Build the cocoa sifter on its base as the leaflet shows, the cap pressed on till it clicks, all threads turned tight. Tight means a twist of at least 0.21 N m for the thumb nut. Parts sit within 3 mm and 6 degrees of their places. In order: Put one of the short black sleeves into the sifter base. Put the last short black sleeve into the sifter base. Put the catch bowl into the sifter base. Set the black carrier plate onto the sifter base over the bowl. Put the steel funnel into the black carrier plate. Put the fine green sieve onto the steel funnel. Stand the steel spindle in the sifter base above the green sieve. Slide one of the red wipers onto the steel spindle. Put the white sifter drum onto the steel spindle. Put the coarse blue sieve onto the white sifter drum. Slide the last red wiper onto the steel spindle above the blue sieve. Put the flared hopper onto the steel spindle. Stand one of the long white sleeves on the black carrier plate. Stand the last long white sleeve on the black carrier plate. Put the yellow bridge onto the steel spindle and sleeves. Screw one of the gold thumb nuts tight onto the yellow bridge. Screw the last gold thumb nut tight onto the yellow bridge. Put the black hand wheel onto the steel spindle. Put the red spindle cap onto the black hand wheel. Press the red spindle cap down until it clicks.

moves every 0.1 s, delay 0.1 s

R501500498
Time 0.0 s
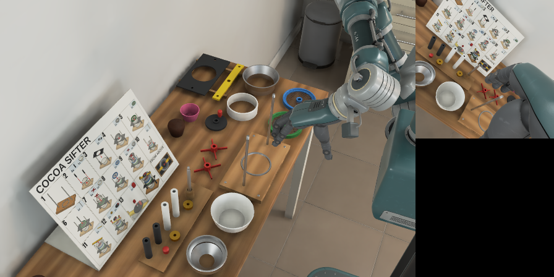C547 R553689423500600500408500539096t515488623i521606624m504606625r487607622l472604602e588638496

Rm500498500
Ri498500500m500481499r500489501l500498501
Ri496500500m500456485r500458494l502476507
Ri495500500m502446462r502437467l506446496
Rm502460457r503451448l507440468
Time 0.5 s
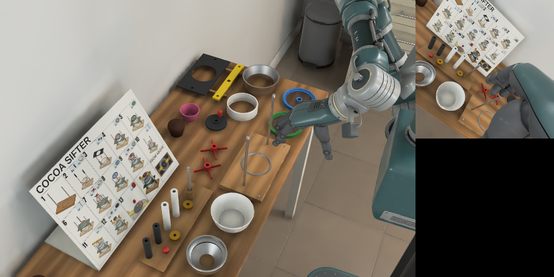C547 R553689423500600500408500539091t515488623i519605624m504582622r487588622l472597606e588638496

Ri498500500m502484470l505463455
Rl501490466
Rm500499494l500500486
Rm500500496r500500498l500502495
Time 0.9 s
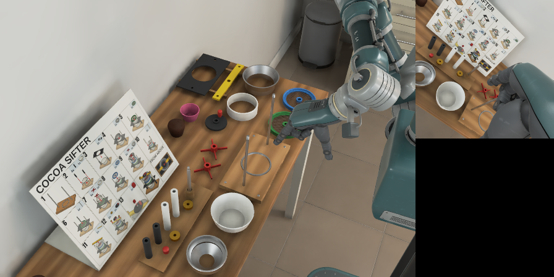C547 R553689423500600500408500539072t515488623i515605624m506544579r490540571l479538566e588638496

Rm500500497r500501496l500501497 B498504498
B494515495
Rr500500498 B488530490
Rr500500499 B483543485
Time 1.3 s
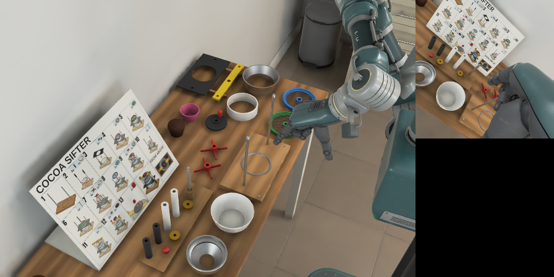C547 R553689422500600499408500539072t515488623i515606624m506544575r490540567l478539560e588638493

B480551482
B479554481
B480551482
B484542485
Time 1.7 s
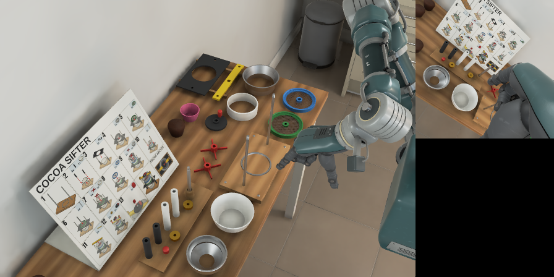C547 R553689402500600500410500544072t515488623i515606624m506544575r490540566l478539560e591638473

B488530489
B494516494
hold
hold
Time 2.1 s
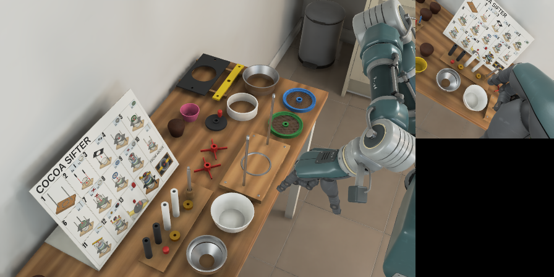C547 R552689389500600500412500547072t515488623i515606624m506544575r490540566l478539560e593638459

hold
hold
R501500496
hold
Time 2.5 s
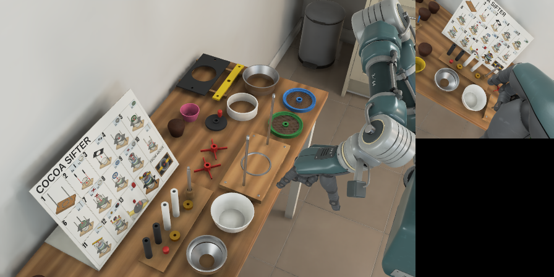C547 R552689392500600499412500547072t515488623i515606624m506544575r490540566l478539560e593638460

hold
hold
hold
R491507501499498501500t500505501i500495501
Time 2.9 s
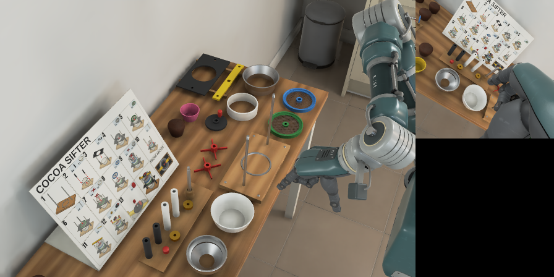C547 R552689391500600500412500547072t515488623i515606624m506544575r490540566l478539560e593638460

R479514503498496501500t500511502i500490502
R467522507496495501500t500512501i500488501
R460527509495493502500t500512500i500487500
R457530510495492503500t500510500i500489500
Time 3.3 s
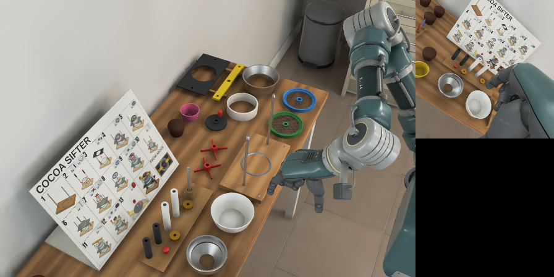C547 R543695393499600497410500543057t515498625i515595626m506544575r490540566l478539560e588643464

R457530509494493503500t500511500i500488500e485530519
R457530509494493502500t500504500i500496500e486531517
R456530509495492502500t501517499i501484499m500500498r500500498l501500498e486533516
R456531509495492503500t500502500i500497500m500500499r500500499l501500500e486534514
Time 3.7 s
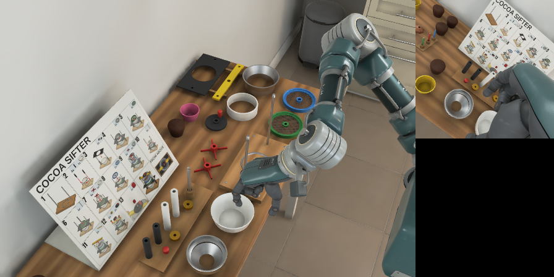C547 R524708397497599488405501532038t515510625i515581625m506544575r490540566l478539560e581657472

R456532509494493503500t499502500m500500501r500500501e488534512
R456532509494493502500t499498500m500500501r500500501
R456531510494493502500
R456531510494493502500
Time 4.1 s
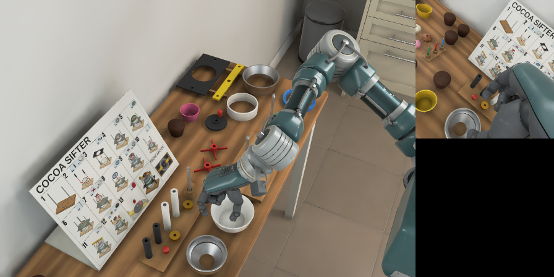C547 R505721402496598480402501521031t515515625i516578625m506544574r490540566l479539560e576671477

R456532509494493502500
R457533509494493501500e486534496
R457533509495493501500e486532492
R457533508495493501500e485535488
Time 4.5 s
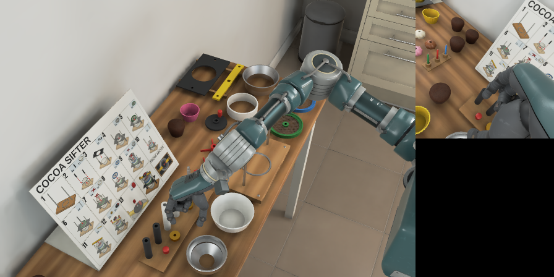C547 R486735407498596471401501510030t515516624i516578625m506544574r490540566l479539560e570686477

R458534508494493501500e485539485
R461534508495494501500e485538481
R466533507496495501500e487535478
R476527504497497501500
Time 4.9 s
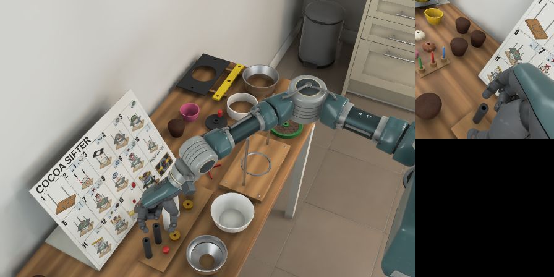C547 R468750411501593464400501500031t515516624i515578625m506544574r490540566l479539560e563702471

R486519502498498501500
R495509500
hold
hold
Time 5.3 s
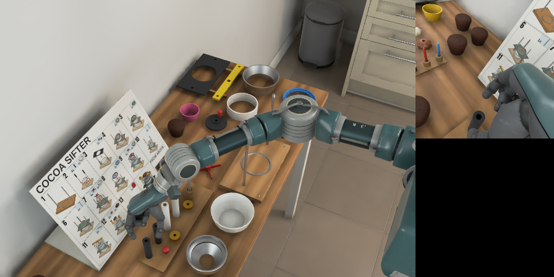C547 R461759413502592461400501495031t515516624i515578625m506544574r490540566l479539560e560710465

hold
hold
R500499498
hold
R501499498
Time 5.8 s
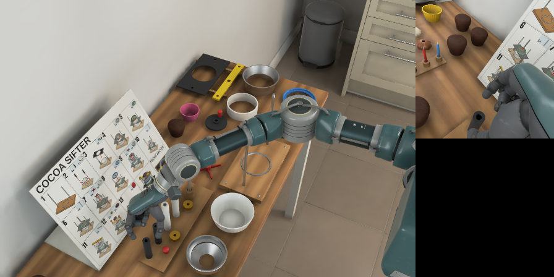C547 R460759413502592461400500496031t515516624i515578625m506544574r490540566l479539560e560710465

hold
hold
R500507500t500504500i499497500
R499516501t500506500i499495500
R500519500i500495500
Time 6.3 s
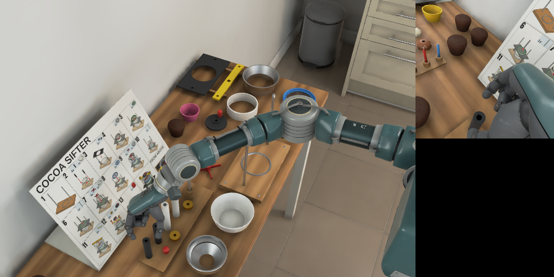C547 R460760413502592461400500496030t515516624i515578625m506544574r490540566l479539560e560711465

R501515499t500505500i500494500
R501508499t500504500i500494500
Rt500504500i500494500
Rt500504500i500494500
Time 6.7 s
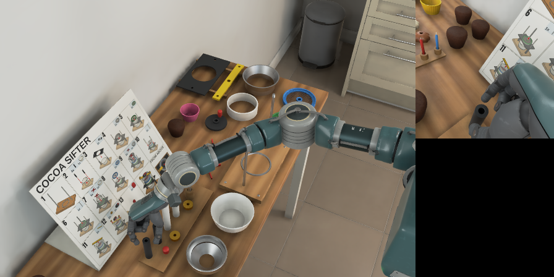C547 R460767413502592461400500496019t515523625i515571626m506544574r490540566l479539560e560715464

Rt500505500i500494500
Rt500505500i500494500
R501500499t500505500i500494500
Rt500505500i501494500
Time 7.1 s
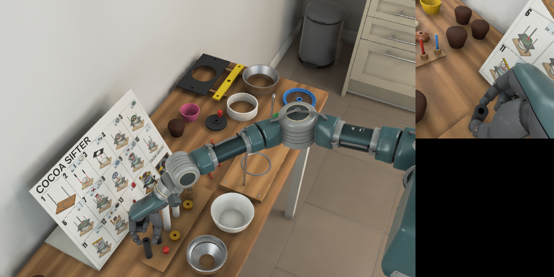C547 R460767413502592461400500496010t515528625i515564626m506544574r490540566l479539560e560715464

Rt500502500i500497500
Rt500505498i501494498m500500499r500500499l500500499
Rt501511497i502489496m500500497r500500497l500500497
Rt501515495i502485494
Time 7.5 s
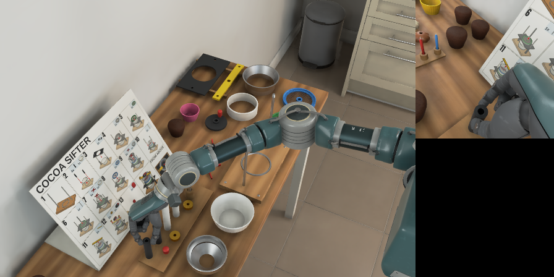C547 R460767413502592461400500496007t515530625i515561626m506544574r490540566l479539560e560715464

Rm500500497r500500497l501500497
R501497499t501516495i502486495m500500497r500500497l501501497
R501492499t502515495m500500497r500500497
R501483499t502515496m500500497r500500497l500500498
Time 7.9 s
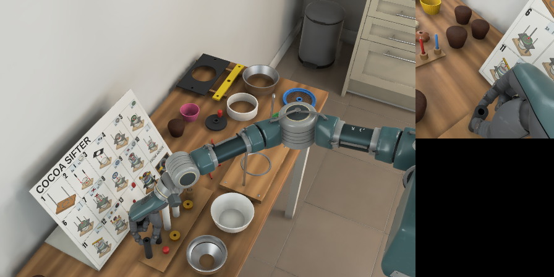C547 R460767413502592461400500496006t515531624i516559625m506544570r490540562l479539556e560715464

R501475499m500500497r500500497l500500498e500484502
R502465500501500500500
R504454503m500500497r500501498l500501498
R508449507500501500500
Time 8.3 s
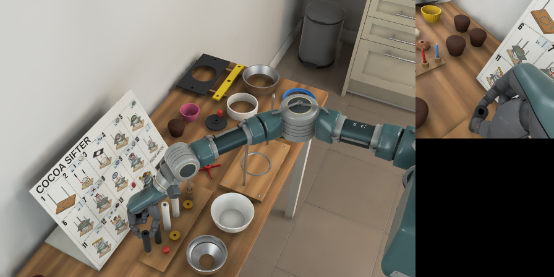C547 R460756413502592462400500496006t515531624i516559625m506544567r491540559l479540553e560708465

R512449512t503515495m500500497r499501498
R517452517500501500500e513473519
R520454522500502500500m500501498r499501499l500501499
R524458525500502500500
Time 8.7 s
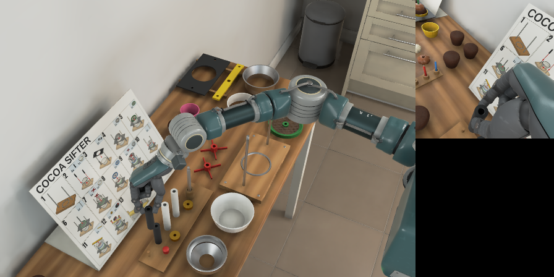C547 R465735418501592462400500497006t515531624i516559625m506544564r490541557l479541552e565697472

R527463528500502499500
R528467530500502499500r500502499
R529469532500502500500
R531472533500502500500e530488525
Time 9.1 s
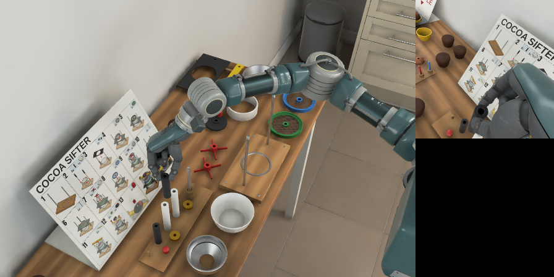C547 R476718431499592461400500501006t516531624i516559625m506545563r490542556l478542551e575689484

R532474534500503499500e533488524
R533477535500503499500
R533479536500502500500
R534482537501502500500
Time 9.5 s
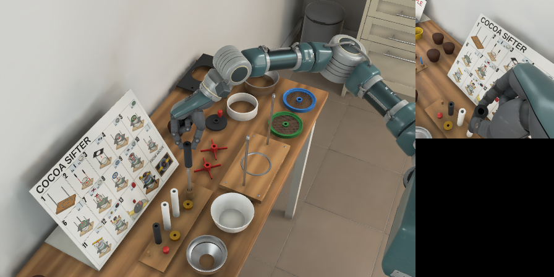C547 R490707446498592461400500505006t516531624i516559625m506545563r490543556l478542551e590684494

R534484537500503499500
R535485537500503499500e536499516
R535486537500503499500e537499514
R535488537500503499500e536502512
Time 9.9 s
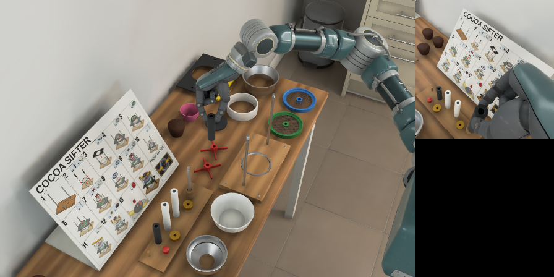C547 R505700463496592461400500510006t516531624i516559625m506545563r490543556l478542551e606684503

R535491538500502500500e536506511
R535492538501502500500
R536494539501503499500
R536496539500503499500
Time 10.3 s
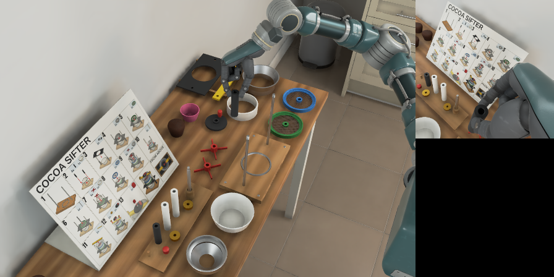C547 R521696480494592462401500514006t516531624i516559625m506545563r490543556l478542551e622686507

R536499539500503500500
R536501538500503500500
R536504538500503500500e533508501
R533510536500503499500e532507499
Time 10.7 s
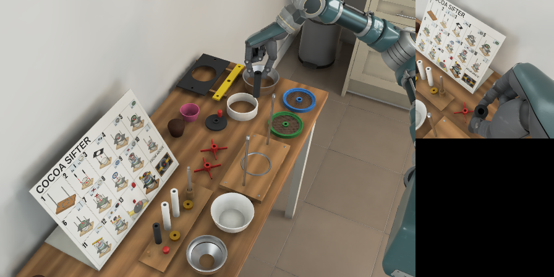C547 R537695497493592462402500518006t516531624i516559625m506545563r490543556l478542551e636690509

R530517532500502499500
R522520523501502500500
R512520511501501500500
R504514502
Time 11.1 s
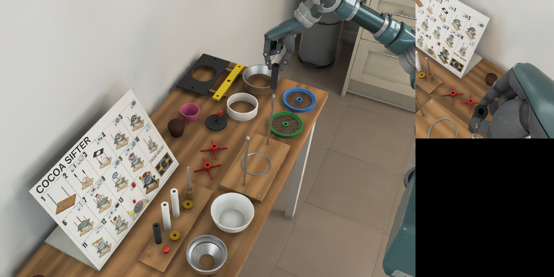C547 R549702511491592462402500522006t516531624i516559625m506545563r490543556l478542551e649694509

R500506499
R500501498
hold
hold
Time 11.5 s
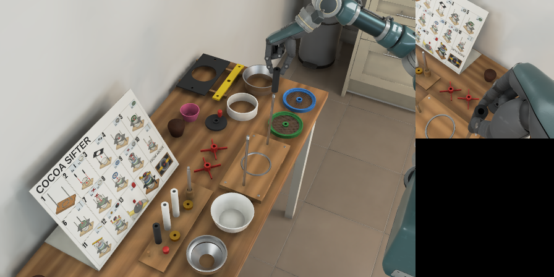C547 R550706512492592462402500522006t516531624i516559625m506545563r490543556l478542551e651696508

R501503499499500501500
R501506499499501502500
R501506499
R501505499
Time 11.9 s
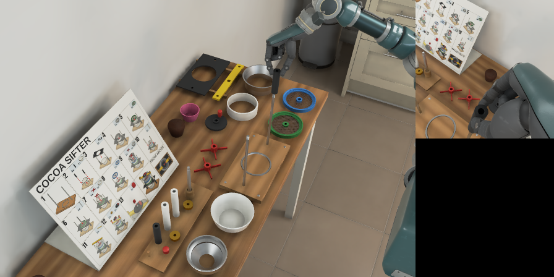C547 R550708512490592462403499523006t516531624i516559625m506545563r490543556l478542551e652696508

R501506498
R501508498
R500509498
R500509499
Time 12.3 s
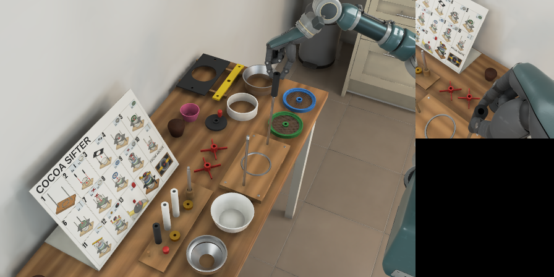C547 R551711513490592462403499523006t516531624i516559625m506545563r490543556l478542551e653697508

R500505498
R501501498
hold
hold
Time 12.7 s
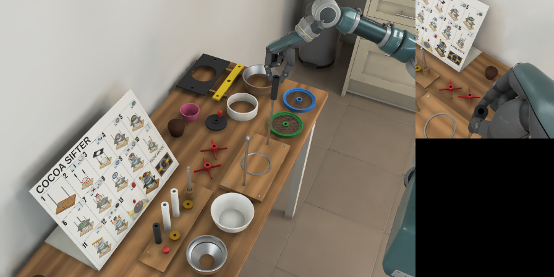C547 R550713513490592462403499523006t516531624i516559625m506545563r490543556l478542551e654698508

R500512499
R500526499
R500540498
R501548498501499500500
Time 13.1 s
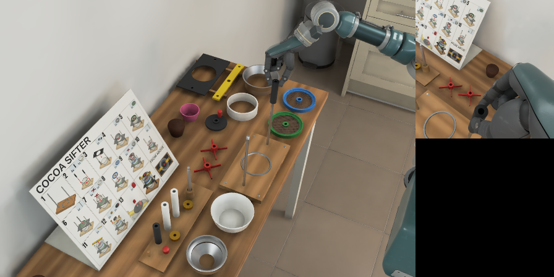C547 R550719513490592462403499523006t516531624i516559625m506545563r490543556l478542551e655699508

R501553498
R501553499
R501550498
R501546498
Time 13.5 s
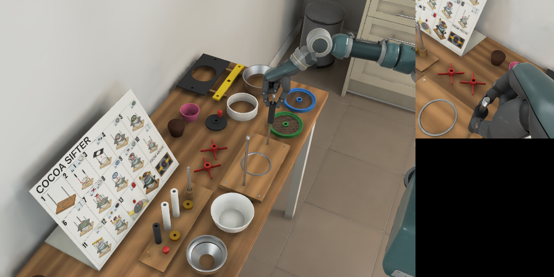C547 R550741513490592462402499522006t516531624i516559625m506545563r490543556l478542551e658703507

R501542498e498504501
R501538498e496503501
R501527498e496503501
R501517498
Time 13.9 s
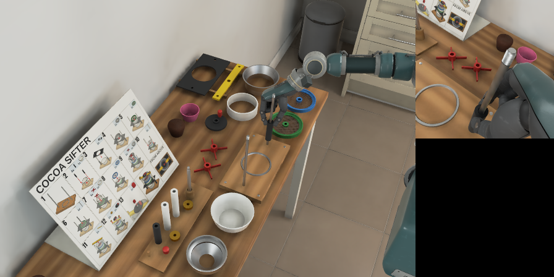C547 R550760513490592462402499522006t516532624i516560625m506545563r490543556l478542551e657705507

R501507498
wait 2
Rt501507499i501492498
R500501498t500499500i500499500
Ri500501500
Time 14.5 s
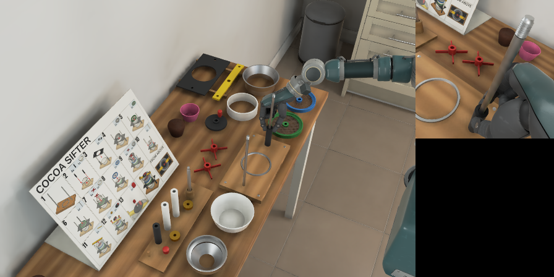C547 R550765513490592463402499522006t515532624i515561626m506545563r490543556l478542551e657706507

Rt500499500i500501500
Rt500498500i500502500
Rt500497500i500502500
Rt500491500i500510499m500499504r500498504l500499503
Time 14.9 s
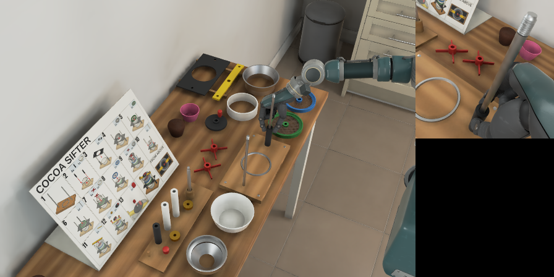C547 R550765513490592463402499522010t515529624i515563626m506545563r490543556l478542551e657706507

Rt500487500i500514499
Rt500489500i500513500m500499508r500498507l501498506
Rm500499507r500500504
Rm500500506r500500504l500500503
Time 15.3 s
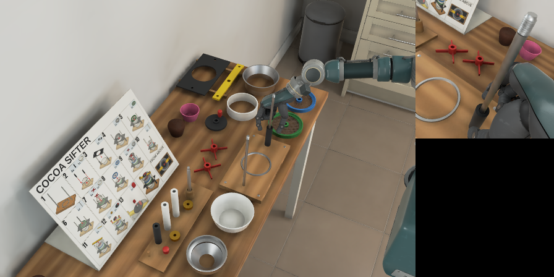C547 R550765513490592463402499522029t515517624i515577625m506544569r490541562l479540556e657706507

Rl500500502
Rm500500502r500500502
hold
Rr500499501l501500501
R501498499r500499501
R501494499
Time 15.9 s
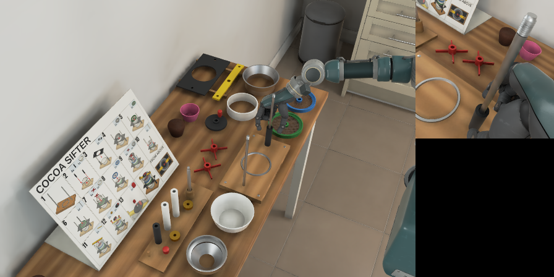C547 R550765513490592463402499522031t515515624i515578626m506543574r490540565l479539559e657706507

R500486499
R500476498
R500464498
R500454498
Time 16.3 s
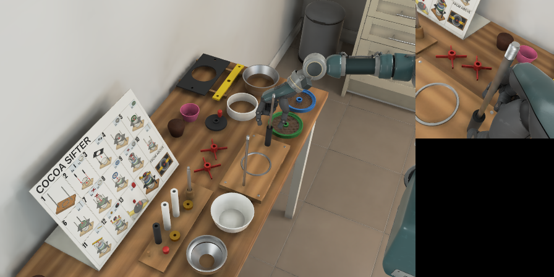C547 R550758513490592463403499522031t515515624i515578626m506543574r490540566l479539559e658705507

R500449499
R500448499
R500448499
R499454497
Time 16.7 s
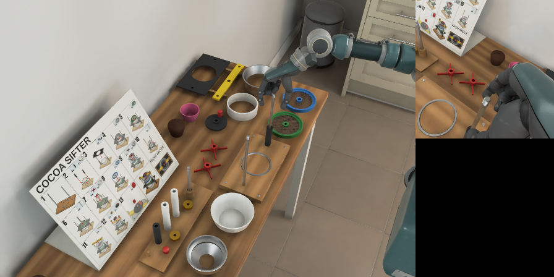C547 R550736513490592463403499522031t515515624i515578626m506543574r490540566l479539559e658703507

R496464494501499499500
R489477485502498499500e487492502
R478489474503496499500e479492504
R469497465504494499500e473493504
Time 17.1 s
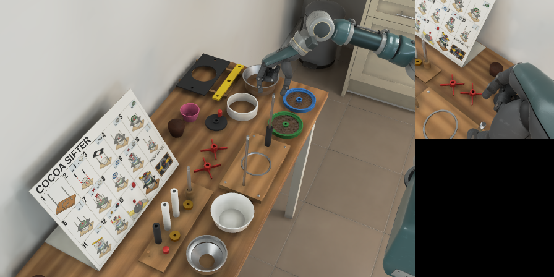C547 R547722509492593464402499520031t515515624i515578626m506543574r490540566l479539559e654700508

R465503460504494499500
R465504459505494500500
R466506459505493500500
R466508459505493500500
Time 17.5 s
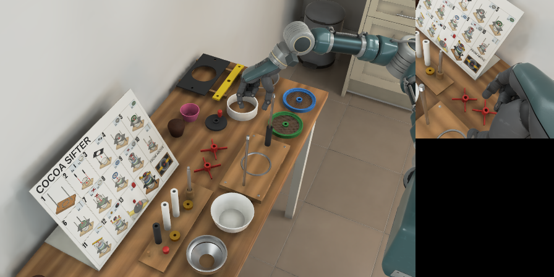C547 R532724493496595470401499511031t515515624i515578626m506543574r490540566l479539559e640697510

R465509460505494500500
R465510460505494500500
R466510460504494500500e457496492
R466511460504494501500e459496490
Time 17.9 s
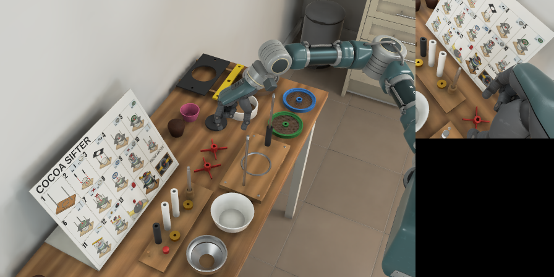C547 R516728476500597477400500501031t515515624i515578626m506543574r490540566l479539559e621696509

R466511460505494501500e458497487
R467512460505493501500e457500484
R466512461505493501500e457501481
R466513461505494501500e457503478
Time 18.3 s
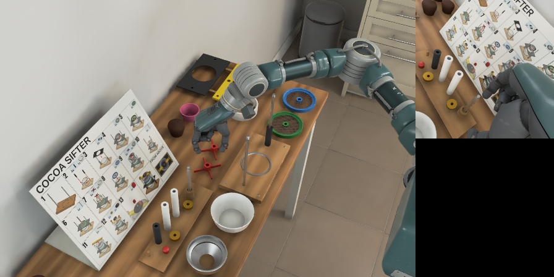C547 R501733460501599484400500491031t515515624i515578626m506543574r490540566l479539559e602694503

R467514461505494501500e458501475
R467515461505494501500
R467514461505494502500
R467516461505494502500
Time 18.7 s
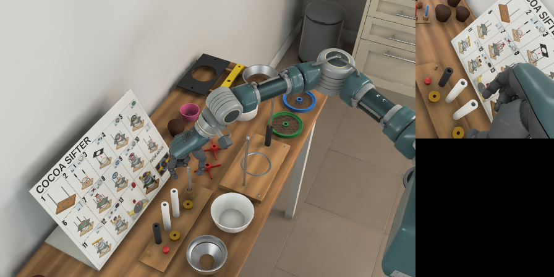C547 R485740444502600491402500482031t515515624i515578626m506543574r490540566l479539559e584694492

R467518462505494502500
R469520464504494502500e468509464
R472520467504495502500
R479520474503496501500
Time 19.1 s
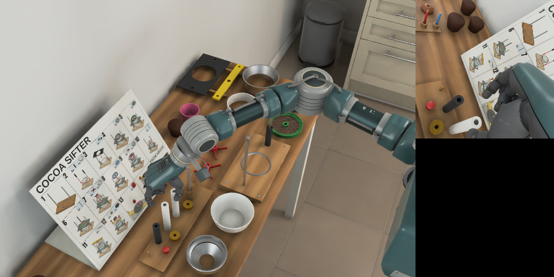C547 R471748429501600498404500473031t515515624i515578626m506543574r490540566l479539559e568698477

R488518484502498501500
R495512493
R500505498
hold
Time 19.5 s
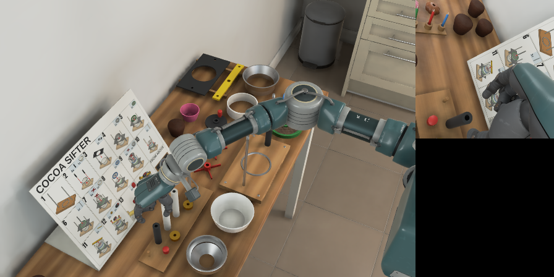C547 R466754423500600501405500470031t515515624i515578626m506543574r490540566l479539559e562702469

hold
hold
R500508499t500505500i500494500
R500517499
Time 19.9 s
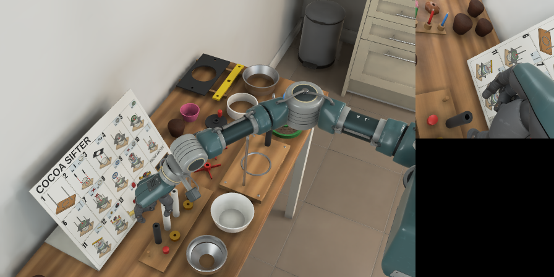C547 R466755424500600500404500470031t515515624i515578626m506543574r490540566l479539559e562702469

R501521499i500494500
R501520499t500504500i500494500
R501517498i500494500
R501513498501499501500t500504500i500494499
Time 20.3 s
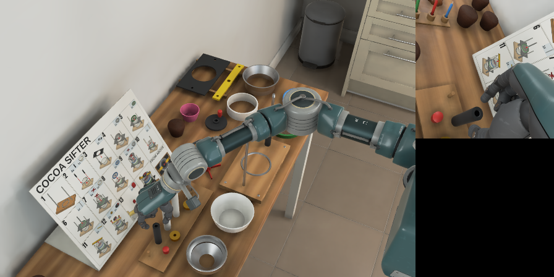C547 R466764424500600500404500470021t515521624i516570626m506543574r490540566l479539559e562707468

R501507499t500504500i500494500
R501503499500500500500t500504500i500495500
Rt500504500i500495500
Rt499504500i500494500
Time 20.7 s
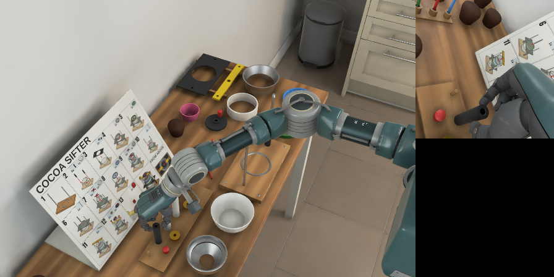C547 R466767424500600501405500470013t515526624i516563626m506543574r490540566l479539559e562709468

Rt499504500i500494500
Rt500502500i500499500
Rt501505499i501494498m500500499
Rt501511497i502489496m500500497r500500497l500500498
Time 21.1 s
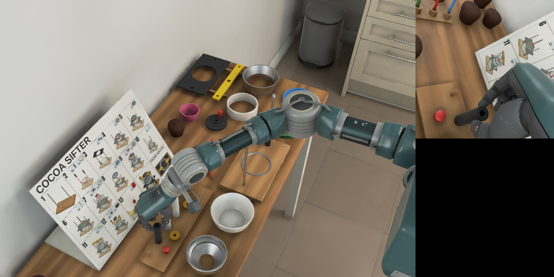C547 R466767424500600501405500470009t515528625i515560626m506543574r490540566l479539559e562709468

R501499499t502515496i503485495
R501494499i502486495m500500497r500500497l501500497e499496499
R501488499t501515496i502485495m500500497r500500497e498492499
R501479499m500500497l501500498e499489500
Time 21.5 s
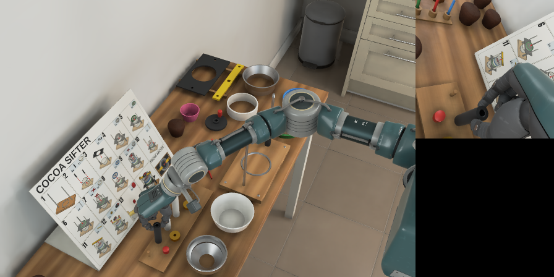C547 R466765424499600501405500470007t515529624i516559626m506544571r490540563l479540557e562708468

R501470499m500500497r500500497l500500498e499485500
R500458499
R500449499m500500497r500501497l500500498
R501445499
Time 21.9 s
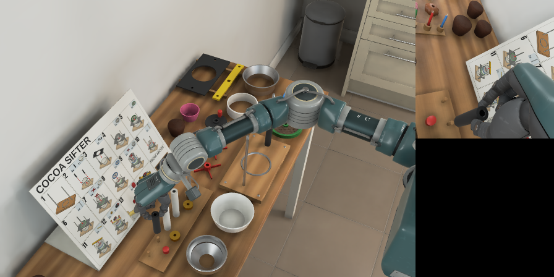C547 R466750423499600501405500470008t515529624i516558626m507544567r490540560l479540554e562701469

R501446499m500500497r500501498l500501498e500473495
R501450499
R504455501
R514463509500502500500m500501498r499501499l500501499
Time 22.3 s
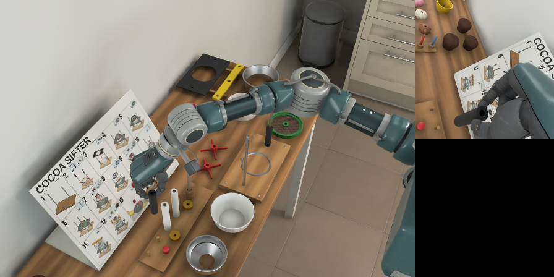C547 R466728423499600501405500470008t515529624i516558626m507544564r490541557l479541552e563690468

R526470519500504500500
R535475526500505500500e527485532
R539477529500505500500t502515496r500502499e531486534
R541480530500504499500e534489533
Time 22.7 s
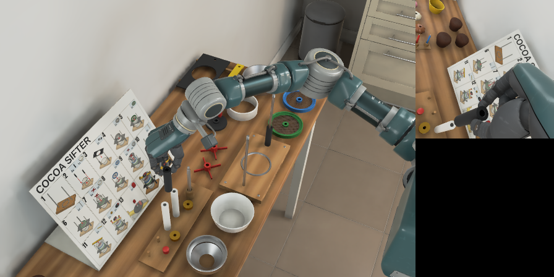C547 R478715432499600501403499475008t515529624i516558626m507545563r490542556l478541551e571683477

R541482530500504499500e535492531
R541484530500505499500e537494529
R542484530500505499500
R542486530500505499500
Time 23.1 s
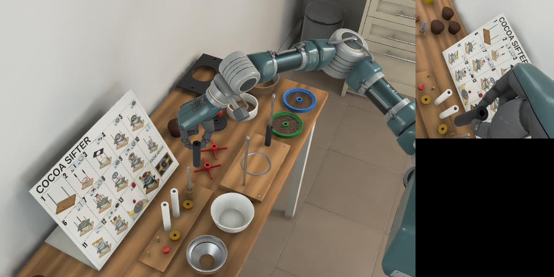C547 R496708446499600501402499482008t515529624i516558626m507545563r490543556l478541551e587678491

R542487531500505499500
R542489531500505499500
R542491531500505499500e544502518
R540495529501505500500e543503515
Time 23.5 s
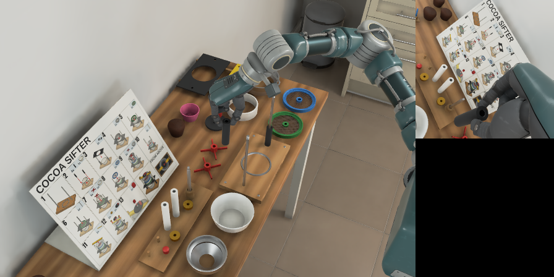C547 R515703460499600500401499490008t515529624i516558626m507545563r490543556l478541551e605679501

R535500525501505500500e538506512
R523507516500503499500
R511512507
R503509501
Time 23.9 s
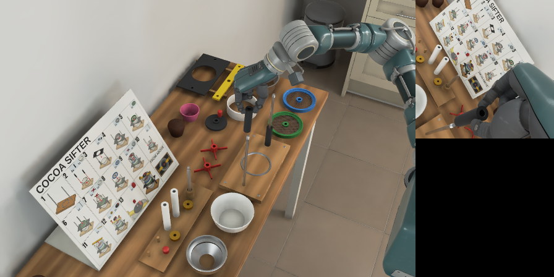C547 R528704470500600500400500496008t515529624i516558626m507545563r490543556l478541551e621681506

hold
hold
R501499498
R501500498
R501504498
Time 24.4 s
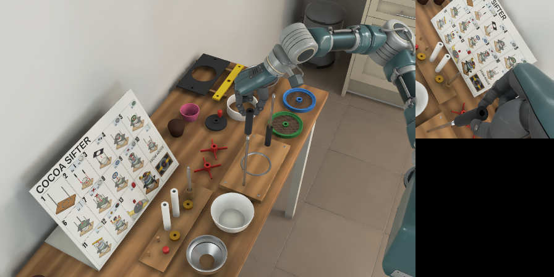C547 R528706470500600501400500496008t515529624i516558626m507545563r490543556l478541551e622682506

R501507499499500499500
R500506499
R500505499
R501506498
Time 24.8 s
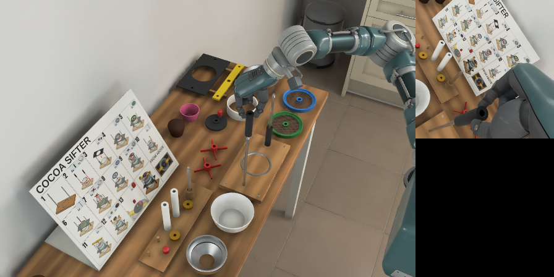C547 R528708470501600499400501496008t515529624i516558626m507545563r490543556l478541551e622683507

R501508498
R500509499
R500509499
R501506498
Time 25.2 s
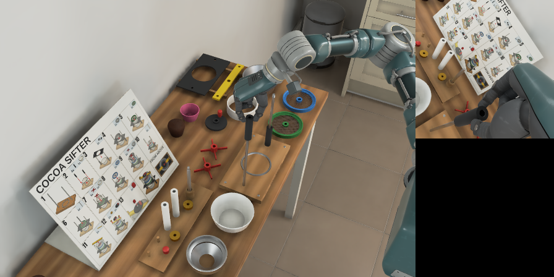C547 R528712470501600500400501496008t515529624i516558626m507545563r490543556l478541551e622685507

hold
hold
hold
R500510499499500500500
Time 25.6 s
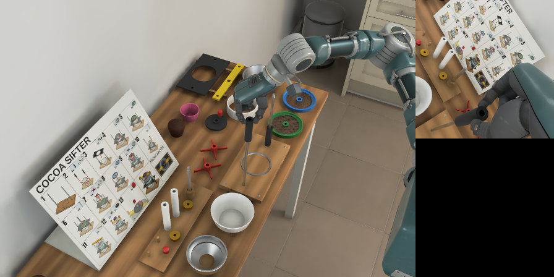C547 R528713470501600500400501496008t515529624i516558626m507545563r490543556l478541551e623685507

R500523500497500500500
R500532502491500500500
R500536502485500500500
R500538502482500499500e513521504
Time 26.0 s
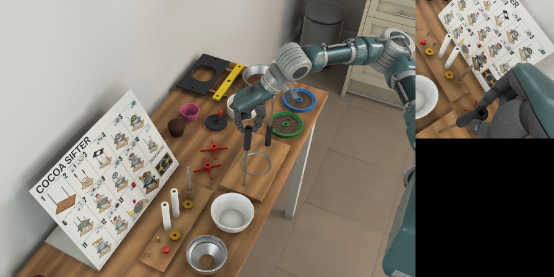C547 R528724470501600490400501495008t515529624i516558626m507545563r490543556l478541551e625690508

R500539502482500499500
R500540501484500499500
R501541500487500499500
R501541499493500500500
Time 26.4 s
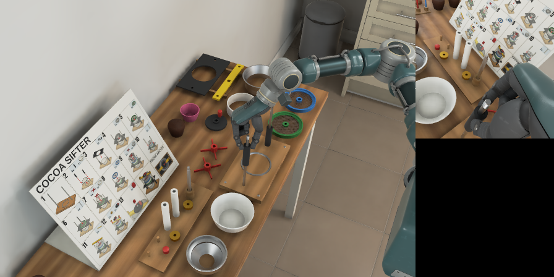C547 R527741471503594466400501495008t515529624i516558626m507545563r490543556l478541551e629700510

R501542499
R501540498
R501535498e500509500
R500525499
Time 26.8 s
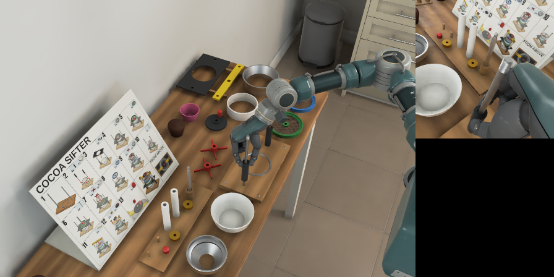C547 R527759471503592462400501495008t516529624i516558626m507545563r490543556l478541551e630707510

R500515499
R501507498
hold
hold
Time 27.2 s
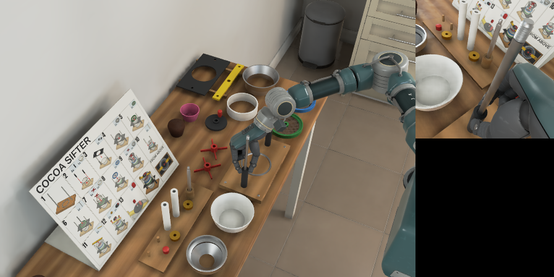C547 R527765471502593462400501495008t516529624i516558626m507545563r490543556l478541551e629709510

hold
Rt500508498i501493498
R500500499t500501500i500499500
Rt500499500i500501500
Rt500498500i500501500
Rt500498500i500502500
Rt500498500i499503500
Rt500493500i499511500m500499504r500498504l500499501
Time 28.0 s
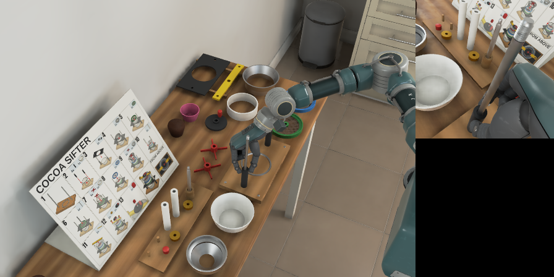C547 R527765471503593462400501495012t516526625i516561626m507545563r490543556l478541551e629709510

Ri500511500r500499503l501498505
Rt500496500m500499508r500498507l500499504
Rt499500500m500500505r500500504
Rm499500506r500500503l500500502
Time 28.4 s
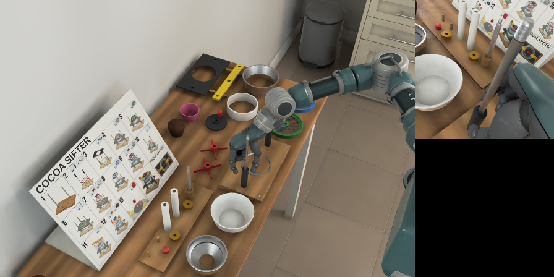C547 R527765471503593462400501495022t515520625i515572626m507544569r490541562l478540555e629709510

Rt500501500r500500502
Rm500500502r500500502
Rm500500501r500500502l500500502
Rm500500501
R501499498r500499501
R501494498r500499501l501500501
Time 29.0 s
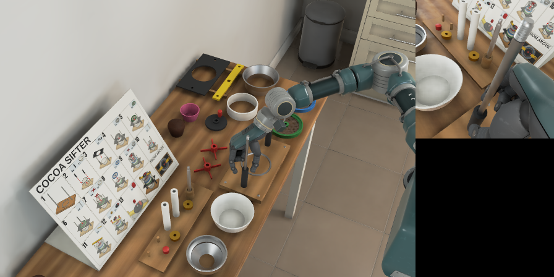C547 R527765471502593462400501495022t515521625i516572626m506543574r490541565l478540558e629709510

R501486499
R500475499
R500463499l500499501
R500453499
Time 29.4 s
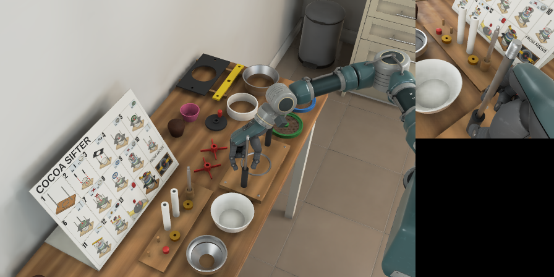C547 R527759471502593462400501495022t515521625i516572626m506543574r490540566l479540559e630707510

R501449498e502483500
R501447498e500482500
R500447498e496482499
R500454497e496486499
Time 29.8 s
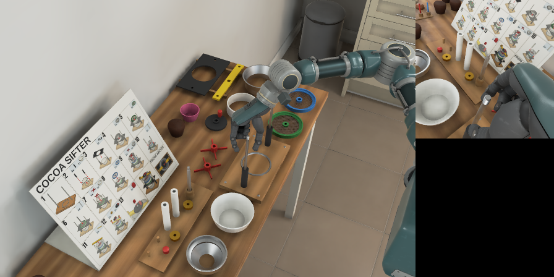C547 R528738471502593462400500495022t515521625i516572626m506543574r490540566l478539560e630700510

R499465495501500500500e496489499
R497484487504500501500e494492499
R494505476508501502500e488494498
R491522467511501503500
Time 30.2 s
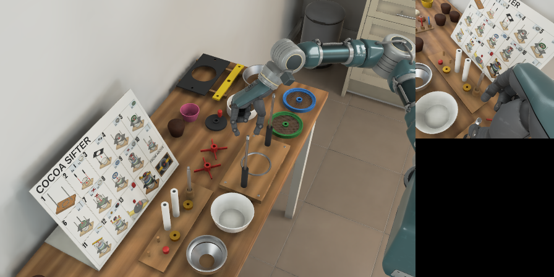C547 R527723469502593464400500495022t515521625i516572626m506543574r490540566l478539560e628695509

R490533463513501503500
R491539464513500503500
R491542466512500503500
R492544469511500503500
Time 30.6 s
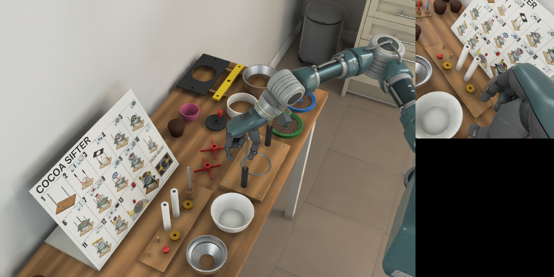C547 R522736455498598482400497496022t515521625i516572626m506543574r490540566l478539560e618695508

R493546472510500503500e472514493
R495547477508501503500e473518491
R496546483506501502500
R497539488504500501500
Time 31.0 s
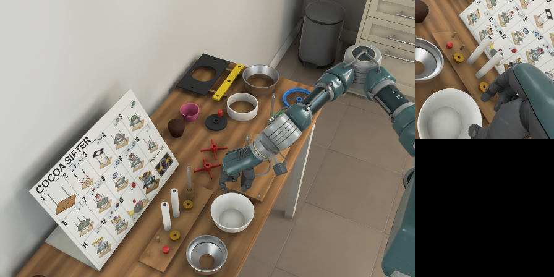C547 R518756444494600497400494496022t515521625i516572626m506543574r490540566l478539560e605701505

R499529494
R500516497501500501500
R501506498
hold
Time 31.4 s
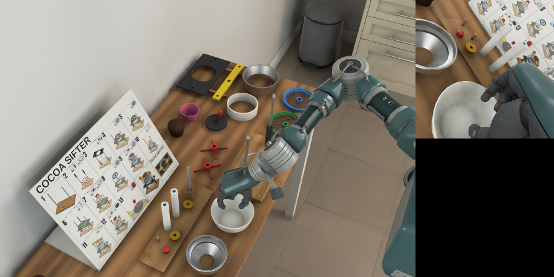C547 R517770442493600500400493496022t515521625i516572626m506543574r490540566l478539560e601709503

hold
hold
Rt500498500i499503499m500500501
Rt500485501i500518498m499503511r500499505l501500501
Rt497466497i501536493m498527534r498509529l501498513
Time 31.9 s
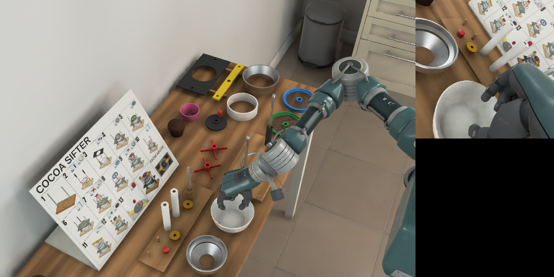C547 R518770442493600500400493496024t515520625i515575625m506543575r490540566l478539560e601709503

Rt498454488i502547485m498565538r496544547l497520540
Rt498460483i503533487m499578520r496580534l492562538
Rt501475484i503518490m500555500r498575509l489584507
Rt502489491i504509494m500524494r502541493l494561486
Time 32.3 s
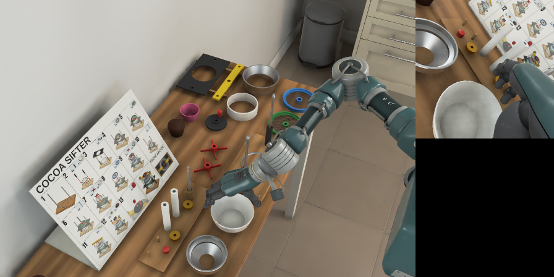C547 R518770442493600500400493496096t513471613i518623612m504614615r486600616l473579606e601709503

Rm500510495r502516492l499525484
Rr501509495l500508492
R500502499t500505504i500495504m500496504r500499503l502498502
R500506500m500495505r500497504
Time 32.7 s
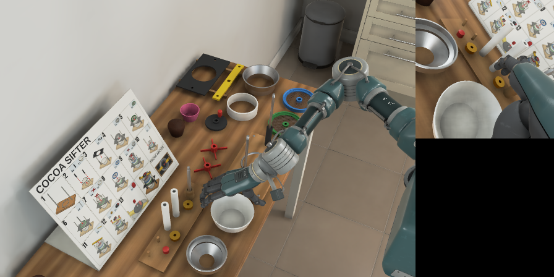C547 R517770442493600500400493496096t515464607i521629608m504630609r487629606l469623586e601709503

R500510500501500500500t500505504i500494504m500495504r500494504e498501499
R500513499t500504503i500497503m500497502r500497502e498504499
R500515499t500502502i500501500m500499500
R501516499t500502501i500499501m500498501
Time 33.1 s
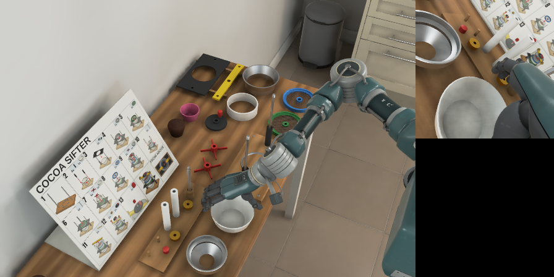C547 R517775442493600501400493496096t515470612i521623613m504623614r487623611l471619590e600710502

R501512499t500499500m500499501
Rt500501501i500497502m500499501
R500501499t500504502i500497502r500495504l501495504
Rt500505503i500496502m500499500r500501500l500500501
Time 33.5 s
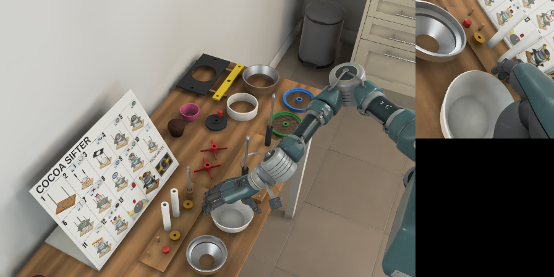C547 R517779442493600501400493496096t515471613i521621614m504622615r487623612l471619591e600713502

Rt500500499i500501499m500501500r500501499l500501499
Rt500499499i501497502m500497503
Ri502492504m500493503
Rt501498499i502492504m499492503
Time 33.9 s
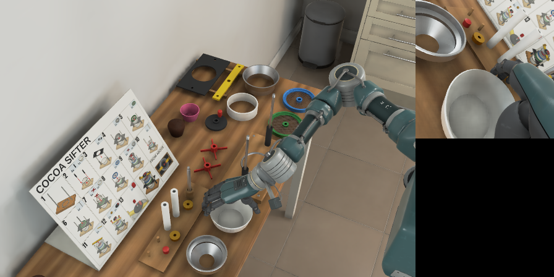C547 R517779442493600501400493496096t514474614i521618616m504621617r487623612l471619591e600714502

Ri501492503m499491502
Ri501492503m500492502
Ri501492503m500493502
Ri500492503m500494502
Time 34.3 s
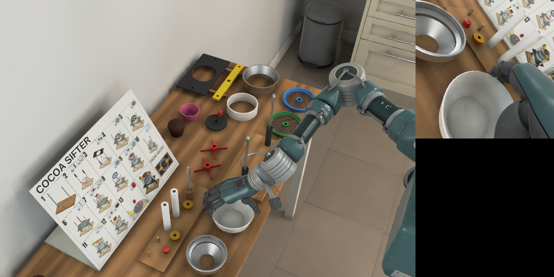C547 R517779442493600501400493496096t514471613i523611619m503610620r487623611l471619591e600714502

Ri500492502m500494502
Rm500494502
Rt500501501
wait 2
R501495499
R501489498
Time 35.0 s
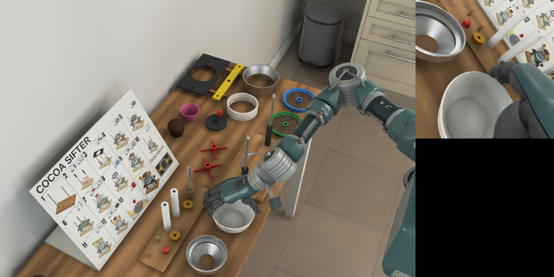C547 R517779442493600501400493496096t515471614i524609620m503607621r487623611l471619591e600713502

R500479498
R500470499
R500459499e501473502
R500451498
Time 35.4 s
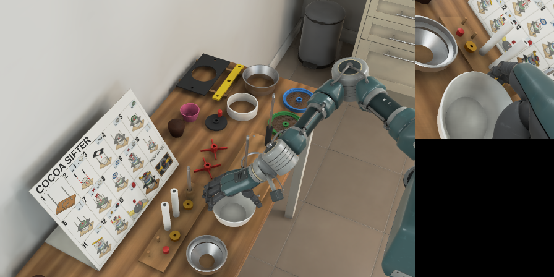C547 R517769442493600501400493496096t515471614i524609620m503607622r487623611l471619591e601709503

R500446498
R501445499
R501446499
R501446500e504472498
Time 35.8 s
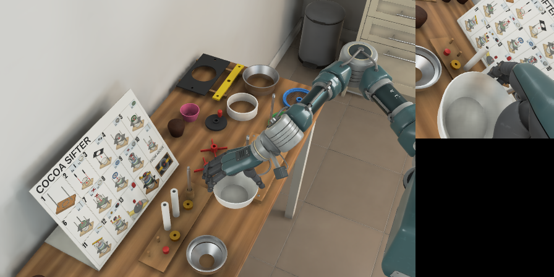C547 R518745442493600501400493496096t515471614i524609620m503607622r487623611l471619591e602697503

R502447504500501499500e507473499
R504448510500502500500e513476501
R508453519500503500500e519482503
R512457526500504500500e524487505
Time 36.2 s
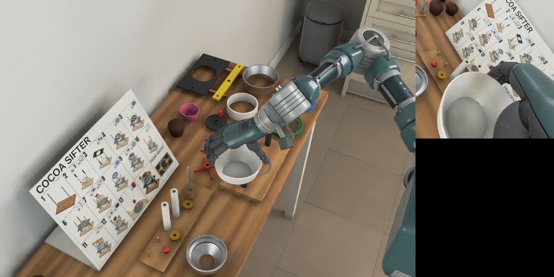C547 R519723445493600501400493498096t515471614i524609620m503607622r487623611l471619591e605685503

R515465534500505500500e529493507
R517473540500506500500e533498508
R519484545500507500500
R519493546501508500500
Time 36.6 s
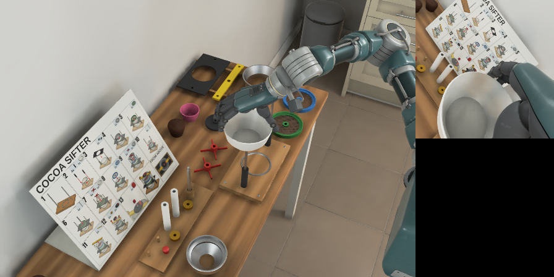C547 R526709461493600501400493506096t515471614i524609620m503607622r487623611l471619591e618681505

R519505546501508500500
R518516544500507500500
R517528539500506499500
R514536532501505499500
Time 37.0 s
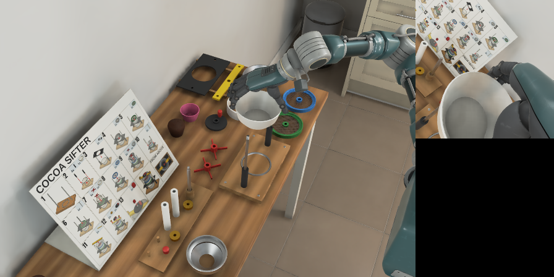C547 R535713481493600501402493517096t515471614i524609620m503607622r487623611l471619591e633688509

R510544522501504500500e524515501
R507549514
R504551506500501500500
R502552501
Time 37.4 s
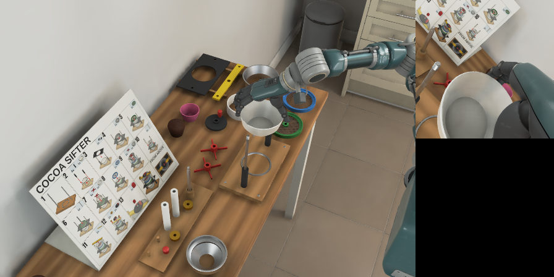C547 R539733491494600502403493521096t515471614i524609620m503607622r487623611l471619591e643695509

R500553499
R500552498
R501550498
R501545498e496511500
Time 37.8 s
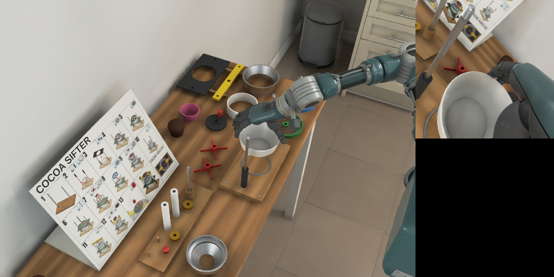C547 R538756491494600502403494522096t515471614i524609620m503607622r487623611l471619591e644702510

R501535499e497508500
R500522499e497505500
R500511499
hold
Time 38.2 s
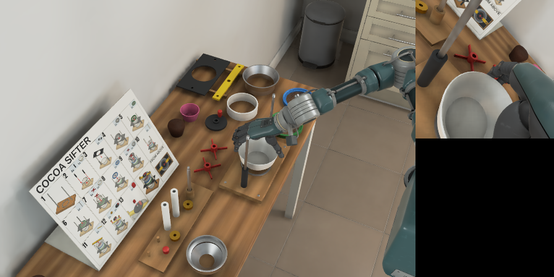C547 R538770491494600503403493522096t515471614i524609620m503607622r487623611l471619591e642706510

hold
hold
R500502499
R500505500501500501500
R500505500
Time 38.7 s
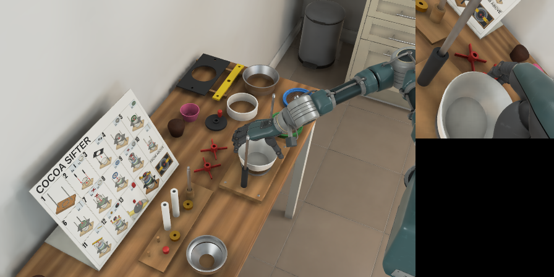C547 R538771492494600503403493522096t515471614i524609620m503607622r487623611l471619591e642706510

R500504499
R500504498
R500505498
R500504499
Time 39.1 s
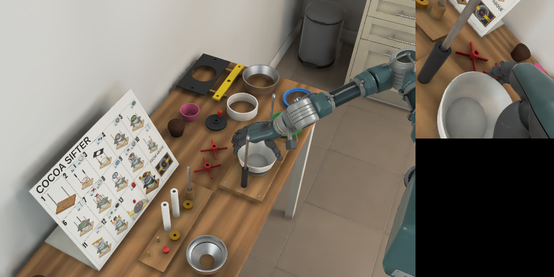C547 R538773492493600503403492522096t515471614i524609620m503607622r487623611l471619591e642707510

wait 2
Ri500495501m500497500
R501501499i500498500m500499500
R501500499t500499500i500501500m500501500
R501498498t500498499i500501500m500501500r500502499l500501499
R500491498t500497498i500501499m500502499r500503498l499502498
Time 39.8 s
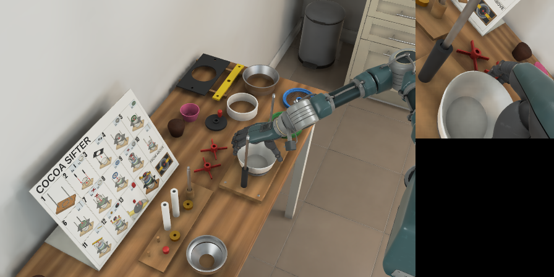C547 R538774492493600503403493522096t516471614i524611619m503608621r487623611l471619591e641707510

R500482499t500497497i500502498m500502498r500503497l499503497
R500470499t500497496i500504497m500504497r500503497l499503497
R501459498t500499499i499508496m500512493r500501499
R500451498t500501501i498509496m500513494l500499501
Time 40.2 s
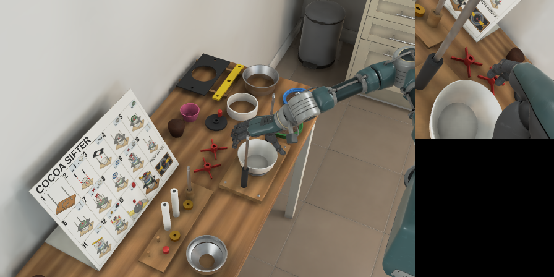C547 R538765492493600503403492522096t516466610i524614616m503612619r487626608l470622587e643705510

R500448499i498508497
R500447499i498505498m501505498e502484499
R501450498i499503498e501483499
R500460498t499500500
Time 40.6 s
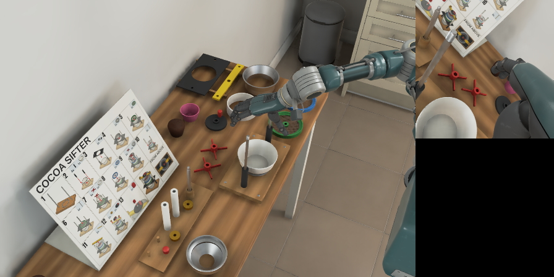C547 R538742492493600503403492522096t516468611i521623613m504624613r487626608l470621588e645699510

R500473499
R500486499
hold
hold
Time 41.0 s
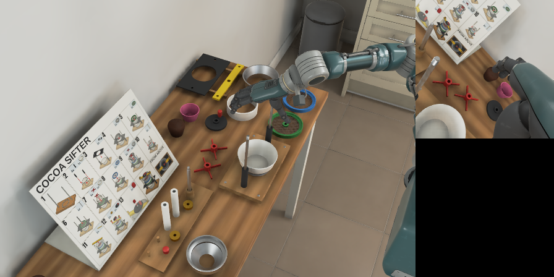C547 R538732491493600503403492522096t515468611i521624611m504625613r487626608l470621588e644696509

hold
R501499498 B501498500
B503493500
B506487500
B509480500
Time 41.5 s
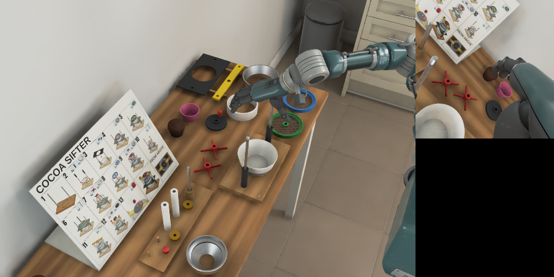C547 R538732493493600503403492522096t515468611i521624611m504625613r487626608l470621588e644696511

B512473500
R500500500 B514467501
B517462501
B519458500
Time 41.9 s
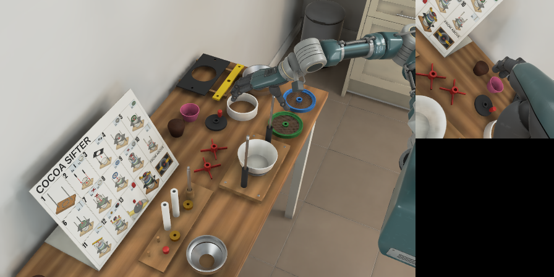C547 R539732507493600503403492522096t515468611i521624611m504625613r487626608l470621588e645696522

B520454500
B521452500
B522450500
B523449500
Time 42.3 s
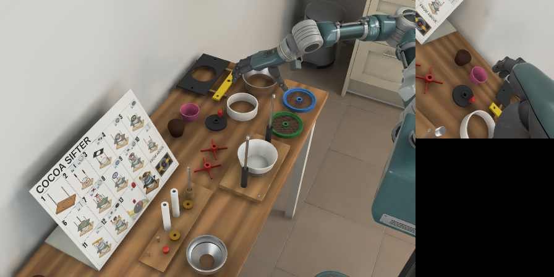C547 R541732529493600503403492522096t515468611i521624611m504625613r487626608l470621588e646696544

B523449501
B522451501
B521453500
B519456500
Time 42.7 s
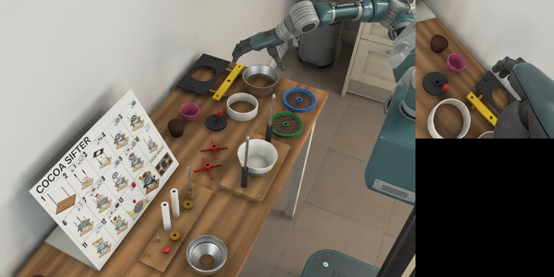C547 R542733553493600503403492521096t515468611i521624611m504625613r487626608l470621588e647696568

B518460500
B516465500
B513470500
B510476501
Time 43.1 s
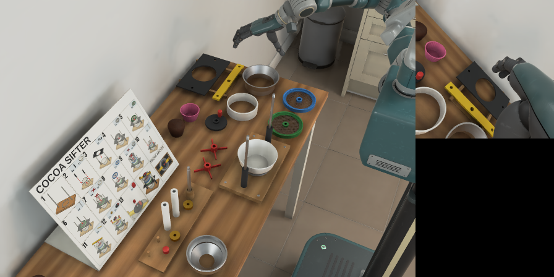C547 R543732571493600503403492522096t515468611i521624611m504625613r487626608l470621588e648696587

B508482501
B505489500
hold
hold
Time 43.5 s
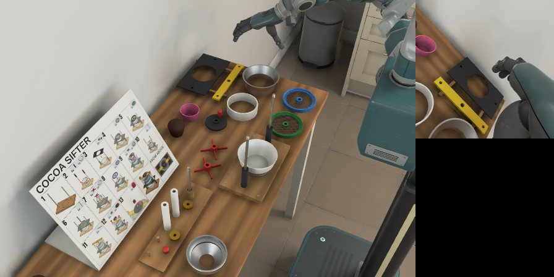C547 R543732579493600503403492521096t515468611i521624611m504625613r487626608l470621588e649696596

hold
R493506503500501500500t500506504i500496504m500496504r500495504l501497503 B500499500
R485514509500503500500
R476521514500504500500t500504502i500498501m500498501l501497503
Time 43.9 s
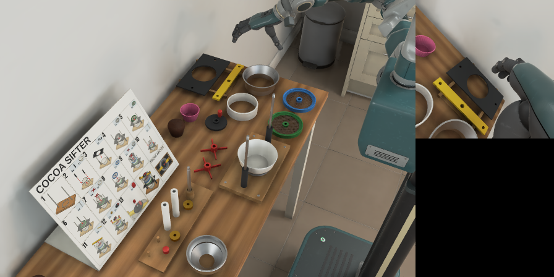C547 R542734579493600503403492523096t515471613i521623613m504623615r487624611l471619590e648696596

R470525515500505500500t500503501i500498500m500499499
R467527515500505500500t500498499i500499501m500499501
R467528516500506500500t500498499i500500501m500499501
R468529517500506500500t500506503i500495503m500497502e468505497
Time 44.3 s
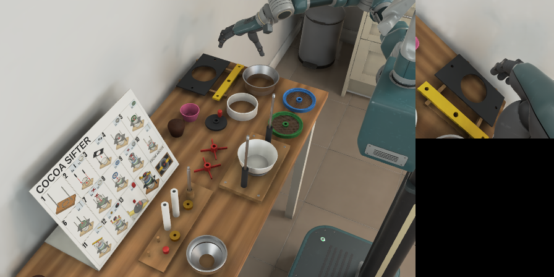C547 R528745587494600503405493530096t515473615i521620615m504621616r487621612l471617592e637698597

R468529517500506500500t500502501i500499501m500499500
R467529517500506500500t500500499i500501500
R467530517500505500500t500497499i500502499m500501500
R468530516501505500500t500498499
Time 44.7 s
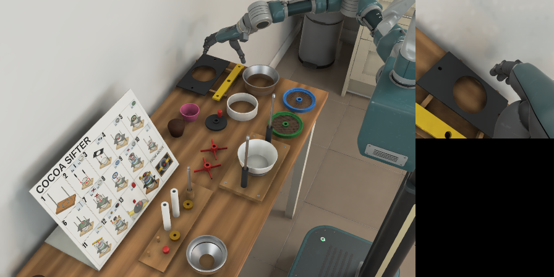C547 R514758595495600502408495538096t515475615i521620616m504620616r487621612l471617592e623701595

R469530515501506501500
R472529514500505501500
R476526512500504500500
R483521508501503500500e479511489
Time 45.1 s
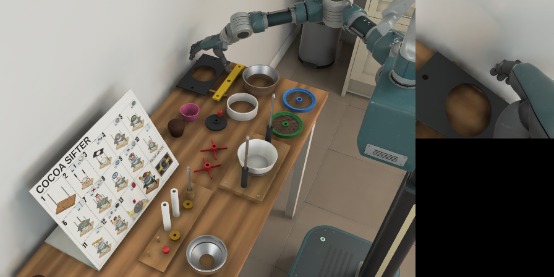C547 R501771602496600502411495545096t515474615i521620616m504620617r487621612l471617592e609708591

R490515504501502501500e486508492
R497507501e493504496
hold
hold
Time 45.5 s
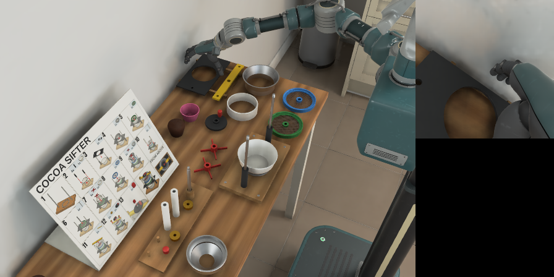C547 R497777604496600503412495547096t515474615i521620616m504620617r487621612l471617592e602711588

hold
R499507500
R498514500
R499517499
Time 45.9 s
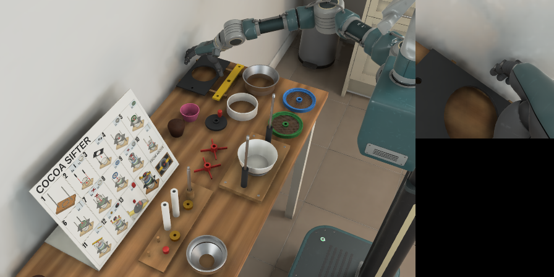C547 R497779605496600503412495547096t515474615i521620616m504620617r487621612l471617592e602712587

R500513498
R501508498
hold
hold
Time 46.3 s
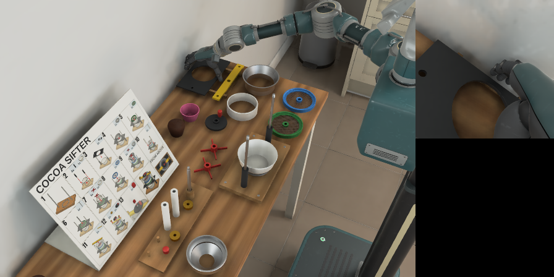C547 R497785605496600503412495547096t515474615i521620616m504620617r487621612l471617592e601715586

hold
hold
hold
R500498498
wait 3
Ri501497502m499496503
Ri501492503m499492502
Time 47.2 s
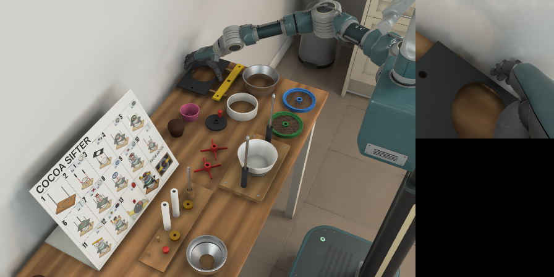C547 R497784605495600503412495547096t515474615i521620616m504620617r487621612l471617592e601715586

Ri501492503m499491502
Ri501492503m500491502
Ri500492503m500493502
Ri500492502m500493502
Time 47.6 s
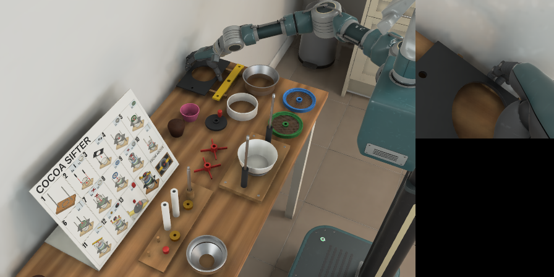C547 R497784605495600503412495547096t515474615i522611619m503610620r487621612l471617592e601715586

Ri500491502m500493501
Ri500491502m500493501
Ri500491502m500492501
hold
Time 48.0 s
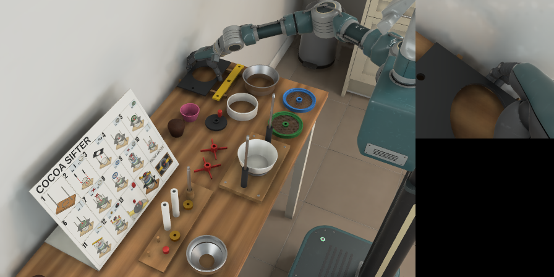C547 R496784605495600503412494547096t515473614i523605621m503605621r487621612l471617592e601715586

hold
R501495499
R501489499
R501480498
R501474498
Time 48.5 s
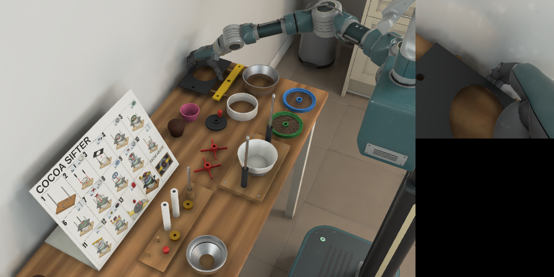C547 R497782605495600503412495547096t516472614i523604621m503604621r487621612l471617592e601714587

R500472498
R500476498e499488501
R501486499
R501494499
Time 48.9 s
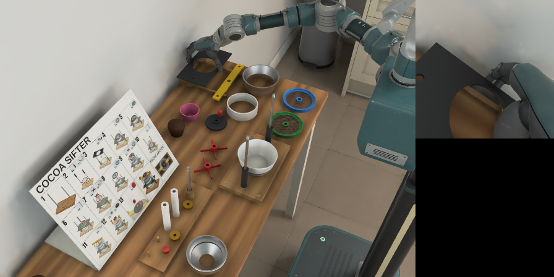C547 R497772604495600503412495547096t516472614i523604621m503604621r487621612l471617592e602709588

hold
hold
B499503500
B494510500
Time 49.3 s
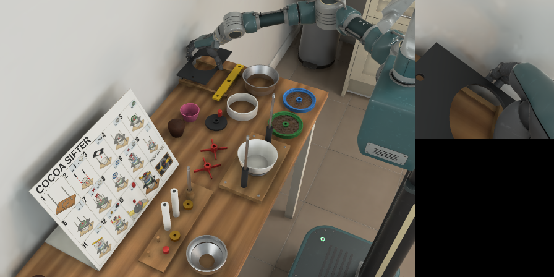C547 R497771605495600503412495547096t516472614i523604621m503604621r487621612l471617592e603708588

B486521500
B479531500
B473540500
B469547500
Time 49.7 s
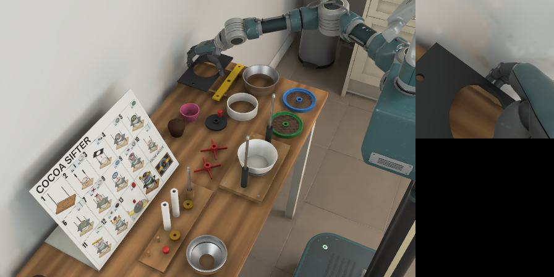C547 R498771593495600503412495547096t516472614i523604621m503604621r487621612l471617592e604708579

B466551500
B465553499
B466552499
B468549500
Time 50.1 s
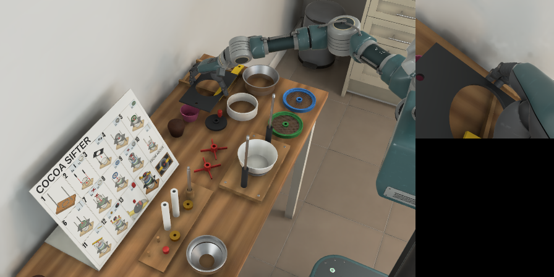C547 R501771566495600503412495547096t516472614i523604621m503604621r487621612l471617592e606708553

B471544500
B475537500
B481528499
B488518500
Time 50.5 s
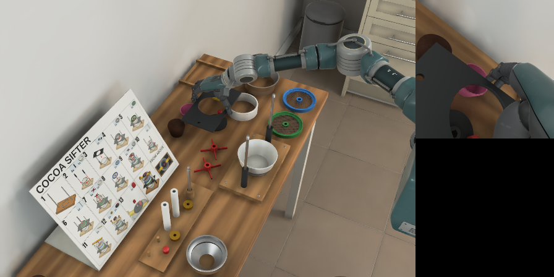C547 R503771544495600503412494547096t516472614i523604621m503604621r487621612l471617592e609708529

B495507500
hold
hold
hold
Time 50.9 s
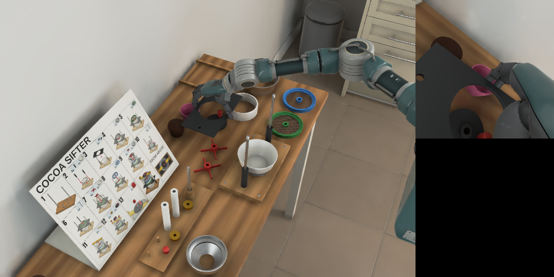C547 R504771541495600503412495547096t516472614i523604621m503604621r487621612l471617592e609709524

hold
hold
hold
hold
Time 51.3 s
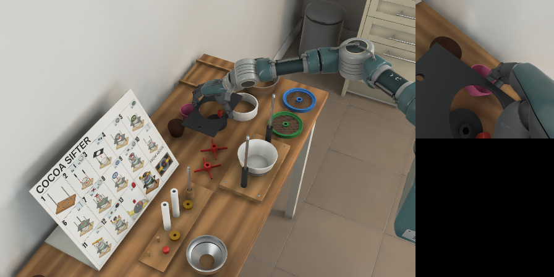C547 R504771541495600503412495547096t516472614i523604621m503604621r487621612l471617592e609708524

hold
R501487497
R503473496
R506459492
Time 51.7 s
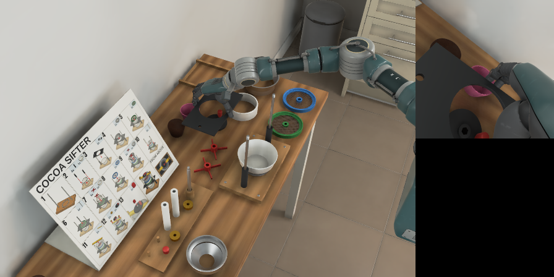C547 R504767540495600503412495547096t516472614i523604621m503604621r487621612l471617592e610708524

R509453486
R513451480e511476505
R517454476
R520457472
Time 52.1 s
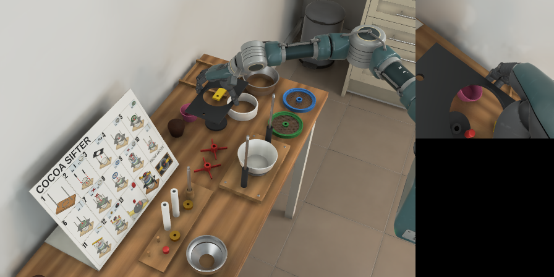C547 R508748534495600503412494547096t516472614i523604621m503604621r487621612l471617592e615699527

R521459468
R523463465
R524467464
R526470462e512485502
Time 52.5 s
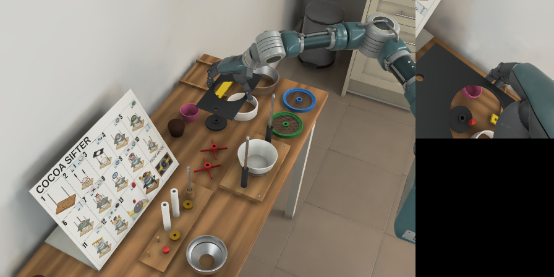C547 R518732520495600503412494547096t516472614i523604621m503604622r487621612l471617592e622692529

R527473460e510485501
R528478458e508487500
R529484457
R527492460
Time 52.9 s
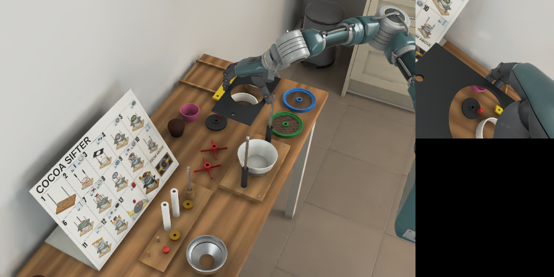C547 R529721504495600503412494547096t516472614i523603621m503604622r487621612l471617592e626685529

R523502466
R514511478
R506515489
R502510496
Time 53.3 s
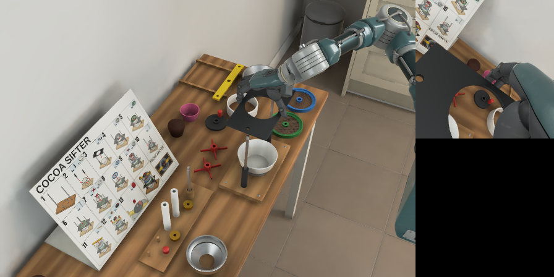C547 R537723492495600503412494547096t516472614i523603621m503604622r487621612l471617592e627685529

R501503498
hold
hold
R500502499500499499500
R499504500499499498500
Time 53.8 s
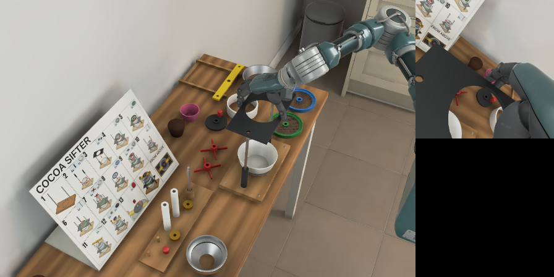C547 R537725492495600503412494547096t516472614i523603621m503603622r487621612l471617592e627686529

R500504500
R500503499
R501505498
R501508498e501500500
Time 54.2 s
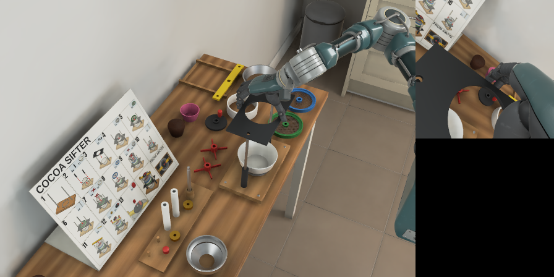C547 R537727492497600502411496546096t516473614i523602622m503602622r487621612l471617592e627687529

R502512498i500495501m500496500
R501510498i500495501
hold
R500501499i500497500
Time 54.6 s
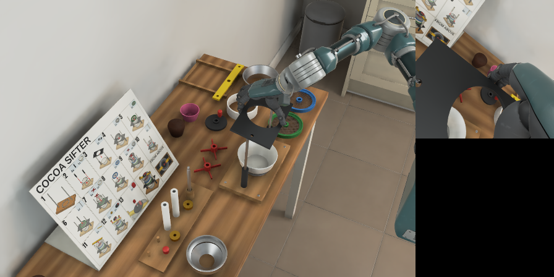C547 R537731492497600502411497546096t515473614i523596623m503598622r487621612l471617592e627687530

hold
Ri500499500
hold
hold
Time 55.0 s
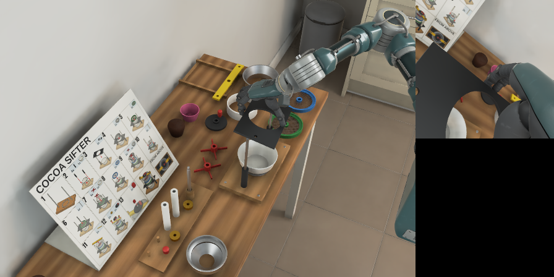C547 R537732492497600502411496546096t515473615i522593623m503597622r487621612l471617592e627687530

R501500498
R501501499
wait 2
R500499498
hold
R500496498
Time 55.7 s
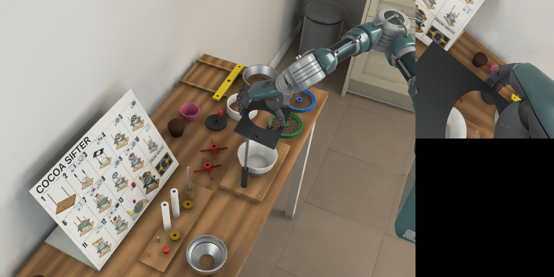C547 R537732492497600502411497546096t515473615i522594623m503597622r487621612l471617592e627688530

R501492499
R501489499
R501489499
R500491498
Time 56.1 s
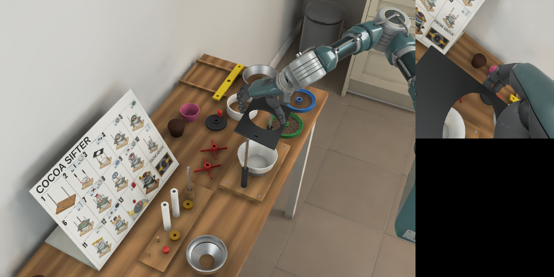C547 R537729492497600502411497546096t515473615i522594623m503597622r487621612l471617592e627687530

hold
hold
hold
R499498499501500498500
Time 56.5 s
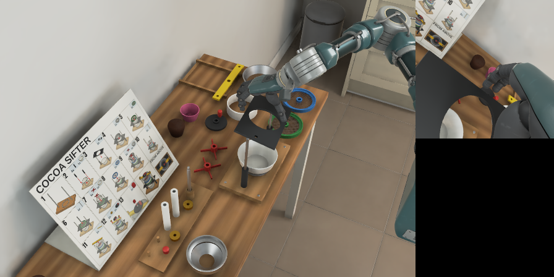C547 R537727492497600502411497546096t515473615i522594623m503597622r487621612l471617592e627686529

R498497499502501496500
R497496498502501495500
R498496498502501495500
R498495499503502496500
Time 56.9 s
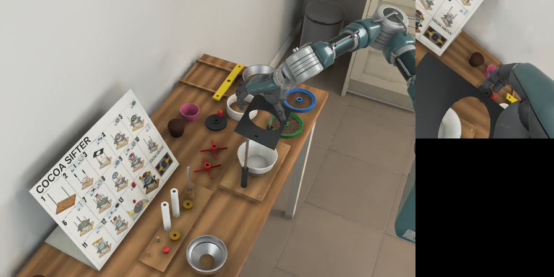C547 R536726492502600504412500547096t515473615i522594623m503597622r487621612l471617592e624684528

R498495499502502496500
R497496498502501495500
R497496498502501495500
R497496498502502495500
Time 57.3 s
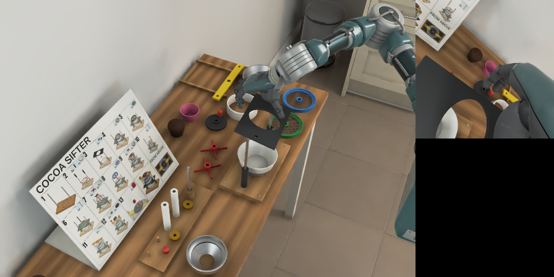C547 R536724492509599506413505549096t515473615i522594623m503597622r487621612l471617592e620682526

R498496499502502496500
R498496499502501496500
R498496499502501495500
R497496498502502495500
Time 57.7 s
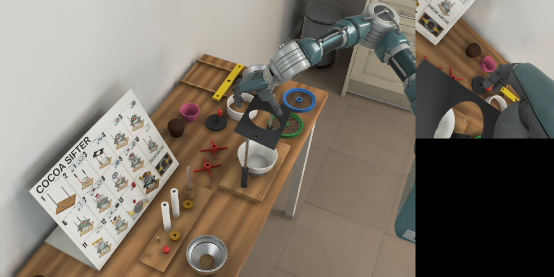C547 R535723492516598509414510551096t515473615i522594623m503597622r487621612l471617592e615680524

R497496499502502496500
R497496498502502496500
R498496499502502496500
hold
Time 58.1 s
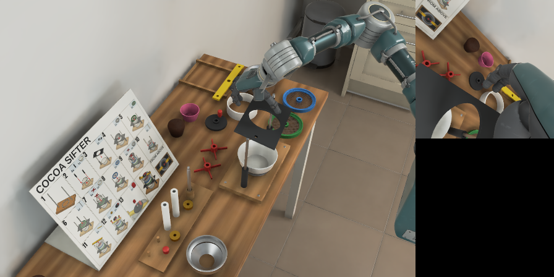C547 R533721492523597510417514554096t515473615i522594623m503597622r487621612l471617592e611678521

hold
hold
R503501499499498503500t500508505i499514499m501514501r500492506l500493506
R505503499498497506500t499505503i499522496m501519498r500496503l500497503
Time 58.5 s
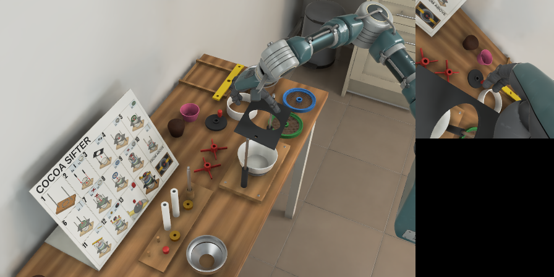C547 R533721492525596511418515555096t515473615i522594623m503597622r487621612l471617592e610677520

R508504500498496509500t500498499i499522492m500519494r500501499l500502499
R509504500497496510500t500495497
R509505501496496510500m500505497
R508505501496496510500
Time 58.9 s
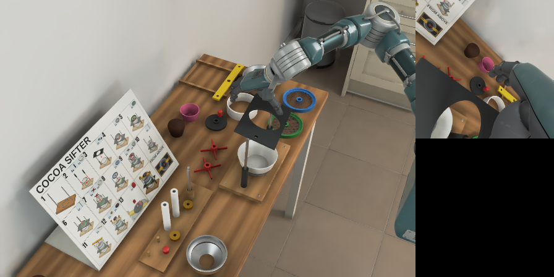C547 R535723493513599509413507549096t515475616i521618616m504619617r487620614l472615594e618680525

R508505500497496510500e525510510
R508505500497497510500e527510510
R509505500496497510500e528512509
R509505501496497510500
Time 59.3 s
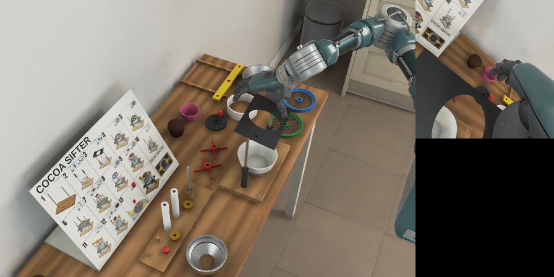C547 R538725494497600505411496544096t515474615i521619615m504620617r487621613l472616594e628685529

R508505501496497510500
R508505501496497510500
R508505501496498510500
R508506500496498510500
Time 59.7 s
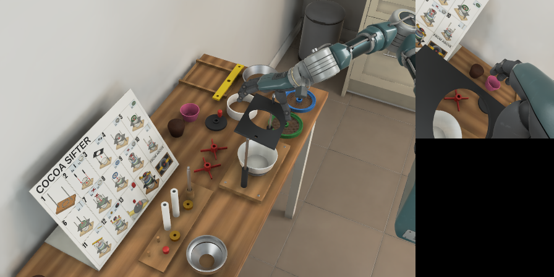C547 R541727494482598498410484541096t515474615i521619615m504620617r487621613l472616594e640691532

R507505500496498508500
R506504500497499506500
R503502499498500503500
R501500499499500501500
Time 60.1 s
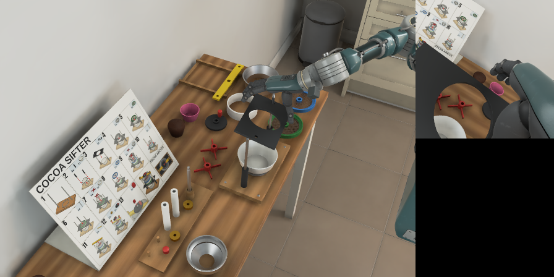C547 R544730495470595493412475540096t515474615i521619615m504620617r487621613l472616594e650696533

hold
hold
R499505498
R497511497
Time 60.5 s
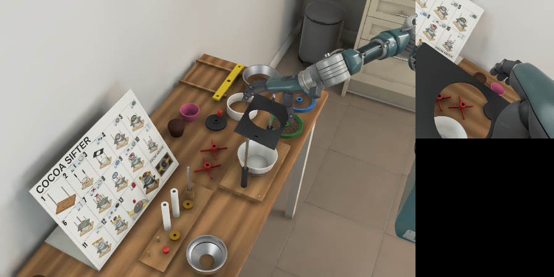C547 R544730495469595492412475540096t515474615i521619615m504620617r487621613l472616594e651696533

R496513496
R496511496
R498507497
hold
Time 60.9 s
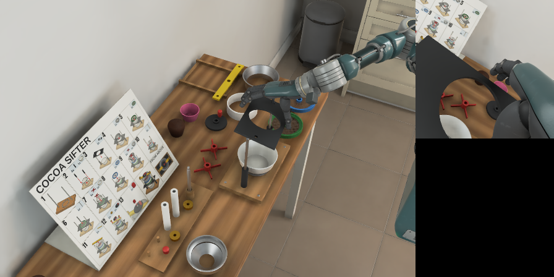C547 R542735494469595492412475540096t515474615i521619615m504620617r487621613l472616594e648698533

hold
Ri501497502m500497503
Ri501494503m500493502
Ri501492504m499491503
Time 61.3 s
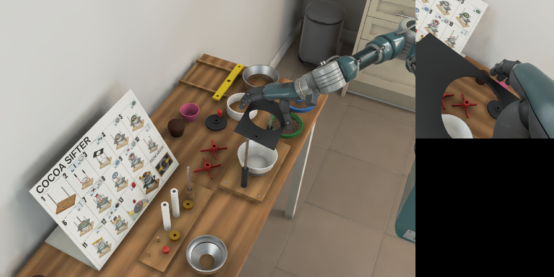C547 R542735494469595492412475540096t515474615i522618616m504619618r487621613l472616594e648698533

Ri501492503m499491502
Ri500492503m500492502
Ri500492503m500492502
Ri499491502m500492501
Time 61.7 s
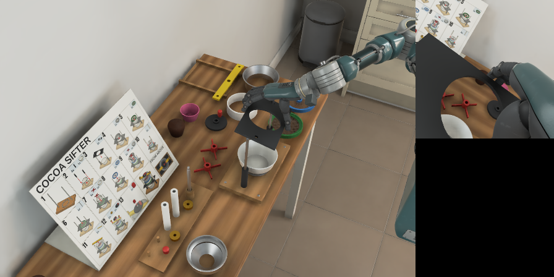C547 R542735494469595492412475540096t515473615i523608620m504608621r487621613l472616593e648698533

Ri499491502m500491501
Rt501501500m500491501
Ri499494502
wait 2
R501499498499500499500
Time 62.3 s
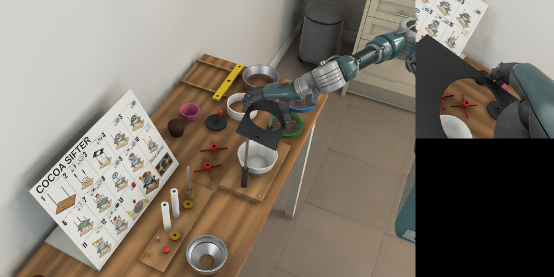C547 R542735494469595492412475540096t515473614i523606621m504606621r487621613l472616593e648698533

R500499498499500497500
R500498499499500496500
R500497499499500496500
R499497499498500495500
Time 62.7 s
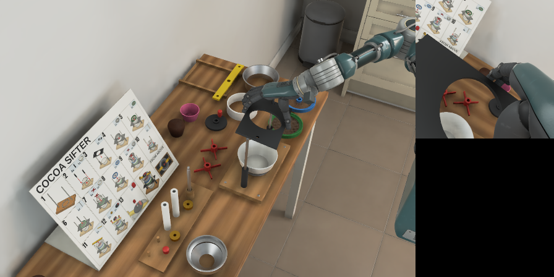C547 R542735494474596490410479539096t515473614i522606621m504606622r487621613l472616593e647697533

R499496499498500494500
R500496499499500494500
R500497498499500494500
R500497499498499495500m500497500
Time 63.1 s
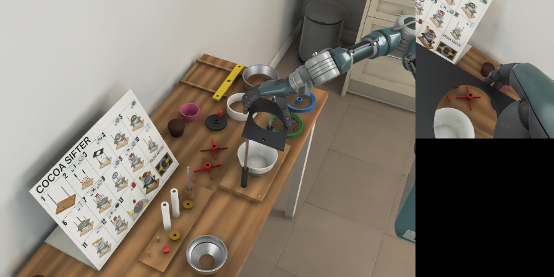C547 R542734494482598487409488539096t515474615i522600623m504599622r487621613l472616593e645695533

R499498499498499495500e496492499
R499498499499500496500
R500498498500500497500m500498500
R501498498500500498500
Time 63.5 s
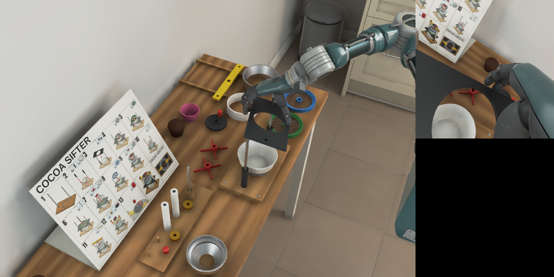C547 R541733494489598485408495539096t515474615i522600623m504598622r487621613l472616593e642693533

hold
hold
R500500499m500497500
Ri499497502m500507500r498499502l494502499
Ri501508498m500509499r497508496
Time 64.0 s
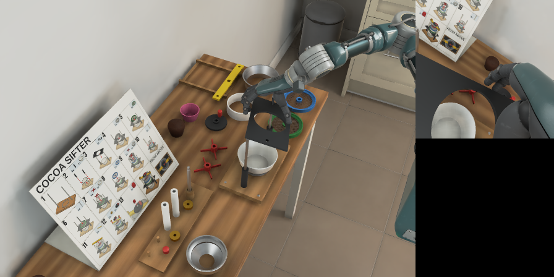C547 R541733494490598484408497539096t515474615i522600623m504596622r487621613l471616593e642692533

Rm500509499l494501499
Ri501509498m501509499r498508495l497502498
Ri501508497m501509498r499507495l498502498
Ri501508497m500509498r499506496l499502498
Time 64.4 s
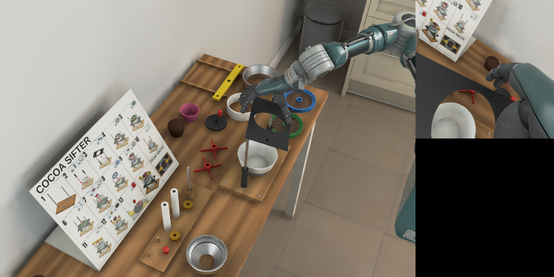C547 R541733494490598484408497539096t515474615i523609621m504609621r484629609l464619591e642692533

Ri501508496m500507498r499505497l499502498
Ri501508496r500503498l499502498
Ri500508496m500503500r500503498l499502498
Ri500506497m500502500r500503498l499502498
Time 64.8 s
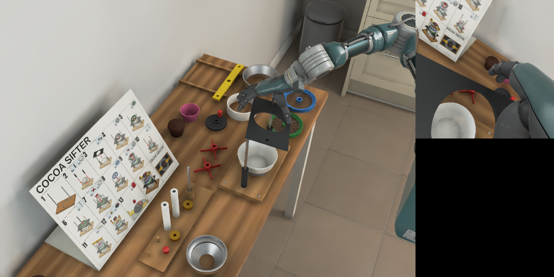C547 R541733494490598484408497539096t516474615i524620616m504617619r483636604l463621589e642692533

Ri500504498m500502500l499502498
Ri500504498m500502500r500502498l499502498
Rm500502500r500502498l499502498
R502499498500499500500i501505497m500504500r499503498l499502497
R506499499502497501500m500504500
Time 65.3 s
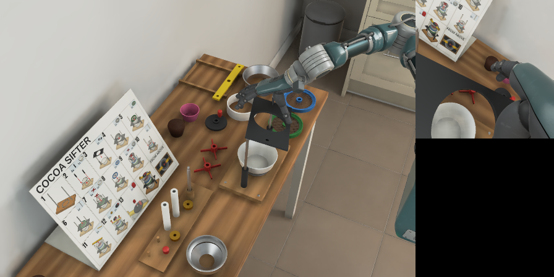C547 R541733494490598484408497539096t515474615i524627613m504621619r483639602l462623586e642692533

R510499500503495503500m500504499r500503498l500499500
R514498501504493505500m500505499r500503497l501499501
R516498502505492505500
R515498501505493504500m500504499
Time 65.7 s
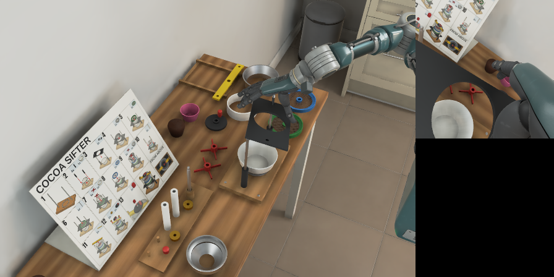C547 R545733495487598488406492532096t515474615i525631610m504626618r483643599l462623585e647694533

R511499500503495503500m500504499
R505499499501497502500m500504499
R502500499m500504499
Rm500504499
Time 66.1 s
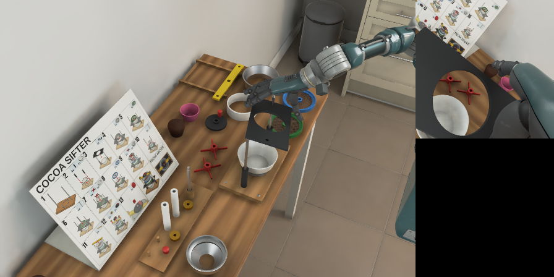C547 R550732496483598491404486524096t515474615i525631610m504632617r482644597l462623585e654695533

hold
Rt492502501
Rt486515507
Rt487515506
Rt490512504
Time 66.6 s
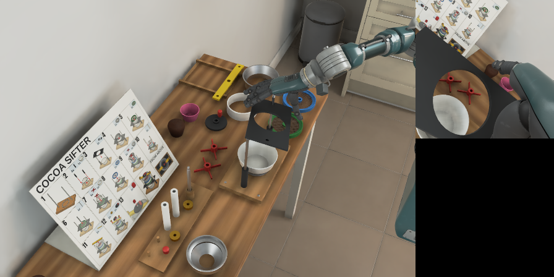C547 R550732496483598491404486524096t508479618i525631610m504636616r482644597l462623585e655695533

hold
Rt497502500
hold
hold
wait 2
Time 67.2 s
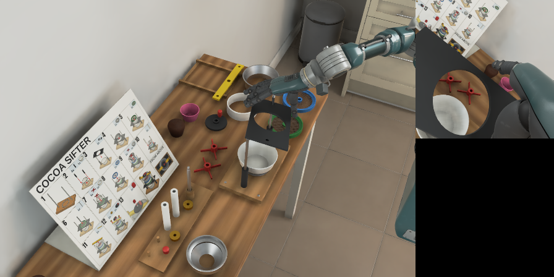C547 R550732496483598491404486524096t498491621i525631610m504636616r482644597l462623585e655695533

R500496499501497500500
R500492500501494500500
R499491502502490500500
R499493503503486500500
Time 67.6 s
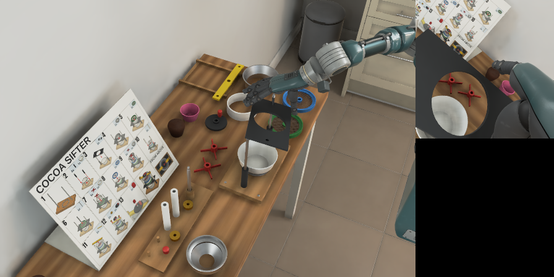C547 R550730496484598491403485517096t498491621i525631610m504636616r482644597l462623585e655695533

R499494504503484500500
R499494505502482500500
R499494504502481501500
R499494504503482501500
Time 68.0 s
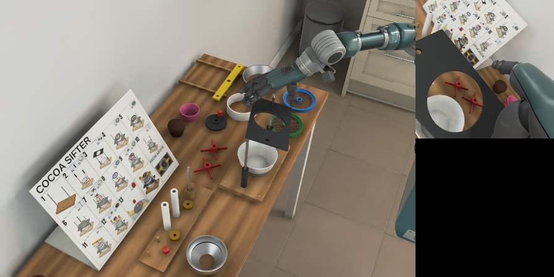C547 R549728499486599491401485492096t498491621i525631610m504636616r482644597l462623585e656695533

R499494504503482501500
R499495504503481501500
R499496504503481501500
R499495504503482501500
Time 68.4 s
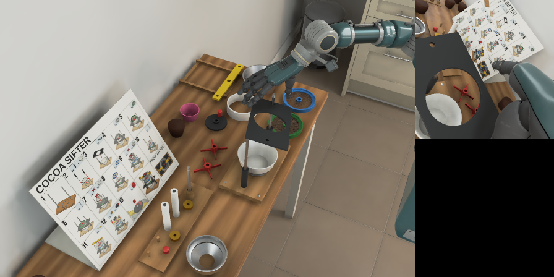C547 R549726501487599491408485464096t498491621i525631610m504636616r482644597l462623585e655696533

R499495504502482502500
R499495504502481502500e490498500
R499495504503481502500
R499495504503482502500
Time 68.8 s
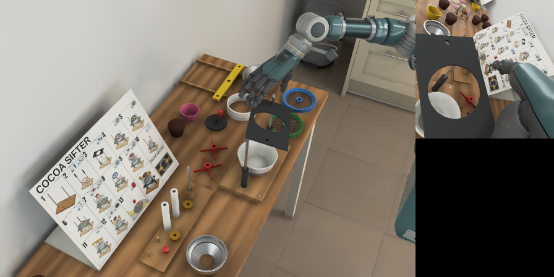C547 R548724503487599491422484439096t498491621i525631610m504636616r482644597l462623585e651696533

R499496504502482502500
R499496505501482502500
R499496504501481502500
R499496504502481503500
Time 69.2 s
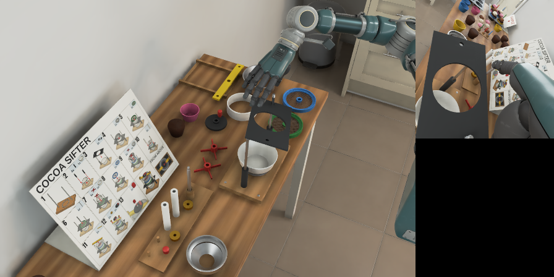C547 R547722506486599490442484420096t498491621i525631610m504636616r482644597l462623585e645696533

R499496504502482503500
R499495504501482502500
R499496505501481502500
R499497504501482503500e481497497
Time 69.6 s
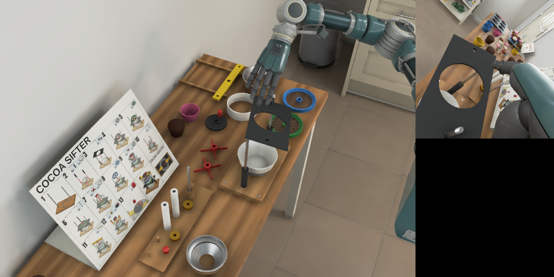C547 R547720508485598488467484407096t498491621i525631610m504636616r482644597l462623585e637697533

R499497504501483503500
R499497503501484502500
R499499502500488501500
R500500501500492501500
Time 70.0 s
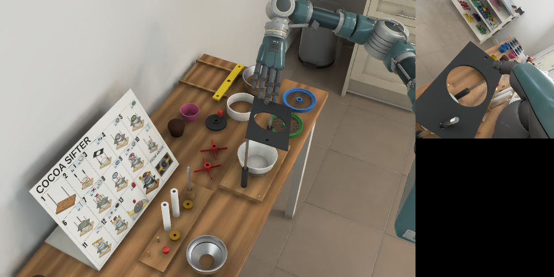C547 R546719510485598485492484402096t498491621i525631610m504636616r482644597l462623585e629696531

R501500500
hold
hold
Ri500499501
Rt504499501i499493505m501496502r500492508l500498502
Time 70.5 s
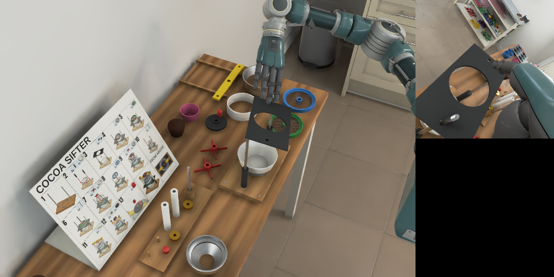C547 R546719511485598484497483401096t498491621i525631610m504636616r482644597l462623585e627696531

Rt510498501i499484510m501486506r502451523l503481515
Rt514497501i499480511m502477508r506409504l512438514
Rt513498501i500483508m502477506r507412463l516422484
Rm501485503r505450451l512443459
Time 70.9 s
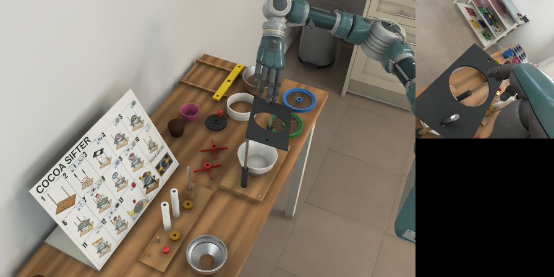C547 R546719511485598484497484401096t510488622i524612621m506617623r487568614l471577603e627696531

Ri500496502r502487469l505479463
hold
Rr500500494l500500495
R500502499t500507501i500493501m500495500
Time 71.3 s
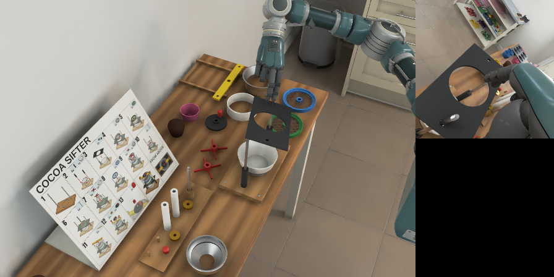C547 R546719511485598484497484401096t515488623i524606624m506607625r490539571l479539561e627696531

R500508499i500495501
R501514498i500495500m500494500
R501517498500499500500t500504501i500499500m500499500r500500499
R501517498t500501500i500498500m500497500
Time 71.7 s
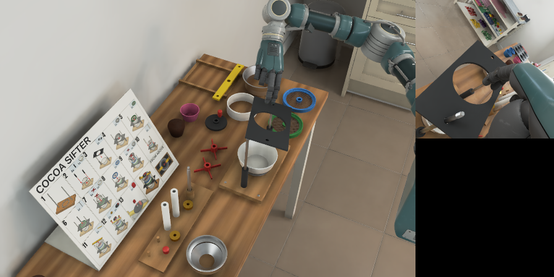C547 R546724511485598484497484401090t515495624i524599625m506601625r490540567l479539560e627698531

R500515498
R500511499t500499500
R500505499
hold
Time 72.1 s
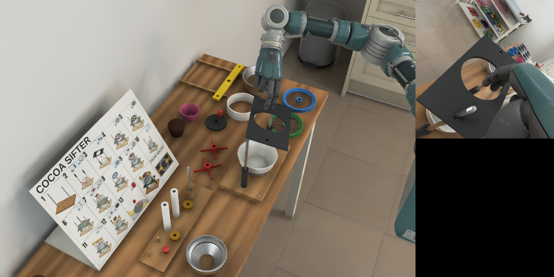C547 R546730511485598484498483401088t515496624i524598625m506599625r490540566l479539560e628701531

hold
R500504497
R499509496e498501499
R498512496e499502500
R497511496
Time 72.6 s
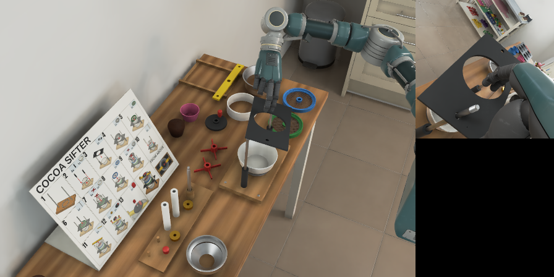C547 R546732510485598484498484401088t515495624i524598625m506599625r490540566l479539560e628701531

R498511496
R498509497
R499505498
hold
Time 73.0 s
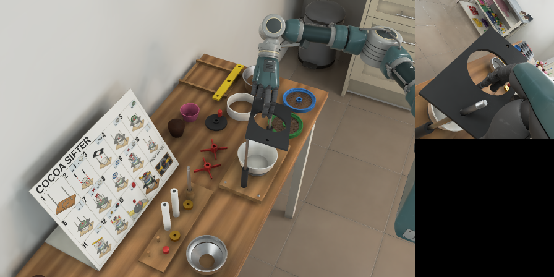C547 R544737509485598484498484401088t515495624i524598625m506599625r490540566l479539560e627703531

hold
Rt500503500i500497500m500497500
Rt500505500i500495500m500495500
Rt500505500i500495500m500494500
Rt500505500i500495500m500495500
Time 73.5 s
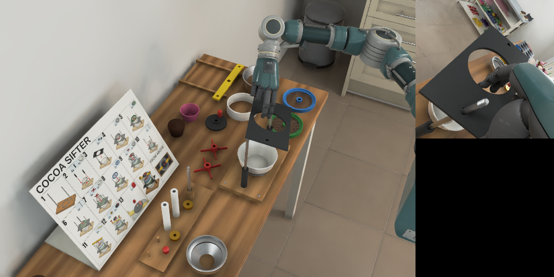C547 R544737509485598484498484401080t515499624i523594625m506595625r490540566l479539560e627703531

Rt500505500i500495500m500495500
Rt500505500i500495500m500495500
Rt500504500i500495500m500495500
Rt500504500i500495500m500495500
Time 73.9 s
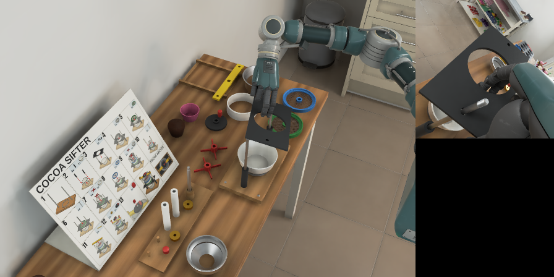C547 R544737509485598484498484401068t515505624i523587625m506589625r490540566l479539560e627703531

Rt500504500i500495500m500500501
Rt500504500i500495500m500501500
Rt500506500i500497500m500496500
Rt501517499i500492500m500490499r500500498l500500498
Rt501527497i499486499m500486498r500500497l501500497
Rt501529496i499485499m500486498r500500497
Rt501530495i499483498m499484497r500500497l501501497
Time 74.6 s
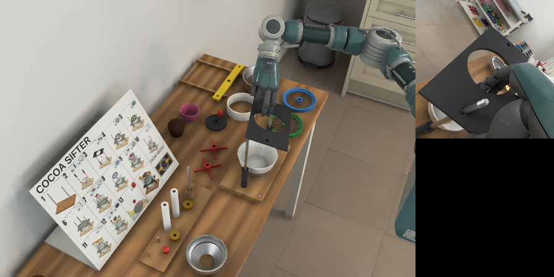C547 R544737509485598484498484401061t516509625i524584625m507587626r490540564l479539558e627703531

Rm499484497r500500497
Rr500500497l500500498
Rr500500497l500500498
hold
Rr500501497l500501498
hold
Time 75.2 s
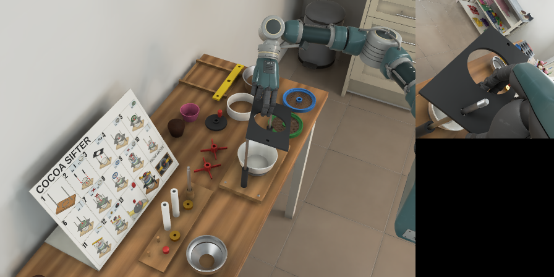C547 R544737509485598484498484401060t516510625i524583625m506586626r490540558l479540553e627703531

hold
R500498498500500499500r499501499l500501499
R500497498500500498500
R500495498500500497500
R500494498500500496500i499484498r500502499
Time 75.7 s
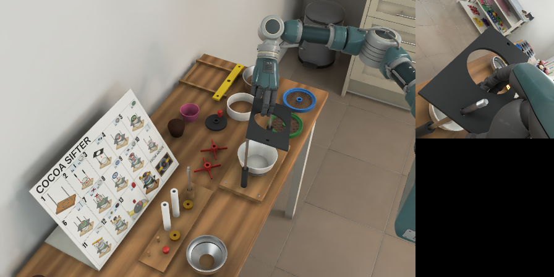C547 R544737509487598484497484401060t516510625i524583625m506586626r490541557l478541551e626703531

R499492498501501495500
R499490498501501495500
R500489498500501496500
R499488498500501496500
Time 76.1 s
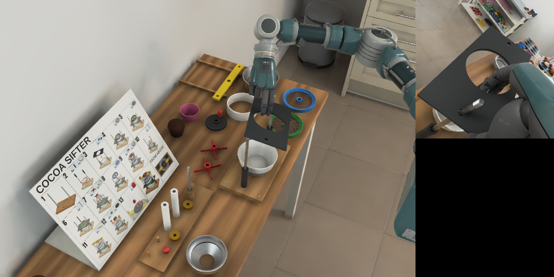C547 R544736509494599485495485401060t516509625i524583625m506586626r490543556l478542551e623702530

R499487498501501495500
R499490498501502495500t500531494i499484498m499483497
R498497499501502495500
R499498501500502495500t501513496i499489498m500487498
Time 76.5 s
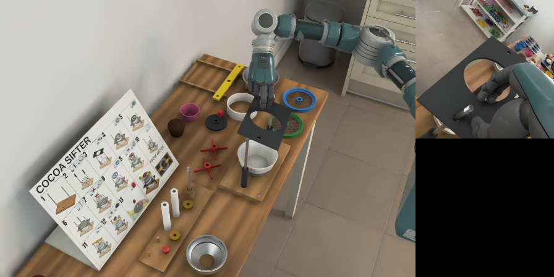C547 R544732509500599485492486401019t517536621i523568624m506572623r490543556l478542551e620700529

R500497500500502496500t498485505i501506502m501504502r500499502l500499502
Rt498488506i501503503m501501503r500497510l501497508
Rt498491504i501502502m500500502
R501499498t500502501i501496500m500496501
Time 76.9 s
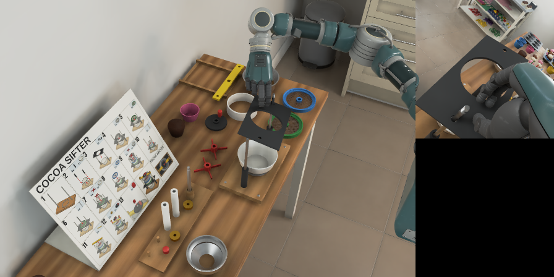C547 R543731510505599485489486402021t515532623i523568625m506569625r490541560l478540554e618699528

Rt500505500i500494500m500495500
Ri500495500m500495500
Rt500504500i500495500m500495500
Rt500503500i500494500m500495500
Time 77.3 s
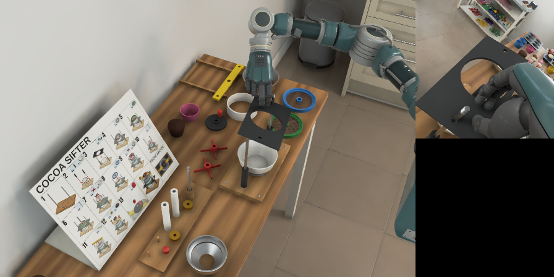C547 R543731510505599485489486402012t515535624i523561626m506563625r490540566l479539559e618699528

Rt500503500i500495500m500495500
Rt500503500i500494500m500495500
Rt499500500i500497500m500501500
R500495499t500491500i500509500m500507500
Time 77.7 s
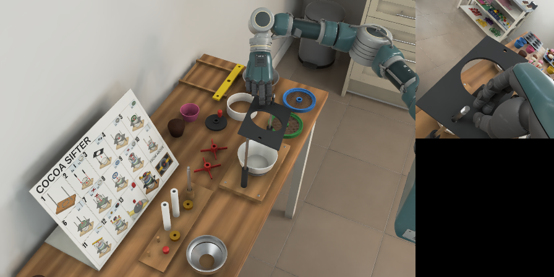C547 R544731510505599485489486402002t515539624i524555626m506557625r490540566l479539559e618699528

R500489499t500485500i500514499m500513500
R500484498t500482500i500516500m500516500
R501482498t500482500i500519500m500517500
R503484498500502502500t500482500i500520500m500517500
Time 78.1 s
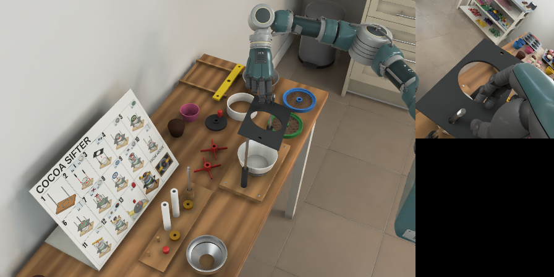C547 R543727510505599485489486402028t515525624i524567625m506569625r490540566l479539559e618697528

R505487498499504504500t500482500i500519500m500517500
R507491498499506506500t500482500i500518500m500517500
R507495497499507507500t500483500i500514501m500517500
R508497497500507508500t500488499i500511499m500512500
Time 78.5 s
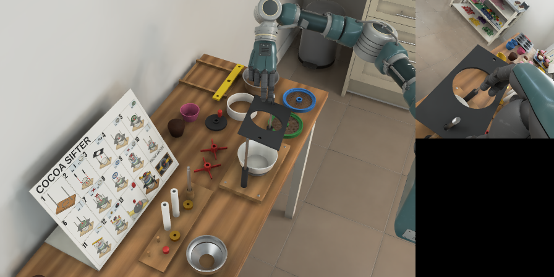C547 R545722509499599484485484402074t515502625i524592626m506591626r490540566l479539559e622696529

R507498497500507508500
R507498497499507507500
R507498496499507507500
R508497497500507508500
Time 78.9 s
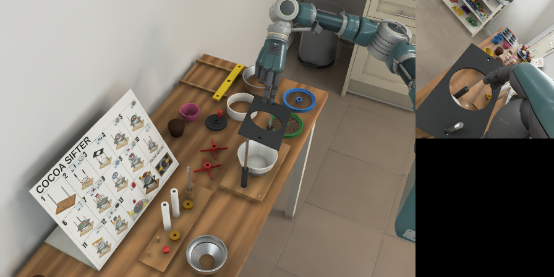C547 R547721509486598485476482405096t515491624i524603625m506603626r490540566l479539559e633698532

R508497497501507508500e525501503
R508498497501507507500e525500502
R507499496501506507500e524501501
R507501496501506508500
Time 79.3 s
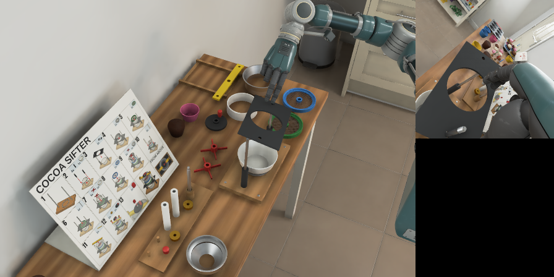C547 R550720508474596488468480407096t515491624i524603625m506603626r490540566l479539559e644699533

R507502496501507508500
R508504497501507507500
R508505497501506507500
R507505496502506507500
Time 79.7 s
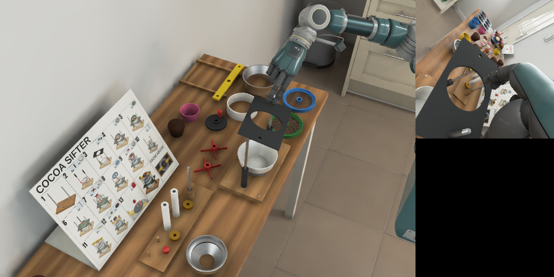C547 R552721507463592493462477410096t515491624i524603625m506603626r490540566l479539559e655700533

R507505496502506507500
R507505496502506507500
R507505496502506507500
R507506496503506507500
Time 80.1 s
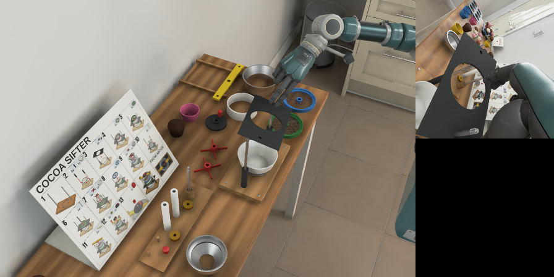C547 R555723507453588499456475414096t515491624i524603625m506603626r490540566l479539559e665701532

R507506496503506507500
R506508497503506507500
R506511497503506506500
R504512497502504504500
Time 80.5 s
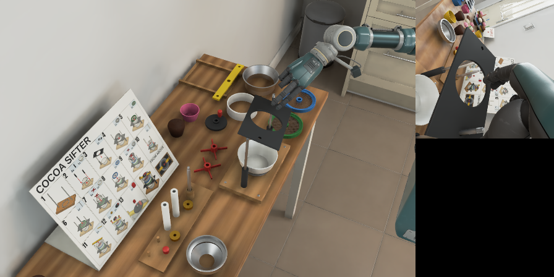C547 R557726506444583508451474417096t515491624i524603625m506603626r490540566l479539559e674702529

R502513497
R500514498
R500513499
R501508498
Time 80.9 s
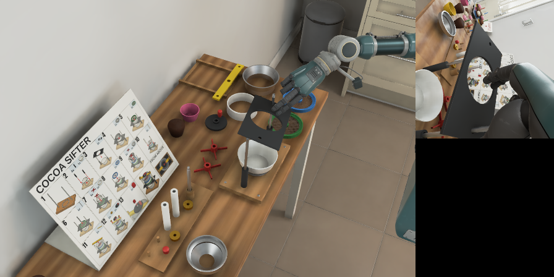C547 R558732506442580511449474418096t515491624i524603625m506603626r490540566l479539559e677702528

hold
R501500498
hold
hold
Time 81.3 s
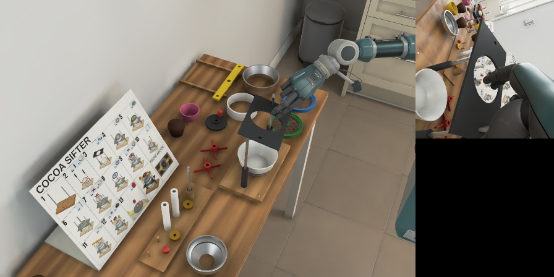C547 R558734506442580511449474418096t515491624i524603625m506603626r490540566l479539559e677703528

R498504498
R496510497
R495513497
R496513497
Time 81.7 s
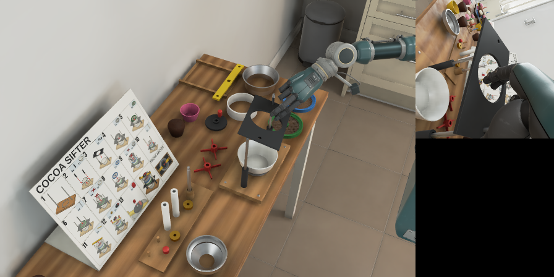C547 R557737505442581511449474418096t515491624i524603625m506603626r490540566l479539559e676703528

R497509497
hold
hold
hold
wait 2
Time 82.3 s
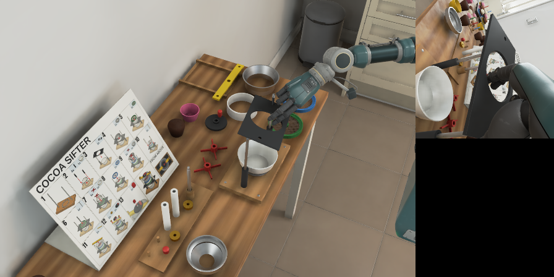C547 R556740505442580511449474418096t515491624i524603625m506603626r490540566l479539559e675704529

hold
R500499498
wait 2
Rt500502501i500498501
Rt500507501i500493501m500496500
hold
Ri500497500m500496500
Rt500503500i500498500m500496500
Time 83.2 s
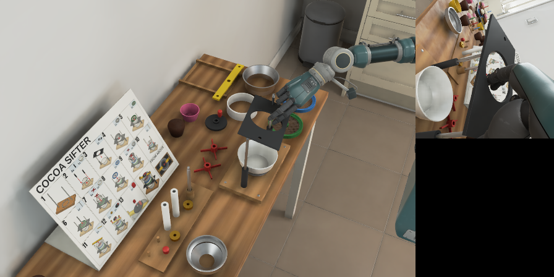C547 R556740505442580511449474418087t515497625i524596626m506600626r490540566l479539559e675704529

Rt500503500i500497500m500496500
Rt500503500m500496500
Rt500503500i500498500m500495500
Rt500503500i500498500m500495500
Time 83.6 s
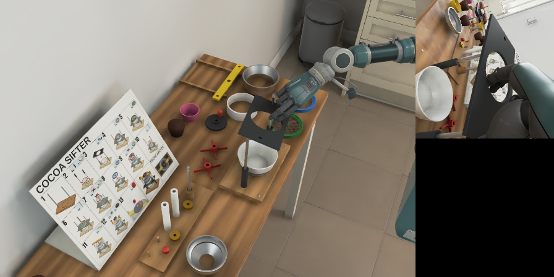C547 R556740505442580511449474418078t515501625i524593626m506595626r490540566l479539559e675704529

Rm500495500
Rt500503500i500498500m500495500
Ri500498500m500495500
Rt500499500m500495500
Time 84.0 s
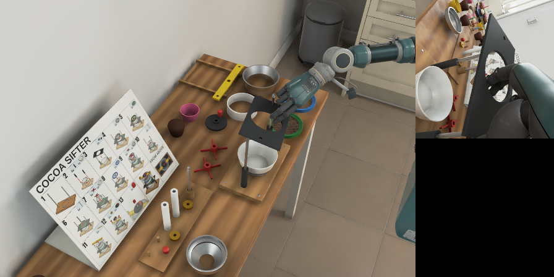C547 R556740505442580511449474418071t515504625i524591626m506588626r490540566l479539559e675704529

Rt500497500i500498500m500495500
Rm500495500
Ri500498500m500500499
Rt500498500i500498500m500501500
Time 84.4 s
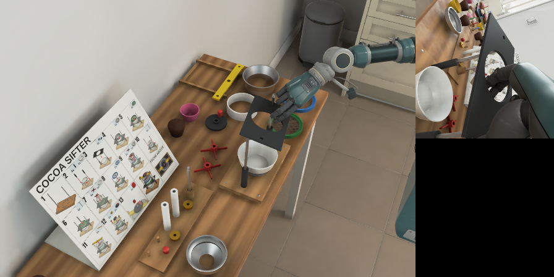C547 R556740505442580511449474418070t515501625i524589626m506584626r490540566l479539559e675704529

Ri500498500
Rt500498499i500498499
Rt500498500i500497500
Ri500496500
Rt500499500i500495500
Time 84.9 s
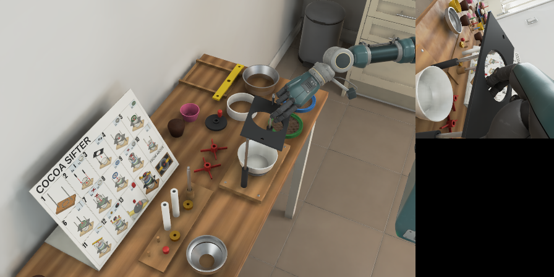C547 R556740505442580511449474418072t515499624i524586625m506585626r490540566l479539559e675704529

Rt500511501m500495499
Rt501529499i499489499m500487497r500501498l500501498
Rt502543495i499482498m499481495r500500497l501500497
Rt503542494i499481497m499480495r500500497l501500497
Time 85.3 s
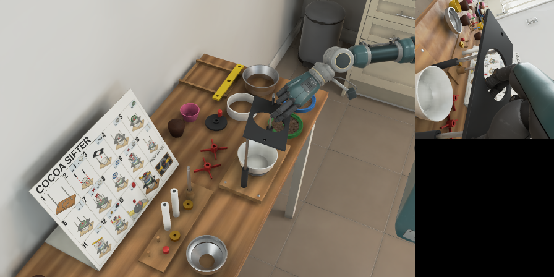C547 R556740505442580511449474418064t515503625i523582625m506583625r490540565l479539559e675704529

Rt504542492i499478496m499476494r500500497l501500497
Rr500500497
Rr500500497l500500498
Rt504543492m499478494r500500497l500500498
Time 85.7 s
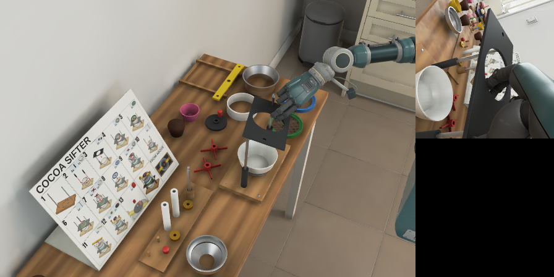C547 R556740505442580511449474418061t514505625i523580625m506582625r490540561l479539555e675704529

hold
Rr500501498l500501498
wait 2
R501498498501500500500t505543492r499501499l500501499
R501497498501500499500
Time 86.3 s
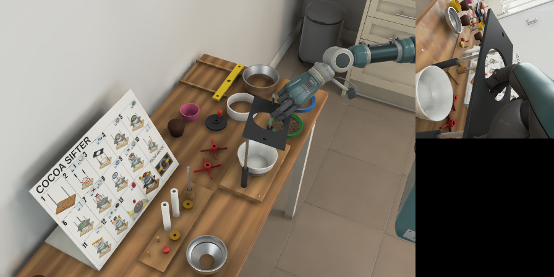C547 R556740505442580511449474418061t514505625i523580625m506582625r490541558l479540552e675704529

R501497498501500498500
R501497498501499497500r500501499l500501500
R501497498501499497500
R501497498501500497500
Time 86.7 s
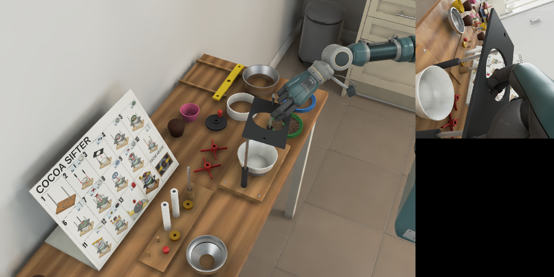C547 R556740505444582511449477417061t515505625i523580625m506581625r490542556l478541551e674704529

R501497497
R501497497
hold
hold
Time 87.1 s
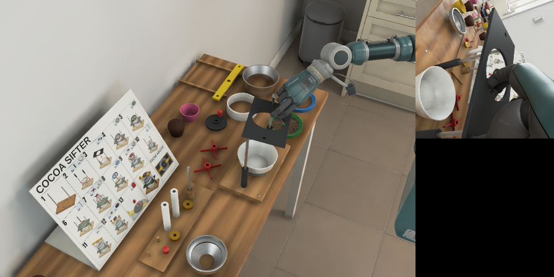C547 R556740505446583511448478417061t515505625i523579625m506581625r490542556l478542551e673704530

R501499498500498500500
R501499499499496500500
R501500500499495500500
R501500500499494500500t502543491i499481497r500501499
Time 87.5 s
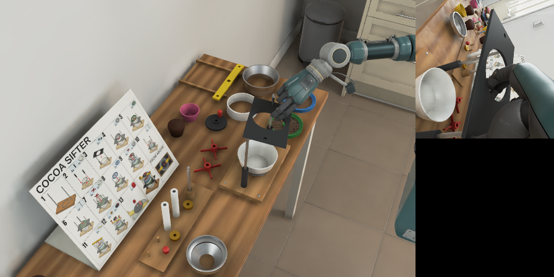C547 R556740505445583508452476416061t516505625i523579625m506581625r490542556l478542551e672704530

R502500500500493500500
R502500500502492500500
R502499500503494497500
R501499499505497494500
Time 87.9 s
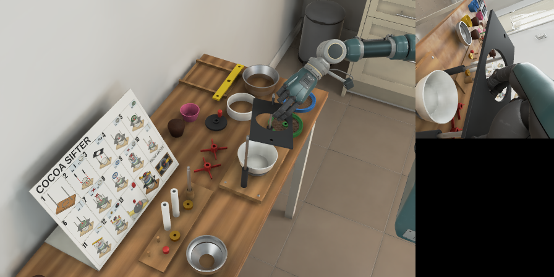C547 R556740506445583503461478411060t515505624i523579625m506581625r490543556l478542551e671704530

R500498498506498494500
R500498498506498494500
R500498498506499494500e488494503
R499498498506499494500
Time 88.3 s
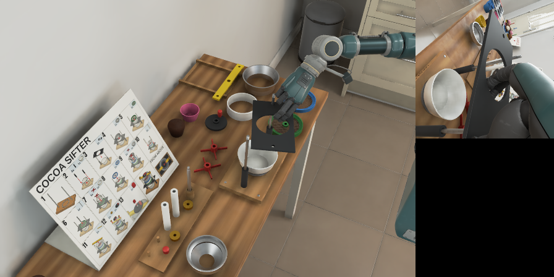C547 R557740506453588509462489408060t514505624i523579625m506581625r490543556l478542551e666704531

R500498498504500496500
hold
R501499499500500500500
hold
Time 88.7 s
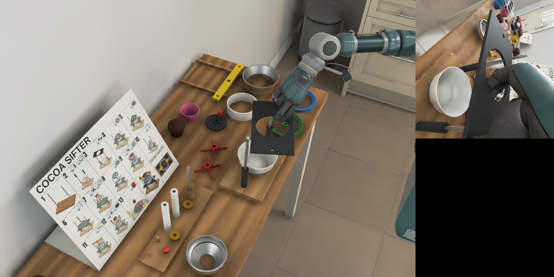C547 R557740506458590513462495408060t514505624i523579625m506581625r490543556l478542551e663702532

hold
R500499498500499502500
R499499498500499503500
R500496498
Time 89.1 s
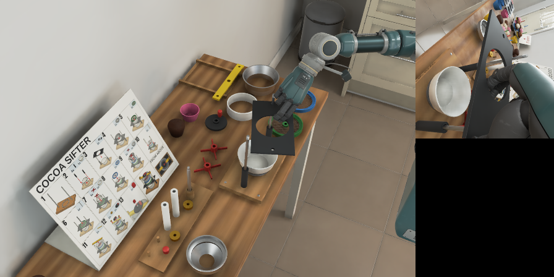C547 R556740506456589513463495407060t514505624i523579625m506581625r490543556l478542551e663703532

R500493499498500501500
R500492499497500501500
R500492499
R500491498498500500500
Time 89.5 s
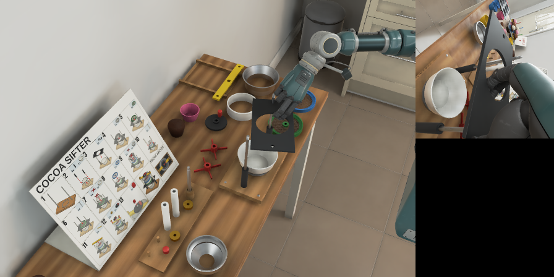C547 R556737506455589511463492408060t514506624i523579625m506581625r490543556l478542551e664703532

R500491498498500500500
R501491499498500501500
R501491499498500501500
R501492499497500500500
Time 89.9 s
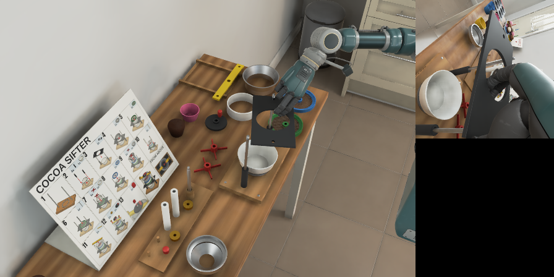C547 R556734506454589508463489408060t514506624i523579625m506581625r490543556l478542551e664702532

R500493498
R500494498
R501497498499500501500
hold
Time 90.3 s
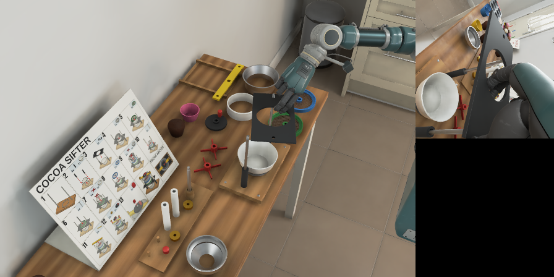C547 R556732506455589506463487408060t515506624i523579625m506581625r490543556l478542551e664702532

R501499498
R500499498
R499499497500505500500
R498499495500510500500
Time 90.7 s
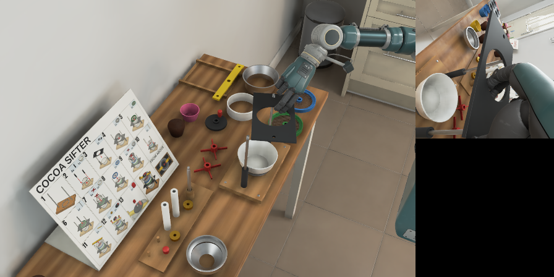C547 R556732506454589506462486408060t514506624i523579625m506581625r490543556l478542551e664702532

R498498495500513500500
R497498495500513500500
R497498495501513500500
R497499495501513500500
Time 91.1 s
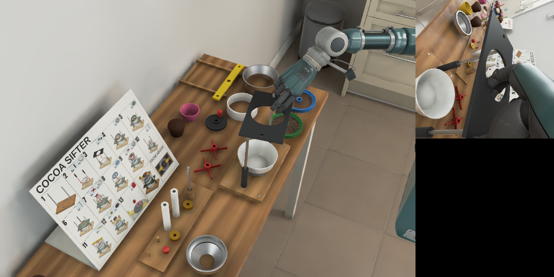C547 R555731505457589515445487417060t514506624i523579625m506581625r490543556l478542551e666702531

R498499496500510500500
R499499497500506500500
R499499497501504500500
R499499497501504500500
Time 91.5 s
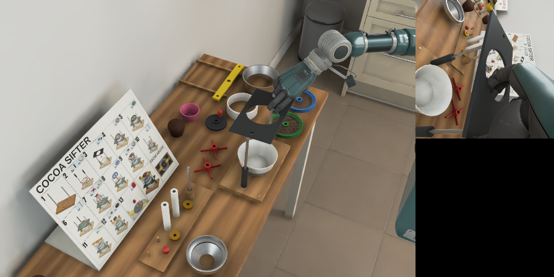C547 R554731504460589521435488425060t514506624i523579625m506581625r490543556l478542551e666701531

R500499498501503500500
hold
hold
hold
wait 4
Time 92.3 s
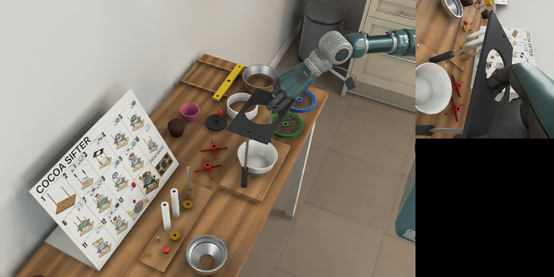C547 R554731504461589524432489427060t514506624i523579625m506581625r490543556l478542551e665701532

R500500498
hold
R500500498501501500500
hold
R500499497502500500500
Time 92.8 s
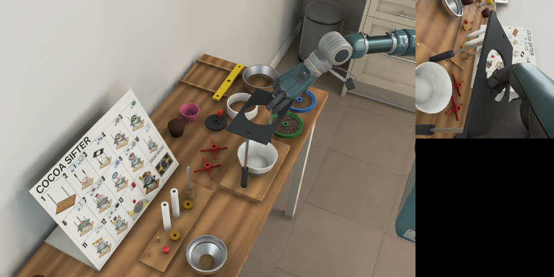C547 R554732504461589525432490428060t514506624i523579625m506581625r490543556l478542551e665701532

R500499497503500499500
R500500498503500499500
R500500498502500499500
hold
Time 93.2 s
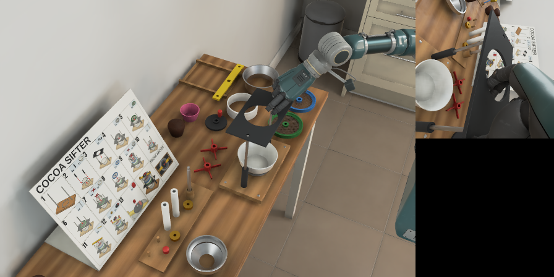C547 R554732504462588528431494427060t514506624i523579625m506581625r490543556l478542551e664701532

hold
R501500498501500500500
R501500498502500500500
R500500498502500499500
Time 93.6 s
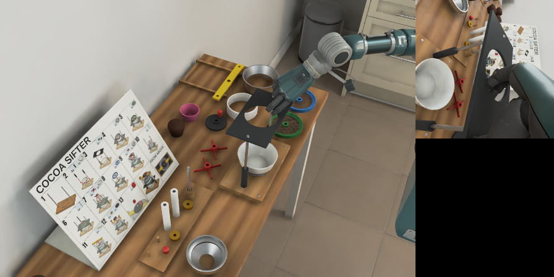C547 R554732504463588529431496427060t514506624i523579625m506581625r490543556l478542551e663701532

R500500498502500499500
R500501498502500499500
R501501498502500500500
hold
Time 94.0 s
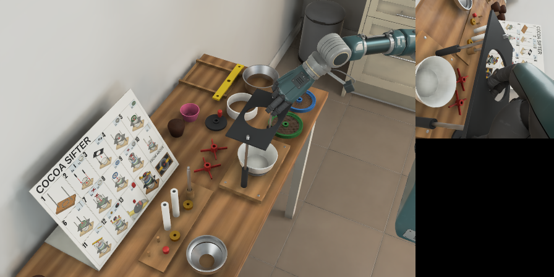C547 R554733504465588532431499427060t514506624i523579625m506581625r490543556l478542551e662701532

hold
hold
R500500499500499500500
R500503499
R500510499
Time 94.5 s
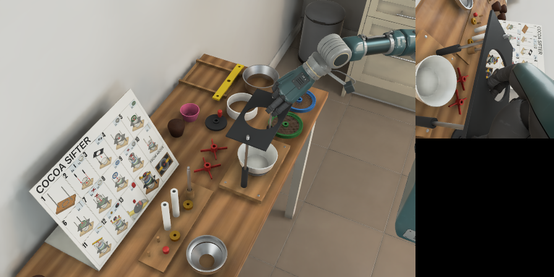C547 R554733504464588533432499427060t514506624i523579625m506581625r490543556l478542551e662701532

R501518499
R501521499
R501521498
R500521498
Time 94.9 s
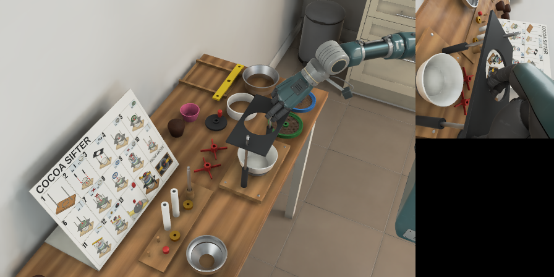C547 R554740505464588533432500427060t514506624i523579625m506581625r490543556l478542551e663702532

R500520498e501501500
R501512498
hold
hold
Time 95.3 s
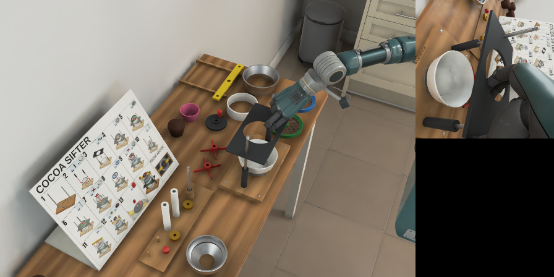C547 R554748505464588533432500427060t514506624i523579625m506581625r490543556l478542551e663703532

hold
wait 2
R500500498
R499503498
R499510498499500500500
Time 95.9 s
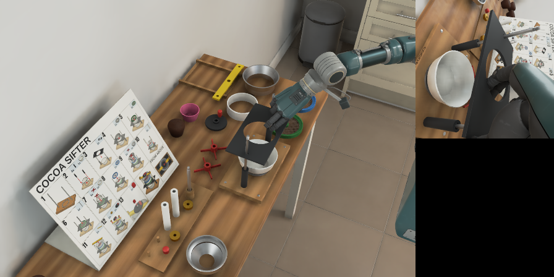C547 R554748505464588533432499427060t514506624i523579625m506581625r490543556l478542551e663703532

R500516499t505542492
R501519499
R500519498
R500519498
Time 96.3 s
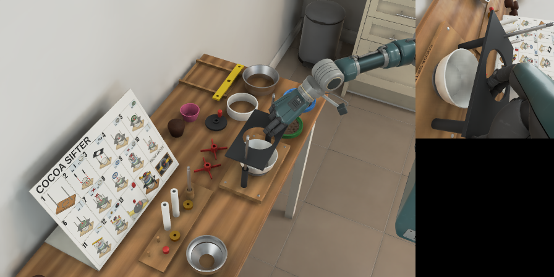C547 R553756505465588532432499427059t515506624i523579625m506581625r490543556l478542551e662705532

R500518499
R501515499
R501510498
hold
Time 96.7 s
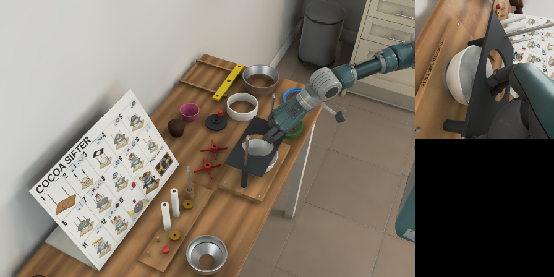C547 R553763505465588532432499427059t515506624i523579625m506581625r490543556l478542551e662707532

hold
hold
R500500499t501522499i500490499m499489498
Rt499500500i500499500m500499500
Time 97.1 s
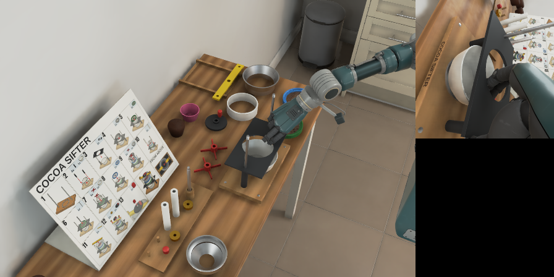C547 R553764505465588532432499427060t515506624i523579625m506581625r490543556l478542551e662707532

Rt500499500i500501500m500501500
Rt501500500i500502500m500502500
Rt501500500i500502500m500502500
Rt501499500i500502500m500503500
Rt500494500i500512500m500510500r500499504l501498502
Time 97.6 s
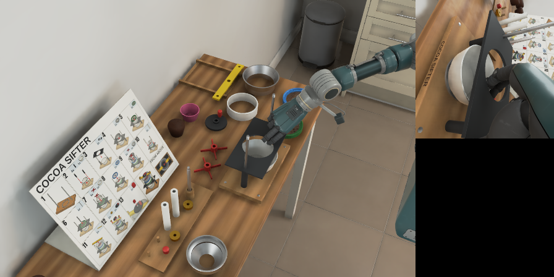C547 R553764505464588532432499427066t515502624i523582625m507583625r490543556l478542551e662707532

Rt500489500i500515501m500515501l500499503
Ri500514500m500513500r500498507l501498506
Rt500497500
Rt500501500m500503500r500500503l500500503
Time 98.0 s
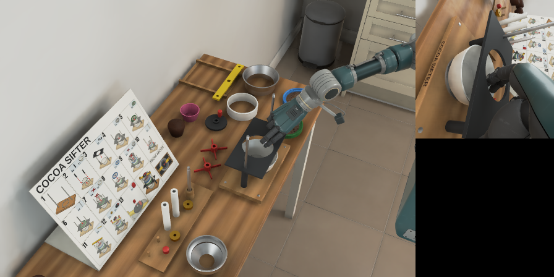C547 R553764505464588532432499427091t515492624i523598626m507597625r490541560l478540555e662707532

Rr500500502l500500502
R501495498r500500502
R501489498
R501479498501500500500r500500501l501500501
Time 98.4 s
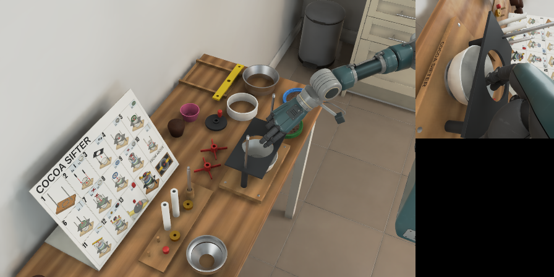C547 R553762505465588532432499427092t515493624i523600625m507601625r490541565l478539559e662707532

R503469497
R504460496500500499500
R505453496498500498500
R504452497496501495500
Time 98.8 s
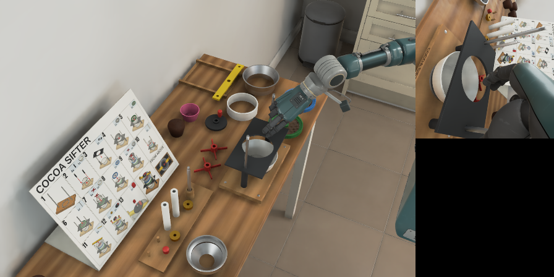C547 R555748504465588532432499427092t515493624i523600625m507601625r490541566l479539559e663704532

R502457499492501491500
R500462499489500488500
R500465499488500487500
R500470499490500489500e484487501
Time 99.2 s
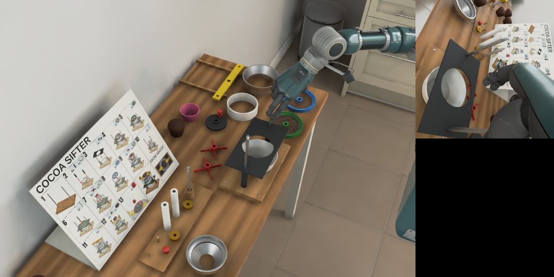C547 R556730503478595520431499427092t515493624i523600625m507600625r490541566l479539559e659700533

R500478499493500492500
R501486498496500495500
R501495498498500498500
hold
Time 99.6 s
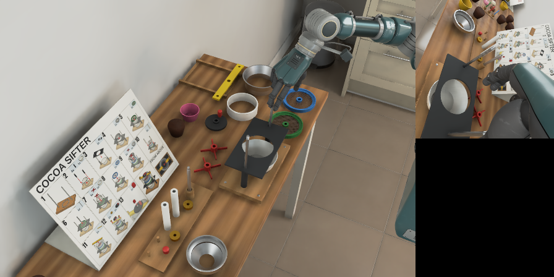C547 R557722502488599510431499427092t515493624i523600625m507600625r490541566l479539559e653696533

hold
hold
R498492496
R496486491
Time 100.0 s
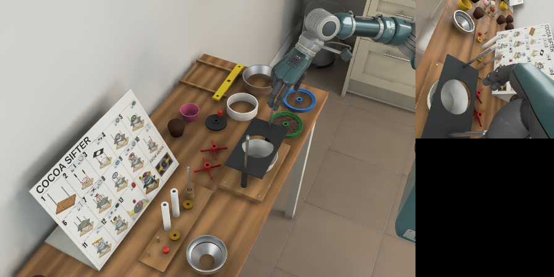C547 R557722503488599510431499427092t515493624i523600625m507600625r490541566l479539559e653696533

R489487478499501499500
R481491466499503499500
R475498458499503499500e468491498
R474505455499503499500
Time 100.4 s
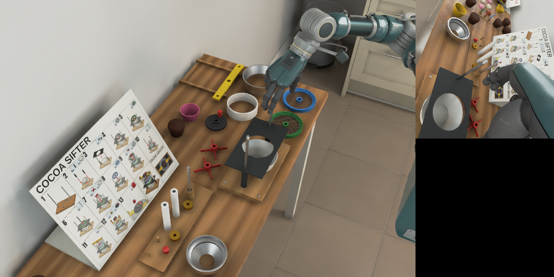C547 R550717492489599509429499429092t515493624i523600625m507600625r490541566l479539559e645694533

R475510455498503499500
R475514456498503500500
R475516456498503500500e464498491
R476516456498503500500
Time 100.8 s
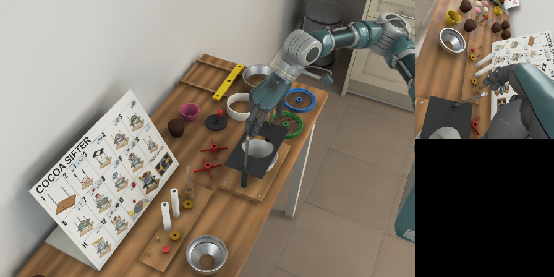C547 R539722474491599507426498433092t515493624i523600625m507600625r490541566l479539559e629691531

R476517456499504500500
R476519457499504499500
R476521457498503499500e461504481
R476522458498503500500e463503479
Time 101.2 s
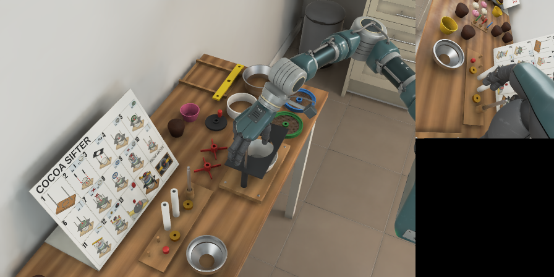C547 R527730455493600505423498437092t515493624i523600625m507600625r490541566l479539559e611691524

R476522459498503500500
R477523459499503500500
R477524460499503500500
R477525460498503500500
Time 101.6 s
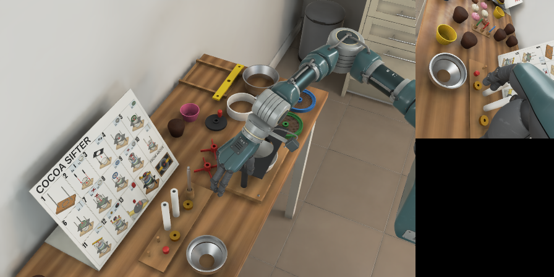C547 R517741438495600503420498440092t515493624i523600625m507600625r490541566l479539559e595693514

R478527461498503500500e470514470
R479528462499503500500e472512468
R479530463499502500500
R480532464498502500500
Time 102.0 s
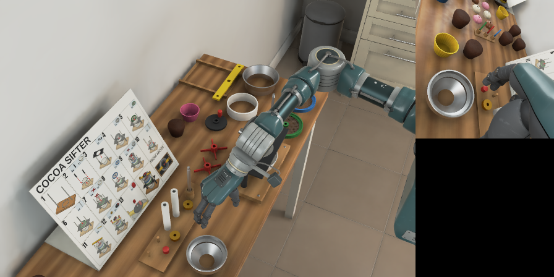C547 R506753421496600501417497444092t515493624i523600625m507600625r490541566l479539559e581699501

R483534469498502501500
R486534476499502501500
R492528485
R497520493e496510490
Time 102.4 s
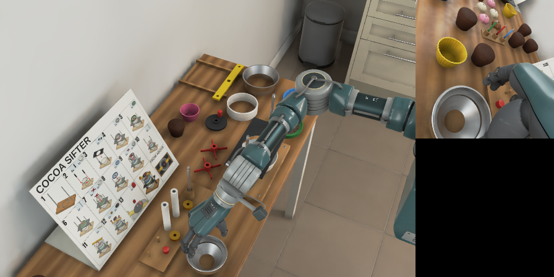C547 R499767410496600499416496446092t515493624i523600625m507600625r490541566l479539559e573708488

R500511498
hold
hold
hold
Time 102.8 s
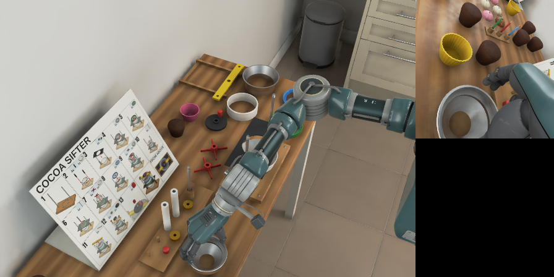C547 R498772409496600499416496446092t515493624i523600625m507600625r490541566l479539559e572711486

hold
hold
R501499500
hold
R501499500
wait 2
Ri500501500
Rt500497499i500506498m500502499r500499502
Rt499487495i499515493m499510496r499500513l500499505
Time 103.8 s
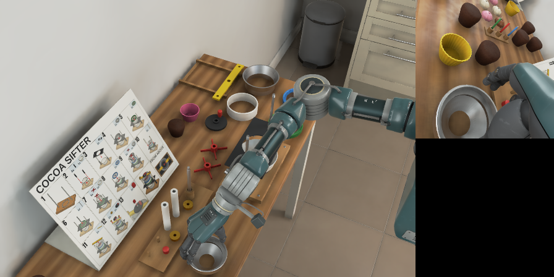C547 R498771409495600499416496446093t515493624i523601625m507601625r490541566l479539559e572711486

Rt499479490i498523487m498520490r496524541l499505528
Rt501476484i498522485m498521488r495565545l494539545
Rt499484488i499515489m498519488r497587520l491579522
Rt500493493m499511492r500565496l491577494
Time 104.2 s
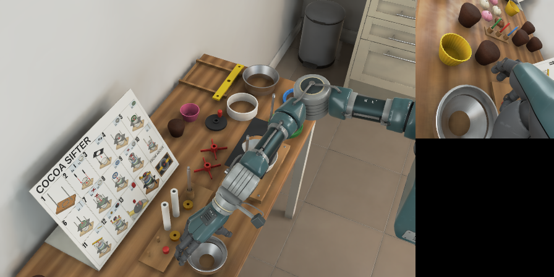C547 R498771409495600499416496446096t515468612i521626611m505622614r486583616l476561602e572711486

Rt500498497r502529489l495545479
Rt500499498r502508495l500513488
Rt500502501i500496503m500497503r501498502l503497504
R501503499500501500500t500508507i500490508m500491508r500491508l503491509
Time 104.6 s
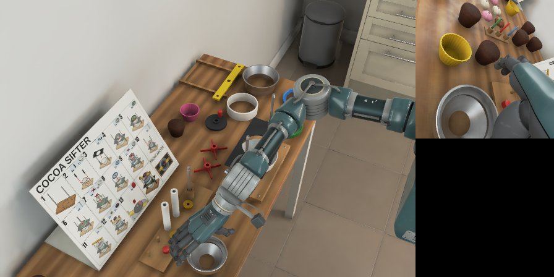C547 R498771409495600499416496446096t515464607i521630607m504630609r487630605l470623586e572711486

R501508499t500511509i500487510m500488510r500489509
R502511499t500510508i500494504m500494504r500495504l500497503
R502513499t500507505i500495504m500495504r500495503l500498502
R502514499t500499499i500498501m500499500r500497502l500499501
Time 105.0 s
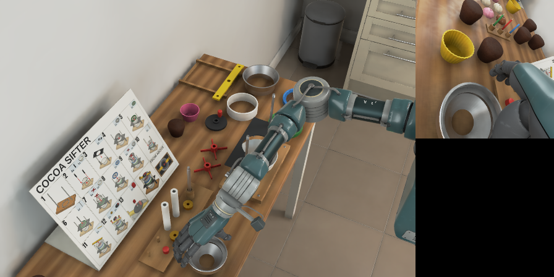C547 R499775409495600499415496447096t515476616i521618616m504619617r488620613l472615594e572713486

R501514499t500494496i500499501m500498502r500499501
R500508500t500499500i500499501m500498501r500499501
R501503500t500503502
R501500499
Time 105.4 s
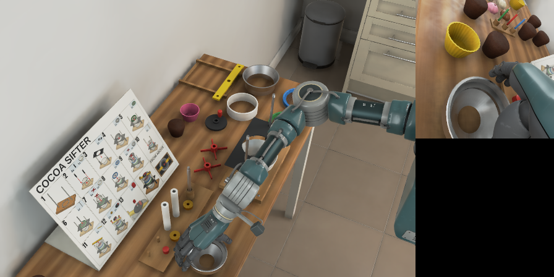C547 R499779409496600499415496447096t515474616i521617618m504617619r488617615l472614595e572716485

Rt500504501i500497501m500499500
Rt500501500i500499500m500501500
Rm500501500
Ri500494503m500493503
Ri501492503m499491502
Ri501491503m499491502
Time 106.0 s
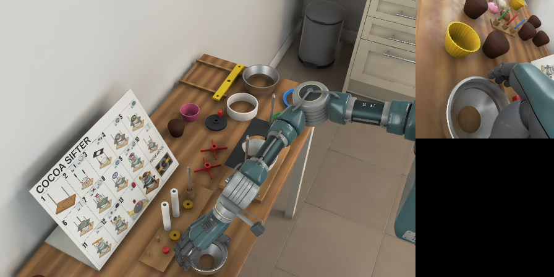C547 R499780409496600499415496447096t515478617i521611620m504613621r488617616l472614595e572716485

Ri501491502m500491501
Ri500491502m500491501
Ri500491502m500492501
Ri500491501m500493501
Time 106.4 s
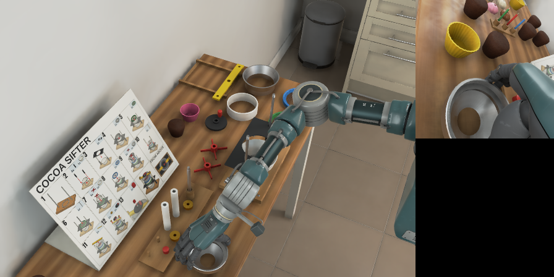C547 R499779409496600499415496447096t515478617i522600623m503601623r488617616l472614595e572716485

Ri500491501m500494501
Ri499491501m500494501
Ri499491501m500493501
hold
Ri499492501
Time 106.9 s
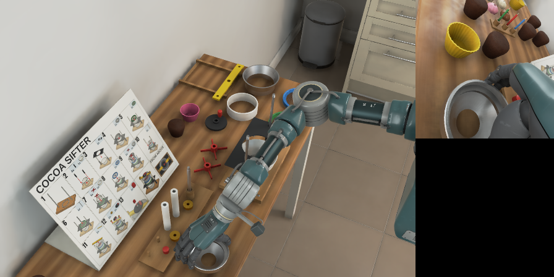C547 R499779409495600499415496447096t516477617i522597624m503597624r488617616l472614595e572716485

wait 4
R501501499
hold
hold
R500496499
R501490500
R501479501
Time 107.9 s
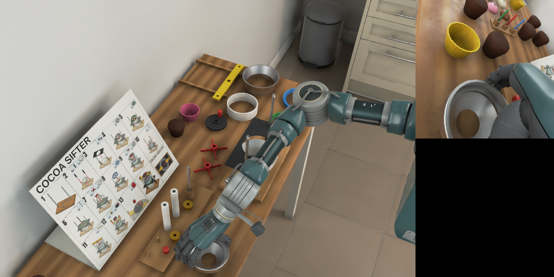C547 R499779409496600499415496447096t516477617i522597624m503596624r488617616l472614595e572716485

R502469503500501500500e500480506
R506458510500503500500e502473511
R509452517500505500500e508471519
R512452524500507500500
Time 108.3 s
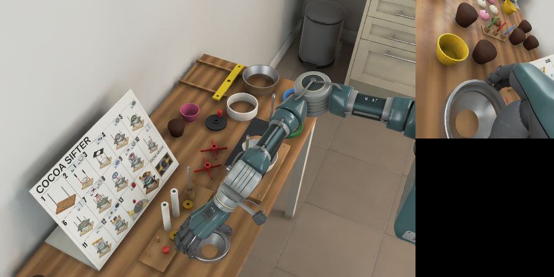C547 R500766411495600499414496449096t516477617i522597624m503596624r488617616l472614595e573708489

R513454528500508500500
R514457530500508499500
R515458531500508499500
R516459533501509500500e522475523
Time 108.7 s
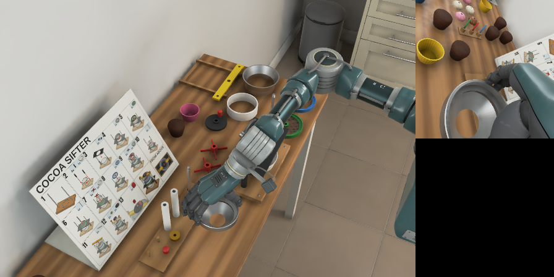C547 R505746423495600499409495459096t516477617i522597624m503596624r488617616l472614595e580697500

R516461535501510500500e524475522
R516463536500510499500e526479522
R517465537500510499500e527482521
R518467539500511500500e529486521
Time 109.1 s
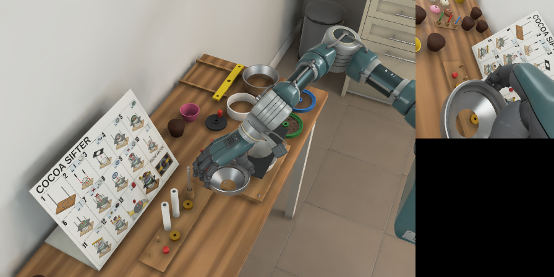C547 R513729438495600500404495473096t516477617i522597624m503596624r488617616l472614595e591687510

R519470540501512500500e531487520
R519474542501512499500e532489519
R520478544500512499500e534493519
R521486546500512500500e536498519
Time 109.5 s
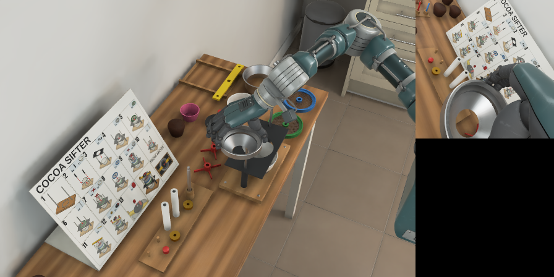C547 R521716457495600500401495490096t516477617i522597624m503596624r488617616l472614595e604681518

R522494547501513500500e537502518
R521507546501513500500e536508517
R519521542500512499500
R515535533500509499500
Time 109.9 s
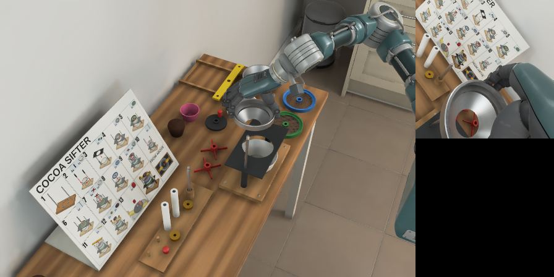C547 R531714477495600501401495509096t516477617i522597624m503596624r488617616l472614595e621682526

R511544525501507500500
R508550516501505500500
R505551510500503500500e511520505
R503551505500502500500
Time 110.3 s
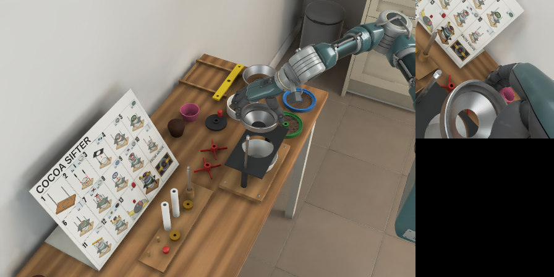C547 R536732490495600502402495520096t516477617i522597624m503596624r488617616l472614595e630691531

R502547502
R502536500
R501524499
R501511498
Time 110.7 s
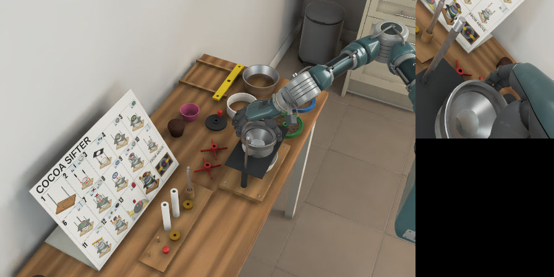C547 R536752492496600502403495522096t516477617i522597624m503596624r488617616l472614595e631699532

hold
R500499499
R500499499
hold
hold
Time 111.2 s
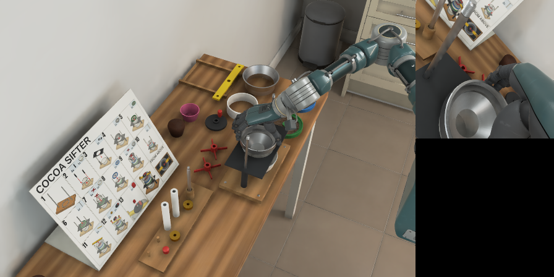C547 R536755492496600502403495522096t516477617i522597624m503596624r488617616l472614595e631701532

R500499498
R500498498
R500498498
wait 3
R501503498502500500500
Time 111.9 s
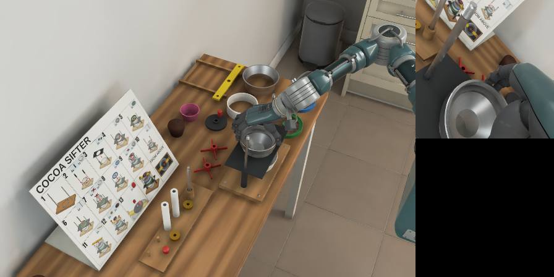C547 R536755492496600502403495522096t516477617i522597624m503596624r488617616l472614595e631701532

R502507498503500500500
R501507498
R501505499501500500500
R501504499
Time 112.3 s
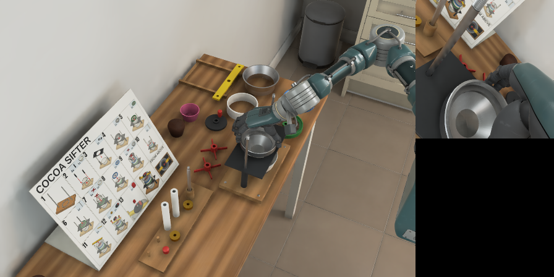C547 R536757492496600505403495522096t516477617i522597624m503596624r488617616l472614595e630702532

R501505499
R500505499
R500504498
R500502498
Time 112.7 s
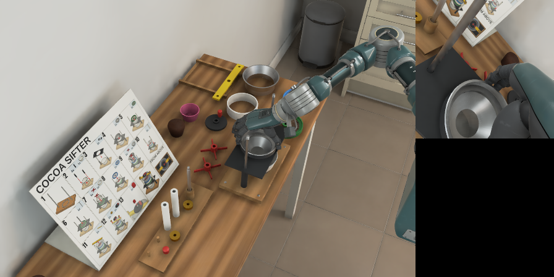C547 R537760492496600505403495522096t516477617i522597624m503596624r488617616l472614595e630703532

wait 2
R501501499i500496500m500497500
R501502499t500501500i500500501m500499500
R501501499t498499499i500501500m500501500r500501499l500501499
R500499499t498498499i500501500m500502500r500502498l500502498
R500493499t499497498i500501500m500502500r500503498l500503498e501494501
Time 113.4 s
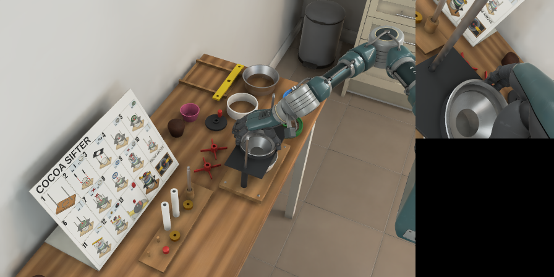C547 R537760492495600505403494522096t516477616i522598624m503598624r488617615l472614595e630703532

R501484499t499497498i500502500m500502500r500504498l500503497e503488500
R503473502t501492494i500509500m500511499r500508494l499506494e507486501
R507467507t501491492i500517493m501521492r500508493l498508492
R514467519t501493494i499517491m501516493r500508493
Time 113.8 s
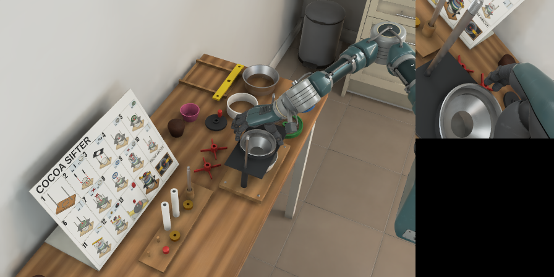C547 R537754492496600505403495522096t515471613i522604624m503603624r487622612l472617592e631699532

R521471530t500497496m501510494r500504497
R525480537499500500500t500501500m500503498r500501500l500501499
R527487539t500503502i500501499r500497502l500499501
R527496540t500503504r500496503l501498502e545503499
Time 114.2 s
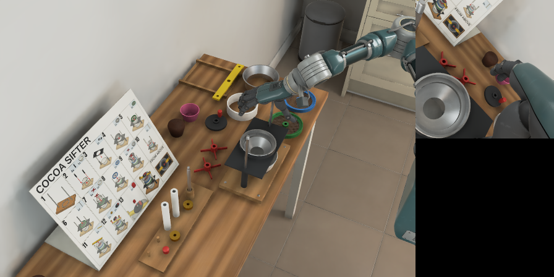C547 R545742504495600504403494522096t515465607i521620615m504620616r487629606l470623586e646697533

R527504540499500500500t500503503r500495504l501497503e541504496
R527514538t500503503r500496504l501497503
R525521536t500504503r500496504l501497503
R522529532t500505503r500497502l501498503
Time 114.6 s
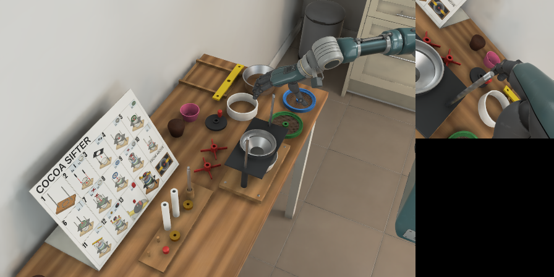C547 R557744522495600503403495522096t515469611i521620615m504620616r488624610l471620590e664699532

R519536527t500503502r500498501
R515542521500501500500l500499501
R511545515
R507545509500500500500
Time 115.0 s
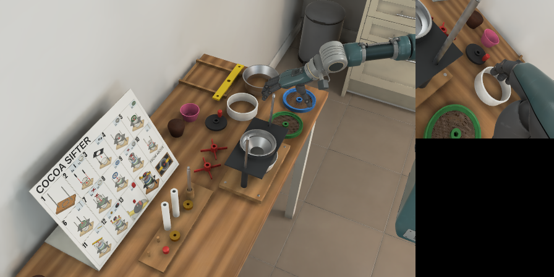C547 R566759534495600503403495522096t515473614i521620615m504620616r488621613l472616593e673702529

R504541505
R502531502500500500500
R501521499
R501510498
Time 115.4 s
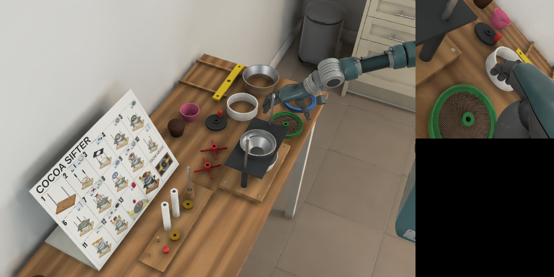C547 R568776538496600502403495522096t515473615i521620615m504620616r488621613l472616593e672705530

hold
hold
R500508499500500501500
R499516499
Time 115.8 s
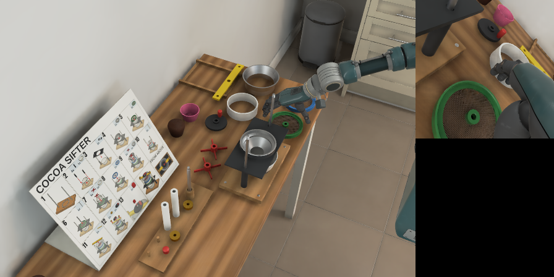C547 R568779538495600502403495522096t515473615i521620615m504620616r488621613l472616593e672705530

R499518499
R500515498e494500502
R501509498
hold
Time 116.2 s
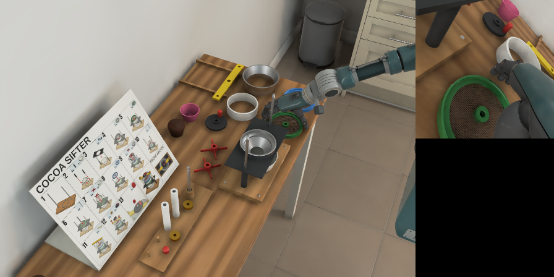C547 R567786538495600502403495522096t515473615i521620615m504620616r488621613l472616593e669706531

hold
hold
Rt500501500i501497502m500497503
Rt500501501i501492504m500492503
Ri502492504m500492503
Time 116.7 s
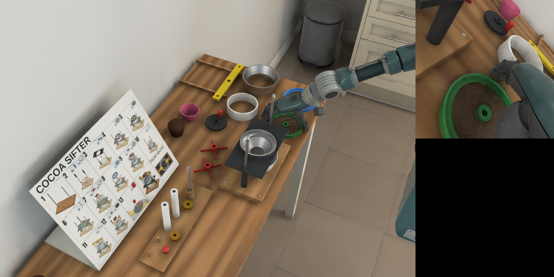C547 R567787538495600502403494522096t516474615i522618616m504619618r488621613l472616593e669706531

Ri501492503m500491502
Ri500492503m500492502
Ri500492503m500493502
Ri500491502m500493502
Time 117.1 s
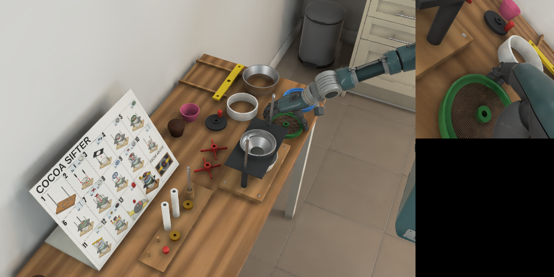C547 R567787538495600502403495522096t515474615i523608621m504608621r488621613l472616593e669706531

Ri499491502m500493502
Rm500493501
Rt499501500i499494502
hold
R501500499500500500500m500495501
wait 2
R500496499
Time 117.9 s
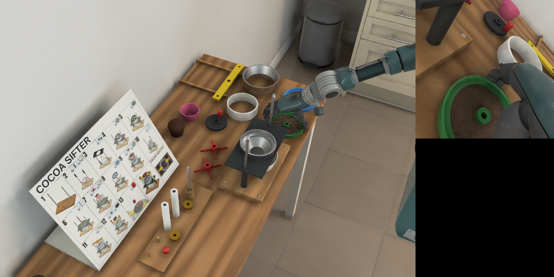C547 R567787538494600502403494522096t516473615i522605622m503605622r488621613l472616593e669706531

R500489499
R500478498
R500468498
R500457498
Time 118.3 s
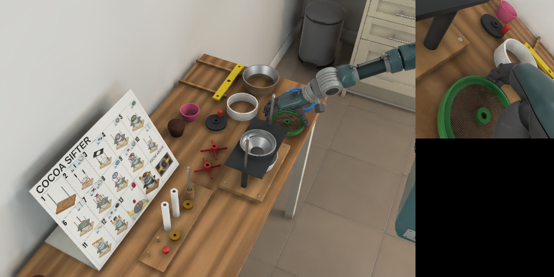C547 R567782538494600502403494522096t516473615i522605622m503605622r488621613l472616593e671705530

R500448499
R500444498
R500444498
R500445498
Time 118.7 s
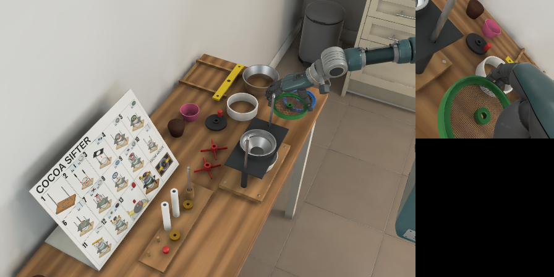C547 R568761538494600502403494522096t516473615i522605622m503605622r488621613l472616593e675703529

R499445496
R495446490500499500500
R490449484500497500500
R485454476500496500500e479489505
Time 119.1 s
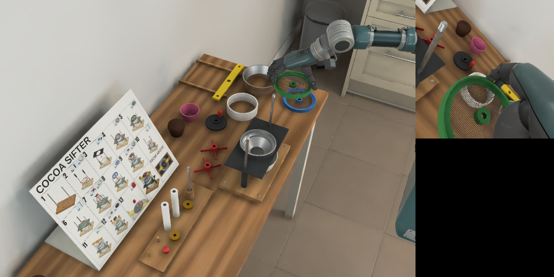C547 R567738536494600502403494521096t516473615i522605622m503605622r488621613l472616593e675700529

R481459469500495500500e475484505
R477466462500494500500e470483505
R475474458501494499500e466486505
R473482455500493500500e465489504
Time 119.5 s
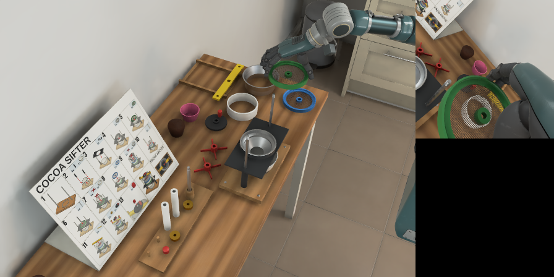C547 R559720523494600501401494514096t516473615i522605622m503605622r488621613l472616593e664694531

R472490454500493500500e463489502
R472501454500493500500e463491500
R472511455500493500500e464496499
R476524461500494500500e470503499
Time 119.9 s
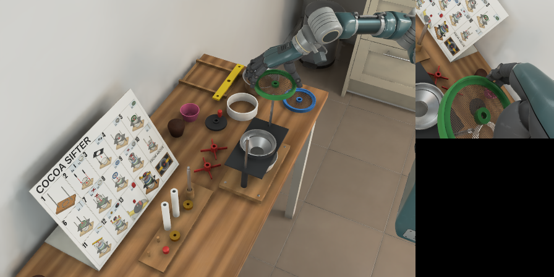C547 R546716504494600501400494504096t516473615i522605622m503605622r488621613l472616593e647689532

R481536469500495501500e477508499
R489546481e489514501
R496551490e495517501
R499551496500499500500
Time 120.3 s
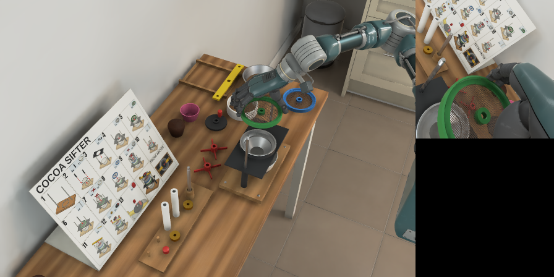C547 R537730492494600501400494497096t516473615i522605622m503605622r488621613l472616593e636691532

R500547498
R501537499
R501524499
R501511499
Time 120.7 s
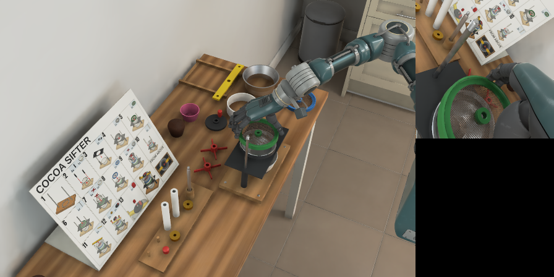C547 R537750491495600501400495496096t516473615i522605622m503605622r488621613l472616593e635699532

hold
hold
hold
R502503498500500501500
R503506498
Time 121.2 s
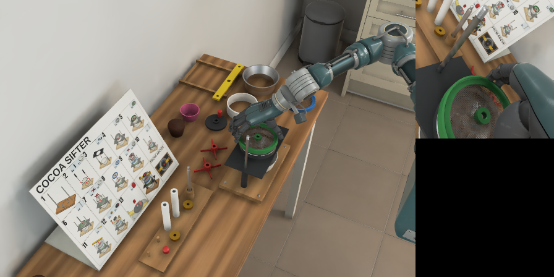C547 R537753491494600501400494496096t516473615i522605622m503605622r488621613l472616593e635700532

R502506498
R501504499
R500505498
R501507498
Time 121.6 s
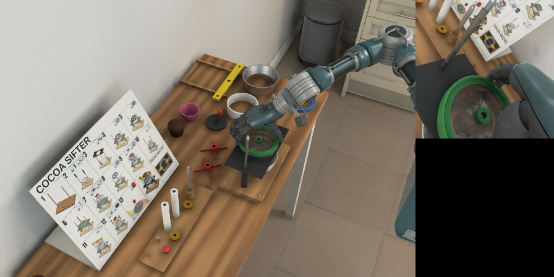C547 R537756491494600501400494496096t516473615i522605622m503605622r488621613l472616593e636702533

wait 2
R500500499
hold
Ri500496501m500496500
Rt500501500i500499500m500499500l500501500
Rt500499500i500501500m500501500r500501500
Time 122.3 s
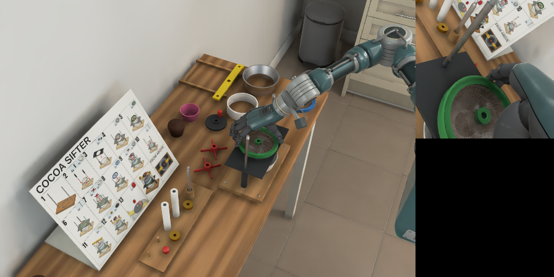C547 R537758491494600501400494496096t516473615i522605622m503605622r488621613l472616593e636703533

Rt500498499i500501499m500501499r500502499l500501499
R501499498t500497498i500501499m500501499r500502498l500502498
R501493498t500497497i500502498m500502498r500503497l500503497
R500485499t500497497i500504498m500504498r500504497
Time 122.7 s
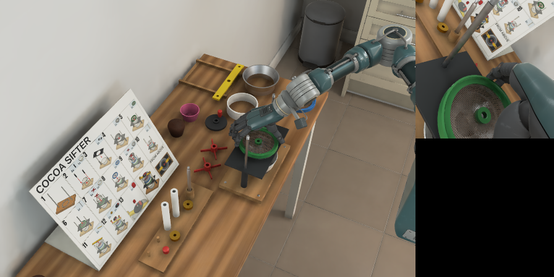C547 R537758491494600501400494496096t516470613i522607621m503607621r488623611l472618592e636703533

R500476499t500498499i500507497m500508497r500501499e502489500
R501468499t500501501i499510496m501511495r500499501l500501499e503484500
R501460498t499502502i499509496m501510496
R501456498i499507496m501507497
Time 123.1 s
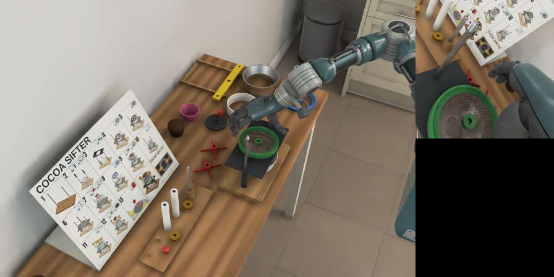C547 R538746491493600501400493496096t516469612i522616617m504617616r488625610l471620589e637698533

R500454498m500504499
R500458498i500503498m500503499
R500467499
R500478499
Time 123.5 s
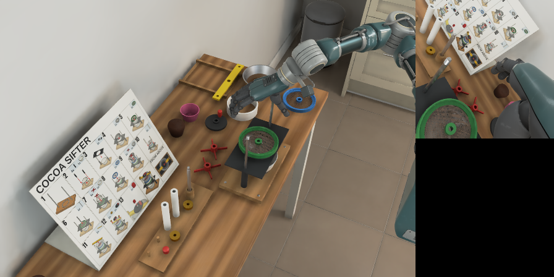C547 R538728490493600501400493496096t515470613i521622613m504623614r488624611l471620589e636692532

R500489498
hold
hold
R501500499
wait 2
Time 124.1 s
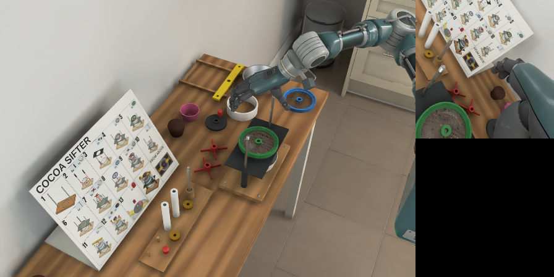C547 R538724490493600501400494496096t515470613i521623613m504623614r488624611l471620589e636690532

Ri499499501m500499501
Rt500504503i498496504m500488503r500491504l500498502
Rt500510507i496490508m500445496r500457506l501482512
Rt499514509i495486509m501430475r501425481l505441512
Rt502513507i496487507m502443461r502432458l507425484
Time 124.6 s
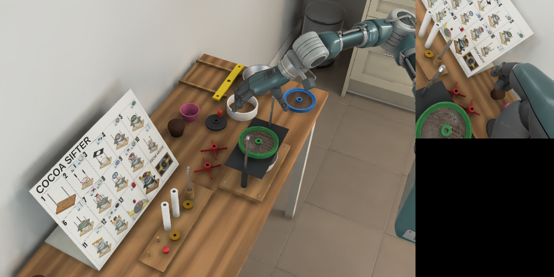C547 R538724490493600501400494496096t515477618i518617619m504584616r488593617l472607599e636690532

Rt501508504r501465454l505445458
Rm501493486r500491474l503479463
Rm501498493r501499493
Rm500499495r501500498l501499496
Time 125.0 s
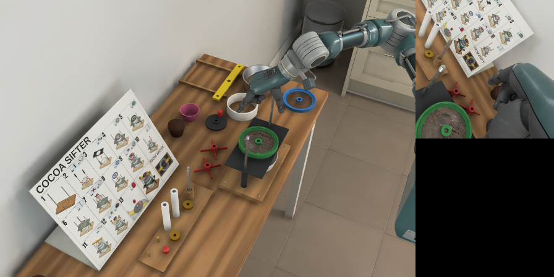C547 R538724490493600501400494496073t516487623i515606624m506544579r489540569l478539564e636690532

Rr501500498l501500498 B503498500
Rl501500498 B511491500
Rr500500498 B523482500
Rl500500499 B534473500
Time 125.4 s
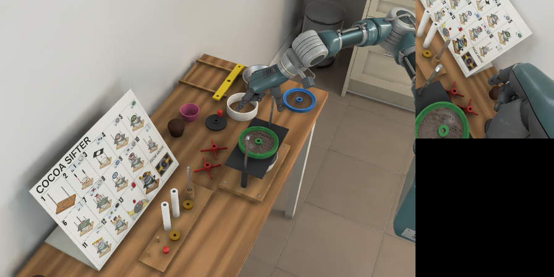C547 R537723493493600501400493496072t516488623i515606624m506543575r490540567l479538561e635690534

R498501503500500500500 B542467500
Rl500501499 B546464500
B546464500
R501499496 B542467500
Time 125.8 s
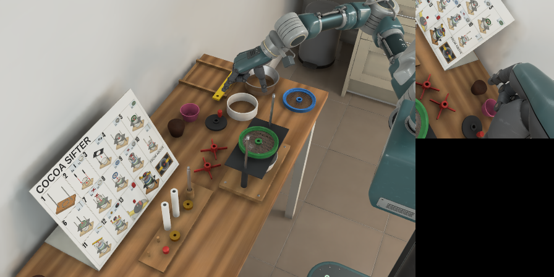C547 R526724516493600501400493496072t516488623i515606624m506543574r490540566l479539560e627690553

B534473500
B525480499
B514489499
hold
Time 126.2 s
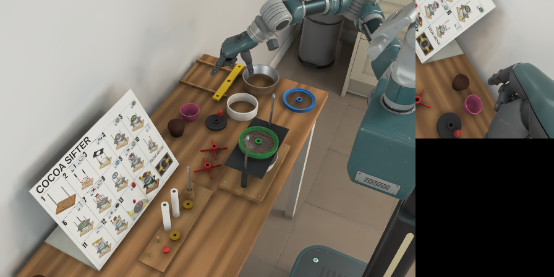C547 R519724532493600501400493496072t516488623i515606624m506543574r490540566l479539560e618690572

hold
hold
hold
hold
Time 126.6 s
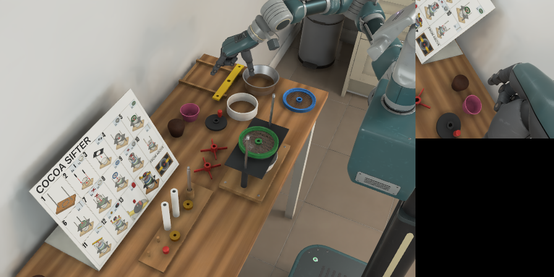C547 R520723531493600501400493496072t516488623i515606624m506543574r490540566l479539560e618689572

hold
hold
hold
hold
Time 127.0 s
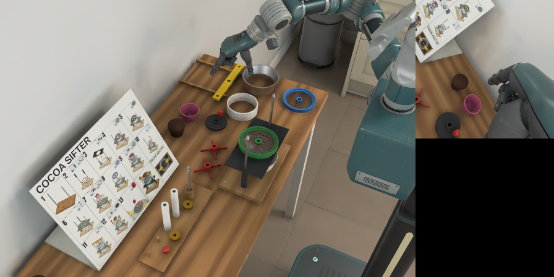C547 R519724532493600501400493496072t516488623i515606624m506543574r490540566l479539560e618690573

R496501489500496500500t500510502i500490502
R491503479500491499500t500516502i500484502
R486505468500487499500t500515501i500484501
R483507460500484499500t500511500i500489500
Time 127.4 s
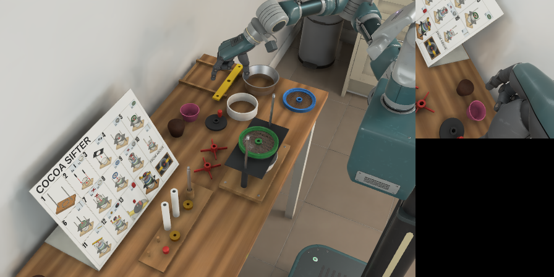C547 R517725526494600500401494487053t516500625i515593626m506543574r490540566l479539560e614690572

R482507456500482499500t499510500i500489500
R482507456501482499500t499513500i500488500e465499488
R482508456501482499500t500511500i500490500e466500487
R482507456500482500500t500508500i500495500e464504484
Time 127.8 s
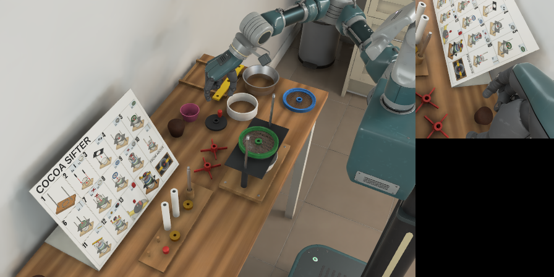C547 R508728508496600500408496462032t515514625i515578626m506543574r490540566l479539560e599690568

R482509456500482499500t500502500i500498500e464506482
R482509456500482499500t500498500i500498500
R482510456500482500500t500504499i500493499m500500499r500500499l500500499
R481510456500482500500t500501500i499499500m501500500r499500500l500500499
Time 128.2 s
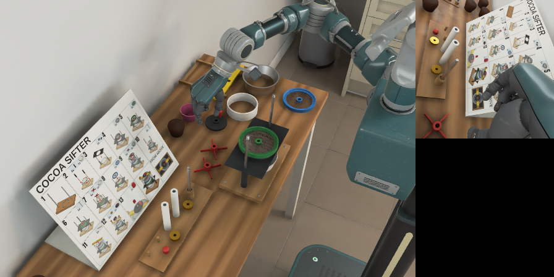C547 R500732489498600500422498438026t515517625i515574626m506543574r490540566l479539560e583692560

R482512456501482499500t500501500r500500501l500499500
R482513456501482499500i500503500m500500501r500500501l500500501e466510467
R483514459501483500500
R485516463500485500500
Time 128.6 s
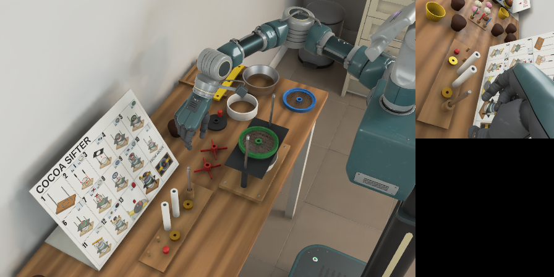C547 R491737471499600500442500419024t515519625i515574625m506543574r490540566l479539560e567696547

R490516473500489500500
R494513484500493501500
R498507493
hold
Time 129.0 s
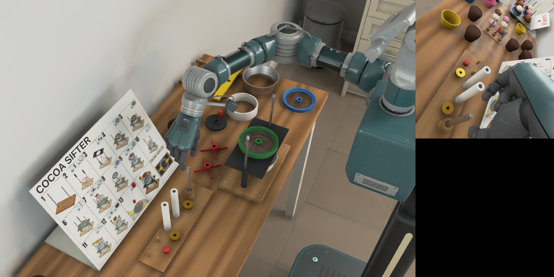C547 R487744461499600500454500411025t515519625i515574625m506543575r490540566l479539560e558702536

hold
hold
hold
R501501500
hold
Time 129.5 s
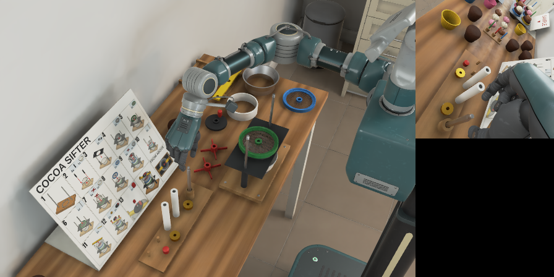C547 R487744461499600500454500411025t515519625i515574625m506543575r490540566l479539560e558702536

hold
hold
R501508498t500506500i500496500
R501517498501499500500
R500520499t500506500i500496500
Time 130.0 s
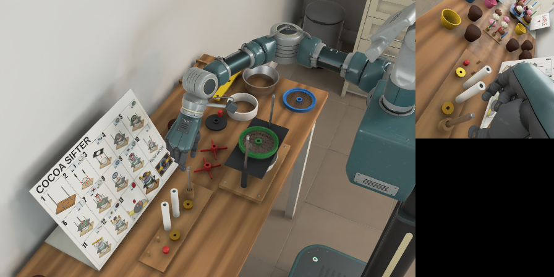C547 R487745461499600500454500411023t515520625i515574625m506543575r490540566l479539560e558703536

R500518499500500500500t500505500i500496500e500509499
R501517499t500505500i500496500e501508500
R501514499t500505500i500496500e500507499
R501509499t500505500i500496500e499503499
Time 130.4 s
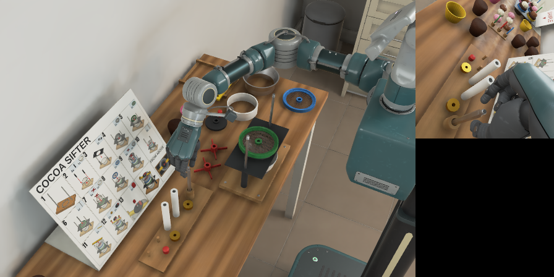C547 R487753461499600501455500411013t515528625i516568625m506543575r490540566l479539560e558707536

Rt500504500i500496500e499501499
Rt500505500i500496500
Rt500505500i500495500
Rt500505500i500495500
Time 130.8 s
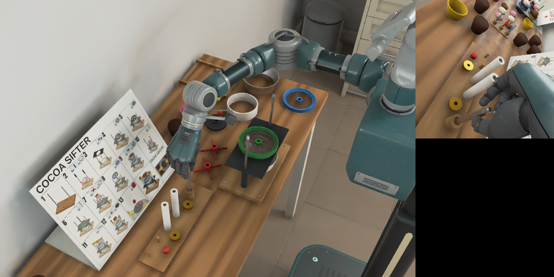C547 R487756461499600501455500411005t515534625i516564625m506543575r490540566l479539560e558708536

Rt500505500i500495500
Rt500505500i501495500
Rt500505498i501495498m500500499r500500499l500500499
Rt501511496i502489496m500500497r500500497l501500497
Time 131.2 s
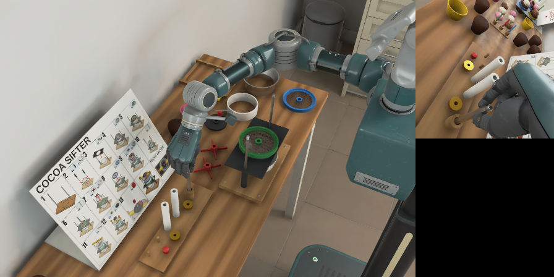C547 R487756461499600501455500411000t515538625i516560626m506543575r490540566l479539560e558708536

Rt501516493i502485494
R501499499m500500497r500500497l501500497
R501495499t502516494i503484494m500500497r500500497l501500497
R501490499i503484494m500500497r500500497
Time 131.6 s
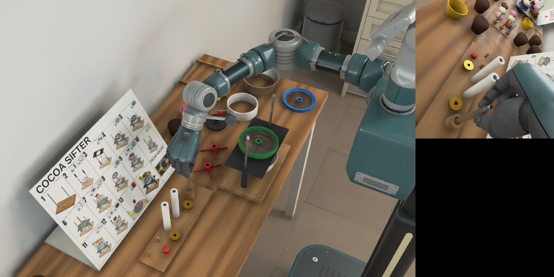C547 R487756462499600501455500411000t515539624i516559625m506543572r490540563l479539557e558708536

R500482499m500500497r500500497l500500498
R501474499m500500497r500500497l500500498
R503468500
R506466502m500500497r500501498l500501498
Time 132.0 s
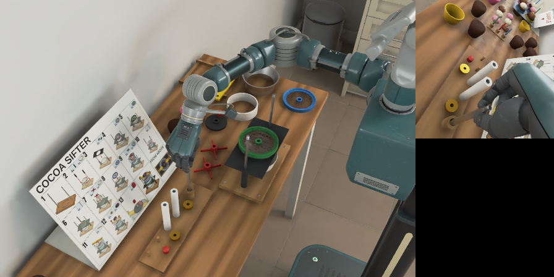C547 R487749462499600501455500411000t515539624i517559625m506544568r490540560l479539554e558705536

R516467508e510481513
R528471515m500500497r500501498
R536474520
R539476522m500501498r499501499l500501499
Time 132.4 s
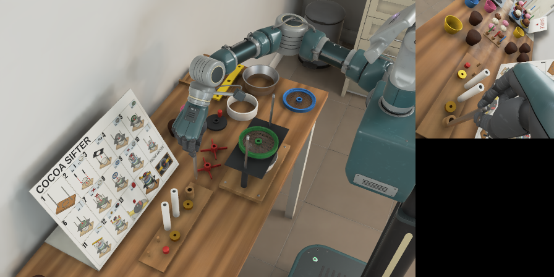C547 R494735465499600501455500411000t515539624i517559625m506544565r490541557l479540552e563697542

R541479523
R541481523e532491529
R542482522t503515494r500502499
R542484522
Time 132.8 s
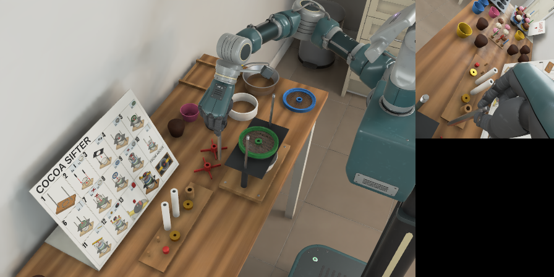C547 R511726475498600501454500411000t515539624i517559625m506545563r490541557l478541551e576693555

R543486523
R542488523
R538494521500501499500e539500519
R532500518
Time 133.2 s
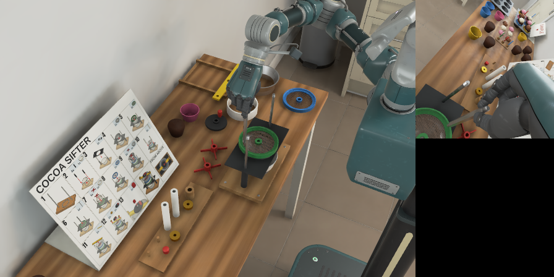C547 R530719486498600501454500411000t515539624i517559625m506545563r490543556l478541551e592692565

R521507510
R509512503
R502510499
hold
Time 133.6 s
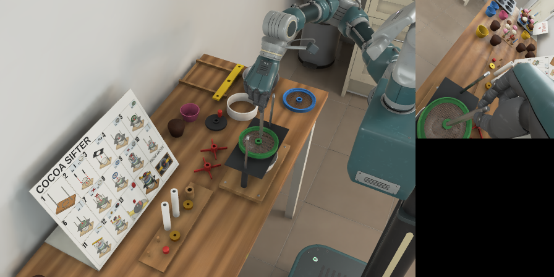C547 R539722491499600500454500411000t515539624i517559625m506545563r490543556l478541551e603694570

hold
hold
R500499499
hold
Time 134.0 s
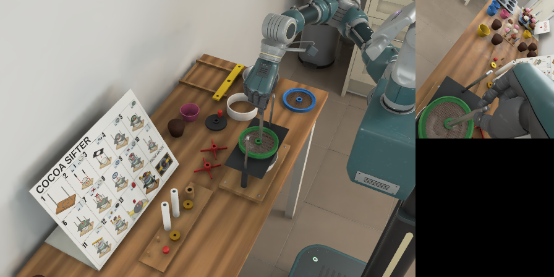C547 R539723491499600500454500411000t515539624i517559625m506545563r490543556l478541551e603694570

R500501499499501501500
R501503499498503502500
R501504500498504502500
R501504500498504502500
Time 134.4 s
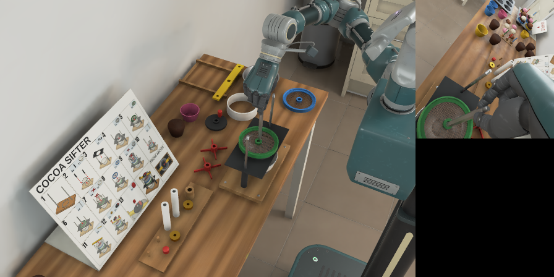C547 R539724491498600499452498412000t515539624i517559625m506545563r490543556l478541551e605695570

hold
Rt504515495
hold
hold
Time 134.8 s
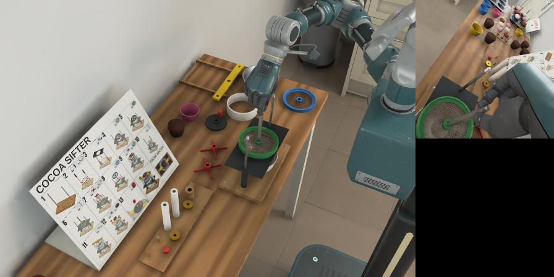C547 R539725492496600497449495414000t516539624i517559625m506545563r490543556l478541551e607696571

R501500498
R501500498500499501500
R501501498
R501503498
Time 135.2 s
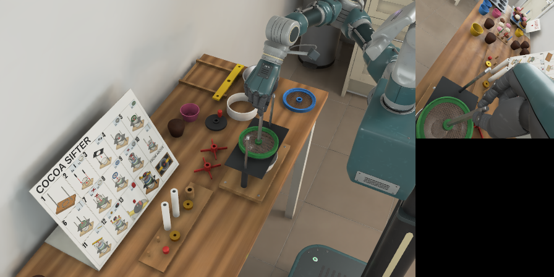C547 R539725491495600497449495414000t517539624i517559625m506545563r490543556l478541551e607696571

R500506498
R500508498
R501509498
R501508499
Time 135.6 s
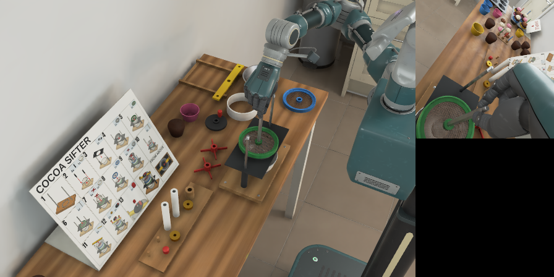C547 R539727491495600497450495414000t517539624i517559625m506545563r490543556l478541551e607697571

hold
R500505499
hold
Rt501515494
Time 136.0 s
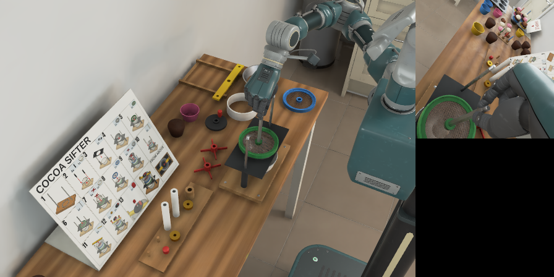C547 R539729491495600497450495414000t517539624i516558625m506545563r490543556l478541551e607698571

Rt500512496i501488496
Rt500504499i500496499
Rt500499500i500501500
Rt501499500
Rt500498500i500501500
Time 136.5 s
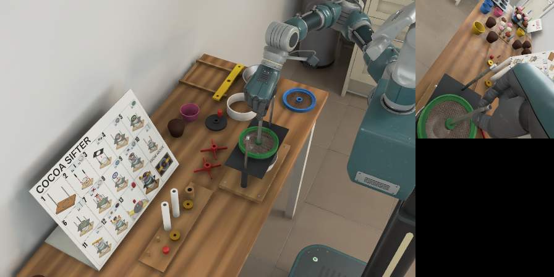C547 R539730491495600497450495414000t517537625i516560626m506545563r490543556l478541551e607699571

Rt500498500i500502500
Rt500493500i500506500m500500502r500499501l500499501
Rt499487500i500511500r500499502l501498503
Rt499483500i500515500m500499507r500498506l501498505
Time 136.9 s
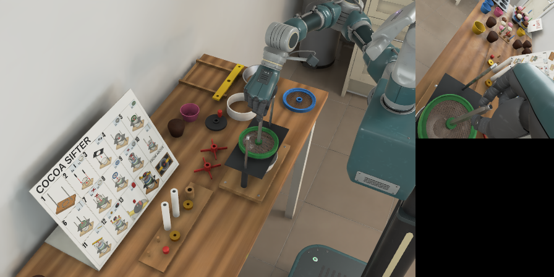C547 R539730491495600497450495414007t517532625i516564625m506545564r490542556l478541552e607699571

Rt499484500i499514500m500500506r500499504
Ri499508500m500500506
Rt499495500m500500505r500500502l500500502
hold
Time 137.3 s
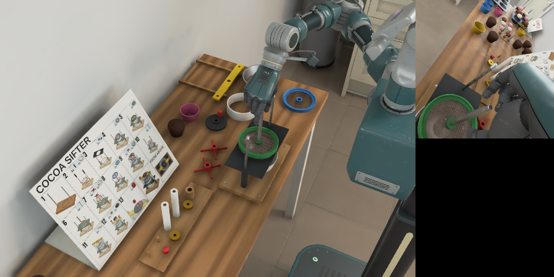C547 R539730491495600497450495414032t515515625i515579626m506544571r490541561l479539556e607699571

Rr500500502l500500502
R501499498r500500502
R501492498r500500502l501500502
R500483499r500500502
R499476499500498500500l500500501
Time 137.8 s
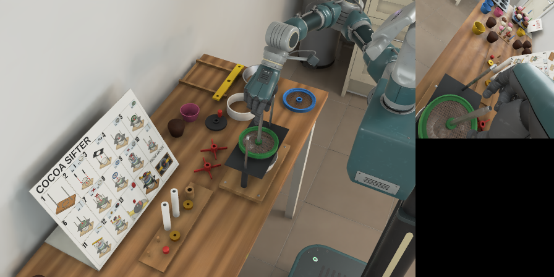C547 R539729491495600497450495414033t515514625i515579626m506544574r490541564l479539559e607698571

R498474500500496500500r500499501e495488497
R494485502501492501500
R489500505502488502500
R486512507502485503500
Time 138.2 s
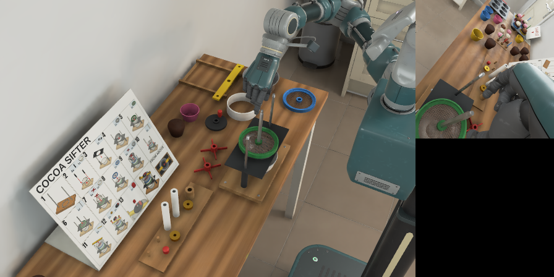C547 R538719492495600497455495411033t515514625i515579626m506544574r490540566l478539560e605694570

R484518508502483503500
R484522507502482503500
R484525507502482503500
R484526508501482504500
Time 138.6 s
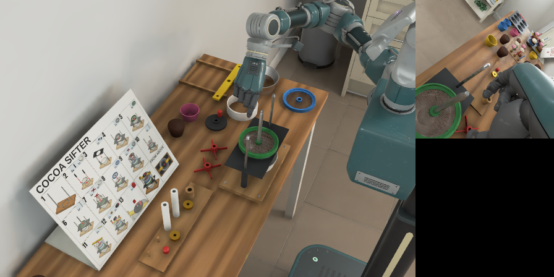C547 R531726496491600498479496402033t515514625i515579626m506544574r490540566l478539560e599700569

R485527508501482504500e488516494
R485528508501482504500e487515493
R484529508501482504500e486515492
R484530509501482504500e485514491
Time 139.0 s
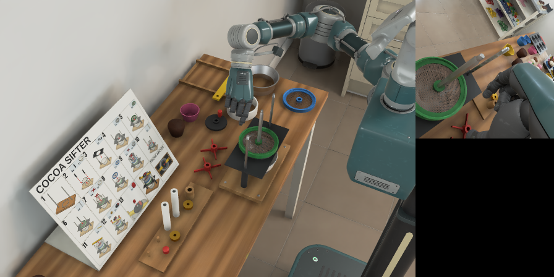C547 R524738500487599496506497400033t515514625i515579626m506544574r490540566l478539560e593707566

R484531508500482504500
R484532508500482504500
R484533509500482504500
R484534509500482504500
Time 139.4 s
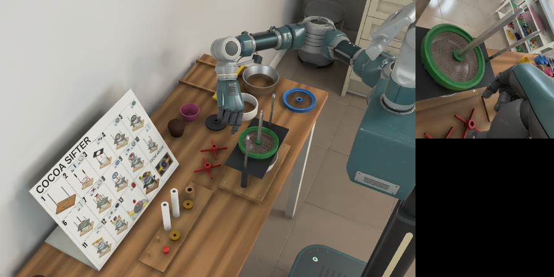C547 R516752504483598492533498406033t515514625i515579626m506544574r490540566l478539560e586714561

R484535508499482504500
R485535508499483504500e482511484
R487533507499485503500
R490527505500489502500
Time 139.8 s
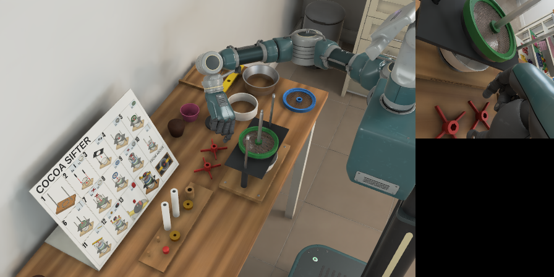C547 R509767508480597485557499418033t515514625i515579626m506544574r490540566l478539560e579721555

R494520503500493502500
R498510501
R500503499501499501500
hold
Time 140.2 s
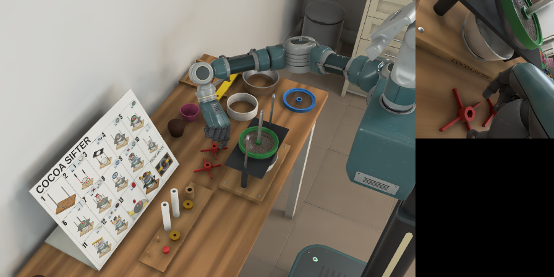C547 R506776510480596482566500425033t515514625i515579626m506544574r490540566l478539560e575724551

hold
hold
hold
R500507499t500505500i500495500
R500515499
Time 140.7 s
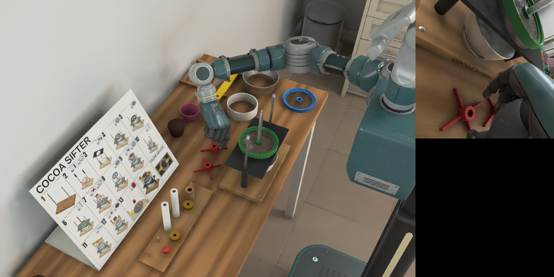C547 R506776510480596483566501425033t515514625i515579626m506544574r490540566l478539560e575724551

R501517498t500505500i500495500
R501514498t500505500i500494500
R501509499t500505500i500494500
Rt500505500i500494500
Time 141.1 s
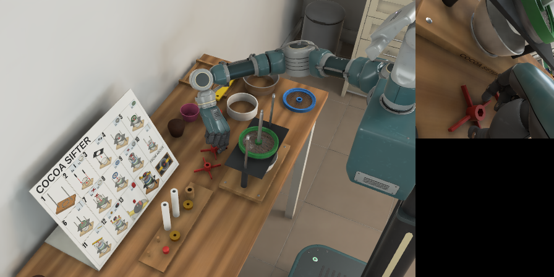C547 R506783510480596483566500425024t515520625i515573626m506544574r490540566l478539560e575727549

Rt500505500i500494500
Rt500506500i500494500
Rt500506500i500494500
Rt500506500i501494500
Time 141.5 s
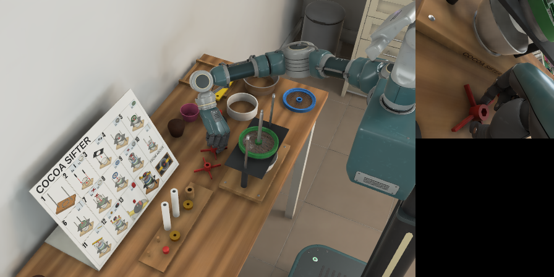C547 R506784510480596483566501425014t515526625i515565626m506544574r490540566l478539560e575728549

Rt500501499i500497499
Rt500506498i501493498l501500499
Rt501512496i502488496m500500497r500500497l501500497
Rt501516495i502486495
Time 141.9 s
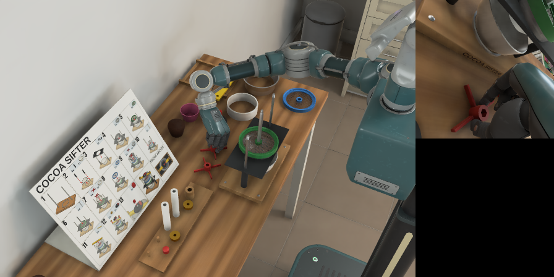C547 R506784510480596483566501425010t515528625i515562626m506544574r490540566l479539560e575728549

R501499499t501515496m500500497r500500497l501500497
R501495499i502486495m500500497r500500497l501501497
R500489499m500500497r500500497
R500481499m500500497r500500497l500500498
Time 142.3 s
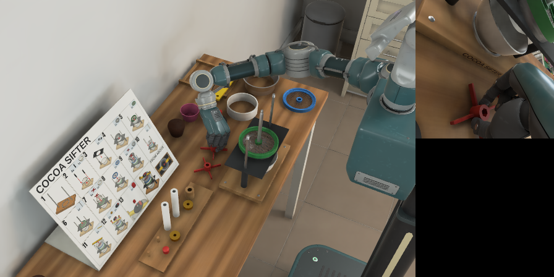C547 R506783510480596483566501425007t516531624i515561625m507544570r490540562l479539556e575727549

R501474499500501500500m500500497r500500497l500500498e500487505
R502463498e501482507
R503454497500502500500m500500497r500501498l500501498e500480507
R506450495500503500500e504479509
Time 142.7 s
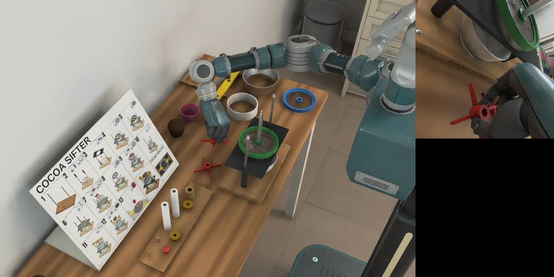C547 R506772510479596483565501424007t516530624i515561625m507544566r491540558l479540553e575722552

R508449494500505500500m500500497l500501499e504479509
R511450493500506499500m500501498r499501499l500501499e506480509
R513451492500508499500e509481510
R516452489500509500500e512482511
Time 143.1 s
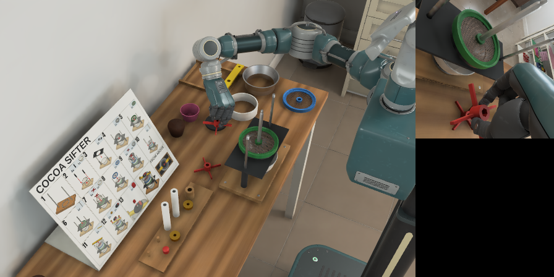C547 R509750508478596484560501420007t516531624i515561625m507545563r490541557l479541551e578713556

R518453488499511500500r500502499l500501500e515482512
R522455486500513500500e516482512
R524457485500515500500e518482513
R527461483500516500500e520483512
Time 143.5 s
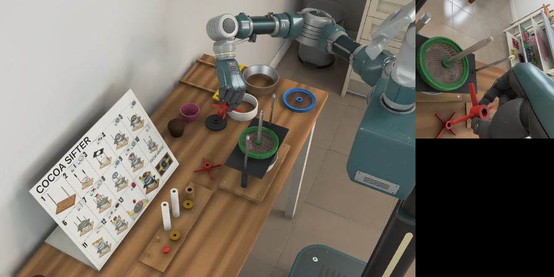C547 R517730504476596488546501411008t516531624i515561625m507545563r490543556l478542551e584704561

R528465482499517500500e521482511
R529472481499518500500
R529478482500518499500
R527488483500517499500
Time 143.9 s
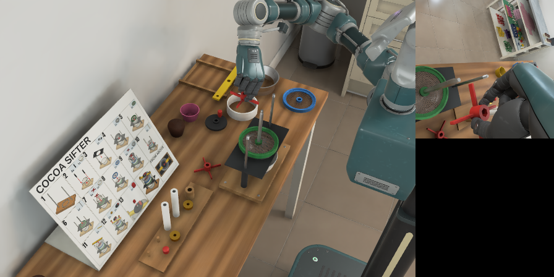C547 R529715497473596494522501403008t516531624i515561625m507545563r490543556l478542551e593697566

R524497484499515500500
R517506489499510500500
R509511493500505500500
R503509496
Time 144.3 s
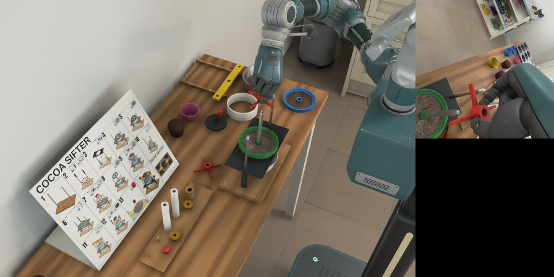C547 R539713491473596500501500400008t516531624i515561625m507545563r490543556l478542551e601694569

R501503498500501500500
hold
hold
R501501499500498500500e501499500
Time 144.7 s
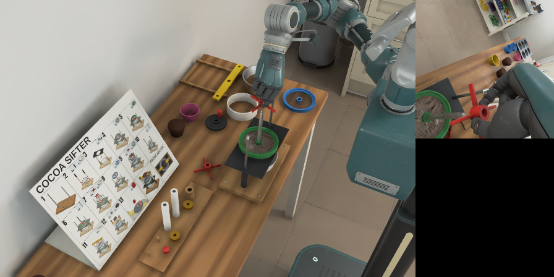C547 R540715490473596501499500400008t516531624i515561625m507545563r490543556l478542551e602695569

R500503499500495499500e499501500
R500504499500495499500
R500504499500495500500
R501502499500495500500
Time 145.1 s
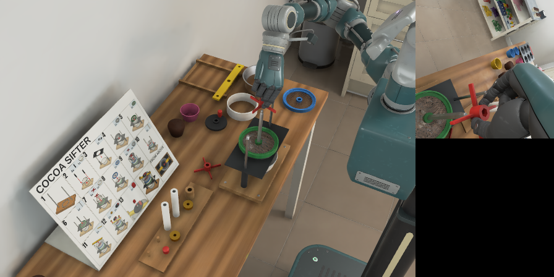C547 R540716490474596499504500400008t516531624i515561625m507545563r490543556l478542551e601695569

R501502499500495500500
R501503499500494500500
R500503499500494500500
R500503499500495500500
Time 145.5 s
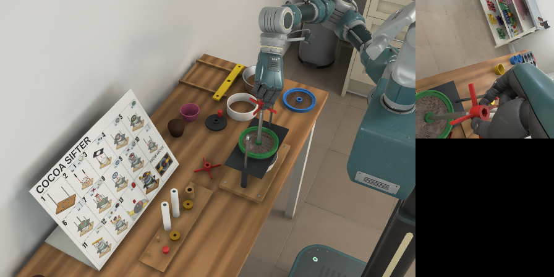C547 R540718491474596497512500401008t516531624i515561625m507545563r490543556l478542551e600697569

R500503499500495499500
R501503500500495499500
R501502499500496500500
R501501499500498500500
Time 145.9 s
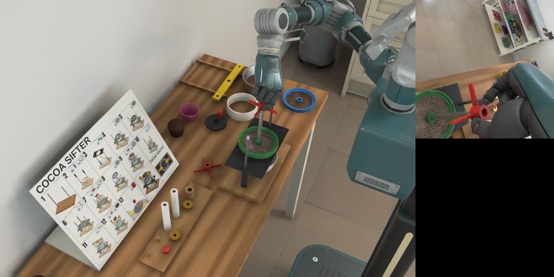C547 R540719491475597494520499402008t516531624i515561625m507545563r490543556l478542551e599698569

R501500499500499500500
hold
hold
R500500498500499500500
R499501498500498500500
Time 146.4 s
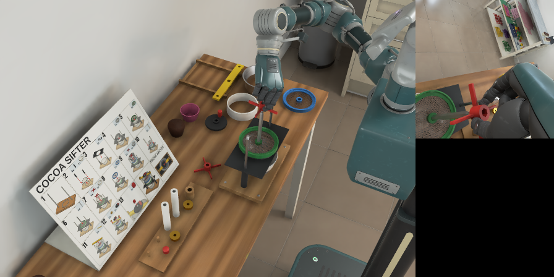C547 R540719491475597493522499402008t516531624i515561625m507545563r490543556l478542551e599699569

R499503498
R500504499
R501505499
R501507498
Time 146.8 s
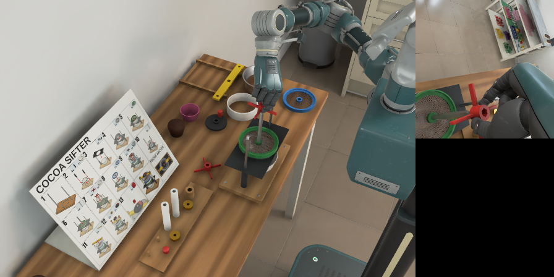C547 R539720491475597493524499403008t516531624i515561625m507545563r490543556l478542551e598700568

R501509498
R500509499
R500508499
R501508498
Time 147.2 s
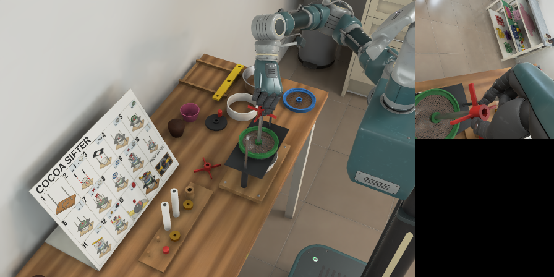C547 R540724491475597493524499403008t516531624i515561625m507545563r490543556l478542551e599701569

R501505498
hold
hold
R500502498501496500500
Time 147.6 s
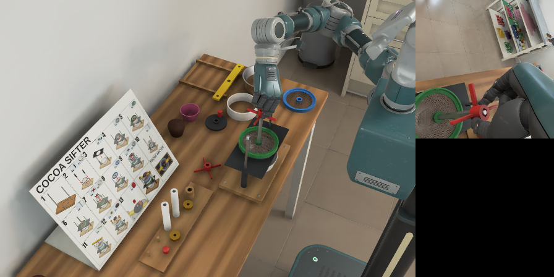C547 R540726491475597493524499403008t516531624i515561625m507545563r490543556l478542551e599703569

R500505498501492499500e494500498
R499507498502493495500
R498506498504496490500
R498507497505497487500
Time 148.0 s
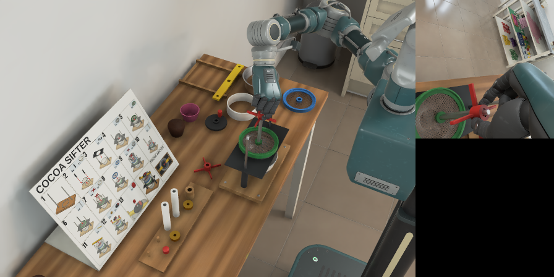C547 R539728491479597493531500405008t516531624i515561625m507545563r490543556l478542551e596702568

R498508498505497487500
R498508498505498487500
R498507498505498488500
R498507498506498488500
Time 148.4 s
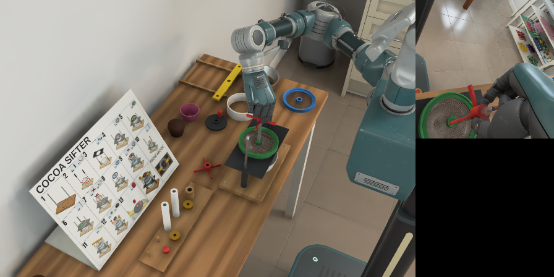C547 R539732491498600499535499406008t516531624i515561625m507545563r490543556l478542551e587702563

R498508497506498487500
R498508497506498487500
R499508498506498488500
R499508498505498488500
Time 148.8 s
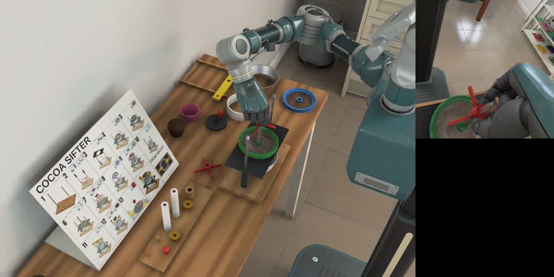C547 R539735490517598507538500407007t516531624i516561625m507545563r490543556l478542551e579702558

R499509498505498489500e485500488
R499514498504500491500
R499520498503503495500
R500528499501506498500
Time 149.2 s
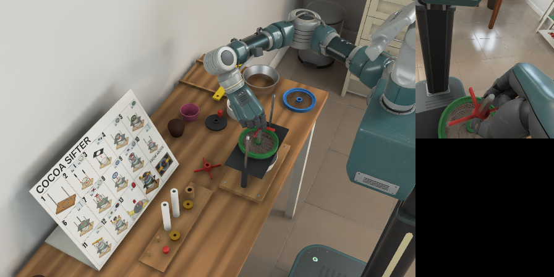C547 R538739490533593514540499408007t515531624i516560625m507545563r490543556l478542551e573703553

R500531500500507500500
R501525500500505500500
R501516499e502506501
R500508498e500499500
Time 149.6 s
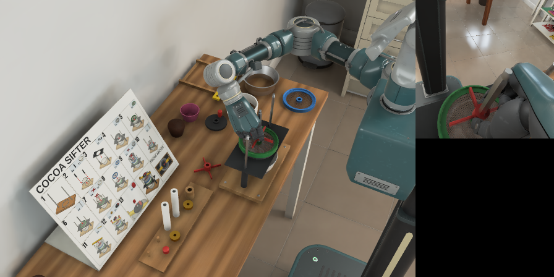C547 R538751491536593511532499405007t515531624i516560625m507545563r490543556l478542551e575709554

Re500499500
hold
R501500499500501500500
hold
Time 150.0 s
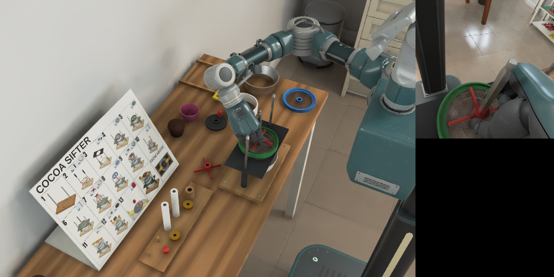C547 R538753491536593511531499405007t515531624i516560625m507545563r490543556l478542551e575709554

hold
Rt501510497i502490497
R500501499t500503499i500497499
Rt500499500i500501500
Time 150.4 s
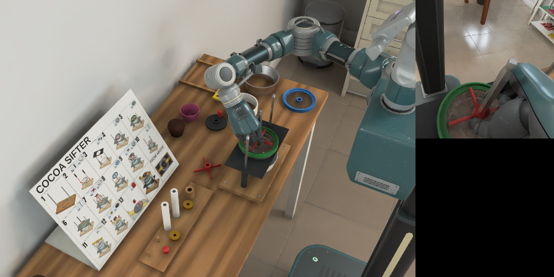C547 R538753491536593511531499405008t515530624i516561625m507545563r490543556l478542551e575709554

Rt500499500i500501500
Rt500498500i500502500
Rt500498500i500502500
Rt500495500i500506500m500500502r500499501l500499501
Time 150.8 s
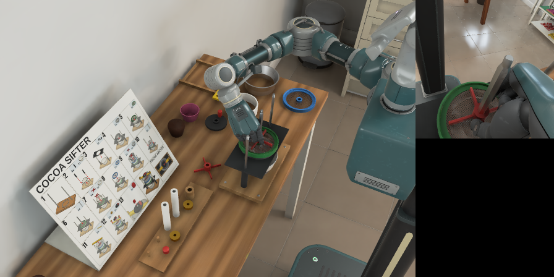C547 R538753491536593511531499405011t515528624i516563625m507545563r490543556l478542551e575709554

Rt500493500i500509500m500501504r500499502l500500503
Rt500494500m500498507r500498506l500499504
Rm499498508r500499504l501498506
Rm499499506
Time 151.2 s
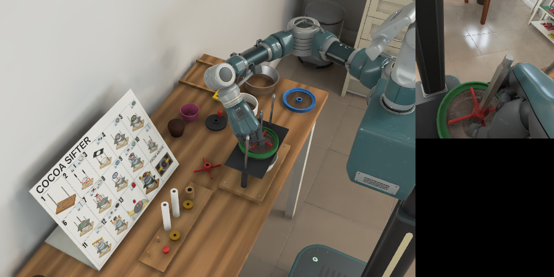C547 R538753491536593511531499405021t515522624i516572625m507544569r490541560l478541555e575709554

Ri500501500m500500504r500500502l500500502
Rm500500502l500500502
Rr500500502
R500498498r500500502
R501491498r500500502l501499501
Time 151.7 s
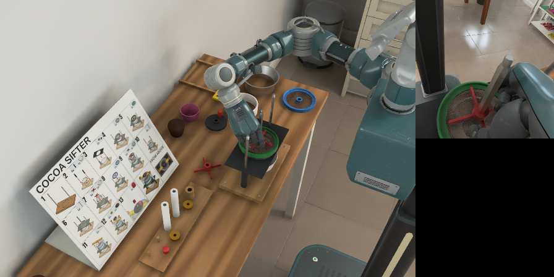C547 R538753491536593511531499405023t515521624i516573625m506543574r490541563l478540559e575709554

R501481498r500500502
R500468499
R500457499
R501450498
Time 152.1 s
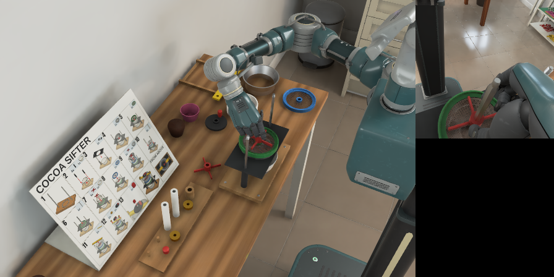C547 R538742491536593511531499405023t515521624i516573625m506543574r490541565l479539560e575706554

R501448499e497472497
R500452501500501500500e501472499
R500460504500503500500e504479501
R499477512500508501500
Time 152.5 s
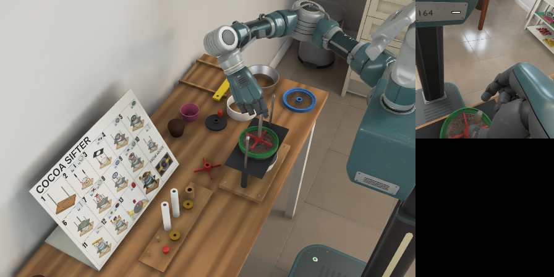C547 R538721491535593510530499405023t515521624i516573625m506543574r490541566l479539560e574695554

R498492520500514501500
R497504526499517502500
R497510528499518503500
R497514528500519503500
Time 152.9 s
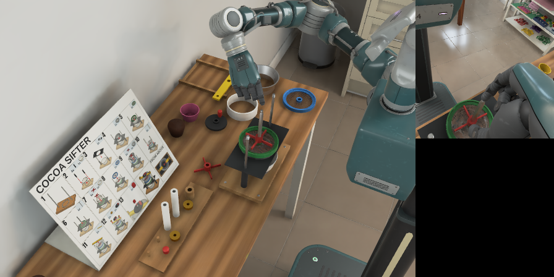C547 R537719500534594502509498400023t515521624i516573625m506543574r490541566l479539560e582693559

R497517527500519502500e532506518
R497518527500519502500e531508516
R497519528501519503500e530510514
R498521528501518503500e529510512
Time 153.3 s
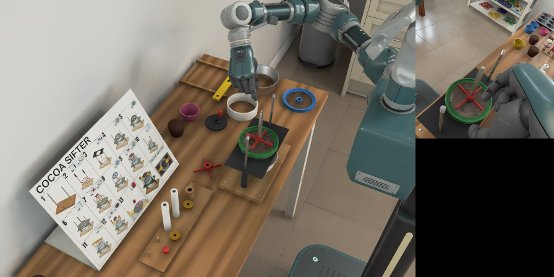C547 R536726513530595492480498402023t515521624i516573625m506543574r490541566l479539560e595697567

R498521527501518503500e531510511
R498522527501519503500e529509509
R497523528501519503500e528508508
R497523528501519503500
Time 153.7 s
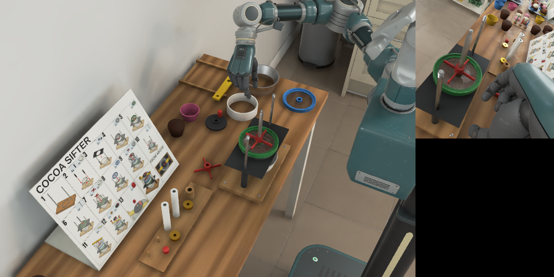C547 R534736525523596485454498411023t515521624i516573625m506543574r490541566l479539560e608701572

R498524527502519503500
R498525527502518502500
R498526527502518502500
R497527527502519503500
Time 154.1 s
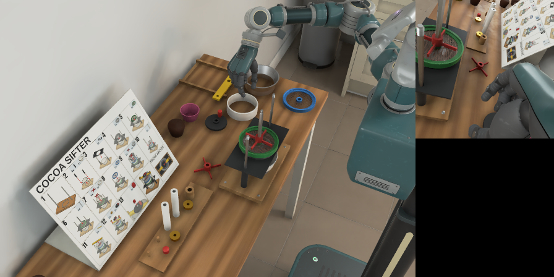C547 R533747538515597482431497428023t515521624i516573625m506543574r490541566l479539560e619704574

R497527527502519503500
R498528527502519502500
R498530526503519502500e514504500
R498531525503518502500e511503500
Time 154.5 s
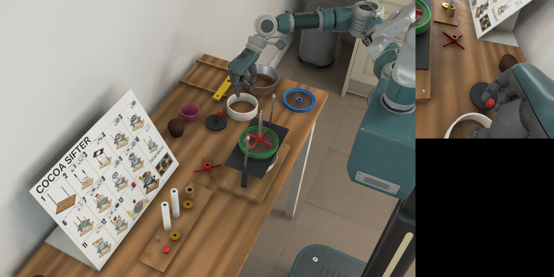C547 R531759551507598481413497450023t515521624i516573625m506543574r490541566l479539560e628708574

R498531523502516501500
R498526516502512501500
R499519508502507501500
R500510503
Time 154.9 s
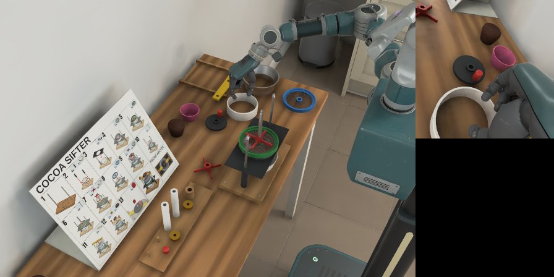C547 R530772560502598483405496469023t515521624i516573625m506543574r490541566l479539560e631710574

hold
hold
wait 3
R500499497
hold
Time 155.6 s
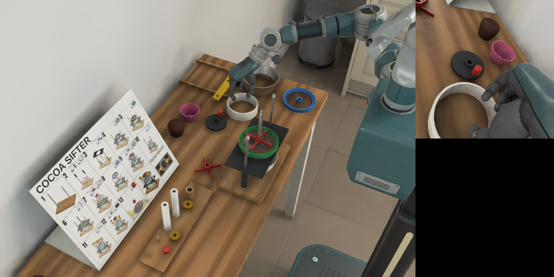C547 R530773560501599484405496470023t515521624i516573625m506543574r490541566l479539560e632710574

hold
hold
Rt500498500i499503500m500500501
Rt500485502i500518499m499503511r500500503l500500501
Rt497466498i501538493m498527535r498509529l501498513
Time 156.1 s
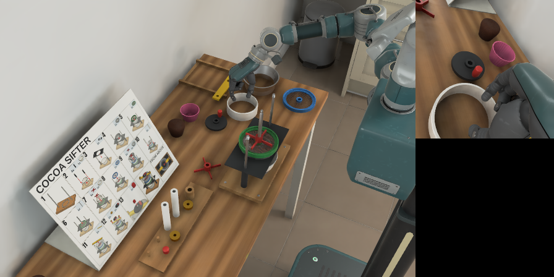C547 R530773560501599484405496470023t515520624i515574625m506543574r490541566l479539560e631710574

Rt498455488i504545486m498565538r495542548l497520540
Rt499461483i503536484m499578519r497576537l492562538
Rt499476485i504520488m500555500r499575510l488583508
Rt502490492i503508494m500524494r502548491l494561486
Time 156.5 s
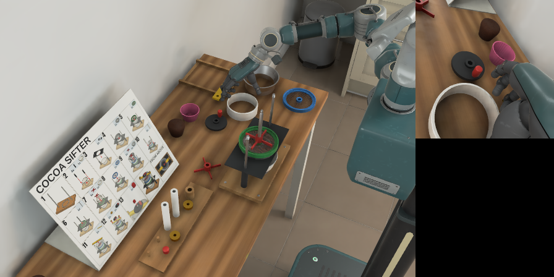C547 R530773560501599484405496470096t513474616i518622613m504603617r486581615l475561602e631710574

Rt502496495m500510495r501519491l499525484
Rr501508495l501508492
R501501499t501506505i500494505m500495505r500494506l503495505
R501505499t500512510i500488510m500489510r500488509
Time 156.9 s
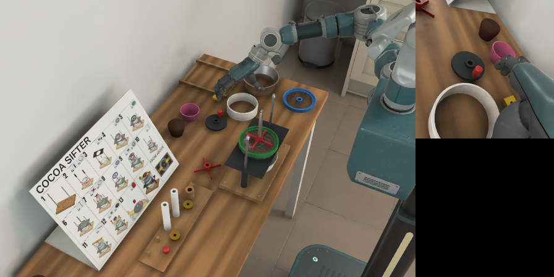C547 R530773560501599484405496470096t515464606i521630607m504630608r487629606l470621588e631710574

R500509499t500511509i500489510m500488510r500487509
R500511499500501500500t500509506i500495504m500494504r500494504l500495504
R500513499i500497502r500497502
R501514498500500500500t500498499i500496502m500498501r500499501
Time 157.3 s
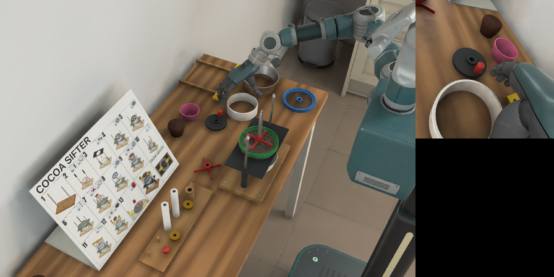C547 R530777560501599483404496471096t515476617i521618617m504618619r488617615l472615594e631712574

R501511498t500493495
Rt500499499
R500500499t500504502
Rt500508503i500496501m500498500
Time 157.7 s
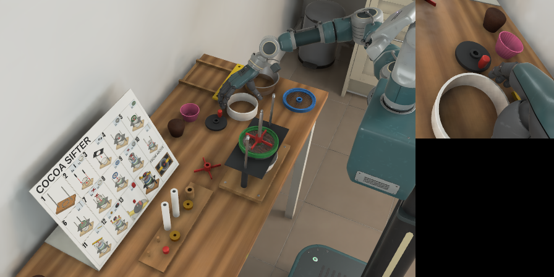C547 R530782560501599483404496471096t515473615i521615619m504616620r488616616l472612596e630714574

Rt500501500i500501500m500499500
Rt500498499i501495503m500494503
Ri501491503m500491502
Ri501491503m499491502
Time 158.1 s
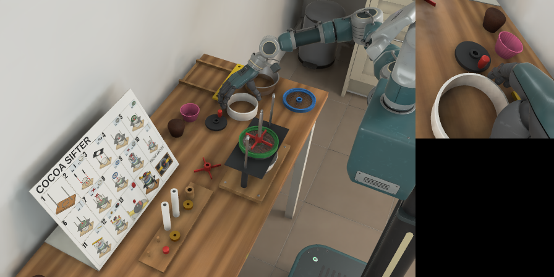C547 R530782560501599483404496471096t515477617i521611621m504612621r488616616l472612596e630713574

Ri501491503m499491502
Ri500491502m500492501
Ri500491502m500492501
Ri499491502m500492501
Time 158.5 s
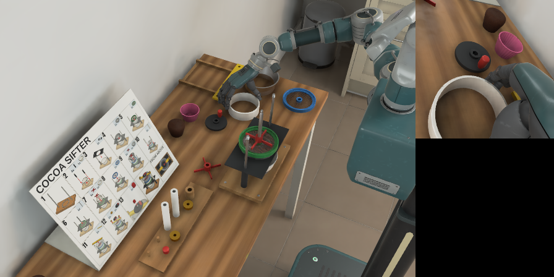C547 R530781560501599483404496471096t515477617i522599624m503600623r488616616l472612596e630713574

Ri499491501m500494501
Rm500494501
Rm500494501
Rm500494501
Ri500494501m501494500
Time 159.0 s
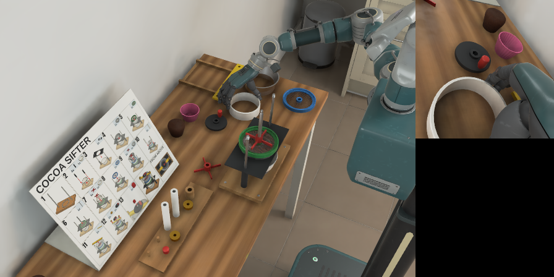C547 R530781560501599483404496471096t516476616i522596625m503592625r488616616l472613596e630713574

hold
R501498499
R501493499
R500485499
R500477498
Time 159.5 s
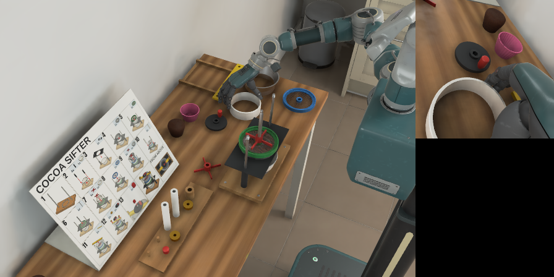C547 R530780560501599483404496471096t516474615i522594625m504590625r488616616l472612596e631713574

R501467497e505488501
R501456495500499500500e505485501
R500450492500498500500e504485501
R501449487500498500500e502486501
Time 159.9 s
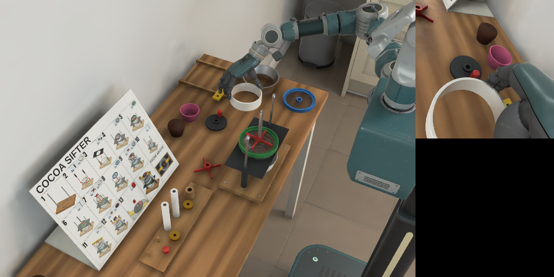C547 R530767560501599483405496470096t516474615i522595625m504591625r488616616l472612596e633708574

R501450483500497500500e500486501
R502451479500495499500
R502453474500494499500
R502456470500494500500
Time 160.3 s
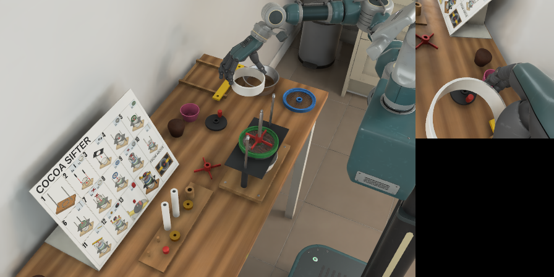C547 R531745553502599483406496466096t516474615i522595625m504591625r488616616l472613596e633702574

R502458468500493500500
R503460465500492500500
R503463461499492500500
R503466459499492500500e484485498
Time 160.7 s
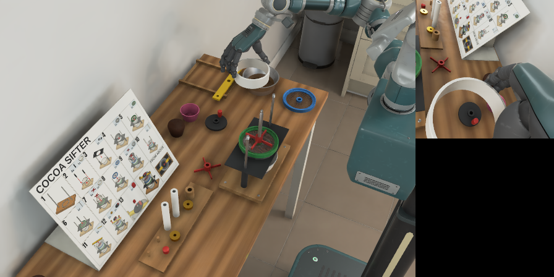C547 R532727540504599484410496456096t516474615i522595625m504591625r488616616l472613596e629697574

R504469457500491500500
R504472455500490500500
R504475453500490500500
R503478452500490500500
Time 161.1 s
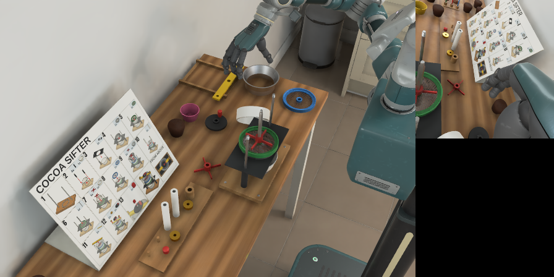C547 R533713521506599485417496444096t515476617i522590626m504586625r488616616l472613596e621691573

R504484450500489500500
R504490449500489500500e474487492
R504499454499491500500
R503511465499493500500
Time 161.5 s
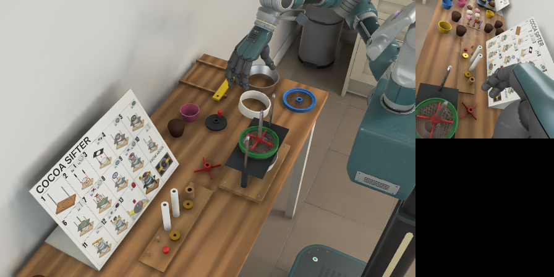C547 R534706501508599486427497432096t515477617i522590626m504586625r488616616l472613596e609686570

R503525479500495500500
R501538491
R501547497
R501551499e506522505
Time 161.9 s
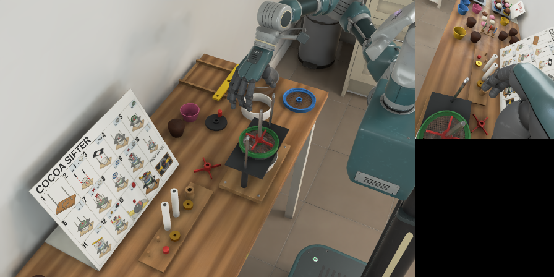C547 R535716491510599487432497426096t515477617i522590626m504586625r488616616l472613596e604689569

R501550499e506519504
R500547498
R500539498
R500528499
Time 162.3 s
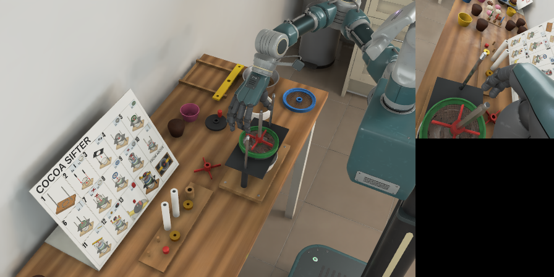C547 R535738491510599487432497427096t515477617i522590626m504586625r488616616l472613596e605698571

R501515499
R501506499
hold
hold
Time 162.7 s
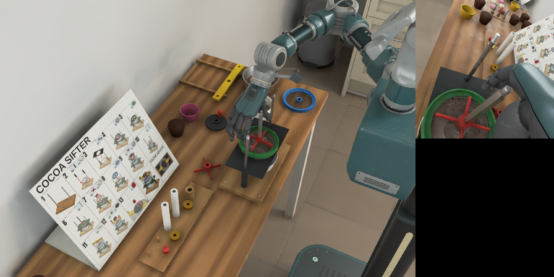C547 R535746491510599487432497427096t515477617i522590626m504586625r488616616l472613596e605702571

hold
R500491499t500505503i500522495m500524498r500497502l500498502
R500480499t497502501i500525493m500529495r499500500l500501500
R501467498t498501500r500501500e501484500
R501457499t499499499e501479499
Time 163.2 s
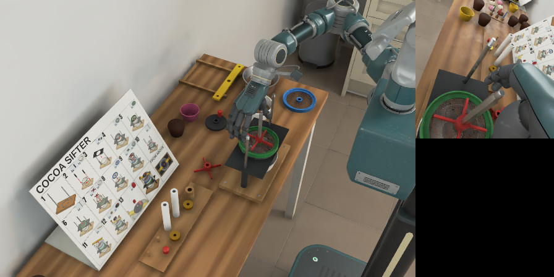C547 R535742491509599487432497427096t514479618i522608622m504606623r487614617l471612597e605700571

R501456505500501500500t499500500
R502462513499502499500t500499499
R504479527498503499500t502499499
R506496539497504499500
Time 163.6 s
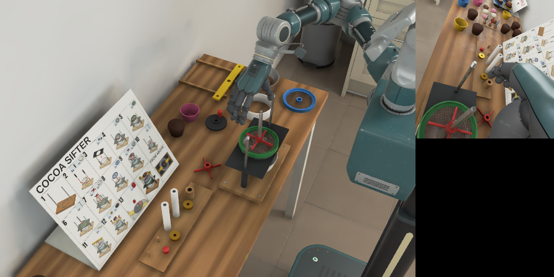C547 R535725494509599486431496428096t513479618i522615619m504615620r488616617l471613596e607693571

R507512546497505499500
R507522547498505499500e536514506
R507528545498505499500e535512504
R506530543498505499500
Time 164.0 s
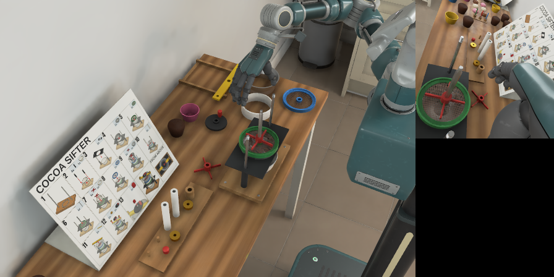C547 R538728513509598481426494433096t515478617i522615619m504615620r488616617l471613596e622698574

R506533542498505500500
R506534542498505500500
R506535541498504499500
R506537539498504499500
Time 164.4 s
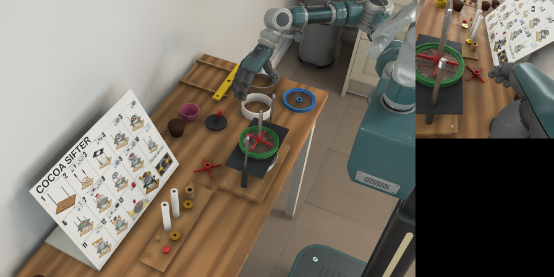C547 R541742532508597476421492439096t515478617i522615619m504615620r488616617l471613596e634704574

R506539537498505500500
R506539535499504500500
R505539532499504500500
R504538527499503500500e498506500
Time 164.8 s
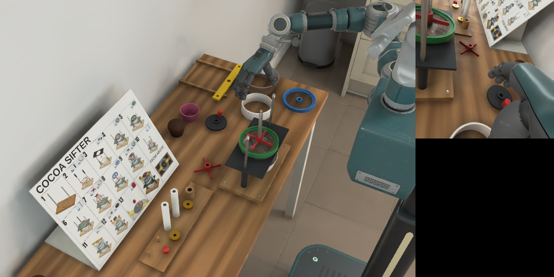C547 R544759549507596472418490444096t515478617i522615619m504615620r488616617l471613596e639708574

R503531517500502500500e497505500
R501520508500501500500
R501510502
hold
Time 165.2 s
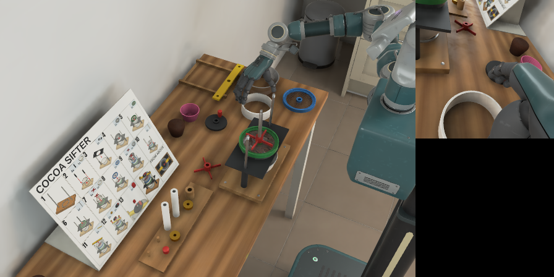C547 R545772558507595470416489447096t515478617i522615619m504615620r488616617l471613596e638711573

R500499499
hold
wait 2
R499509498500501501500
R497518497
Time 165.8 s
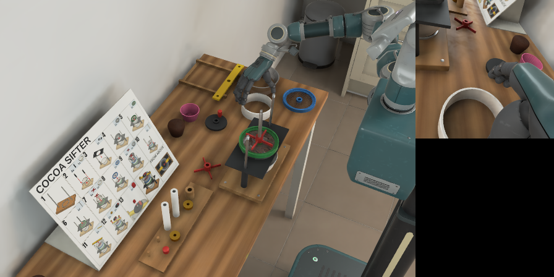C547 R545773558506595471416489447096t515478617i522615619m504615620r488616617l471613596e638712573

R498520497
R499517498
R501510499
hold
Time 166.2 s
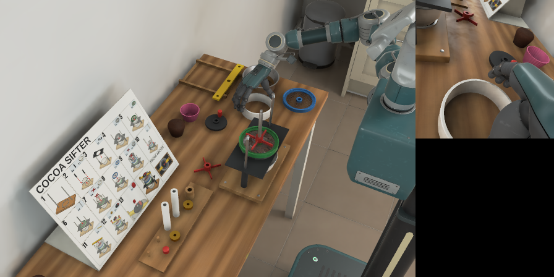C547 R544782557506595470415489448096t515478617i522615619m504615620r488616617l471613596e636715573

hold
Ri500497502m500497503
Ri500492503m499491502
Ri501492503m499491502
Ri501491503m499491502
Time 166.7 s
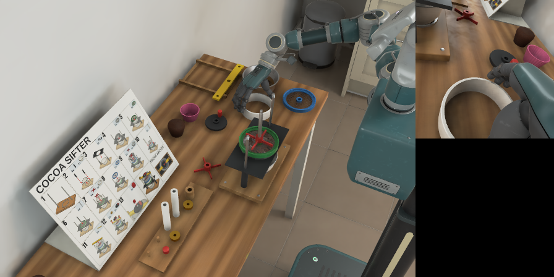C547 R544782558505595470415489448096t515478617i522611621m504611622r488616617l471613596e636715573

Ri500491502m500491501
Ri500491502m500491501
Ri499491502m500492501
Ri499491501m500493501
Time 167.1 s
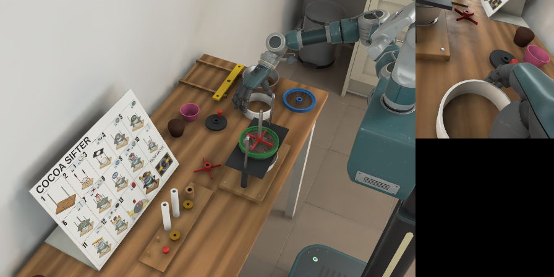C547 R544782558505595470415489448096t515478617i522601623m503599623r488616617l471613596e636715573

Ri499491501m501493500
Rt500501501m501493500
hold
Rt499502501i500493501
Ri500494501m500495500
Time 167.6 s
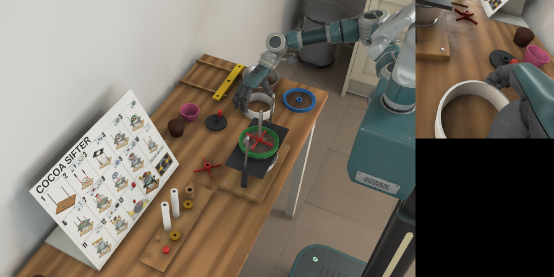C547 R544782558505595470415488448096t516477617i522597624m504596624r488616617l471613596e636715573

R500495498
R500490498
R500481499
R501475499
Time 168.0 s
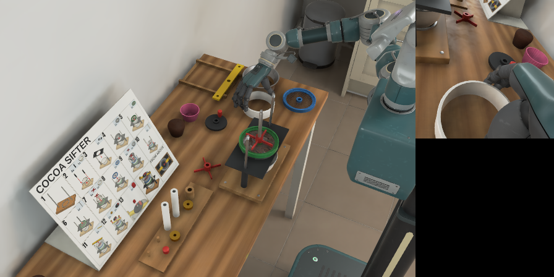C547 R544779557505595470415489448096t516477617i522598624m503596624r488616617l471613596e636714573

R501475498
R500480498
R500487499
hold
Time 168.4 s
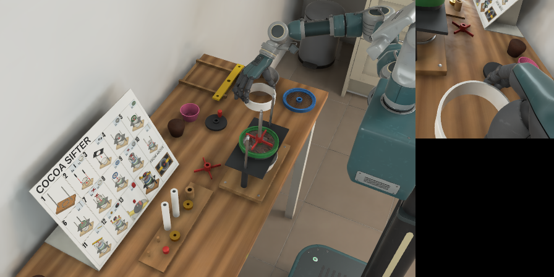C547 R544770557505595471415489448096t516477617i522598624m503596624r488616617l471613596e638712573

hold
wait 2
R500495499
R500489499
R500480498
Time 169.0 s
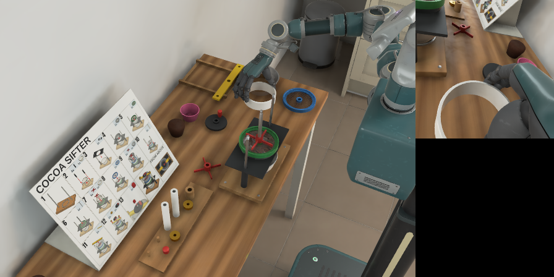C547 R544769557505595470415489448096t516477617i522598624m503596624r488616617l471613596e639711573

R501472498e502489501
R500462495
R500453491500499500500
R499450485500498500500
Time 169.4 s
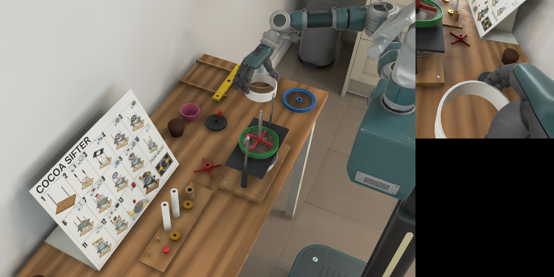C547 R544757557505595470415488448096t516477617i522598624m503596624r488616617l471613596e640707574

R498451480500497500500
R498454474500496500500
R497457470500495500500
R497460465500495500500
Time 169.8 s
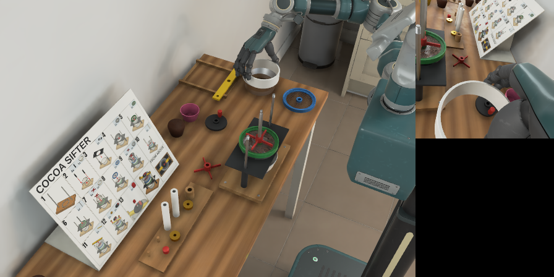C547 R543736549506595471418488444096t516477617i522598624m503596624r488616617l471613596e639703574

R497462462499495500500e486489501
R497466459499494500500e482487500
R496469457500493500500e480488500
R496473454500493500500e476490499
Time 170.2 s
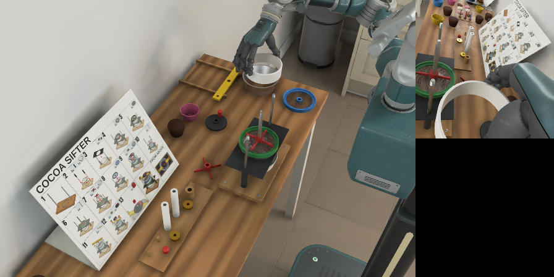C547 R542720533509595471423488438096t516477617i522598624m503596624r488616617l471613596e632698574

R496475453500494500500e475489498
R496479451500493500500e473489497
R496483450499493500500e470489495
R495489448499493500500e467491493
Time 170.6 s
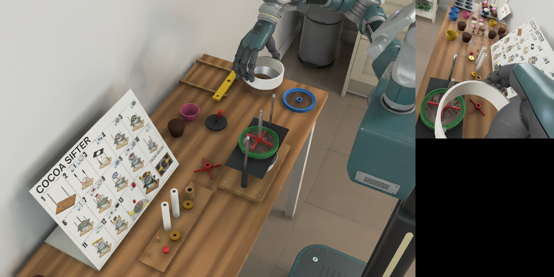C547 R540709513512596473429489430096t516477617i522598624m503596624r488616617l471613596e620693573

R496496449500493500500e468492492
R497506459500494500500
R498517471499496500500
R499531485499498500500
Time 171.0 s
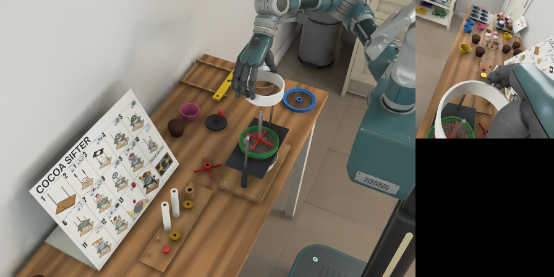C547 R537708493515595474437489423096t516477617i522598624m503596624r488616617l471613596e607689570

R501542494
R501549499e507520504
R501550499e505519502
R500548499e504520502
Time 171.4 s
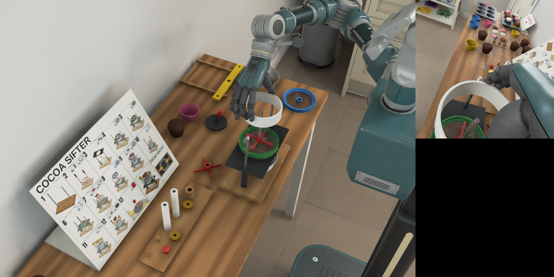C547 R537725490516595474438489422096t516477617i522598624m503596624r488616617l471613596e606697571

R500544498e503519501
R500533499
R501522499
R501510499
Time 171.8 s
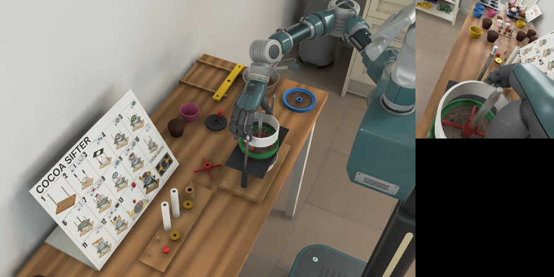C547 R537743490516595474438489422096t516477617i522598624m503596624r488616617l471613596e607704571

hold
hold
R500505498
R500510498500500501500
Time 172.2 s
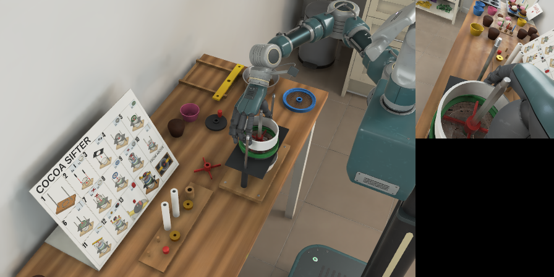C547 R537746490516595474438489422096t516477617i522598624m503596624r488616617l471613596e607706571

R500511498
R500509499
R500506499
hold
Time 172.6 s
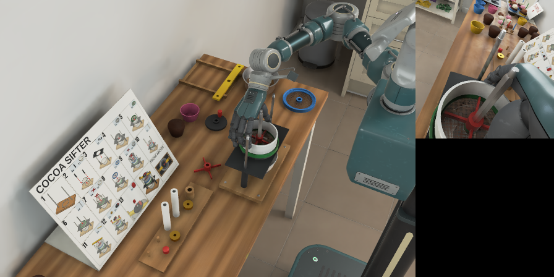C547 R537751490515595474438488422096t516477617i522598624m503596624r488616617l471613596e607708571

hold
Ri500495501m500496500
R501501498t500501500i500498500m500498500
Rt500499500i500501500m500501500
R501499498t500498499m500501500r500501499l500501499
R500492498t497498499i500501500m500501500r500503498l500502498
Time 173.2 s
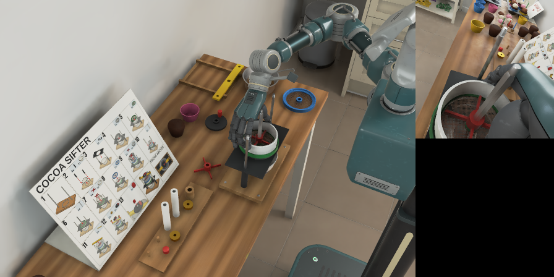C547 R537751490515595474438488422096t517476617i522599624m503597624r488616617l471613596e607708571

R500483498t499498498i500502500m500502500r500504498l500503497
R501470498t503496496i500505500m500505500r500505497l500505496
R501460499t500492493i499512497m500515497r500507494l499508492e499482500
R501454499t499491491i499519491m500518494r500507493l498507492
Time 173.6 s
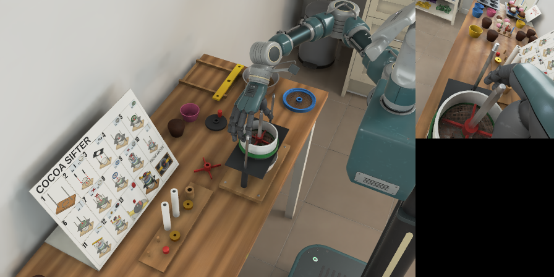C547 R537742490515595474438488422096t517472614i523604624m503602624r488621614l471618591e607705571

R501454500t498494494i499514492m501516493r500507493
R506462509501500500500t499499499r500503497
R513472520t500503503r500499501l500501499e522488505
R520483532501501500500r500496503l501500500
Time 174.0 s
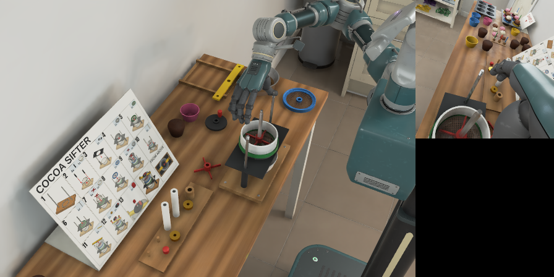C547 R538724493514596474438488422096t515465608i521620615m504620617r487628607l470622587e608698571

R524491540501502499500t500504504r500496504l501499501
R526498543501501499500t500505504r500496504l501497503
R526504542502501499500t500505504r500496503l501497503
R525508542r500497502l501497503
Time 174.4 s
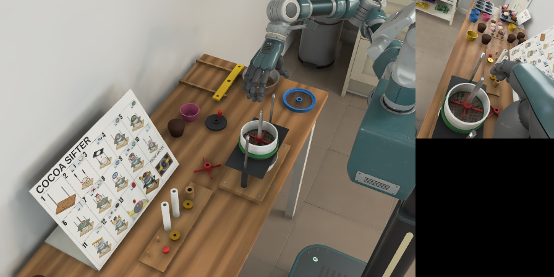C547 R549721510514596475437489423096t515471613i521620615m504621616r488623611l471620589e625698574

R525511542502501500500t500502501e543505498
R525514541502502500500e540504496
R525516540e537504494
R524519540502501499500e533504494
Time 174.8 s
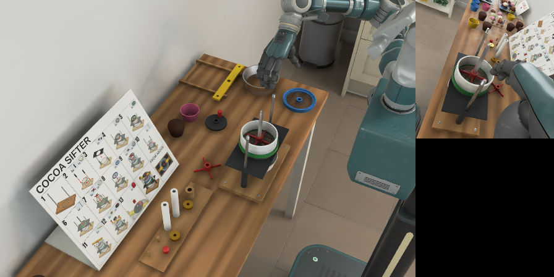C547 R560726529513596477435491425096t516474614i521620615m504621616r488621613l472618592e643700573

R523521539
R522524537502501500500
R522527536502501500500
R521531534502501499500
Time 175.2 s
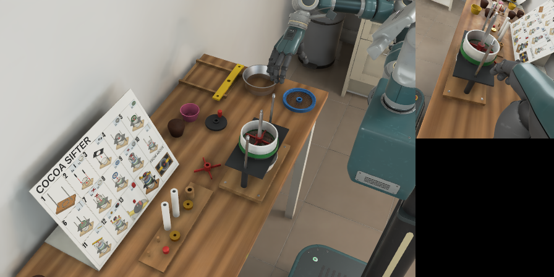C547 R570736546513597478434492425096t516473614i521620615m504621616r488621613l472618592e656702570

R519534532502501499500
R517536529
R516539526501501500500
R514543522501501500500
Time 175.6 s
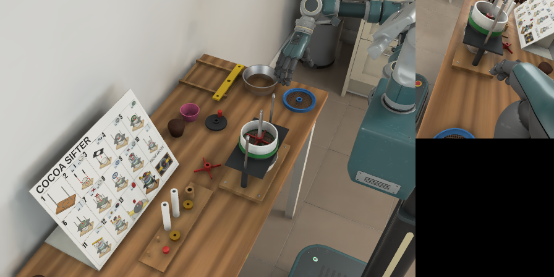C547 R579752560514597480433494426096t516473614i521620615m504621616r488621613l472618592e662702568

R512545518502501500500
R508545512
R505542507
R503532503
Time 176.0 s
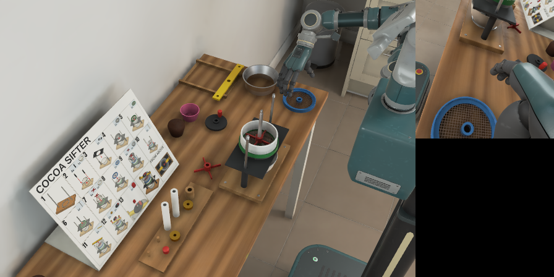C547 R583771568514597481432495427096t516473614i521620615m504621616r488621613l472618592e663704568

R501521500
R501510499
hold
hold
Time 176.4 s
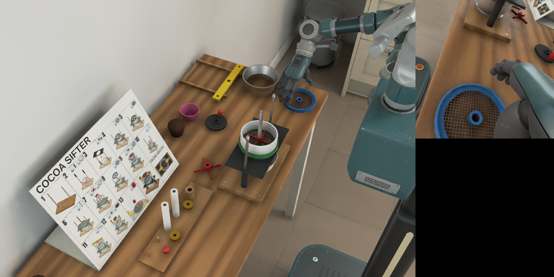C547 R583779569514597481432495427096t516473614i521620615m504621616r488621613l472618592e660706568

hold
R499507498
R499515498500500501500
R499517498
R500514498
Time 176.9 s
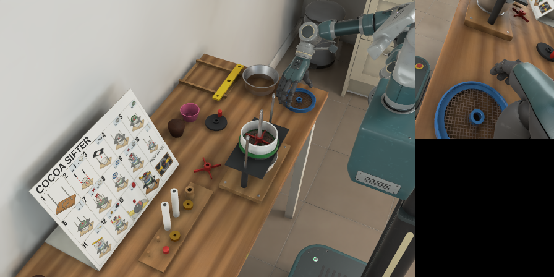C547 R583783569513597481432495427096t516473614i521620615m504621616r488621613l472618592e659706569

R501508498
R501502499
hold
hold
Ri501497502m500497503
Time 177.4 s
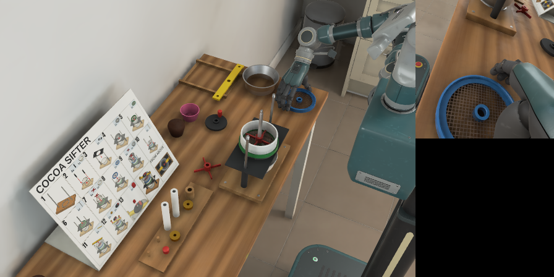C547 R583787569513597481432495427096t516473614i521620615m504621616r488621613l472618592e658707569

Ri501494503m499493503
Ri501492503m499491502
Ri501492503m499491502
Ri500492503m500491502
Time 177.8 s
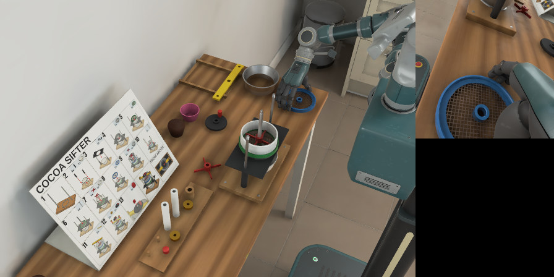C547 R583787569513597481432495427096t516473614i522613618m503613619r488621613l472618592e658707569

Ri500492502m500491501
Ri499492502m500491501
Ri499491502m499492501
Ri500491502m499495502
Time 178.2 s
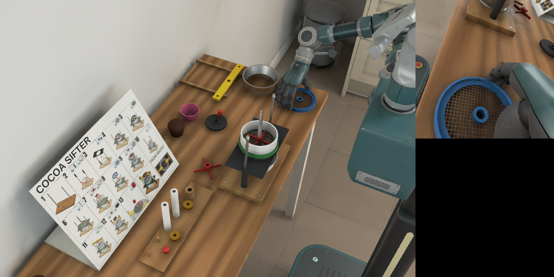C547 R583786568512597481432494427096t516473614i522605621m504605620r488621613l472618592e658707569

hold
Rt500501501m499497501
hold
R501501499m499498501
R501497499
R501493499
R500486498
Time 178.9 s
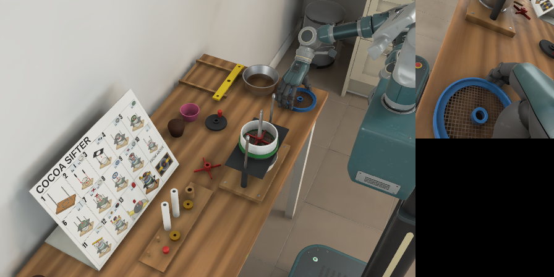C547 R583786569512597481432494427096t516473615i523604621m503604621r488621613l472618592e658707569

R500481498m500497500
R500479499m500496501
R500482499
R500490499m499496501
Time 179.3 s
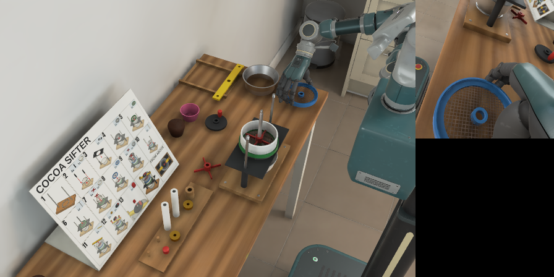C547 R583779569513597481432495427096t516473615i523604621m502603622r488621613l472618592e661706568

hold
hold
hold
hold
R501494498
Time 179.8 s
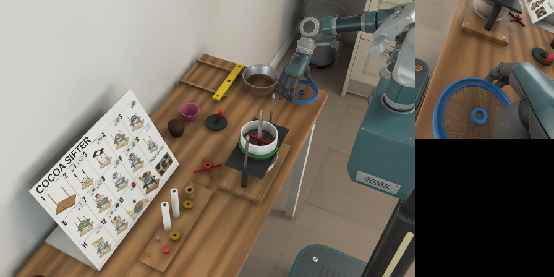C547 R583777569513597481432495427096t516473615i523603621m502602622r488621613l472618592e661705568

R500489498
R499480497
R498472494
R495463489
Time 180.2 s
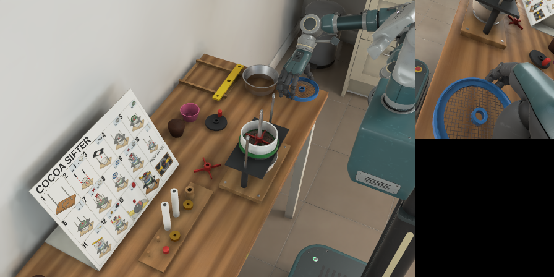C547 R583772568513597481432495427096t516473615i523603621m502602622r488621613l472618592e662704568

R492456484500501500500
R489454479
R486455474
R484458470
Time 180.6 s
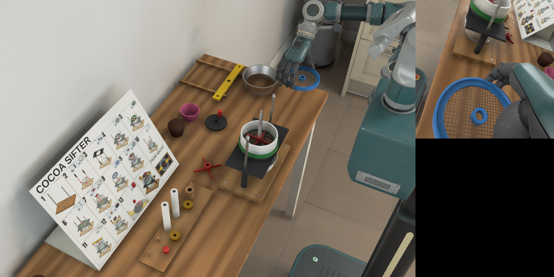C547 R580754562512597481431495428096t516473615i523603621m502602622r488621613l472618592e664702567

R482462467500501500500
R481465465
R480467463
R479469462500501501500
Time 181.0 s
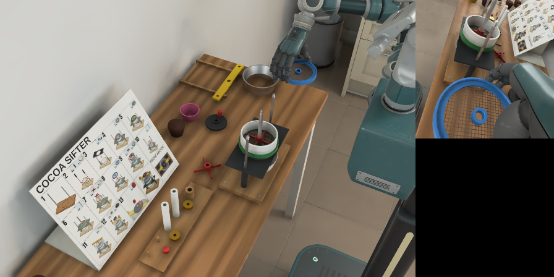C547 R572738549512597481431495428096t516473615i523603621m502602622r488621613l472618592e660702569

R479471460
R478474459
R477476458499501501500
R477478457500502501500
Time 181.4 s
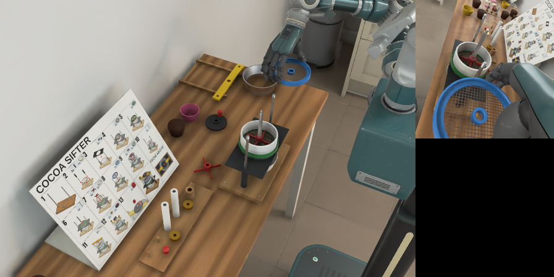C547 R562725532511598482430495429096t516473615i523603621m502602622r488621613l472618592e648703572

R477480457
R476483456500501500500
R475485455
R475489454500502501500e467466496
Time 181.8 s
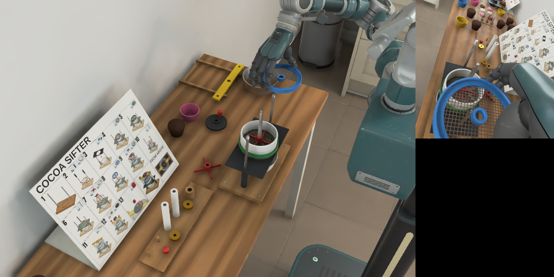C547 R551717514511598482429495430096t516473615i523603621m502602622r488621613l472618592e629701574

R476494454e468464493
R479500459e466482492
R481510465500501501500e470497494
R488515479e483501496
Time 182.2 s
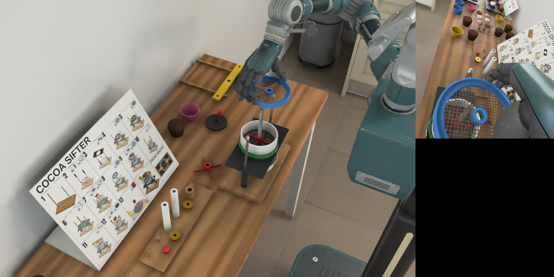C547 R541714495510598482428495431096t516473615i523603621m502602622r488621613l472618592e612690572

R496516491
R501510497
hold
R500500499
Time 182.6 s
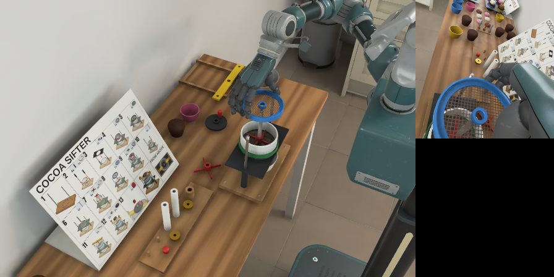C547 R537720490509598482427494432096t516473615i523603621m502602622r488621613l472618592e607691571

hold
hold
R500503499
R500507499
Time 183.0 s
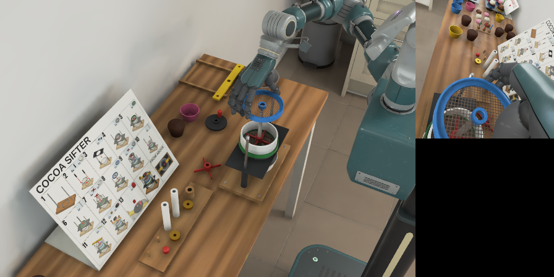C547 R537720490509598482427494432096t516473615i523603621m502602622r488621613l472618592e607691571

R500507499
R500505498
R501506498500500501500
R501507498
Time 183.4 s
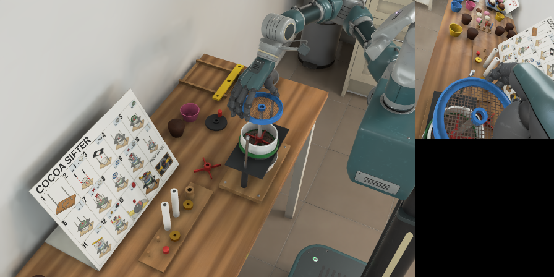C547 R537723490509598482427494432096t516473615i523603621m502602622r488621613l472618592e607693571

R501505499500500500500
hold
hold
hold
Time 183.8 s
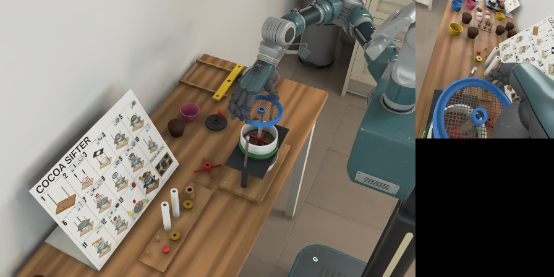C547 R537725490509598481427494432096t516473615i523603621m502602622r488621613l472618592e608694571

R501509498
R501520498
R501530498
R501536499
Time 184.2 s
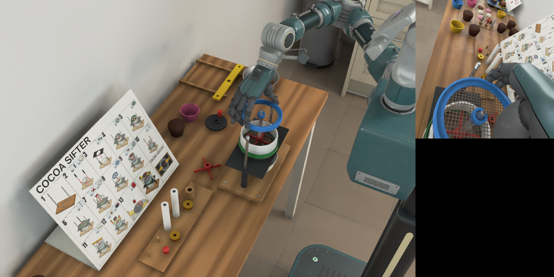C547 R537731490509598481427494432096t516473615i523603621m502602622r488621613l472618592e608696571

R501535499e502513500
R501530498e502509501
R501521498
R500513498
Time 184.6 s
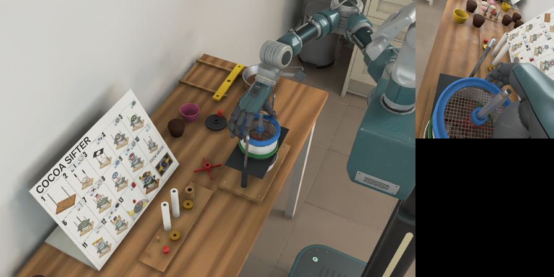C547 R537745490509598482427494432096t516473615i523603621m502602622r488621613l472618592e609702572

R500506499
hold
hold
hold
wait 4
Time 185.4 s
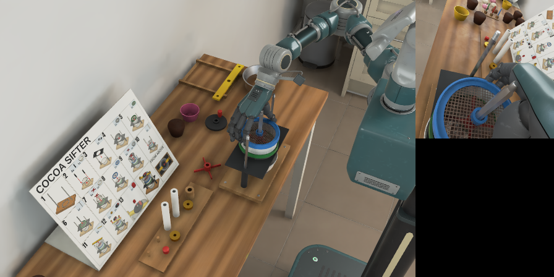C547 R537748490509598482427494432096t516473615i523604621m502602622r488621613l472618592e609703572

R501501499i500497501m500498500
Rt501500500i500500501m500500501
Rt500499499i500501500m500501500r500501499l500501499
R500499498t500498499i500501500m500501500r500502498l499502498
R500493498t499497498i500501499m500502499r500503498l499503497
R500485498t499496498i500502500m500503500r500504497l499503497
R501474498t499493493i499507500m501510498r500508493l499505494
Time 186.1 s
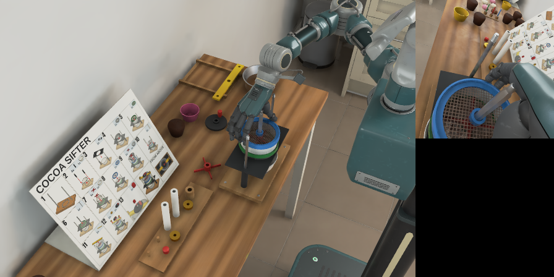C547 R537746490509598482427494432096t516470613i523606621m502605622r487623611l471620589e609703572

R501467498t499495494i499513495m501519491l499504495
R500469499t499497495i499514491m502515492l499503496
R500477499
R500488499
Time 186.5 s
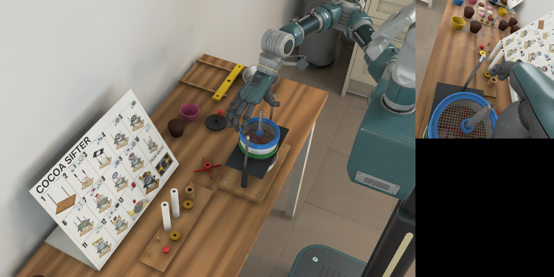C547 R537733490509598482427494432096t515464606i522620615m503623614r487631604l469625584e608698572

R501496498i499501499
Rt500500501r500500501
Rt500502502r500498502
Rt500503503r500497503l500499502
R500500499t500503504r500496503l501498503
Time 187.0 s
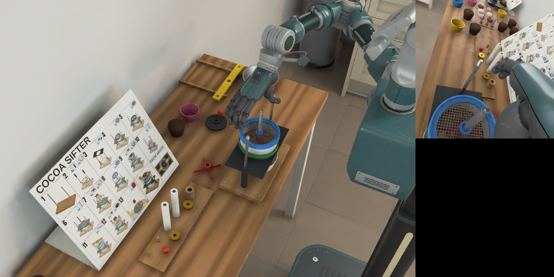C547 R537731490509598481427494432096t515464607i521623612m504623614r487630605l469625583e608697572

Rt500503504i500498502m500496502
Rt500507507i498494506m500473504r499485506l501495506
Rt501513510i496488509m501437489r500442503l502468519
Rt502516510i495485509m502431465r502420475l506431509
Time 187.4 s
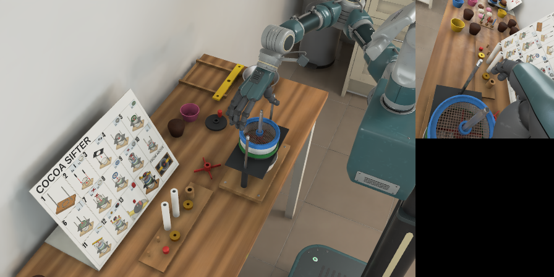C547 R537731490509598481427494432096t515469612i520621615m504614617r487623610l470622587e608697572

Rt501514507m502454459r503437456l508425476
Rt499509503l506453457
Rr501495483l502486466
Rm500499497l501499486
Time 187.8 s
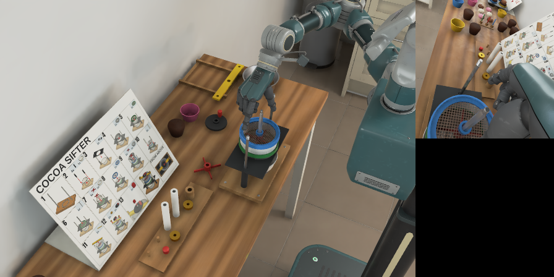C547 R537731490509598481427494432074t516486623i515607623m506544578r490541575l478540575e608697572

Rr500500498l500500496
R501496498t500508502i500490502m500500499r500500496l501501498
R501486498t500513502i500484502
R500475498t500514501i500484501e500486499
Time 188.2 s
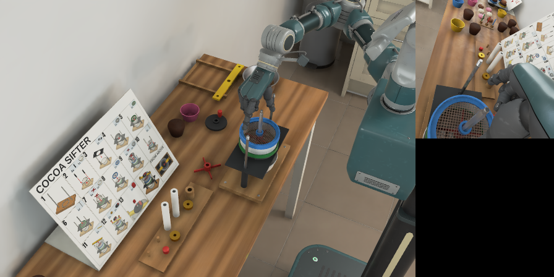C547 R537731490509598481427494432069t515490623i515603624m506543575r490540569l478539560e608697572

R499468499i500488500
R494471498500499499500i499489500
R486485498500496499500i499495500
R477503498500493498500t500501498i500495500
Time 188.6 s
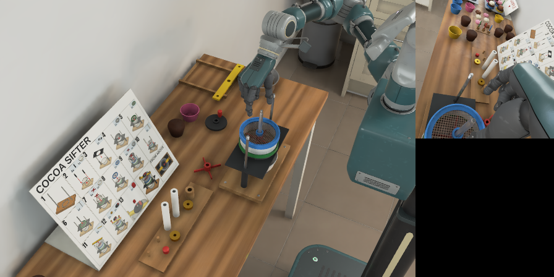C547 R536719490509598481427494432044t515505626i515584625m506543575r490540567l479539560e606691570

R470520498501492498500t500507500
R467531498501492498500t500502500r500500499
R469537498500492498500t501508500i501491499m500500498r500500498l500500499
R471540498500492499500t500502500i500500499m500500499r500500499l500499500e475519488
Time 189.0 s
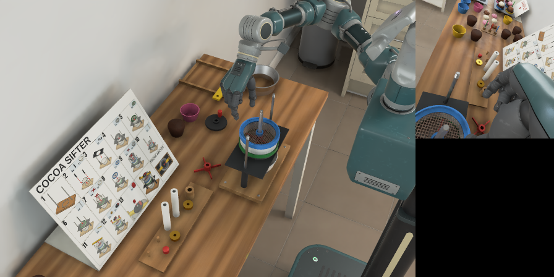C547 R524725490514598483435496424038t515509625i515579625m506543575r490540567l479539559e594695566

R473542498501492499500t500504500i500502500
R474542498501493499500t500503500m500500501l500500501
R475543498501494499500
R477544498501494499500
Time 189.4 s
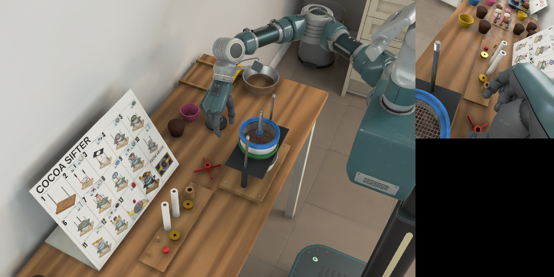C547 R512743490519597485445498417033t515513625i515579625m506543574r490540566l479539560e583705560

R480545498501495500500e481521483
R483545498500496500500
R487542498500496500500
R491537498501497500500
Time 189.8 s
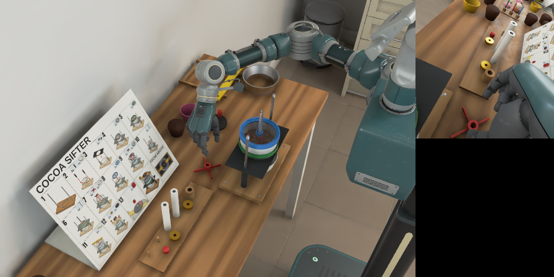C547 R502763490521597487451499413032t515514625i515579625m506543574r490540566l478539560e575714553

R495527499
R498517499
R500507499500500500500
hold
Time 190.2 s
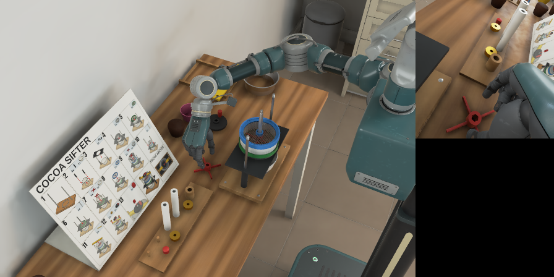C547 R500776490522597489454500411032t515514625i515579625m506543574r490540566l478539560e572721549

hold
R501508498t500502500i500499500
R501516498500500501500t500505500i500495500e501506498
R501519498
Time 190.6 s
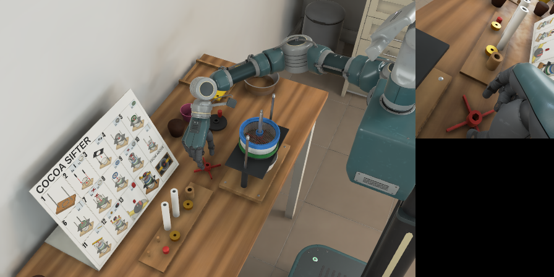C547 R500777490522597488454500411031t515515625i515579625m506543574r490540566l478539560e572722549

R500515499t500505500i500495500
R501509499t500504500i500495500
Rt500504500i500495500
Rt500504500i500495500
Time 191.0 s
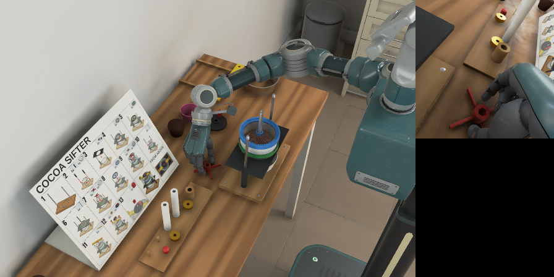C547 R500784490522597488454500411023t515521625i515573625m506543574r490540566l478539560e572725548

Rt500504500i500495500
R500500499t500505500i500495500
Rt500505500i500495500
Rt500505500i500495500
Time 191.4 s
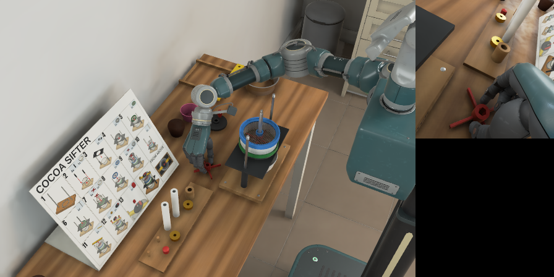C547 R500784490522597488454500411015t516525625i516567625m506543574r490540566l478539560e572725548

Rt499505500i500495500
Rt499505500i500495500
Rt500503499i500497499
R501499499t501508497i501492497m500500498r500500499l500500498
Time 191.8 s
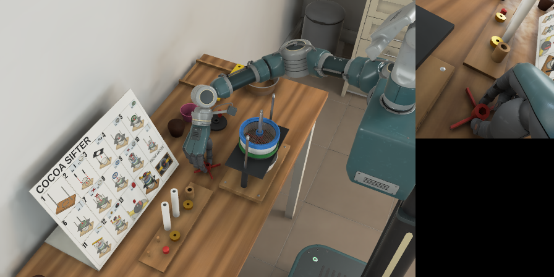C547 R500784490522597488454500411008t515530625i515563626m506543574r490540566l478539560e572725548

R501495499t502513495i502487495m500500497r500500497l501500497
R500489499t502514496i502487496m500500497
R500480499t502514496i502487496m500500497r500500497l501501497
R501472499m500500497r500500497
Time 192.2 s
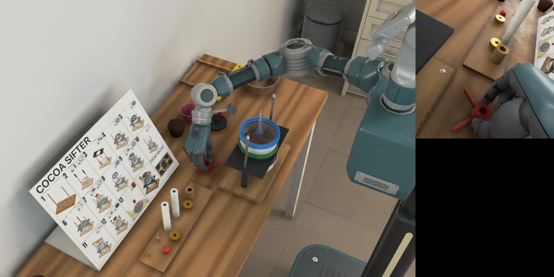C547 R500782490521597488454500411006t515531624i516561625m506544572r490540563l479539557e572724548

R502461499501501500500m500500497l500500498e501479507
R504452499501502500500m500500497r500500497l500500498e502473509
R507448499500504500500e505473511
R510448499499505499500m500500497r500501497l500501498e509475512
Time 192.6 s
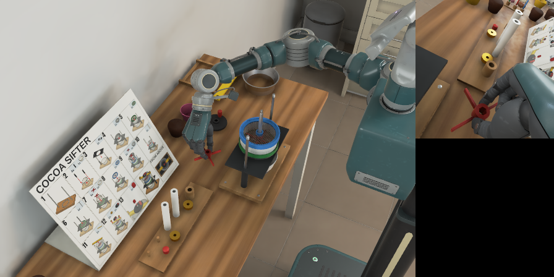C547 R500766490521597489453500412006t515531624i516561625m506544568r490540560l479540554e573716551

R512449500500507499500e511475512
R515449499500509500500m500500497r500501498l500501498
R519451499500511500500
R522452500500512499500e522471515
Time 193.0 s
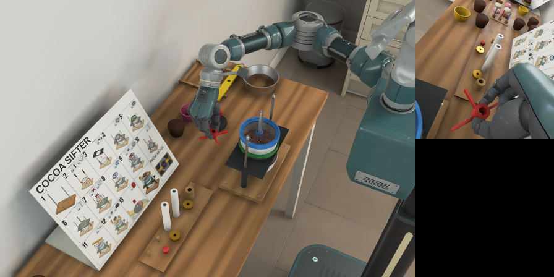C547 R505744490520597486444500417006t515531624i516561625m506544565r490541557l478541552e578704557

R525454501500514499500m500501499r500501499l500501499
R528457500500516500500
R531462500500518500500
R532468500500518499500
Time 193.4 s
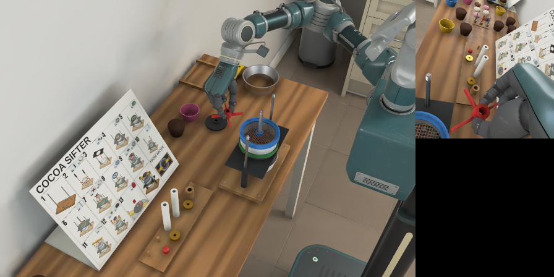C547 R516724491516597482428500431007t515531624i516561625m506545563r490542556l478542551e589692564

R532474500499518499500
R531481500500518500500e534482509
R530490500500517500500
R527498500500516500500
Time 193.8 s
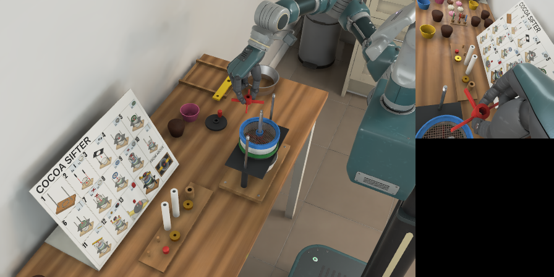C547 R530712491511597478411499453007t515531624i516561625m506545563r490542556l478542551e604684568

R519507500500511499500
R510512499500506499500
R504510498
hold
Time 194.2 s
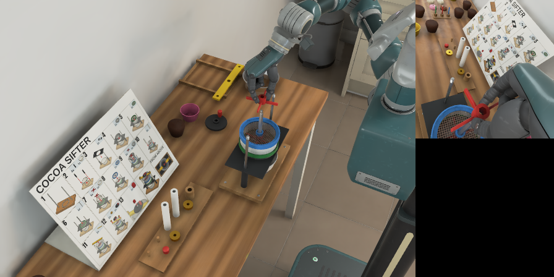C547 R538714491507597476405499469007t515531624i516561625m506545563r490542556l478542551e612682570

hold
hold
R501502499500502500500
R501505499500505501500
R501506499500506501500t503514496r499501500
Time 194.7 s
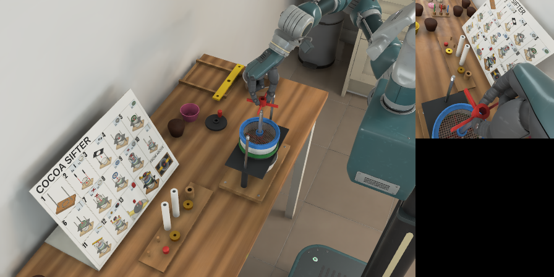C547 R538716491507597476404500471007t515531624i516561625m506545563r490542556l478542551e613683570

R501506498500505501500
R501506498500505501500
R501506499500505501500
hold
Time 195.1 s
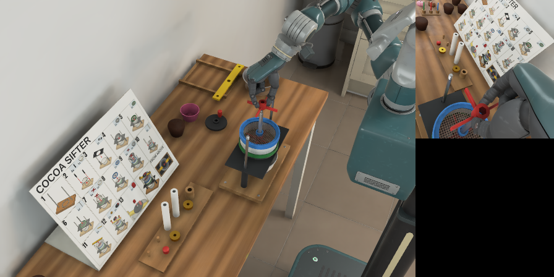C547 R538718491503597475402498479007t516531624i516561625m506545563r490543556l478542551e614683571

hold
hold
R500502498500499501500
R500504498501498501500
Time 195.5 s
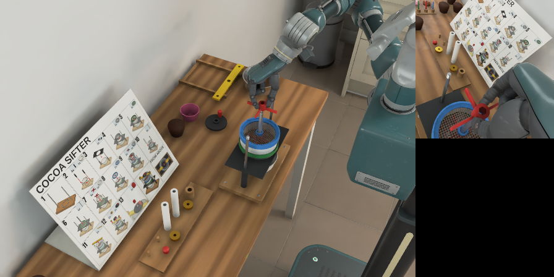C547 R538719491502597475402497481007t516531624i516561625m506545563r490543556l478542551e614683571

R501506499
R501508498500499500500
R501509498
R501509498
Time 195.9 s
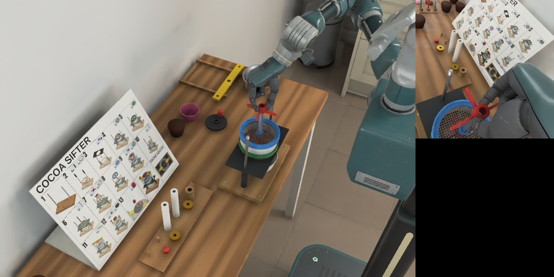C547 R538722491502597476402497479007t516531624i516561625m506545563r490543556l478542551e614685571

R500509499e502500500
R500508499e502500500
R500505498e502504502
R501502498e502502501
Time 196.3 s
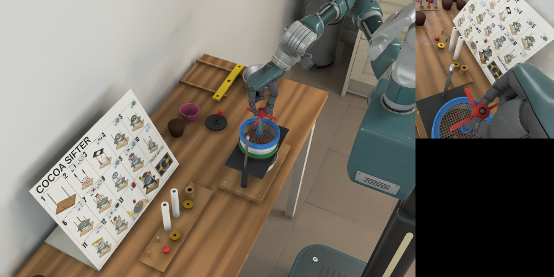C547 R538726491502597476402497479007t516531624i516561625m506545563r490543556l478542551e614686571

Re502499500
hold
R500501499
R500511499
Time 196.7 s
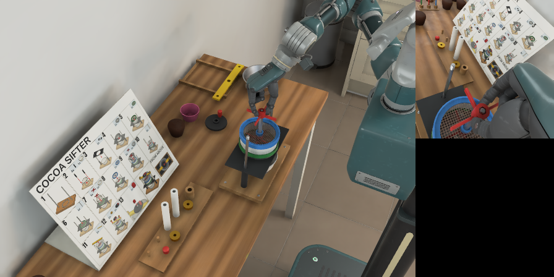C547 R539726491502597476402497479007t516531624i516561625m506545563r490543556l478542551e614686571

R501522499
R501530498
R501532498
R501525498
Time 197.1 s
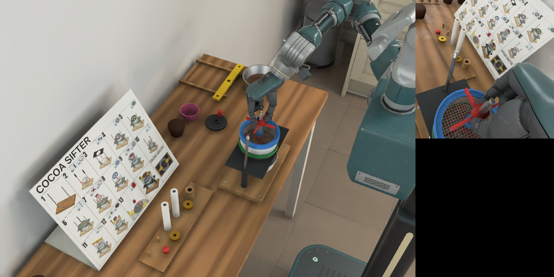C547 R538737491502597476402497479007t516531624i516561625m506545563r490543556l478542551e614690572

R501516499
R500507499
hold
hold
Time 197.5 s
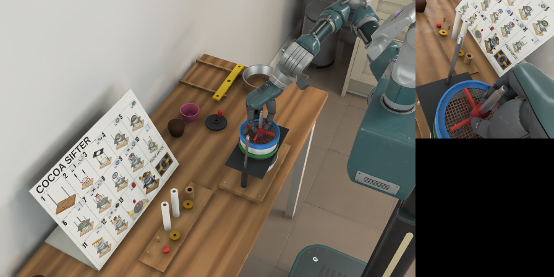C547 R538743492502597476402497479007t516531624i516561625m506545563r490543556l478542551e614694572

hold
R501500499t500507498i501493498
R501501498t500501500i500499500
Rt500499500i500501500
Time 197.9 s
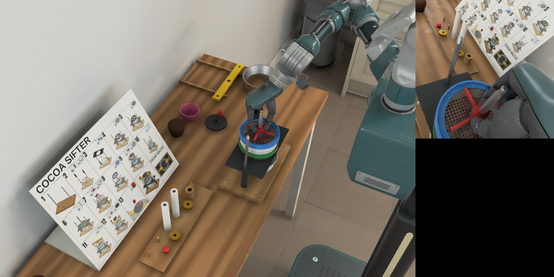C547 R538743492502597476402497479007t516531624i515561625m506545563r490543556l478542551e614694573

R500499499t500498500i500502500
R500494499500499500500t500498500i500502500
R500487499t500497500i500503500
R501478498t500492500i500509500m500498503r500498503l501498503
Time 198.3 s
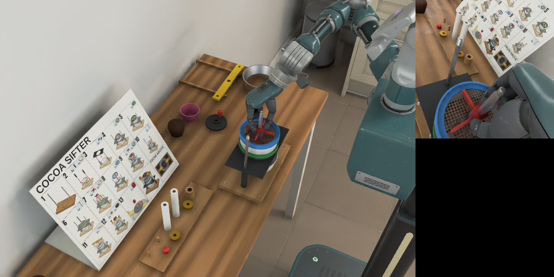C547 R538741492502597476402497478011t516528624i515564625m506545563r490543556l478542551e614694572

R501471498m500498505r501497504l500499503
R500466498t499495500m500498507r500498506l500499503e503483498
R500464499t499498500m500500506l501497504e504482498
R500471498m500501505l501498504e503488499
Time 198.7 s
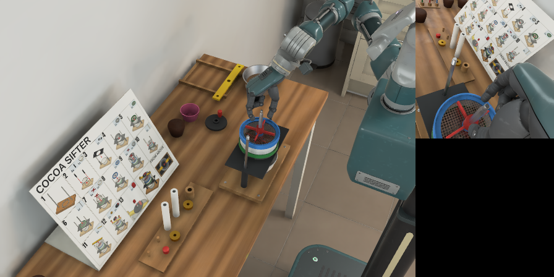C547 R538728491502597476402497478021t516521624i515572625m506542569r490540561l478541554e614688572

R500480498i500501500m500501504r500500502e502492499
R500490498r500500502l501500502
Rr500500502
R501500499r500500502l500500502
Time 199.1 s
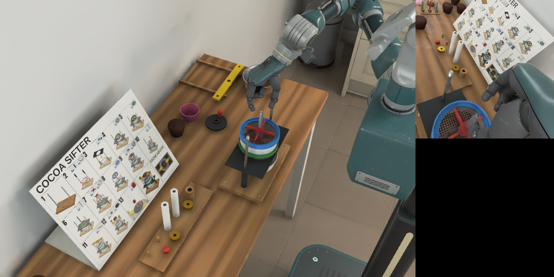C547 R539721491502597475402497478023t515521624i515573625m506543574r490540564l479539558e615684571

hold
hold
Rt500496501i500505501m499500504
Rt500487502i502513502m499504521
Rt500476500i503524500m498526542
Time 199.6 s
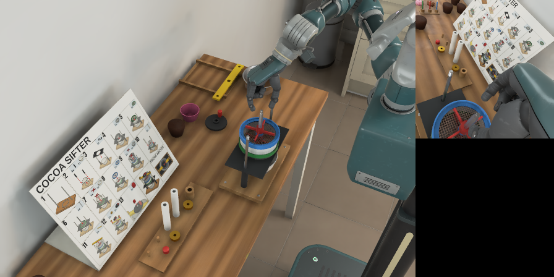C547 R539721491502597475402497478025t515520625i515575626m506543575r490540566l478539560e615684571

Rt500474498i506523499m499552544
Rt500480497i506517497m500552526
Rt500490498i505509498m502537507
Rm502517500
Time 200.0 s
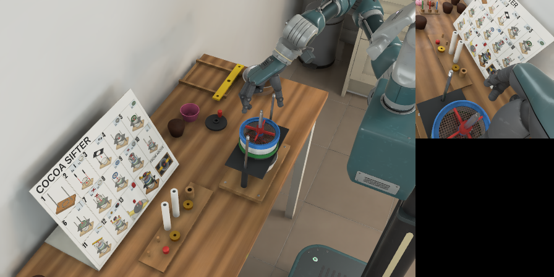C547 R539721491502597475402497478090t515491624i521602625m505590625r490540566l478539560e615684571

hold
R500499499t500503501i500495501m500497500
R500496505501498499500t500509501i500489501m500489500
R500493514502495497500t500511501i500488501m500489500
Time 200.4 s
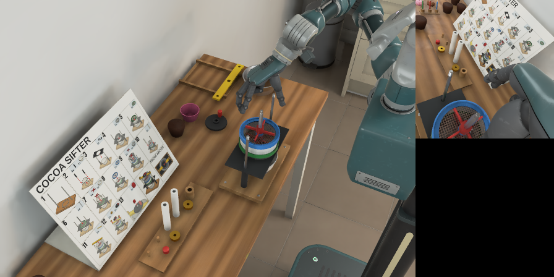C547 R539721491502597475402497478096t515488623i524604625m506605626r490540566l478539560e615684571

R501498527504490495500t500512500i500488500m500489500
R501506537506487493500t500511500i500489500m500488500
R501512541507485492500t500512500i500489500m500488500
R500515542508484492500t500513500i500489500m500488500
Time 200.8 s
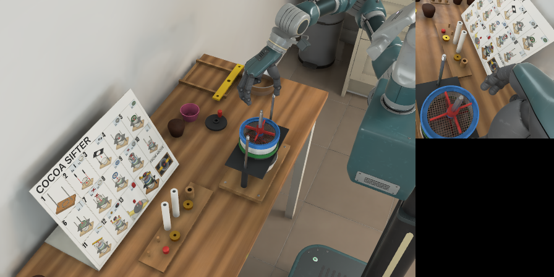C547 R539721503512598482406505466070t515503624i524588626m506589626r490540566l478539560e618686572

R500518542509484493500t500501500i500499500m500497500
R501519541509485493500t500505500i500498500m500498500r500500499l501501499e500505501
R502520541509486494500t500501500i500497500m500497500r500500501l501500500e499503500
R502521540510485494500t500504500i500495500m500495500
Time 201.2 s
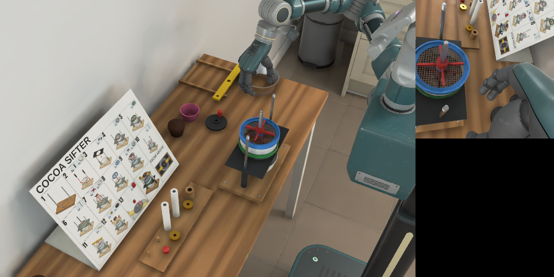C547 R540728522526597497418520447054t515512625i524581626m506581626r490540566l479539559e619690573

R502523540510485495500t500504500i500496500
R501523540510486495500r500500499
R502523540510487496500t500509499i500495499m500496499r500500497l500501498
R502524538510487496500t500501500i500499500m500499500r500500499l500501500
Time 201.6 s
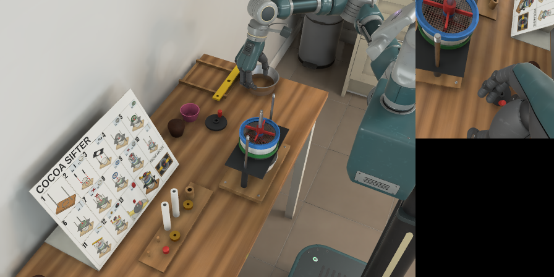C547 R541738541532593516433535434044t515517625i524575626m506576626r490540566l479539560e617693573

R502526538511487497500i500501500r500500501l500500501e497504500
R502527538511487497500m500502500e498504500
R503527537510487497500t500499500e498505500
R503529535509488498500
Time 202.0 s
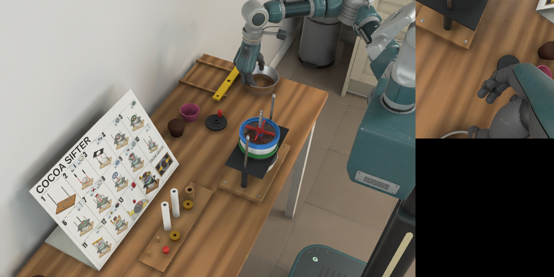C547 R542749560532587536449549429041t515518624i524575625m506575625r490540566l479539560e616695573

R502529531509490499500
R502529526508492499500
R501523515505495500500
R501517506502497500500
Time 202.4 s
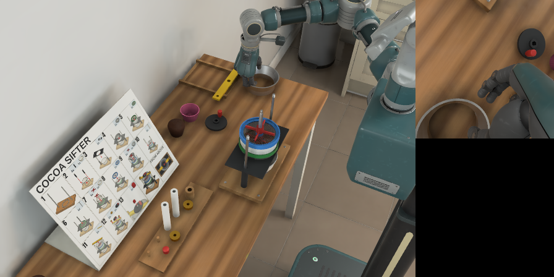C547 R543762575529581552461559429042t515518624i524575625m506576625r490540566l479539560e616699573

R501509501
hold
hold
hold
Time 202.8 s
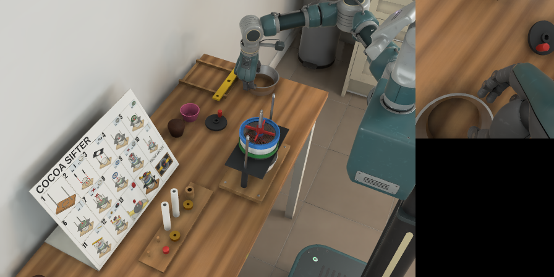C547 R543767577527580554463560429042t515518624i524575625m506576625r490540566l479539560e615701573

hold
hold
R500498499
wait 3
R501510498
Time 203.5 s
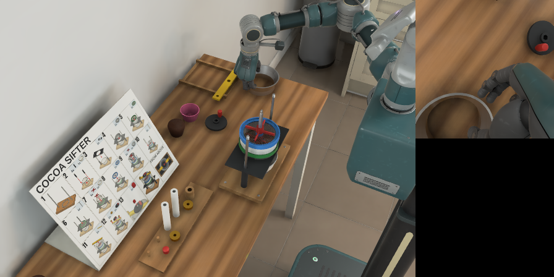C547 R543766577527580554463560429042t515518624i524575625m506576625r490540566l479539560e615700573

R501520498500500501500
R501523498
R501520498
R501519498
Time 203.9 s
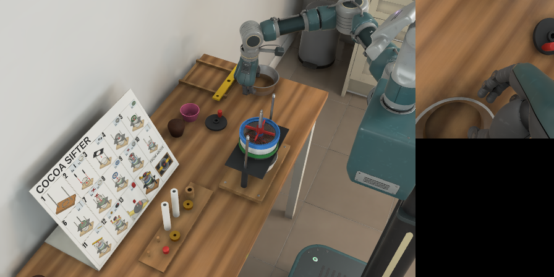C547 R543773577527580553462560429042t515518624i524575625m506576625r490540566l479539560e615703573

R500516499
R500509499
hold
hold
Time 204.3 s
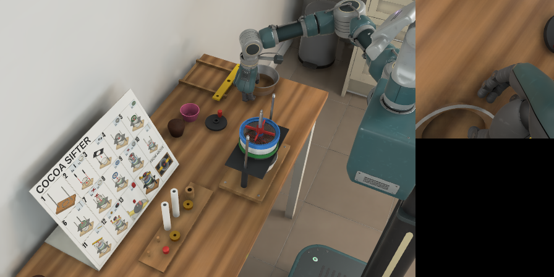C547 R543780577527580554463560429042t515518624i524575625m506576625r490540566l479539560e614706573

Rt500503500i500497500m500497500
Rt500505500i500495500m500495500
Rt500505500i500495500
Rt500505500i500495500m500495500
Rt500504500i500495500m500495500
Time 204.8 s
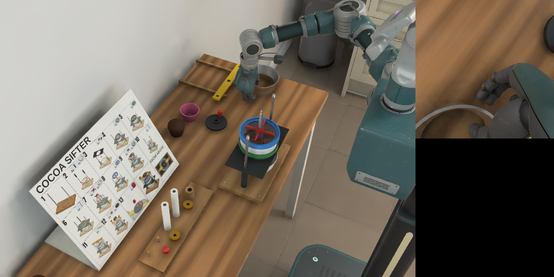C547 R543780577527580554462560429033t515523624i524570625m506571625r490540566l479539560e614706573

Rt500504500i500495500m500495500
Rt500504500i500495500m500495500
Rt500504500i500495500m500495500
Rt500505500i500495500m500495500
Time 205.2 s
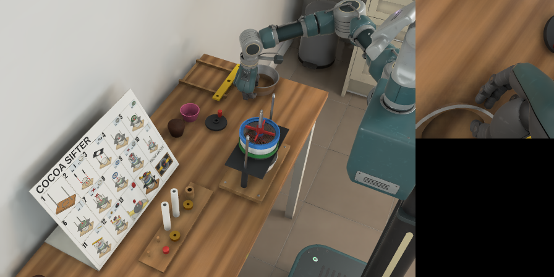C547 R543780577527580554462560429021t515528624i524564626m506564625r490540566l479539560e614706573

Rt500504500i500495500m500495500
Rt500505500i500494500m500495500
Rt500505500i500494500m500495500
Rt500505500i500494500m500495500
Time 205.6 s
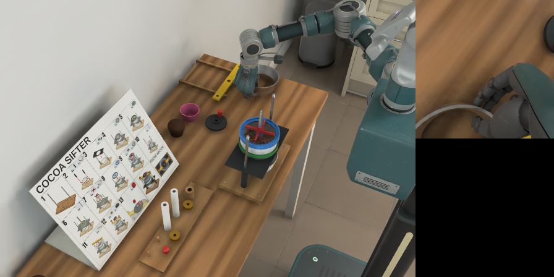C547 R543780577527580554462560429009t515533625i524557626m506558625r490540566l479539560e614706573

Rt500505500i500494500m500495500
Rt499505500m500495500
Rt500501500m500499500
Rt500508497i499495498m500498498r500500499l500500499
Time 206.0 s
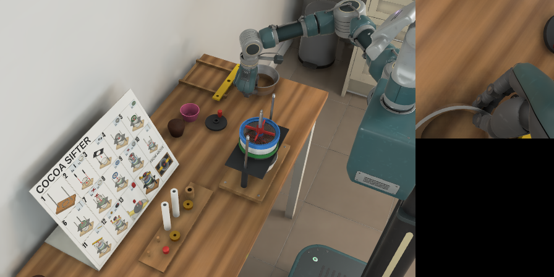C547 R543780577527580554462560429000t515537625i524552626m506553626r490540566l479539560e614706573

Rt501514495i498493497m500495497r500500497l500500497
Rt502518493i497491496m500493496l501500497
Rm499494497r500500497
Rt502517493i497490496m499493496r500500497l501501497
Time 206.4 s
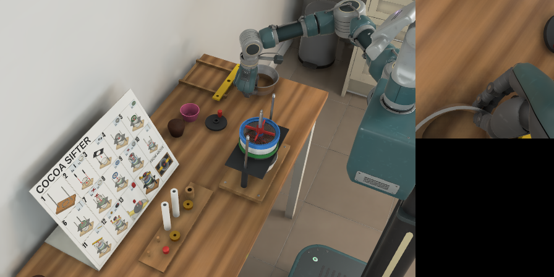C547 R543780577527580553462560429000t515539624i524551626m507552625r490540564l479539557e614706573

hold
Rm500493497r500500497l500500498
Rr500501497l500500498
hold
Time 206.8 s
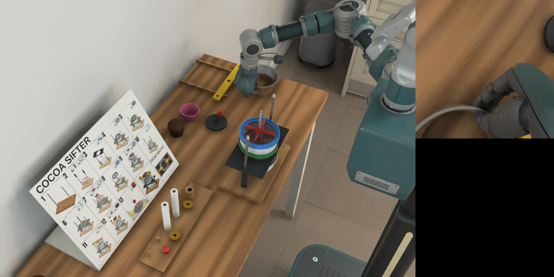C547 R543780577527580553462560429000t515539624i524551626m507552625r490540560l479540554e614706573

Rr500501497l500501498
R501496499e498495500
R501491499e499495500
R500484498r500501499l500501499
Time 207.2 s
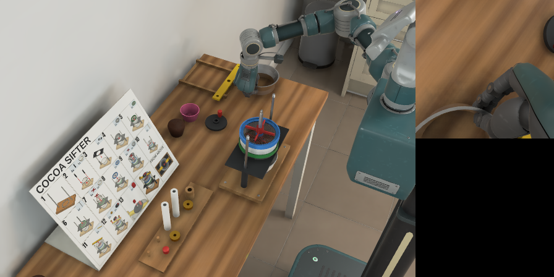C547 R543779577527580553462560429000t515539624i524551626m507552625r490541557l478541552e614705573

R501481498
R500480499
R500483499t503517493r499501499
R500489499
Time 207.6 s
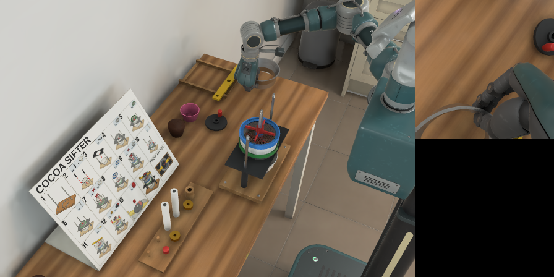C547 R543771577526580553462560429000t515539624i524551626m507552625r490542556l478541551e615703573

hold
hold
hold
R500488496
R499474493501501500500
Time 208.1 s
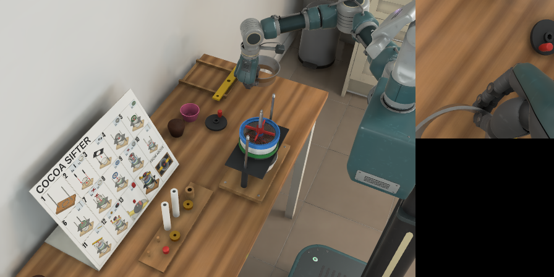C547 R543770577527580553462560429000t515539624i524551626m507552625r489542556l478542551e616702573

R498461486501503500500e497485499
R497455479500505500500e494481498
R494454472500507500500
R493457467500508500500
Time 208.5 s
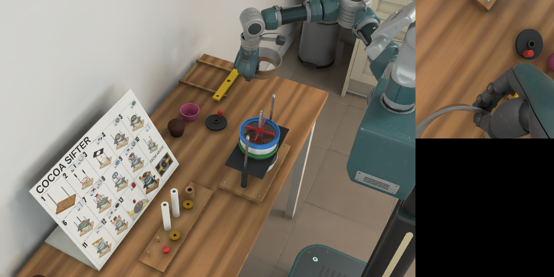C547 R542755571528580552459560431000t515539624i524551626m507552625r489542556l478542551e615696573

R492460463500509500500
R492462461500510500500
R492464459500510500500
R492466457500511500500e481480491
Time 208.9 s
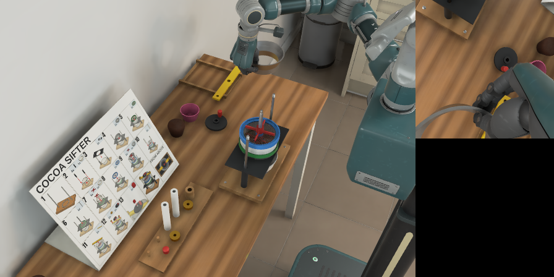C547 R539738556535581548450559436000t515539624i524551626m507552625r489542556l478541551e609689571

R491468456500511500500
R491470455500511500500
R491472454500511500500
R491473454500512500500e476480483
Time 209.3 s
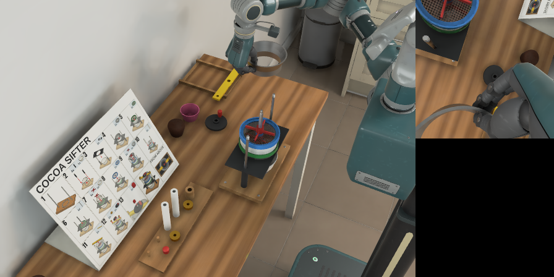C547 R535724537542581542441559445000t515539624i524551626m507552625r489542556l478541551e600681566

R490474453500512500500e476480481
R490476452500512500500e475481479
R490478451500512500500e475482477
R491480450501513501500t504518494i498491497m498493496r500501500e476482475
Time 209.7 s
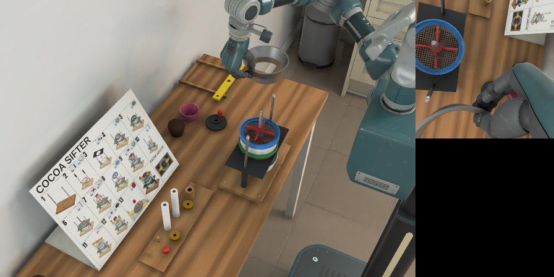C547 R531713517548581534432559456000t515539624i524551626m507552625r489542556l478542551e589672558

R491484449501513501500e477483473
R491489449500512500500e477486472
R491498456500511500500e480491475
R493509465500509500500t503518493m500494497
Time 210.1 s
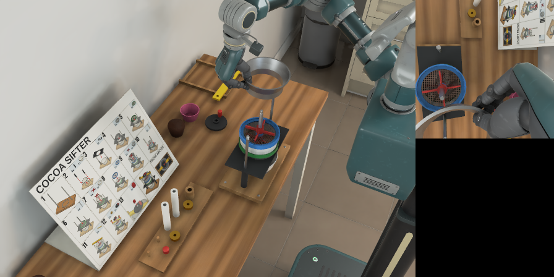C547 R527706495553581525425558470000t516539624i524551626m505551624r490543556l478542551e578665546

R497524480500505500500
R499538492
R500545499
R501545500e496518507
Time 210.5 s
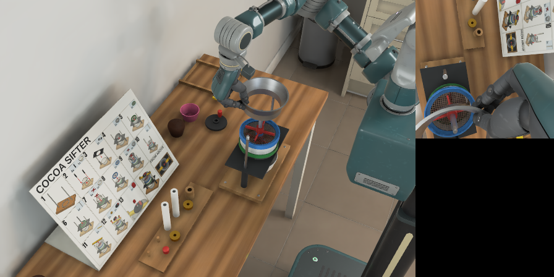C547 R524715485555581520422558477000t516539624i524551626m506551624r490543556l478542551e572667542

R501535499
R501523498500500501500
R501511498
hold
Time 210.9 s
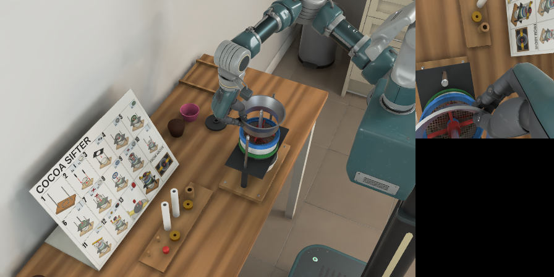C547 R524731486555581520422558477000t516539624i524551626m506551624r490543556l478542551e571674544

hold
R500500498
R500501498
R500504498499500499500i497491496m500495498
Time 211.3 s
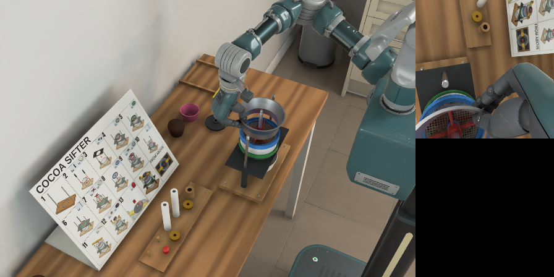C547 R524732486554582520422558477000t516539624i524551626m506551624r490543556l478542551e571674544

R501508499498500498500
R501510499498500497500
R500509498498500498500
R500506498499500499500
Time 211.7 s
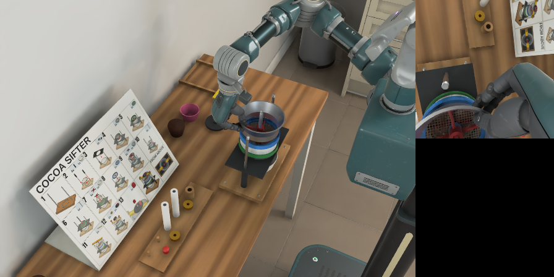C547 R524735486556581518423559475000t516539624i524552626m506552625r490543556l478542551e570677545

R500504499
R500505499
R500507499
hold
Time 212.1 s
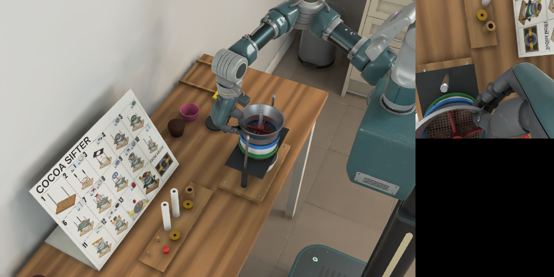C547 R524738486557580517424559475000t516539624i524552626m506552625r490543556l478542551e570678545

R501501498
hold
hold
Rt502514495i498492497m500496498
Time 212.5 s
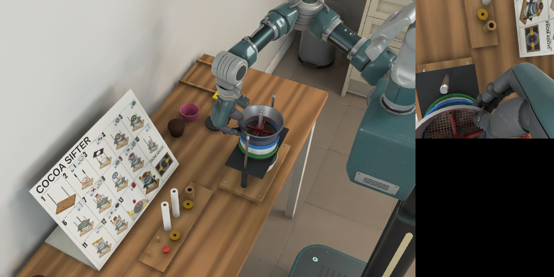C547 R524739486557580517424559475000t516539624i524551626m506552625r490543556l478542551e569679545

Rt501505498i499497499m500498499
Rt500499500i500501500m500501500
Rt500499500
Rt500499500i500502500m500502500
Rt500499500i500503500m500503500
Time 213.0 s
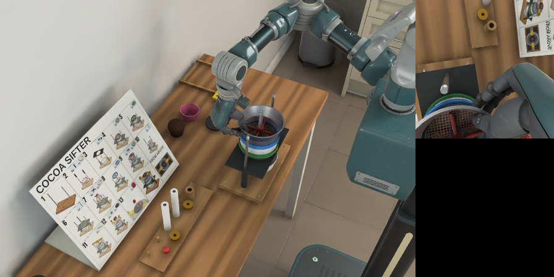C547 R524739486557580517424559475001t516537625i525553626m506553625r490543556l478542551e569679545

Rt500496500i500506500m500506500r500499501l500500501
Rt500490500i500512500m500511501r500498503
Rt500486500i500516500m500515501r500497504l501498505
Rt500486500i499515500m500515501r500499506l501499503
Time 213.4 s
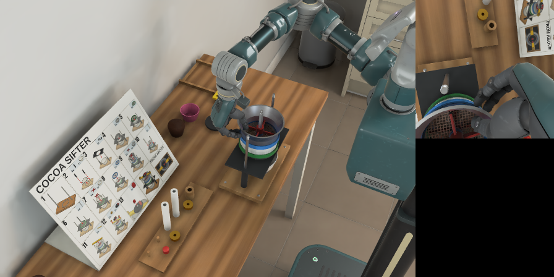C547 R524739486557580517424560475017t516530625i524562626m506562625r490541558l478541552e569679545

Rt499492500m500510500l501498504
Rr500500504l501498503
hold
Rr500500502l500500502
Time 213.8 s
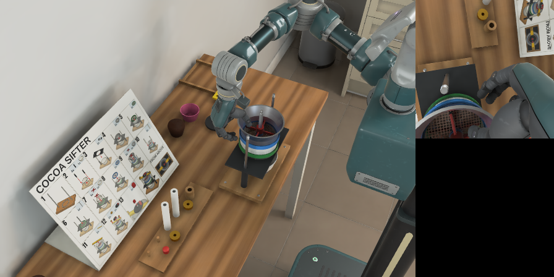C547 R524739486557580517424560475040t515519625i523574626m506574625r490540564l479538558e569679545

hold
Rr500500501
R500499499
R500493499
R501484499
R501472498
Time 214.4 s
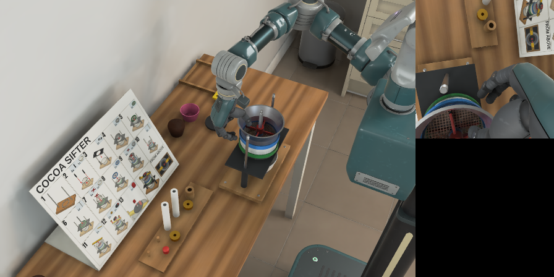C547 R524738486557580517424560475040t515519625i523574626m506575625r490540566l479539559e570679545

R501463498e504482496
R500465498e504482495
R500473499
R500485499
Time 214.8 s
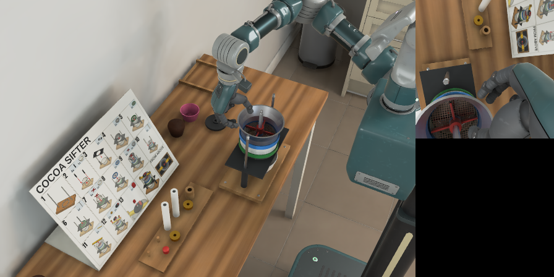C547 R524724485557580517424559475040t515519625i523574626m506575625r490540566l479539559e571672544

hold
hold
hold
hold
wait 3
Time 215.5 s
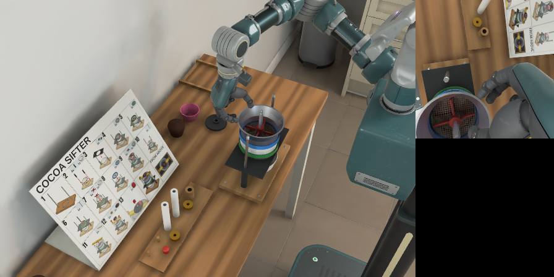C547 R524721486557580517424559475040t515519625i523574626m506575625r490540566l479539559e572670543

Ri500501500m500499500
Rt500494501i499508501m499492497
Rt500483501i496519501m499475479
Rt500474499i493525499m499473463
Rt500476497i494522496m500482459
Rm500494473
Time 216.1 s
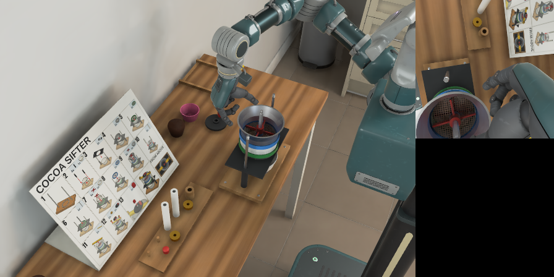C547 R524721486557580517424559475059t515498625i518598626m505547595r490540566l479539559e572670543

Ri498504498
Rm501499495
hold
B498503500
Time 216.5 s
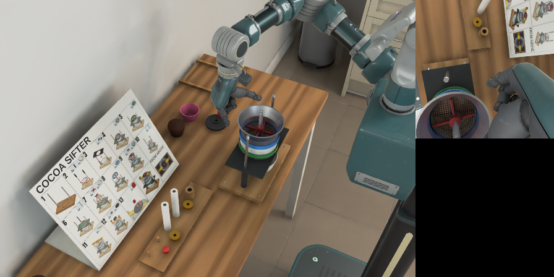C547 R524721486557580517424559475069t515488623i516602625m506544575r490540566l479539559e572670543

R501500498 B492511500
R501500497 B484524500
B476536501
B471544501
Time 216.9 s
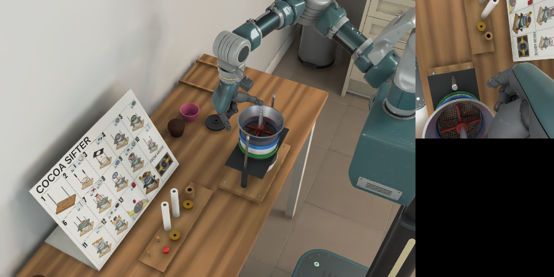C547 R525721478557580517424559474069t514488623i515601625m506543575r490540566l479539559e572670538

B471545501
B474540500
B481528500
B490514500
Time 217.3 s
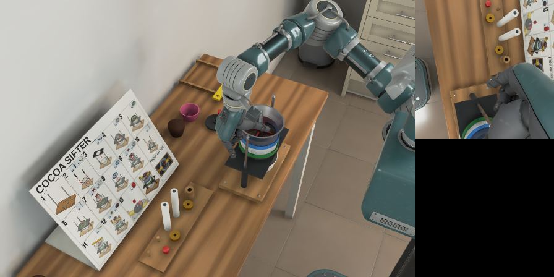C547 R527721454557580518424560475069t515488623i515602625m506543575r490540566l479539559e574670515

hold
hold
hold
hold
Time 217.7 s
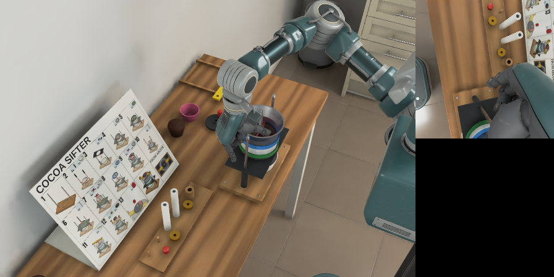C547 R527721454557580517424560474069t515488623i515602625m506543575r490540566l479539559e575671511

hold
hold
hold
hold
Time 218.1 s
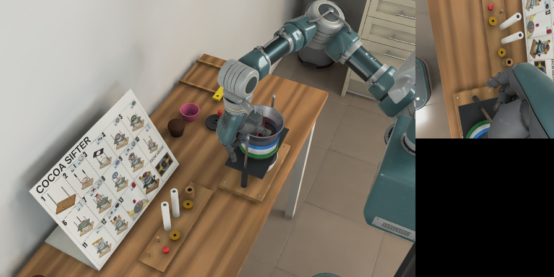C547 R528721453557580517424559474069t515488623i515602625m506543575r490540566l479539559e575670511

hold
R491504495499500503500t501509501i500497500
R479508490498500507500t501514501i500492500
R467513486497500511500t500516501i499490500
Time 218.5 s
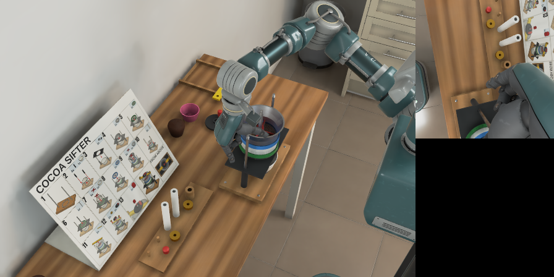C547 R525722452554582516422557474062t515494624i515598626m506543575r490540566l479539559e574671511

R460517484496500514500t500514501i500493499
R457519483496501515500t500514500i500492499
R457520483496501515500t500505500i500489500e487512489
R457520483496500515500t500503500i500490500
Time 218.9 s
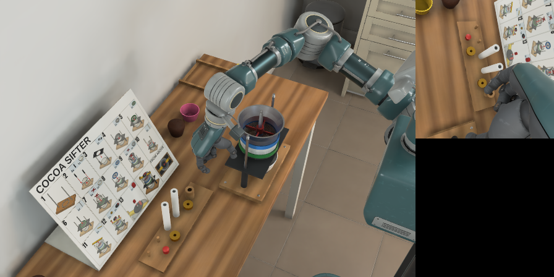C547 R506730446537592511412539472038t515512624i515586625m506543575r490540566l479539559e568676507

R456521483495500516500t500503500i500495500
R457523483495500516500t500502500
R458523484496501515500t500508499i500493499m500500498r500500499l500501499
R461524484496501514500t500499500i500499500m500500499r500500501l500500501
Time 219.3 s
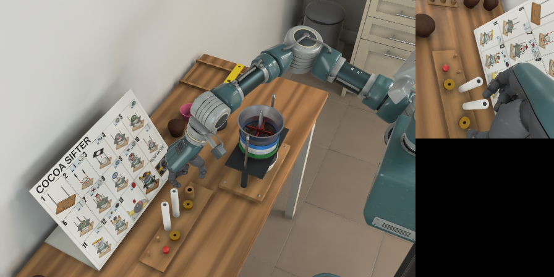C547 R486739439516598506406517470031t515515624i515579625m506543575r490540566l479539559e562683501

R465524486496500513500t500499500i500501500r500500501e489519487
R476521490498500510500t500498500m500500501
R486516494499500506500
R495509497499500503500
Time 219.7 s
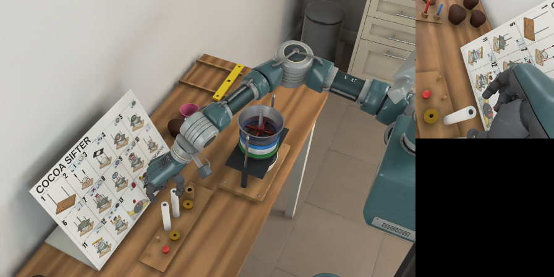C547 R472749435501600502405502470030t515515624i515578625m506543574r490540566l478539560e558691496

R499503499
hold
hold
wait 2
R501499501
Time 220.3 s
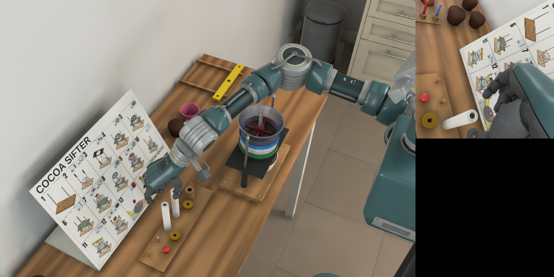C547 R471750434499600501405500470030t515515624i515578625m506543574r490540566l478539560e557693495

hold
hold
hold
R501508498t500503500i500497500
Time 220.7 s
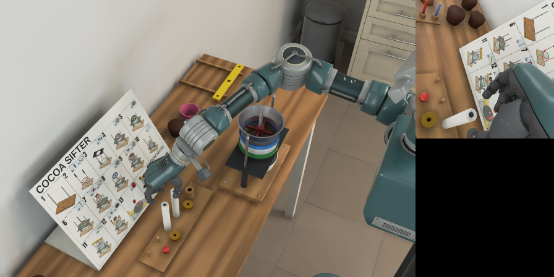C547 R471750435499600501405500470030t515515624i515578625m506543574r490540566l478539560e557692496

R501516497t500505500i500495500
R501519498
R500516499t500504500i500496500
R501510499t500503500i500496500
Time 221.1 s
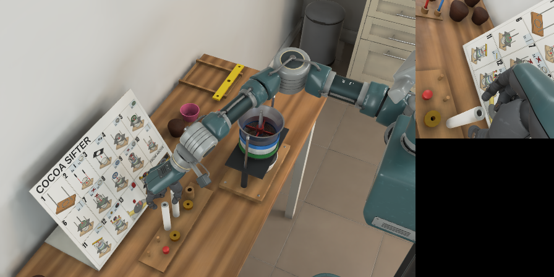C547 R471757434500600501405500470024t515520624i515574625m506543574r490540566l478539560e557696495

Rt500503500i500496500
Rt500503500i500496500
Rt500504500i500496500
Ri500496500
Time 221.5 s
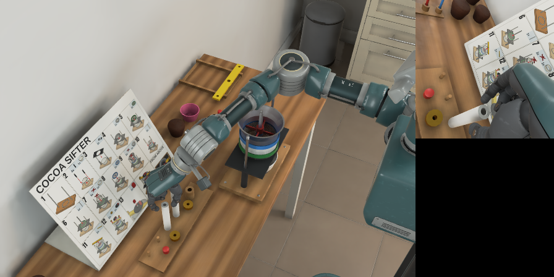C547 R471758434499600501405500470018t516523624i515569625m506543574r490540566l478539560e557697495

Rt500504500i500495500
Rt500504500i500495500
Rt499504500i500495500
Rt499504500i500495500
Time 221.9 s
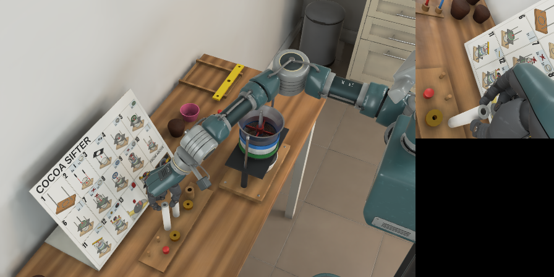C547 R471758434499600501405500470010t516528624i515563625m506543574r490540566l478539560e557697495

Rt499504500i500495500
R500499499t500502499i500497499r500500499
R500495499t501506498i501493497m500500498r500500498l501501498
R501489499t502510497i502490496m500500497r500500497
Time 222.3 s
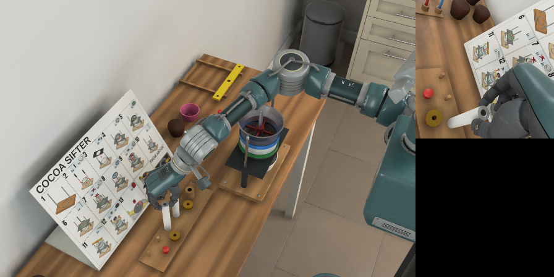C547 R471758434499600501405500470008t515529624i515561626m506543574r490540566l478539560e557697495

R501478499m500500497r500500497l501501497
R501468499t501511497m500500497r500500497e502483500
R501457499t500506499i500496499m500500497r500500497l500500498e503477499
R501449499m500500497r500500497l500500498e503476498
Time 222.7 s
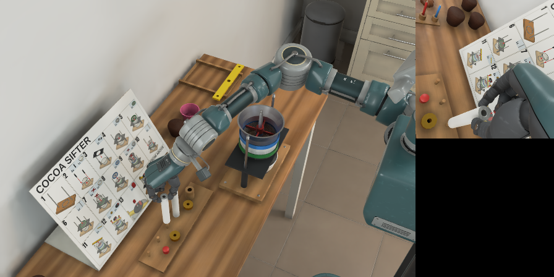C547 R471747434499600501405500470007t515530624i516560625m506544570r490540562l479540557e557692495

R501445500m500500497r500500497l500500498e503477497
R501445500m500500497r500501498l500501498e503476495
R502450500e503478494
R505456501500502500500e505480497
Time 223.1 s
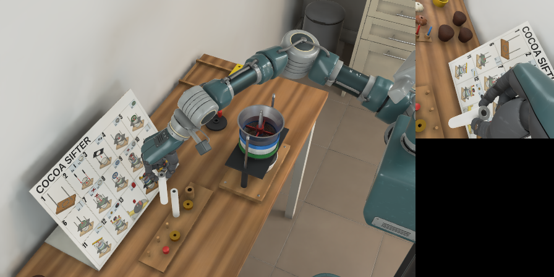C547 R472724434499600501405500470007t515530624i516560625m507544567r490541559l478540554e559681494

R516464509500507500500m500501499r500501499l500500499e512479508
R528470518500511500500e521476520
R538474524500514500500t501506498i501494498
R542477526500516500500t501508498i501492498m500500499r500501499l500501499
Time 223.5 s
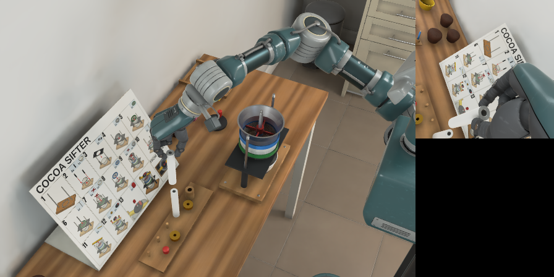C547 R480709440499600500402499481008t515530624i516560625m507545565r490542558l478541553e565671498

R543480527500518499500t501509497i501491497m500500498r500501498
R543481527500518499500t501511497i501490497l500501499e533480523
R544482527501518499500t502512497i502489497e535480521
R545484528501518499500t501513497i502487496m500500499l501500499e535483519
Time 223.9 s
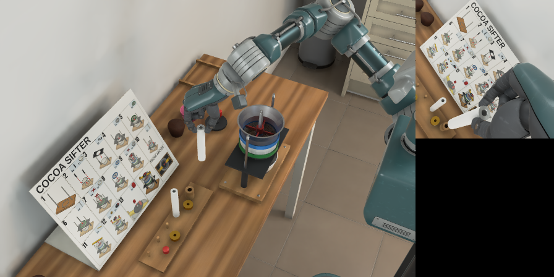C547 R499700452499600500400499508007t515531624i516560625m507545564r490543557l478542552e579662509

R545486528500518499500t501513496e535487518
R544488527500518499500t501514496i502486495e535490517
R542492526500517499500e533493515
R538497523501515499500
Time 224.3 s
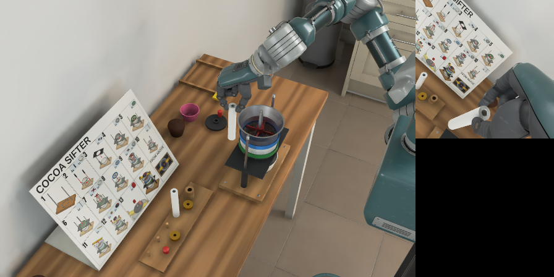C547 R519694464499600500406499534006t515531624i516560625m507545563r490543556l478542551e595655517

R525505515501510499500
R512511506500505499500
R503509501500502499500t502512497i502488496r499501499
R501503499t501507498i501493498
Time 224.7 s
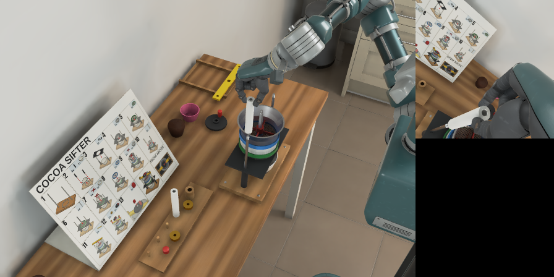C547 R528697470499600500411499546006t515531624i516560625m507545563r490543556l478542551e603655522

Rt501506499i501494499m500500501r499500500
Ri501494498r500499501l500500501
R501500498l500499501
R501504497501500500500m500500501r500500501
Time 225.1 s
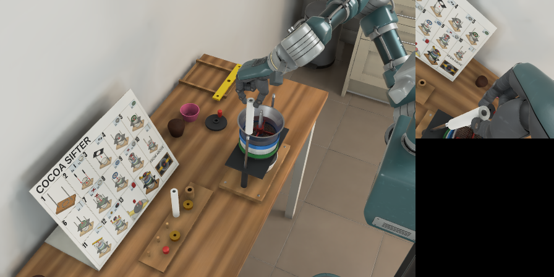C547 R528697470500600500411500546007t515531624i516560626m507545564r490542557l478542551e603656522

R501507496502500501500
R500507496
R500505497
R501506498
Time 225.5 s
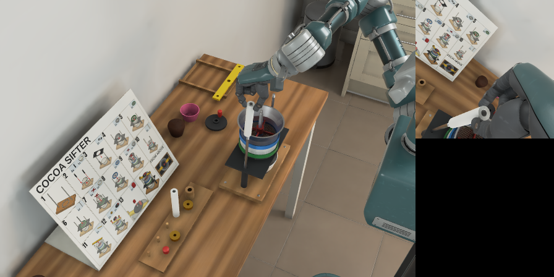C547 R528700469499600502411498546007t515531625i516560625m507545564r490542557l478541552e603656522

R501508499
R501510499
R500510498
hold
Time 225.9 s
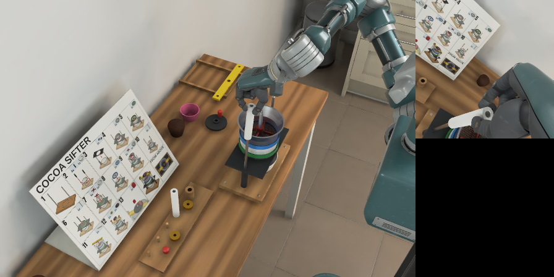C547 R528704469499600502411498546005t516532624i516559625m507545564r490542557l478541552e602657522

hold
hold
R501500499
hold
R500499499
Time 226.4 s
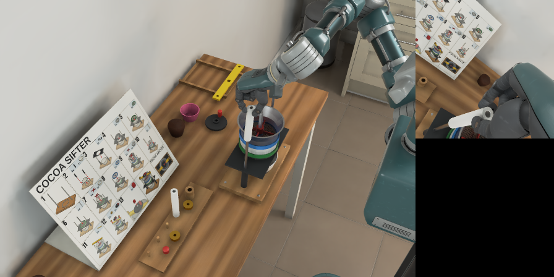C547 R528704469499600502411498546005t516532624i516559625m507545564r490542557l478541552e602658523

R500497499
hold
R501500498
hold
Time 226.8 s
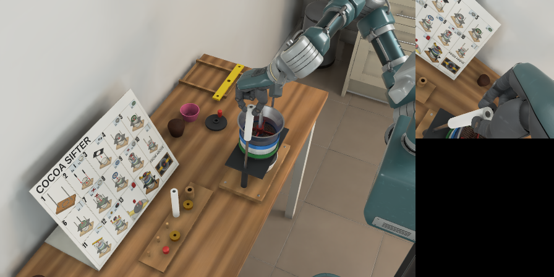C547 R528704470499600502411498546005t516532624i516559625m507545564r490542557l478541552e602658523

R501500498
R502500498
R502500499
hold
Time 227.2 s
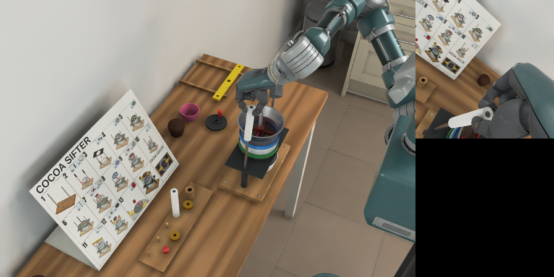C547 R528704469499600502411498546005t516532624i516559625m507545564r490542557l478541552e602658523

R500500500
R499501499
hold
hold
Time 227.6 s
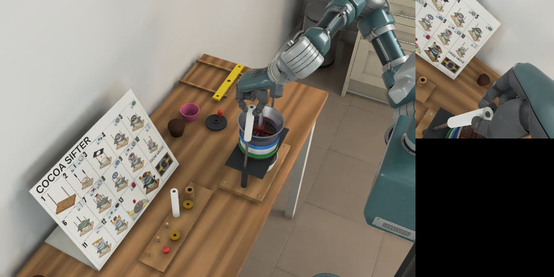C547 R528705470499600502411498546005t516532624i516559625m507545564r490542557l478541552e602658523

hold
R501500497
hold
hold
hold
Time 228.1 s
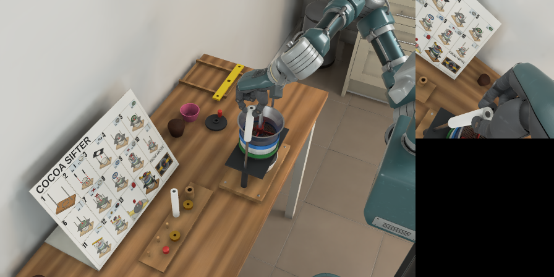C547 R528705469499600502411498546005t516532624i516559625m507545564r490542557l478541552e602658523

R501499499
hold
R500498499
R500497498
hold
R501499498
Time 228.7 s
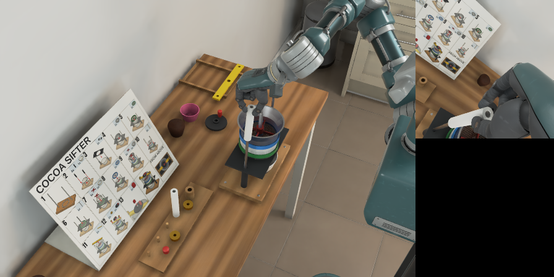C547 R528704469499600502411498546005t516532624i516559625m507545564r490542557l478541552e602658523

hold
R502500499
R502501499
R501501500
hold
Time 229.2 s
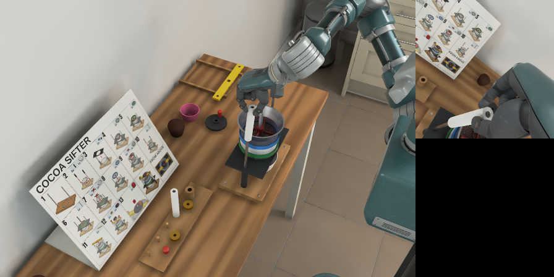C547 R529704470499600502411498546005t516532624i516559625m507545564r490542557l478541552e602658523

R499500499
R499500498
Re501497499
hold
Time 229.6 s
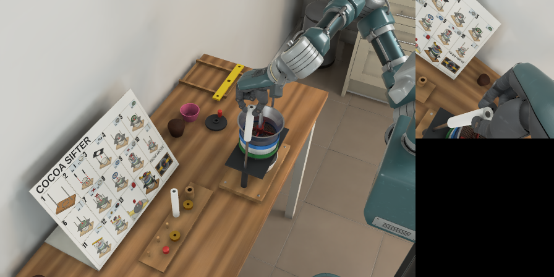C547 R528705470499600502411498546005t516532624i516559625m507545564r490542557l478541552e602658523

hold
R501500498
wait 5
R500499497
hold
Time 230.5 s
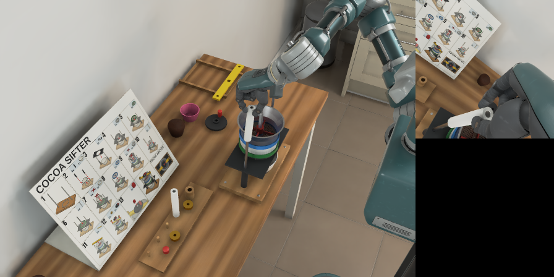C547 R528705470499600502411498546005t516532624i516559625m507545564r490542557l478541552e602657523

hold
hold
R501498499
R501497498
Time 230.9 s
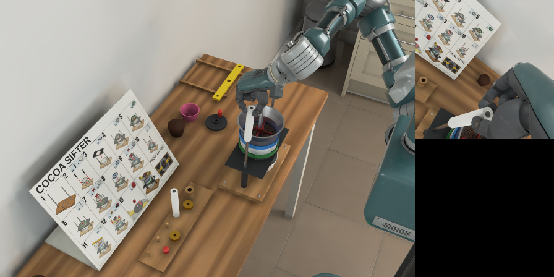C547 R528705469499600502411498546005t516532624i516559625m507545564r490542557l478541552e602657523

R501498498
hold
R502500499t500506498i501496499m500500501l501500501
R502500500
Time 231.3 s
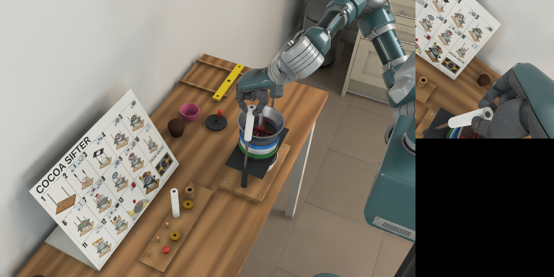C547 R528704469499600502411498546005t516532624i516559625m507545564r490542557l478541552e602657522

R501500500
R499501500
R499501499
R499500498
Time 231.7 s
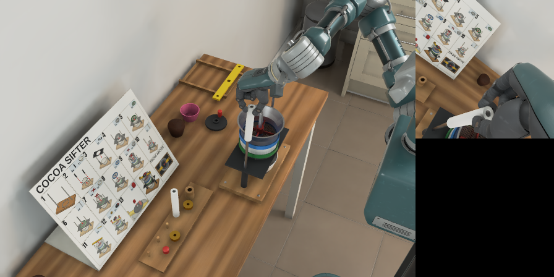C547 R528704470499600502411498546004t515533624i516559625m507545565r490542558l478541553e602657523

R500500497
R500500497
R501500498
hold
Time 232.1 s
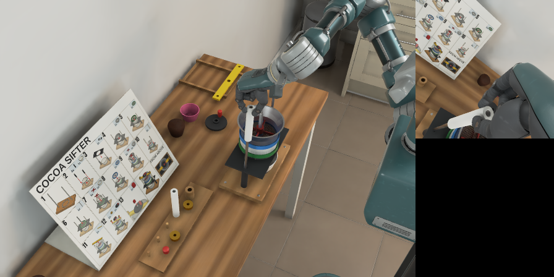C547 R528705470499600502411498546004t515533624i516559625m507545565r490542558l478541553e602657523

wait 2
R501498498
R501497498
hold
R501499499
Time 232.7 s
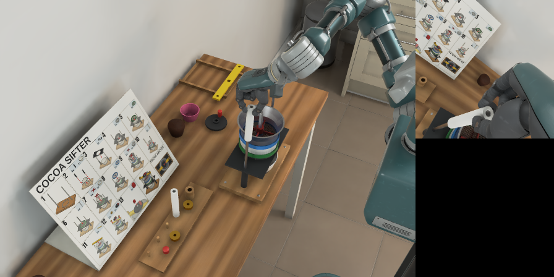C547 R528704470499600502411498546004t515533624i516559625m507545565r490542558l478541553e602657523

R501500500
hold
R500501500
R499501499
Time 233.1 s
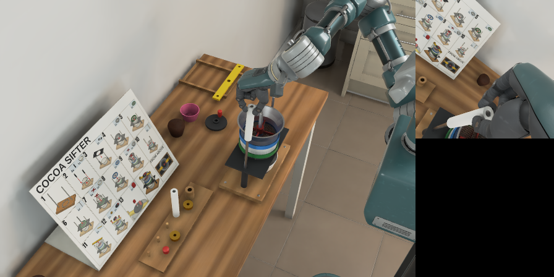C547 R528704470499600502411498546004t515533624i516559625m507545565r490542558l478541553e602657523

R499500498
R499500497
R500500497
R501500497
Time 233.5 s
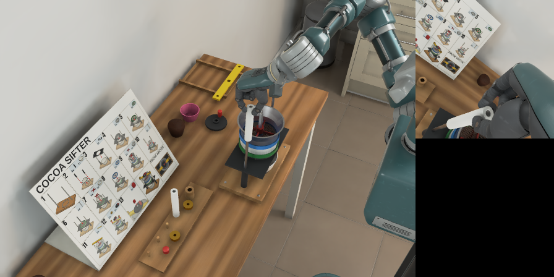C547 R528704470499600502411498546004t515533624i516559625m507545565r490542558l478541553e602657523

R502500498
Rt501505499i500495499
hold
hold
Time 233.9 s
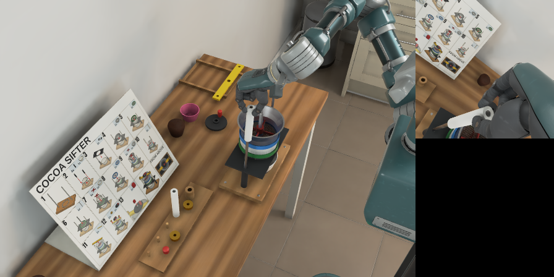C547 R528705470499600502411498546004t515533624i516560625m507545565r490542558l478541553e602657523

hold
R501498499i501494498
R501497499
R501498499
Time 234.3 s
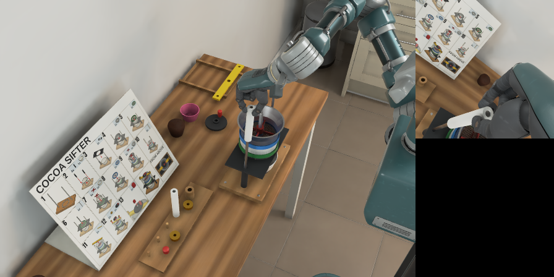C547 R528704470499600502411498546004t516533624i516559625m507545565r490542558l478541553e602657523

R501499500
R500500500
hold
R499501499
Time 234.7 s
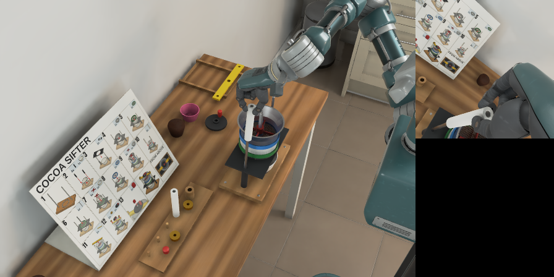C547 R528704470499600502411498546004t516533624i516559625m507545565r490542558l478541553e602657523

R499500498
R499500497
R500500496
R502500497
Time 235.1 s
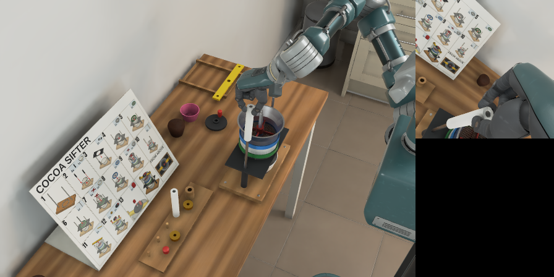C547 R528704470499600502411498546004t516533624i516559625m507545565r490542558l478541553e602657523

hold
R502500499
R501500500
hold
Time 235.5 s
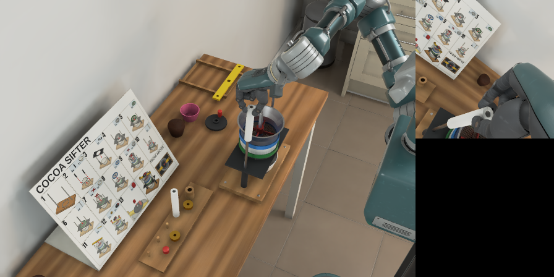C547 R528704470499600502411498546004t516533624i516559625m507545565r490542558l478541553e602657523

R500500499
R500500498
hold
Rt500505499i500496499
Rt500502500i500499500
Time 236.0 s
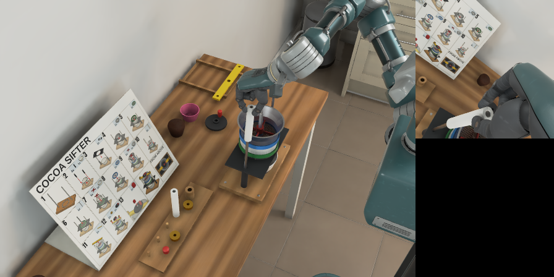C547 R528705470499600502411498546004t516533624i516559625m507545565r490542558l478541553e602658523

Rt500499500i500501500
Ri500501500
Rt500498500i500502500
Rt500497500i500504500
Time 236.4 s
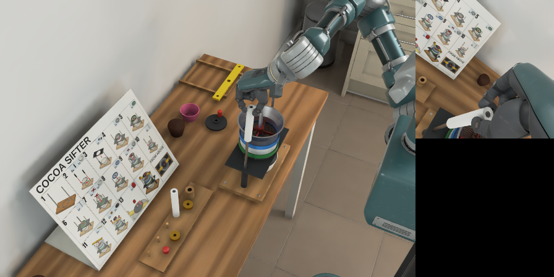C547 R528705470499600502411498546006t516532624i516560625m507545565r490542558l478541553e602658523

Rt500494500i500507500m500500502r500500502l500500502
Rm500501503l501498503
Ri499504500m499499506r500497504l501498503
Rr500498504l501498503
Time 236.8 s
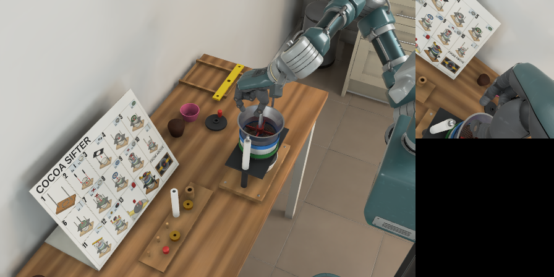C547 R528705470499600502411498546014t515527624i516567625m507545567r490542559l478540554e602658523

Rm500499504r500501503l500500502
Rr500501503l500500502
Rm500500502r500500502
R501500500m500500502l500500502
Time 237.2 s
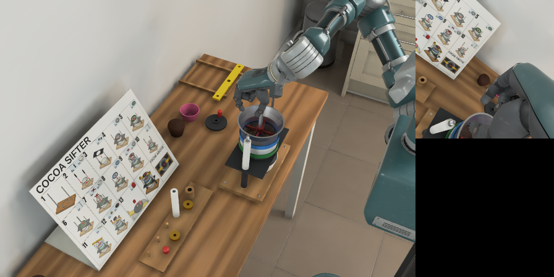C547 R528705470499600502411498546016t515525624i515568625m507544573r490541564l479539558e602658523

R502500501r500499501
R503500502
R502499502r500500501
Rr500500501
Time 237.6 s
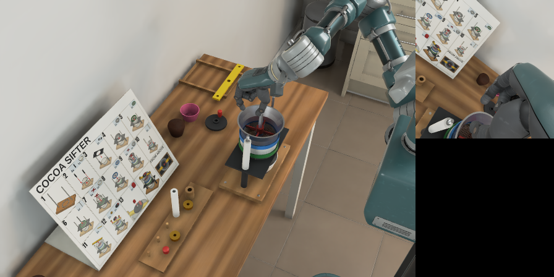C547 R529705471499600502411498546016t515525624i515568625m507543574r490540565l478539559e603658524

hold
R501500498
hold
R500500498t500497500i500503500
R494500495t500491500i500508500
R487502491500498500500t500490500i500509500
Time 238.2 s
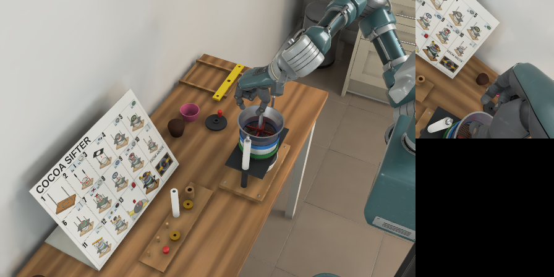C547 R529705471499600502411498546018t515524624i515570625m507543574r490540566l478539560e603658524

R477510486500496500500
R469519482500495500500e472506488
R463526480500495500500e467508485
R462529479500495500500e466513485
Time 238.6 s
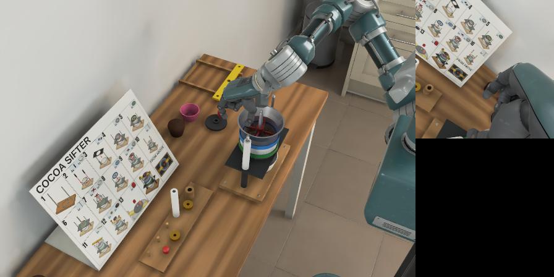C547 R517710466499600502409499541031t515515624i515578625m507543574r490540566l478539560e594659520

R463531478500494500500e466517484
R464533479500494501500e467519483
R464533479499495501500e469520482
R464534480499495500500e470522481
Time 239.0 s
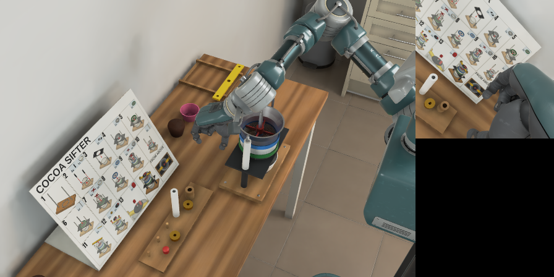C547 R501724457500600502406499533031t515515624i515578625m507544574r490540566l478539560e579666513

R464535480500495500500e471524480
R465535480500495501500e472525478
R468535481500495501500e475527479
R473533484500496501500e480524481
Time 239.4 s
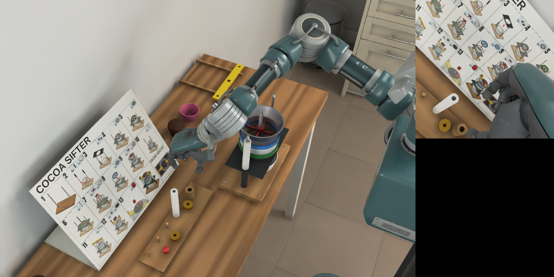C547 R485739449500600501403500526031t515515624i515578625m507544574r490540566l478539560e566675503

R481527489500497501500
R489519494
R496509497
R500502499
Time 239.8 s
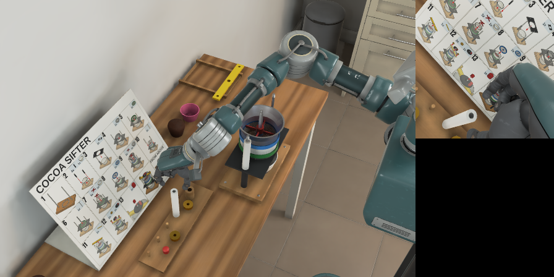C547 R477750445500600501403500522031t515515624i515578625m507544574r490540566l478539560e560684497

hold
hold
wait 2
R501509499t500506500i500495500
R501517499
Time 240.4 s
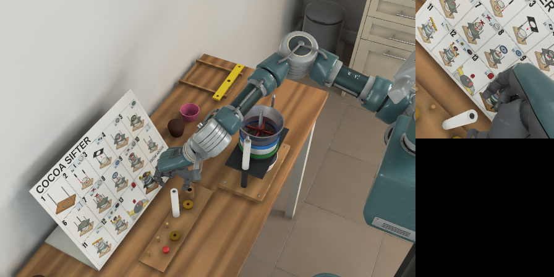C547 R477750445500600501403499522031t515515624i515578625m507544574r490540566l478539560e560684497

R501519499i500495500
R501515499500499500500t500504500i500495500
R501509499t500504500i500495500
Ri500495500
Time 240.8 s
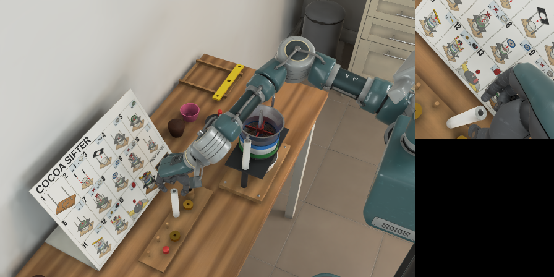C547 R477757446500600501402499522022t515521624i515572626m507543574r490540566l478539560e559688497

Rt500504500i500495500
Rt499504500i500495500
Rt499504500i500494500
Rt499504500i500494500
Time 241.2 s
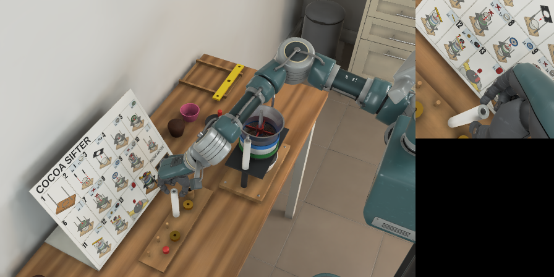C547 R477758446500600501402499522014t515526624i515566626m507543574r490540566l478539560e559689497

Rt500504500i500494500
Rt501504500i501494500
Rt500501499i500497499
Rt500506498i501493497m500500499r500500499l501500499
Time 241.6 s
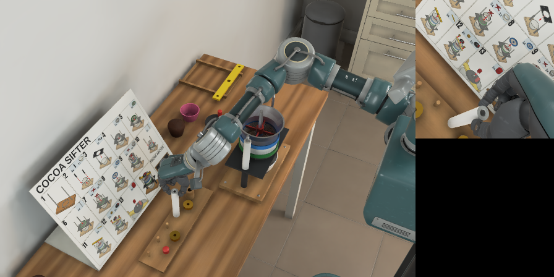C547 R477758446500600501402499522008t515529625i515560626m507544574r490540566l478539560e559689497

R501499499t501512496i502488495m500500497r500500497l501500497
R501495499t501516496i502487495
R501489499m500500497r500500497l501500497
R501481499t501514496m500500497r500500497l501501497e502490500
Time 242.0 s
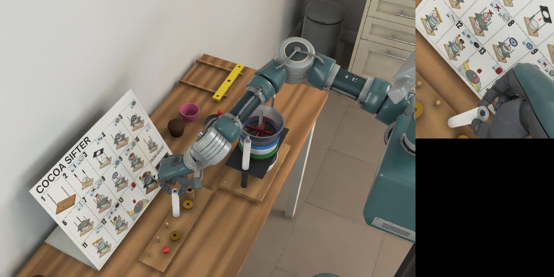C547 R477757446500600501402499522006t515530624i516558625m507544572r490540564l479539557e559688497

R502473499m500500497e503483499
R506463504m500500497r500500497l500500498
R512457510m500500497l500500498
R519457518m500500497r500501497l500500498
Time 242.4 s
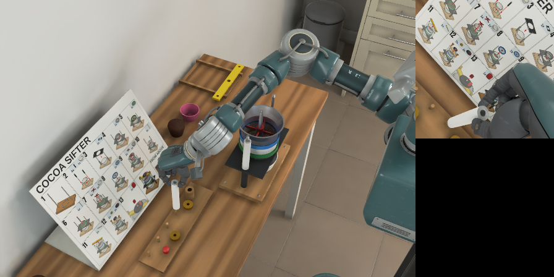C547 R478746446500600501402499522006t515530624i516559625m507544568r490540560l479540554e561681498

R524459522
R527462524m500500497r500501498l500501499e528479525
R529465525e530480524
R530467526500500499500e532484525
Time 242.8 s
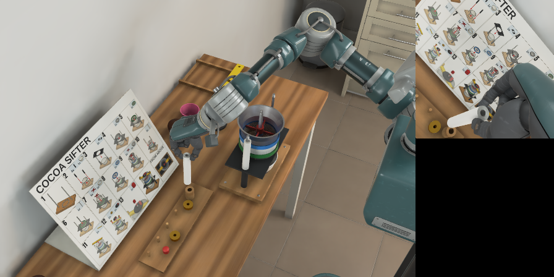C547 R488728455499600501402499522006t515530624i516559625m507544565r490541558l479540552e571672508

R530468527m500501499r499501499l500501499
R531470528
R531471528
R532472529
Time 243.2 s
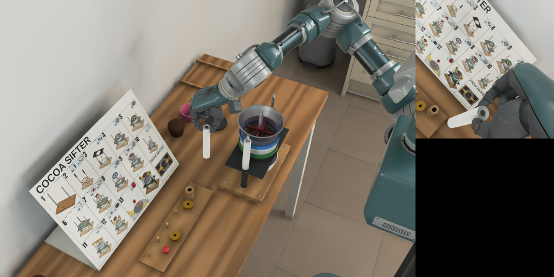C547 R501714467499600501402499522006t515530624i516559625m507545563r490542557l478541551e586666519

R533473529e539495519
R533475529
R533475530
R534477531500500499500
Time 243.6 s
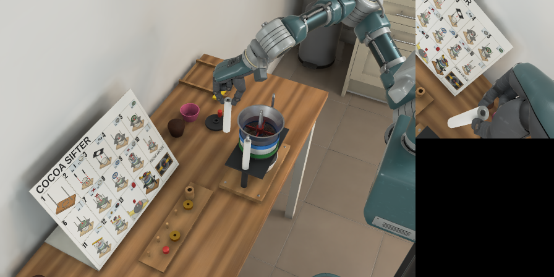C547 R516703481500600500402499521007t515530624i516559625m507545563r490542556l478541551e604665528

R535479531
R535480531e540507512
R535482532e541509510
R536486533e540514509
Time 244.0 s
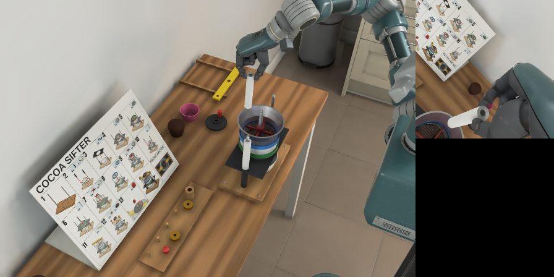C547 R531694495500600500402500521007t515530624i516559625m507545563r490542556l478541551e621668534

R536492532e540519509
R531502527
R524512521
R513517511
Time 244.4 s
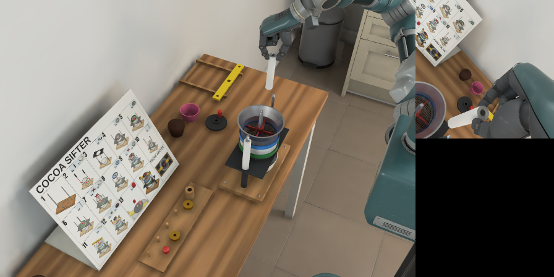C547 R546691508500600500402500521007t515530624i516559625m507545563r490542556l478541551e638675538

R505517503
R501510499
hold
hold
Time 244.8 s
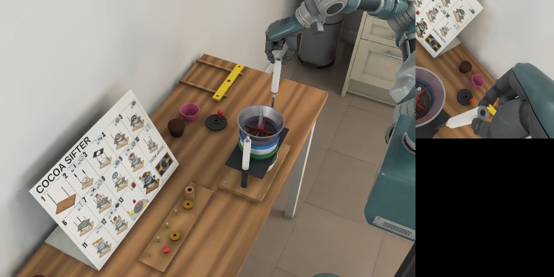C547 R550697512500600500402500521007t515530624i516559625m507545563r490542556l478541551e643680539

R500505498
R500511498
R500512498
R500510498
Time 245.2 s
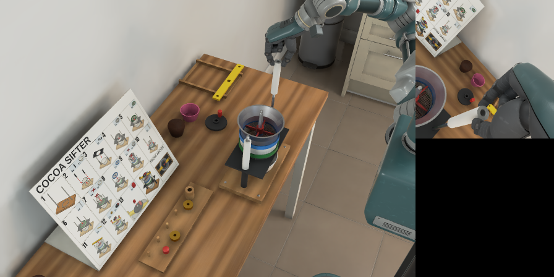C547 R550700512501600500402501521007t515530624i516559625m507545563r490542556l478541551e643681539

R500510499
R501509499
R501505498
hold
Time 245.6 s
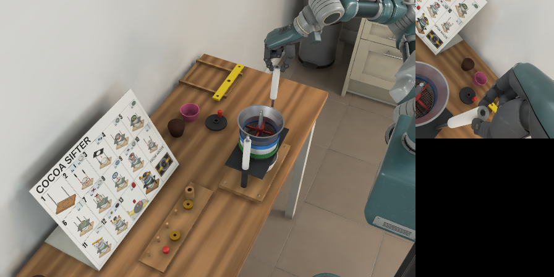C547 R550704512501600500402500521007t515530624i516559625m507545563r490542556l478541551e644683539

hold
R500509499t502514496r500501499
R500519499
R501529499
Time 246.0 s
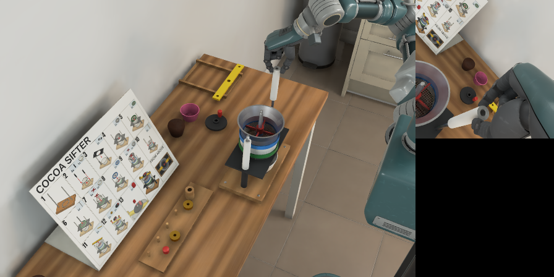C547 R550706512500600500402500521006t515530624i516559625m507545563r490542556l478541551e644684539

R501534498e508510500
R501538498
R500537498
R500534499
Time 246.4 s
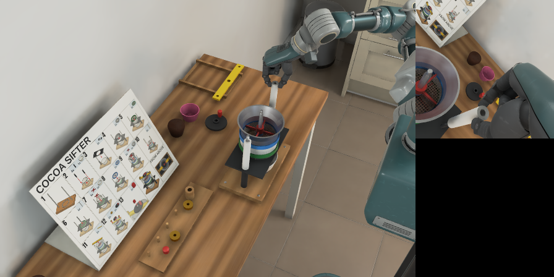C547 R550721512501600500402501521007t515530624i516559625m507545563r490543556l478541551e647688540

R501528499
R501520499
R501512498
R500505498
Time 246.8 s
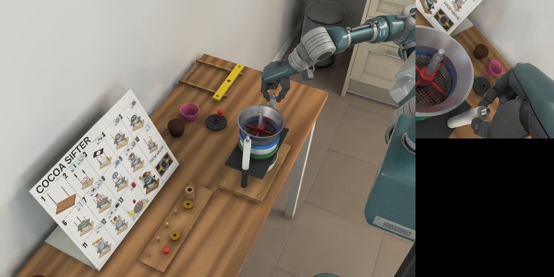C547 R549733512501600500402501522007t515530624i516559625m507545563r490543556l478541551e648692540

hold
R500500499501500499500
hold
R501500498500500500500
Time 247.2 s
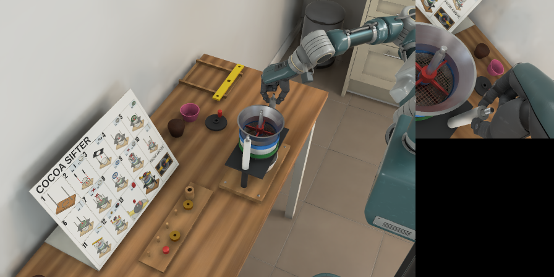C547 R549735512501600501402501522007t515530624i516559625m507545563r490543556l478541551e648693540

hold
Rt501510497i502490497
R500501499t500504499i500497499
Rt500499500i500501500
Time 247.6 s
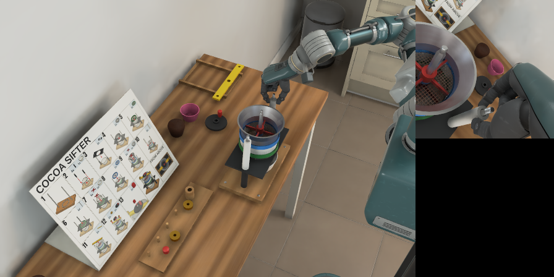C547 R550735512501600501402501522007t515530624i516559625m507545563r490543556l478541551e648693540

Rt500499500i500501500
Rt500498500i500501500
Rt500498500i499502500
Rt500494500i499507500m500500502r500499501l500499501
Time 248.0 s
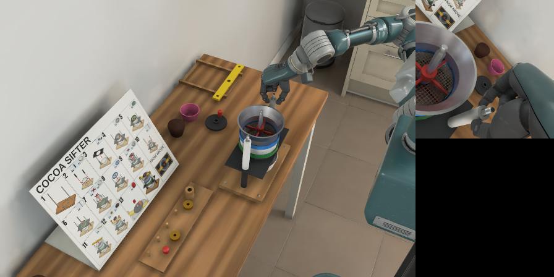C547 R549735512501600501402501522010t515528624i516561625m507545563r490543556l478541551e648693540

Rt500489500i499513500m500501504r500497503l501498503
Rt500485500i500517500m500499506r500498506l501498505
Rt500488500i500514500m499499503r500499504
Rt500494500m499498506r500500503
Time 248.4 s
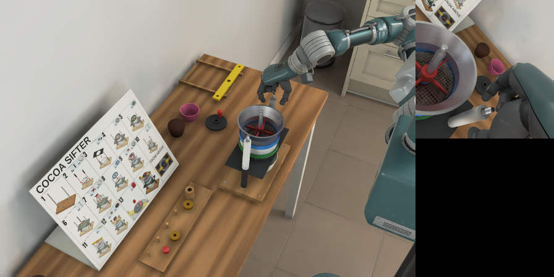C547 R549735512501600501402501522031t515515624i515577626m507545568r490540560l479539555e648693540

Rm500499505r500500502l500500502
Rr500500502
Ri500501500m500500502r500500502l500500502
Rr500500502
Rr500500502l501500502
R500498498r500500502
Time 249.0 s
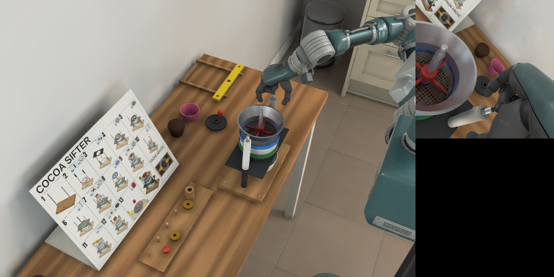C547 R549735512501600501402501522036t515511624i515582625m506543574r490540564l478539558e648693540

R500491498
R500483499
R500475499
R500472502
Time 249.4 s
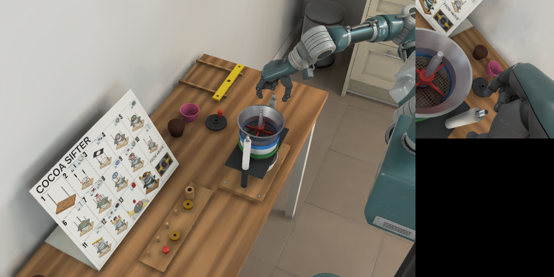C547 R549730512501600501402501522036t515511624i515582625m506543574r490540566l479539559e648692540

R496481512500501500500
R491495524500503500500e500496499
R487509534500504500500e500501500
R484517541500504500500e498505501
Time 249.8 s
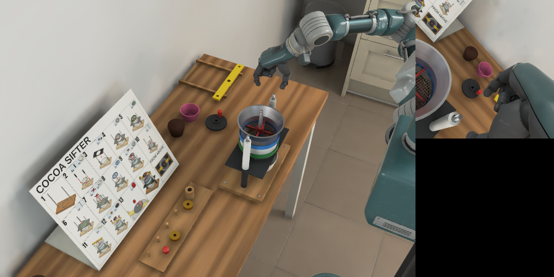C547 R547724520501600500403501524036t515511624i515582625m506543574r490540566l479539559e647690540

R484522543500504500500
R484523543501504501500
R485524542501504501500
R485525541501504501500
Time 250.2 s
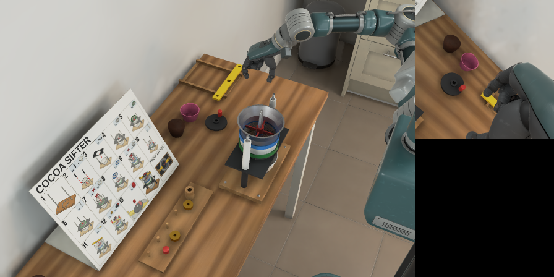C547 R540734539501600500405501530036t515511624i515582625m506543574r490540566l479539559e645692541

R485526541501504501500
R485526540501505500500
R485527540501505500500
R485527540501504501500e479503501
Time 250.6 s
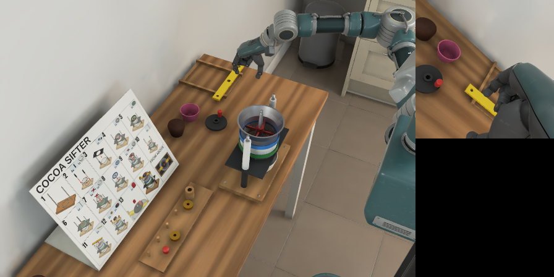C547 R533745558501600500407501536036t515511624i515582625m506543574r490540566l479539559e639694542

R485528539500504501500
R485529539500504501500
R486531538501504501500
R486531537501504501500
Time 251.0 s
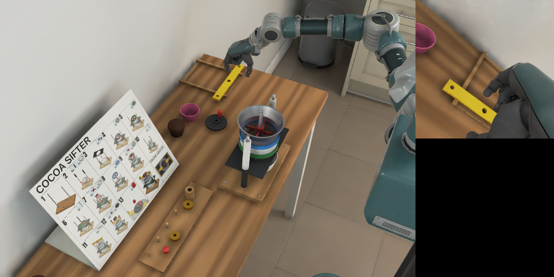C547 R527758576501600500409501541036t515511624i515582625m506543574r490540566l479539559e628697542

R487531533501503501500
R489530528501503501500
R493524519
R496517509
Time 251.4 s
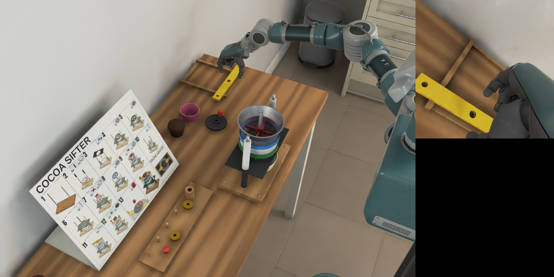C547 R522772590500600500411500546036t515511624i515582625m506543574r490540566l479539559e615704540

R499508503501501500500
R500502499
hold
hold
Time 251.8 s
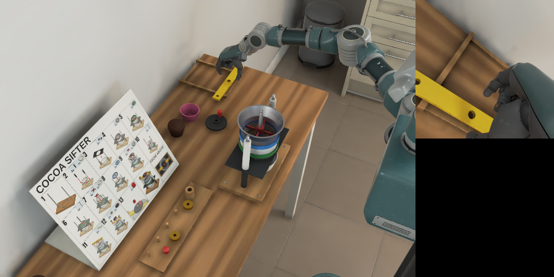C547 R521775592500600501411500546036t515511624i515582625m506543574r490540566l479539559e611708539

hold
hold
hold
R500498498
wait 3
R501506497t500505500i500495500
R501513497
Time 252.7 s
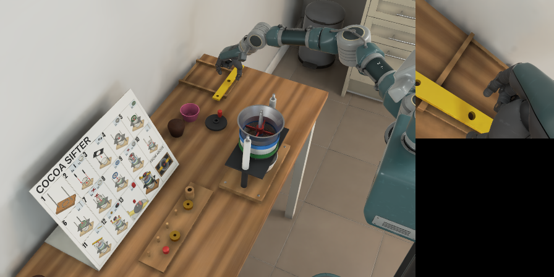C547 R521775592500600501411500546036t515512624i515582625m506543574r490540566l479539559e611708539

R501516497t500505500i500495500
R501513498t500504500i500495500
R501507498t500503500i500495500
Rt500503500i500495500
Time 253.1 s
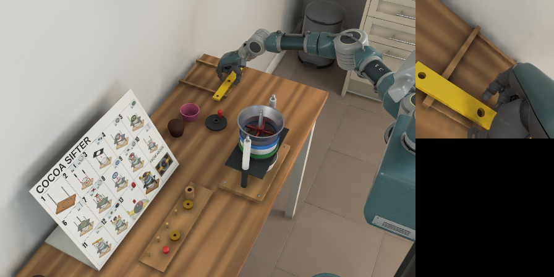C547 R521782592500600501411500547026t515518624i515575625m506543574r490540566l479539559e610711539

Rt500504500i500494500
Rt500504500i500494500
Rt500504500i500494500
Rt500504500i500494500
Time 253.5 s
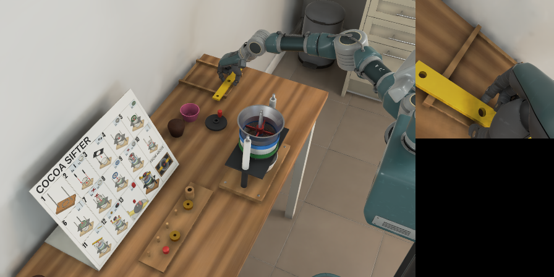C547 R521782592500600501411500546019t515522624i515568626m506543574r490540566l479539559e610711539

Rt500504500i500494500
Rt500504500i501494500
Rt500502500i501496499
Rt500508498i501491497m500500498r500500498l500500499
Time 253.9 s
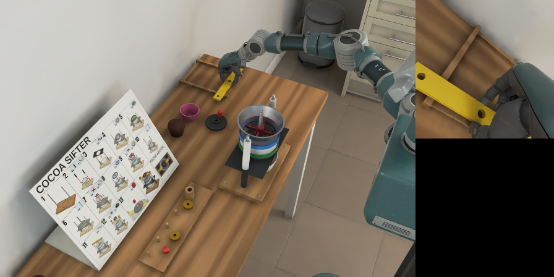C547 R521782592500600501411500546014t515524625i515564626m506543574r490540566l479539559e610711539

R501498498t501514496i502487495m500500497r500500497l500500497
R501494498t501515496i502486495m500500497r500500497l501500497
R501488498t501516496i502486496m500500497r500500497l501501497e500492500
R501478496m500500497r500500497
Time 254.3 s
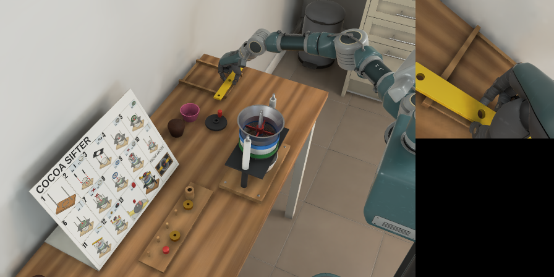C547 R521781592500600501411500546013t515525624i516563625m506543571r490540563l479539557e610711539

R502469492m500500497r500500497l500500498
R504462481m500500497r500500497l500500498
R506458470
R508459462m500500497r500501497l500501498
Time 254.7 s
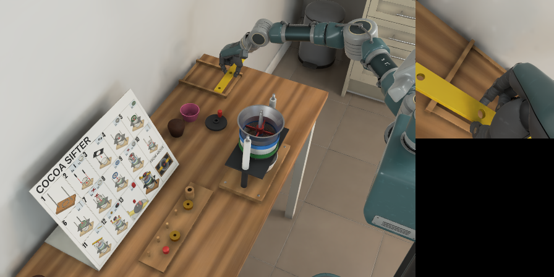C547 R522767587500600501411499547013t515525624i515563626m506543567r490540559l479540554e615703541

R508462458
R508465456m500500497l500501498e521484501
R508467455e518485500
R508469454m500501498r500501499l500501499e515489500
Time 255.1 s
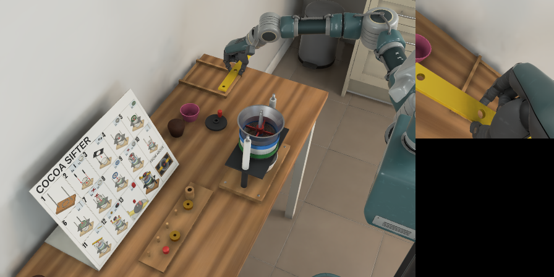C547 R525751569500600502412499547013t515525624i515563626m507544564r490541557l478541552e627695542

R509470453e513489499
R509471452
R509471452t502515496m500501500r499502499
R508472451
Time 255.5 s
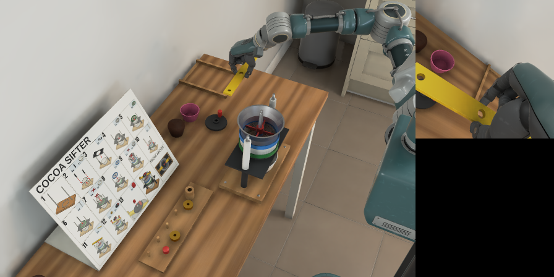C547 R529739549500600501412499547013t515525624i515563626m507544563r490542556l478542551e633690541

R508473451
R509475450
R509475450e496485497
R509476450
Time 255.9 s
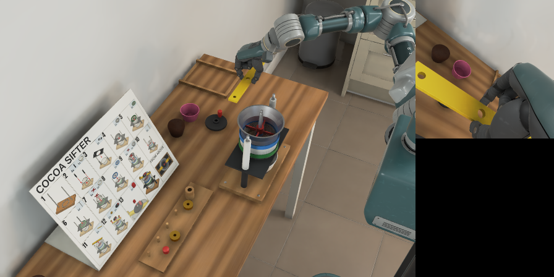C547 R532728528500600501412499547014t516526624i515563626m507545563r490543556l478542551e634686541

R509477449
R510480448
R510482448
R509487451e483481493
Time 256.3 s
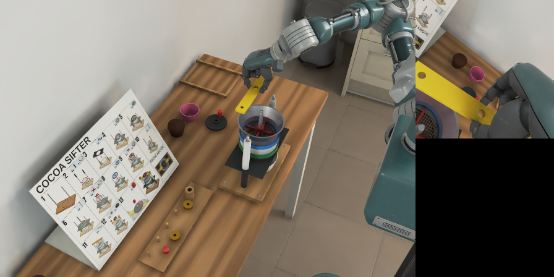C547 R536718507500600501412499547014t516526624i515563626m507545563r490543556l478542551e629678539

R508493457e483482492
R505503471
R503510485
R502509495
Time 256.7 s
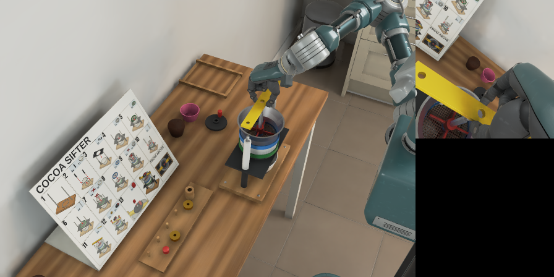C547 R538717491500600501411499547014t516526624i515563626m507545563r490543556l478542551e622671536

R501503498
hold
hold
R500504498
R500510499501499500500
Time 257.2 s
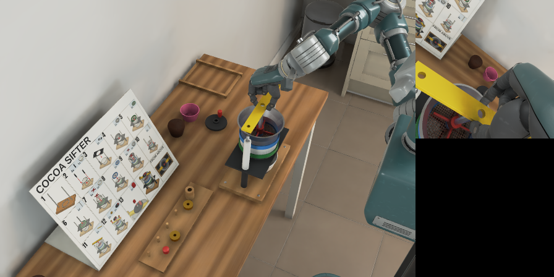C547 R539719491500600501411500547014t516526624i515563626m507545563r490543556l478542551e621672536

R500512499
R500510499
R501509498
R501509498
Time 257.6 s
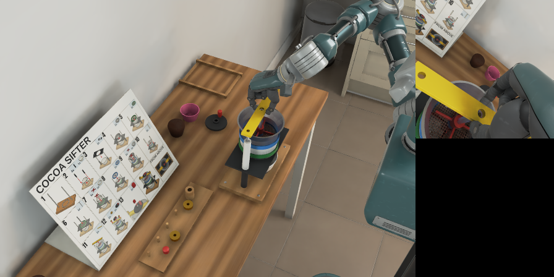C547 R538724491500600502411499546014t516526624i515563626m507545563r490543556l478542551e620674537

R501509498
R500509499
R500508499
R501507499
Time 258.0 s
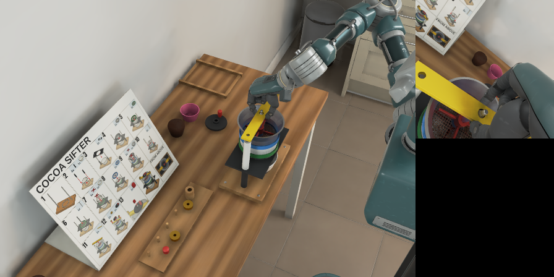C547 R538728491500600502411499546014t516526624i515563626m507545563r490543556l478542551e619676537

R501504498
hold
hold
hold
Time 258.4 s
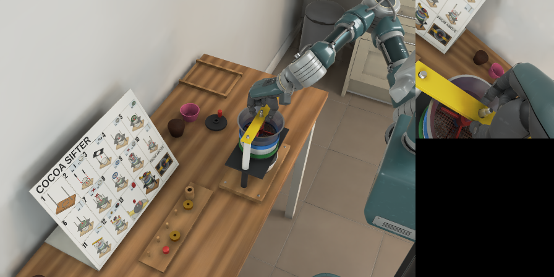C547 R538730491500600502411499546014t516526624i515563626m507545563r490543556l478542551e619677537

hold
R500500499
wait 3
R501503499
R501505499
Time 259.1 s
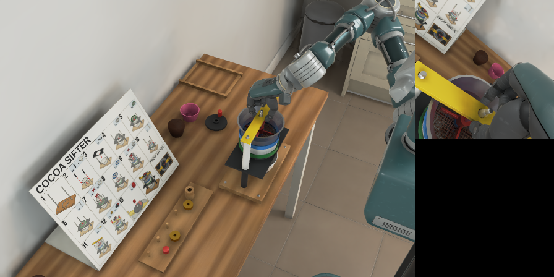C547 R538730491500600502411499546014t516526624i515563626m507545563r490543556l478542551e619677537

R501504499
hold
hold
R501501499t501511498i502488497
Rt500504499i500496499
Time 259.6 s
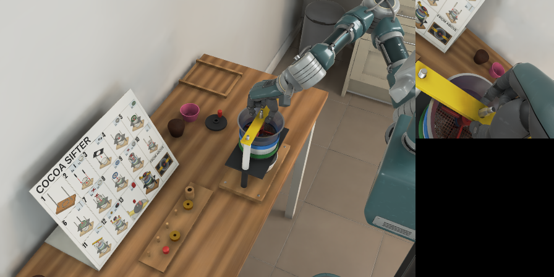C547 R538731491500600502411499546014t516526624i515563626m507545563r490543556l478542551e619678538

Rt500499500i500501500
R501499498t500499500i500501500
R500495498t500498500i500502500e503495499
R500488498t500498500i500502500
R500481498t500495500i500507500m500500502r500499501l500499501
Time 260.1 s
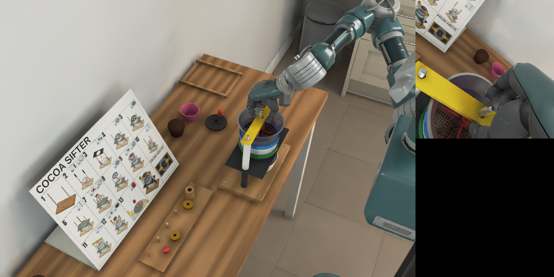C547 R539731491500600502411499546017t516523624i515566626m507545563r490543556l478542551e619677537

R501477499t500492500i500511499m500501504r500499502
R501480499t500495500i500508499m500498507r500498506l501498505
R500484499t500498500m500498508r500499504l501499504
R500491498i500501500m500499506r500499507
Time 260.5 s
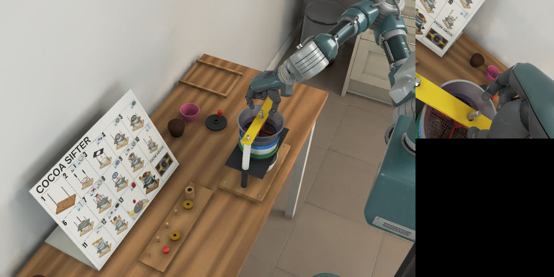C547 R539723491500600502411499546028t515517624i515575625m507545567r490542558l478540553e621674537

Rm500500504l501499503
Rr500499503
Rr500500502l501499502
Rl500500501
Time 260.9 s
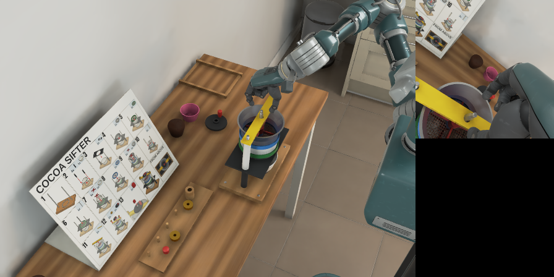C547 R539720491500600502411499546028t515517624i515576625m507544574r490540565l479539558e621673536

Rt499497501i501504501m499500504
Rt499488502i503513502m499505523
Rt500479500i505523500m498528543l500500501
Rt500476498i506522498m498552543
Ri506514498m499552525
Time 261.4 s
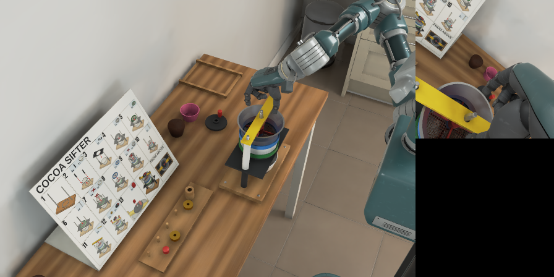C547 R539720491500600502411499546050t515505626i518591627m505550600r490541566l478539559e621673536

Rt500491498i504507499m503536507
hold
hold
hold
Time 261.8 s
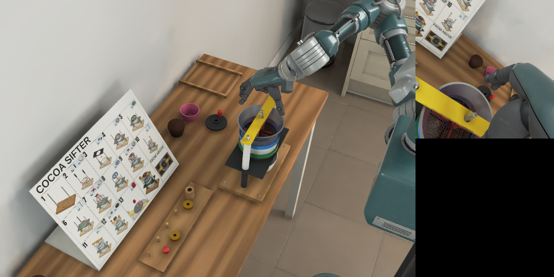C547 R539720491500600502411499546096t515488623i524604625m506604626r490541566l478539559e621673536

B501505500
B503515500
B506527500
B508537500
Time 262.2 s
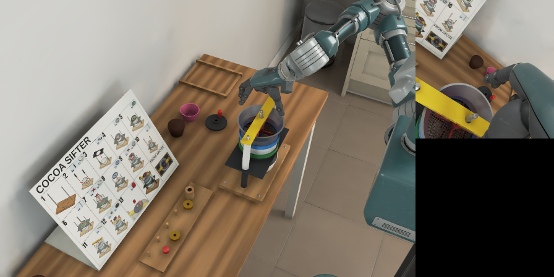C547 R538720490500600501411499546096t515488623i524604625m506606626r490541566l478539559e619673534

B510546500
B511553500
B512559499
B513563499
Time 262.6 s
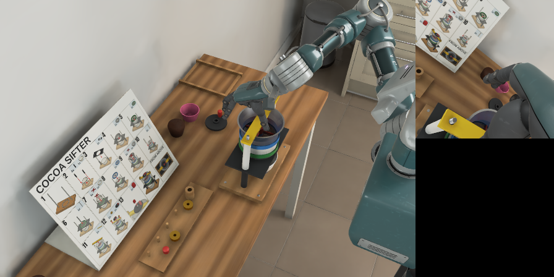C547 R525721474500600502411499546096t515488623i524604625m506606626r490541566l478539559e606673519

B514565499
B514565500
B513563500
B512560500
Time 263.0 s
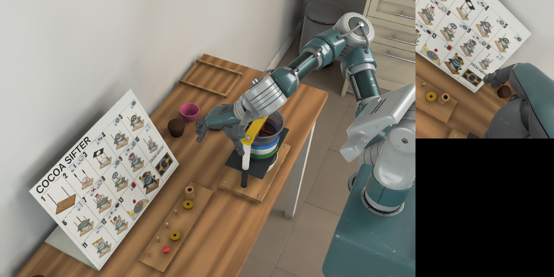C547 R507720452500600502411499546096t515488623i524604625m506606626r490541566l478539559e589673497

B512555499
B511549499
B509541500
B506532500
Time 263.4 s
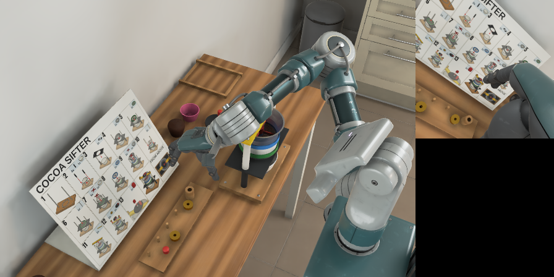C547 R491720433500600502411499546096t515488623i524604625m506606626r490541566l478539559e574673478

B504521500
B502510500
hold
hold
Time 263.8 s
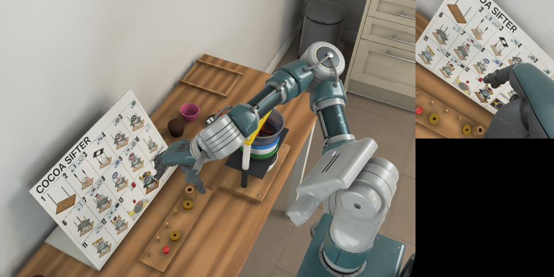C547 R484720425500600502411499546096t515488623i524604625m506606626r490541566l478539559e567673470

hold
hold
hold
hold
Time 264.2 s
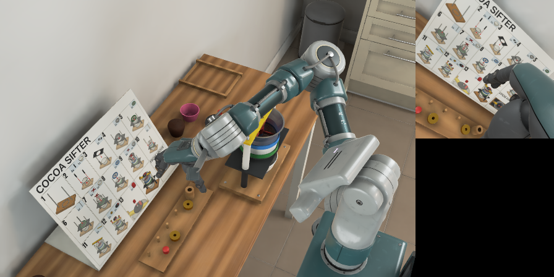C547 R485720426500600502411499546096t515488623i524604625m506606626r490541566l478539559e567673470

hold
hold
R499511498500498500500t500503501i500497501m500497500
R497525498500496500500t500509502i500492501m500492500
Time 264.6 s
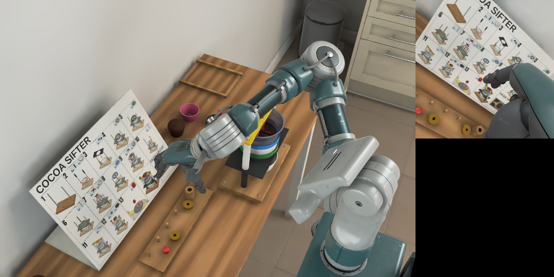C547 R484720425500600502411499546096t515488623i524604625m506606626r490541566l478539559e567673470

R496539499500495500500t500511501i500489500m500489500
R495547500500494500500t500512500i500491499m500489499
R494551499500493500500t500510500i500492499m500489500e496522506
R494553498500493501500t500511500i500489500m500488500e495523505
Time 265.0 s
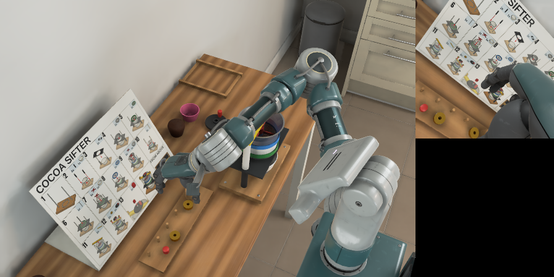C547 R482736426500600502408500540078t515500625i524592626m506594625r490541566l478539559e565681472

R494553498500493501500t500513500i500488500m500488500e495525505
R495552499500493500500t500507500i500499500m500493500e493526503
R495549499500493500500t500504500i500498500m500498500r500500499e493523502
R495545499499494501500t500499500i500497500m500498500r500499500
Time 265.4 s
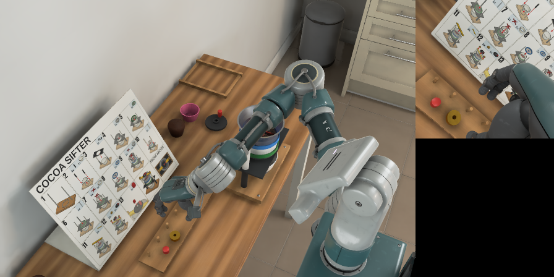C547 R479759426500600502404500529053t515513625i524581625m506580625r490541566l478539559e561691474

R497534498499495501500t500503500m500497500
R498522498500497500500i500499500
R499510499t501510499i500497500m500495499r500501498l501501498
R500503499t500500499i500499500m501500500r500501500l501501500
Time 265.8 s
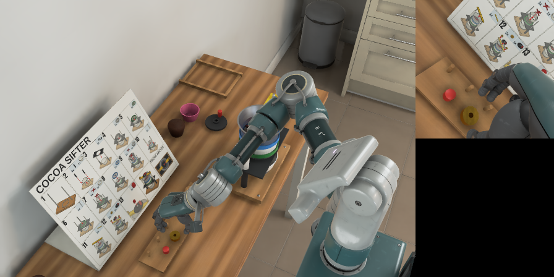C547 R477775426500600501403500522048t515515625i524578625m506578625r490540566l478539559e558699474

Rt500504500i500496500m500497500r500500499
Rt499497501i500500499m500501501r500500501l500500501
R500500499i500501500m500501500
R500507499t500498500
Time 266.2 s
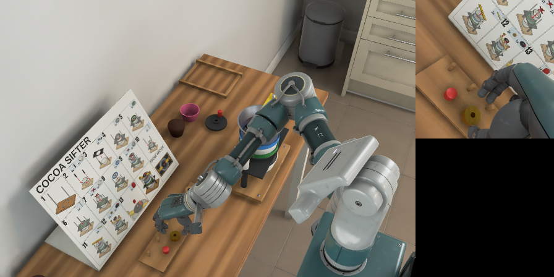C547 R477776426500600501403500522043t515518625i524576625m506576625r490540566l479539559e558699474

R500514499
R500516499
R500514499i500499500
R500508499500499501500
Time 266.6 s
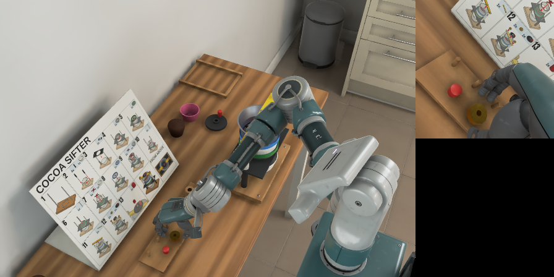C547 R477781426500600501403500522045t515517624i524577625m506577625r490540566l479539559e557702474

hold
R501499499
hold
Rt500503500i500497500m500497500
Rt500505500i500495500m500495500
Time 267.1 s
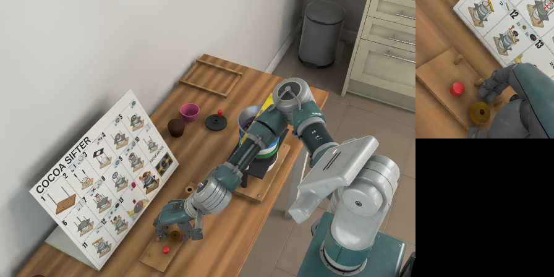C547 R477782426499600501402499521045t515517624i524576625m506577625r490540566l479539559e557704474

Rt500505500i500495500m500495500
Rt500504500i500495500m500495500
Rt500504500i500495500m500495500
Rt500504500i500495500m500495500
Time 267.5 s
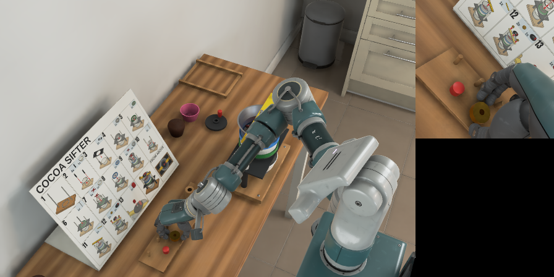C547 R477782426499600501402499522033t515523624i524570625m506570625r490540566l479539559e557704474

Rt500504500i500495500m500495500
Rt500505500i500495500m500495500
Rt499500500i500497500m500495500
Rt500504499m500499499
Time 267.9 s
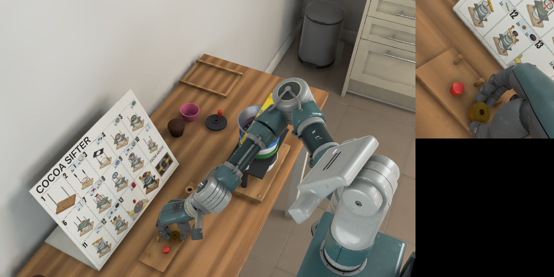C547 R477782426499600501402499522025t515525625i524565626m506565626r490540566l479539559e558703474

Rt501510497i499496498m500498498r500500498l500500499
Rt502516496i499494498m500496498r500500497l501500497
Ri499493498m500494498r500500497
Ri499492498m499493498r500500497l501501497
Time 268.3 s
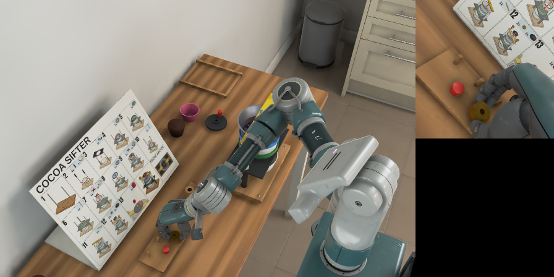C547 R477782426499600501402499522023t515527624i524565625m507565625r490540564l479539557e558704474

Rr500500497
Rr500500497l500500498
Rm500494498r500500497l500500498
hold
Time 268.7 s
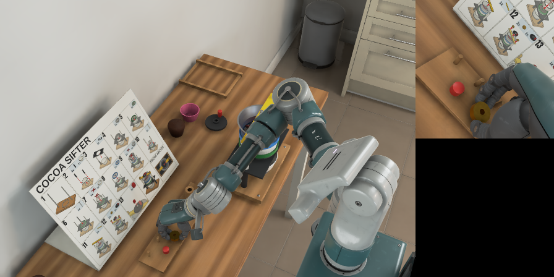C547 R477782426499600501402499522022t515527624i524564625m506564625r490540560l479540554e558704474

Rr500501497l500501498
hold
R500495499e499494500
R500489499r500501499l500501499
R501481499
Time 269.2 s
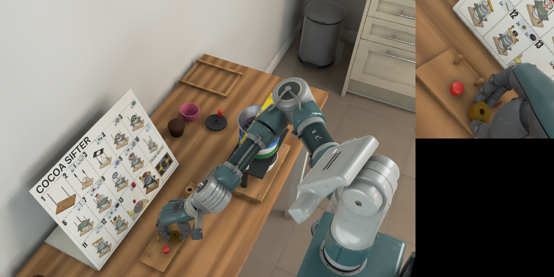C547 R477782426499600501402499522022t515527624i524564625m506564625r490541557l478541552e557703474

R502473500
R505462505r499501499l500500499
R510454510500498500500
R515453516500497500500e538478503
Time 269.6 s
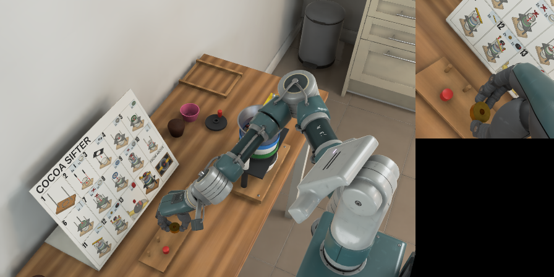C547 R478770427499600501402499521022t515527624i524564625m506564625r490542556l478542551e561697474

R519457520500496499500
R522461524500495499500
R524463528500495500500
R525466530500495500500
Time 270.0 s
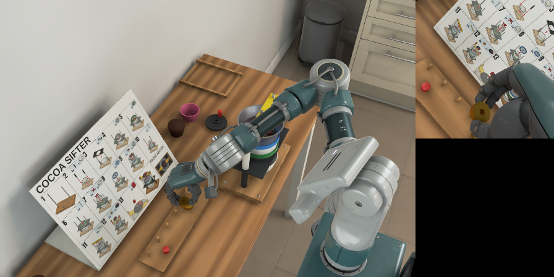C547 R486752436500600501401499516022t515527624i524564625m506564625r489542556l478542551e580690475

R526469531501494500500
R527472532501494500500
R529473533500494499500
R530475534500493499500
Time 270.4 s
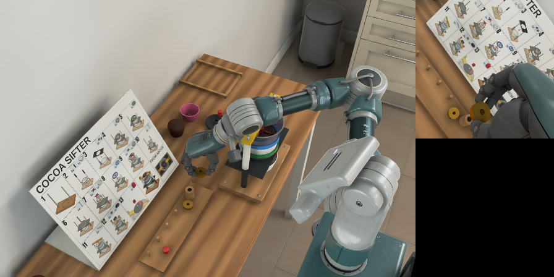C547 R498738450499600501400499507022t515527624i524564625m506564625r489542556l478542551e601695473

R530477535500493500500
R530478535501494500500
R530479536501494499500
R530481536500493499500
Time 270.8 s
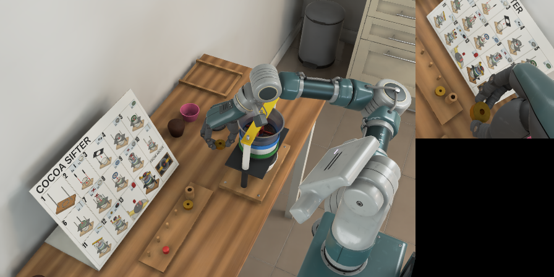C547 R511728465498600500400498498022t515527624i524564625m506564625r489542556l478542551e614701468

R531483536500493500500
R532484537501493500500
R532485538501493499500
R532487538500493499500
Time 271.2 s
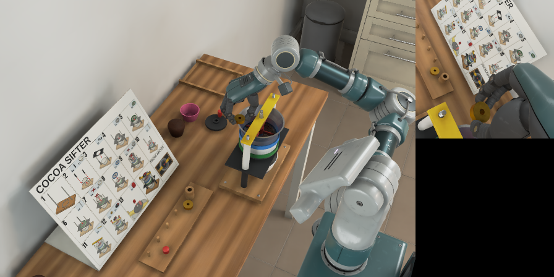C547 R525720482498600500401498487022t515527624i524564625m506564625r489542556l478542551e620705465

R532489538500493500500
R533492538501493500500
R533495537501493499500
R530502534501494499500
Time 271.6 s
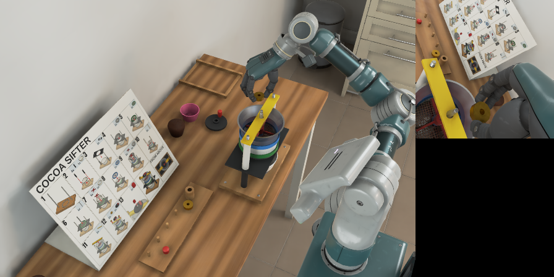C547 R539716499498600500403498477022t515527624i524564625m506564625r489542556l478542551e621705465

R524508529500495499500
R515513518
R506515507501499500500
R502509500
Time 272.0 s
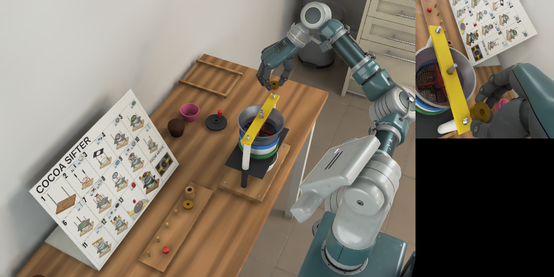C547 R550719511498600499405498470022t515527624i524564625m506564625r489542556l478542551e620704465

R501502498
Re496504502
hold
hold
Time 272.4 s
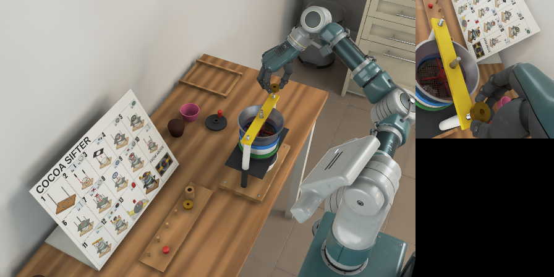C547 R550722512498600500405498470022t515527624i524564625m506564625r489542556l478542551e621705465

hold
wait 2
R501503498
R501506497
R501505497499500501500
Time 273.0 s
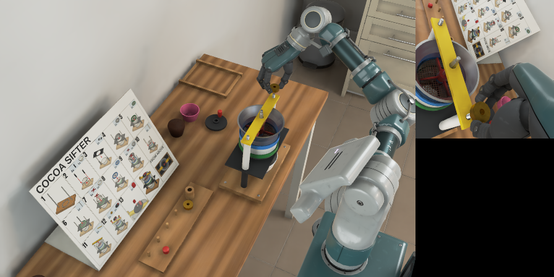C547 R550722512498600500405498470022t515527624i524564625m506564625r489542556l478542551e621705465

R500503498t500514497r500501500
R500504499500500500500
R500505498
R501505498e499504500
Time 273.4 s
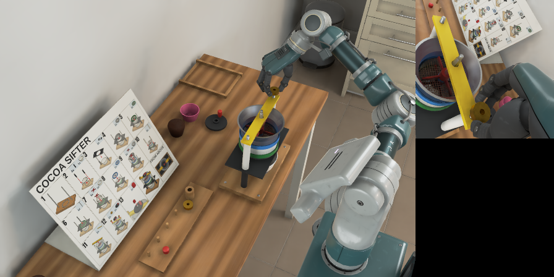C547 R550725511498600500405498470022t514527624i524564625m506565625r490543556l478542551e622706464

R501504498
R500502499500505500500
R500501498500512500500
R500499498500519500500
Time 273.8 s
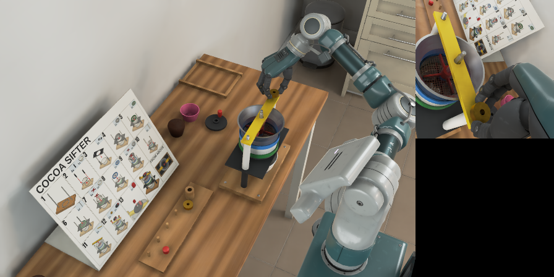C547 R550727511498600499404498472022t514527624i524564625m506565625r490543556l478542551e622708464

R500499499500523500500t503514496
R500499499501526500500e512513490
R500499498501526501500
R500499498500521501500
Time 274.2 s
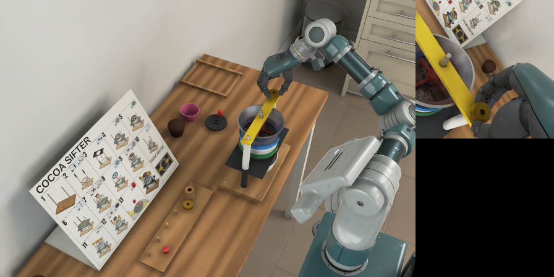C547 R551727511498600500400498505022t514527624i524564625m506565625r490543556l478542551e627712460

R500499498500514500500
R500499499500508500500t504514496i498492497
hold
hold
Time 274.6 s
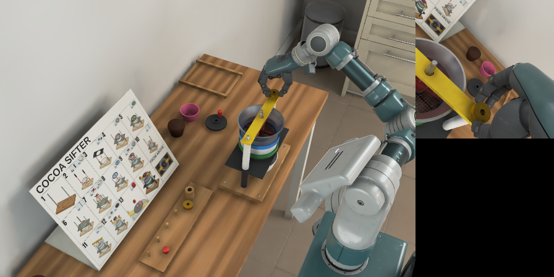C547 R551727511498600500404498528022t514527624i524564625m506565625r490543556l478542551e630714458

hold
R500499498t499500500i500503500m500503499l501500500
Ri499503500m501503499
Ri499503500m501503499
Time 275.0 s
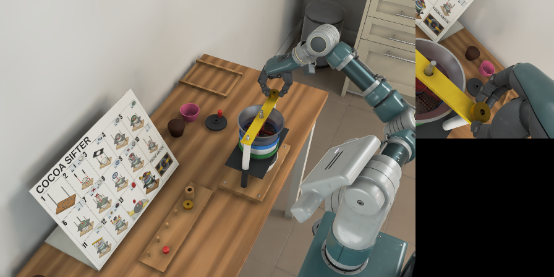C547 R551727511498600500404498528025t514526624i524566625m506566625r490543556l478542551e630714458

Rt501501500i499503500m501503500
Rt501501500i501503500m500504500
Ri501504500m500505501
Ri501504500m500505501
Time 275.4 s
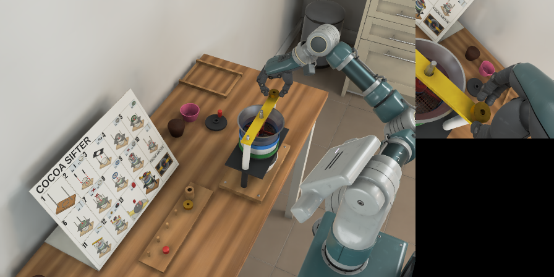C547 R551727511498600500404498528029t514526624i523570625m507571624r490543556l478542551e630714458

Ri501505500m500505501
Ri501505500m500505500
Ri501505500m500504500
Ri501504500m500504500
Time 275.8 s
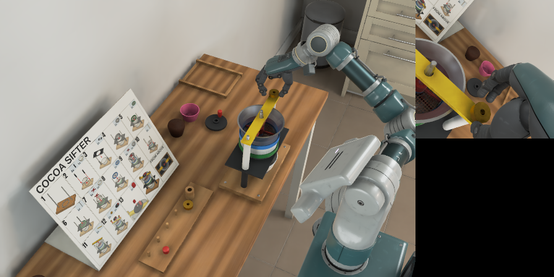C547 R551727511498600500404498528036t514526624i525576625m507577625r490543556l478542551e630714458

hold
R499500498
R493500495500498499500i500501500
R487500492500497498500
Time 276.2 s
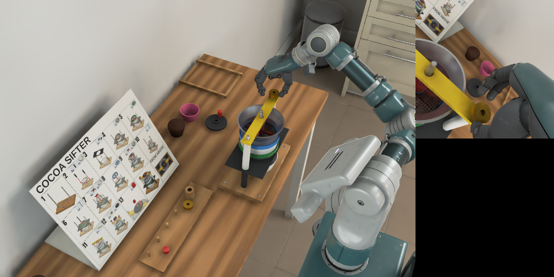C547 R550727511498600500404498528039t514525625i525579625m507580625r490543556l478542551e630714458

R484500492501497498500
R484500495501497499500
R485500500500496500500
R487501506500497500500
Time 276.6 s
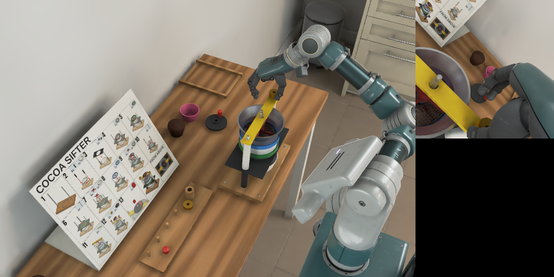C547 R545727509500600501403500523046t517519625i525579625m507580625r490543556l478542551e628712460

R491500510500497500500
R497500513500496500500
R503500514501496501500
R509500511501497500500
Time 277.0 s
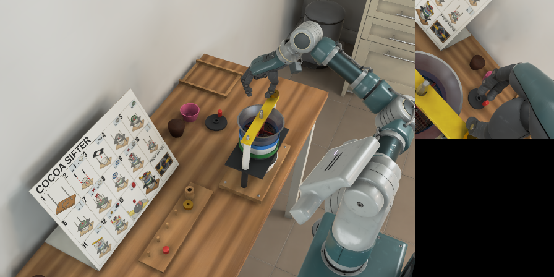C547 R541727513500600500402500518035t521530624i525579625m507580625r490543556l478542551e624709463

R514501507500497500500
R516502503500496500500
R517502498500496500500
R516501492500497499500
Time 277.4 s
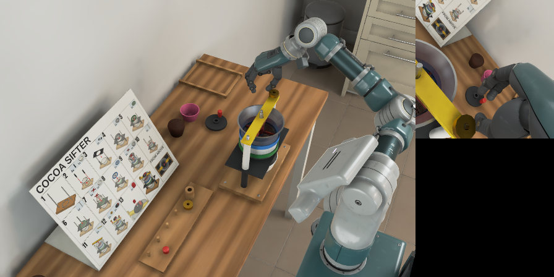C547 R545727516499600501401499513027t513538622i525579625m507580625r490543556l478542551e624708463

R511501487500497499500e506508495
R505500483500496500500e504509496
R498500483500496500500
R493500484500497500500
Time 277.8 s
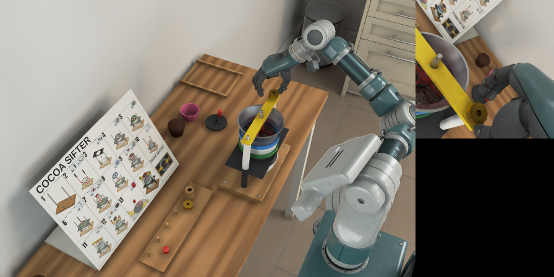C547 R550727512499600501400499508041t509524624i525579625m507580625r490543556l478542551e627712461

R489500488499497500500
R487500492499497500500
R485500497500496500500
R486500502500496500500
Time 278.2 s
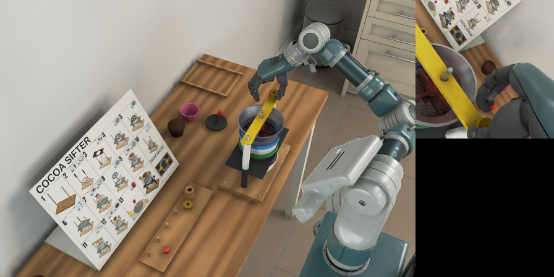C547 R545728508500600500400500504046t517519625i525579625m507580625r490543556l478542551e626711461

R490500508500497500500
R495501512501497500500
R500501514501496500500
R506501513500496500500
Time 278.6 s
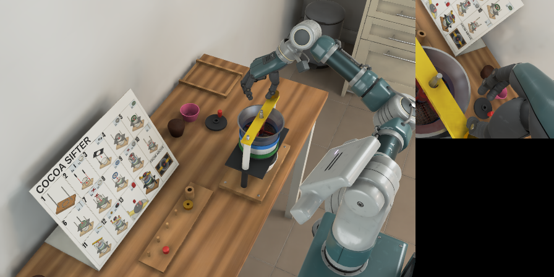C547 R541727511500600501400500499035t521530624i525579625m507580625r490543556l478542551e622708463

R512501510500497500500
R515501506500497500500
R516501500500496500500
R516502494500496500500
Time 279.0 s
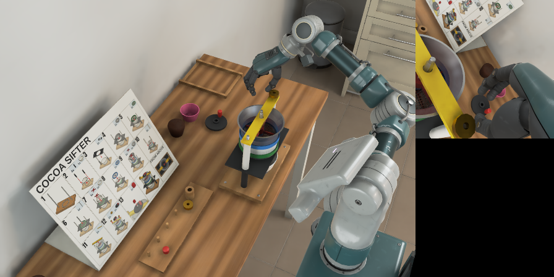C547 R544727515499600501400499494028t513537622i525579625m507580625r490543556l478542551e621707464

R513501489500497500500
R509500485500497500500
R502499482500497500500
R496499483500497500500
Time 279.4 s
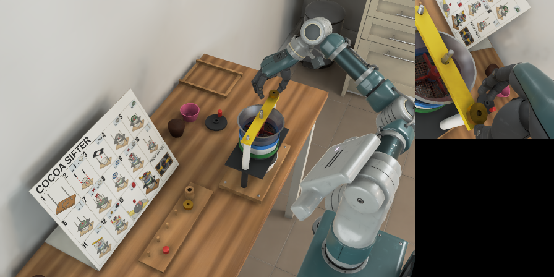C547 R550728512499600501401499489041t509524624i525579625m507580625r490543556l478542551e625709462

R491500486499496499500
R488500489499496500500
R486500494500497500500
R486500500500497500500
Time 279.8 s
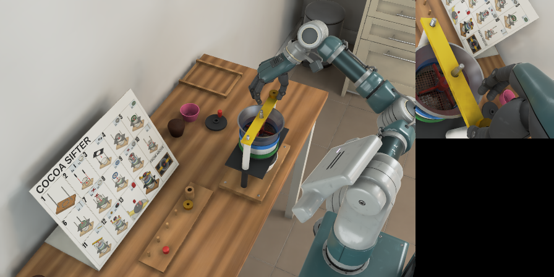C547 R546728506499600501401499484045t517519625i525579625m507580625r490543556l478542551e625709462

R488500506500496500500
R492500510500496500500
R497500513501497500500
R503500514501497500500
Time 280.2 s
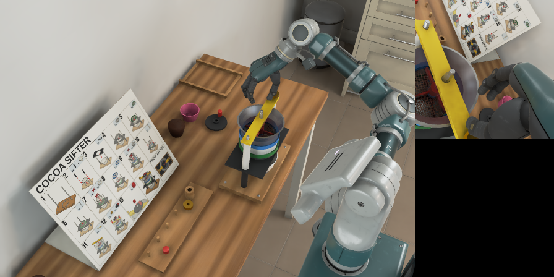C547 R541727509499600500402500479035t521530624i525579625m507580625r490543556l478542551e621706465

R509501512500496500500
R513502508500496500500
R516502503500496500500
R517501498500497500500
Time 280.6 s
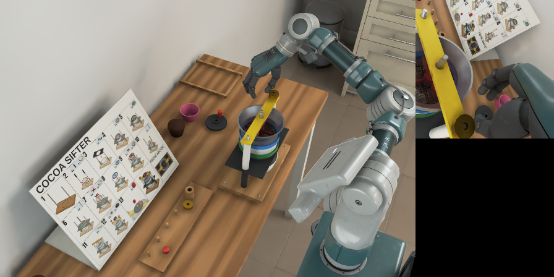C547 R544727514499600501403499474029t513536622i525579625m507580625r490543556l478542551e618704466

R514501492500497500500
R511500487500497500500
R506499489
R502499494
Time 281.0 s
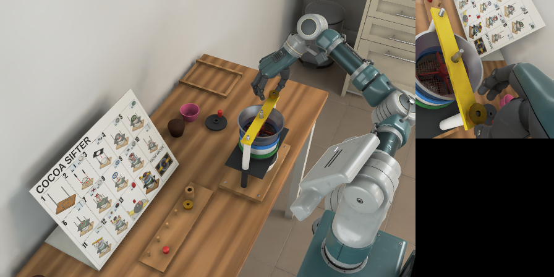C547 R549728512499600501405499470040t509524624i525579625m507580625r490543556l478542551e622706464

hold
hold
R499500491e499506500
R497500485e503507498
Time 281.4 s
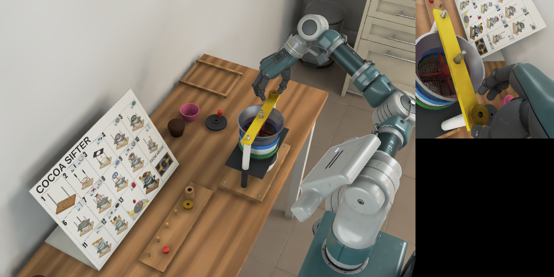C547 R549728511499600501405499470042t511522625i525579625m507580625r490543556l478542551e622706464

R494499484e502503499
R490500487
R486499493
R485499499
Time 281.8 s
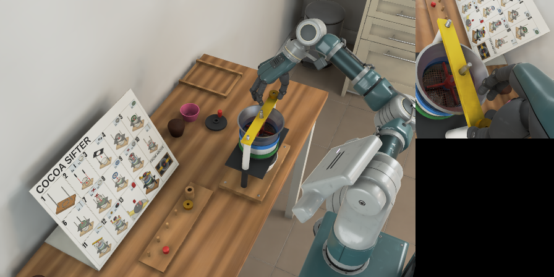C547 R547728506499600501405499470046t517518625i525579625m507580625r490543556l478542551e623708463

R487500505
R490500510500499500500
R495500514
R501500515
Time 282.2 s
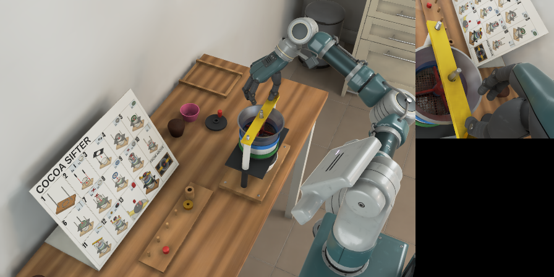C547 R542728508499600500405499469035t523529624i525579625m507580625r490543556l478542551e620706465

R508501513
R512501510
R515501504
R516501498
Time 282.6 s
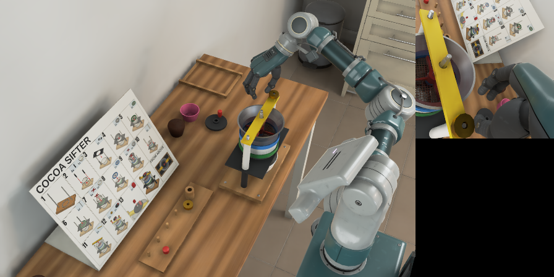C547 R544727514499600501405499469029t513535622i525579625m507580625r490543556l478542551e617704467

R515501492
R512500489
R510500491
R509500495
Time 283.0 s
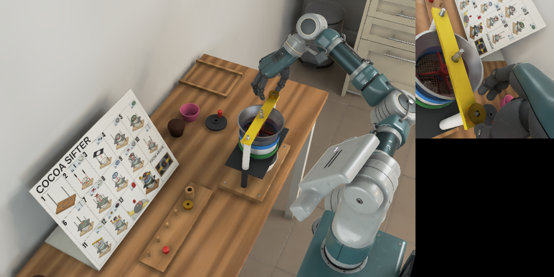C547 R549728512499600501405499469040t509525624i525579625m507580625r490543556l478542551e621706465

R505500498
hold
Ri498501500m499500500
R501500499
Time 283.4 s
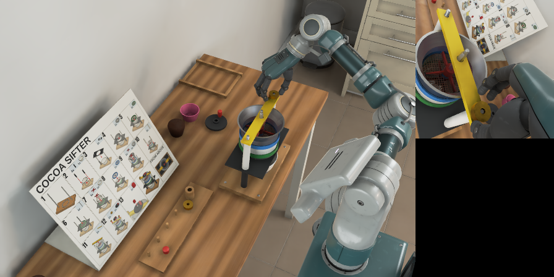C547 R551728511499600501405499469038t514526624i525579625m507580625r490543556l478542551e622707464

hold
hold
R499500498500501500500t501503500i500495500m500495500r500497510l501497509
R497500498
Rt500499500m500495500
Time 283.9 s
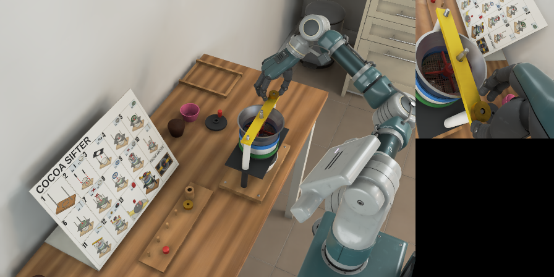C547 R551728512499600501405499470036t515527625i523577625m506577625r490541562l479539556e622707464

Rt500499500i500496500m500495500
Ri500496500m500495500
Ri500496500m500495500
Ri500496500m500495500
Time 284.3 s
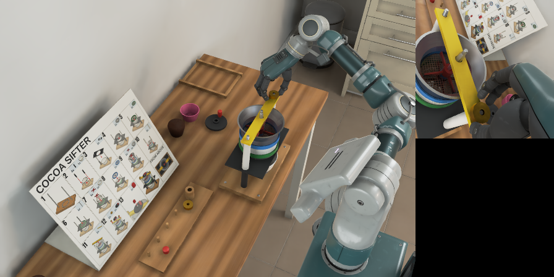C547 R550728511499600501405499470032t515524625i523572625m506571625r490540566l479539560e622707464

Ri500496500m500495500
Ri500496500m500495500
Ri500496500m500495500
Ri500496500m500495500
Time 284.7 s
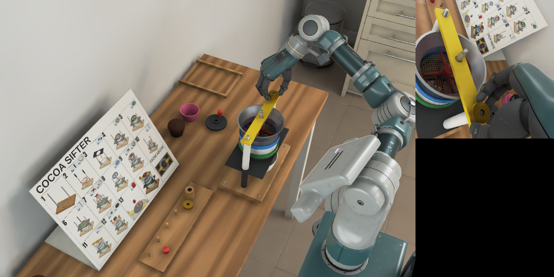C547 R550728511499600501405499470026t515524625i523567625m506565626r490540566l479539560e622707464

R500499498500501500500i500496500m500500499
R500499499500507500500i500496500m500501499
R501500499500514500500t501504499i500501500m500498499
R501500499500523500500t502519495i499494498m500491497r500500499l500501499e510515492
R500499498500530500500t504533488i498486495m500484494r500500497l500500497
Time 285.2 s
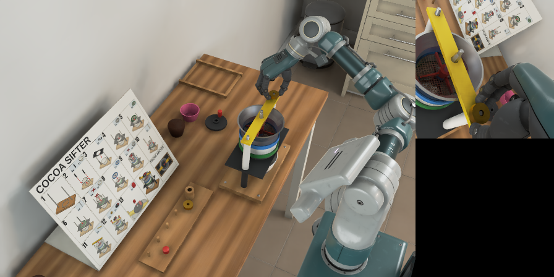C547 R550728512499600500402499480025t514524625i524564626m506564625r490540566l479539560e624708463

R500499498501533500500t506542481i497479492m499479490
R500499498501533500500i497481492r500500497l501500497
R500499499500533500500i497481492r500500497
R500499499500533501500t507534486i498484494m501484492l501501498
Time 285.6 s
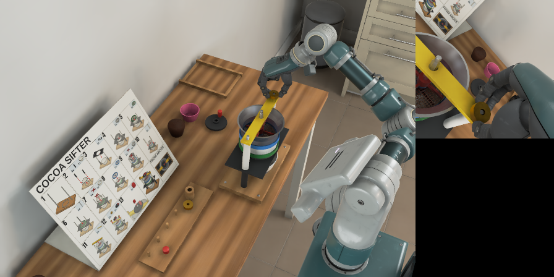C547 R550729512500600501404500527020t513527624i524563625m504562625r490540563l479539556e629714458

R500499499500534500500t507529489i498486495m502486494r500500497l500501498
R500499499500534500500l500500498e501501499
R500499499500533500500t508531488m500484493r500501497l500500498
R500499499500533500500i497486495l500501498
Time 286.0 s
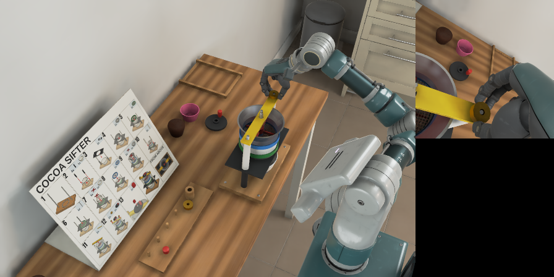C547 R551729512500600500428500570020t512527624i525563625m507563625r490540559l479540554e631715456

R500499499500534500500t509535486i496484494m498482491r500501498
R500499499500533500500t511538483i496482493m498479490r500501498l500501499
R500499499500527500500t513540482i496481493m499478489l500501499
R500499499500520500500i497481492r500501499
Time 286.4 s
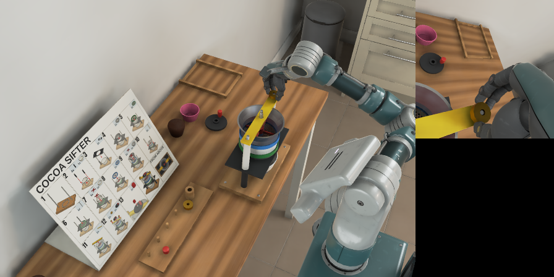C547 R551729512500600500469500595020t511528624i524563625m506563625r490541557l478541552e629711459

R501498499500511500500r500502499
Rt514541481m501480489
hold
hold
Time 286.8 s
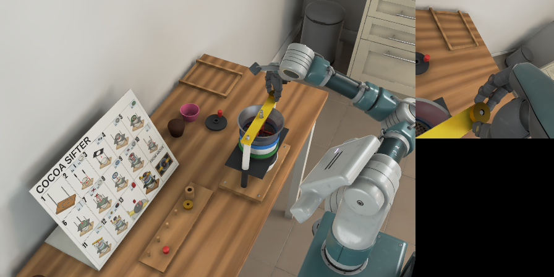C547 R551729512500600500487500599020t513527624i525562625m506561625r490543556l478542551e627709460

R498499498
hold
hold
hold
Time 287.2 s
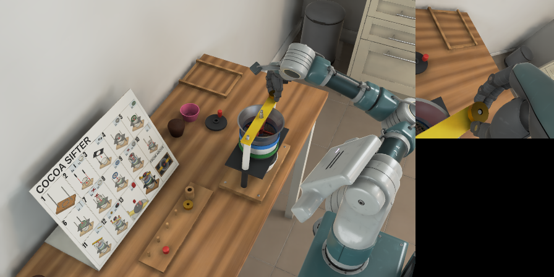C547 R551729512500600500488500599021t515527624i526562625m510562625r490543556l478542551e627709460

hold
hold
Rt511542480i495480492m495480489
hold
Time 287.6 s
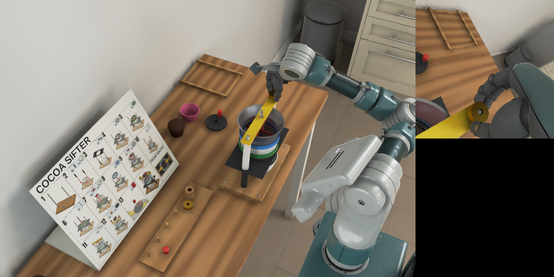C547 R551729512500600500488500599021t515527624i526562625m510562625r490543556l478542551e627709460

hold
hold
R498499498500505500500
R498499498500512500500
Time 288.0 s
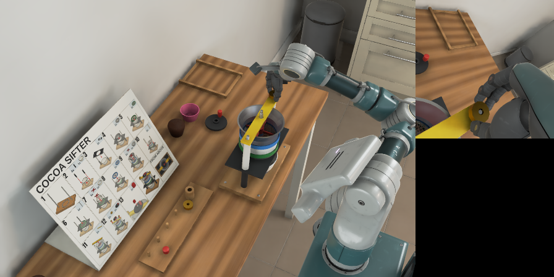C547 R551729512500600500487500599020t515527624i525563625m507561625r490543556l478542551e627709460

R498499498500518500500
R498499499500522500500
R499499499500521500500
R500499498500516500500t517541480m498478489
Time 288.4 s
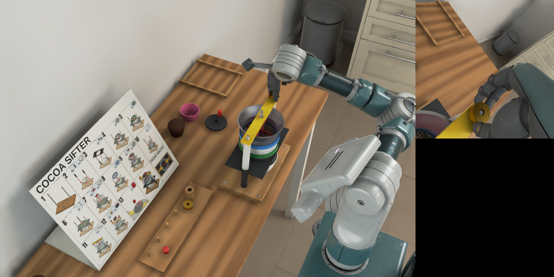C547 R551729512500600500511500599020t510527624i525562625m507563625r490543556l478542551e623706463

R500499498500509500500
Rt519541480i495480491m499481490
Ri495479491m500485492
hold
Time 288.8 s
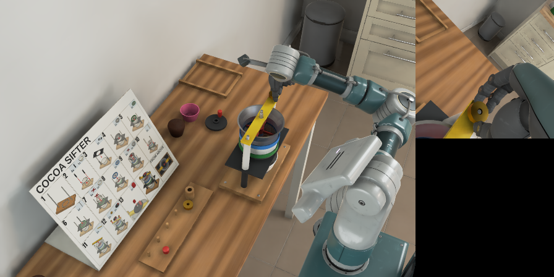C547 R552729512500600500526500597018t511528624i525563625m505558624r490543556l478542551e621705465

Rt514531488i497483494m500488494
Rt505511497i499494498m501496498
Rt500499500i500501500m501500500
Rt501499500m500501500
R497498499t502499500i500502500m500501500
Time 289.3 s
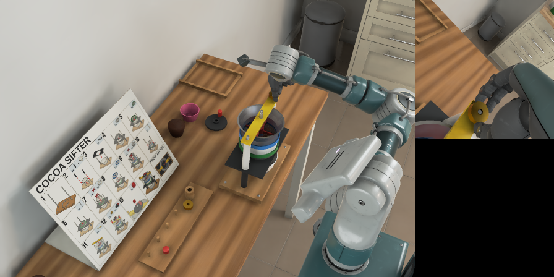C547 R551729512500600500526500597020t510527624i524564625m505560624r490543556l478542551e621705465

R498493499t502499500i500502500m500501500
R499488498t502496500i500505500m500506500r500499501l500499501
R499485498t504492500i500509500m501512500r500499502
R500485498t503494500i500507500m501512500r500498506l501498505
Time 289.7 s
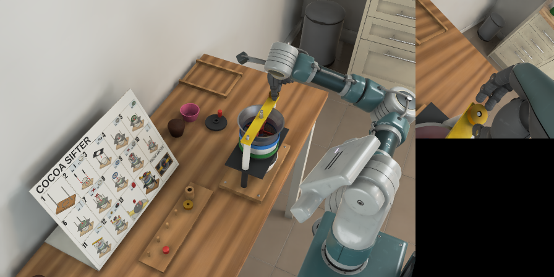C547 R551726512500600500526500597027t511524624i524567625m505564625r490543556l478541551e620704465

R501490499t502498500m501507500r500499504l501499504
R501496499r500499507
Rr500499505l501499503
Rt501501500r500499503
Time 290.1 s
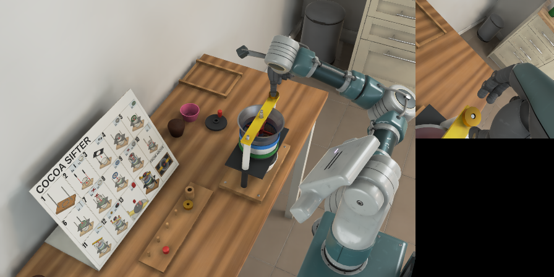C547 R551722512500600499526501597041t514519624i524574625m506575625r490541562l479540555e619703466

Rr500500502l500499502
Rl500500502
R501500498
hold
hold
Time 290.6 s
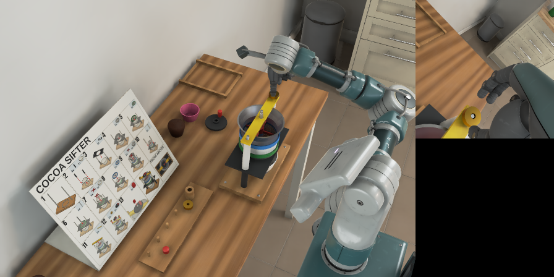C547 R551722512500600499526501597040t515519624i524574625m506575625r490541566l479539559e619703466

hold
B497500500
B488500500
B474500500
B461500500
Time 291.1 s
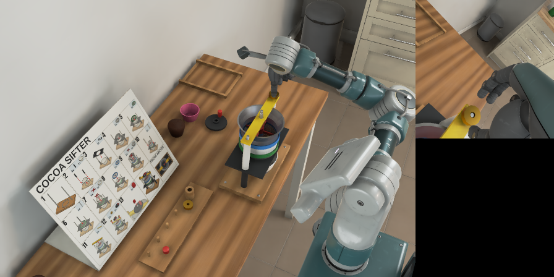C547 R552723511500600499526501597040t515519624i524574625m506575625r490541566l479539559e621703465

B451500500
B444500500
B441499500
B442499501
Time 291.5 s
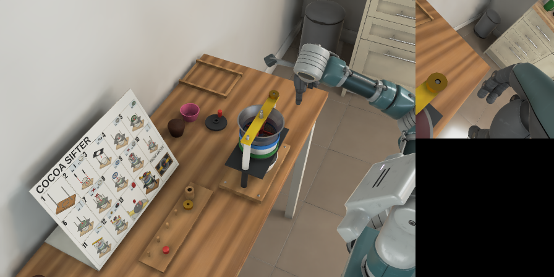C547 R570722502500600499526501597040t515519624i524574625m506575625r490541566l479539559e638704456

B447500501
B454500500
B463500500
B475500500
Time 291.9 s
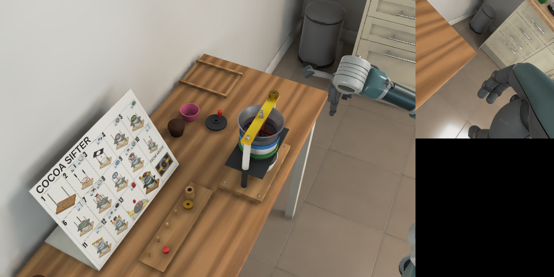C547 R591722491500600499526501597040t515519624i524574625m506575625r490541566l479539559e659703445

B488500500
hold
hold
hold
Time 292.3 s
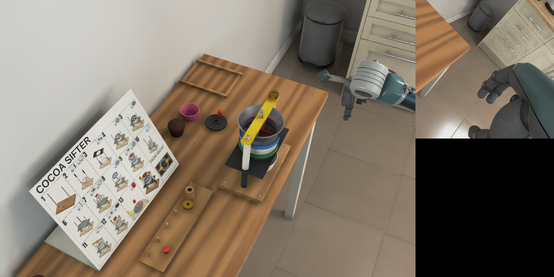C547 R598722487500600499526501597040t515519624i524574625m506575625r490541566l479539559e665703442

hold
hold
hold
hold
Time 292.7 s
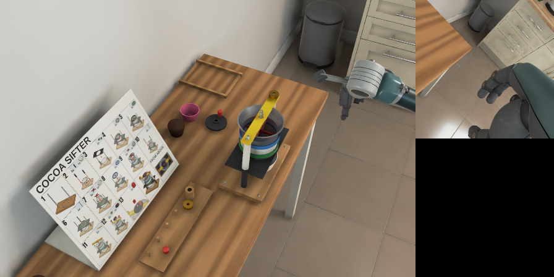C547 R597722488500600499525501597040t515519624i524574625m506575625r490541566l479539559e665703442

hold
R492493496500496500500t500498500i500502500m501502500
R482487492500492499500t500493500i500507500m501507500
R470487488500488498500
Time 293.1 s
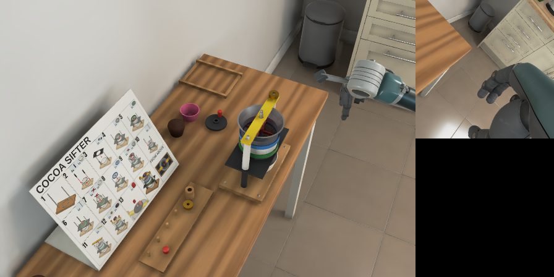C547 R596721487500600499523501597041t515519624i524575625m506575625r490541566l479539559e664703442

R461491485500484498500
R457494483500482498500
R457496483500482498500
R458498483500482498500
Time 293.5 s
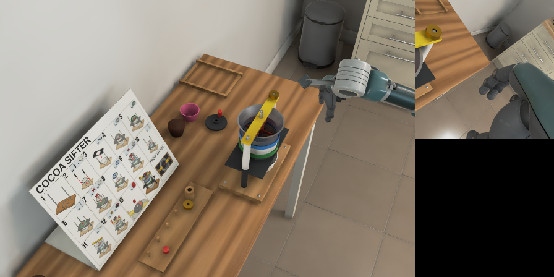C547 R580717482503600500501500600054t515513624i524581625m507582625r490541566l479539559e655698446

R458500483500482499500
R457501484501482499500
R457503483501481498500e476488504
R457504483501481498500
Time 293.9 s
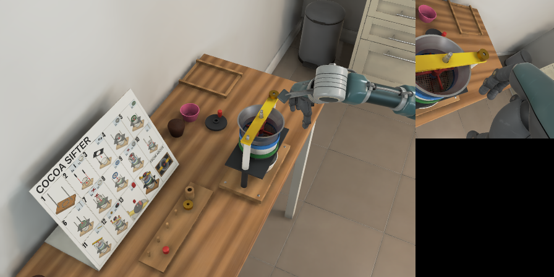C547 R561717476506600502474500597054t515513624i524581625m507582625r490541566l479539559e644693449

R458505483501482499500
R458508483501482499500
R458509483501482499500
R458511483502482499500
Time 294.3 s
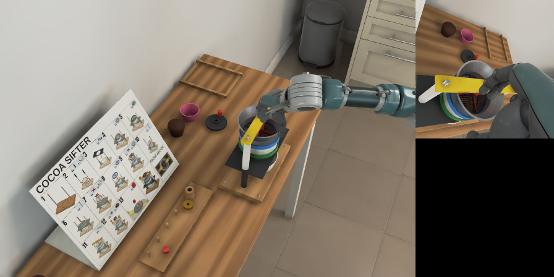C547 R542720470509599505449500586054t515513624i524581625m507582625r490541566l479539559e632689451

R458513483502482499500
R458516483501482499500
R458518483501482499500
R458521483502482500500e471502497
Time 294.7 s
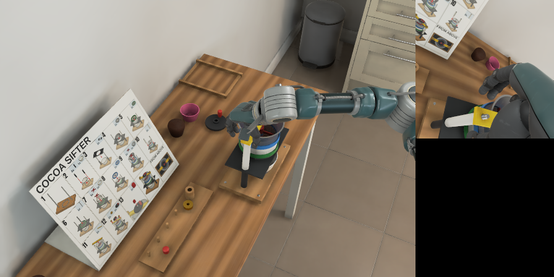C547 R524726463509599510427500569054t515513624i524581625m507582625r490541566l479539559e619688451

R459525483502482500500
R461529484502483500500
R463532485502484500500
R466536487502485500500
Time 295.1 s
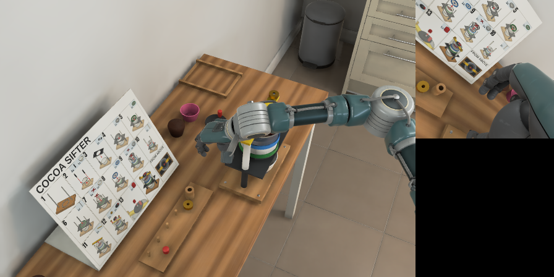C547 R505736457508599515412500547054t515513624i524581625m507582625r490541566l479539559e606690449

R470540488502487500500
R475544490501489500500e477517493
R480546492501491500500
R487546494501494501500
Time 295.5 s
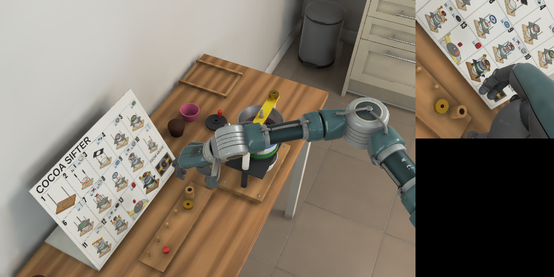C547 R491754453505598518404500528054t515513624i524581625m507582625r490541566l479539559e594697446

R492544496501496501500
R497533497
R499522498
R500510499
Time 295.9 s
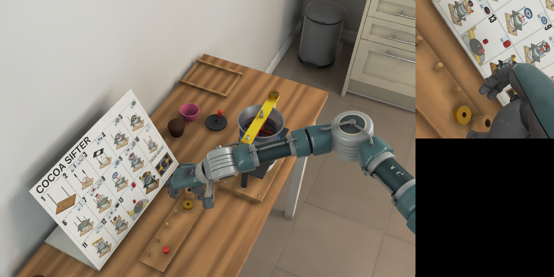C547 R486772452504598519402500522054t515513624i524581625m507582625r490541566l479539559e589706444

hold
R501499498
hold
R501501499t500504500i500497500m500498500
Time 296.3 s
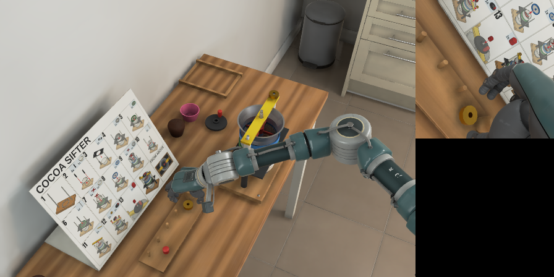C547 R486775452504598520402499522054t515513624i524581625m507582625r490541566l479539559e588707444

R501508500t500506500i500495500m500495500e498502499
R501515501i500495500e497505498
R501516500t500504500i500495500m500496500e497507498
R501514499t500503500i500495500m500496500
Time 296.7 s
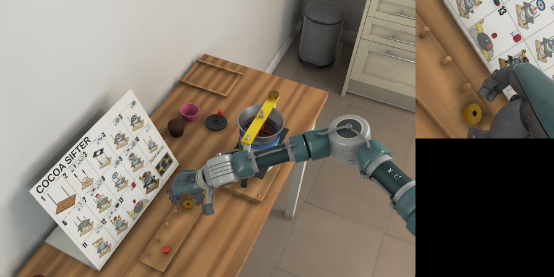C547 R486778452504598520402499522045t515517624i524577625m507578625r490541566l479539559e588708444

R500508499t500503500i500495500m500496500
Rt500503500i500495500m500496500
Rt500503500i500495500m500496500
Rt500503500i500495500m500496500
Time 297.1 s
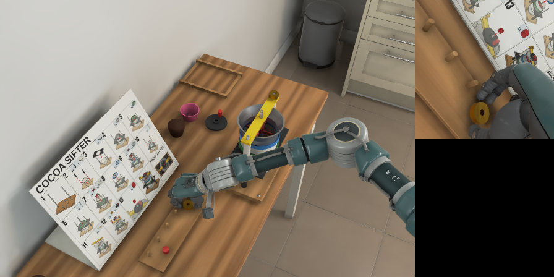C547 R486782452503598520402499522036t515521624i524571625m507573625r490541566l479539559e587710443

Rt500503500i500495500m500496500
Rt500503500i500495500m500496500
Rt500503501i500494500m500496501
Rt500504500i500494499m500496500
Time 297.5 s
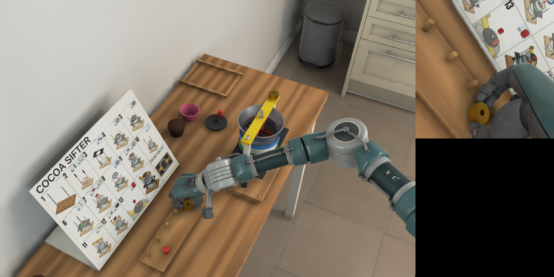C547 R486782452503598520402499522028t515524624i524566626m507568625r490541566l479539559e587710443

Rt500499500i500499499m500495500
R501496498m500495500
R501490498t500505499i500497499m500499499
R501479499t501512498i499495500m499499499r500500498l500501499
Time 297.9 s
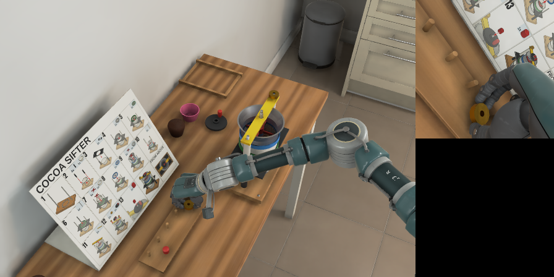C547 R486782452504598520402499522026t515523625i524564625m507563626r490541566l479539559e587710443

R501469499500499500500r500500497l501500497
R504459500500497500500t501511498i499494499m500496499l501500497
R509452503500495500500t501511498i499492498m500495498r500500497l501500497e513479507
R517451506500492500500t501512497i499491497m500494497r500500497
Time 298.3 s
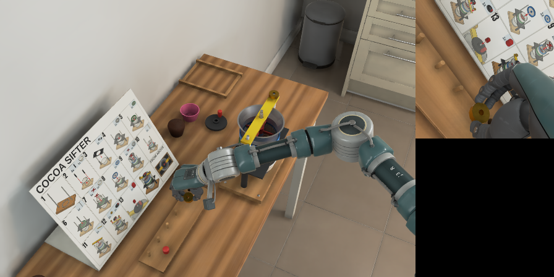C547 R487770452503598520402499520023t515526624i524564626m506564626r490540564l479539557e590705445

R524453509500488500500t501514496m500494497l500500498
R528456510500486499500t501515496r500500497l500500498
R529455511500485500500l500500498
R530457511500483500500r499500497l500501498
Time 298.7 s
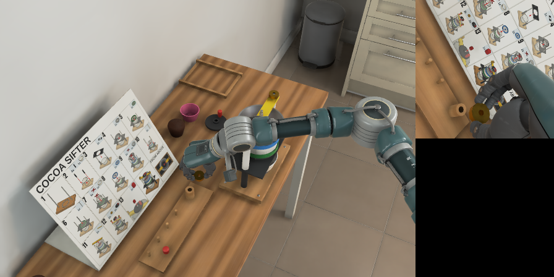C547 R496750456500598520400499504022t515526624i524563626m506563625r491540560l479539554e603697449

R532458512500483500500
R534459513500482500500
R535461514500482499500r500501499l500501499e523494502
R535464514500482499500e519494501
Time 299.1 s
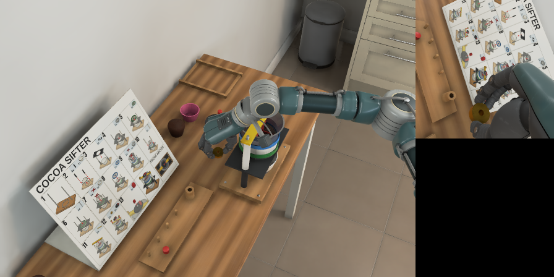C547 R510732461494598520402499478022t515526624i524563626m507564625r490540558l479540552e616694451

R534468513500482499500e517496500
R531477512500483500500i498491497r500501499l500501499e514498500
R526488510500486500500
R516502506500491499500
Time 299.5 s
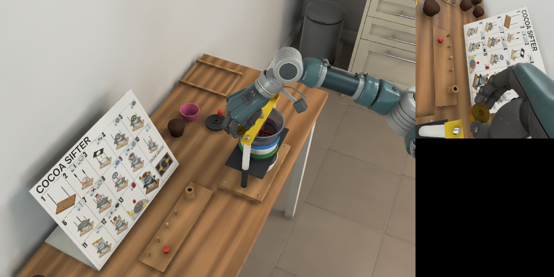C547 R525718467489598518412499453022t515526624i524563626m507564625r490541557l478541551e625692452

R507511502r500501499
R502509500
R501503499500500500500
hold
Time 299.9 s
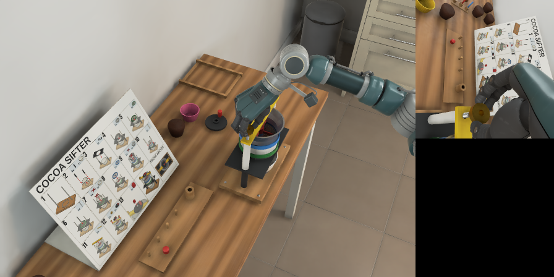C547 R529721469489598517416499446022t515526624i524563625m507564625r490542556l478542551e627694452

hold
R500499498498500499500
R500500499496500498500
R500500499496500497500
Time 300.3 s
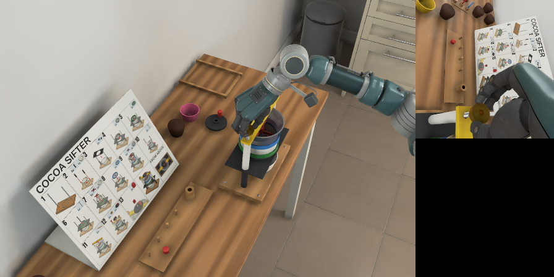C547 R529721469489598515416499446022t515526624i524563625m507564625r490543556l478542551e627694452

R500500499496500497500
R500499499496500497500
R500499499496500497500
R500500499496500497500
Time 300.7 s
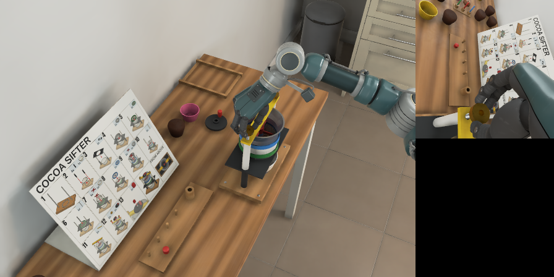C547 R529721469493599509416499446022t515526624i524563625m507564625r490543556l478542551e623694452

R500500500495500497500
R500500499495500497500m500495499
R500500499496500497500
R500500499496500497500
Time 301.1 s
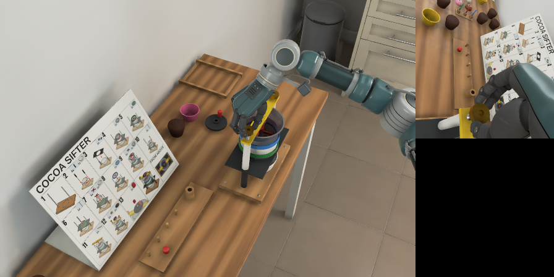C547 R529722469497600502416499446022t515526624i524563625m507564625r490543556l478542551e620693452

R500500499496500498500
hold
hold
hold
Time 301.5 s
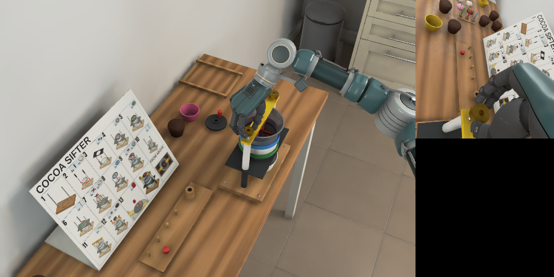C547 R529722469500600496416498446022t514526624i524563625m507564625r490543556l478542551e617693451

R501499499500500501500
R501500499500500502500
R501500499500500503500
R501500499501500503500
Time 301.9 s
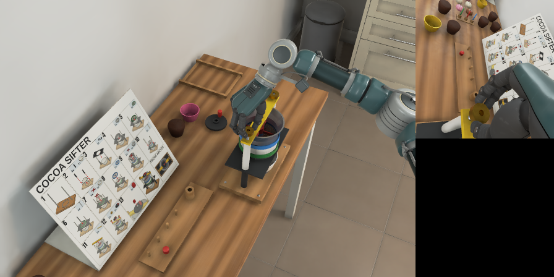C547 R529722470498600496416497446022t514526624i524563625m507564625r490543556l478542551e618694451

R501501498
R500503498500500501500
R500504498
R501505499
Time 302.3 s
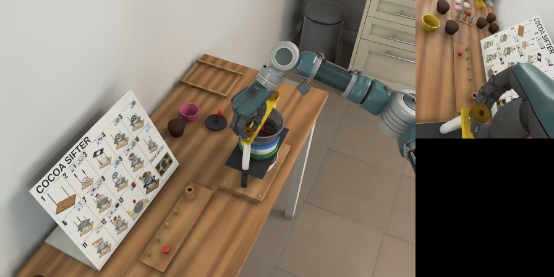C547 R528723470496600497416495446022t514526624i524563625m507564625r490543556l478542551e619695452

R501505499
R501504498500501500500
R501502498500506500500
R501501499500512500500t503515497i498490497m499495498
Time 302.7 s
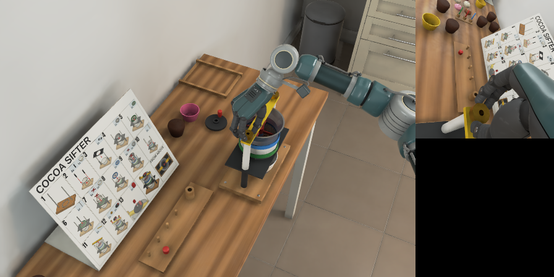C547 R529726470496600496415495447022t514526624i524563625m507564625r490543556l478542551e620696452

R500499499500518500500
R500499499501523500500e519498500
R500499499501526500500
R500499498500526501500
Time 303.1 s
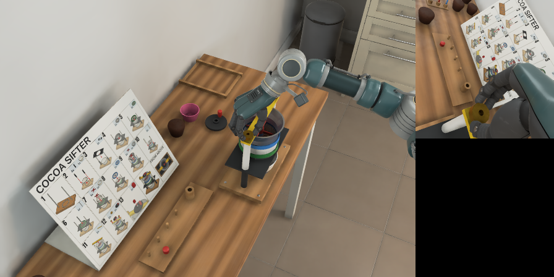C547 R529726470496600498404495474022t515526625i524563626m506564625r490543556l478542551e626696452

R500499499500521501500t501512497i499491497m500496499
R500499499500515500500
R500499499500508500500
Rt502512497i498492498m500497499
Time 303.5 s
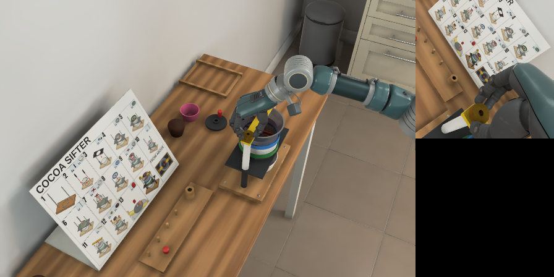C547 R528726470495600499400495502022t515525625i524562625m506563625r490543556l478542551e632695452

Ri498493498
Rt502513497i498492498
Rt499500500i500503500m500503500l501500500
Rm501503499
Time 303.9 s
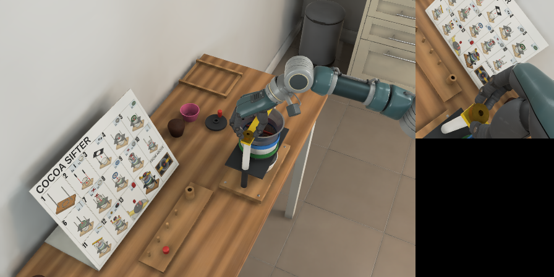C547 R528726470495600499400495502023t515525625i524563626m506563626r490543556l478542551e632695452

Ri499503500m501503499
Rt500501500i499503500m501503500
Ri500503500m500504500
R501500497i501503500m500504501
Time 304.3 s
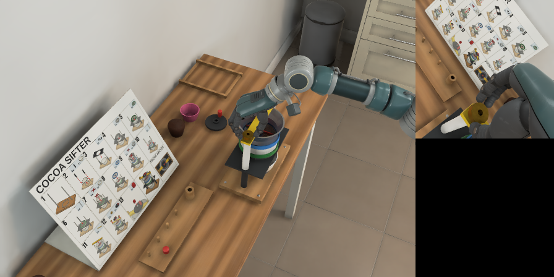C547 R528726470494600499400495502029t515524625i523567626m507568625r490543556l479542551e632695452

Ri501504500m500505500
Ri501504500m500505500
Ri501504500m500504500
Ri501505500m500505501
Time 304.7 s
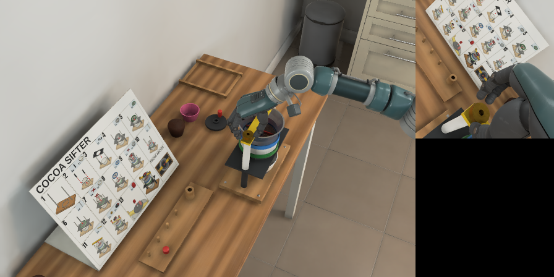C547 R529726470495600499400495502034t515524625i524572626m507574625r490543556l479542551e633695452

Ri501505500m500505501
Ri501505500m500505500
R500499499
R499499498i500502500
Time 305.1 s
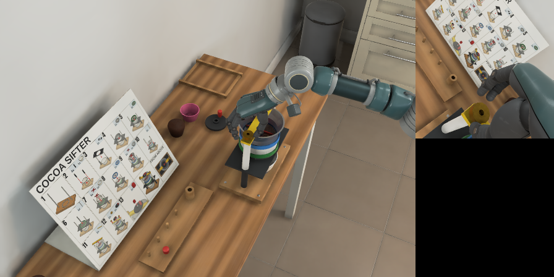C547 R529726470495600499400495502040t515524625i525578626m507580626r490543556l479542551e633695452

R495500493501499497500
R490501488502497495500e486494500
R486501488502497496500e483493500
R485500490501497499500
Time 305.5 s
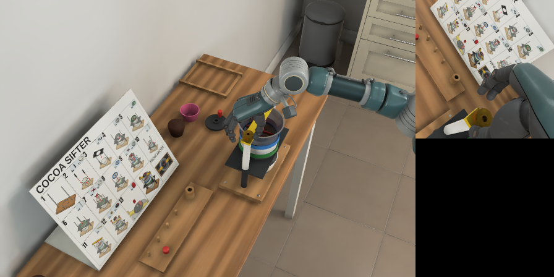C547 R526726468499600500400499500046t514519626i525579626m507580625r490543556l479542551e629694452

R486500496500496500500
R487500502500496500500
R490500507501497501500
R495500511501497501500
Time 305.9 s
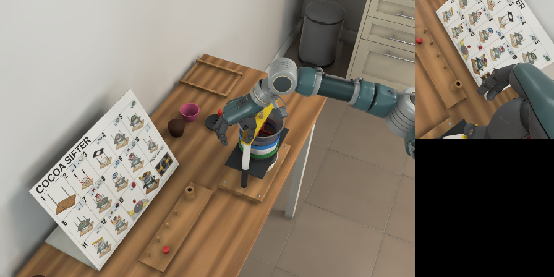C547 R520727466500600500400500495045t522520626i525579626m507580625r490543556l479542551e623693452

R501500514500496500500
R506500515500496500500
R511501512501497500500
R516501509501497500500
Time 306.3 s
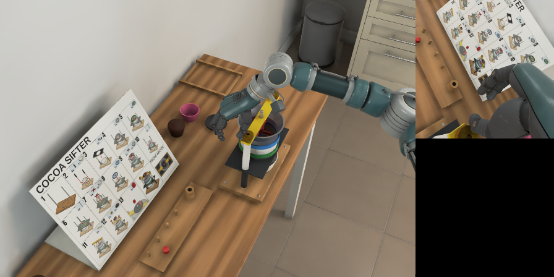C547 R520726471499600500401499490030t519535623i525579626m507580625r490543556l479542551e620693452

R517501502500496500500
R517502496500496500500
R513501490500496500500
R508500485500497500500
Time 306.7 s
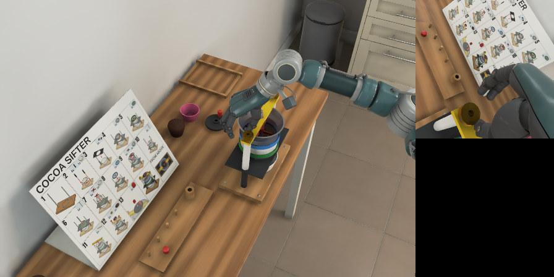C547 R526727473499600501401499485037t511528624i525579626m507580625r490543556l479542551e625694452

R501499484500497499500
R496500484500497499500
R492500486500496500500
R489500488500496501500
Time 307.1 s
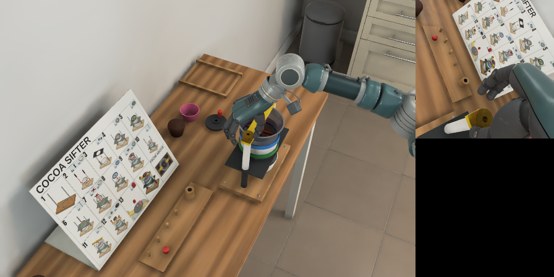C547 R527727467500600501402500481046t513519626i525579626m507580625r490543556l479542551e627695452

R487500493500497500500
R486500499500497500500e487497499
R488499505500496501500e487496499
R493499510501496501500
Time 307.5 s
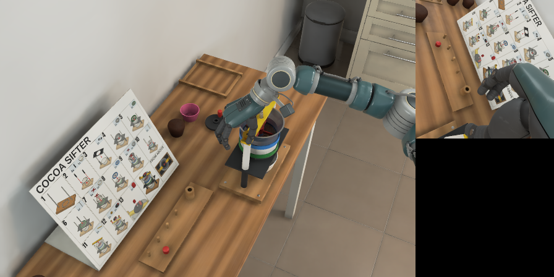C547 R521727464500600500403500475045t521520626i525579626m507580625r490543556l479542551e622694452

R498499514501497500500
R503500515500497500500
R509501514500497500500
R514501512501497500500
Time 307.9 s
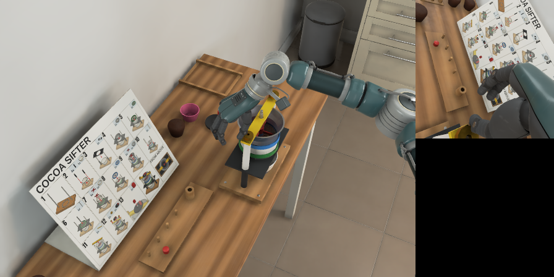C547 R519727469499600500404499470031t519534623i525579626m507580625r490543556l479542551e617694451

R516501507501496500500
R517502500500496500500
R515501493500497499500
R511500487500497499500
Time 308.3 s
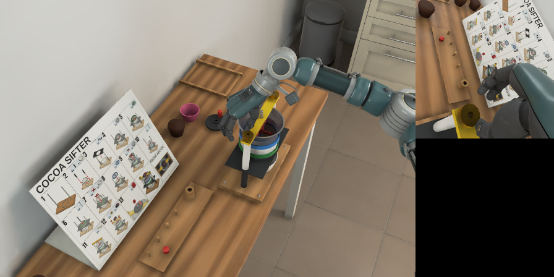C547 R526727472499600501406499466036t510529624i525579626m507580625r490543556l479542551e621694452

R505499484500497500500
R500499484500497500500
R494499486500497500500
R490499487500496500500
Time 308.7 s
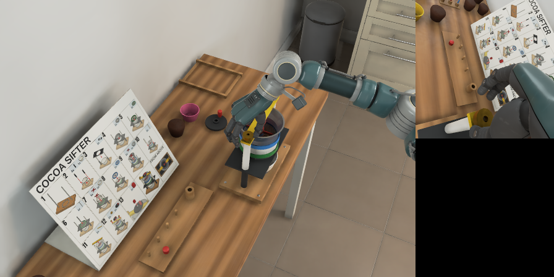C547 R528727467499600501408500462045t513520626i525579626m507580625r490543556l479542551e624695452

R488499491500496500500
R487500496500497501500
R487500502500497501500
R490500508500496500500
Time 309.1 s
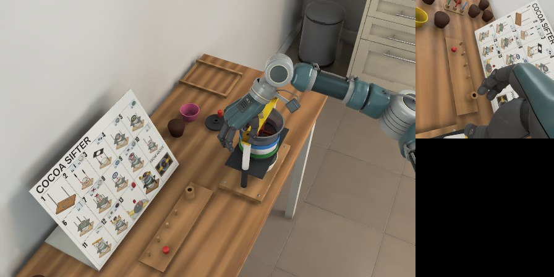C547 R523727463499600500410500457045t521520626i525579626m507580625r490543556l479542551e619695452

R494499513500496500500
R500499516501497501500
R507501515501497500500
R512501513500496500500
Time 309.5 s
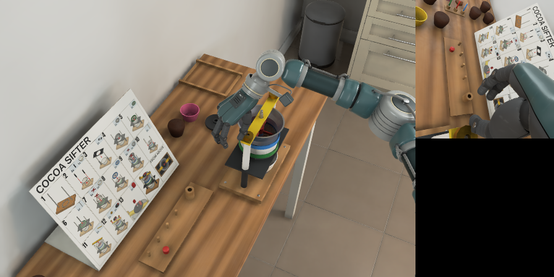C547 R520727467499600500412499452031t518534623i525579626m507580625r490543556l479542551e614695451

R515501508500496500500e503498501
R517501503500497500500
R516500497501497500500
R513500491500497500500
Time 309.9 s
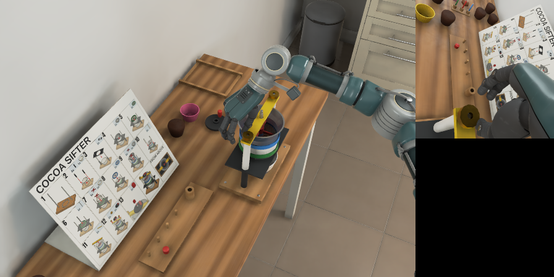C547 R525727471499600500415499448036t509529624i525579626m507580625r490543556l479542551e616694451

R507499492
R502499495
hold
R500500498
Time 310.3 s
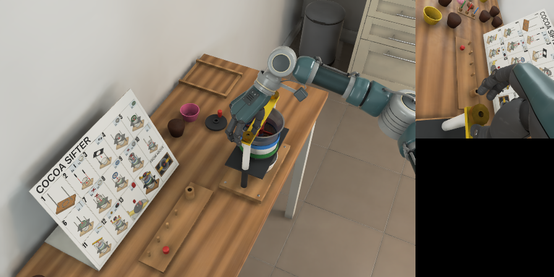C547 R528727469499600500416499446043t513522625i525579626m507580625r490543556l479542551e619695452

R501500497
R501500492
R501499486
R497499484
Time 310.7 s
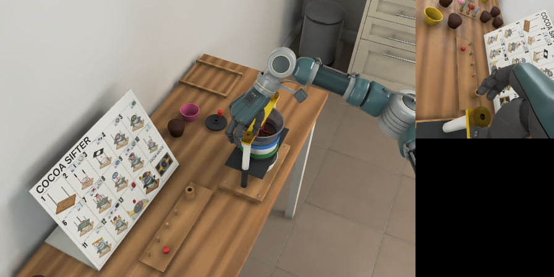C547 R528727468499600500416499446045t512520625i525579626m507580625r490543556l479542551e620695452

R492499486
R488500490
R486500494
R487500501
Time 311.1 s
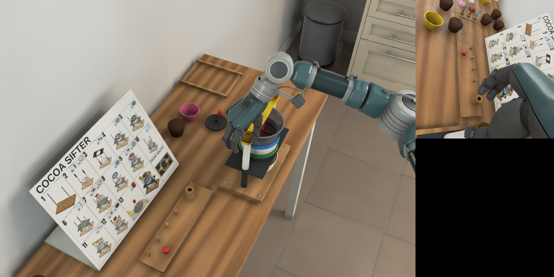C547 R525727463499600500416499446047t520518626i525579626m507580625r490543556l479542551e619695452

R489500507
R493499513
R498499516
R505500516
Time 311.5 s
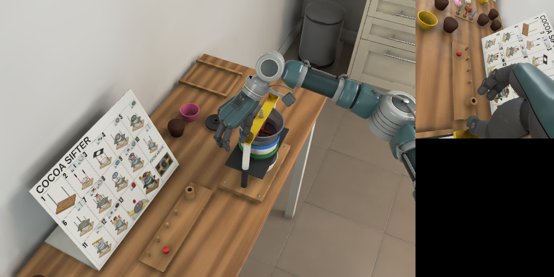C547 R520727465499600500416499446034t521531624i525579626m507580625r490543556l479542551e613695451

R510501514
R514501510
R516501505
R516501498
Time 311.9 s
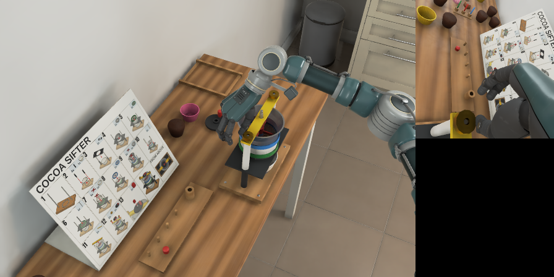C547 R523727470498600500416499446030t511535623i525579626m507580625r490543556l479542551e613695451

R515500491
R509499485e511498501
R503499483
R496499485
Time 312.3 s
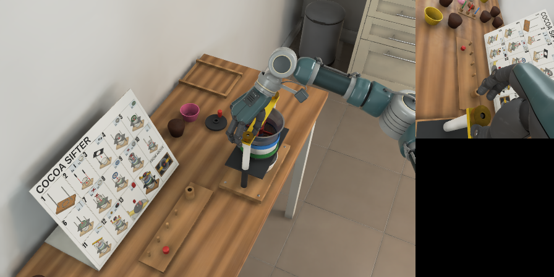C547 R528727468499600500416499446044t512521625i525579626m507580625r490543556l479542551e620695452

R492500487
R488499490
R486499494
R486500501
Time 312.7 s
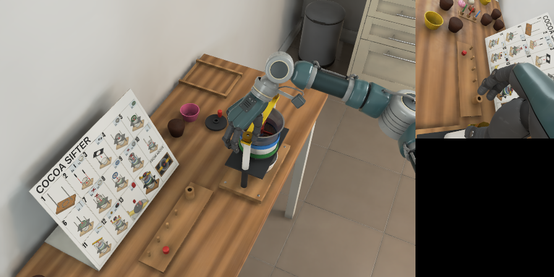C547 R525727463499600500416499446047t520518626i525579626m507580625r490543556l479542551e619695452

R489500507
R493500513
R498500516
R505500516
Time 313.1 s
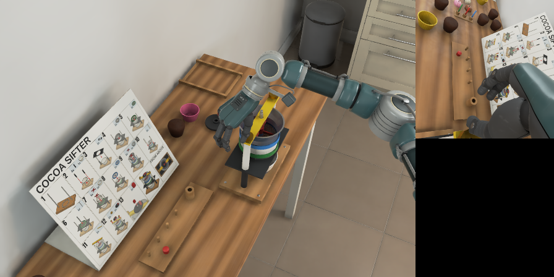C547 R520727465499600500416499446034t521531624i525579626m507580625r490543556l479542551e613695451

R508500515
R506501514
R503501513
R510501511
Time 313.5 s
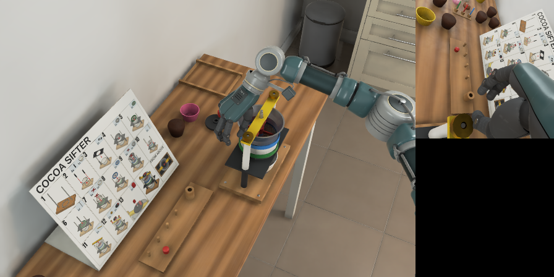C547 R521727470499600500416499446029t518536623i525579626m507580625r490543556l479542551e612695451

R518500505
R520499494i498501500m499500500
R516500487i497501500m498500500
R509500489i497501500m498500500
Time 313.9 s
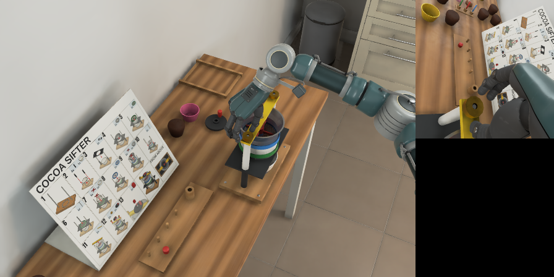C547 R528727472498600500416499446040t515526625i524580626m506580625r490543556l479542551e617696452

Ri498500500m498500500
hold
hold
R499500497t500503500i502498500m502497500r500498510l500497509e497496500
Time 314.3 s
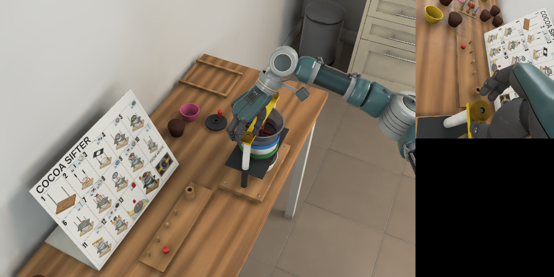C547 R529728470499600500416499446040t515526625i522580626m504580625r490543556l479542551e620696452

R498500496501499499500t500506500i502496500m502495500
R498498497i502495500m502495500
R499499498500500500500t500501499i500494500m501495500
Ri500494500m500495500
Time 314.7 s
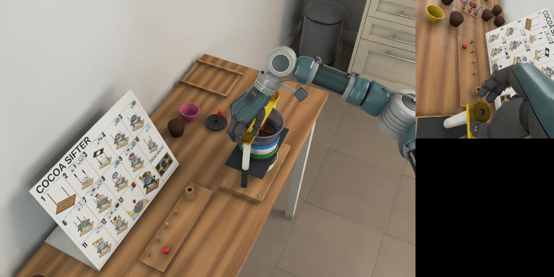C547 R529728470500600501416500445034t515526626i524576626m506575625r490541566l478539559e619695452

Ri500494500m500495500
Ri500494500m500495500
Rt500501500i500494500m500495500
Ri500494500m500495500
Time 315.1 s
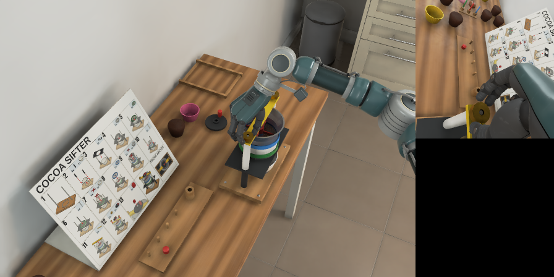C547 R528728470499600500416500446029t515525625i524568626m507569625r490541566l478539559e619695452

Ri500494500m500494500
Ri500498500m500494500
R501499498500501500500i500499499m500494499
R501499499500507500500t501510497i499493498m500497498
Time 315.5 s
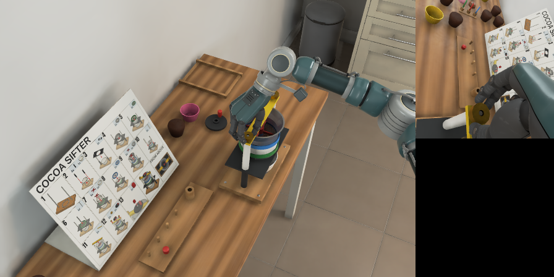C547 R528728469499600500416500446025t515524625i524564626m507563626r490541566l478539559e619695452

R501499499501515500500t502526492i498486496m499491495r500500498l501501498
R501499499501524500500t503534488i497483495m499487494r500500497
R500499499500531500500t505532489i497483494m499486494l501500497
R500499499500535501500t508535487i497482493m499484493r500500497l500500498
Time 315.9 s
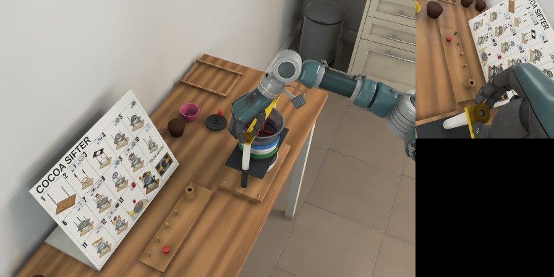C547 R528728470500600501405500470021t511526624i524562626m506563625r490541564l479540558e624695452

R500499499501536501500t511538484i497480492m499482492r500500497l500500498
R501499499501535500500t513541481i496478491m499481491r500500497l500500498
R500499499500535500500t515540481m499481490r500500497l501501498e506494499
R500498498500536500500i493479491l501501498
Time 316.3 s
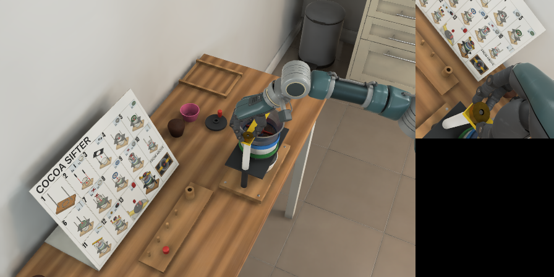C547 R529728470500600501402500522016t507529623i528560625m505561625r490540560l479540555e631695452

R500498497500536500500t517539481i491478490m501484491r500501497l500501498
R499498497500535500500
R499498497500535500500t520537482i489477489l500501498
R499498497500536499500t522536482i487477488m499483491r499501499
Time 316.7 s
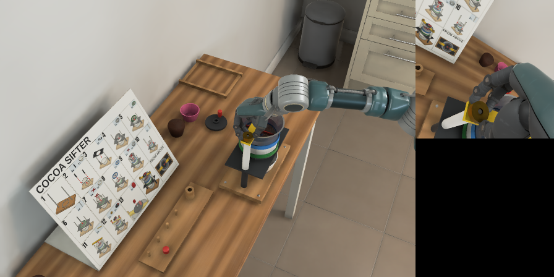C547 R529728471500600500426500568012t504532622i532558625m506560624r490541557l479541552e630692451

R499498496500536499500e476490499
R497497492500535500500t513533484i496475490m500490496r499501499l500500499e472489498
R496497492500534499500e471491497
R496498492500528499500e472492496
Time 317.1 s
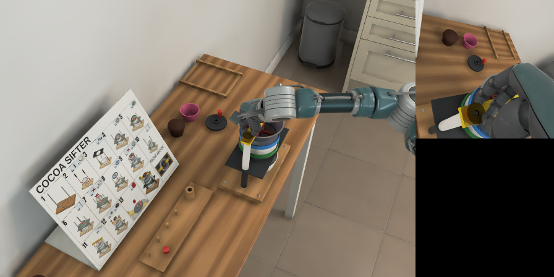C547 R530728472500600501471499596000t506543619i520558625m502551621r490542556l478542551e622689451

R496499491500519499500i501478491m504488495r500501500e480496497
R496499491499510499500m504486494
Rt513525487i500479491m501484493
R493499490499499500500t512526486i496478490m498483492
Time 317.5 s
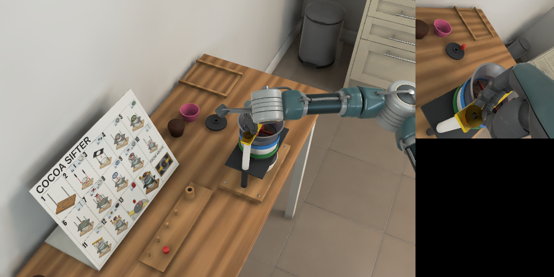C547 R531728472501600501497499600000t507546619i524555625m506554623r490543556l478542551e614687450

Rm499482491
Rt512526487i493480491m498482491
Rt511515493i496487494m499490495r500499502l500499501
Rt509492503i498503499m500506500r501496504l501499503
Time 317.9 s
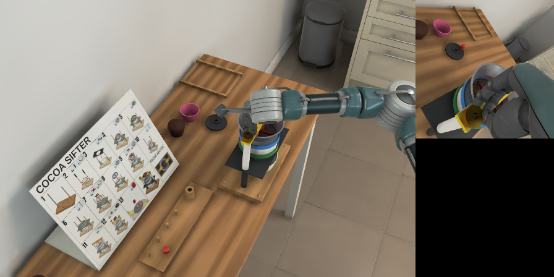C547 R531728472501600501497499600000t506547620i527555626m506555624r490543556l478541551e613687450

Rt505475505i498516500m500516501r500498508l501498507
Rt510470506i500517500m500516501r500499507l500499505
Rt509465506i500515500
Rt514466505i500505499r500500502l500500502
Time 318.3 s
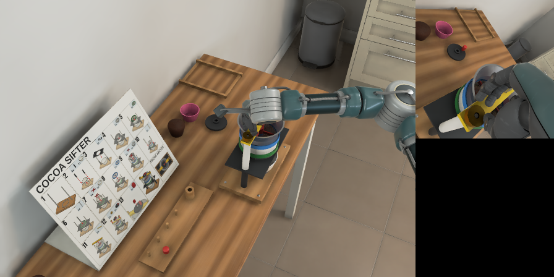C547 R529726471500600501496499600018t503538620i524571626m506571625r490540564l478539557e613686450

Rt516473502i500501500
Rt505498501i500499500r500500501
Rt499509500l501500501
Rt496511500
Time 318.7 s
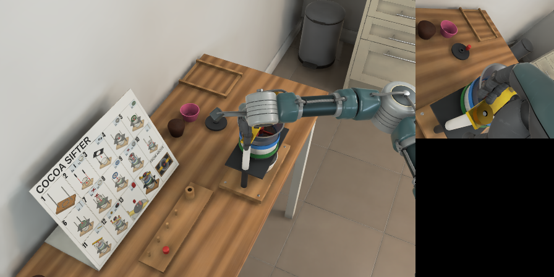C547 R528728470501600500495500600048t519511624i524574625m507573625r490540566l478539558e612687450

Rt497507500
Rl500500501
hold
R501500499500499500500
R501500499500494500500
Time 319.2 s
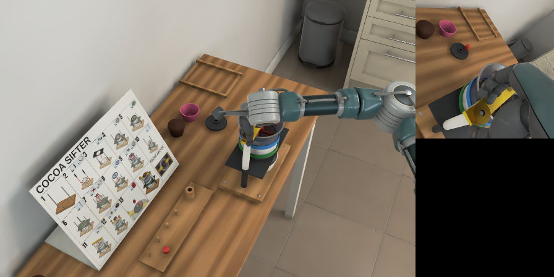C547 R529728470501600500495500600038t515520624i524573625m507573625r490540566l479539560e613687450

R501499498500488500500
R501499498500480500500
R500499499500474500500
R500499499500472500500
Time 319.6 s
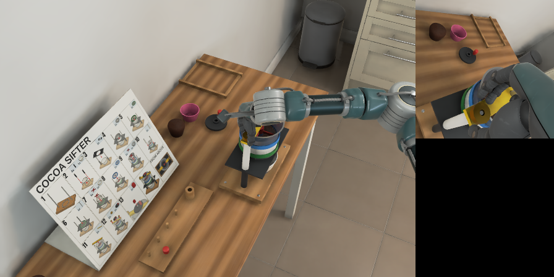C547 R529728470501600500478500597038t515520624i524573625m507573625r490540566l479539560e617688451

R500499498500471500500
R500499498500471500500
R501499498500472501500e519503500
R501499499500477501500
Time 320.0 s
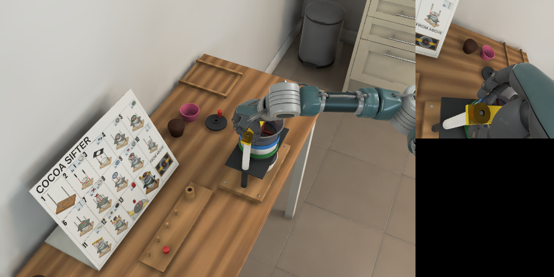C547 R528728470501600501439500579038t515520624i524573625m507573625r490540566l479539560e626691451

R500499499500484500500
R500500498500491500500
R500500498
hold
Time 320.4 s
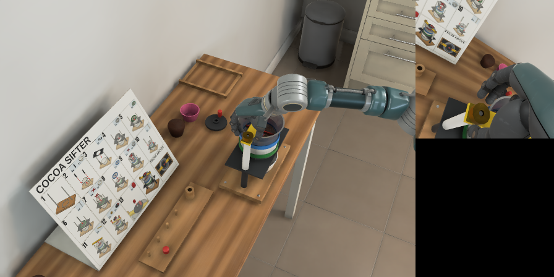C547 R528728470500600501421500561038t515520624i524573625m507573625r490540566l479539560e630692451

hold
Rt500505500i500495500m500495500
hold
Rt500505500i500495500m500495500
Rt500499500i500495500m500495500
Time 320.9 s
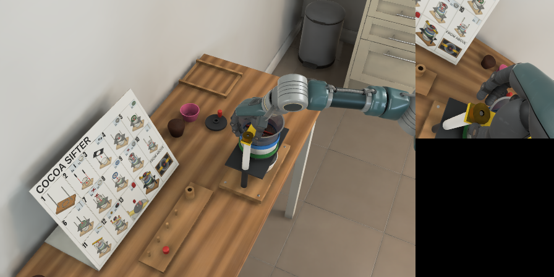C547 R528728470500600501420500560031t515523625i524570625m506570625r490540566l479539560e630692451

Rt500499500i500495500m500495500
Ri500495500m500495500
Ri500495500m500495500
Ri500495500m499500500
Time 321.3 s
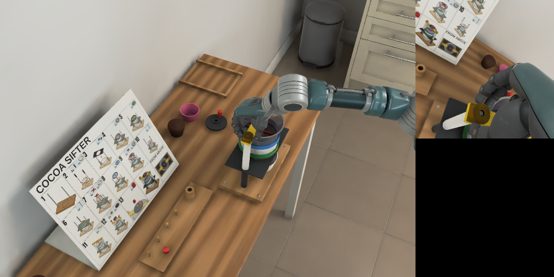C547 R528728470500600501420500561026t515523625i524563625m507564626r490540566l479539560e630692451

R501499498t500510498i499497499m500496498l500500499
Rt502527492i498490496m499489495r500500497l500500498
Rt503532489i497486494m499486493l501500497
Rt503529490r500500497
Rt502529490i498485495m500486494r500500497l501501497
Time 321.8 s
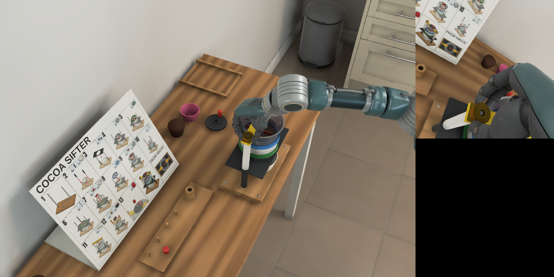C547 R528728470500600501420500561021t516526624i524562625m505562625r490540563l479539557e630692451

Rr500500497
Rr500500497l500500498
Rt503533487i496483493m500484493r500500497l500500498
Rt503537485i496481493m500483492l500500498
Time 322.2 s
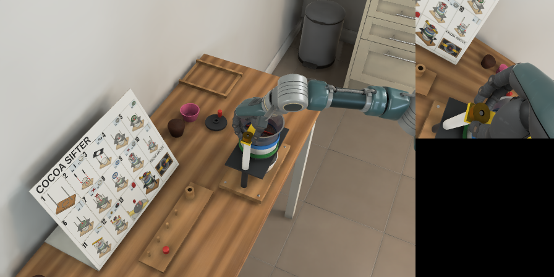C547 R528728470500600501420500561021t516526624i525562625m506562625r490540560l479540554e630692451

Rt504540482i496479491m499481491r500501498l500501498
Rt503540482r500501498l500501498
hold
R501499499500504500500r500501499l500501499
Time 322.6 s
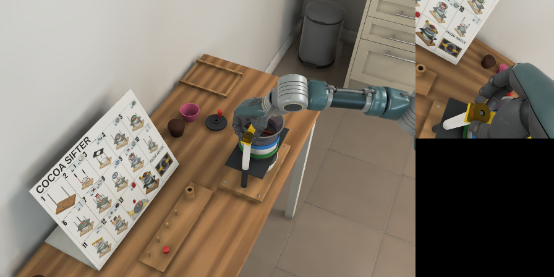C547 R528728470500600501420500561020t515526624i523562625m504561625r490541557l478541552e630692451

R501499499500510500500t503537484i497480492m501483492
R501499499500518500500t502529489i498484494m502487494r499501499l500501499
R501499499500526500500t503529490i498485494r499501499
R501499499501528500500t505531489i497484494m500485493r499502499
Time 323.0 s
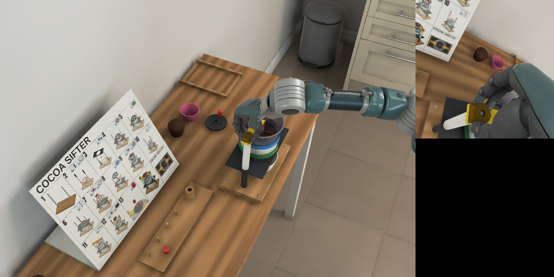C547 R528728470500600500434500575020t512527624i525561625m506562625r490542556l478542551e628691451

R501499499501523500500t507534486i496483493m499482491
R501499499500515500500t511538484i496482493m498480490r500501500
Rt514539482i496482492m498478489
Rt516539482
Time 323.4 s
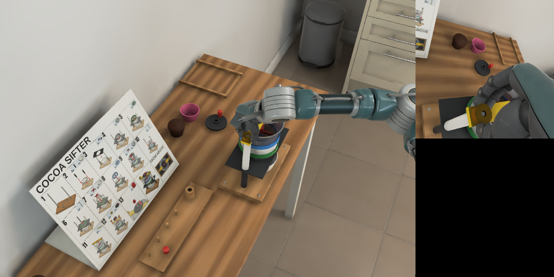C547 R528728470500600501458500591018t506528623i526559625m504563625r490543556l478542550e622690451

Rm504481490
R501498500t515538483i493480491
R500498499500503500500
R497498497500507500500i494476489m498485492
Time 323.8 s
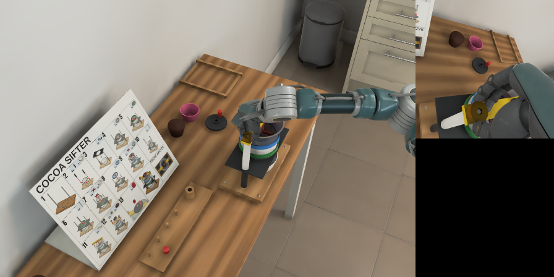C547 R530728471500600500459500591019t513527624i524563626m509559624r490543556l478542550e622690451

R497498496500511500500e490495499
R496498496500512500500i499476490m497487494e488493498
R497498496500509500500
R497498496500504500500t513539482
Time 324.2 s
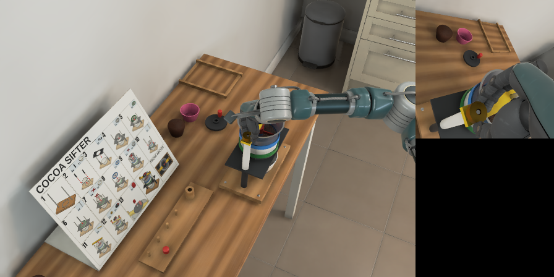C547 R530728471501600500475500597018t511528624i524562625m508558624r490543556l478542550e619688451

hold
Ri494475488m498491495
hold
Rt507521494i498487496m500496498
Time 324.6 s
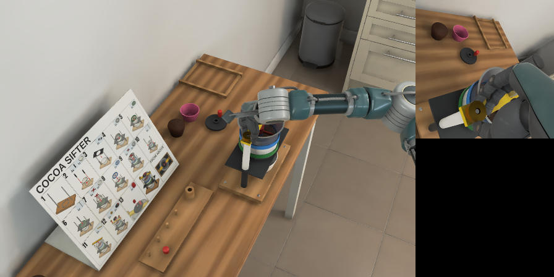C547 R530728471502600500478500597016t512528624i521563625m506555623r490543556l478542550e618688451

Rt501500500i506498500m501500500
Rt501499500i506500500m501501500
Rt501499500i503501500m501501500
Rt502499500i501502500m501502500
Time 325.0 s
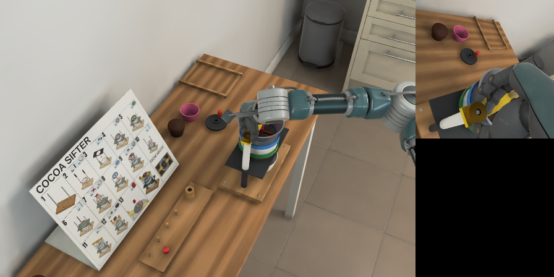C547 R530728471502600500478500597020t511525624i526564626m506556623r490543556l478542550e617688451

Rt502499500i500503500m501503500
Rt503494500i499507500m501512501r500498504l500498503
Rt504493500i498508499m500515500r500499503l500499503
Rt503495500m499515500r500498507l501498505
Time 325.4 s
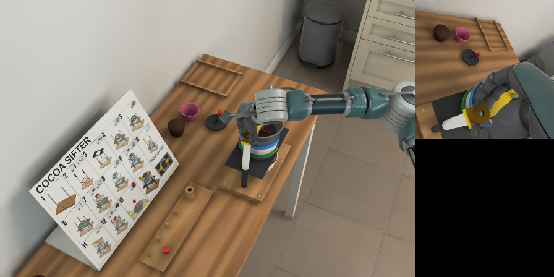C547 R528728470501600500477500597032t513521624i526569626m507566624r490542558l478541552e617688451

R501499498t501500500i499503500m499506501r500500504l501499503
R501499499500497501500m499499501r500500504
R500499498500491500500t500502500i499500500r500500502l500500502
R500500498500483500500m500498500r500500502
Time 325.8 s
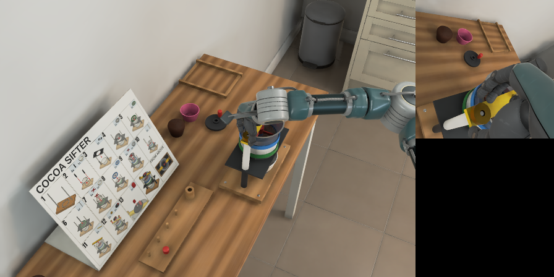C547 R528728470501600500473500596040t515519624i524574625m506575625r490541563l478540556e618688451

R500500499500476500500r500500502l500500502
R501499499500472500500l500500502
R501499498500471500500r500499501
R500499498500471500500
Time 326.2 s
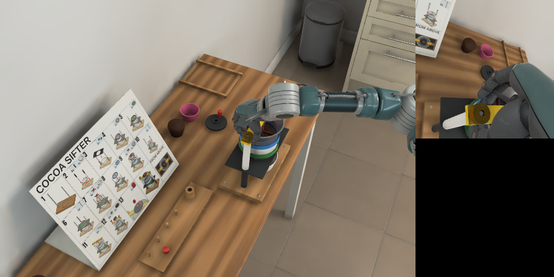C547 R529728470501600500441500580039t515520624i523573625m506574625r490541565l478540559e624690451

R500499498500471500500l501499501
R500499498500475501500e511503500
R501500499500481501500
R501499499500487500500
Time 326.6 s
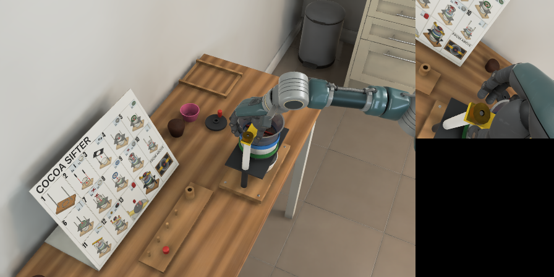C547 R528728470500600501414500551039t515520624i523573625m506574625r490540566l479539560e630693451

R501499498500494500500
R500499498
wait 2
Rt500504500i500496500m500495500
hold
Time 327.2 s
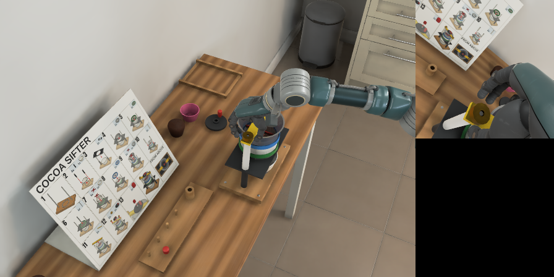C547 R528728470500600501410500544039t515520624i523573625m506574625r490540566l479539560e631693451

Rt500504500i500496500m500495500
Rt500504500i500496500m500495500
Rt500500501i500496500m500495500
Rt500498500i500496500m500495500
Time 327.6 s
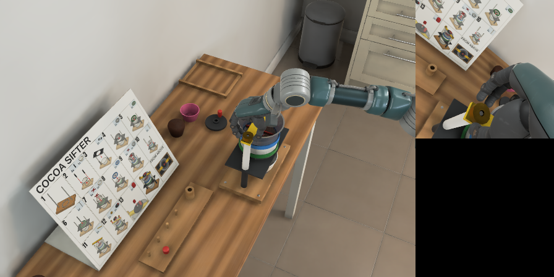C547 R528728470500600501410500544029t515524624i523568625m506567625r490540566l479539560e631693451

Ri500496500m500495500
Ri500496500m500500499
Ri500496500m500501500
Rt501508499i500498499m500496499
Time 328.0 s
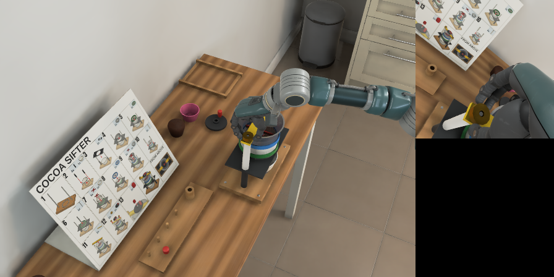C547 R528728470500600501410500544027t515522624i524563625m506564625r490540566l479539560e631693451

Rt502523494i499491497m499488496r500500498l500500498
Rt502525493i498489496m499487495r500500497l501500497
Rt503526492i498488496m499486494r500500497
Rt504529490i497486495m500484493r500500497l501501497
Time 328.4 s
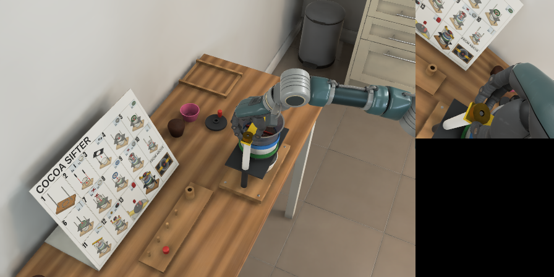C547 R528728470500600501410500544022t514525624i524562625m506562625r490540564l479539557e631693451

R501500499t504533488i497484494m500483492r500500497
R501499499t505537485i497482493m499481491r500500497l500500498
Rt505538483i497481492m498480490r500500497l500500498
Rl500500498
Rr500501497l500501498
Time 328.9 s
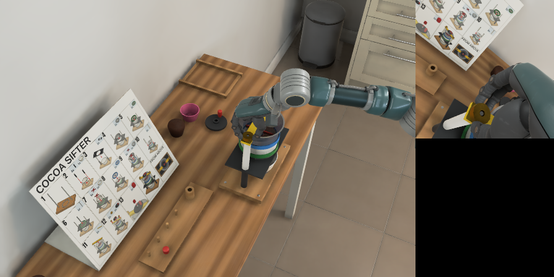C547 R528728470500600501410500544021t514526624i523562625m504562625r490540560l479539554e631693451

hold
R500499499500504500500
R500499500500511500500i497479492m504483491r500501499l500501499
R500499500500519500500
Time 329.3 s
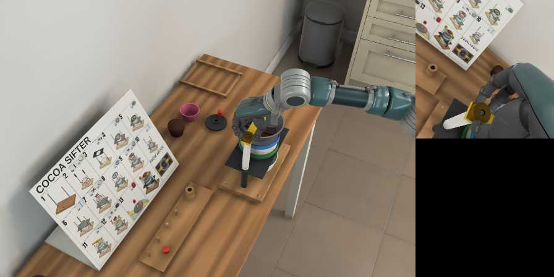C547 R529728470500600501411500546019t514527624i523563625m501560624r490541557l479540552e631693451

R500499499501527500500
R500499498501528500500i498479491r499501499l500501499e488494500
R500499498500522500500
R501499499500514500500
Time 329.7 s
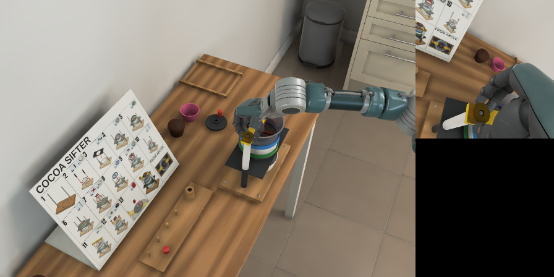C547 R528728470500600501432500573019t509527623i523562625m504560625r490542556l478542551e628691451

R501499499500507500500t514537484i497481492r500501500
hold
hold
R501499499500505499500t516537484
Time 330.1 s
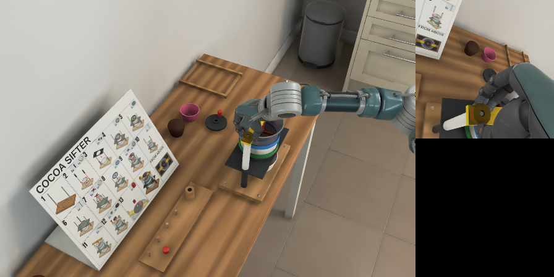C547 R528728470500600500441500581019t507527623i524561624m504561625r490543556l478542551e626691451

R501499499500510499500
R501499499500513500500
R501499499501512500500
R501499499501508500500t516538483m501481490
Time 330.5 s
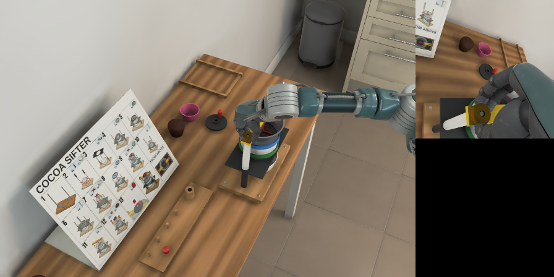C547 R528728470500600500451500587019t508527623i524561624m504561625r490543556l478542551e623690451

hold
hold
hold
R500499498
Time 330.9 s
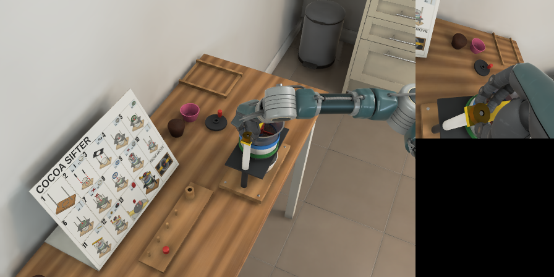C547 R529728470500600501456499590019t509527623i524562625m503559624r490543556l478542551e622690451

Rt514538482i497478490m502489494
Rt507520494i498488496m501494497
Rt499500500i499500500m499500500
Rt499499500i499501500m499501500
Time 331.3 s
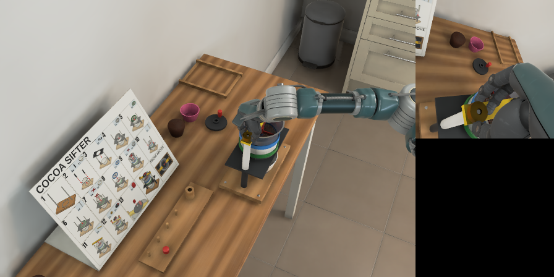C547 R530728471501600501457500590018t512527623i524563625m504557623r490543556l478542551e622690451

Rt500499500i500501500m500501500
Rt502499500i500502500m500502500
Rt502498500i500503500m500502500
Rt503494500i500508500m500512501r500499504l500498503
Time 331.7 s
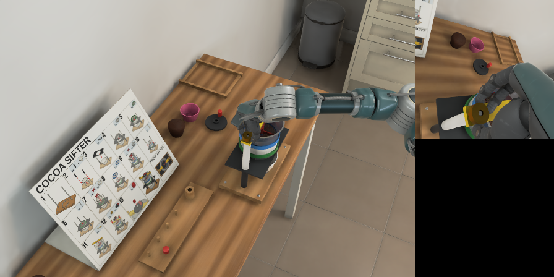C547 R529728471501600501457499590024t511523624i524565625m503560624r490543556l478542551e622690451

Rt504494500m501515501l500499503
Rt502498501m503513501r500497504l501498505
Ri500502500m503504500r500499505l501499503
R501499499500496500500t500502500m502500500r500499505l500500503
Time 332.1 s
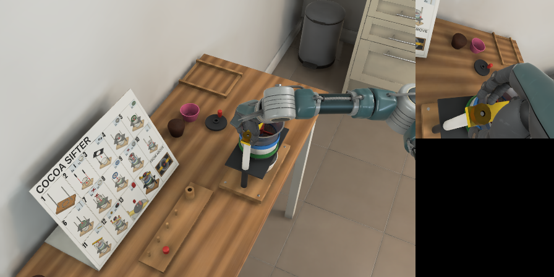C547 R528728470501600501457499590040t514518624i524573625m505575625r490540561l478540555e622690451

R501499499500490500500m501498500r500500504l500500503
R501500498499483500500l500500502e513501500
R501500498500475500500r500500501
R500499499500470500500r500500501l501500501
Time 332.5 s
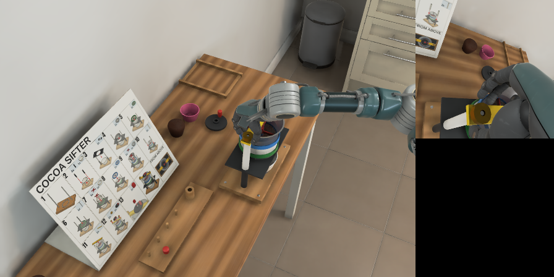C547 R528728470501600500440500580038t515520624i524573625m506573625r490540565l478540558e625690451

R500500499500469500500
R500500498500469500500
R501499498500468500500l500499501
R501499498500472500500
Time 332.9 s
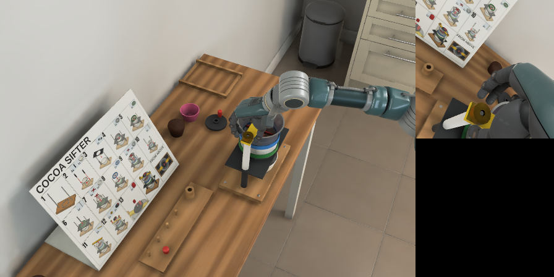C547 R528728470501600501411500545038t515520624i524573625m506573625r490540566l479540559e631693451

R500499499500479501500
R500500498500486501500
hold
hold
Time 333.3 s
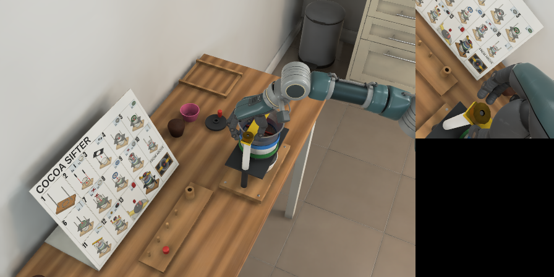C547 R528728470500600501402499518038t515520624i524573625m506573625r490540566l479539560e632694451

hold
R501499498500500499500t500504500i500496500m500496500
R502499498
R501498498i500496500m500496500
Rt500503500i500496500m500496500
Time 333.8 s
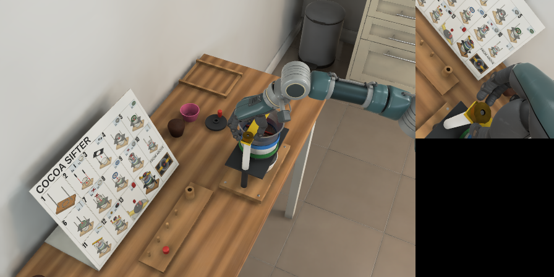C547 R529728470500600501402500518031t515523624i524570625m506569625r490540566l479539560e631694452

Rt500503500i500496500m500496500
Rt500503500i500496500m500496500
Rt500498500i500496500m500496500
Rt500498500i500495500m500501500
Rt501508499i499497499m500497499
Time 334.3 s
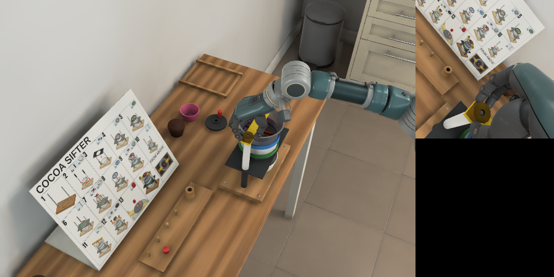C547 R529728470500600501402500518026t515524624i524565625m506565625r490540566l479539560e631694451

R501500499500501500500t502525494i498490497m500490496r500500497l500501498
R501500499500507500500t503531490i498487495m500486495l501500497
R501499499500515500500i498486495r500500497l501501497e503495499
R501499499500524500500t503529489i498484494m499485494r500500497l501501497
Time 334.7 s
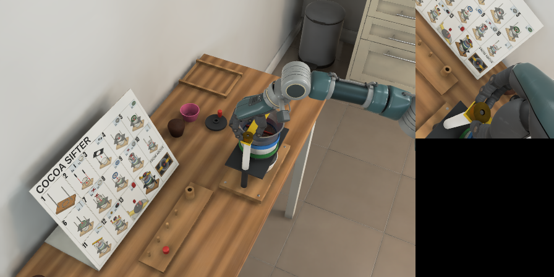C547 R529728470500600500402500522022t515527624i524563625m506564625r490540564l479539558e632694451

R500499499500530500500t504529489r500500497
R501499500501528500500t507533487i497483494m499482492r500500497l500500498
R501499500501521500500t510536484i496482493m499480491r500500497l500500498
R501499500500512500500t513539482i496482493m498479490l500500498
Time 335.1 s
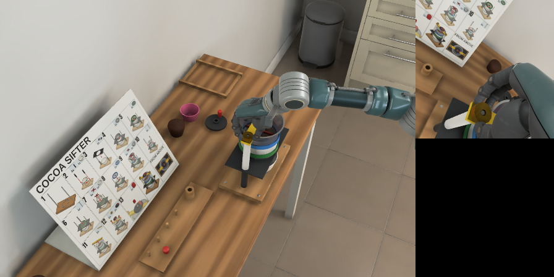C547 R528728469500600500418500557020t508528624i525561625m507565625r490540561l479540555e631692451

Rt516539482r500501497l500501498
Rt517539482m499478489l500501498
Ri495482492m502480490
R500499500500501500500
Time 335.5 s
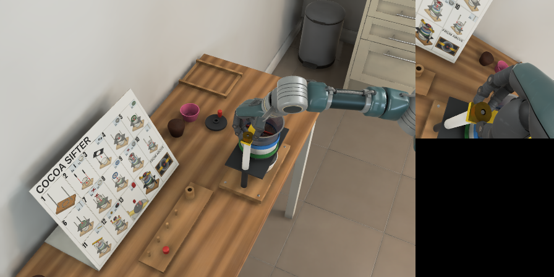C547 R529728470500600500424500565017t508530623i526561625m502562624r490541557l478541552e630692451

R500499500500507500500t517538481i494480491m504483491r500501499l500501499
R501499500500513499500
R501499499501516499500
R499499497501516500500i495476490m499484492r499502499
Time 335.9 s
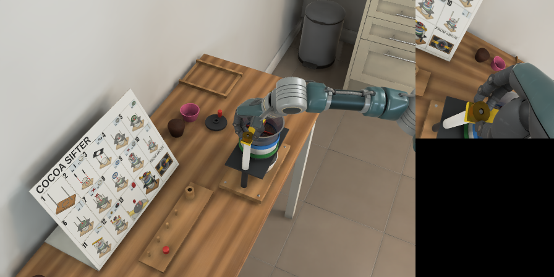C547 R529728471500600500430500572018t510529623i525563625m506561624r490542556l478542551e629691451

R499499497500510500500
Rt517538481
Ri489475488m500489494
R497498496500500500500
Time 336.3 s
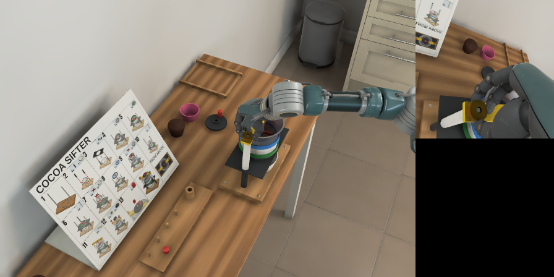C547 R530728471501600500442500581014t511531623i531562625m505556622r490543555l478542551e626691451

Rt517538481i488474487m500491495
hold
Rt514530489i490478491m500493497
R497499495t505511497i497492498m500497499
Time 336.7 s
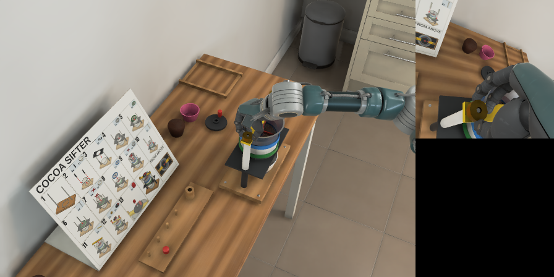C547 R530728471501600501442500582015t511530623i529563625m506557622r490543555l478542551e626691451

R497500495t501500500i502499500m500500499
Rt500500499i504500500m500501500
R497498495t501499500i503501500m500502500
R498491495t502499500i502502499m500502500
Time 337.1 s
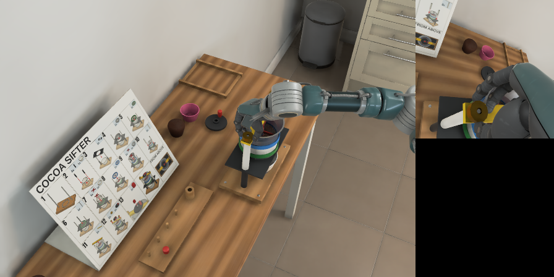C547 R530728471501600501443500582018t509528623i530564626m506558623r490543555l478542551e626691451

R498484495t503496500i500505499m501506500r500499501l500499501
R498480496t504491500i497510500m501513501r500499502l501497503e498492499
R500481498t504492501i495509501m501514502r500498506l501497504
R502488499t502496501m500508502r500499504l501499505
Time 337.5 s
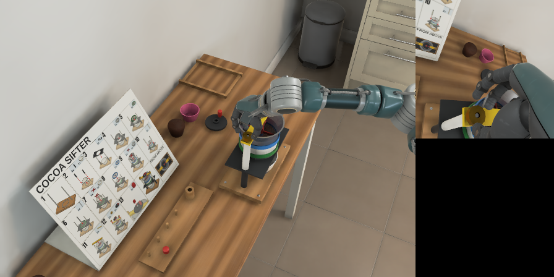C547 R528723470500600500442500581030t512523623i530570625m506566623r490542557l478541552e625689451

Ri496501500r500499507l500500503
Rt501501500l500500502
R500499498r500499503l500500502
Rr500500502
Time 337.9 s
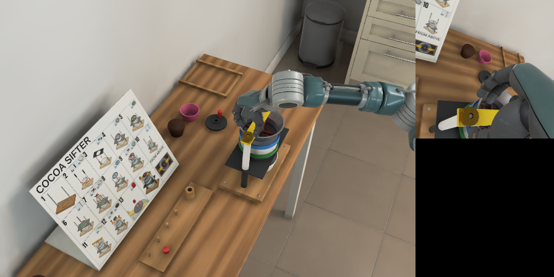C547 R529720470500600500442500581041t514519624i524574626m506574625r490540564l478539557e625688451

Rl501500502 B503496500
B508488500
B514479500
Rl500500501 B518471500
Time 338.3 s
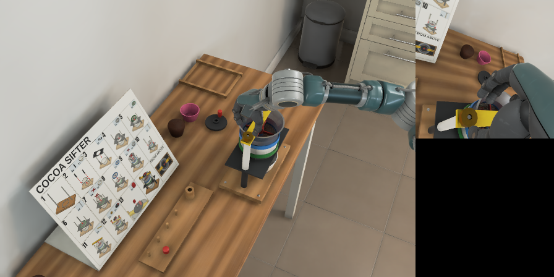C547 R529719471500600501442500581040t515519624i524574625m506574625r490540566l479539559e625687453

B522464501
B526459501
B529455501
B530454500
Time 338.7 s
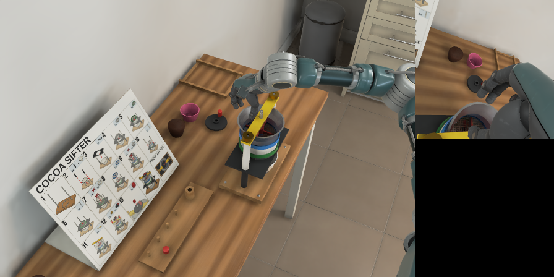C547 R527720490501600500442500581040t515519624i524574625m506574625r490540566l478539560e623688471

B529453501
B528455501
B527457501
B525461500
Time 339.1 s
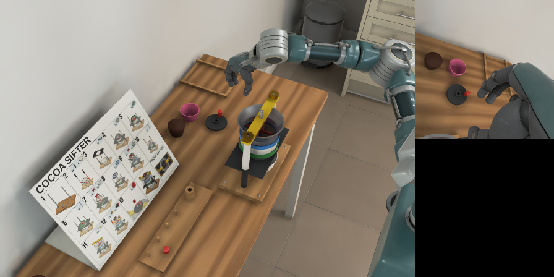C547 R525720513501600500441500581040t515519624i524574625m506574625r490540566l478539560e621687495

B521467500
B517474500
B512482501
B506490501
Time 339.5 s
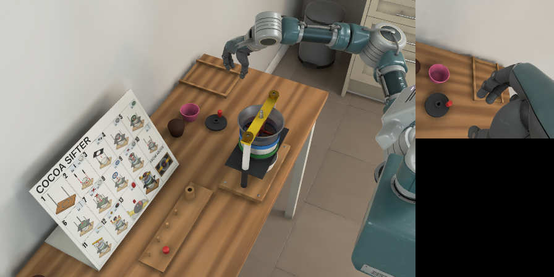C547 R523720531501600500441500581040t515519624i524574625m506574625r490540566l478539560e619687512

hold
hold
hold
hold
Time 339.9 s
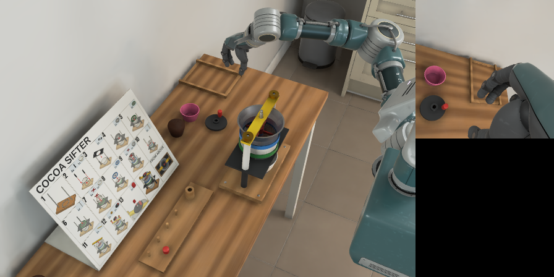C547 R523720533500600500441500581040t515519624i524574625m506574625r490540566l478539560e619687515

hold
hold
hold
hold
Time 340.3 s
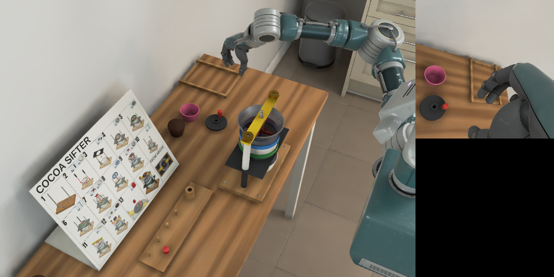C547 R523720534501600500441500581040t515519624i524574625m506574625r490540566l478539560e619688515

R499505499500496500500t500495500i500505500m500505500
R497512500500491500500t500490500i500511500m500511500
R495518502500487500500t500485500i500515500m500515500
R494522502500483500500t500483500i500517500m500517500
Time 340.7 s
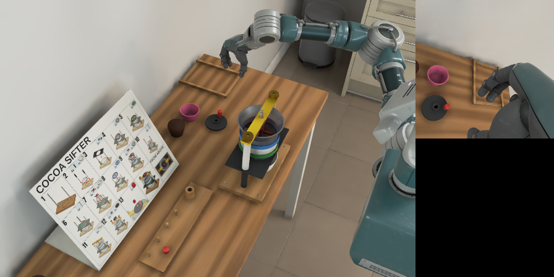C547 R522723534501600500436500577050t515514624i524579626m506579625r490540566l478539560e619689515

R494525502500481500500t500483500i499514500m500517500
R494525502500481501500i500510500
R493525502500482501500i500505500
R493525501500482501500
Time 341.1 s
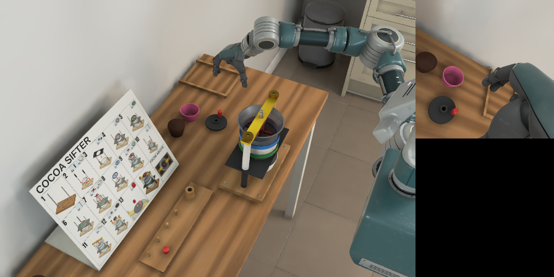C547 R519733536501600500418500557091t515493624i524599626m506600626r490540566l478539560e621693516

R493525501500481501500
R493525502501481500500
R493525502501481500500e493506500
R493525501500481501500
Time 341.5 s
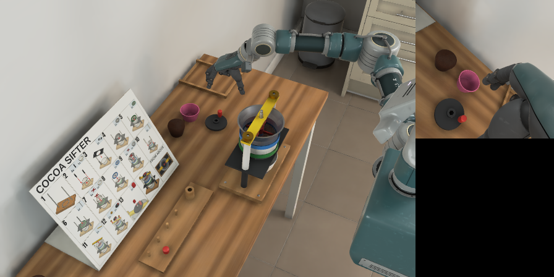C547 R515745537500600501405500532094t515492624i524601626m506601625r490540566l478539560e620697516

R493525502500482501500
R494525502500482500500
R494526502500481500500
R493525502500481500500
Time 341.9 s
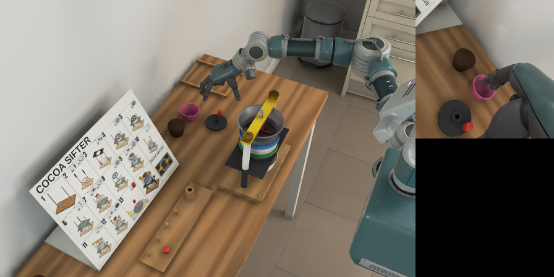C547 R512756539500600501400500505094t515492624i524601626m506601625r490540566l478539560e615701516

R493525501501482500500
R494523501501483500500
R496518501500487501500
R498513500500492501500
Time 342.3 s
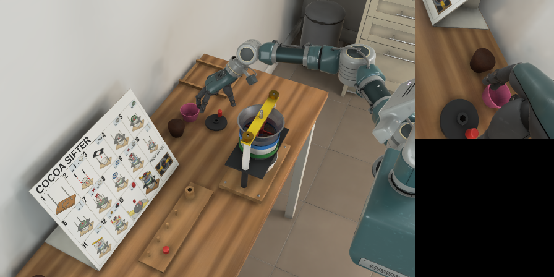C547 R509767540500600501402500478094t515492624i524601626m506601625r490540566l478539560e606708515

R500506499501496500500
hold
hold
hold
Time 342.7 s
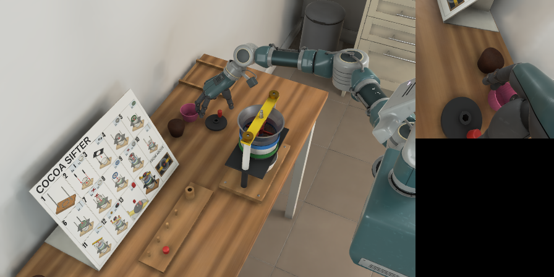C547 R508771540499600501405499470094t515492624i524601626m506601625r490540566l478539560e603711515

hold
hold
R501510499
R501520499
R501523498499500500500e492509498
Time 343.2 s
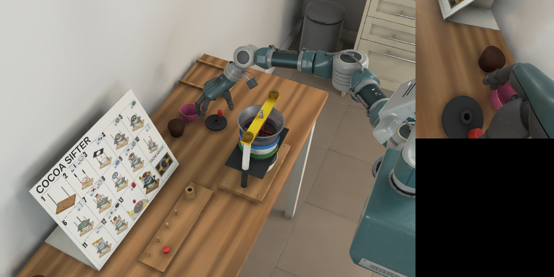C547 R508774541499600501404499470094t515492624i524601626m506601625r490540566l478539560e603711514

R501521498
R500518499
R501516498
R501509499
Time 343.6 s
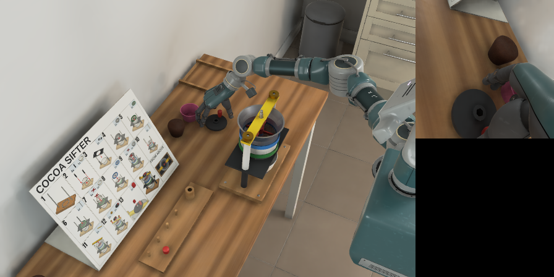C547 R508783541499600500404499470094t515492624i524601626m506601625r490540566l478539560e601715513

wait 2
R500498498
Rt500502500i500499500m500498500
Rt500505500i500496500m500495500
hold
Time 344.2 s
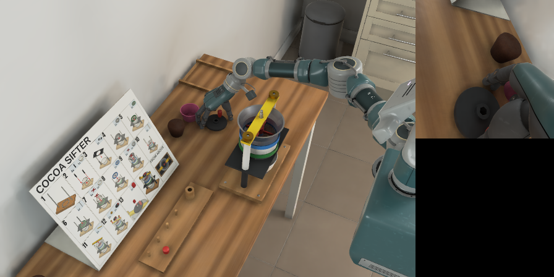C547 R508784541499600500404499470091t515494625i524600626m506600625r490540566l478539560e601716513

Rt500504500i500497500m500495500
Rt500504500i500497500m500495500
Rt500504500m500495500
Rt500504500i500497500m500495500
Rt500504500i500497500m500495500
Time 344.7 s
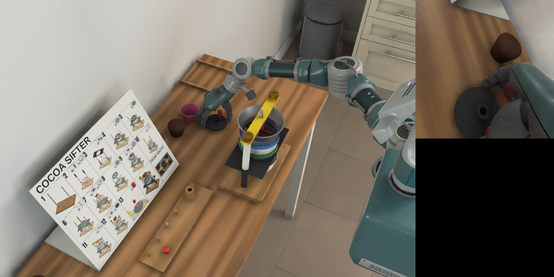C547 R508784541499600500404499470078t515501625i524594626m506593625r490540566l478539560e601716513

Rt500504500m500495500
Rt500499500i500497500m500501500
Rm500501500
Ri500497500
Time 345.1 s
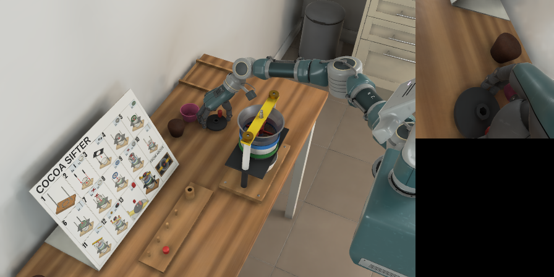C547 R508784541499600500404499470074t515502624i524591626m506590626r490540566l478539560e601716513

hold
Ri500497500
Rt500505501i500500499m500498500r500500499
Rt500511501i500498500m500495500r500500497l501500497
Rt501516500i499495500m500493499
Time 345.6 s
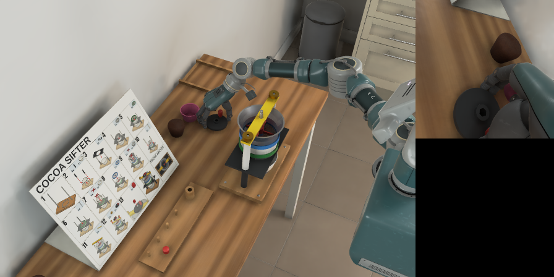C547 R508784541499600500404499470074t515501625i524589626m506591626r490540566l478539560e601716513

Ri499493501m500493499r500500497
Ri499492500m500492499r500500497l501500498
Rt500513500l501500498
Rr500500497l500500498
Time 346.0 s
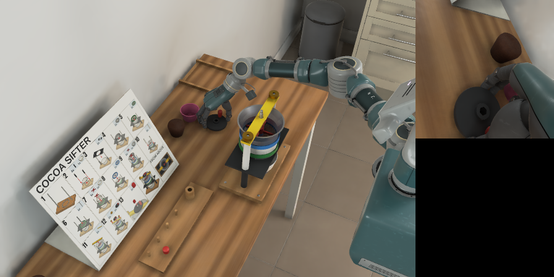C547 R508784541499600500404499470071t515504625i523589626m506589625r490540562l479539556e601716513

Rl500500498
Rr500501497l500500498
hold
Rr500501498l500501498
hold
Ri500494501r500501498
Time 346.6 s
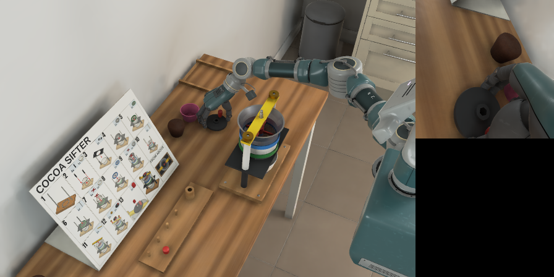C547 R508784541499600500404499470070t515504625i523589625m506589625r490541558l479540552e601716513

hold
Rr499501499l500501499
hold
hold
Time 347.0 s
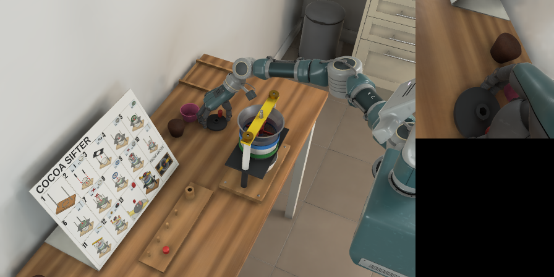C547 R508784541499600500404499470071t515504625i524589626m506589625r490542556l478541551e601716513

R501494498
R501488498
R501479498
R501470498
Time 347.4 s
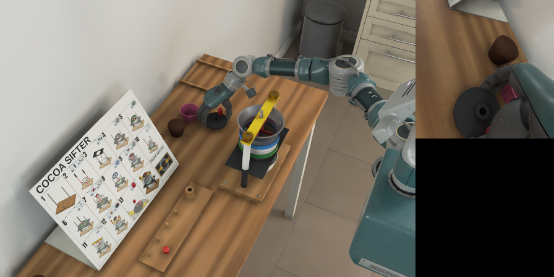C547 R508781540499600500404499470070t515504625i524589626m506589625r490542556l478541551e601715514

R502458496
R504451493e509479504
R508448487e515475504
R511449482500500499500
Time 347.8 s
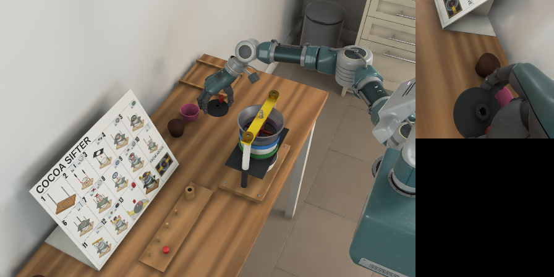C547 R509763539499600501404499470070t515504625i524589626m506589625r490542556l478541551e606708515

R513452478
R515454475
R517457472
R519459470
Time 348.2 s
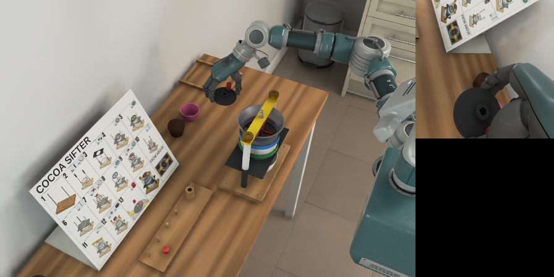C547 R515743529499600501404500471070t515504625i524589626m506589625r490542556l478541551e615700516

R520461468499500499500
R521463466
R522465464
R523468462
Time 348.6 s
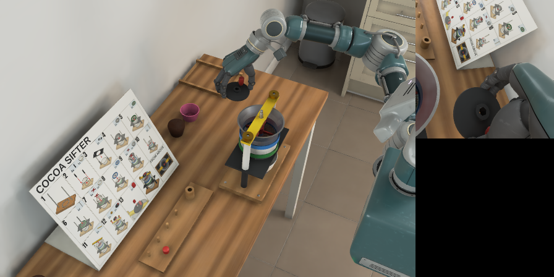C547 R524726515500600500404500471070t515504625i524589626m506589625r490542556l478541551e624696516

R525471460499500499500e518492497
R525476459499500498500
R523484462
R520493467
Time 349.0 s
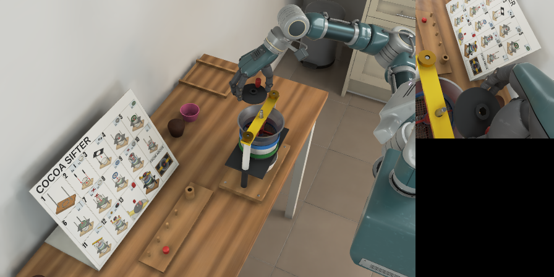C547 R535715498501600500404501471070t515504625i524589626m506589625r490542556l478541551e632693515

R513504479
R506512490
R502510497
hold
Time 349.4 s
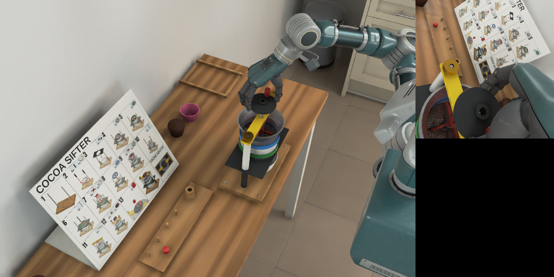C547 R539718491502600500404501471070t515504625i524589626m506589625r490542556l478541551e636694514

hold
hold
R500502498499500499500
R500504499498499499500
R499505499497499499500
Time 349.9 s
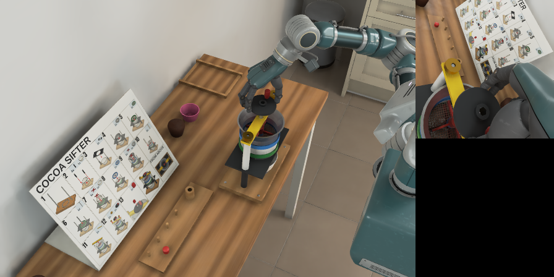C547 R539719491503600498404502471070t515504625i524589626m506589625r490542556l478541551e636694514

R500504499
R500503498499500500500
R501503498
R501505498
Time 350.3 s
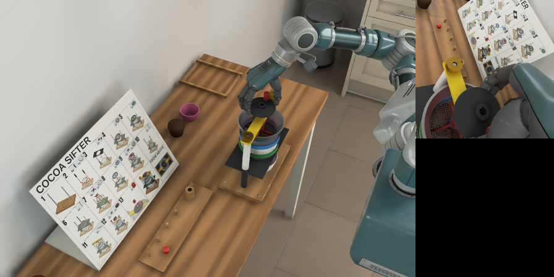C547 R539721491503600495405502470070t515504625i524589626m506589625r490542556l478541551e636695514

R500507499
R500508499
R501508499
R501507498
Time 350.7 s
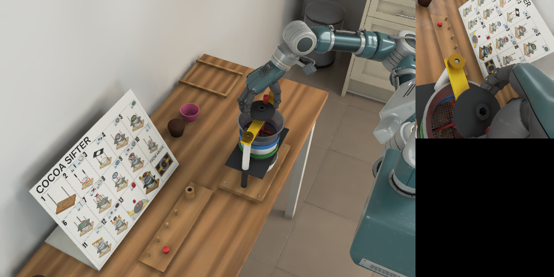C547 R539724491503600495405502470070t515504625i524589626m506589625r490542556l478541551e637696514

R501507498
R500508498
R500507499
R500504499
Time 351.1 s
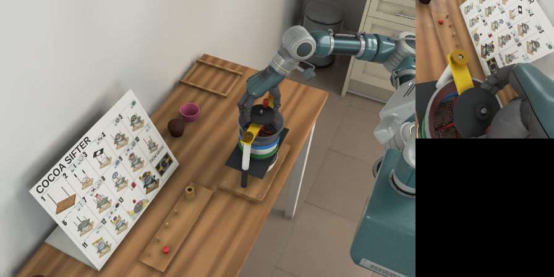C547 R539728491503600495405502470070t515504625i524589626m506589625r490542556l478541551e638697514

hold
hold
hold
R501500498500499500500t499513500m500493500r500501500
Rt499507500i500497500m500497500
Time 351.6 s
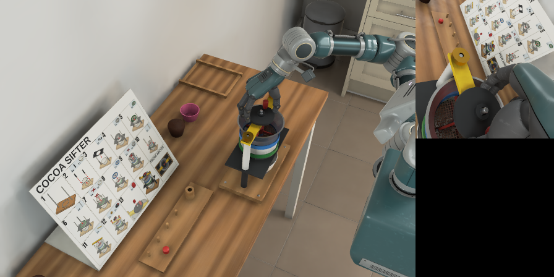C547 R539728491503600496405501470070t515504625i524589626m506589625r490542556l478541551e638697514

Rt501500500i500499500m500499500r500499500
Rt501499500i500501500m500501500r500499500
Rt501499500i500502500m500502500
R500495499t500499500i500503500m500503500
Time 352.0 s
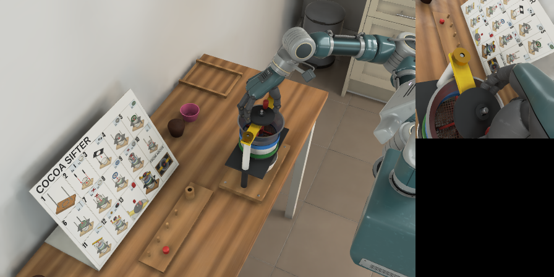C547 R539728491503600495405501469074t515502624i524590626m506590625r490542556l478541551e638697514

R500487499t500498500i500503500m500503500
R500480498t500495500i500506500m500507500r500500503l500500502
R501477498t500495500r500499504l500499503
R501481498r500497504l501498506
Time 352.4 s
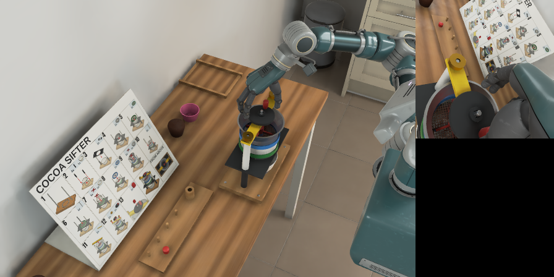C547 R539722491503600495405501469083t515498624i524596626m506596625r490542558l478541552e637696514

Ri500501500r500499506
R500497499l500500503
R500499499l500500502
Rr500500502l500500502
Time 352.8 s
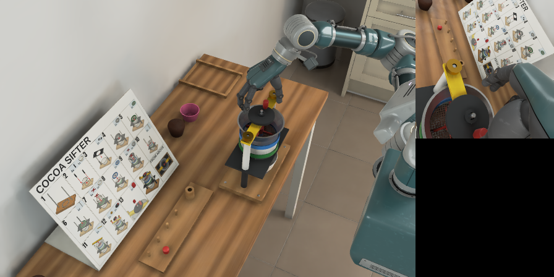C547 R539719491503600495405501469088t515496624i524598626m506598625r490540564l478540557e636695514

Ri500501500m500499500
Rt500498500i498503500m499486498
Rt500495499i494505499m498459483
Rt500494499i493505498m499453464
Rt500494499i494504498m501465455
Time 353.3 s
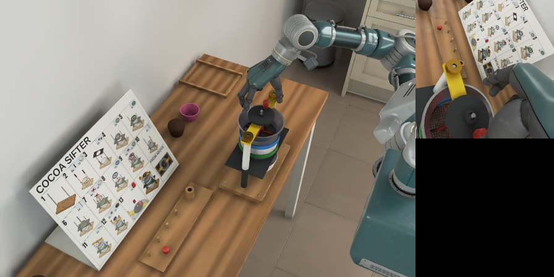C547 R539719491503600495405501469082t515493624i521602626m505578621r490540566l478539559e636695514

hold
hold
Rm500499495
hold
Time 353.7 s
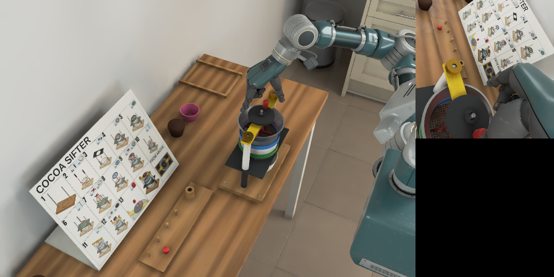C547 R539719491503600495405501469071t515488623i515603625m506543577r490540566l478539559e636695514

B500502500
B502509500
B504520500
B507532500
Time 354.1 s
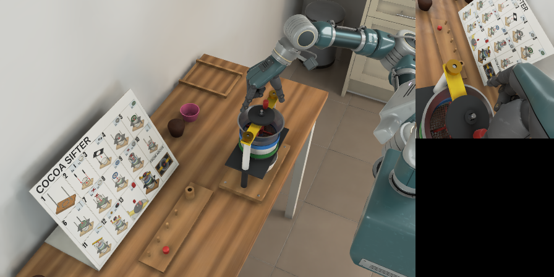C547 R539719490503600495405501469071t515488623i515603625m506543574r490540566l478539559e635695513

B509542500
B512550500
B513556500
B514560499
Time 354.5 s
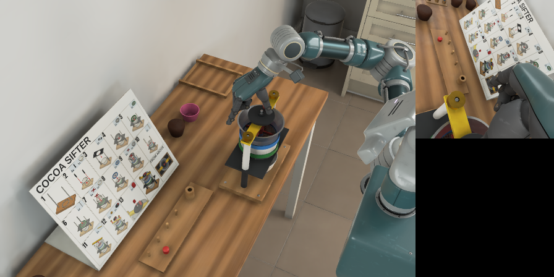C547 R527719476503600495405501469071t515488623i515603625m506543574r490540566l478539559e623695500

B514563499
B515564499
B515564500
B514561500
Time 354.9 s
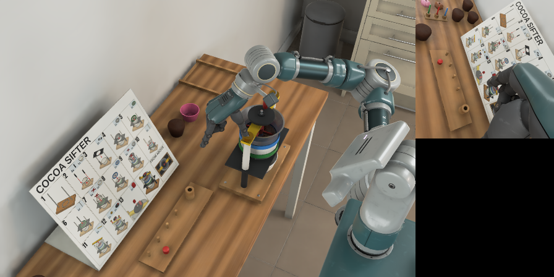C547 R509719455503600495405501469071t515488623i515603625m506543574r490540566l478539559e606695479

B513556500
B511550500
B510542499
B507533499
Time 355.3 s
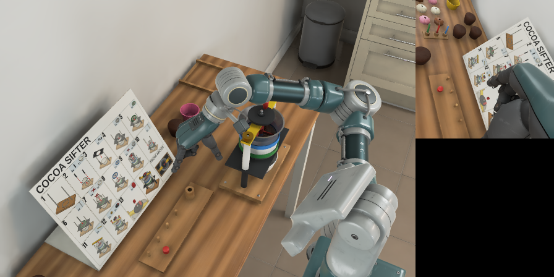C547 R492719436503600495405502469071t515488623i515603625m506543574r490540566l478539559e590695459

B505523500
B503512501
hold
hold
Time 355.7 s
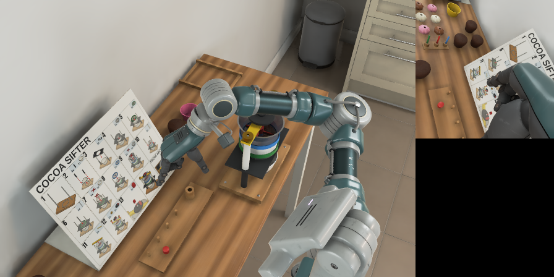C547 R485719427503600495405502469071t515488623i515603625m506543574r490540566l478539559e583695450

hold
hold
hold
hold
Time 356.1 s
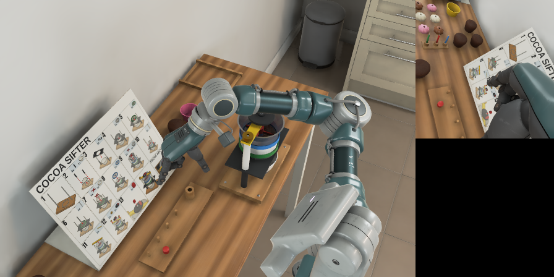C547 R486719428503600495405501469071t515488623i515603625m506543574r490540566l478539559e583695451

hold
hold
R500501498t500503501i500499500
R498509496500497500500t500511502i500494501
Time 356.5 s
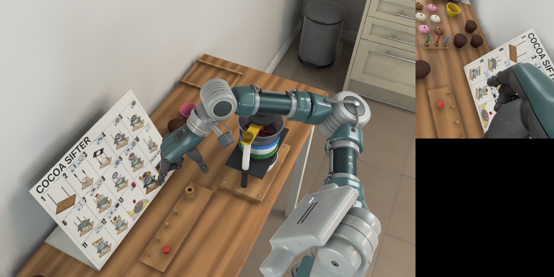C547 R486719428503600495405501469071t515488623i515603625m506543574r490540566l478539559e583695451

R496519493501494500500t500516501i500489500
R493531491501491501500t500513500i500492499
R491540489501489501500t500510499i500495498
R490544488501488501500t500510500i500493500
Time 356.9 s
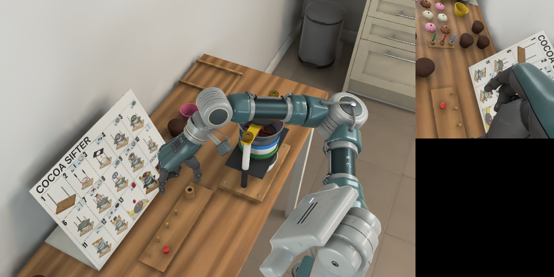C547 R483727426503600497408501462049t515503625i515590626m506543574r490540566l478539559e581697451

R489545487501488502500i500489500
R489545487501488502500t500506500i500489500
R490545487501488502500i500496500e485509503
R491546488501488502500t500503500i500498500e482509501
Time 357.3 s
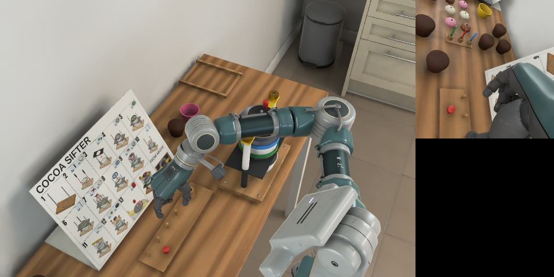C547 R478747421502600498416501446034t515512624i516580625m506543574r490540566l478539559e576701452

R491545488501488502500t500498500e482510501
R491541489501489501500t500503500i500494500m500500499l501500500e480514500
R492536490501490501500t500502500i500499500m501500500e483513500
R494528493501493501500t500505500i500496500
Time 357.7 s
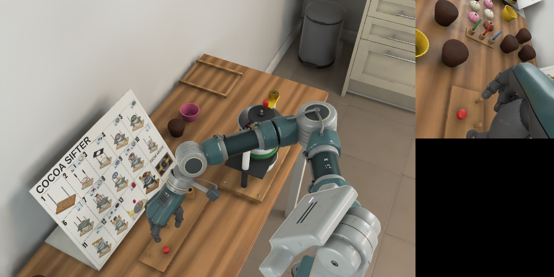C547 R474766417500600500427500431031t515514624i516577625m506543574r490540566l478539559e567706453

R497518495501496501500t500501500i500502500m500500501
R499508497500498501500
hold
hold
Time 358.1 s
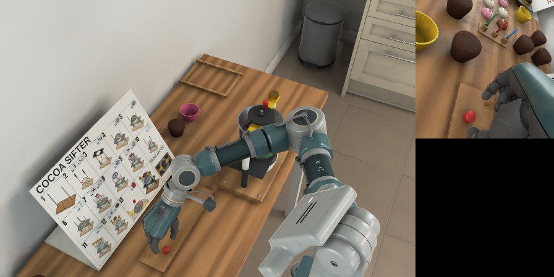C547 R472775415499600501433500426028t515517624i516576626m506543575r490540566l479539559e563709453

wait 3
R501500499
hold
hold
R500499499
hold
R500501499t500503500i500497500
R500508499t500505500i500495500
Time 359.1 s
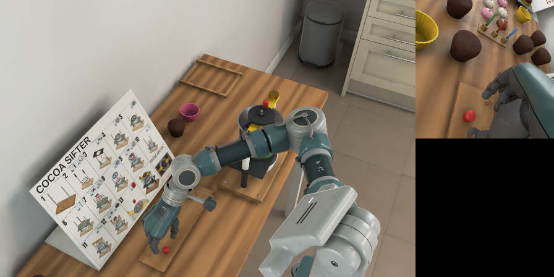C547 R472775416499600501433500426029t515517624i516577625m506543575r490540566l479539559e563709453

R500515499
R500517498t499504500i499495500
R501515498t499504500i499495500
R501508499t500504500i500495500
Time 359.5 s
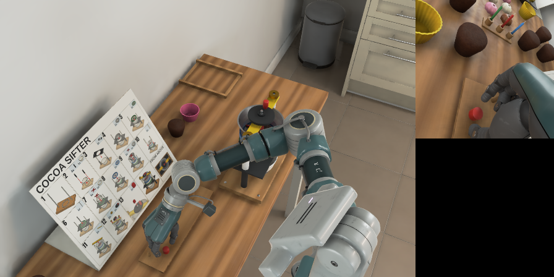C547 R471781415499600501433500426020t515522624i515571626m506543575r490540566l479539559e562711452

Rt500504500i500494500
R500500499t500504500i500494500
Rt500504500i500494500
Rt500504500i500494500
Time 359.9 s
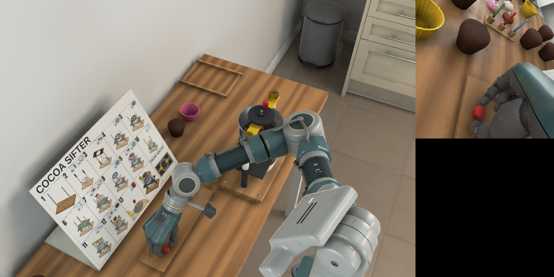C547 R471783416499600501433500426012t515527624i515565626m506543575r490540566l479539559e562712452

Rt500505500i501493500
Rt500504500i501493500
Rt500502500
Rt500505498i501492497m500500499
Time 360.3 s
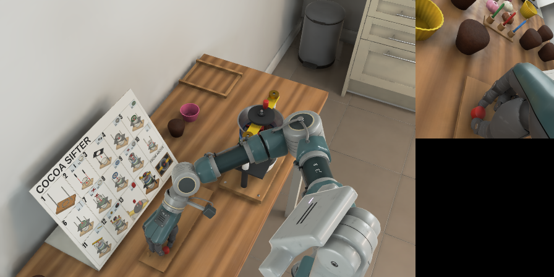C547 R471783416499600500433499426007t515530625i516560627m506543575r490540566l479539559e562712452

Rt501511497i502488495m500500497r500500497l500500498
R501499499t502516495i503485494
R501495498i502487495m500500497r500500497l501500497
R500489498t502516495i502487495m500500497r500500497
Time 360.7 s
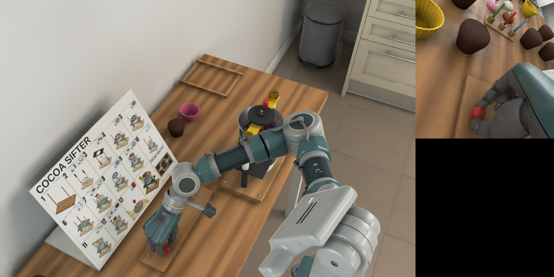C547 R472783416499600501433500426005t515531624i516557625m506543572r490540563l479540557e562712452

R501480499m500500497l501501498
R503471502500502500500t501510497i501491497m500500497r500500497l500500498
R509462509500505500500t501506498i501494498m500500497l500500498
R515457516500509500500t501507498m500500497r500501498l500500498e528481501
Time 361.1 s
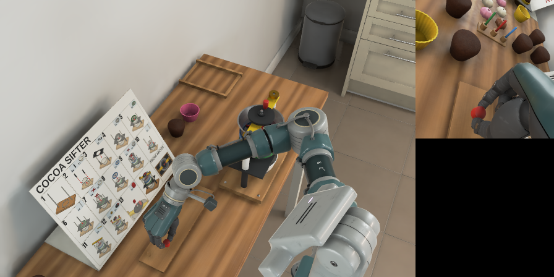C547 R472773417499600501431500428005t515531624i516558625m506544568r490540560l479540554e564710453

R521457522500512500500m500500497
R524459526500513500500t501508498i501493498m500501498l500501499
R526463528500514499500t501510498i501491498m500501498r500501499l500501499
R526465530500515499500t502511497i502490497m500501498r500501498l500501499
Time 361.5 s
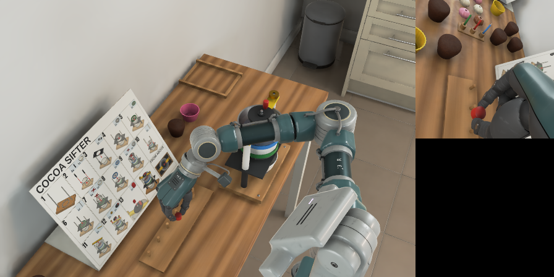C547 R482755427498600501419499441006t515530624i516558626m506544565r490541559l479541553e579703452

R527467531500516500500t502512497i502488496l500501499
R529468531500516500500t502514496i502487495r500501498l500501499
R530469532501516499500i502486495m500500499
R529470533501516499500t502513496i502488496r499501499
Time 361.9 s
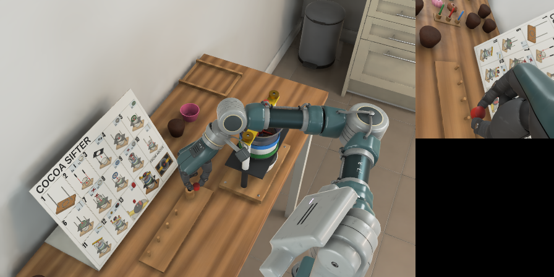C547 R495741441498600500408499462006t515531624i516558626m506545563r490542556l478542551e595702447

R529472533500517500500t502515496i502487495
R530473534500517500500i502486495
R531473534500517499500t502511497i501490497
R531474534500518499500t502509498i501492498
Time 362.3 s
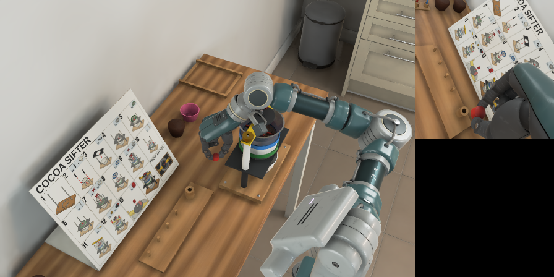C547 R508729456499600501401499486006t515531624i516558626m506545563r490543556l478542551e607702442

R531475535501518500500t501511497i501490497
R532477535501518500500t501509498i501491497
R532479536500518499500t501507498i501492497
R532480536500518499500t501509498i502491497
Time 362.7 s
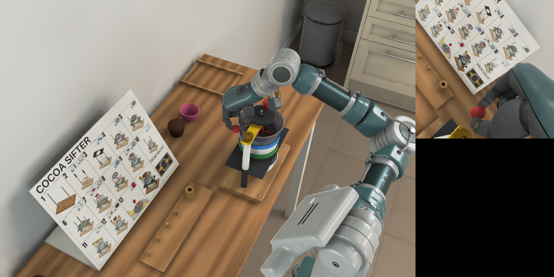C547 R522718471499600501401499514006t516531624i516558626m506545563r489543556l478542551e613703438

R532483536501518500500t501511497i502490497
R532487535501518500500t501513496i502489496
R526496528501515499500t501514496i501487495
R518506520500511499500t501512497i501488496
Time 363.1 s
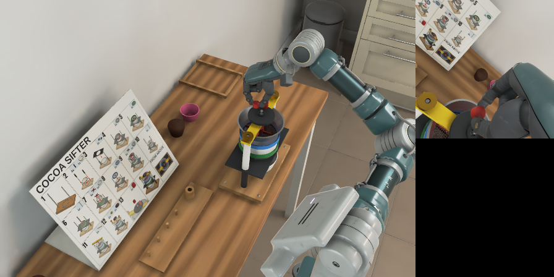C547 R536712487499600501408499540005t516531624i516558626m506545563r489543556l478542551e616703436

R509513510t501510497i501490497
R503516502t501507498i501494498
R500511498501500500500m500500501r500500501l501499501
Rm500500502
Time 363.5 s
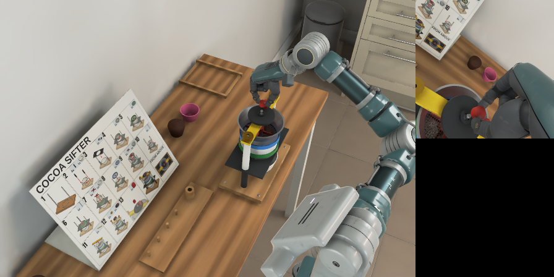C547 R540718491500600500411500546006t515531624i516559626m506545563r490543556l478542551e618703434

Rr500500501
hold
R500500499
R500504499500500498500
R500508499499500496500
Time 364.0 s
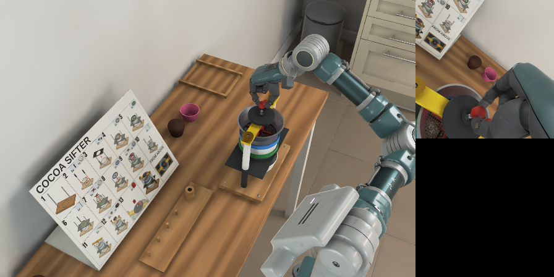C547 R540718491500600501411499546006t516531624i516559626m506545564r490542557l479541552e619703434

R499507498
R499505498
R500504498
R500505499
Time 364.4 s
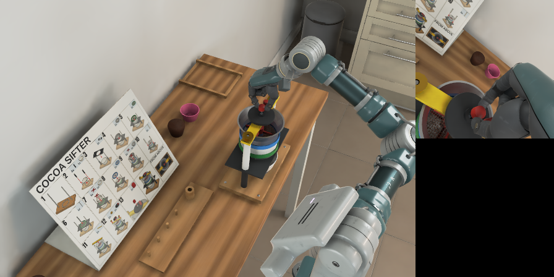C547 R539721491503600500411503546006t516531624i516559626m506545565r490542557l479541552e619703434

R500505499
R500505499
hold
hold
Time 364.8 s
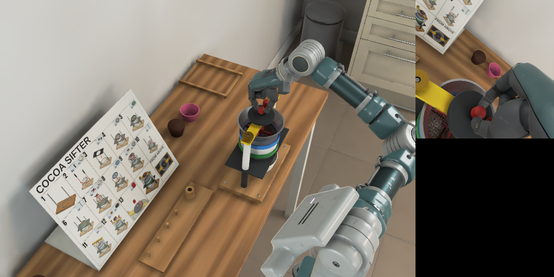C547 R540724491503600500411503546006t516531624i516559626m506545565r490542557l479541552e619703434

Re499507500
R501500498
hold
Rt501505499i501494499
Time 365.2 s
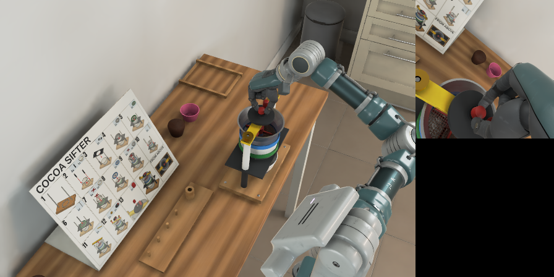C547 R540724491503600500411503546006t516531624i516559626m506545565r490542557l479541552e619704434

R500500499t500502500i500498500
Rt500499500i500501500
Rt500499500
R500499499t500498500i500502500
R500493498501500501500t500498500i499503500
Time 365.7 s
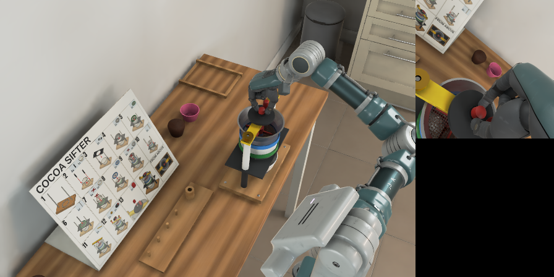C547 R540724491503600500411503546008t515529624i516560626m506545565r490542557l479541552e619704434

R500488498501500502500t500495500i499507500m500499501r500499501l500500501
R501489498501500505500t500495500i499508500m500499505r500500502e502505497
R502494498502500508500t500497500m500501504r501497504l501497503e508507493
R503496498503500512500i500503499m500501504r500499506l501497504e513509488
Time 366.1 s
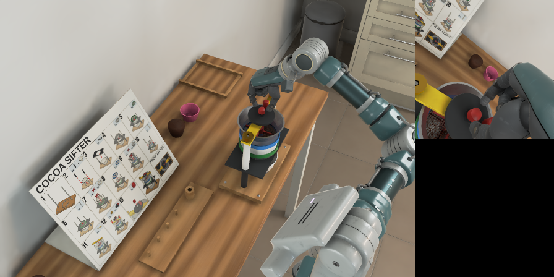C547 R540721491498600501411497546016t515525624i515568626m506544568r490542559l478541553e620704433

R504496498503501515500m500500502
R504495498503501517500m500500502r500501503
R503495497503501516500m500500502r500500502l500500502
R502496498502501512500m500500502r500500502
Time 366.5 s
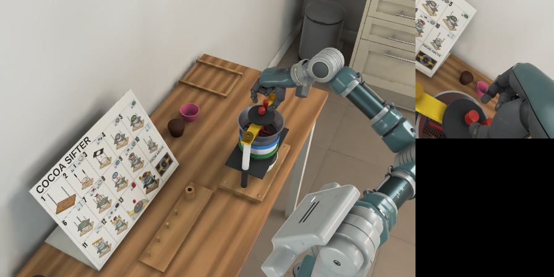C547 R540719491476597506415476546018t515524624i515570625m507545571r490541564l479538557e626709427

R501498498501500508500
R500499499501500504500m500500502l500501501
hold
Rm500499501
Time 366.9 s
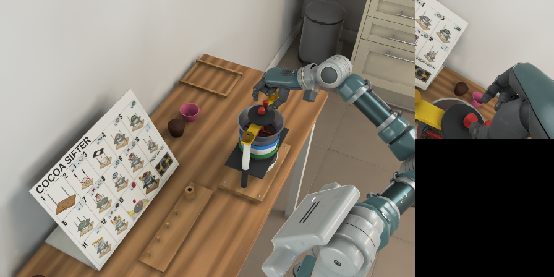C547 R541718491466594508418466546018t515524624i515570625m507544573r490541566l478539559e629712423

Rm500499501
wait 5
Rt504502500i500503501m499500501
Rt527514498i500519500m499502517r500499507l501500502
Rt547534486i503545492m497527544r499507532l500499514
Rt546551469i507560478m496579543r494547553l493522540
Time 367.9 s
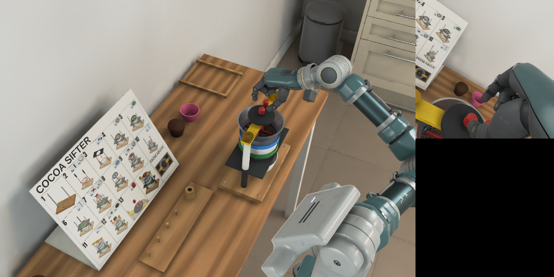C547 R541718491467594508418467546017t524528625i515576626m506543579r490540568l479539560e629712423

Rt520559457i510546477m499598513r494592532l483565536
Rt493549462i508523484m501579481r494589499l479577511
Rt490526479i505509492r497551481l487555488
Rt493507496i501500500m501510491l497518490
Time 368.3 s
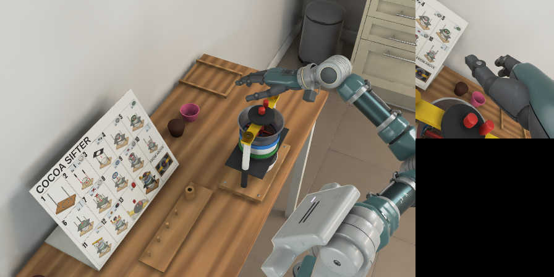C547 R541718491467594508418467546031t568593581i524636603m503642613r484624615l463597603e629712423

Rt499492507i494479517m500480514r500494504l500504497
Rt493478513i491444527m499431520r502455517l502484510
Rt482466511i492422520m501401488r505414496l511442507
Rt469458501i497438506m502422457r506417459l517426479
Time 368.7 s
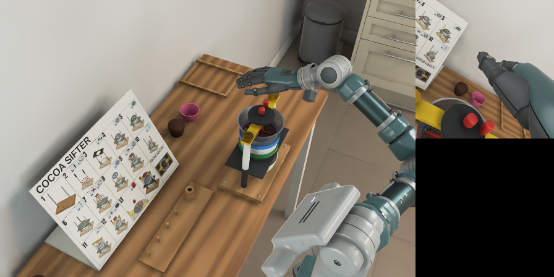C547 R541718491467594508418467546011t558592584i520615620m503622622r484622614l460613595e629712423

Rt472465494i500466497m503464457r505453451l514446461
Rt481478493l509482466
Rt492491496m500499495
Rt496496497i501496499m500500495r500500495l501499494
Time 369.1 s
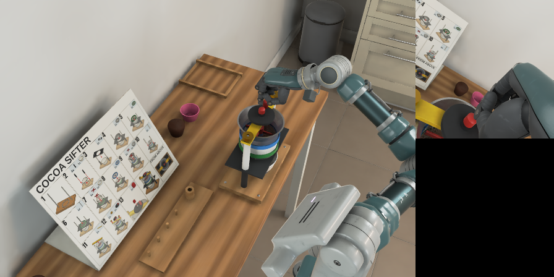C547 R541718491467594508418467546000t526549583i516552626m506544580r490540572l477538567e629712423

R499502498t497498499i501496499r500501495l500501496
R499508498t498498499i501496499l500501497
R500511499m500500499
R500510499i500499500
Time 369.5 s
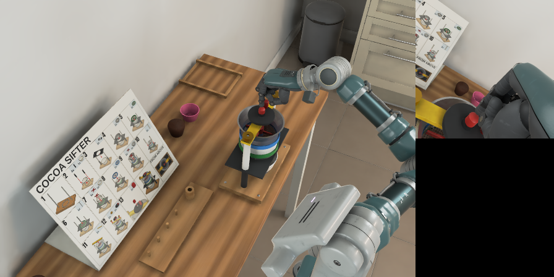C547 R540720491467594508418467546000t521545581i517548624m506544575r490540566l478539560e630712422

R499510498i499501500
R499514499i500498499
R499514500i500498499
R500514500i500501500
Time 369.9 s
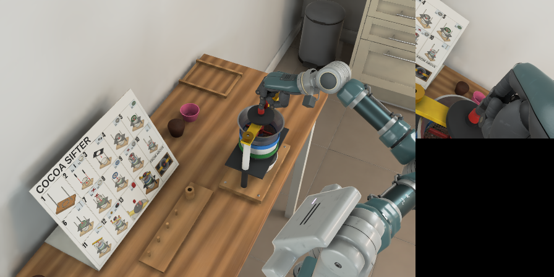C547 R540721491465593509418465546000t521544580i517548625m506544575r490540566l478539560e630712421

hold
hold
hold
R499505500
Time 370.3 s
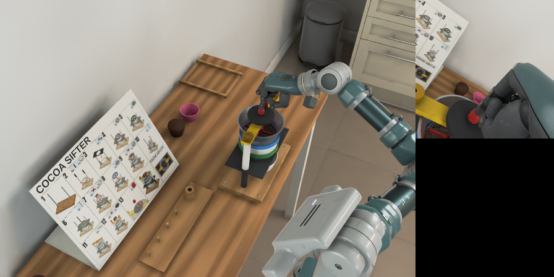C547 R541721490464593510419464546000t521544580i517548625m506544575r490540566l478539560e631713421

R499495500
R499482500
R500470498i499502501e493497509
R505468494i500502501e495499506
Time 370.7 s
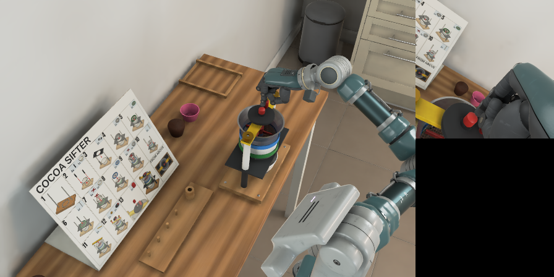C547 R541717491466594508418467546000t521544580i518546624m506544575r490540566l478539560e630711423

R512472491e499501501
R523476487
R532480483
R539479479i500499500
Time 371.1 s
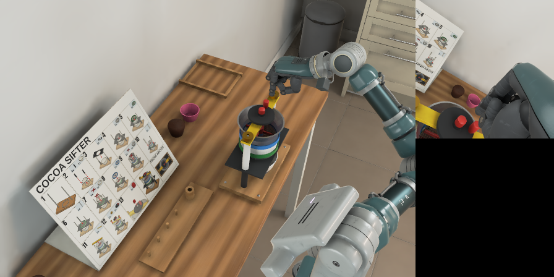C547 R548706487467594508418467546000t521544580i518549625m506544575r490540566l478539560e630712423

R540479478
R532483482
R522489488
R510494494
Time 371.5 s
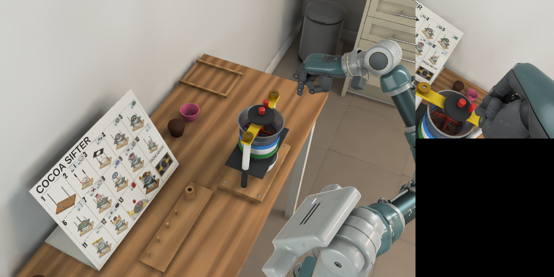C547 R564698479466594509418466546000t521544580i518548624m506544575r490540566l478539560e635714415

R502498498
hold
hold
hold
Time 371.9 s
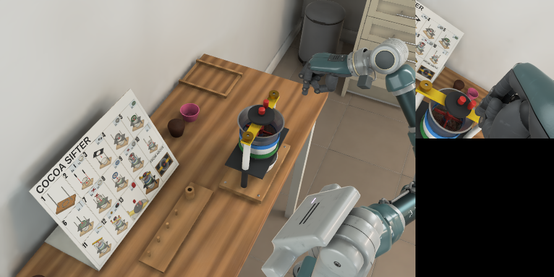C547 R565697478466594508418466546000t521544580i518548624m506544575r490540566l478539560e635714414

hold
hold
R498500500
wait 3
Rt500501502i499503501
Rt499498518i498518504m500501511r500499505l500499501
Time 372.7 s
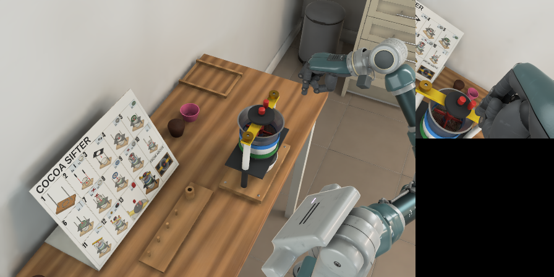C547 R565697478466594508418467546000t521544580i518548624m506544575r490540566l478539560e635714415

Rt497481538i500535504m499509531r499500524l501497514
Rt495458539i503545500m498538546r497526550l499510538
Rt496449523i504539496m498559536r497554549l494544546
Rm499551517r498563527l494565525
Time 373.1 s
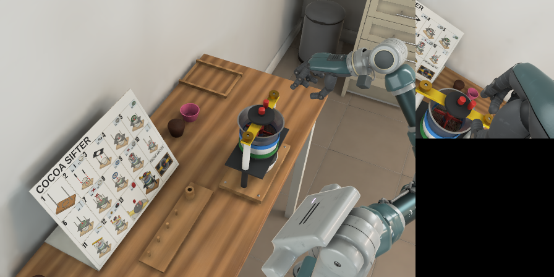C547 R565697478466594508418467546046t517516623i518587629m504566618r488551608l477541590e635714415

Rt499483498i502513496m500524501r500535506l496549504
Rt499494498m500509499r500517498l499525493
Rr500507498l500508496
Rl500504498
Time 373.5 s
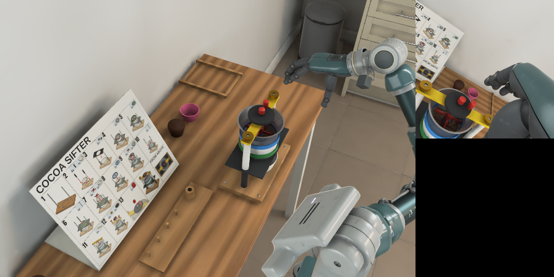C547 R565697478466594508418466546096t515489623i520602625m504605625r487603623l472601604e635714415

Rt500499500
hold
hold
hold
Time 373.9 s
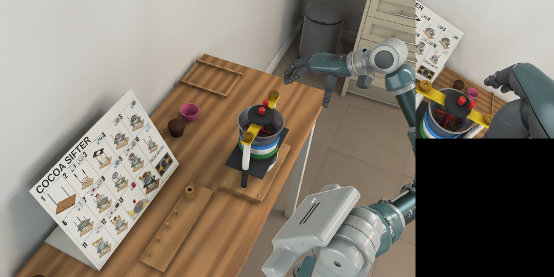C547 R565697478466594508418466546096t515487623i521602626m504607625r487606621l472604602e635714415

hold
hold
hold
hold
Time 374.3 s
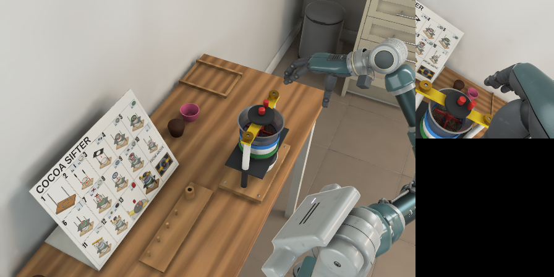C547 R565697478466594508418466546096t515488623i521602626m504607625r487606621l472604602e635714415

hold
hold
hold
hold
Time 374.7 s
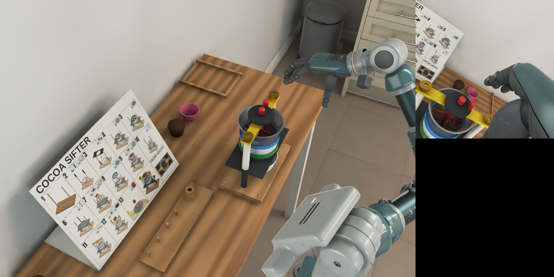C547 R565697478466594508418466546096t515488623i521602626m504607625r487606621l472604602e635714415

done
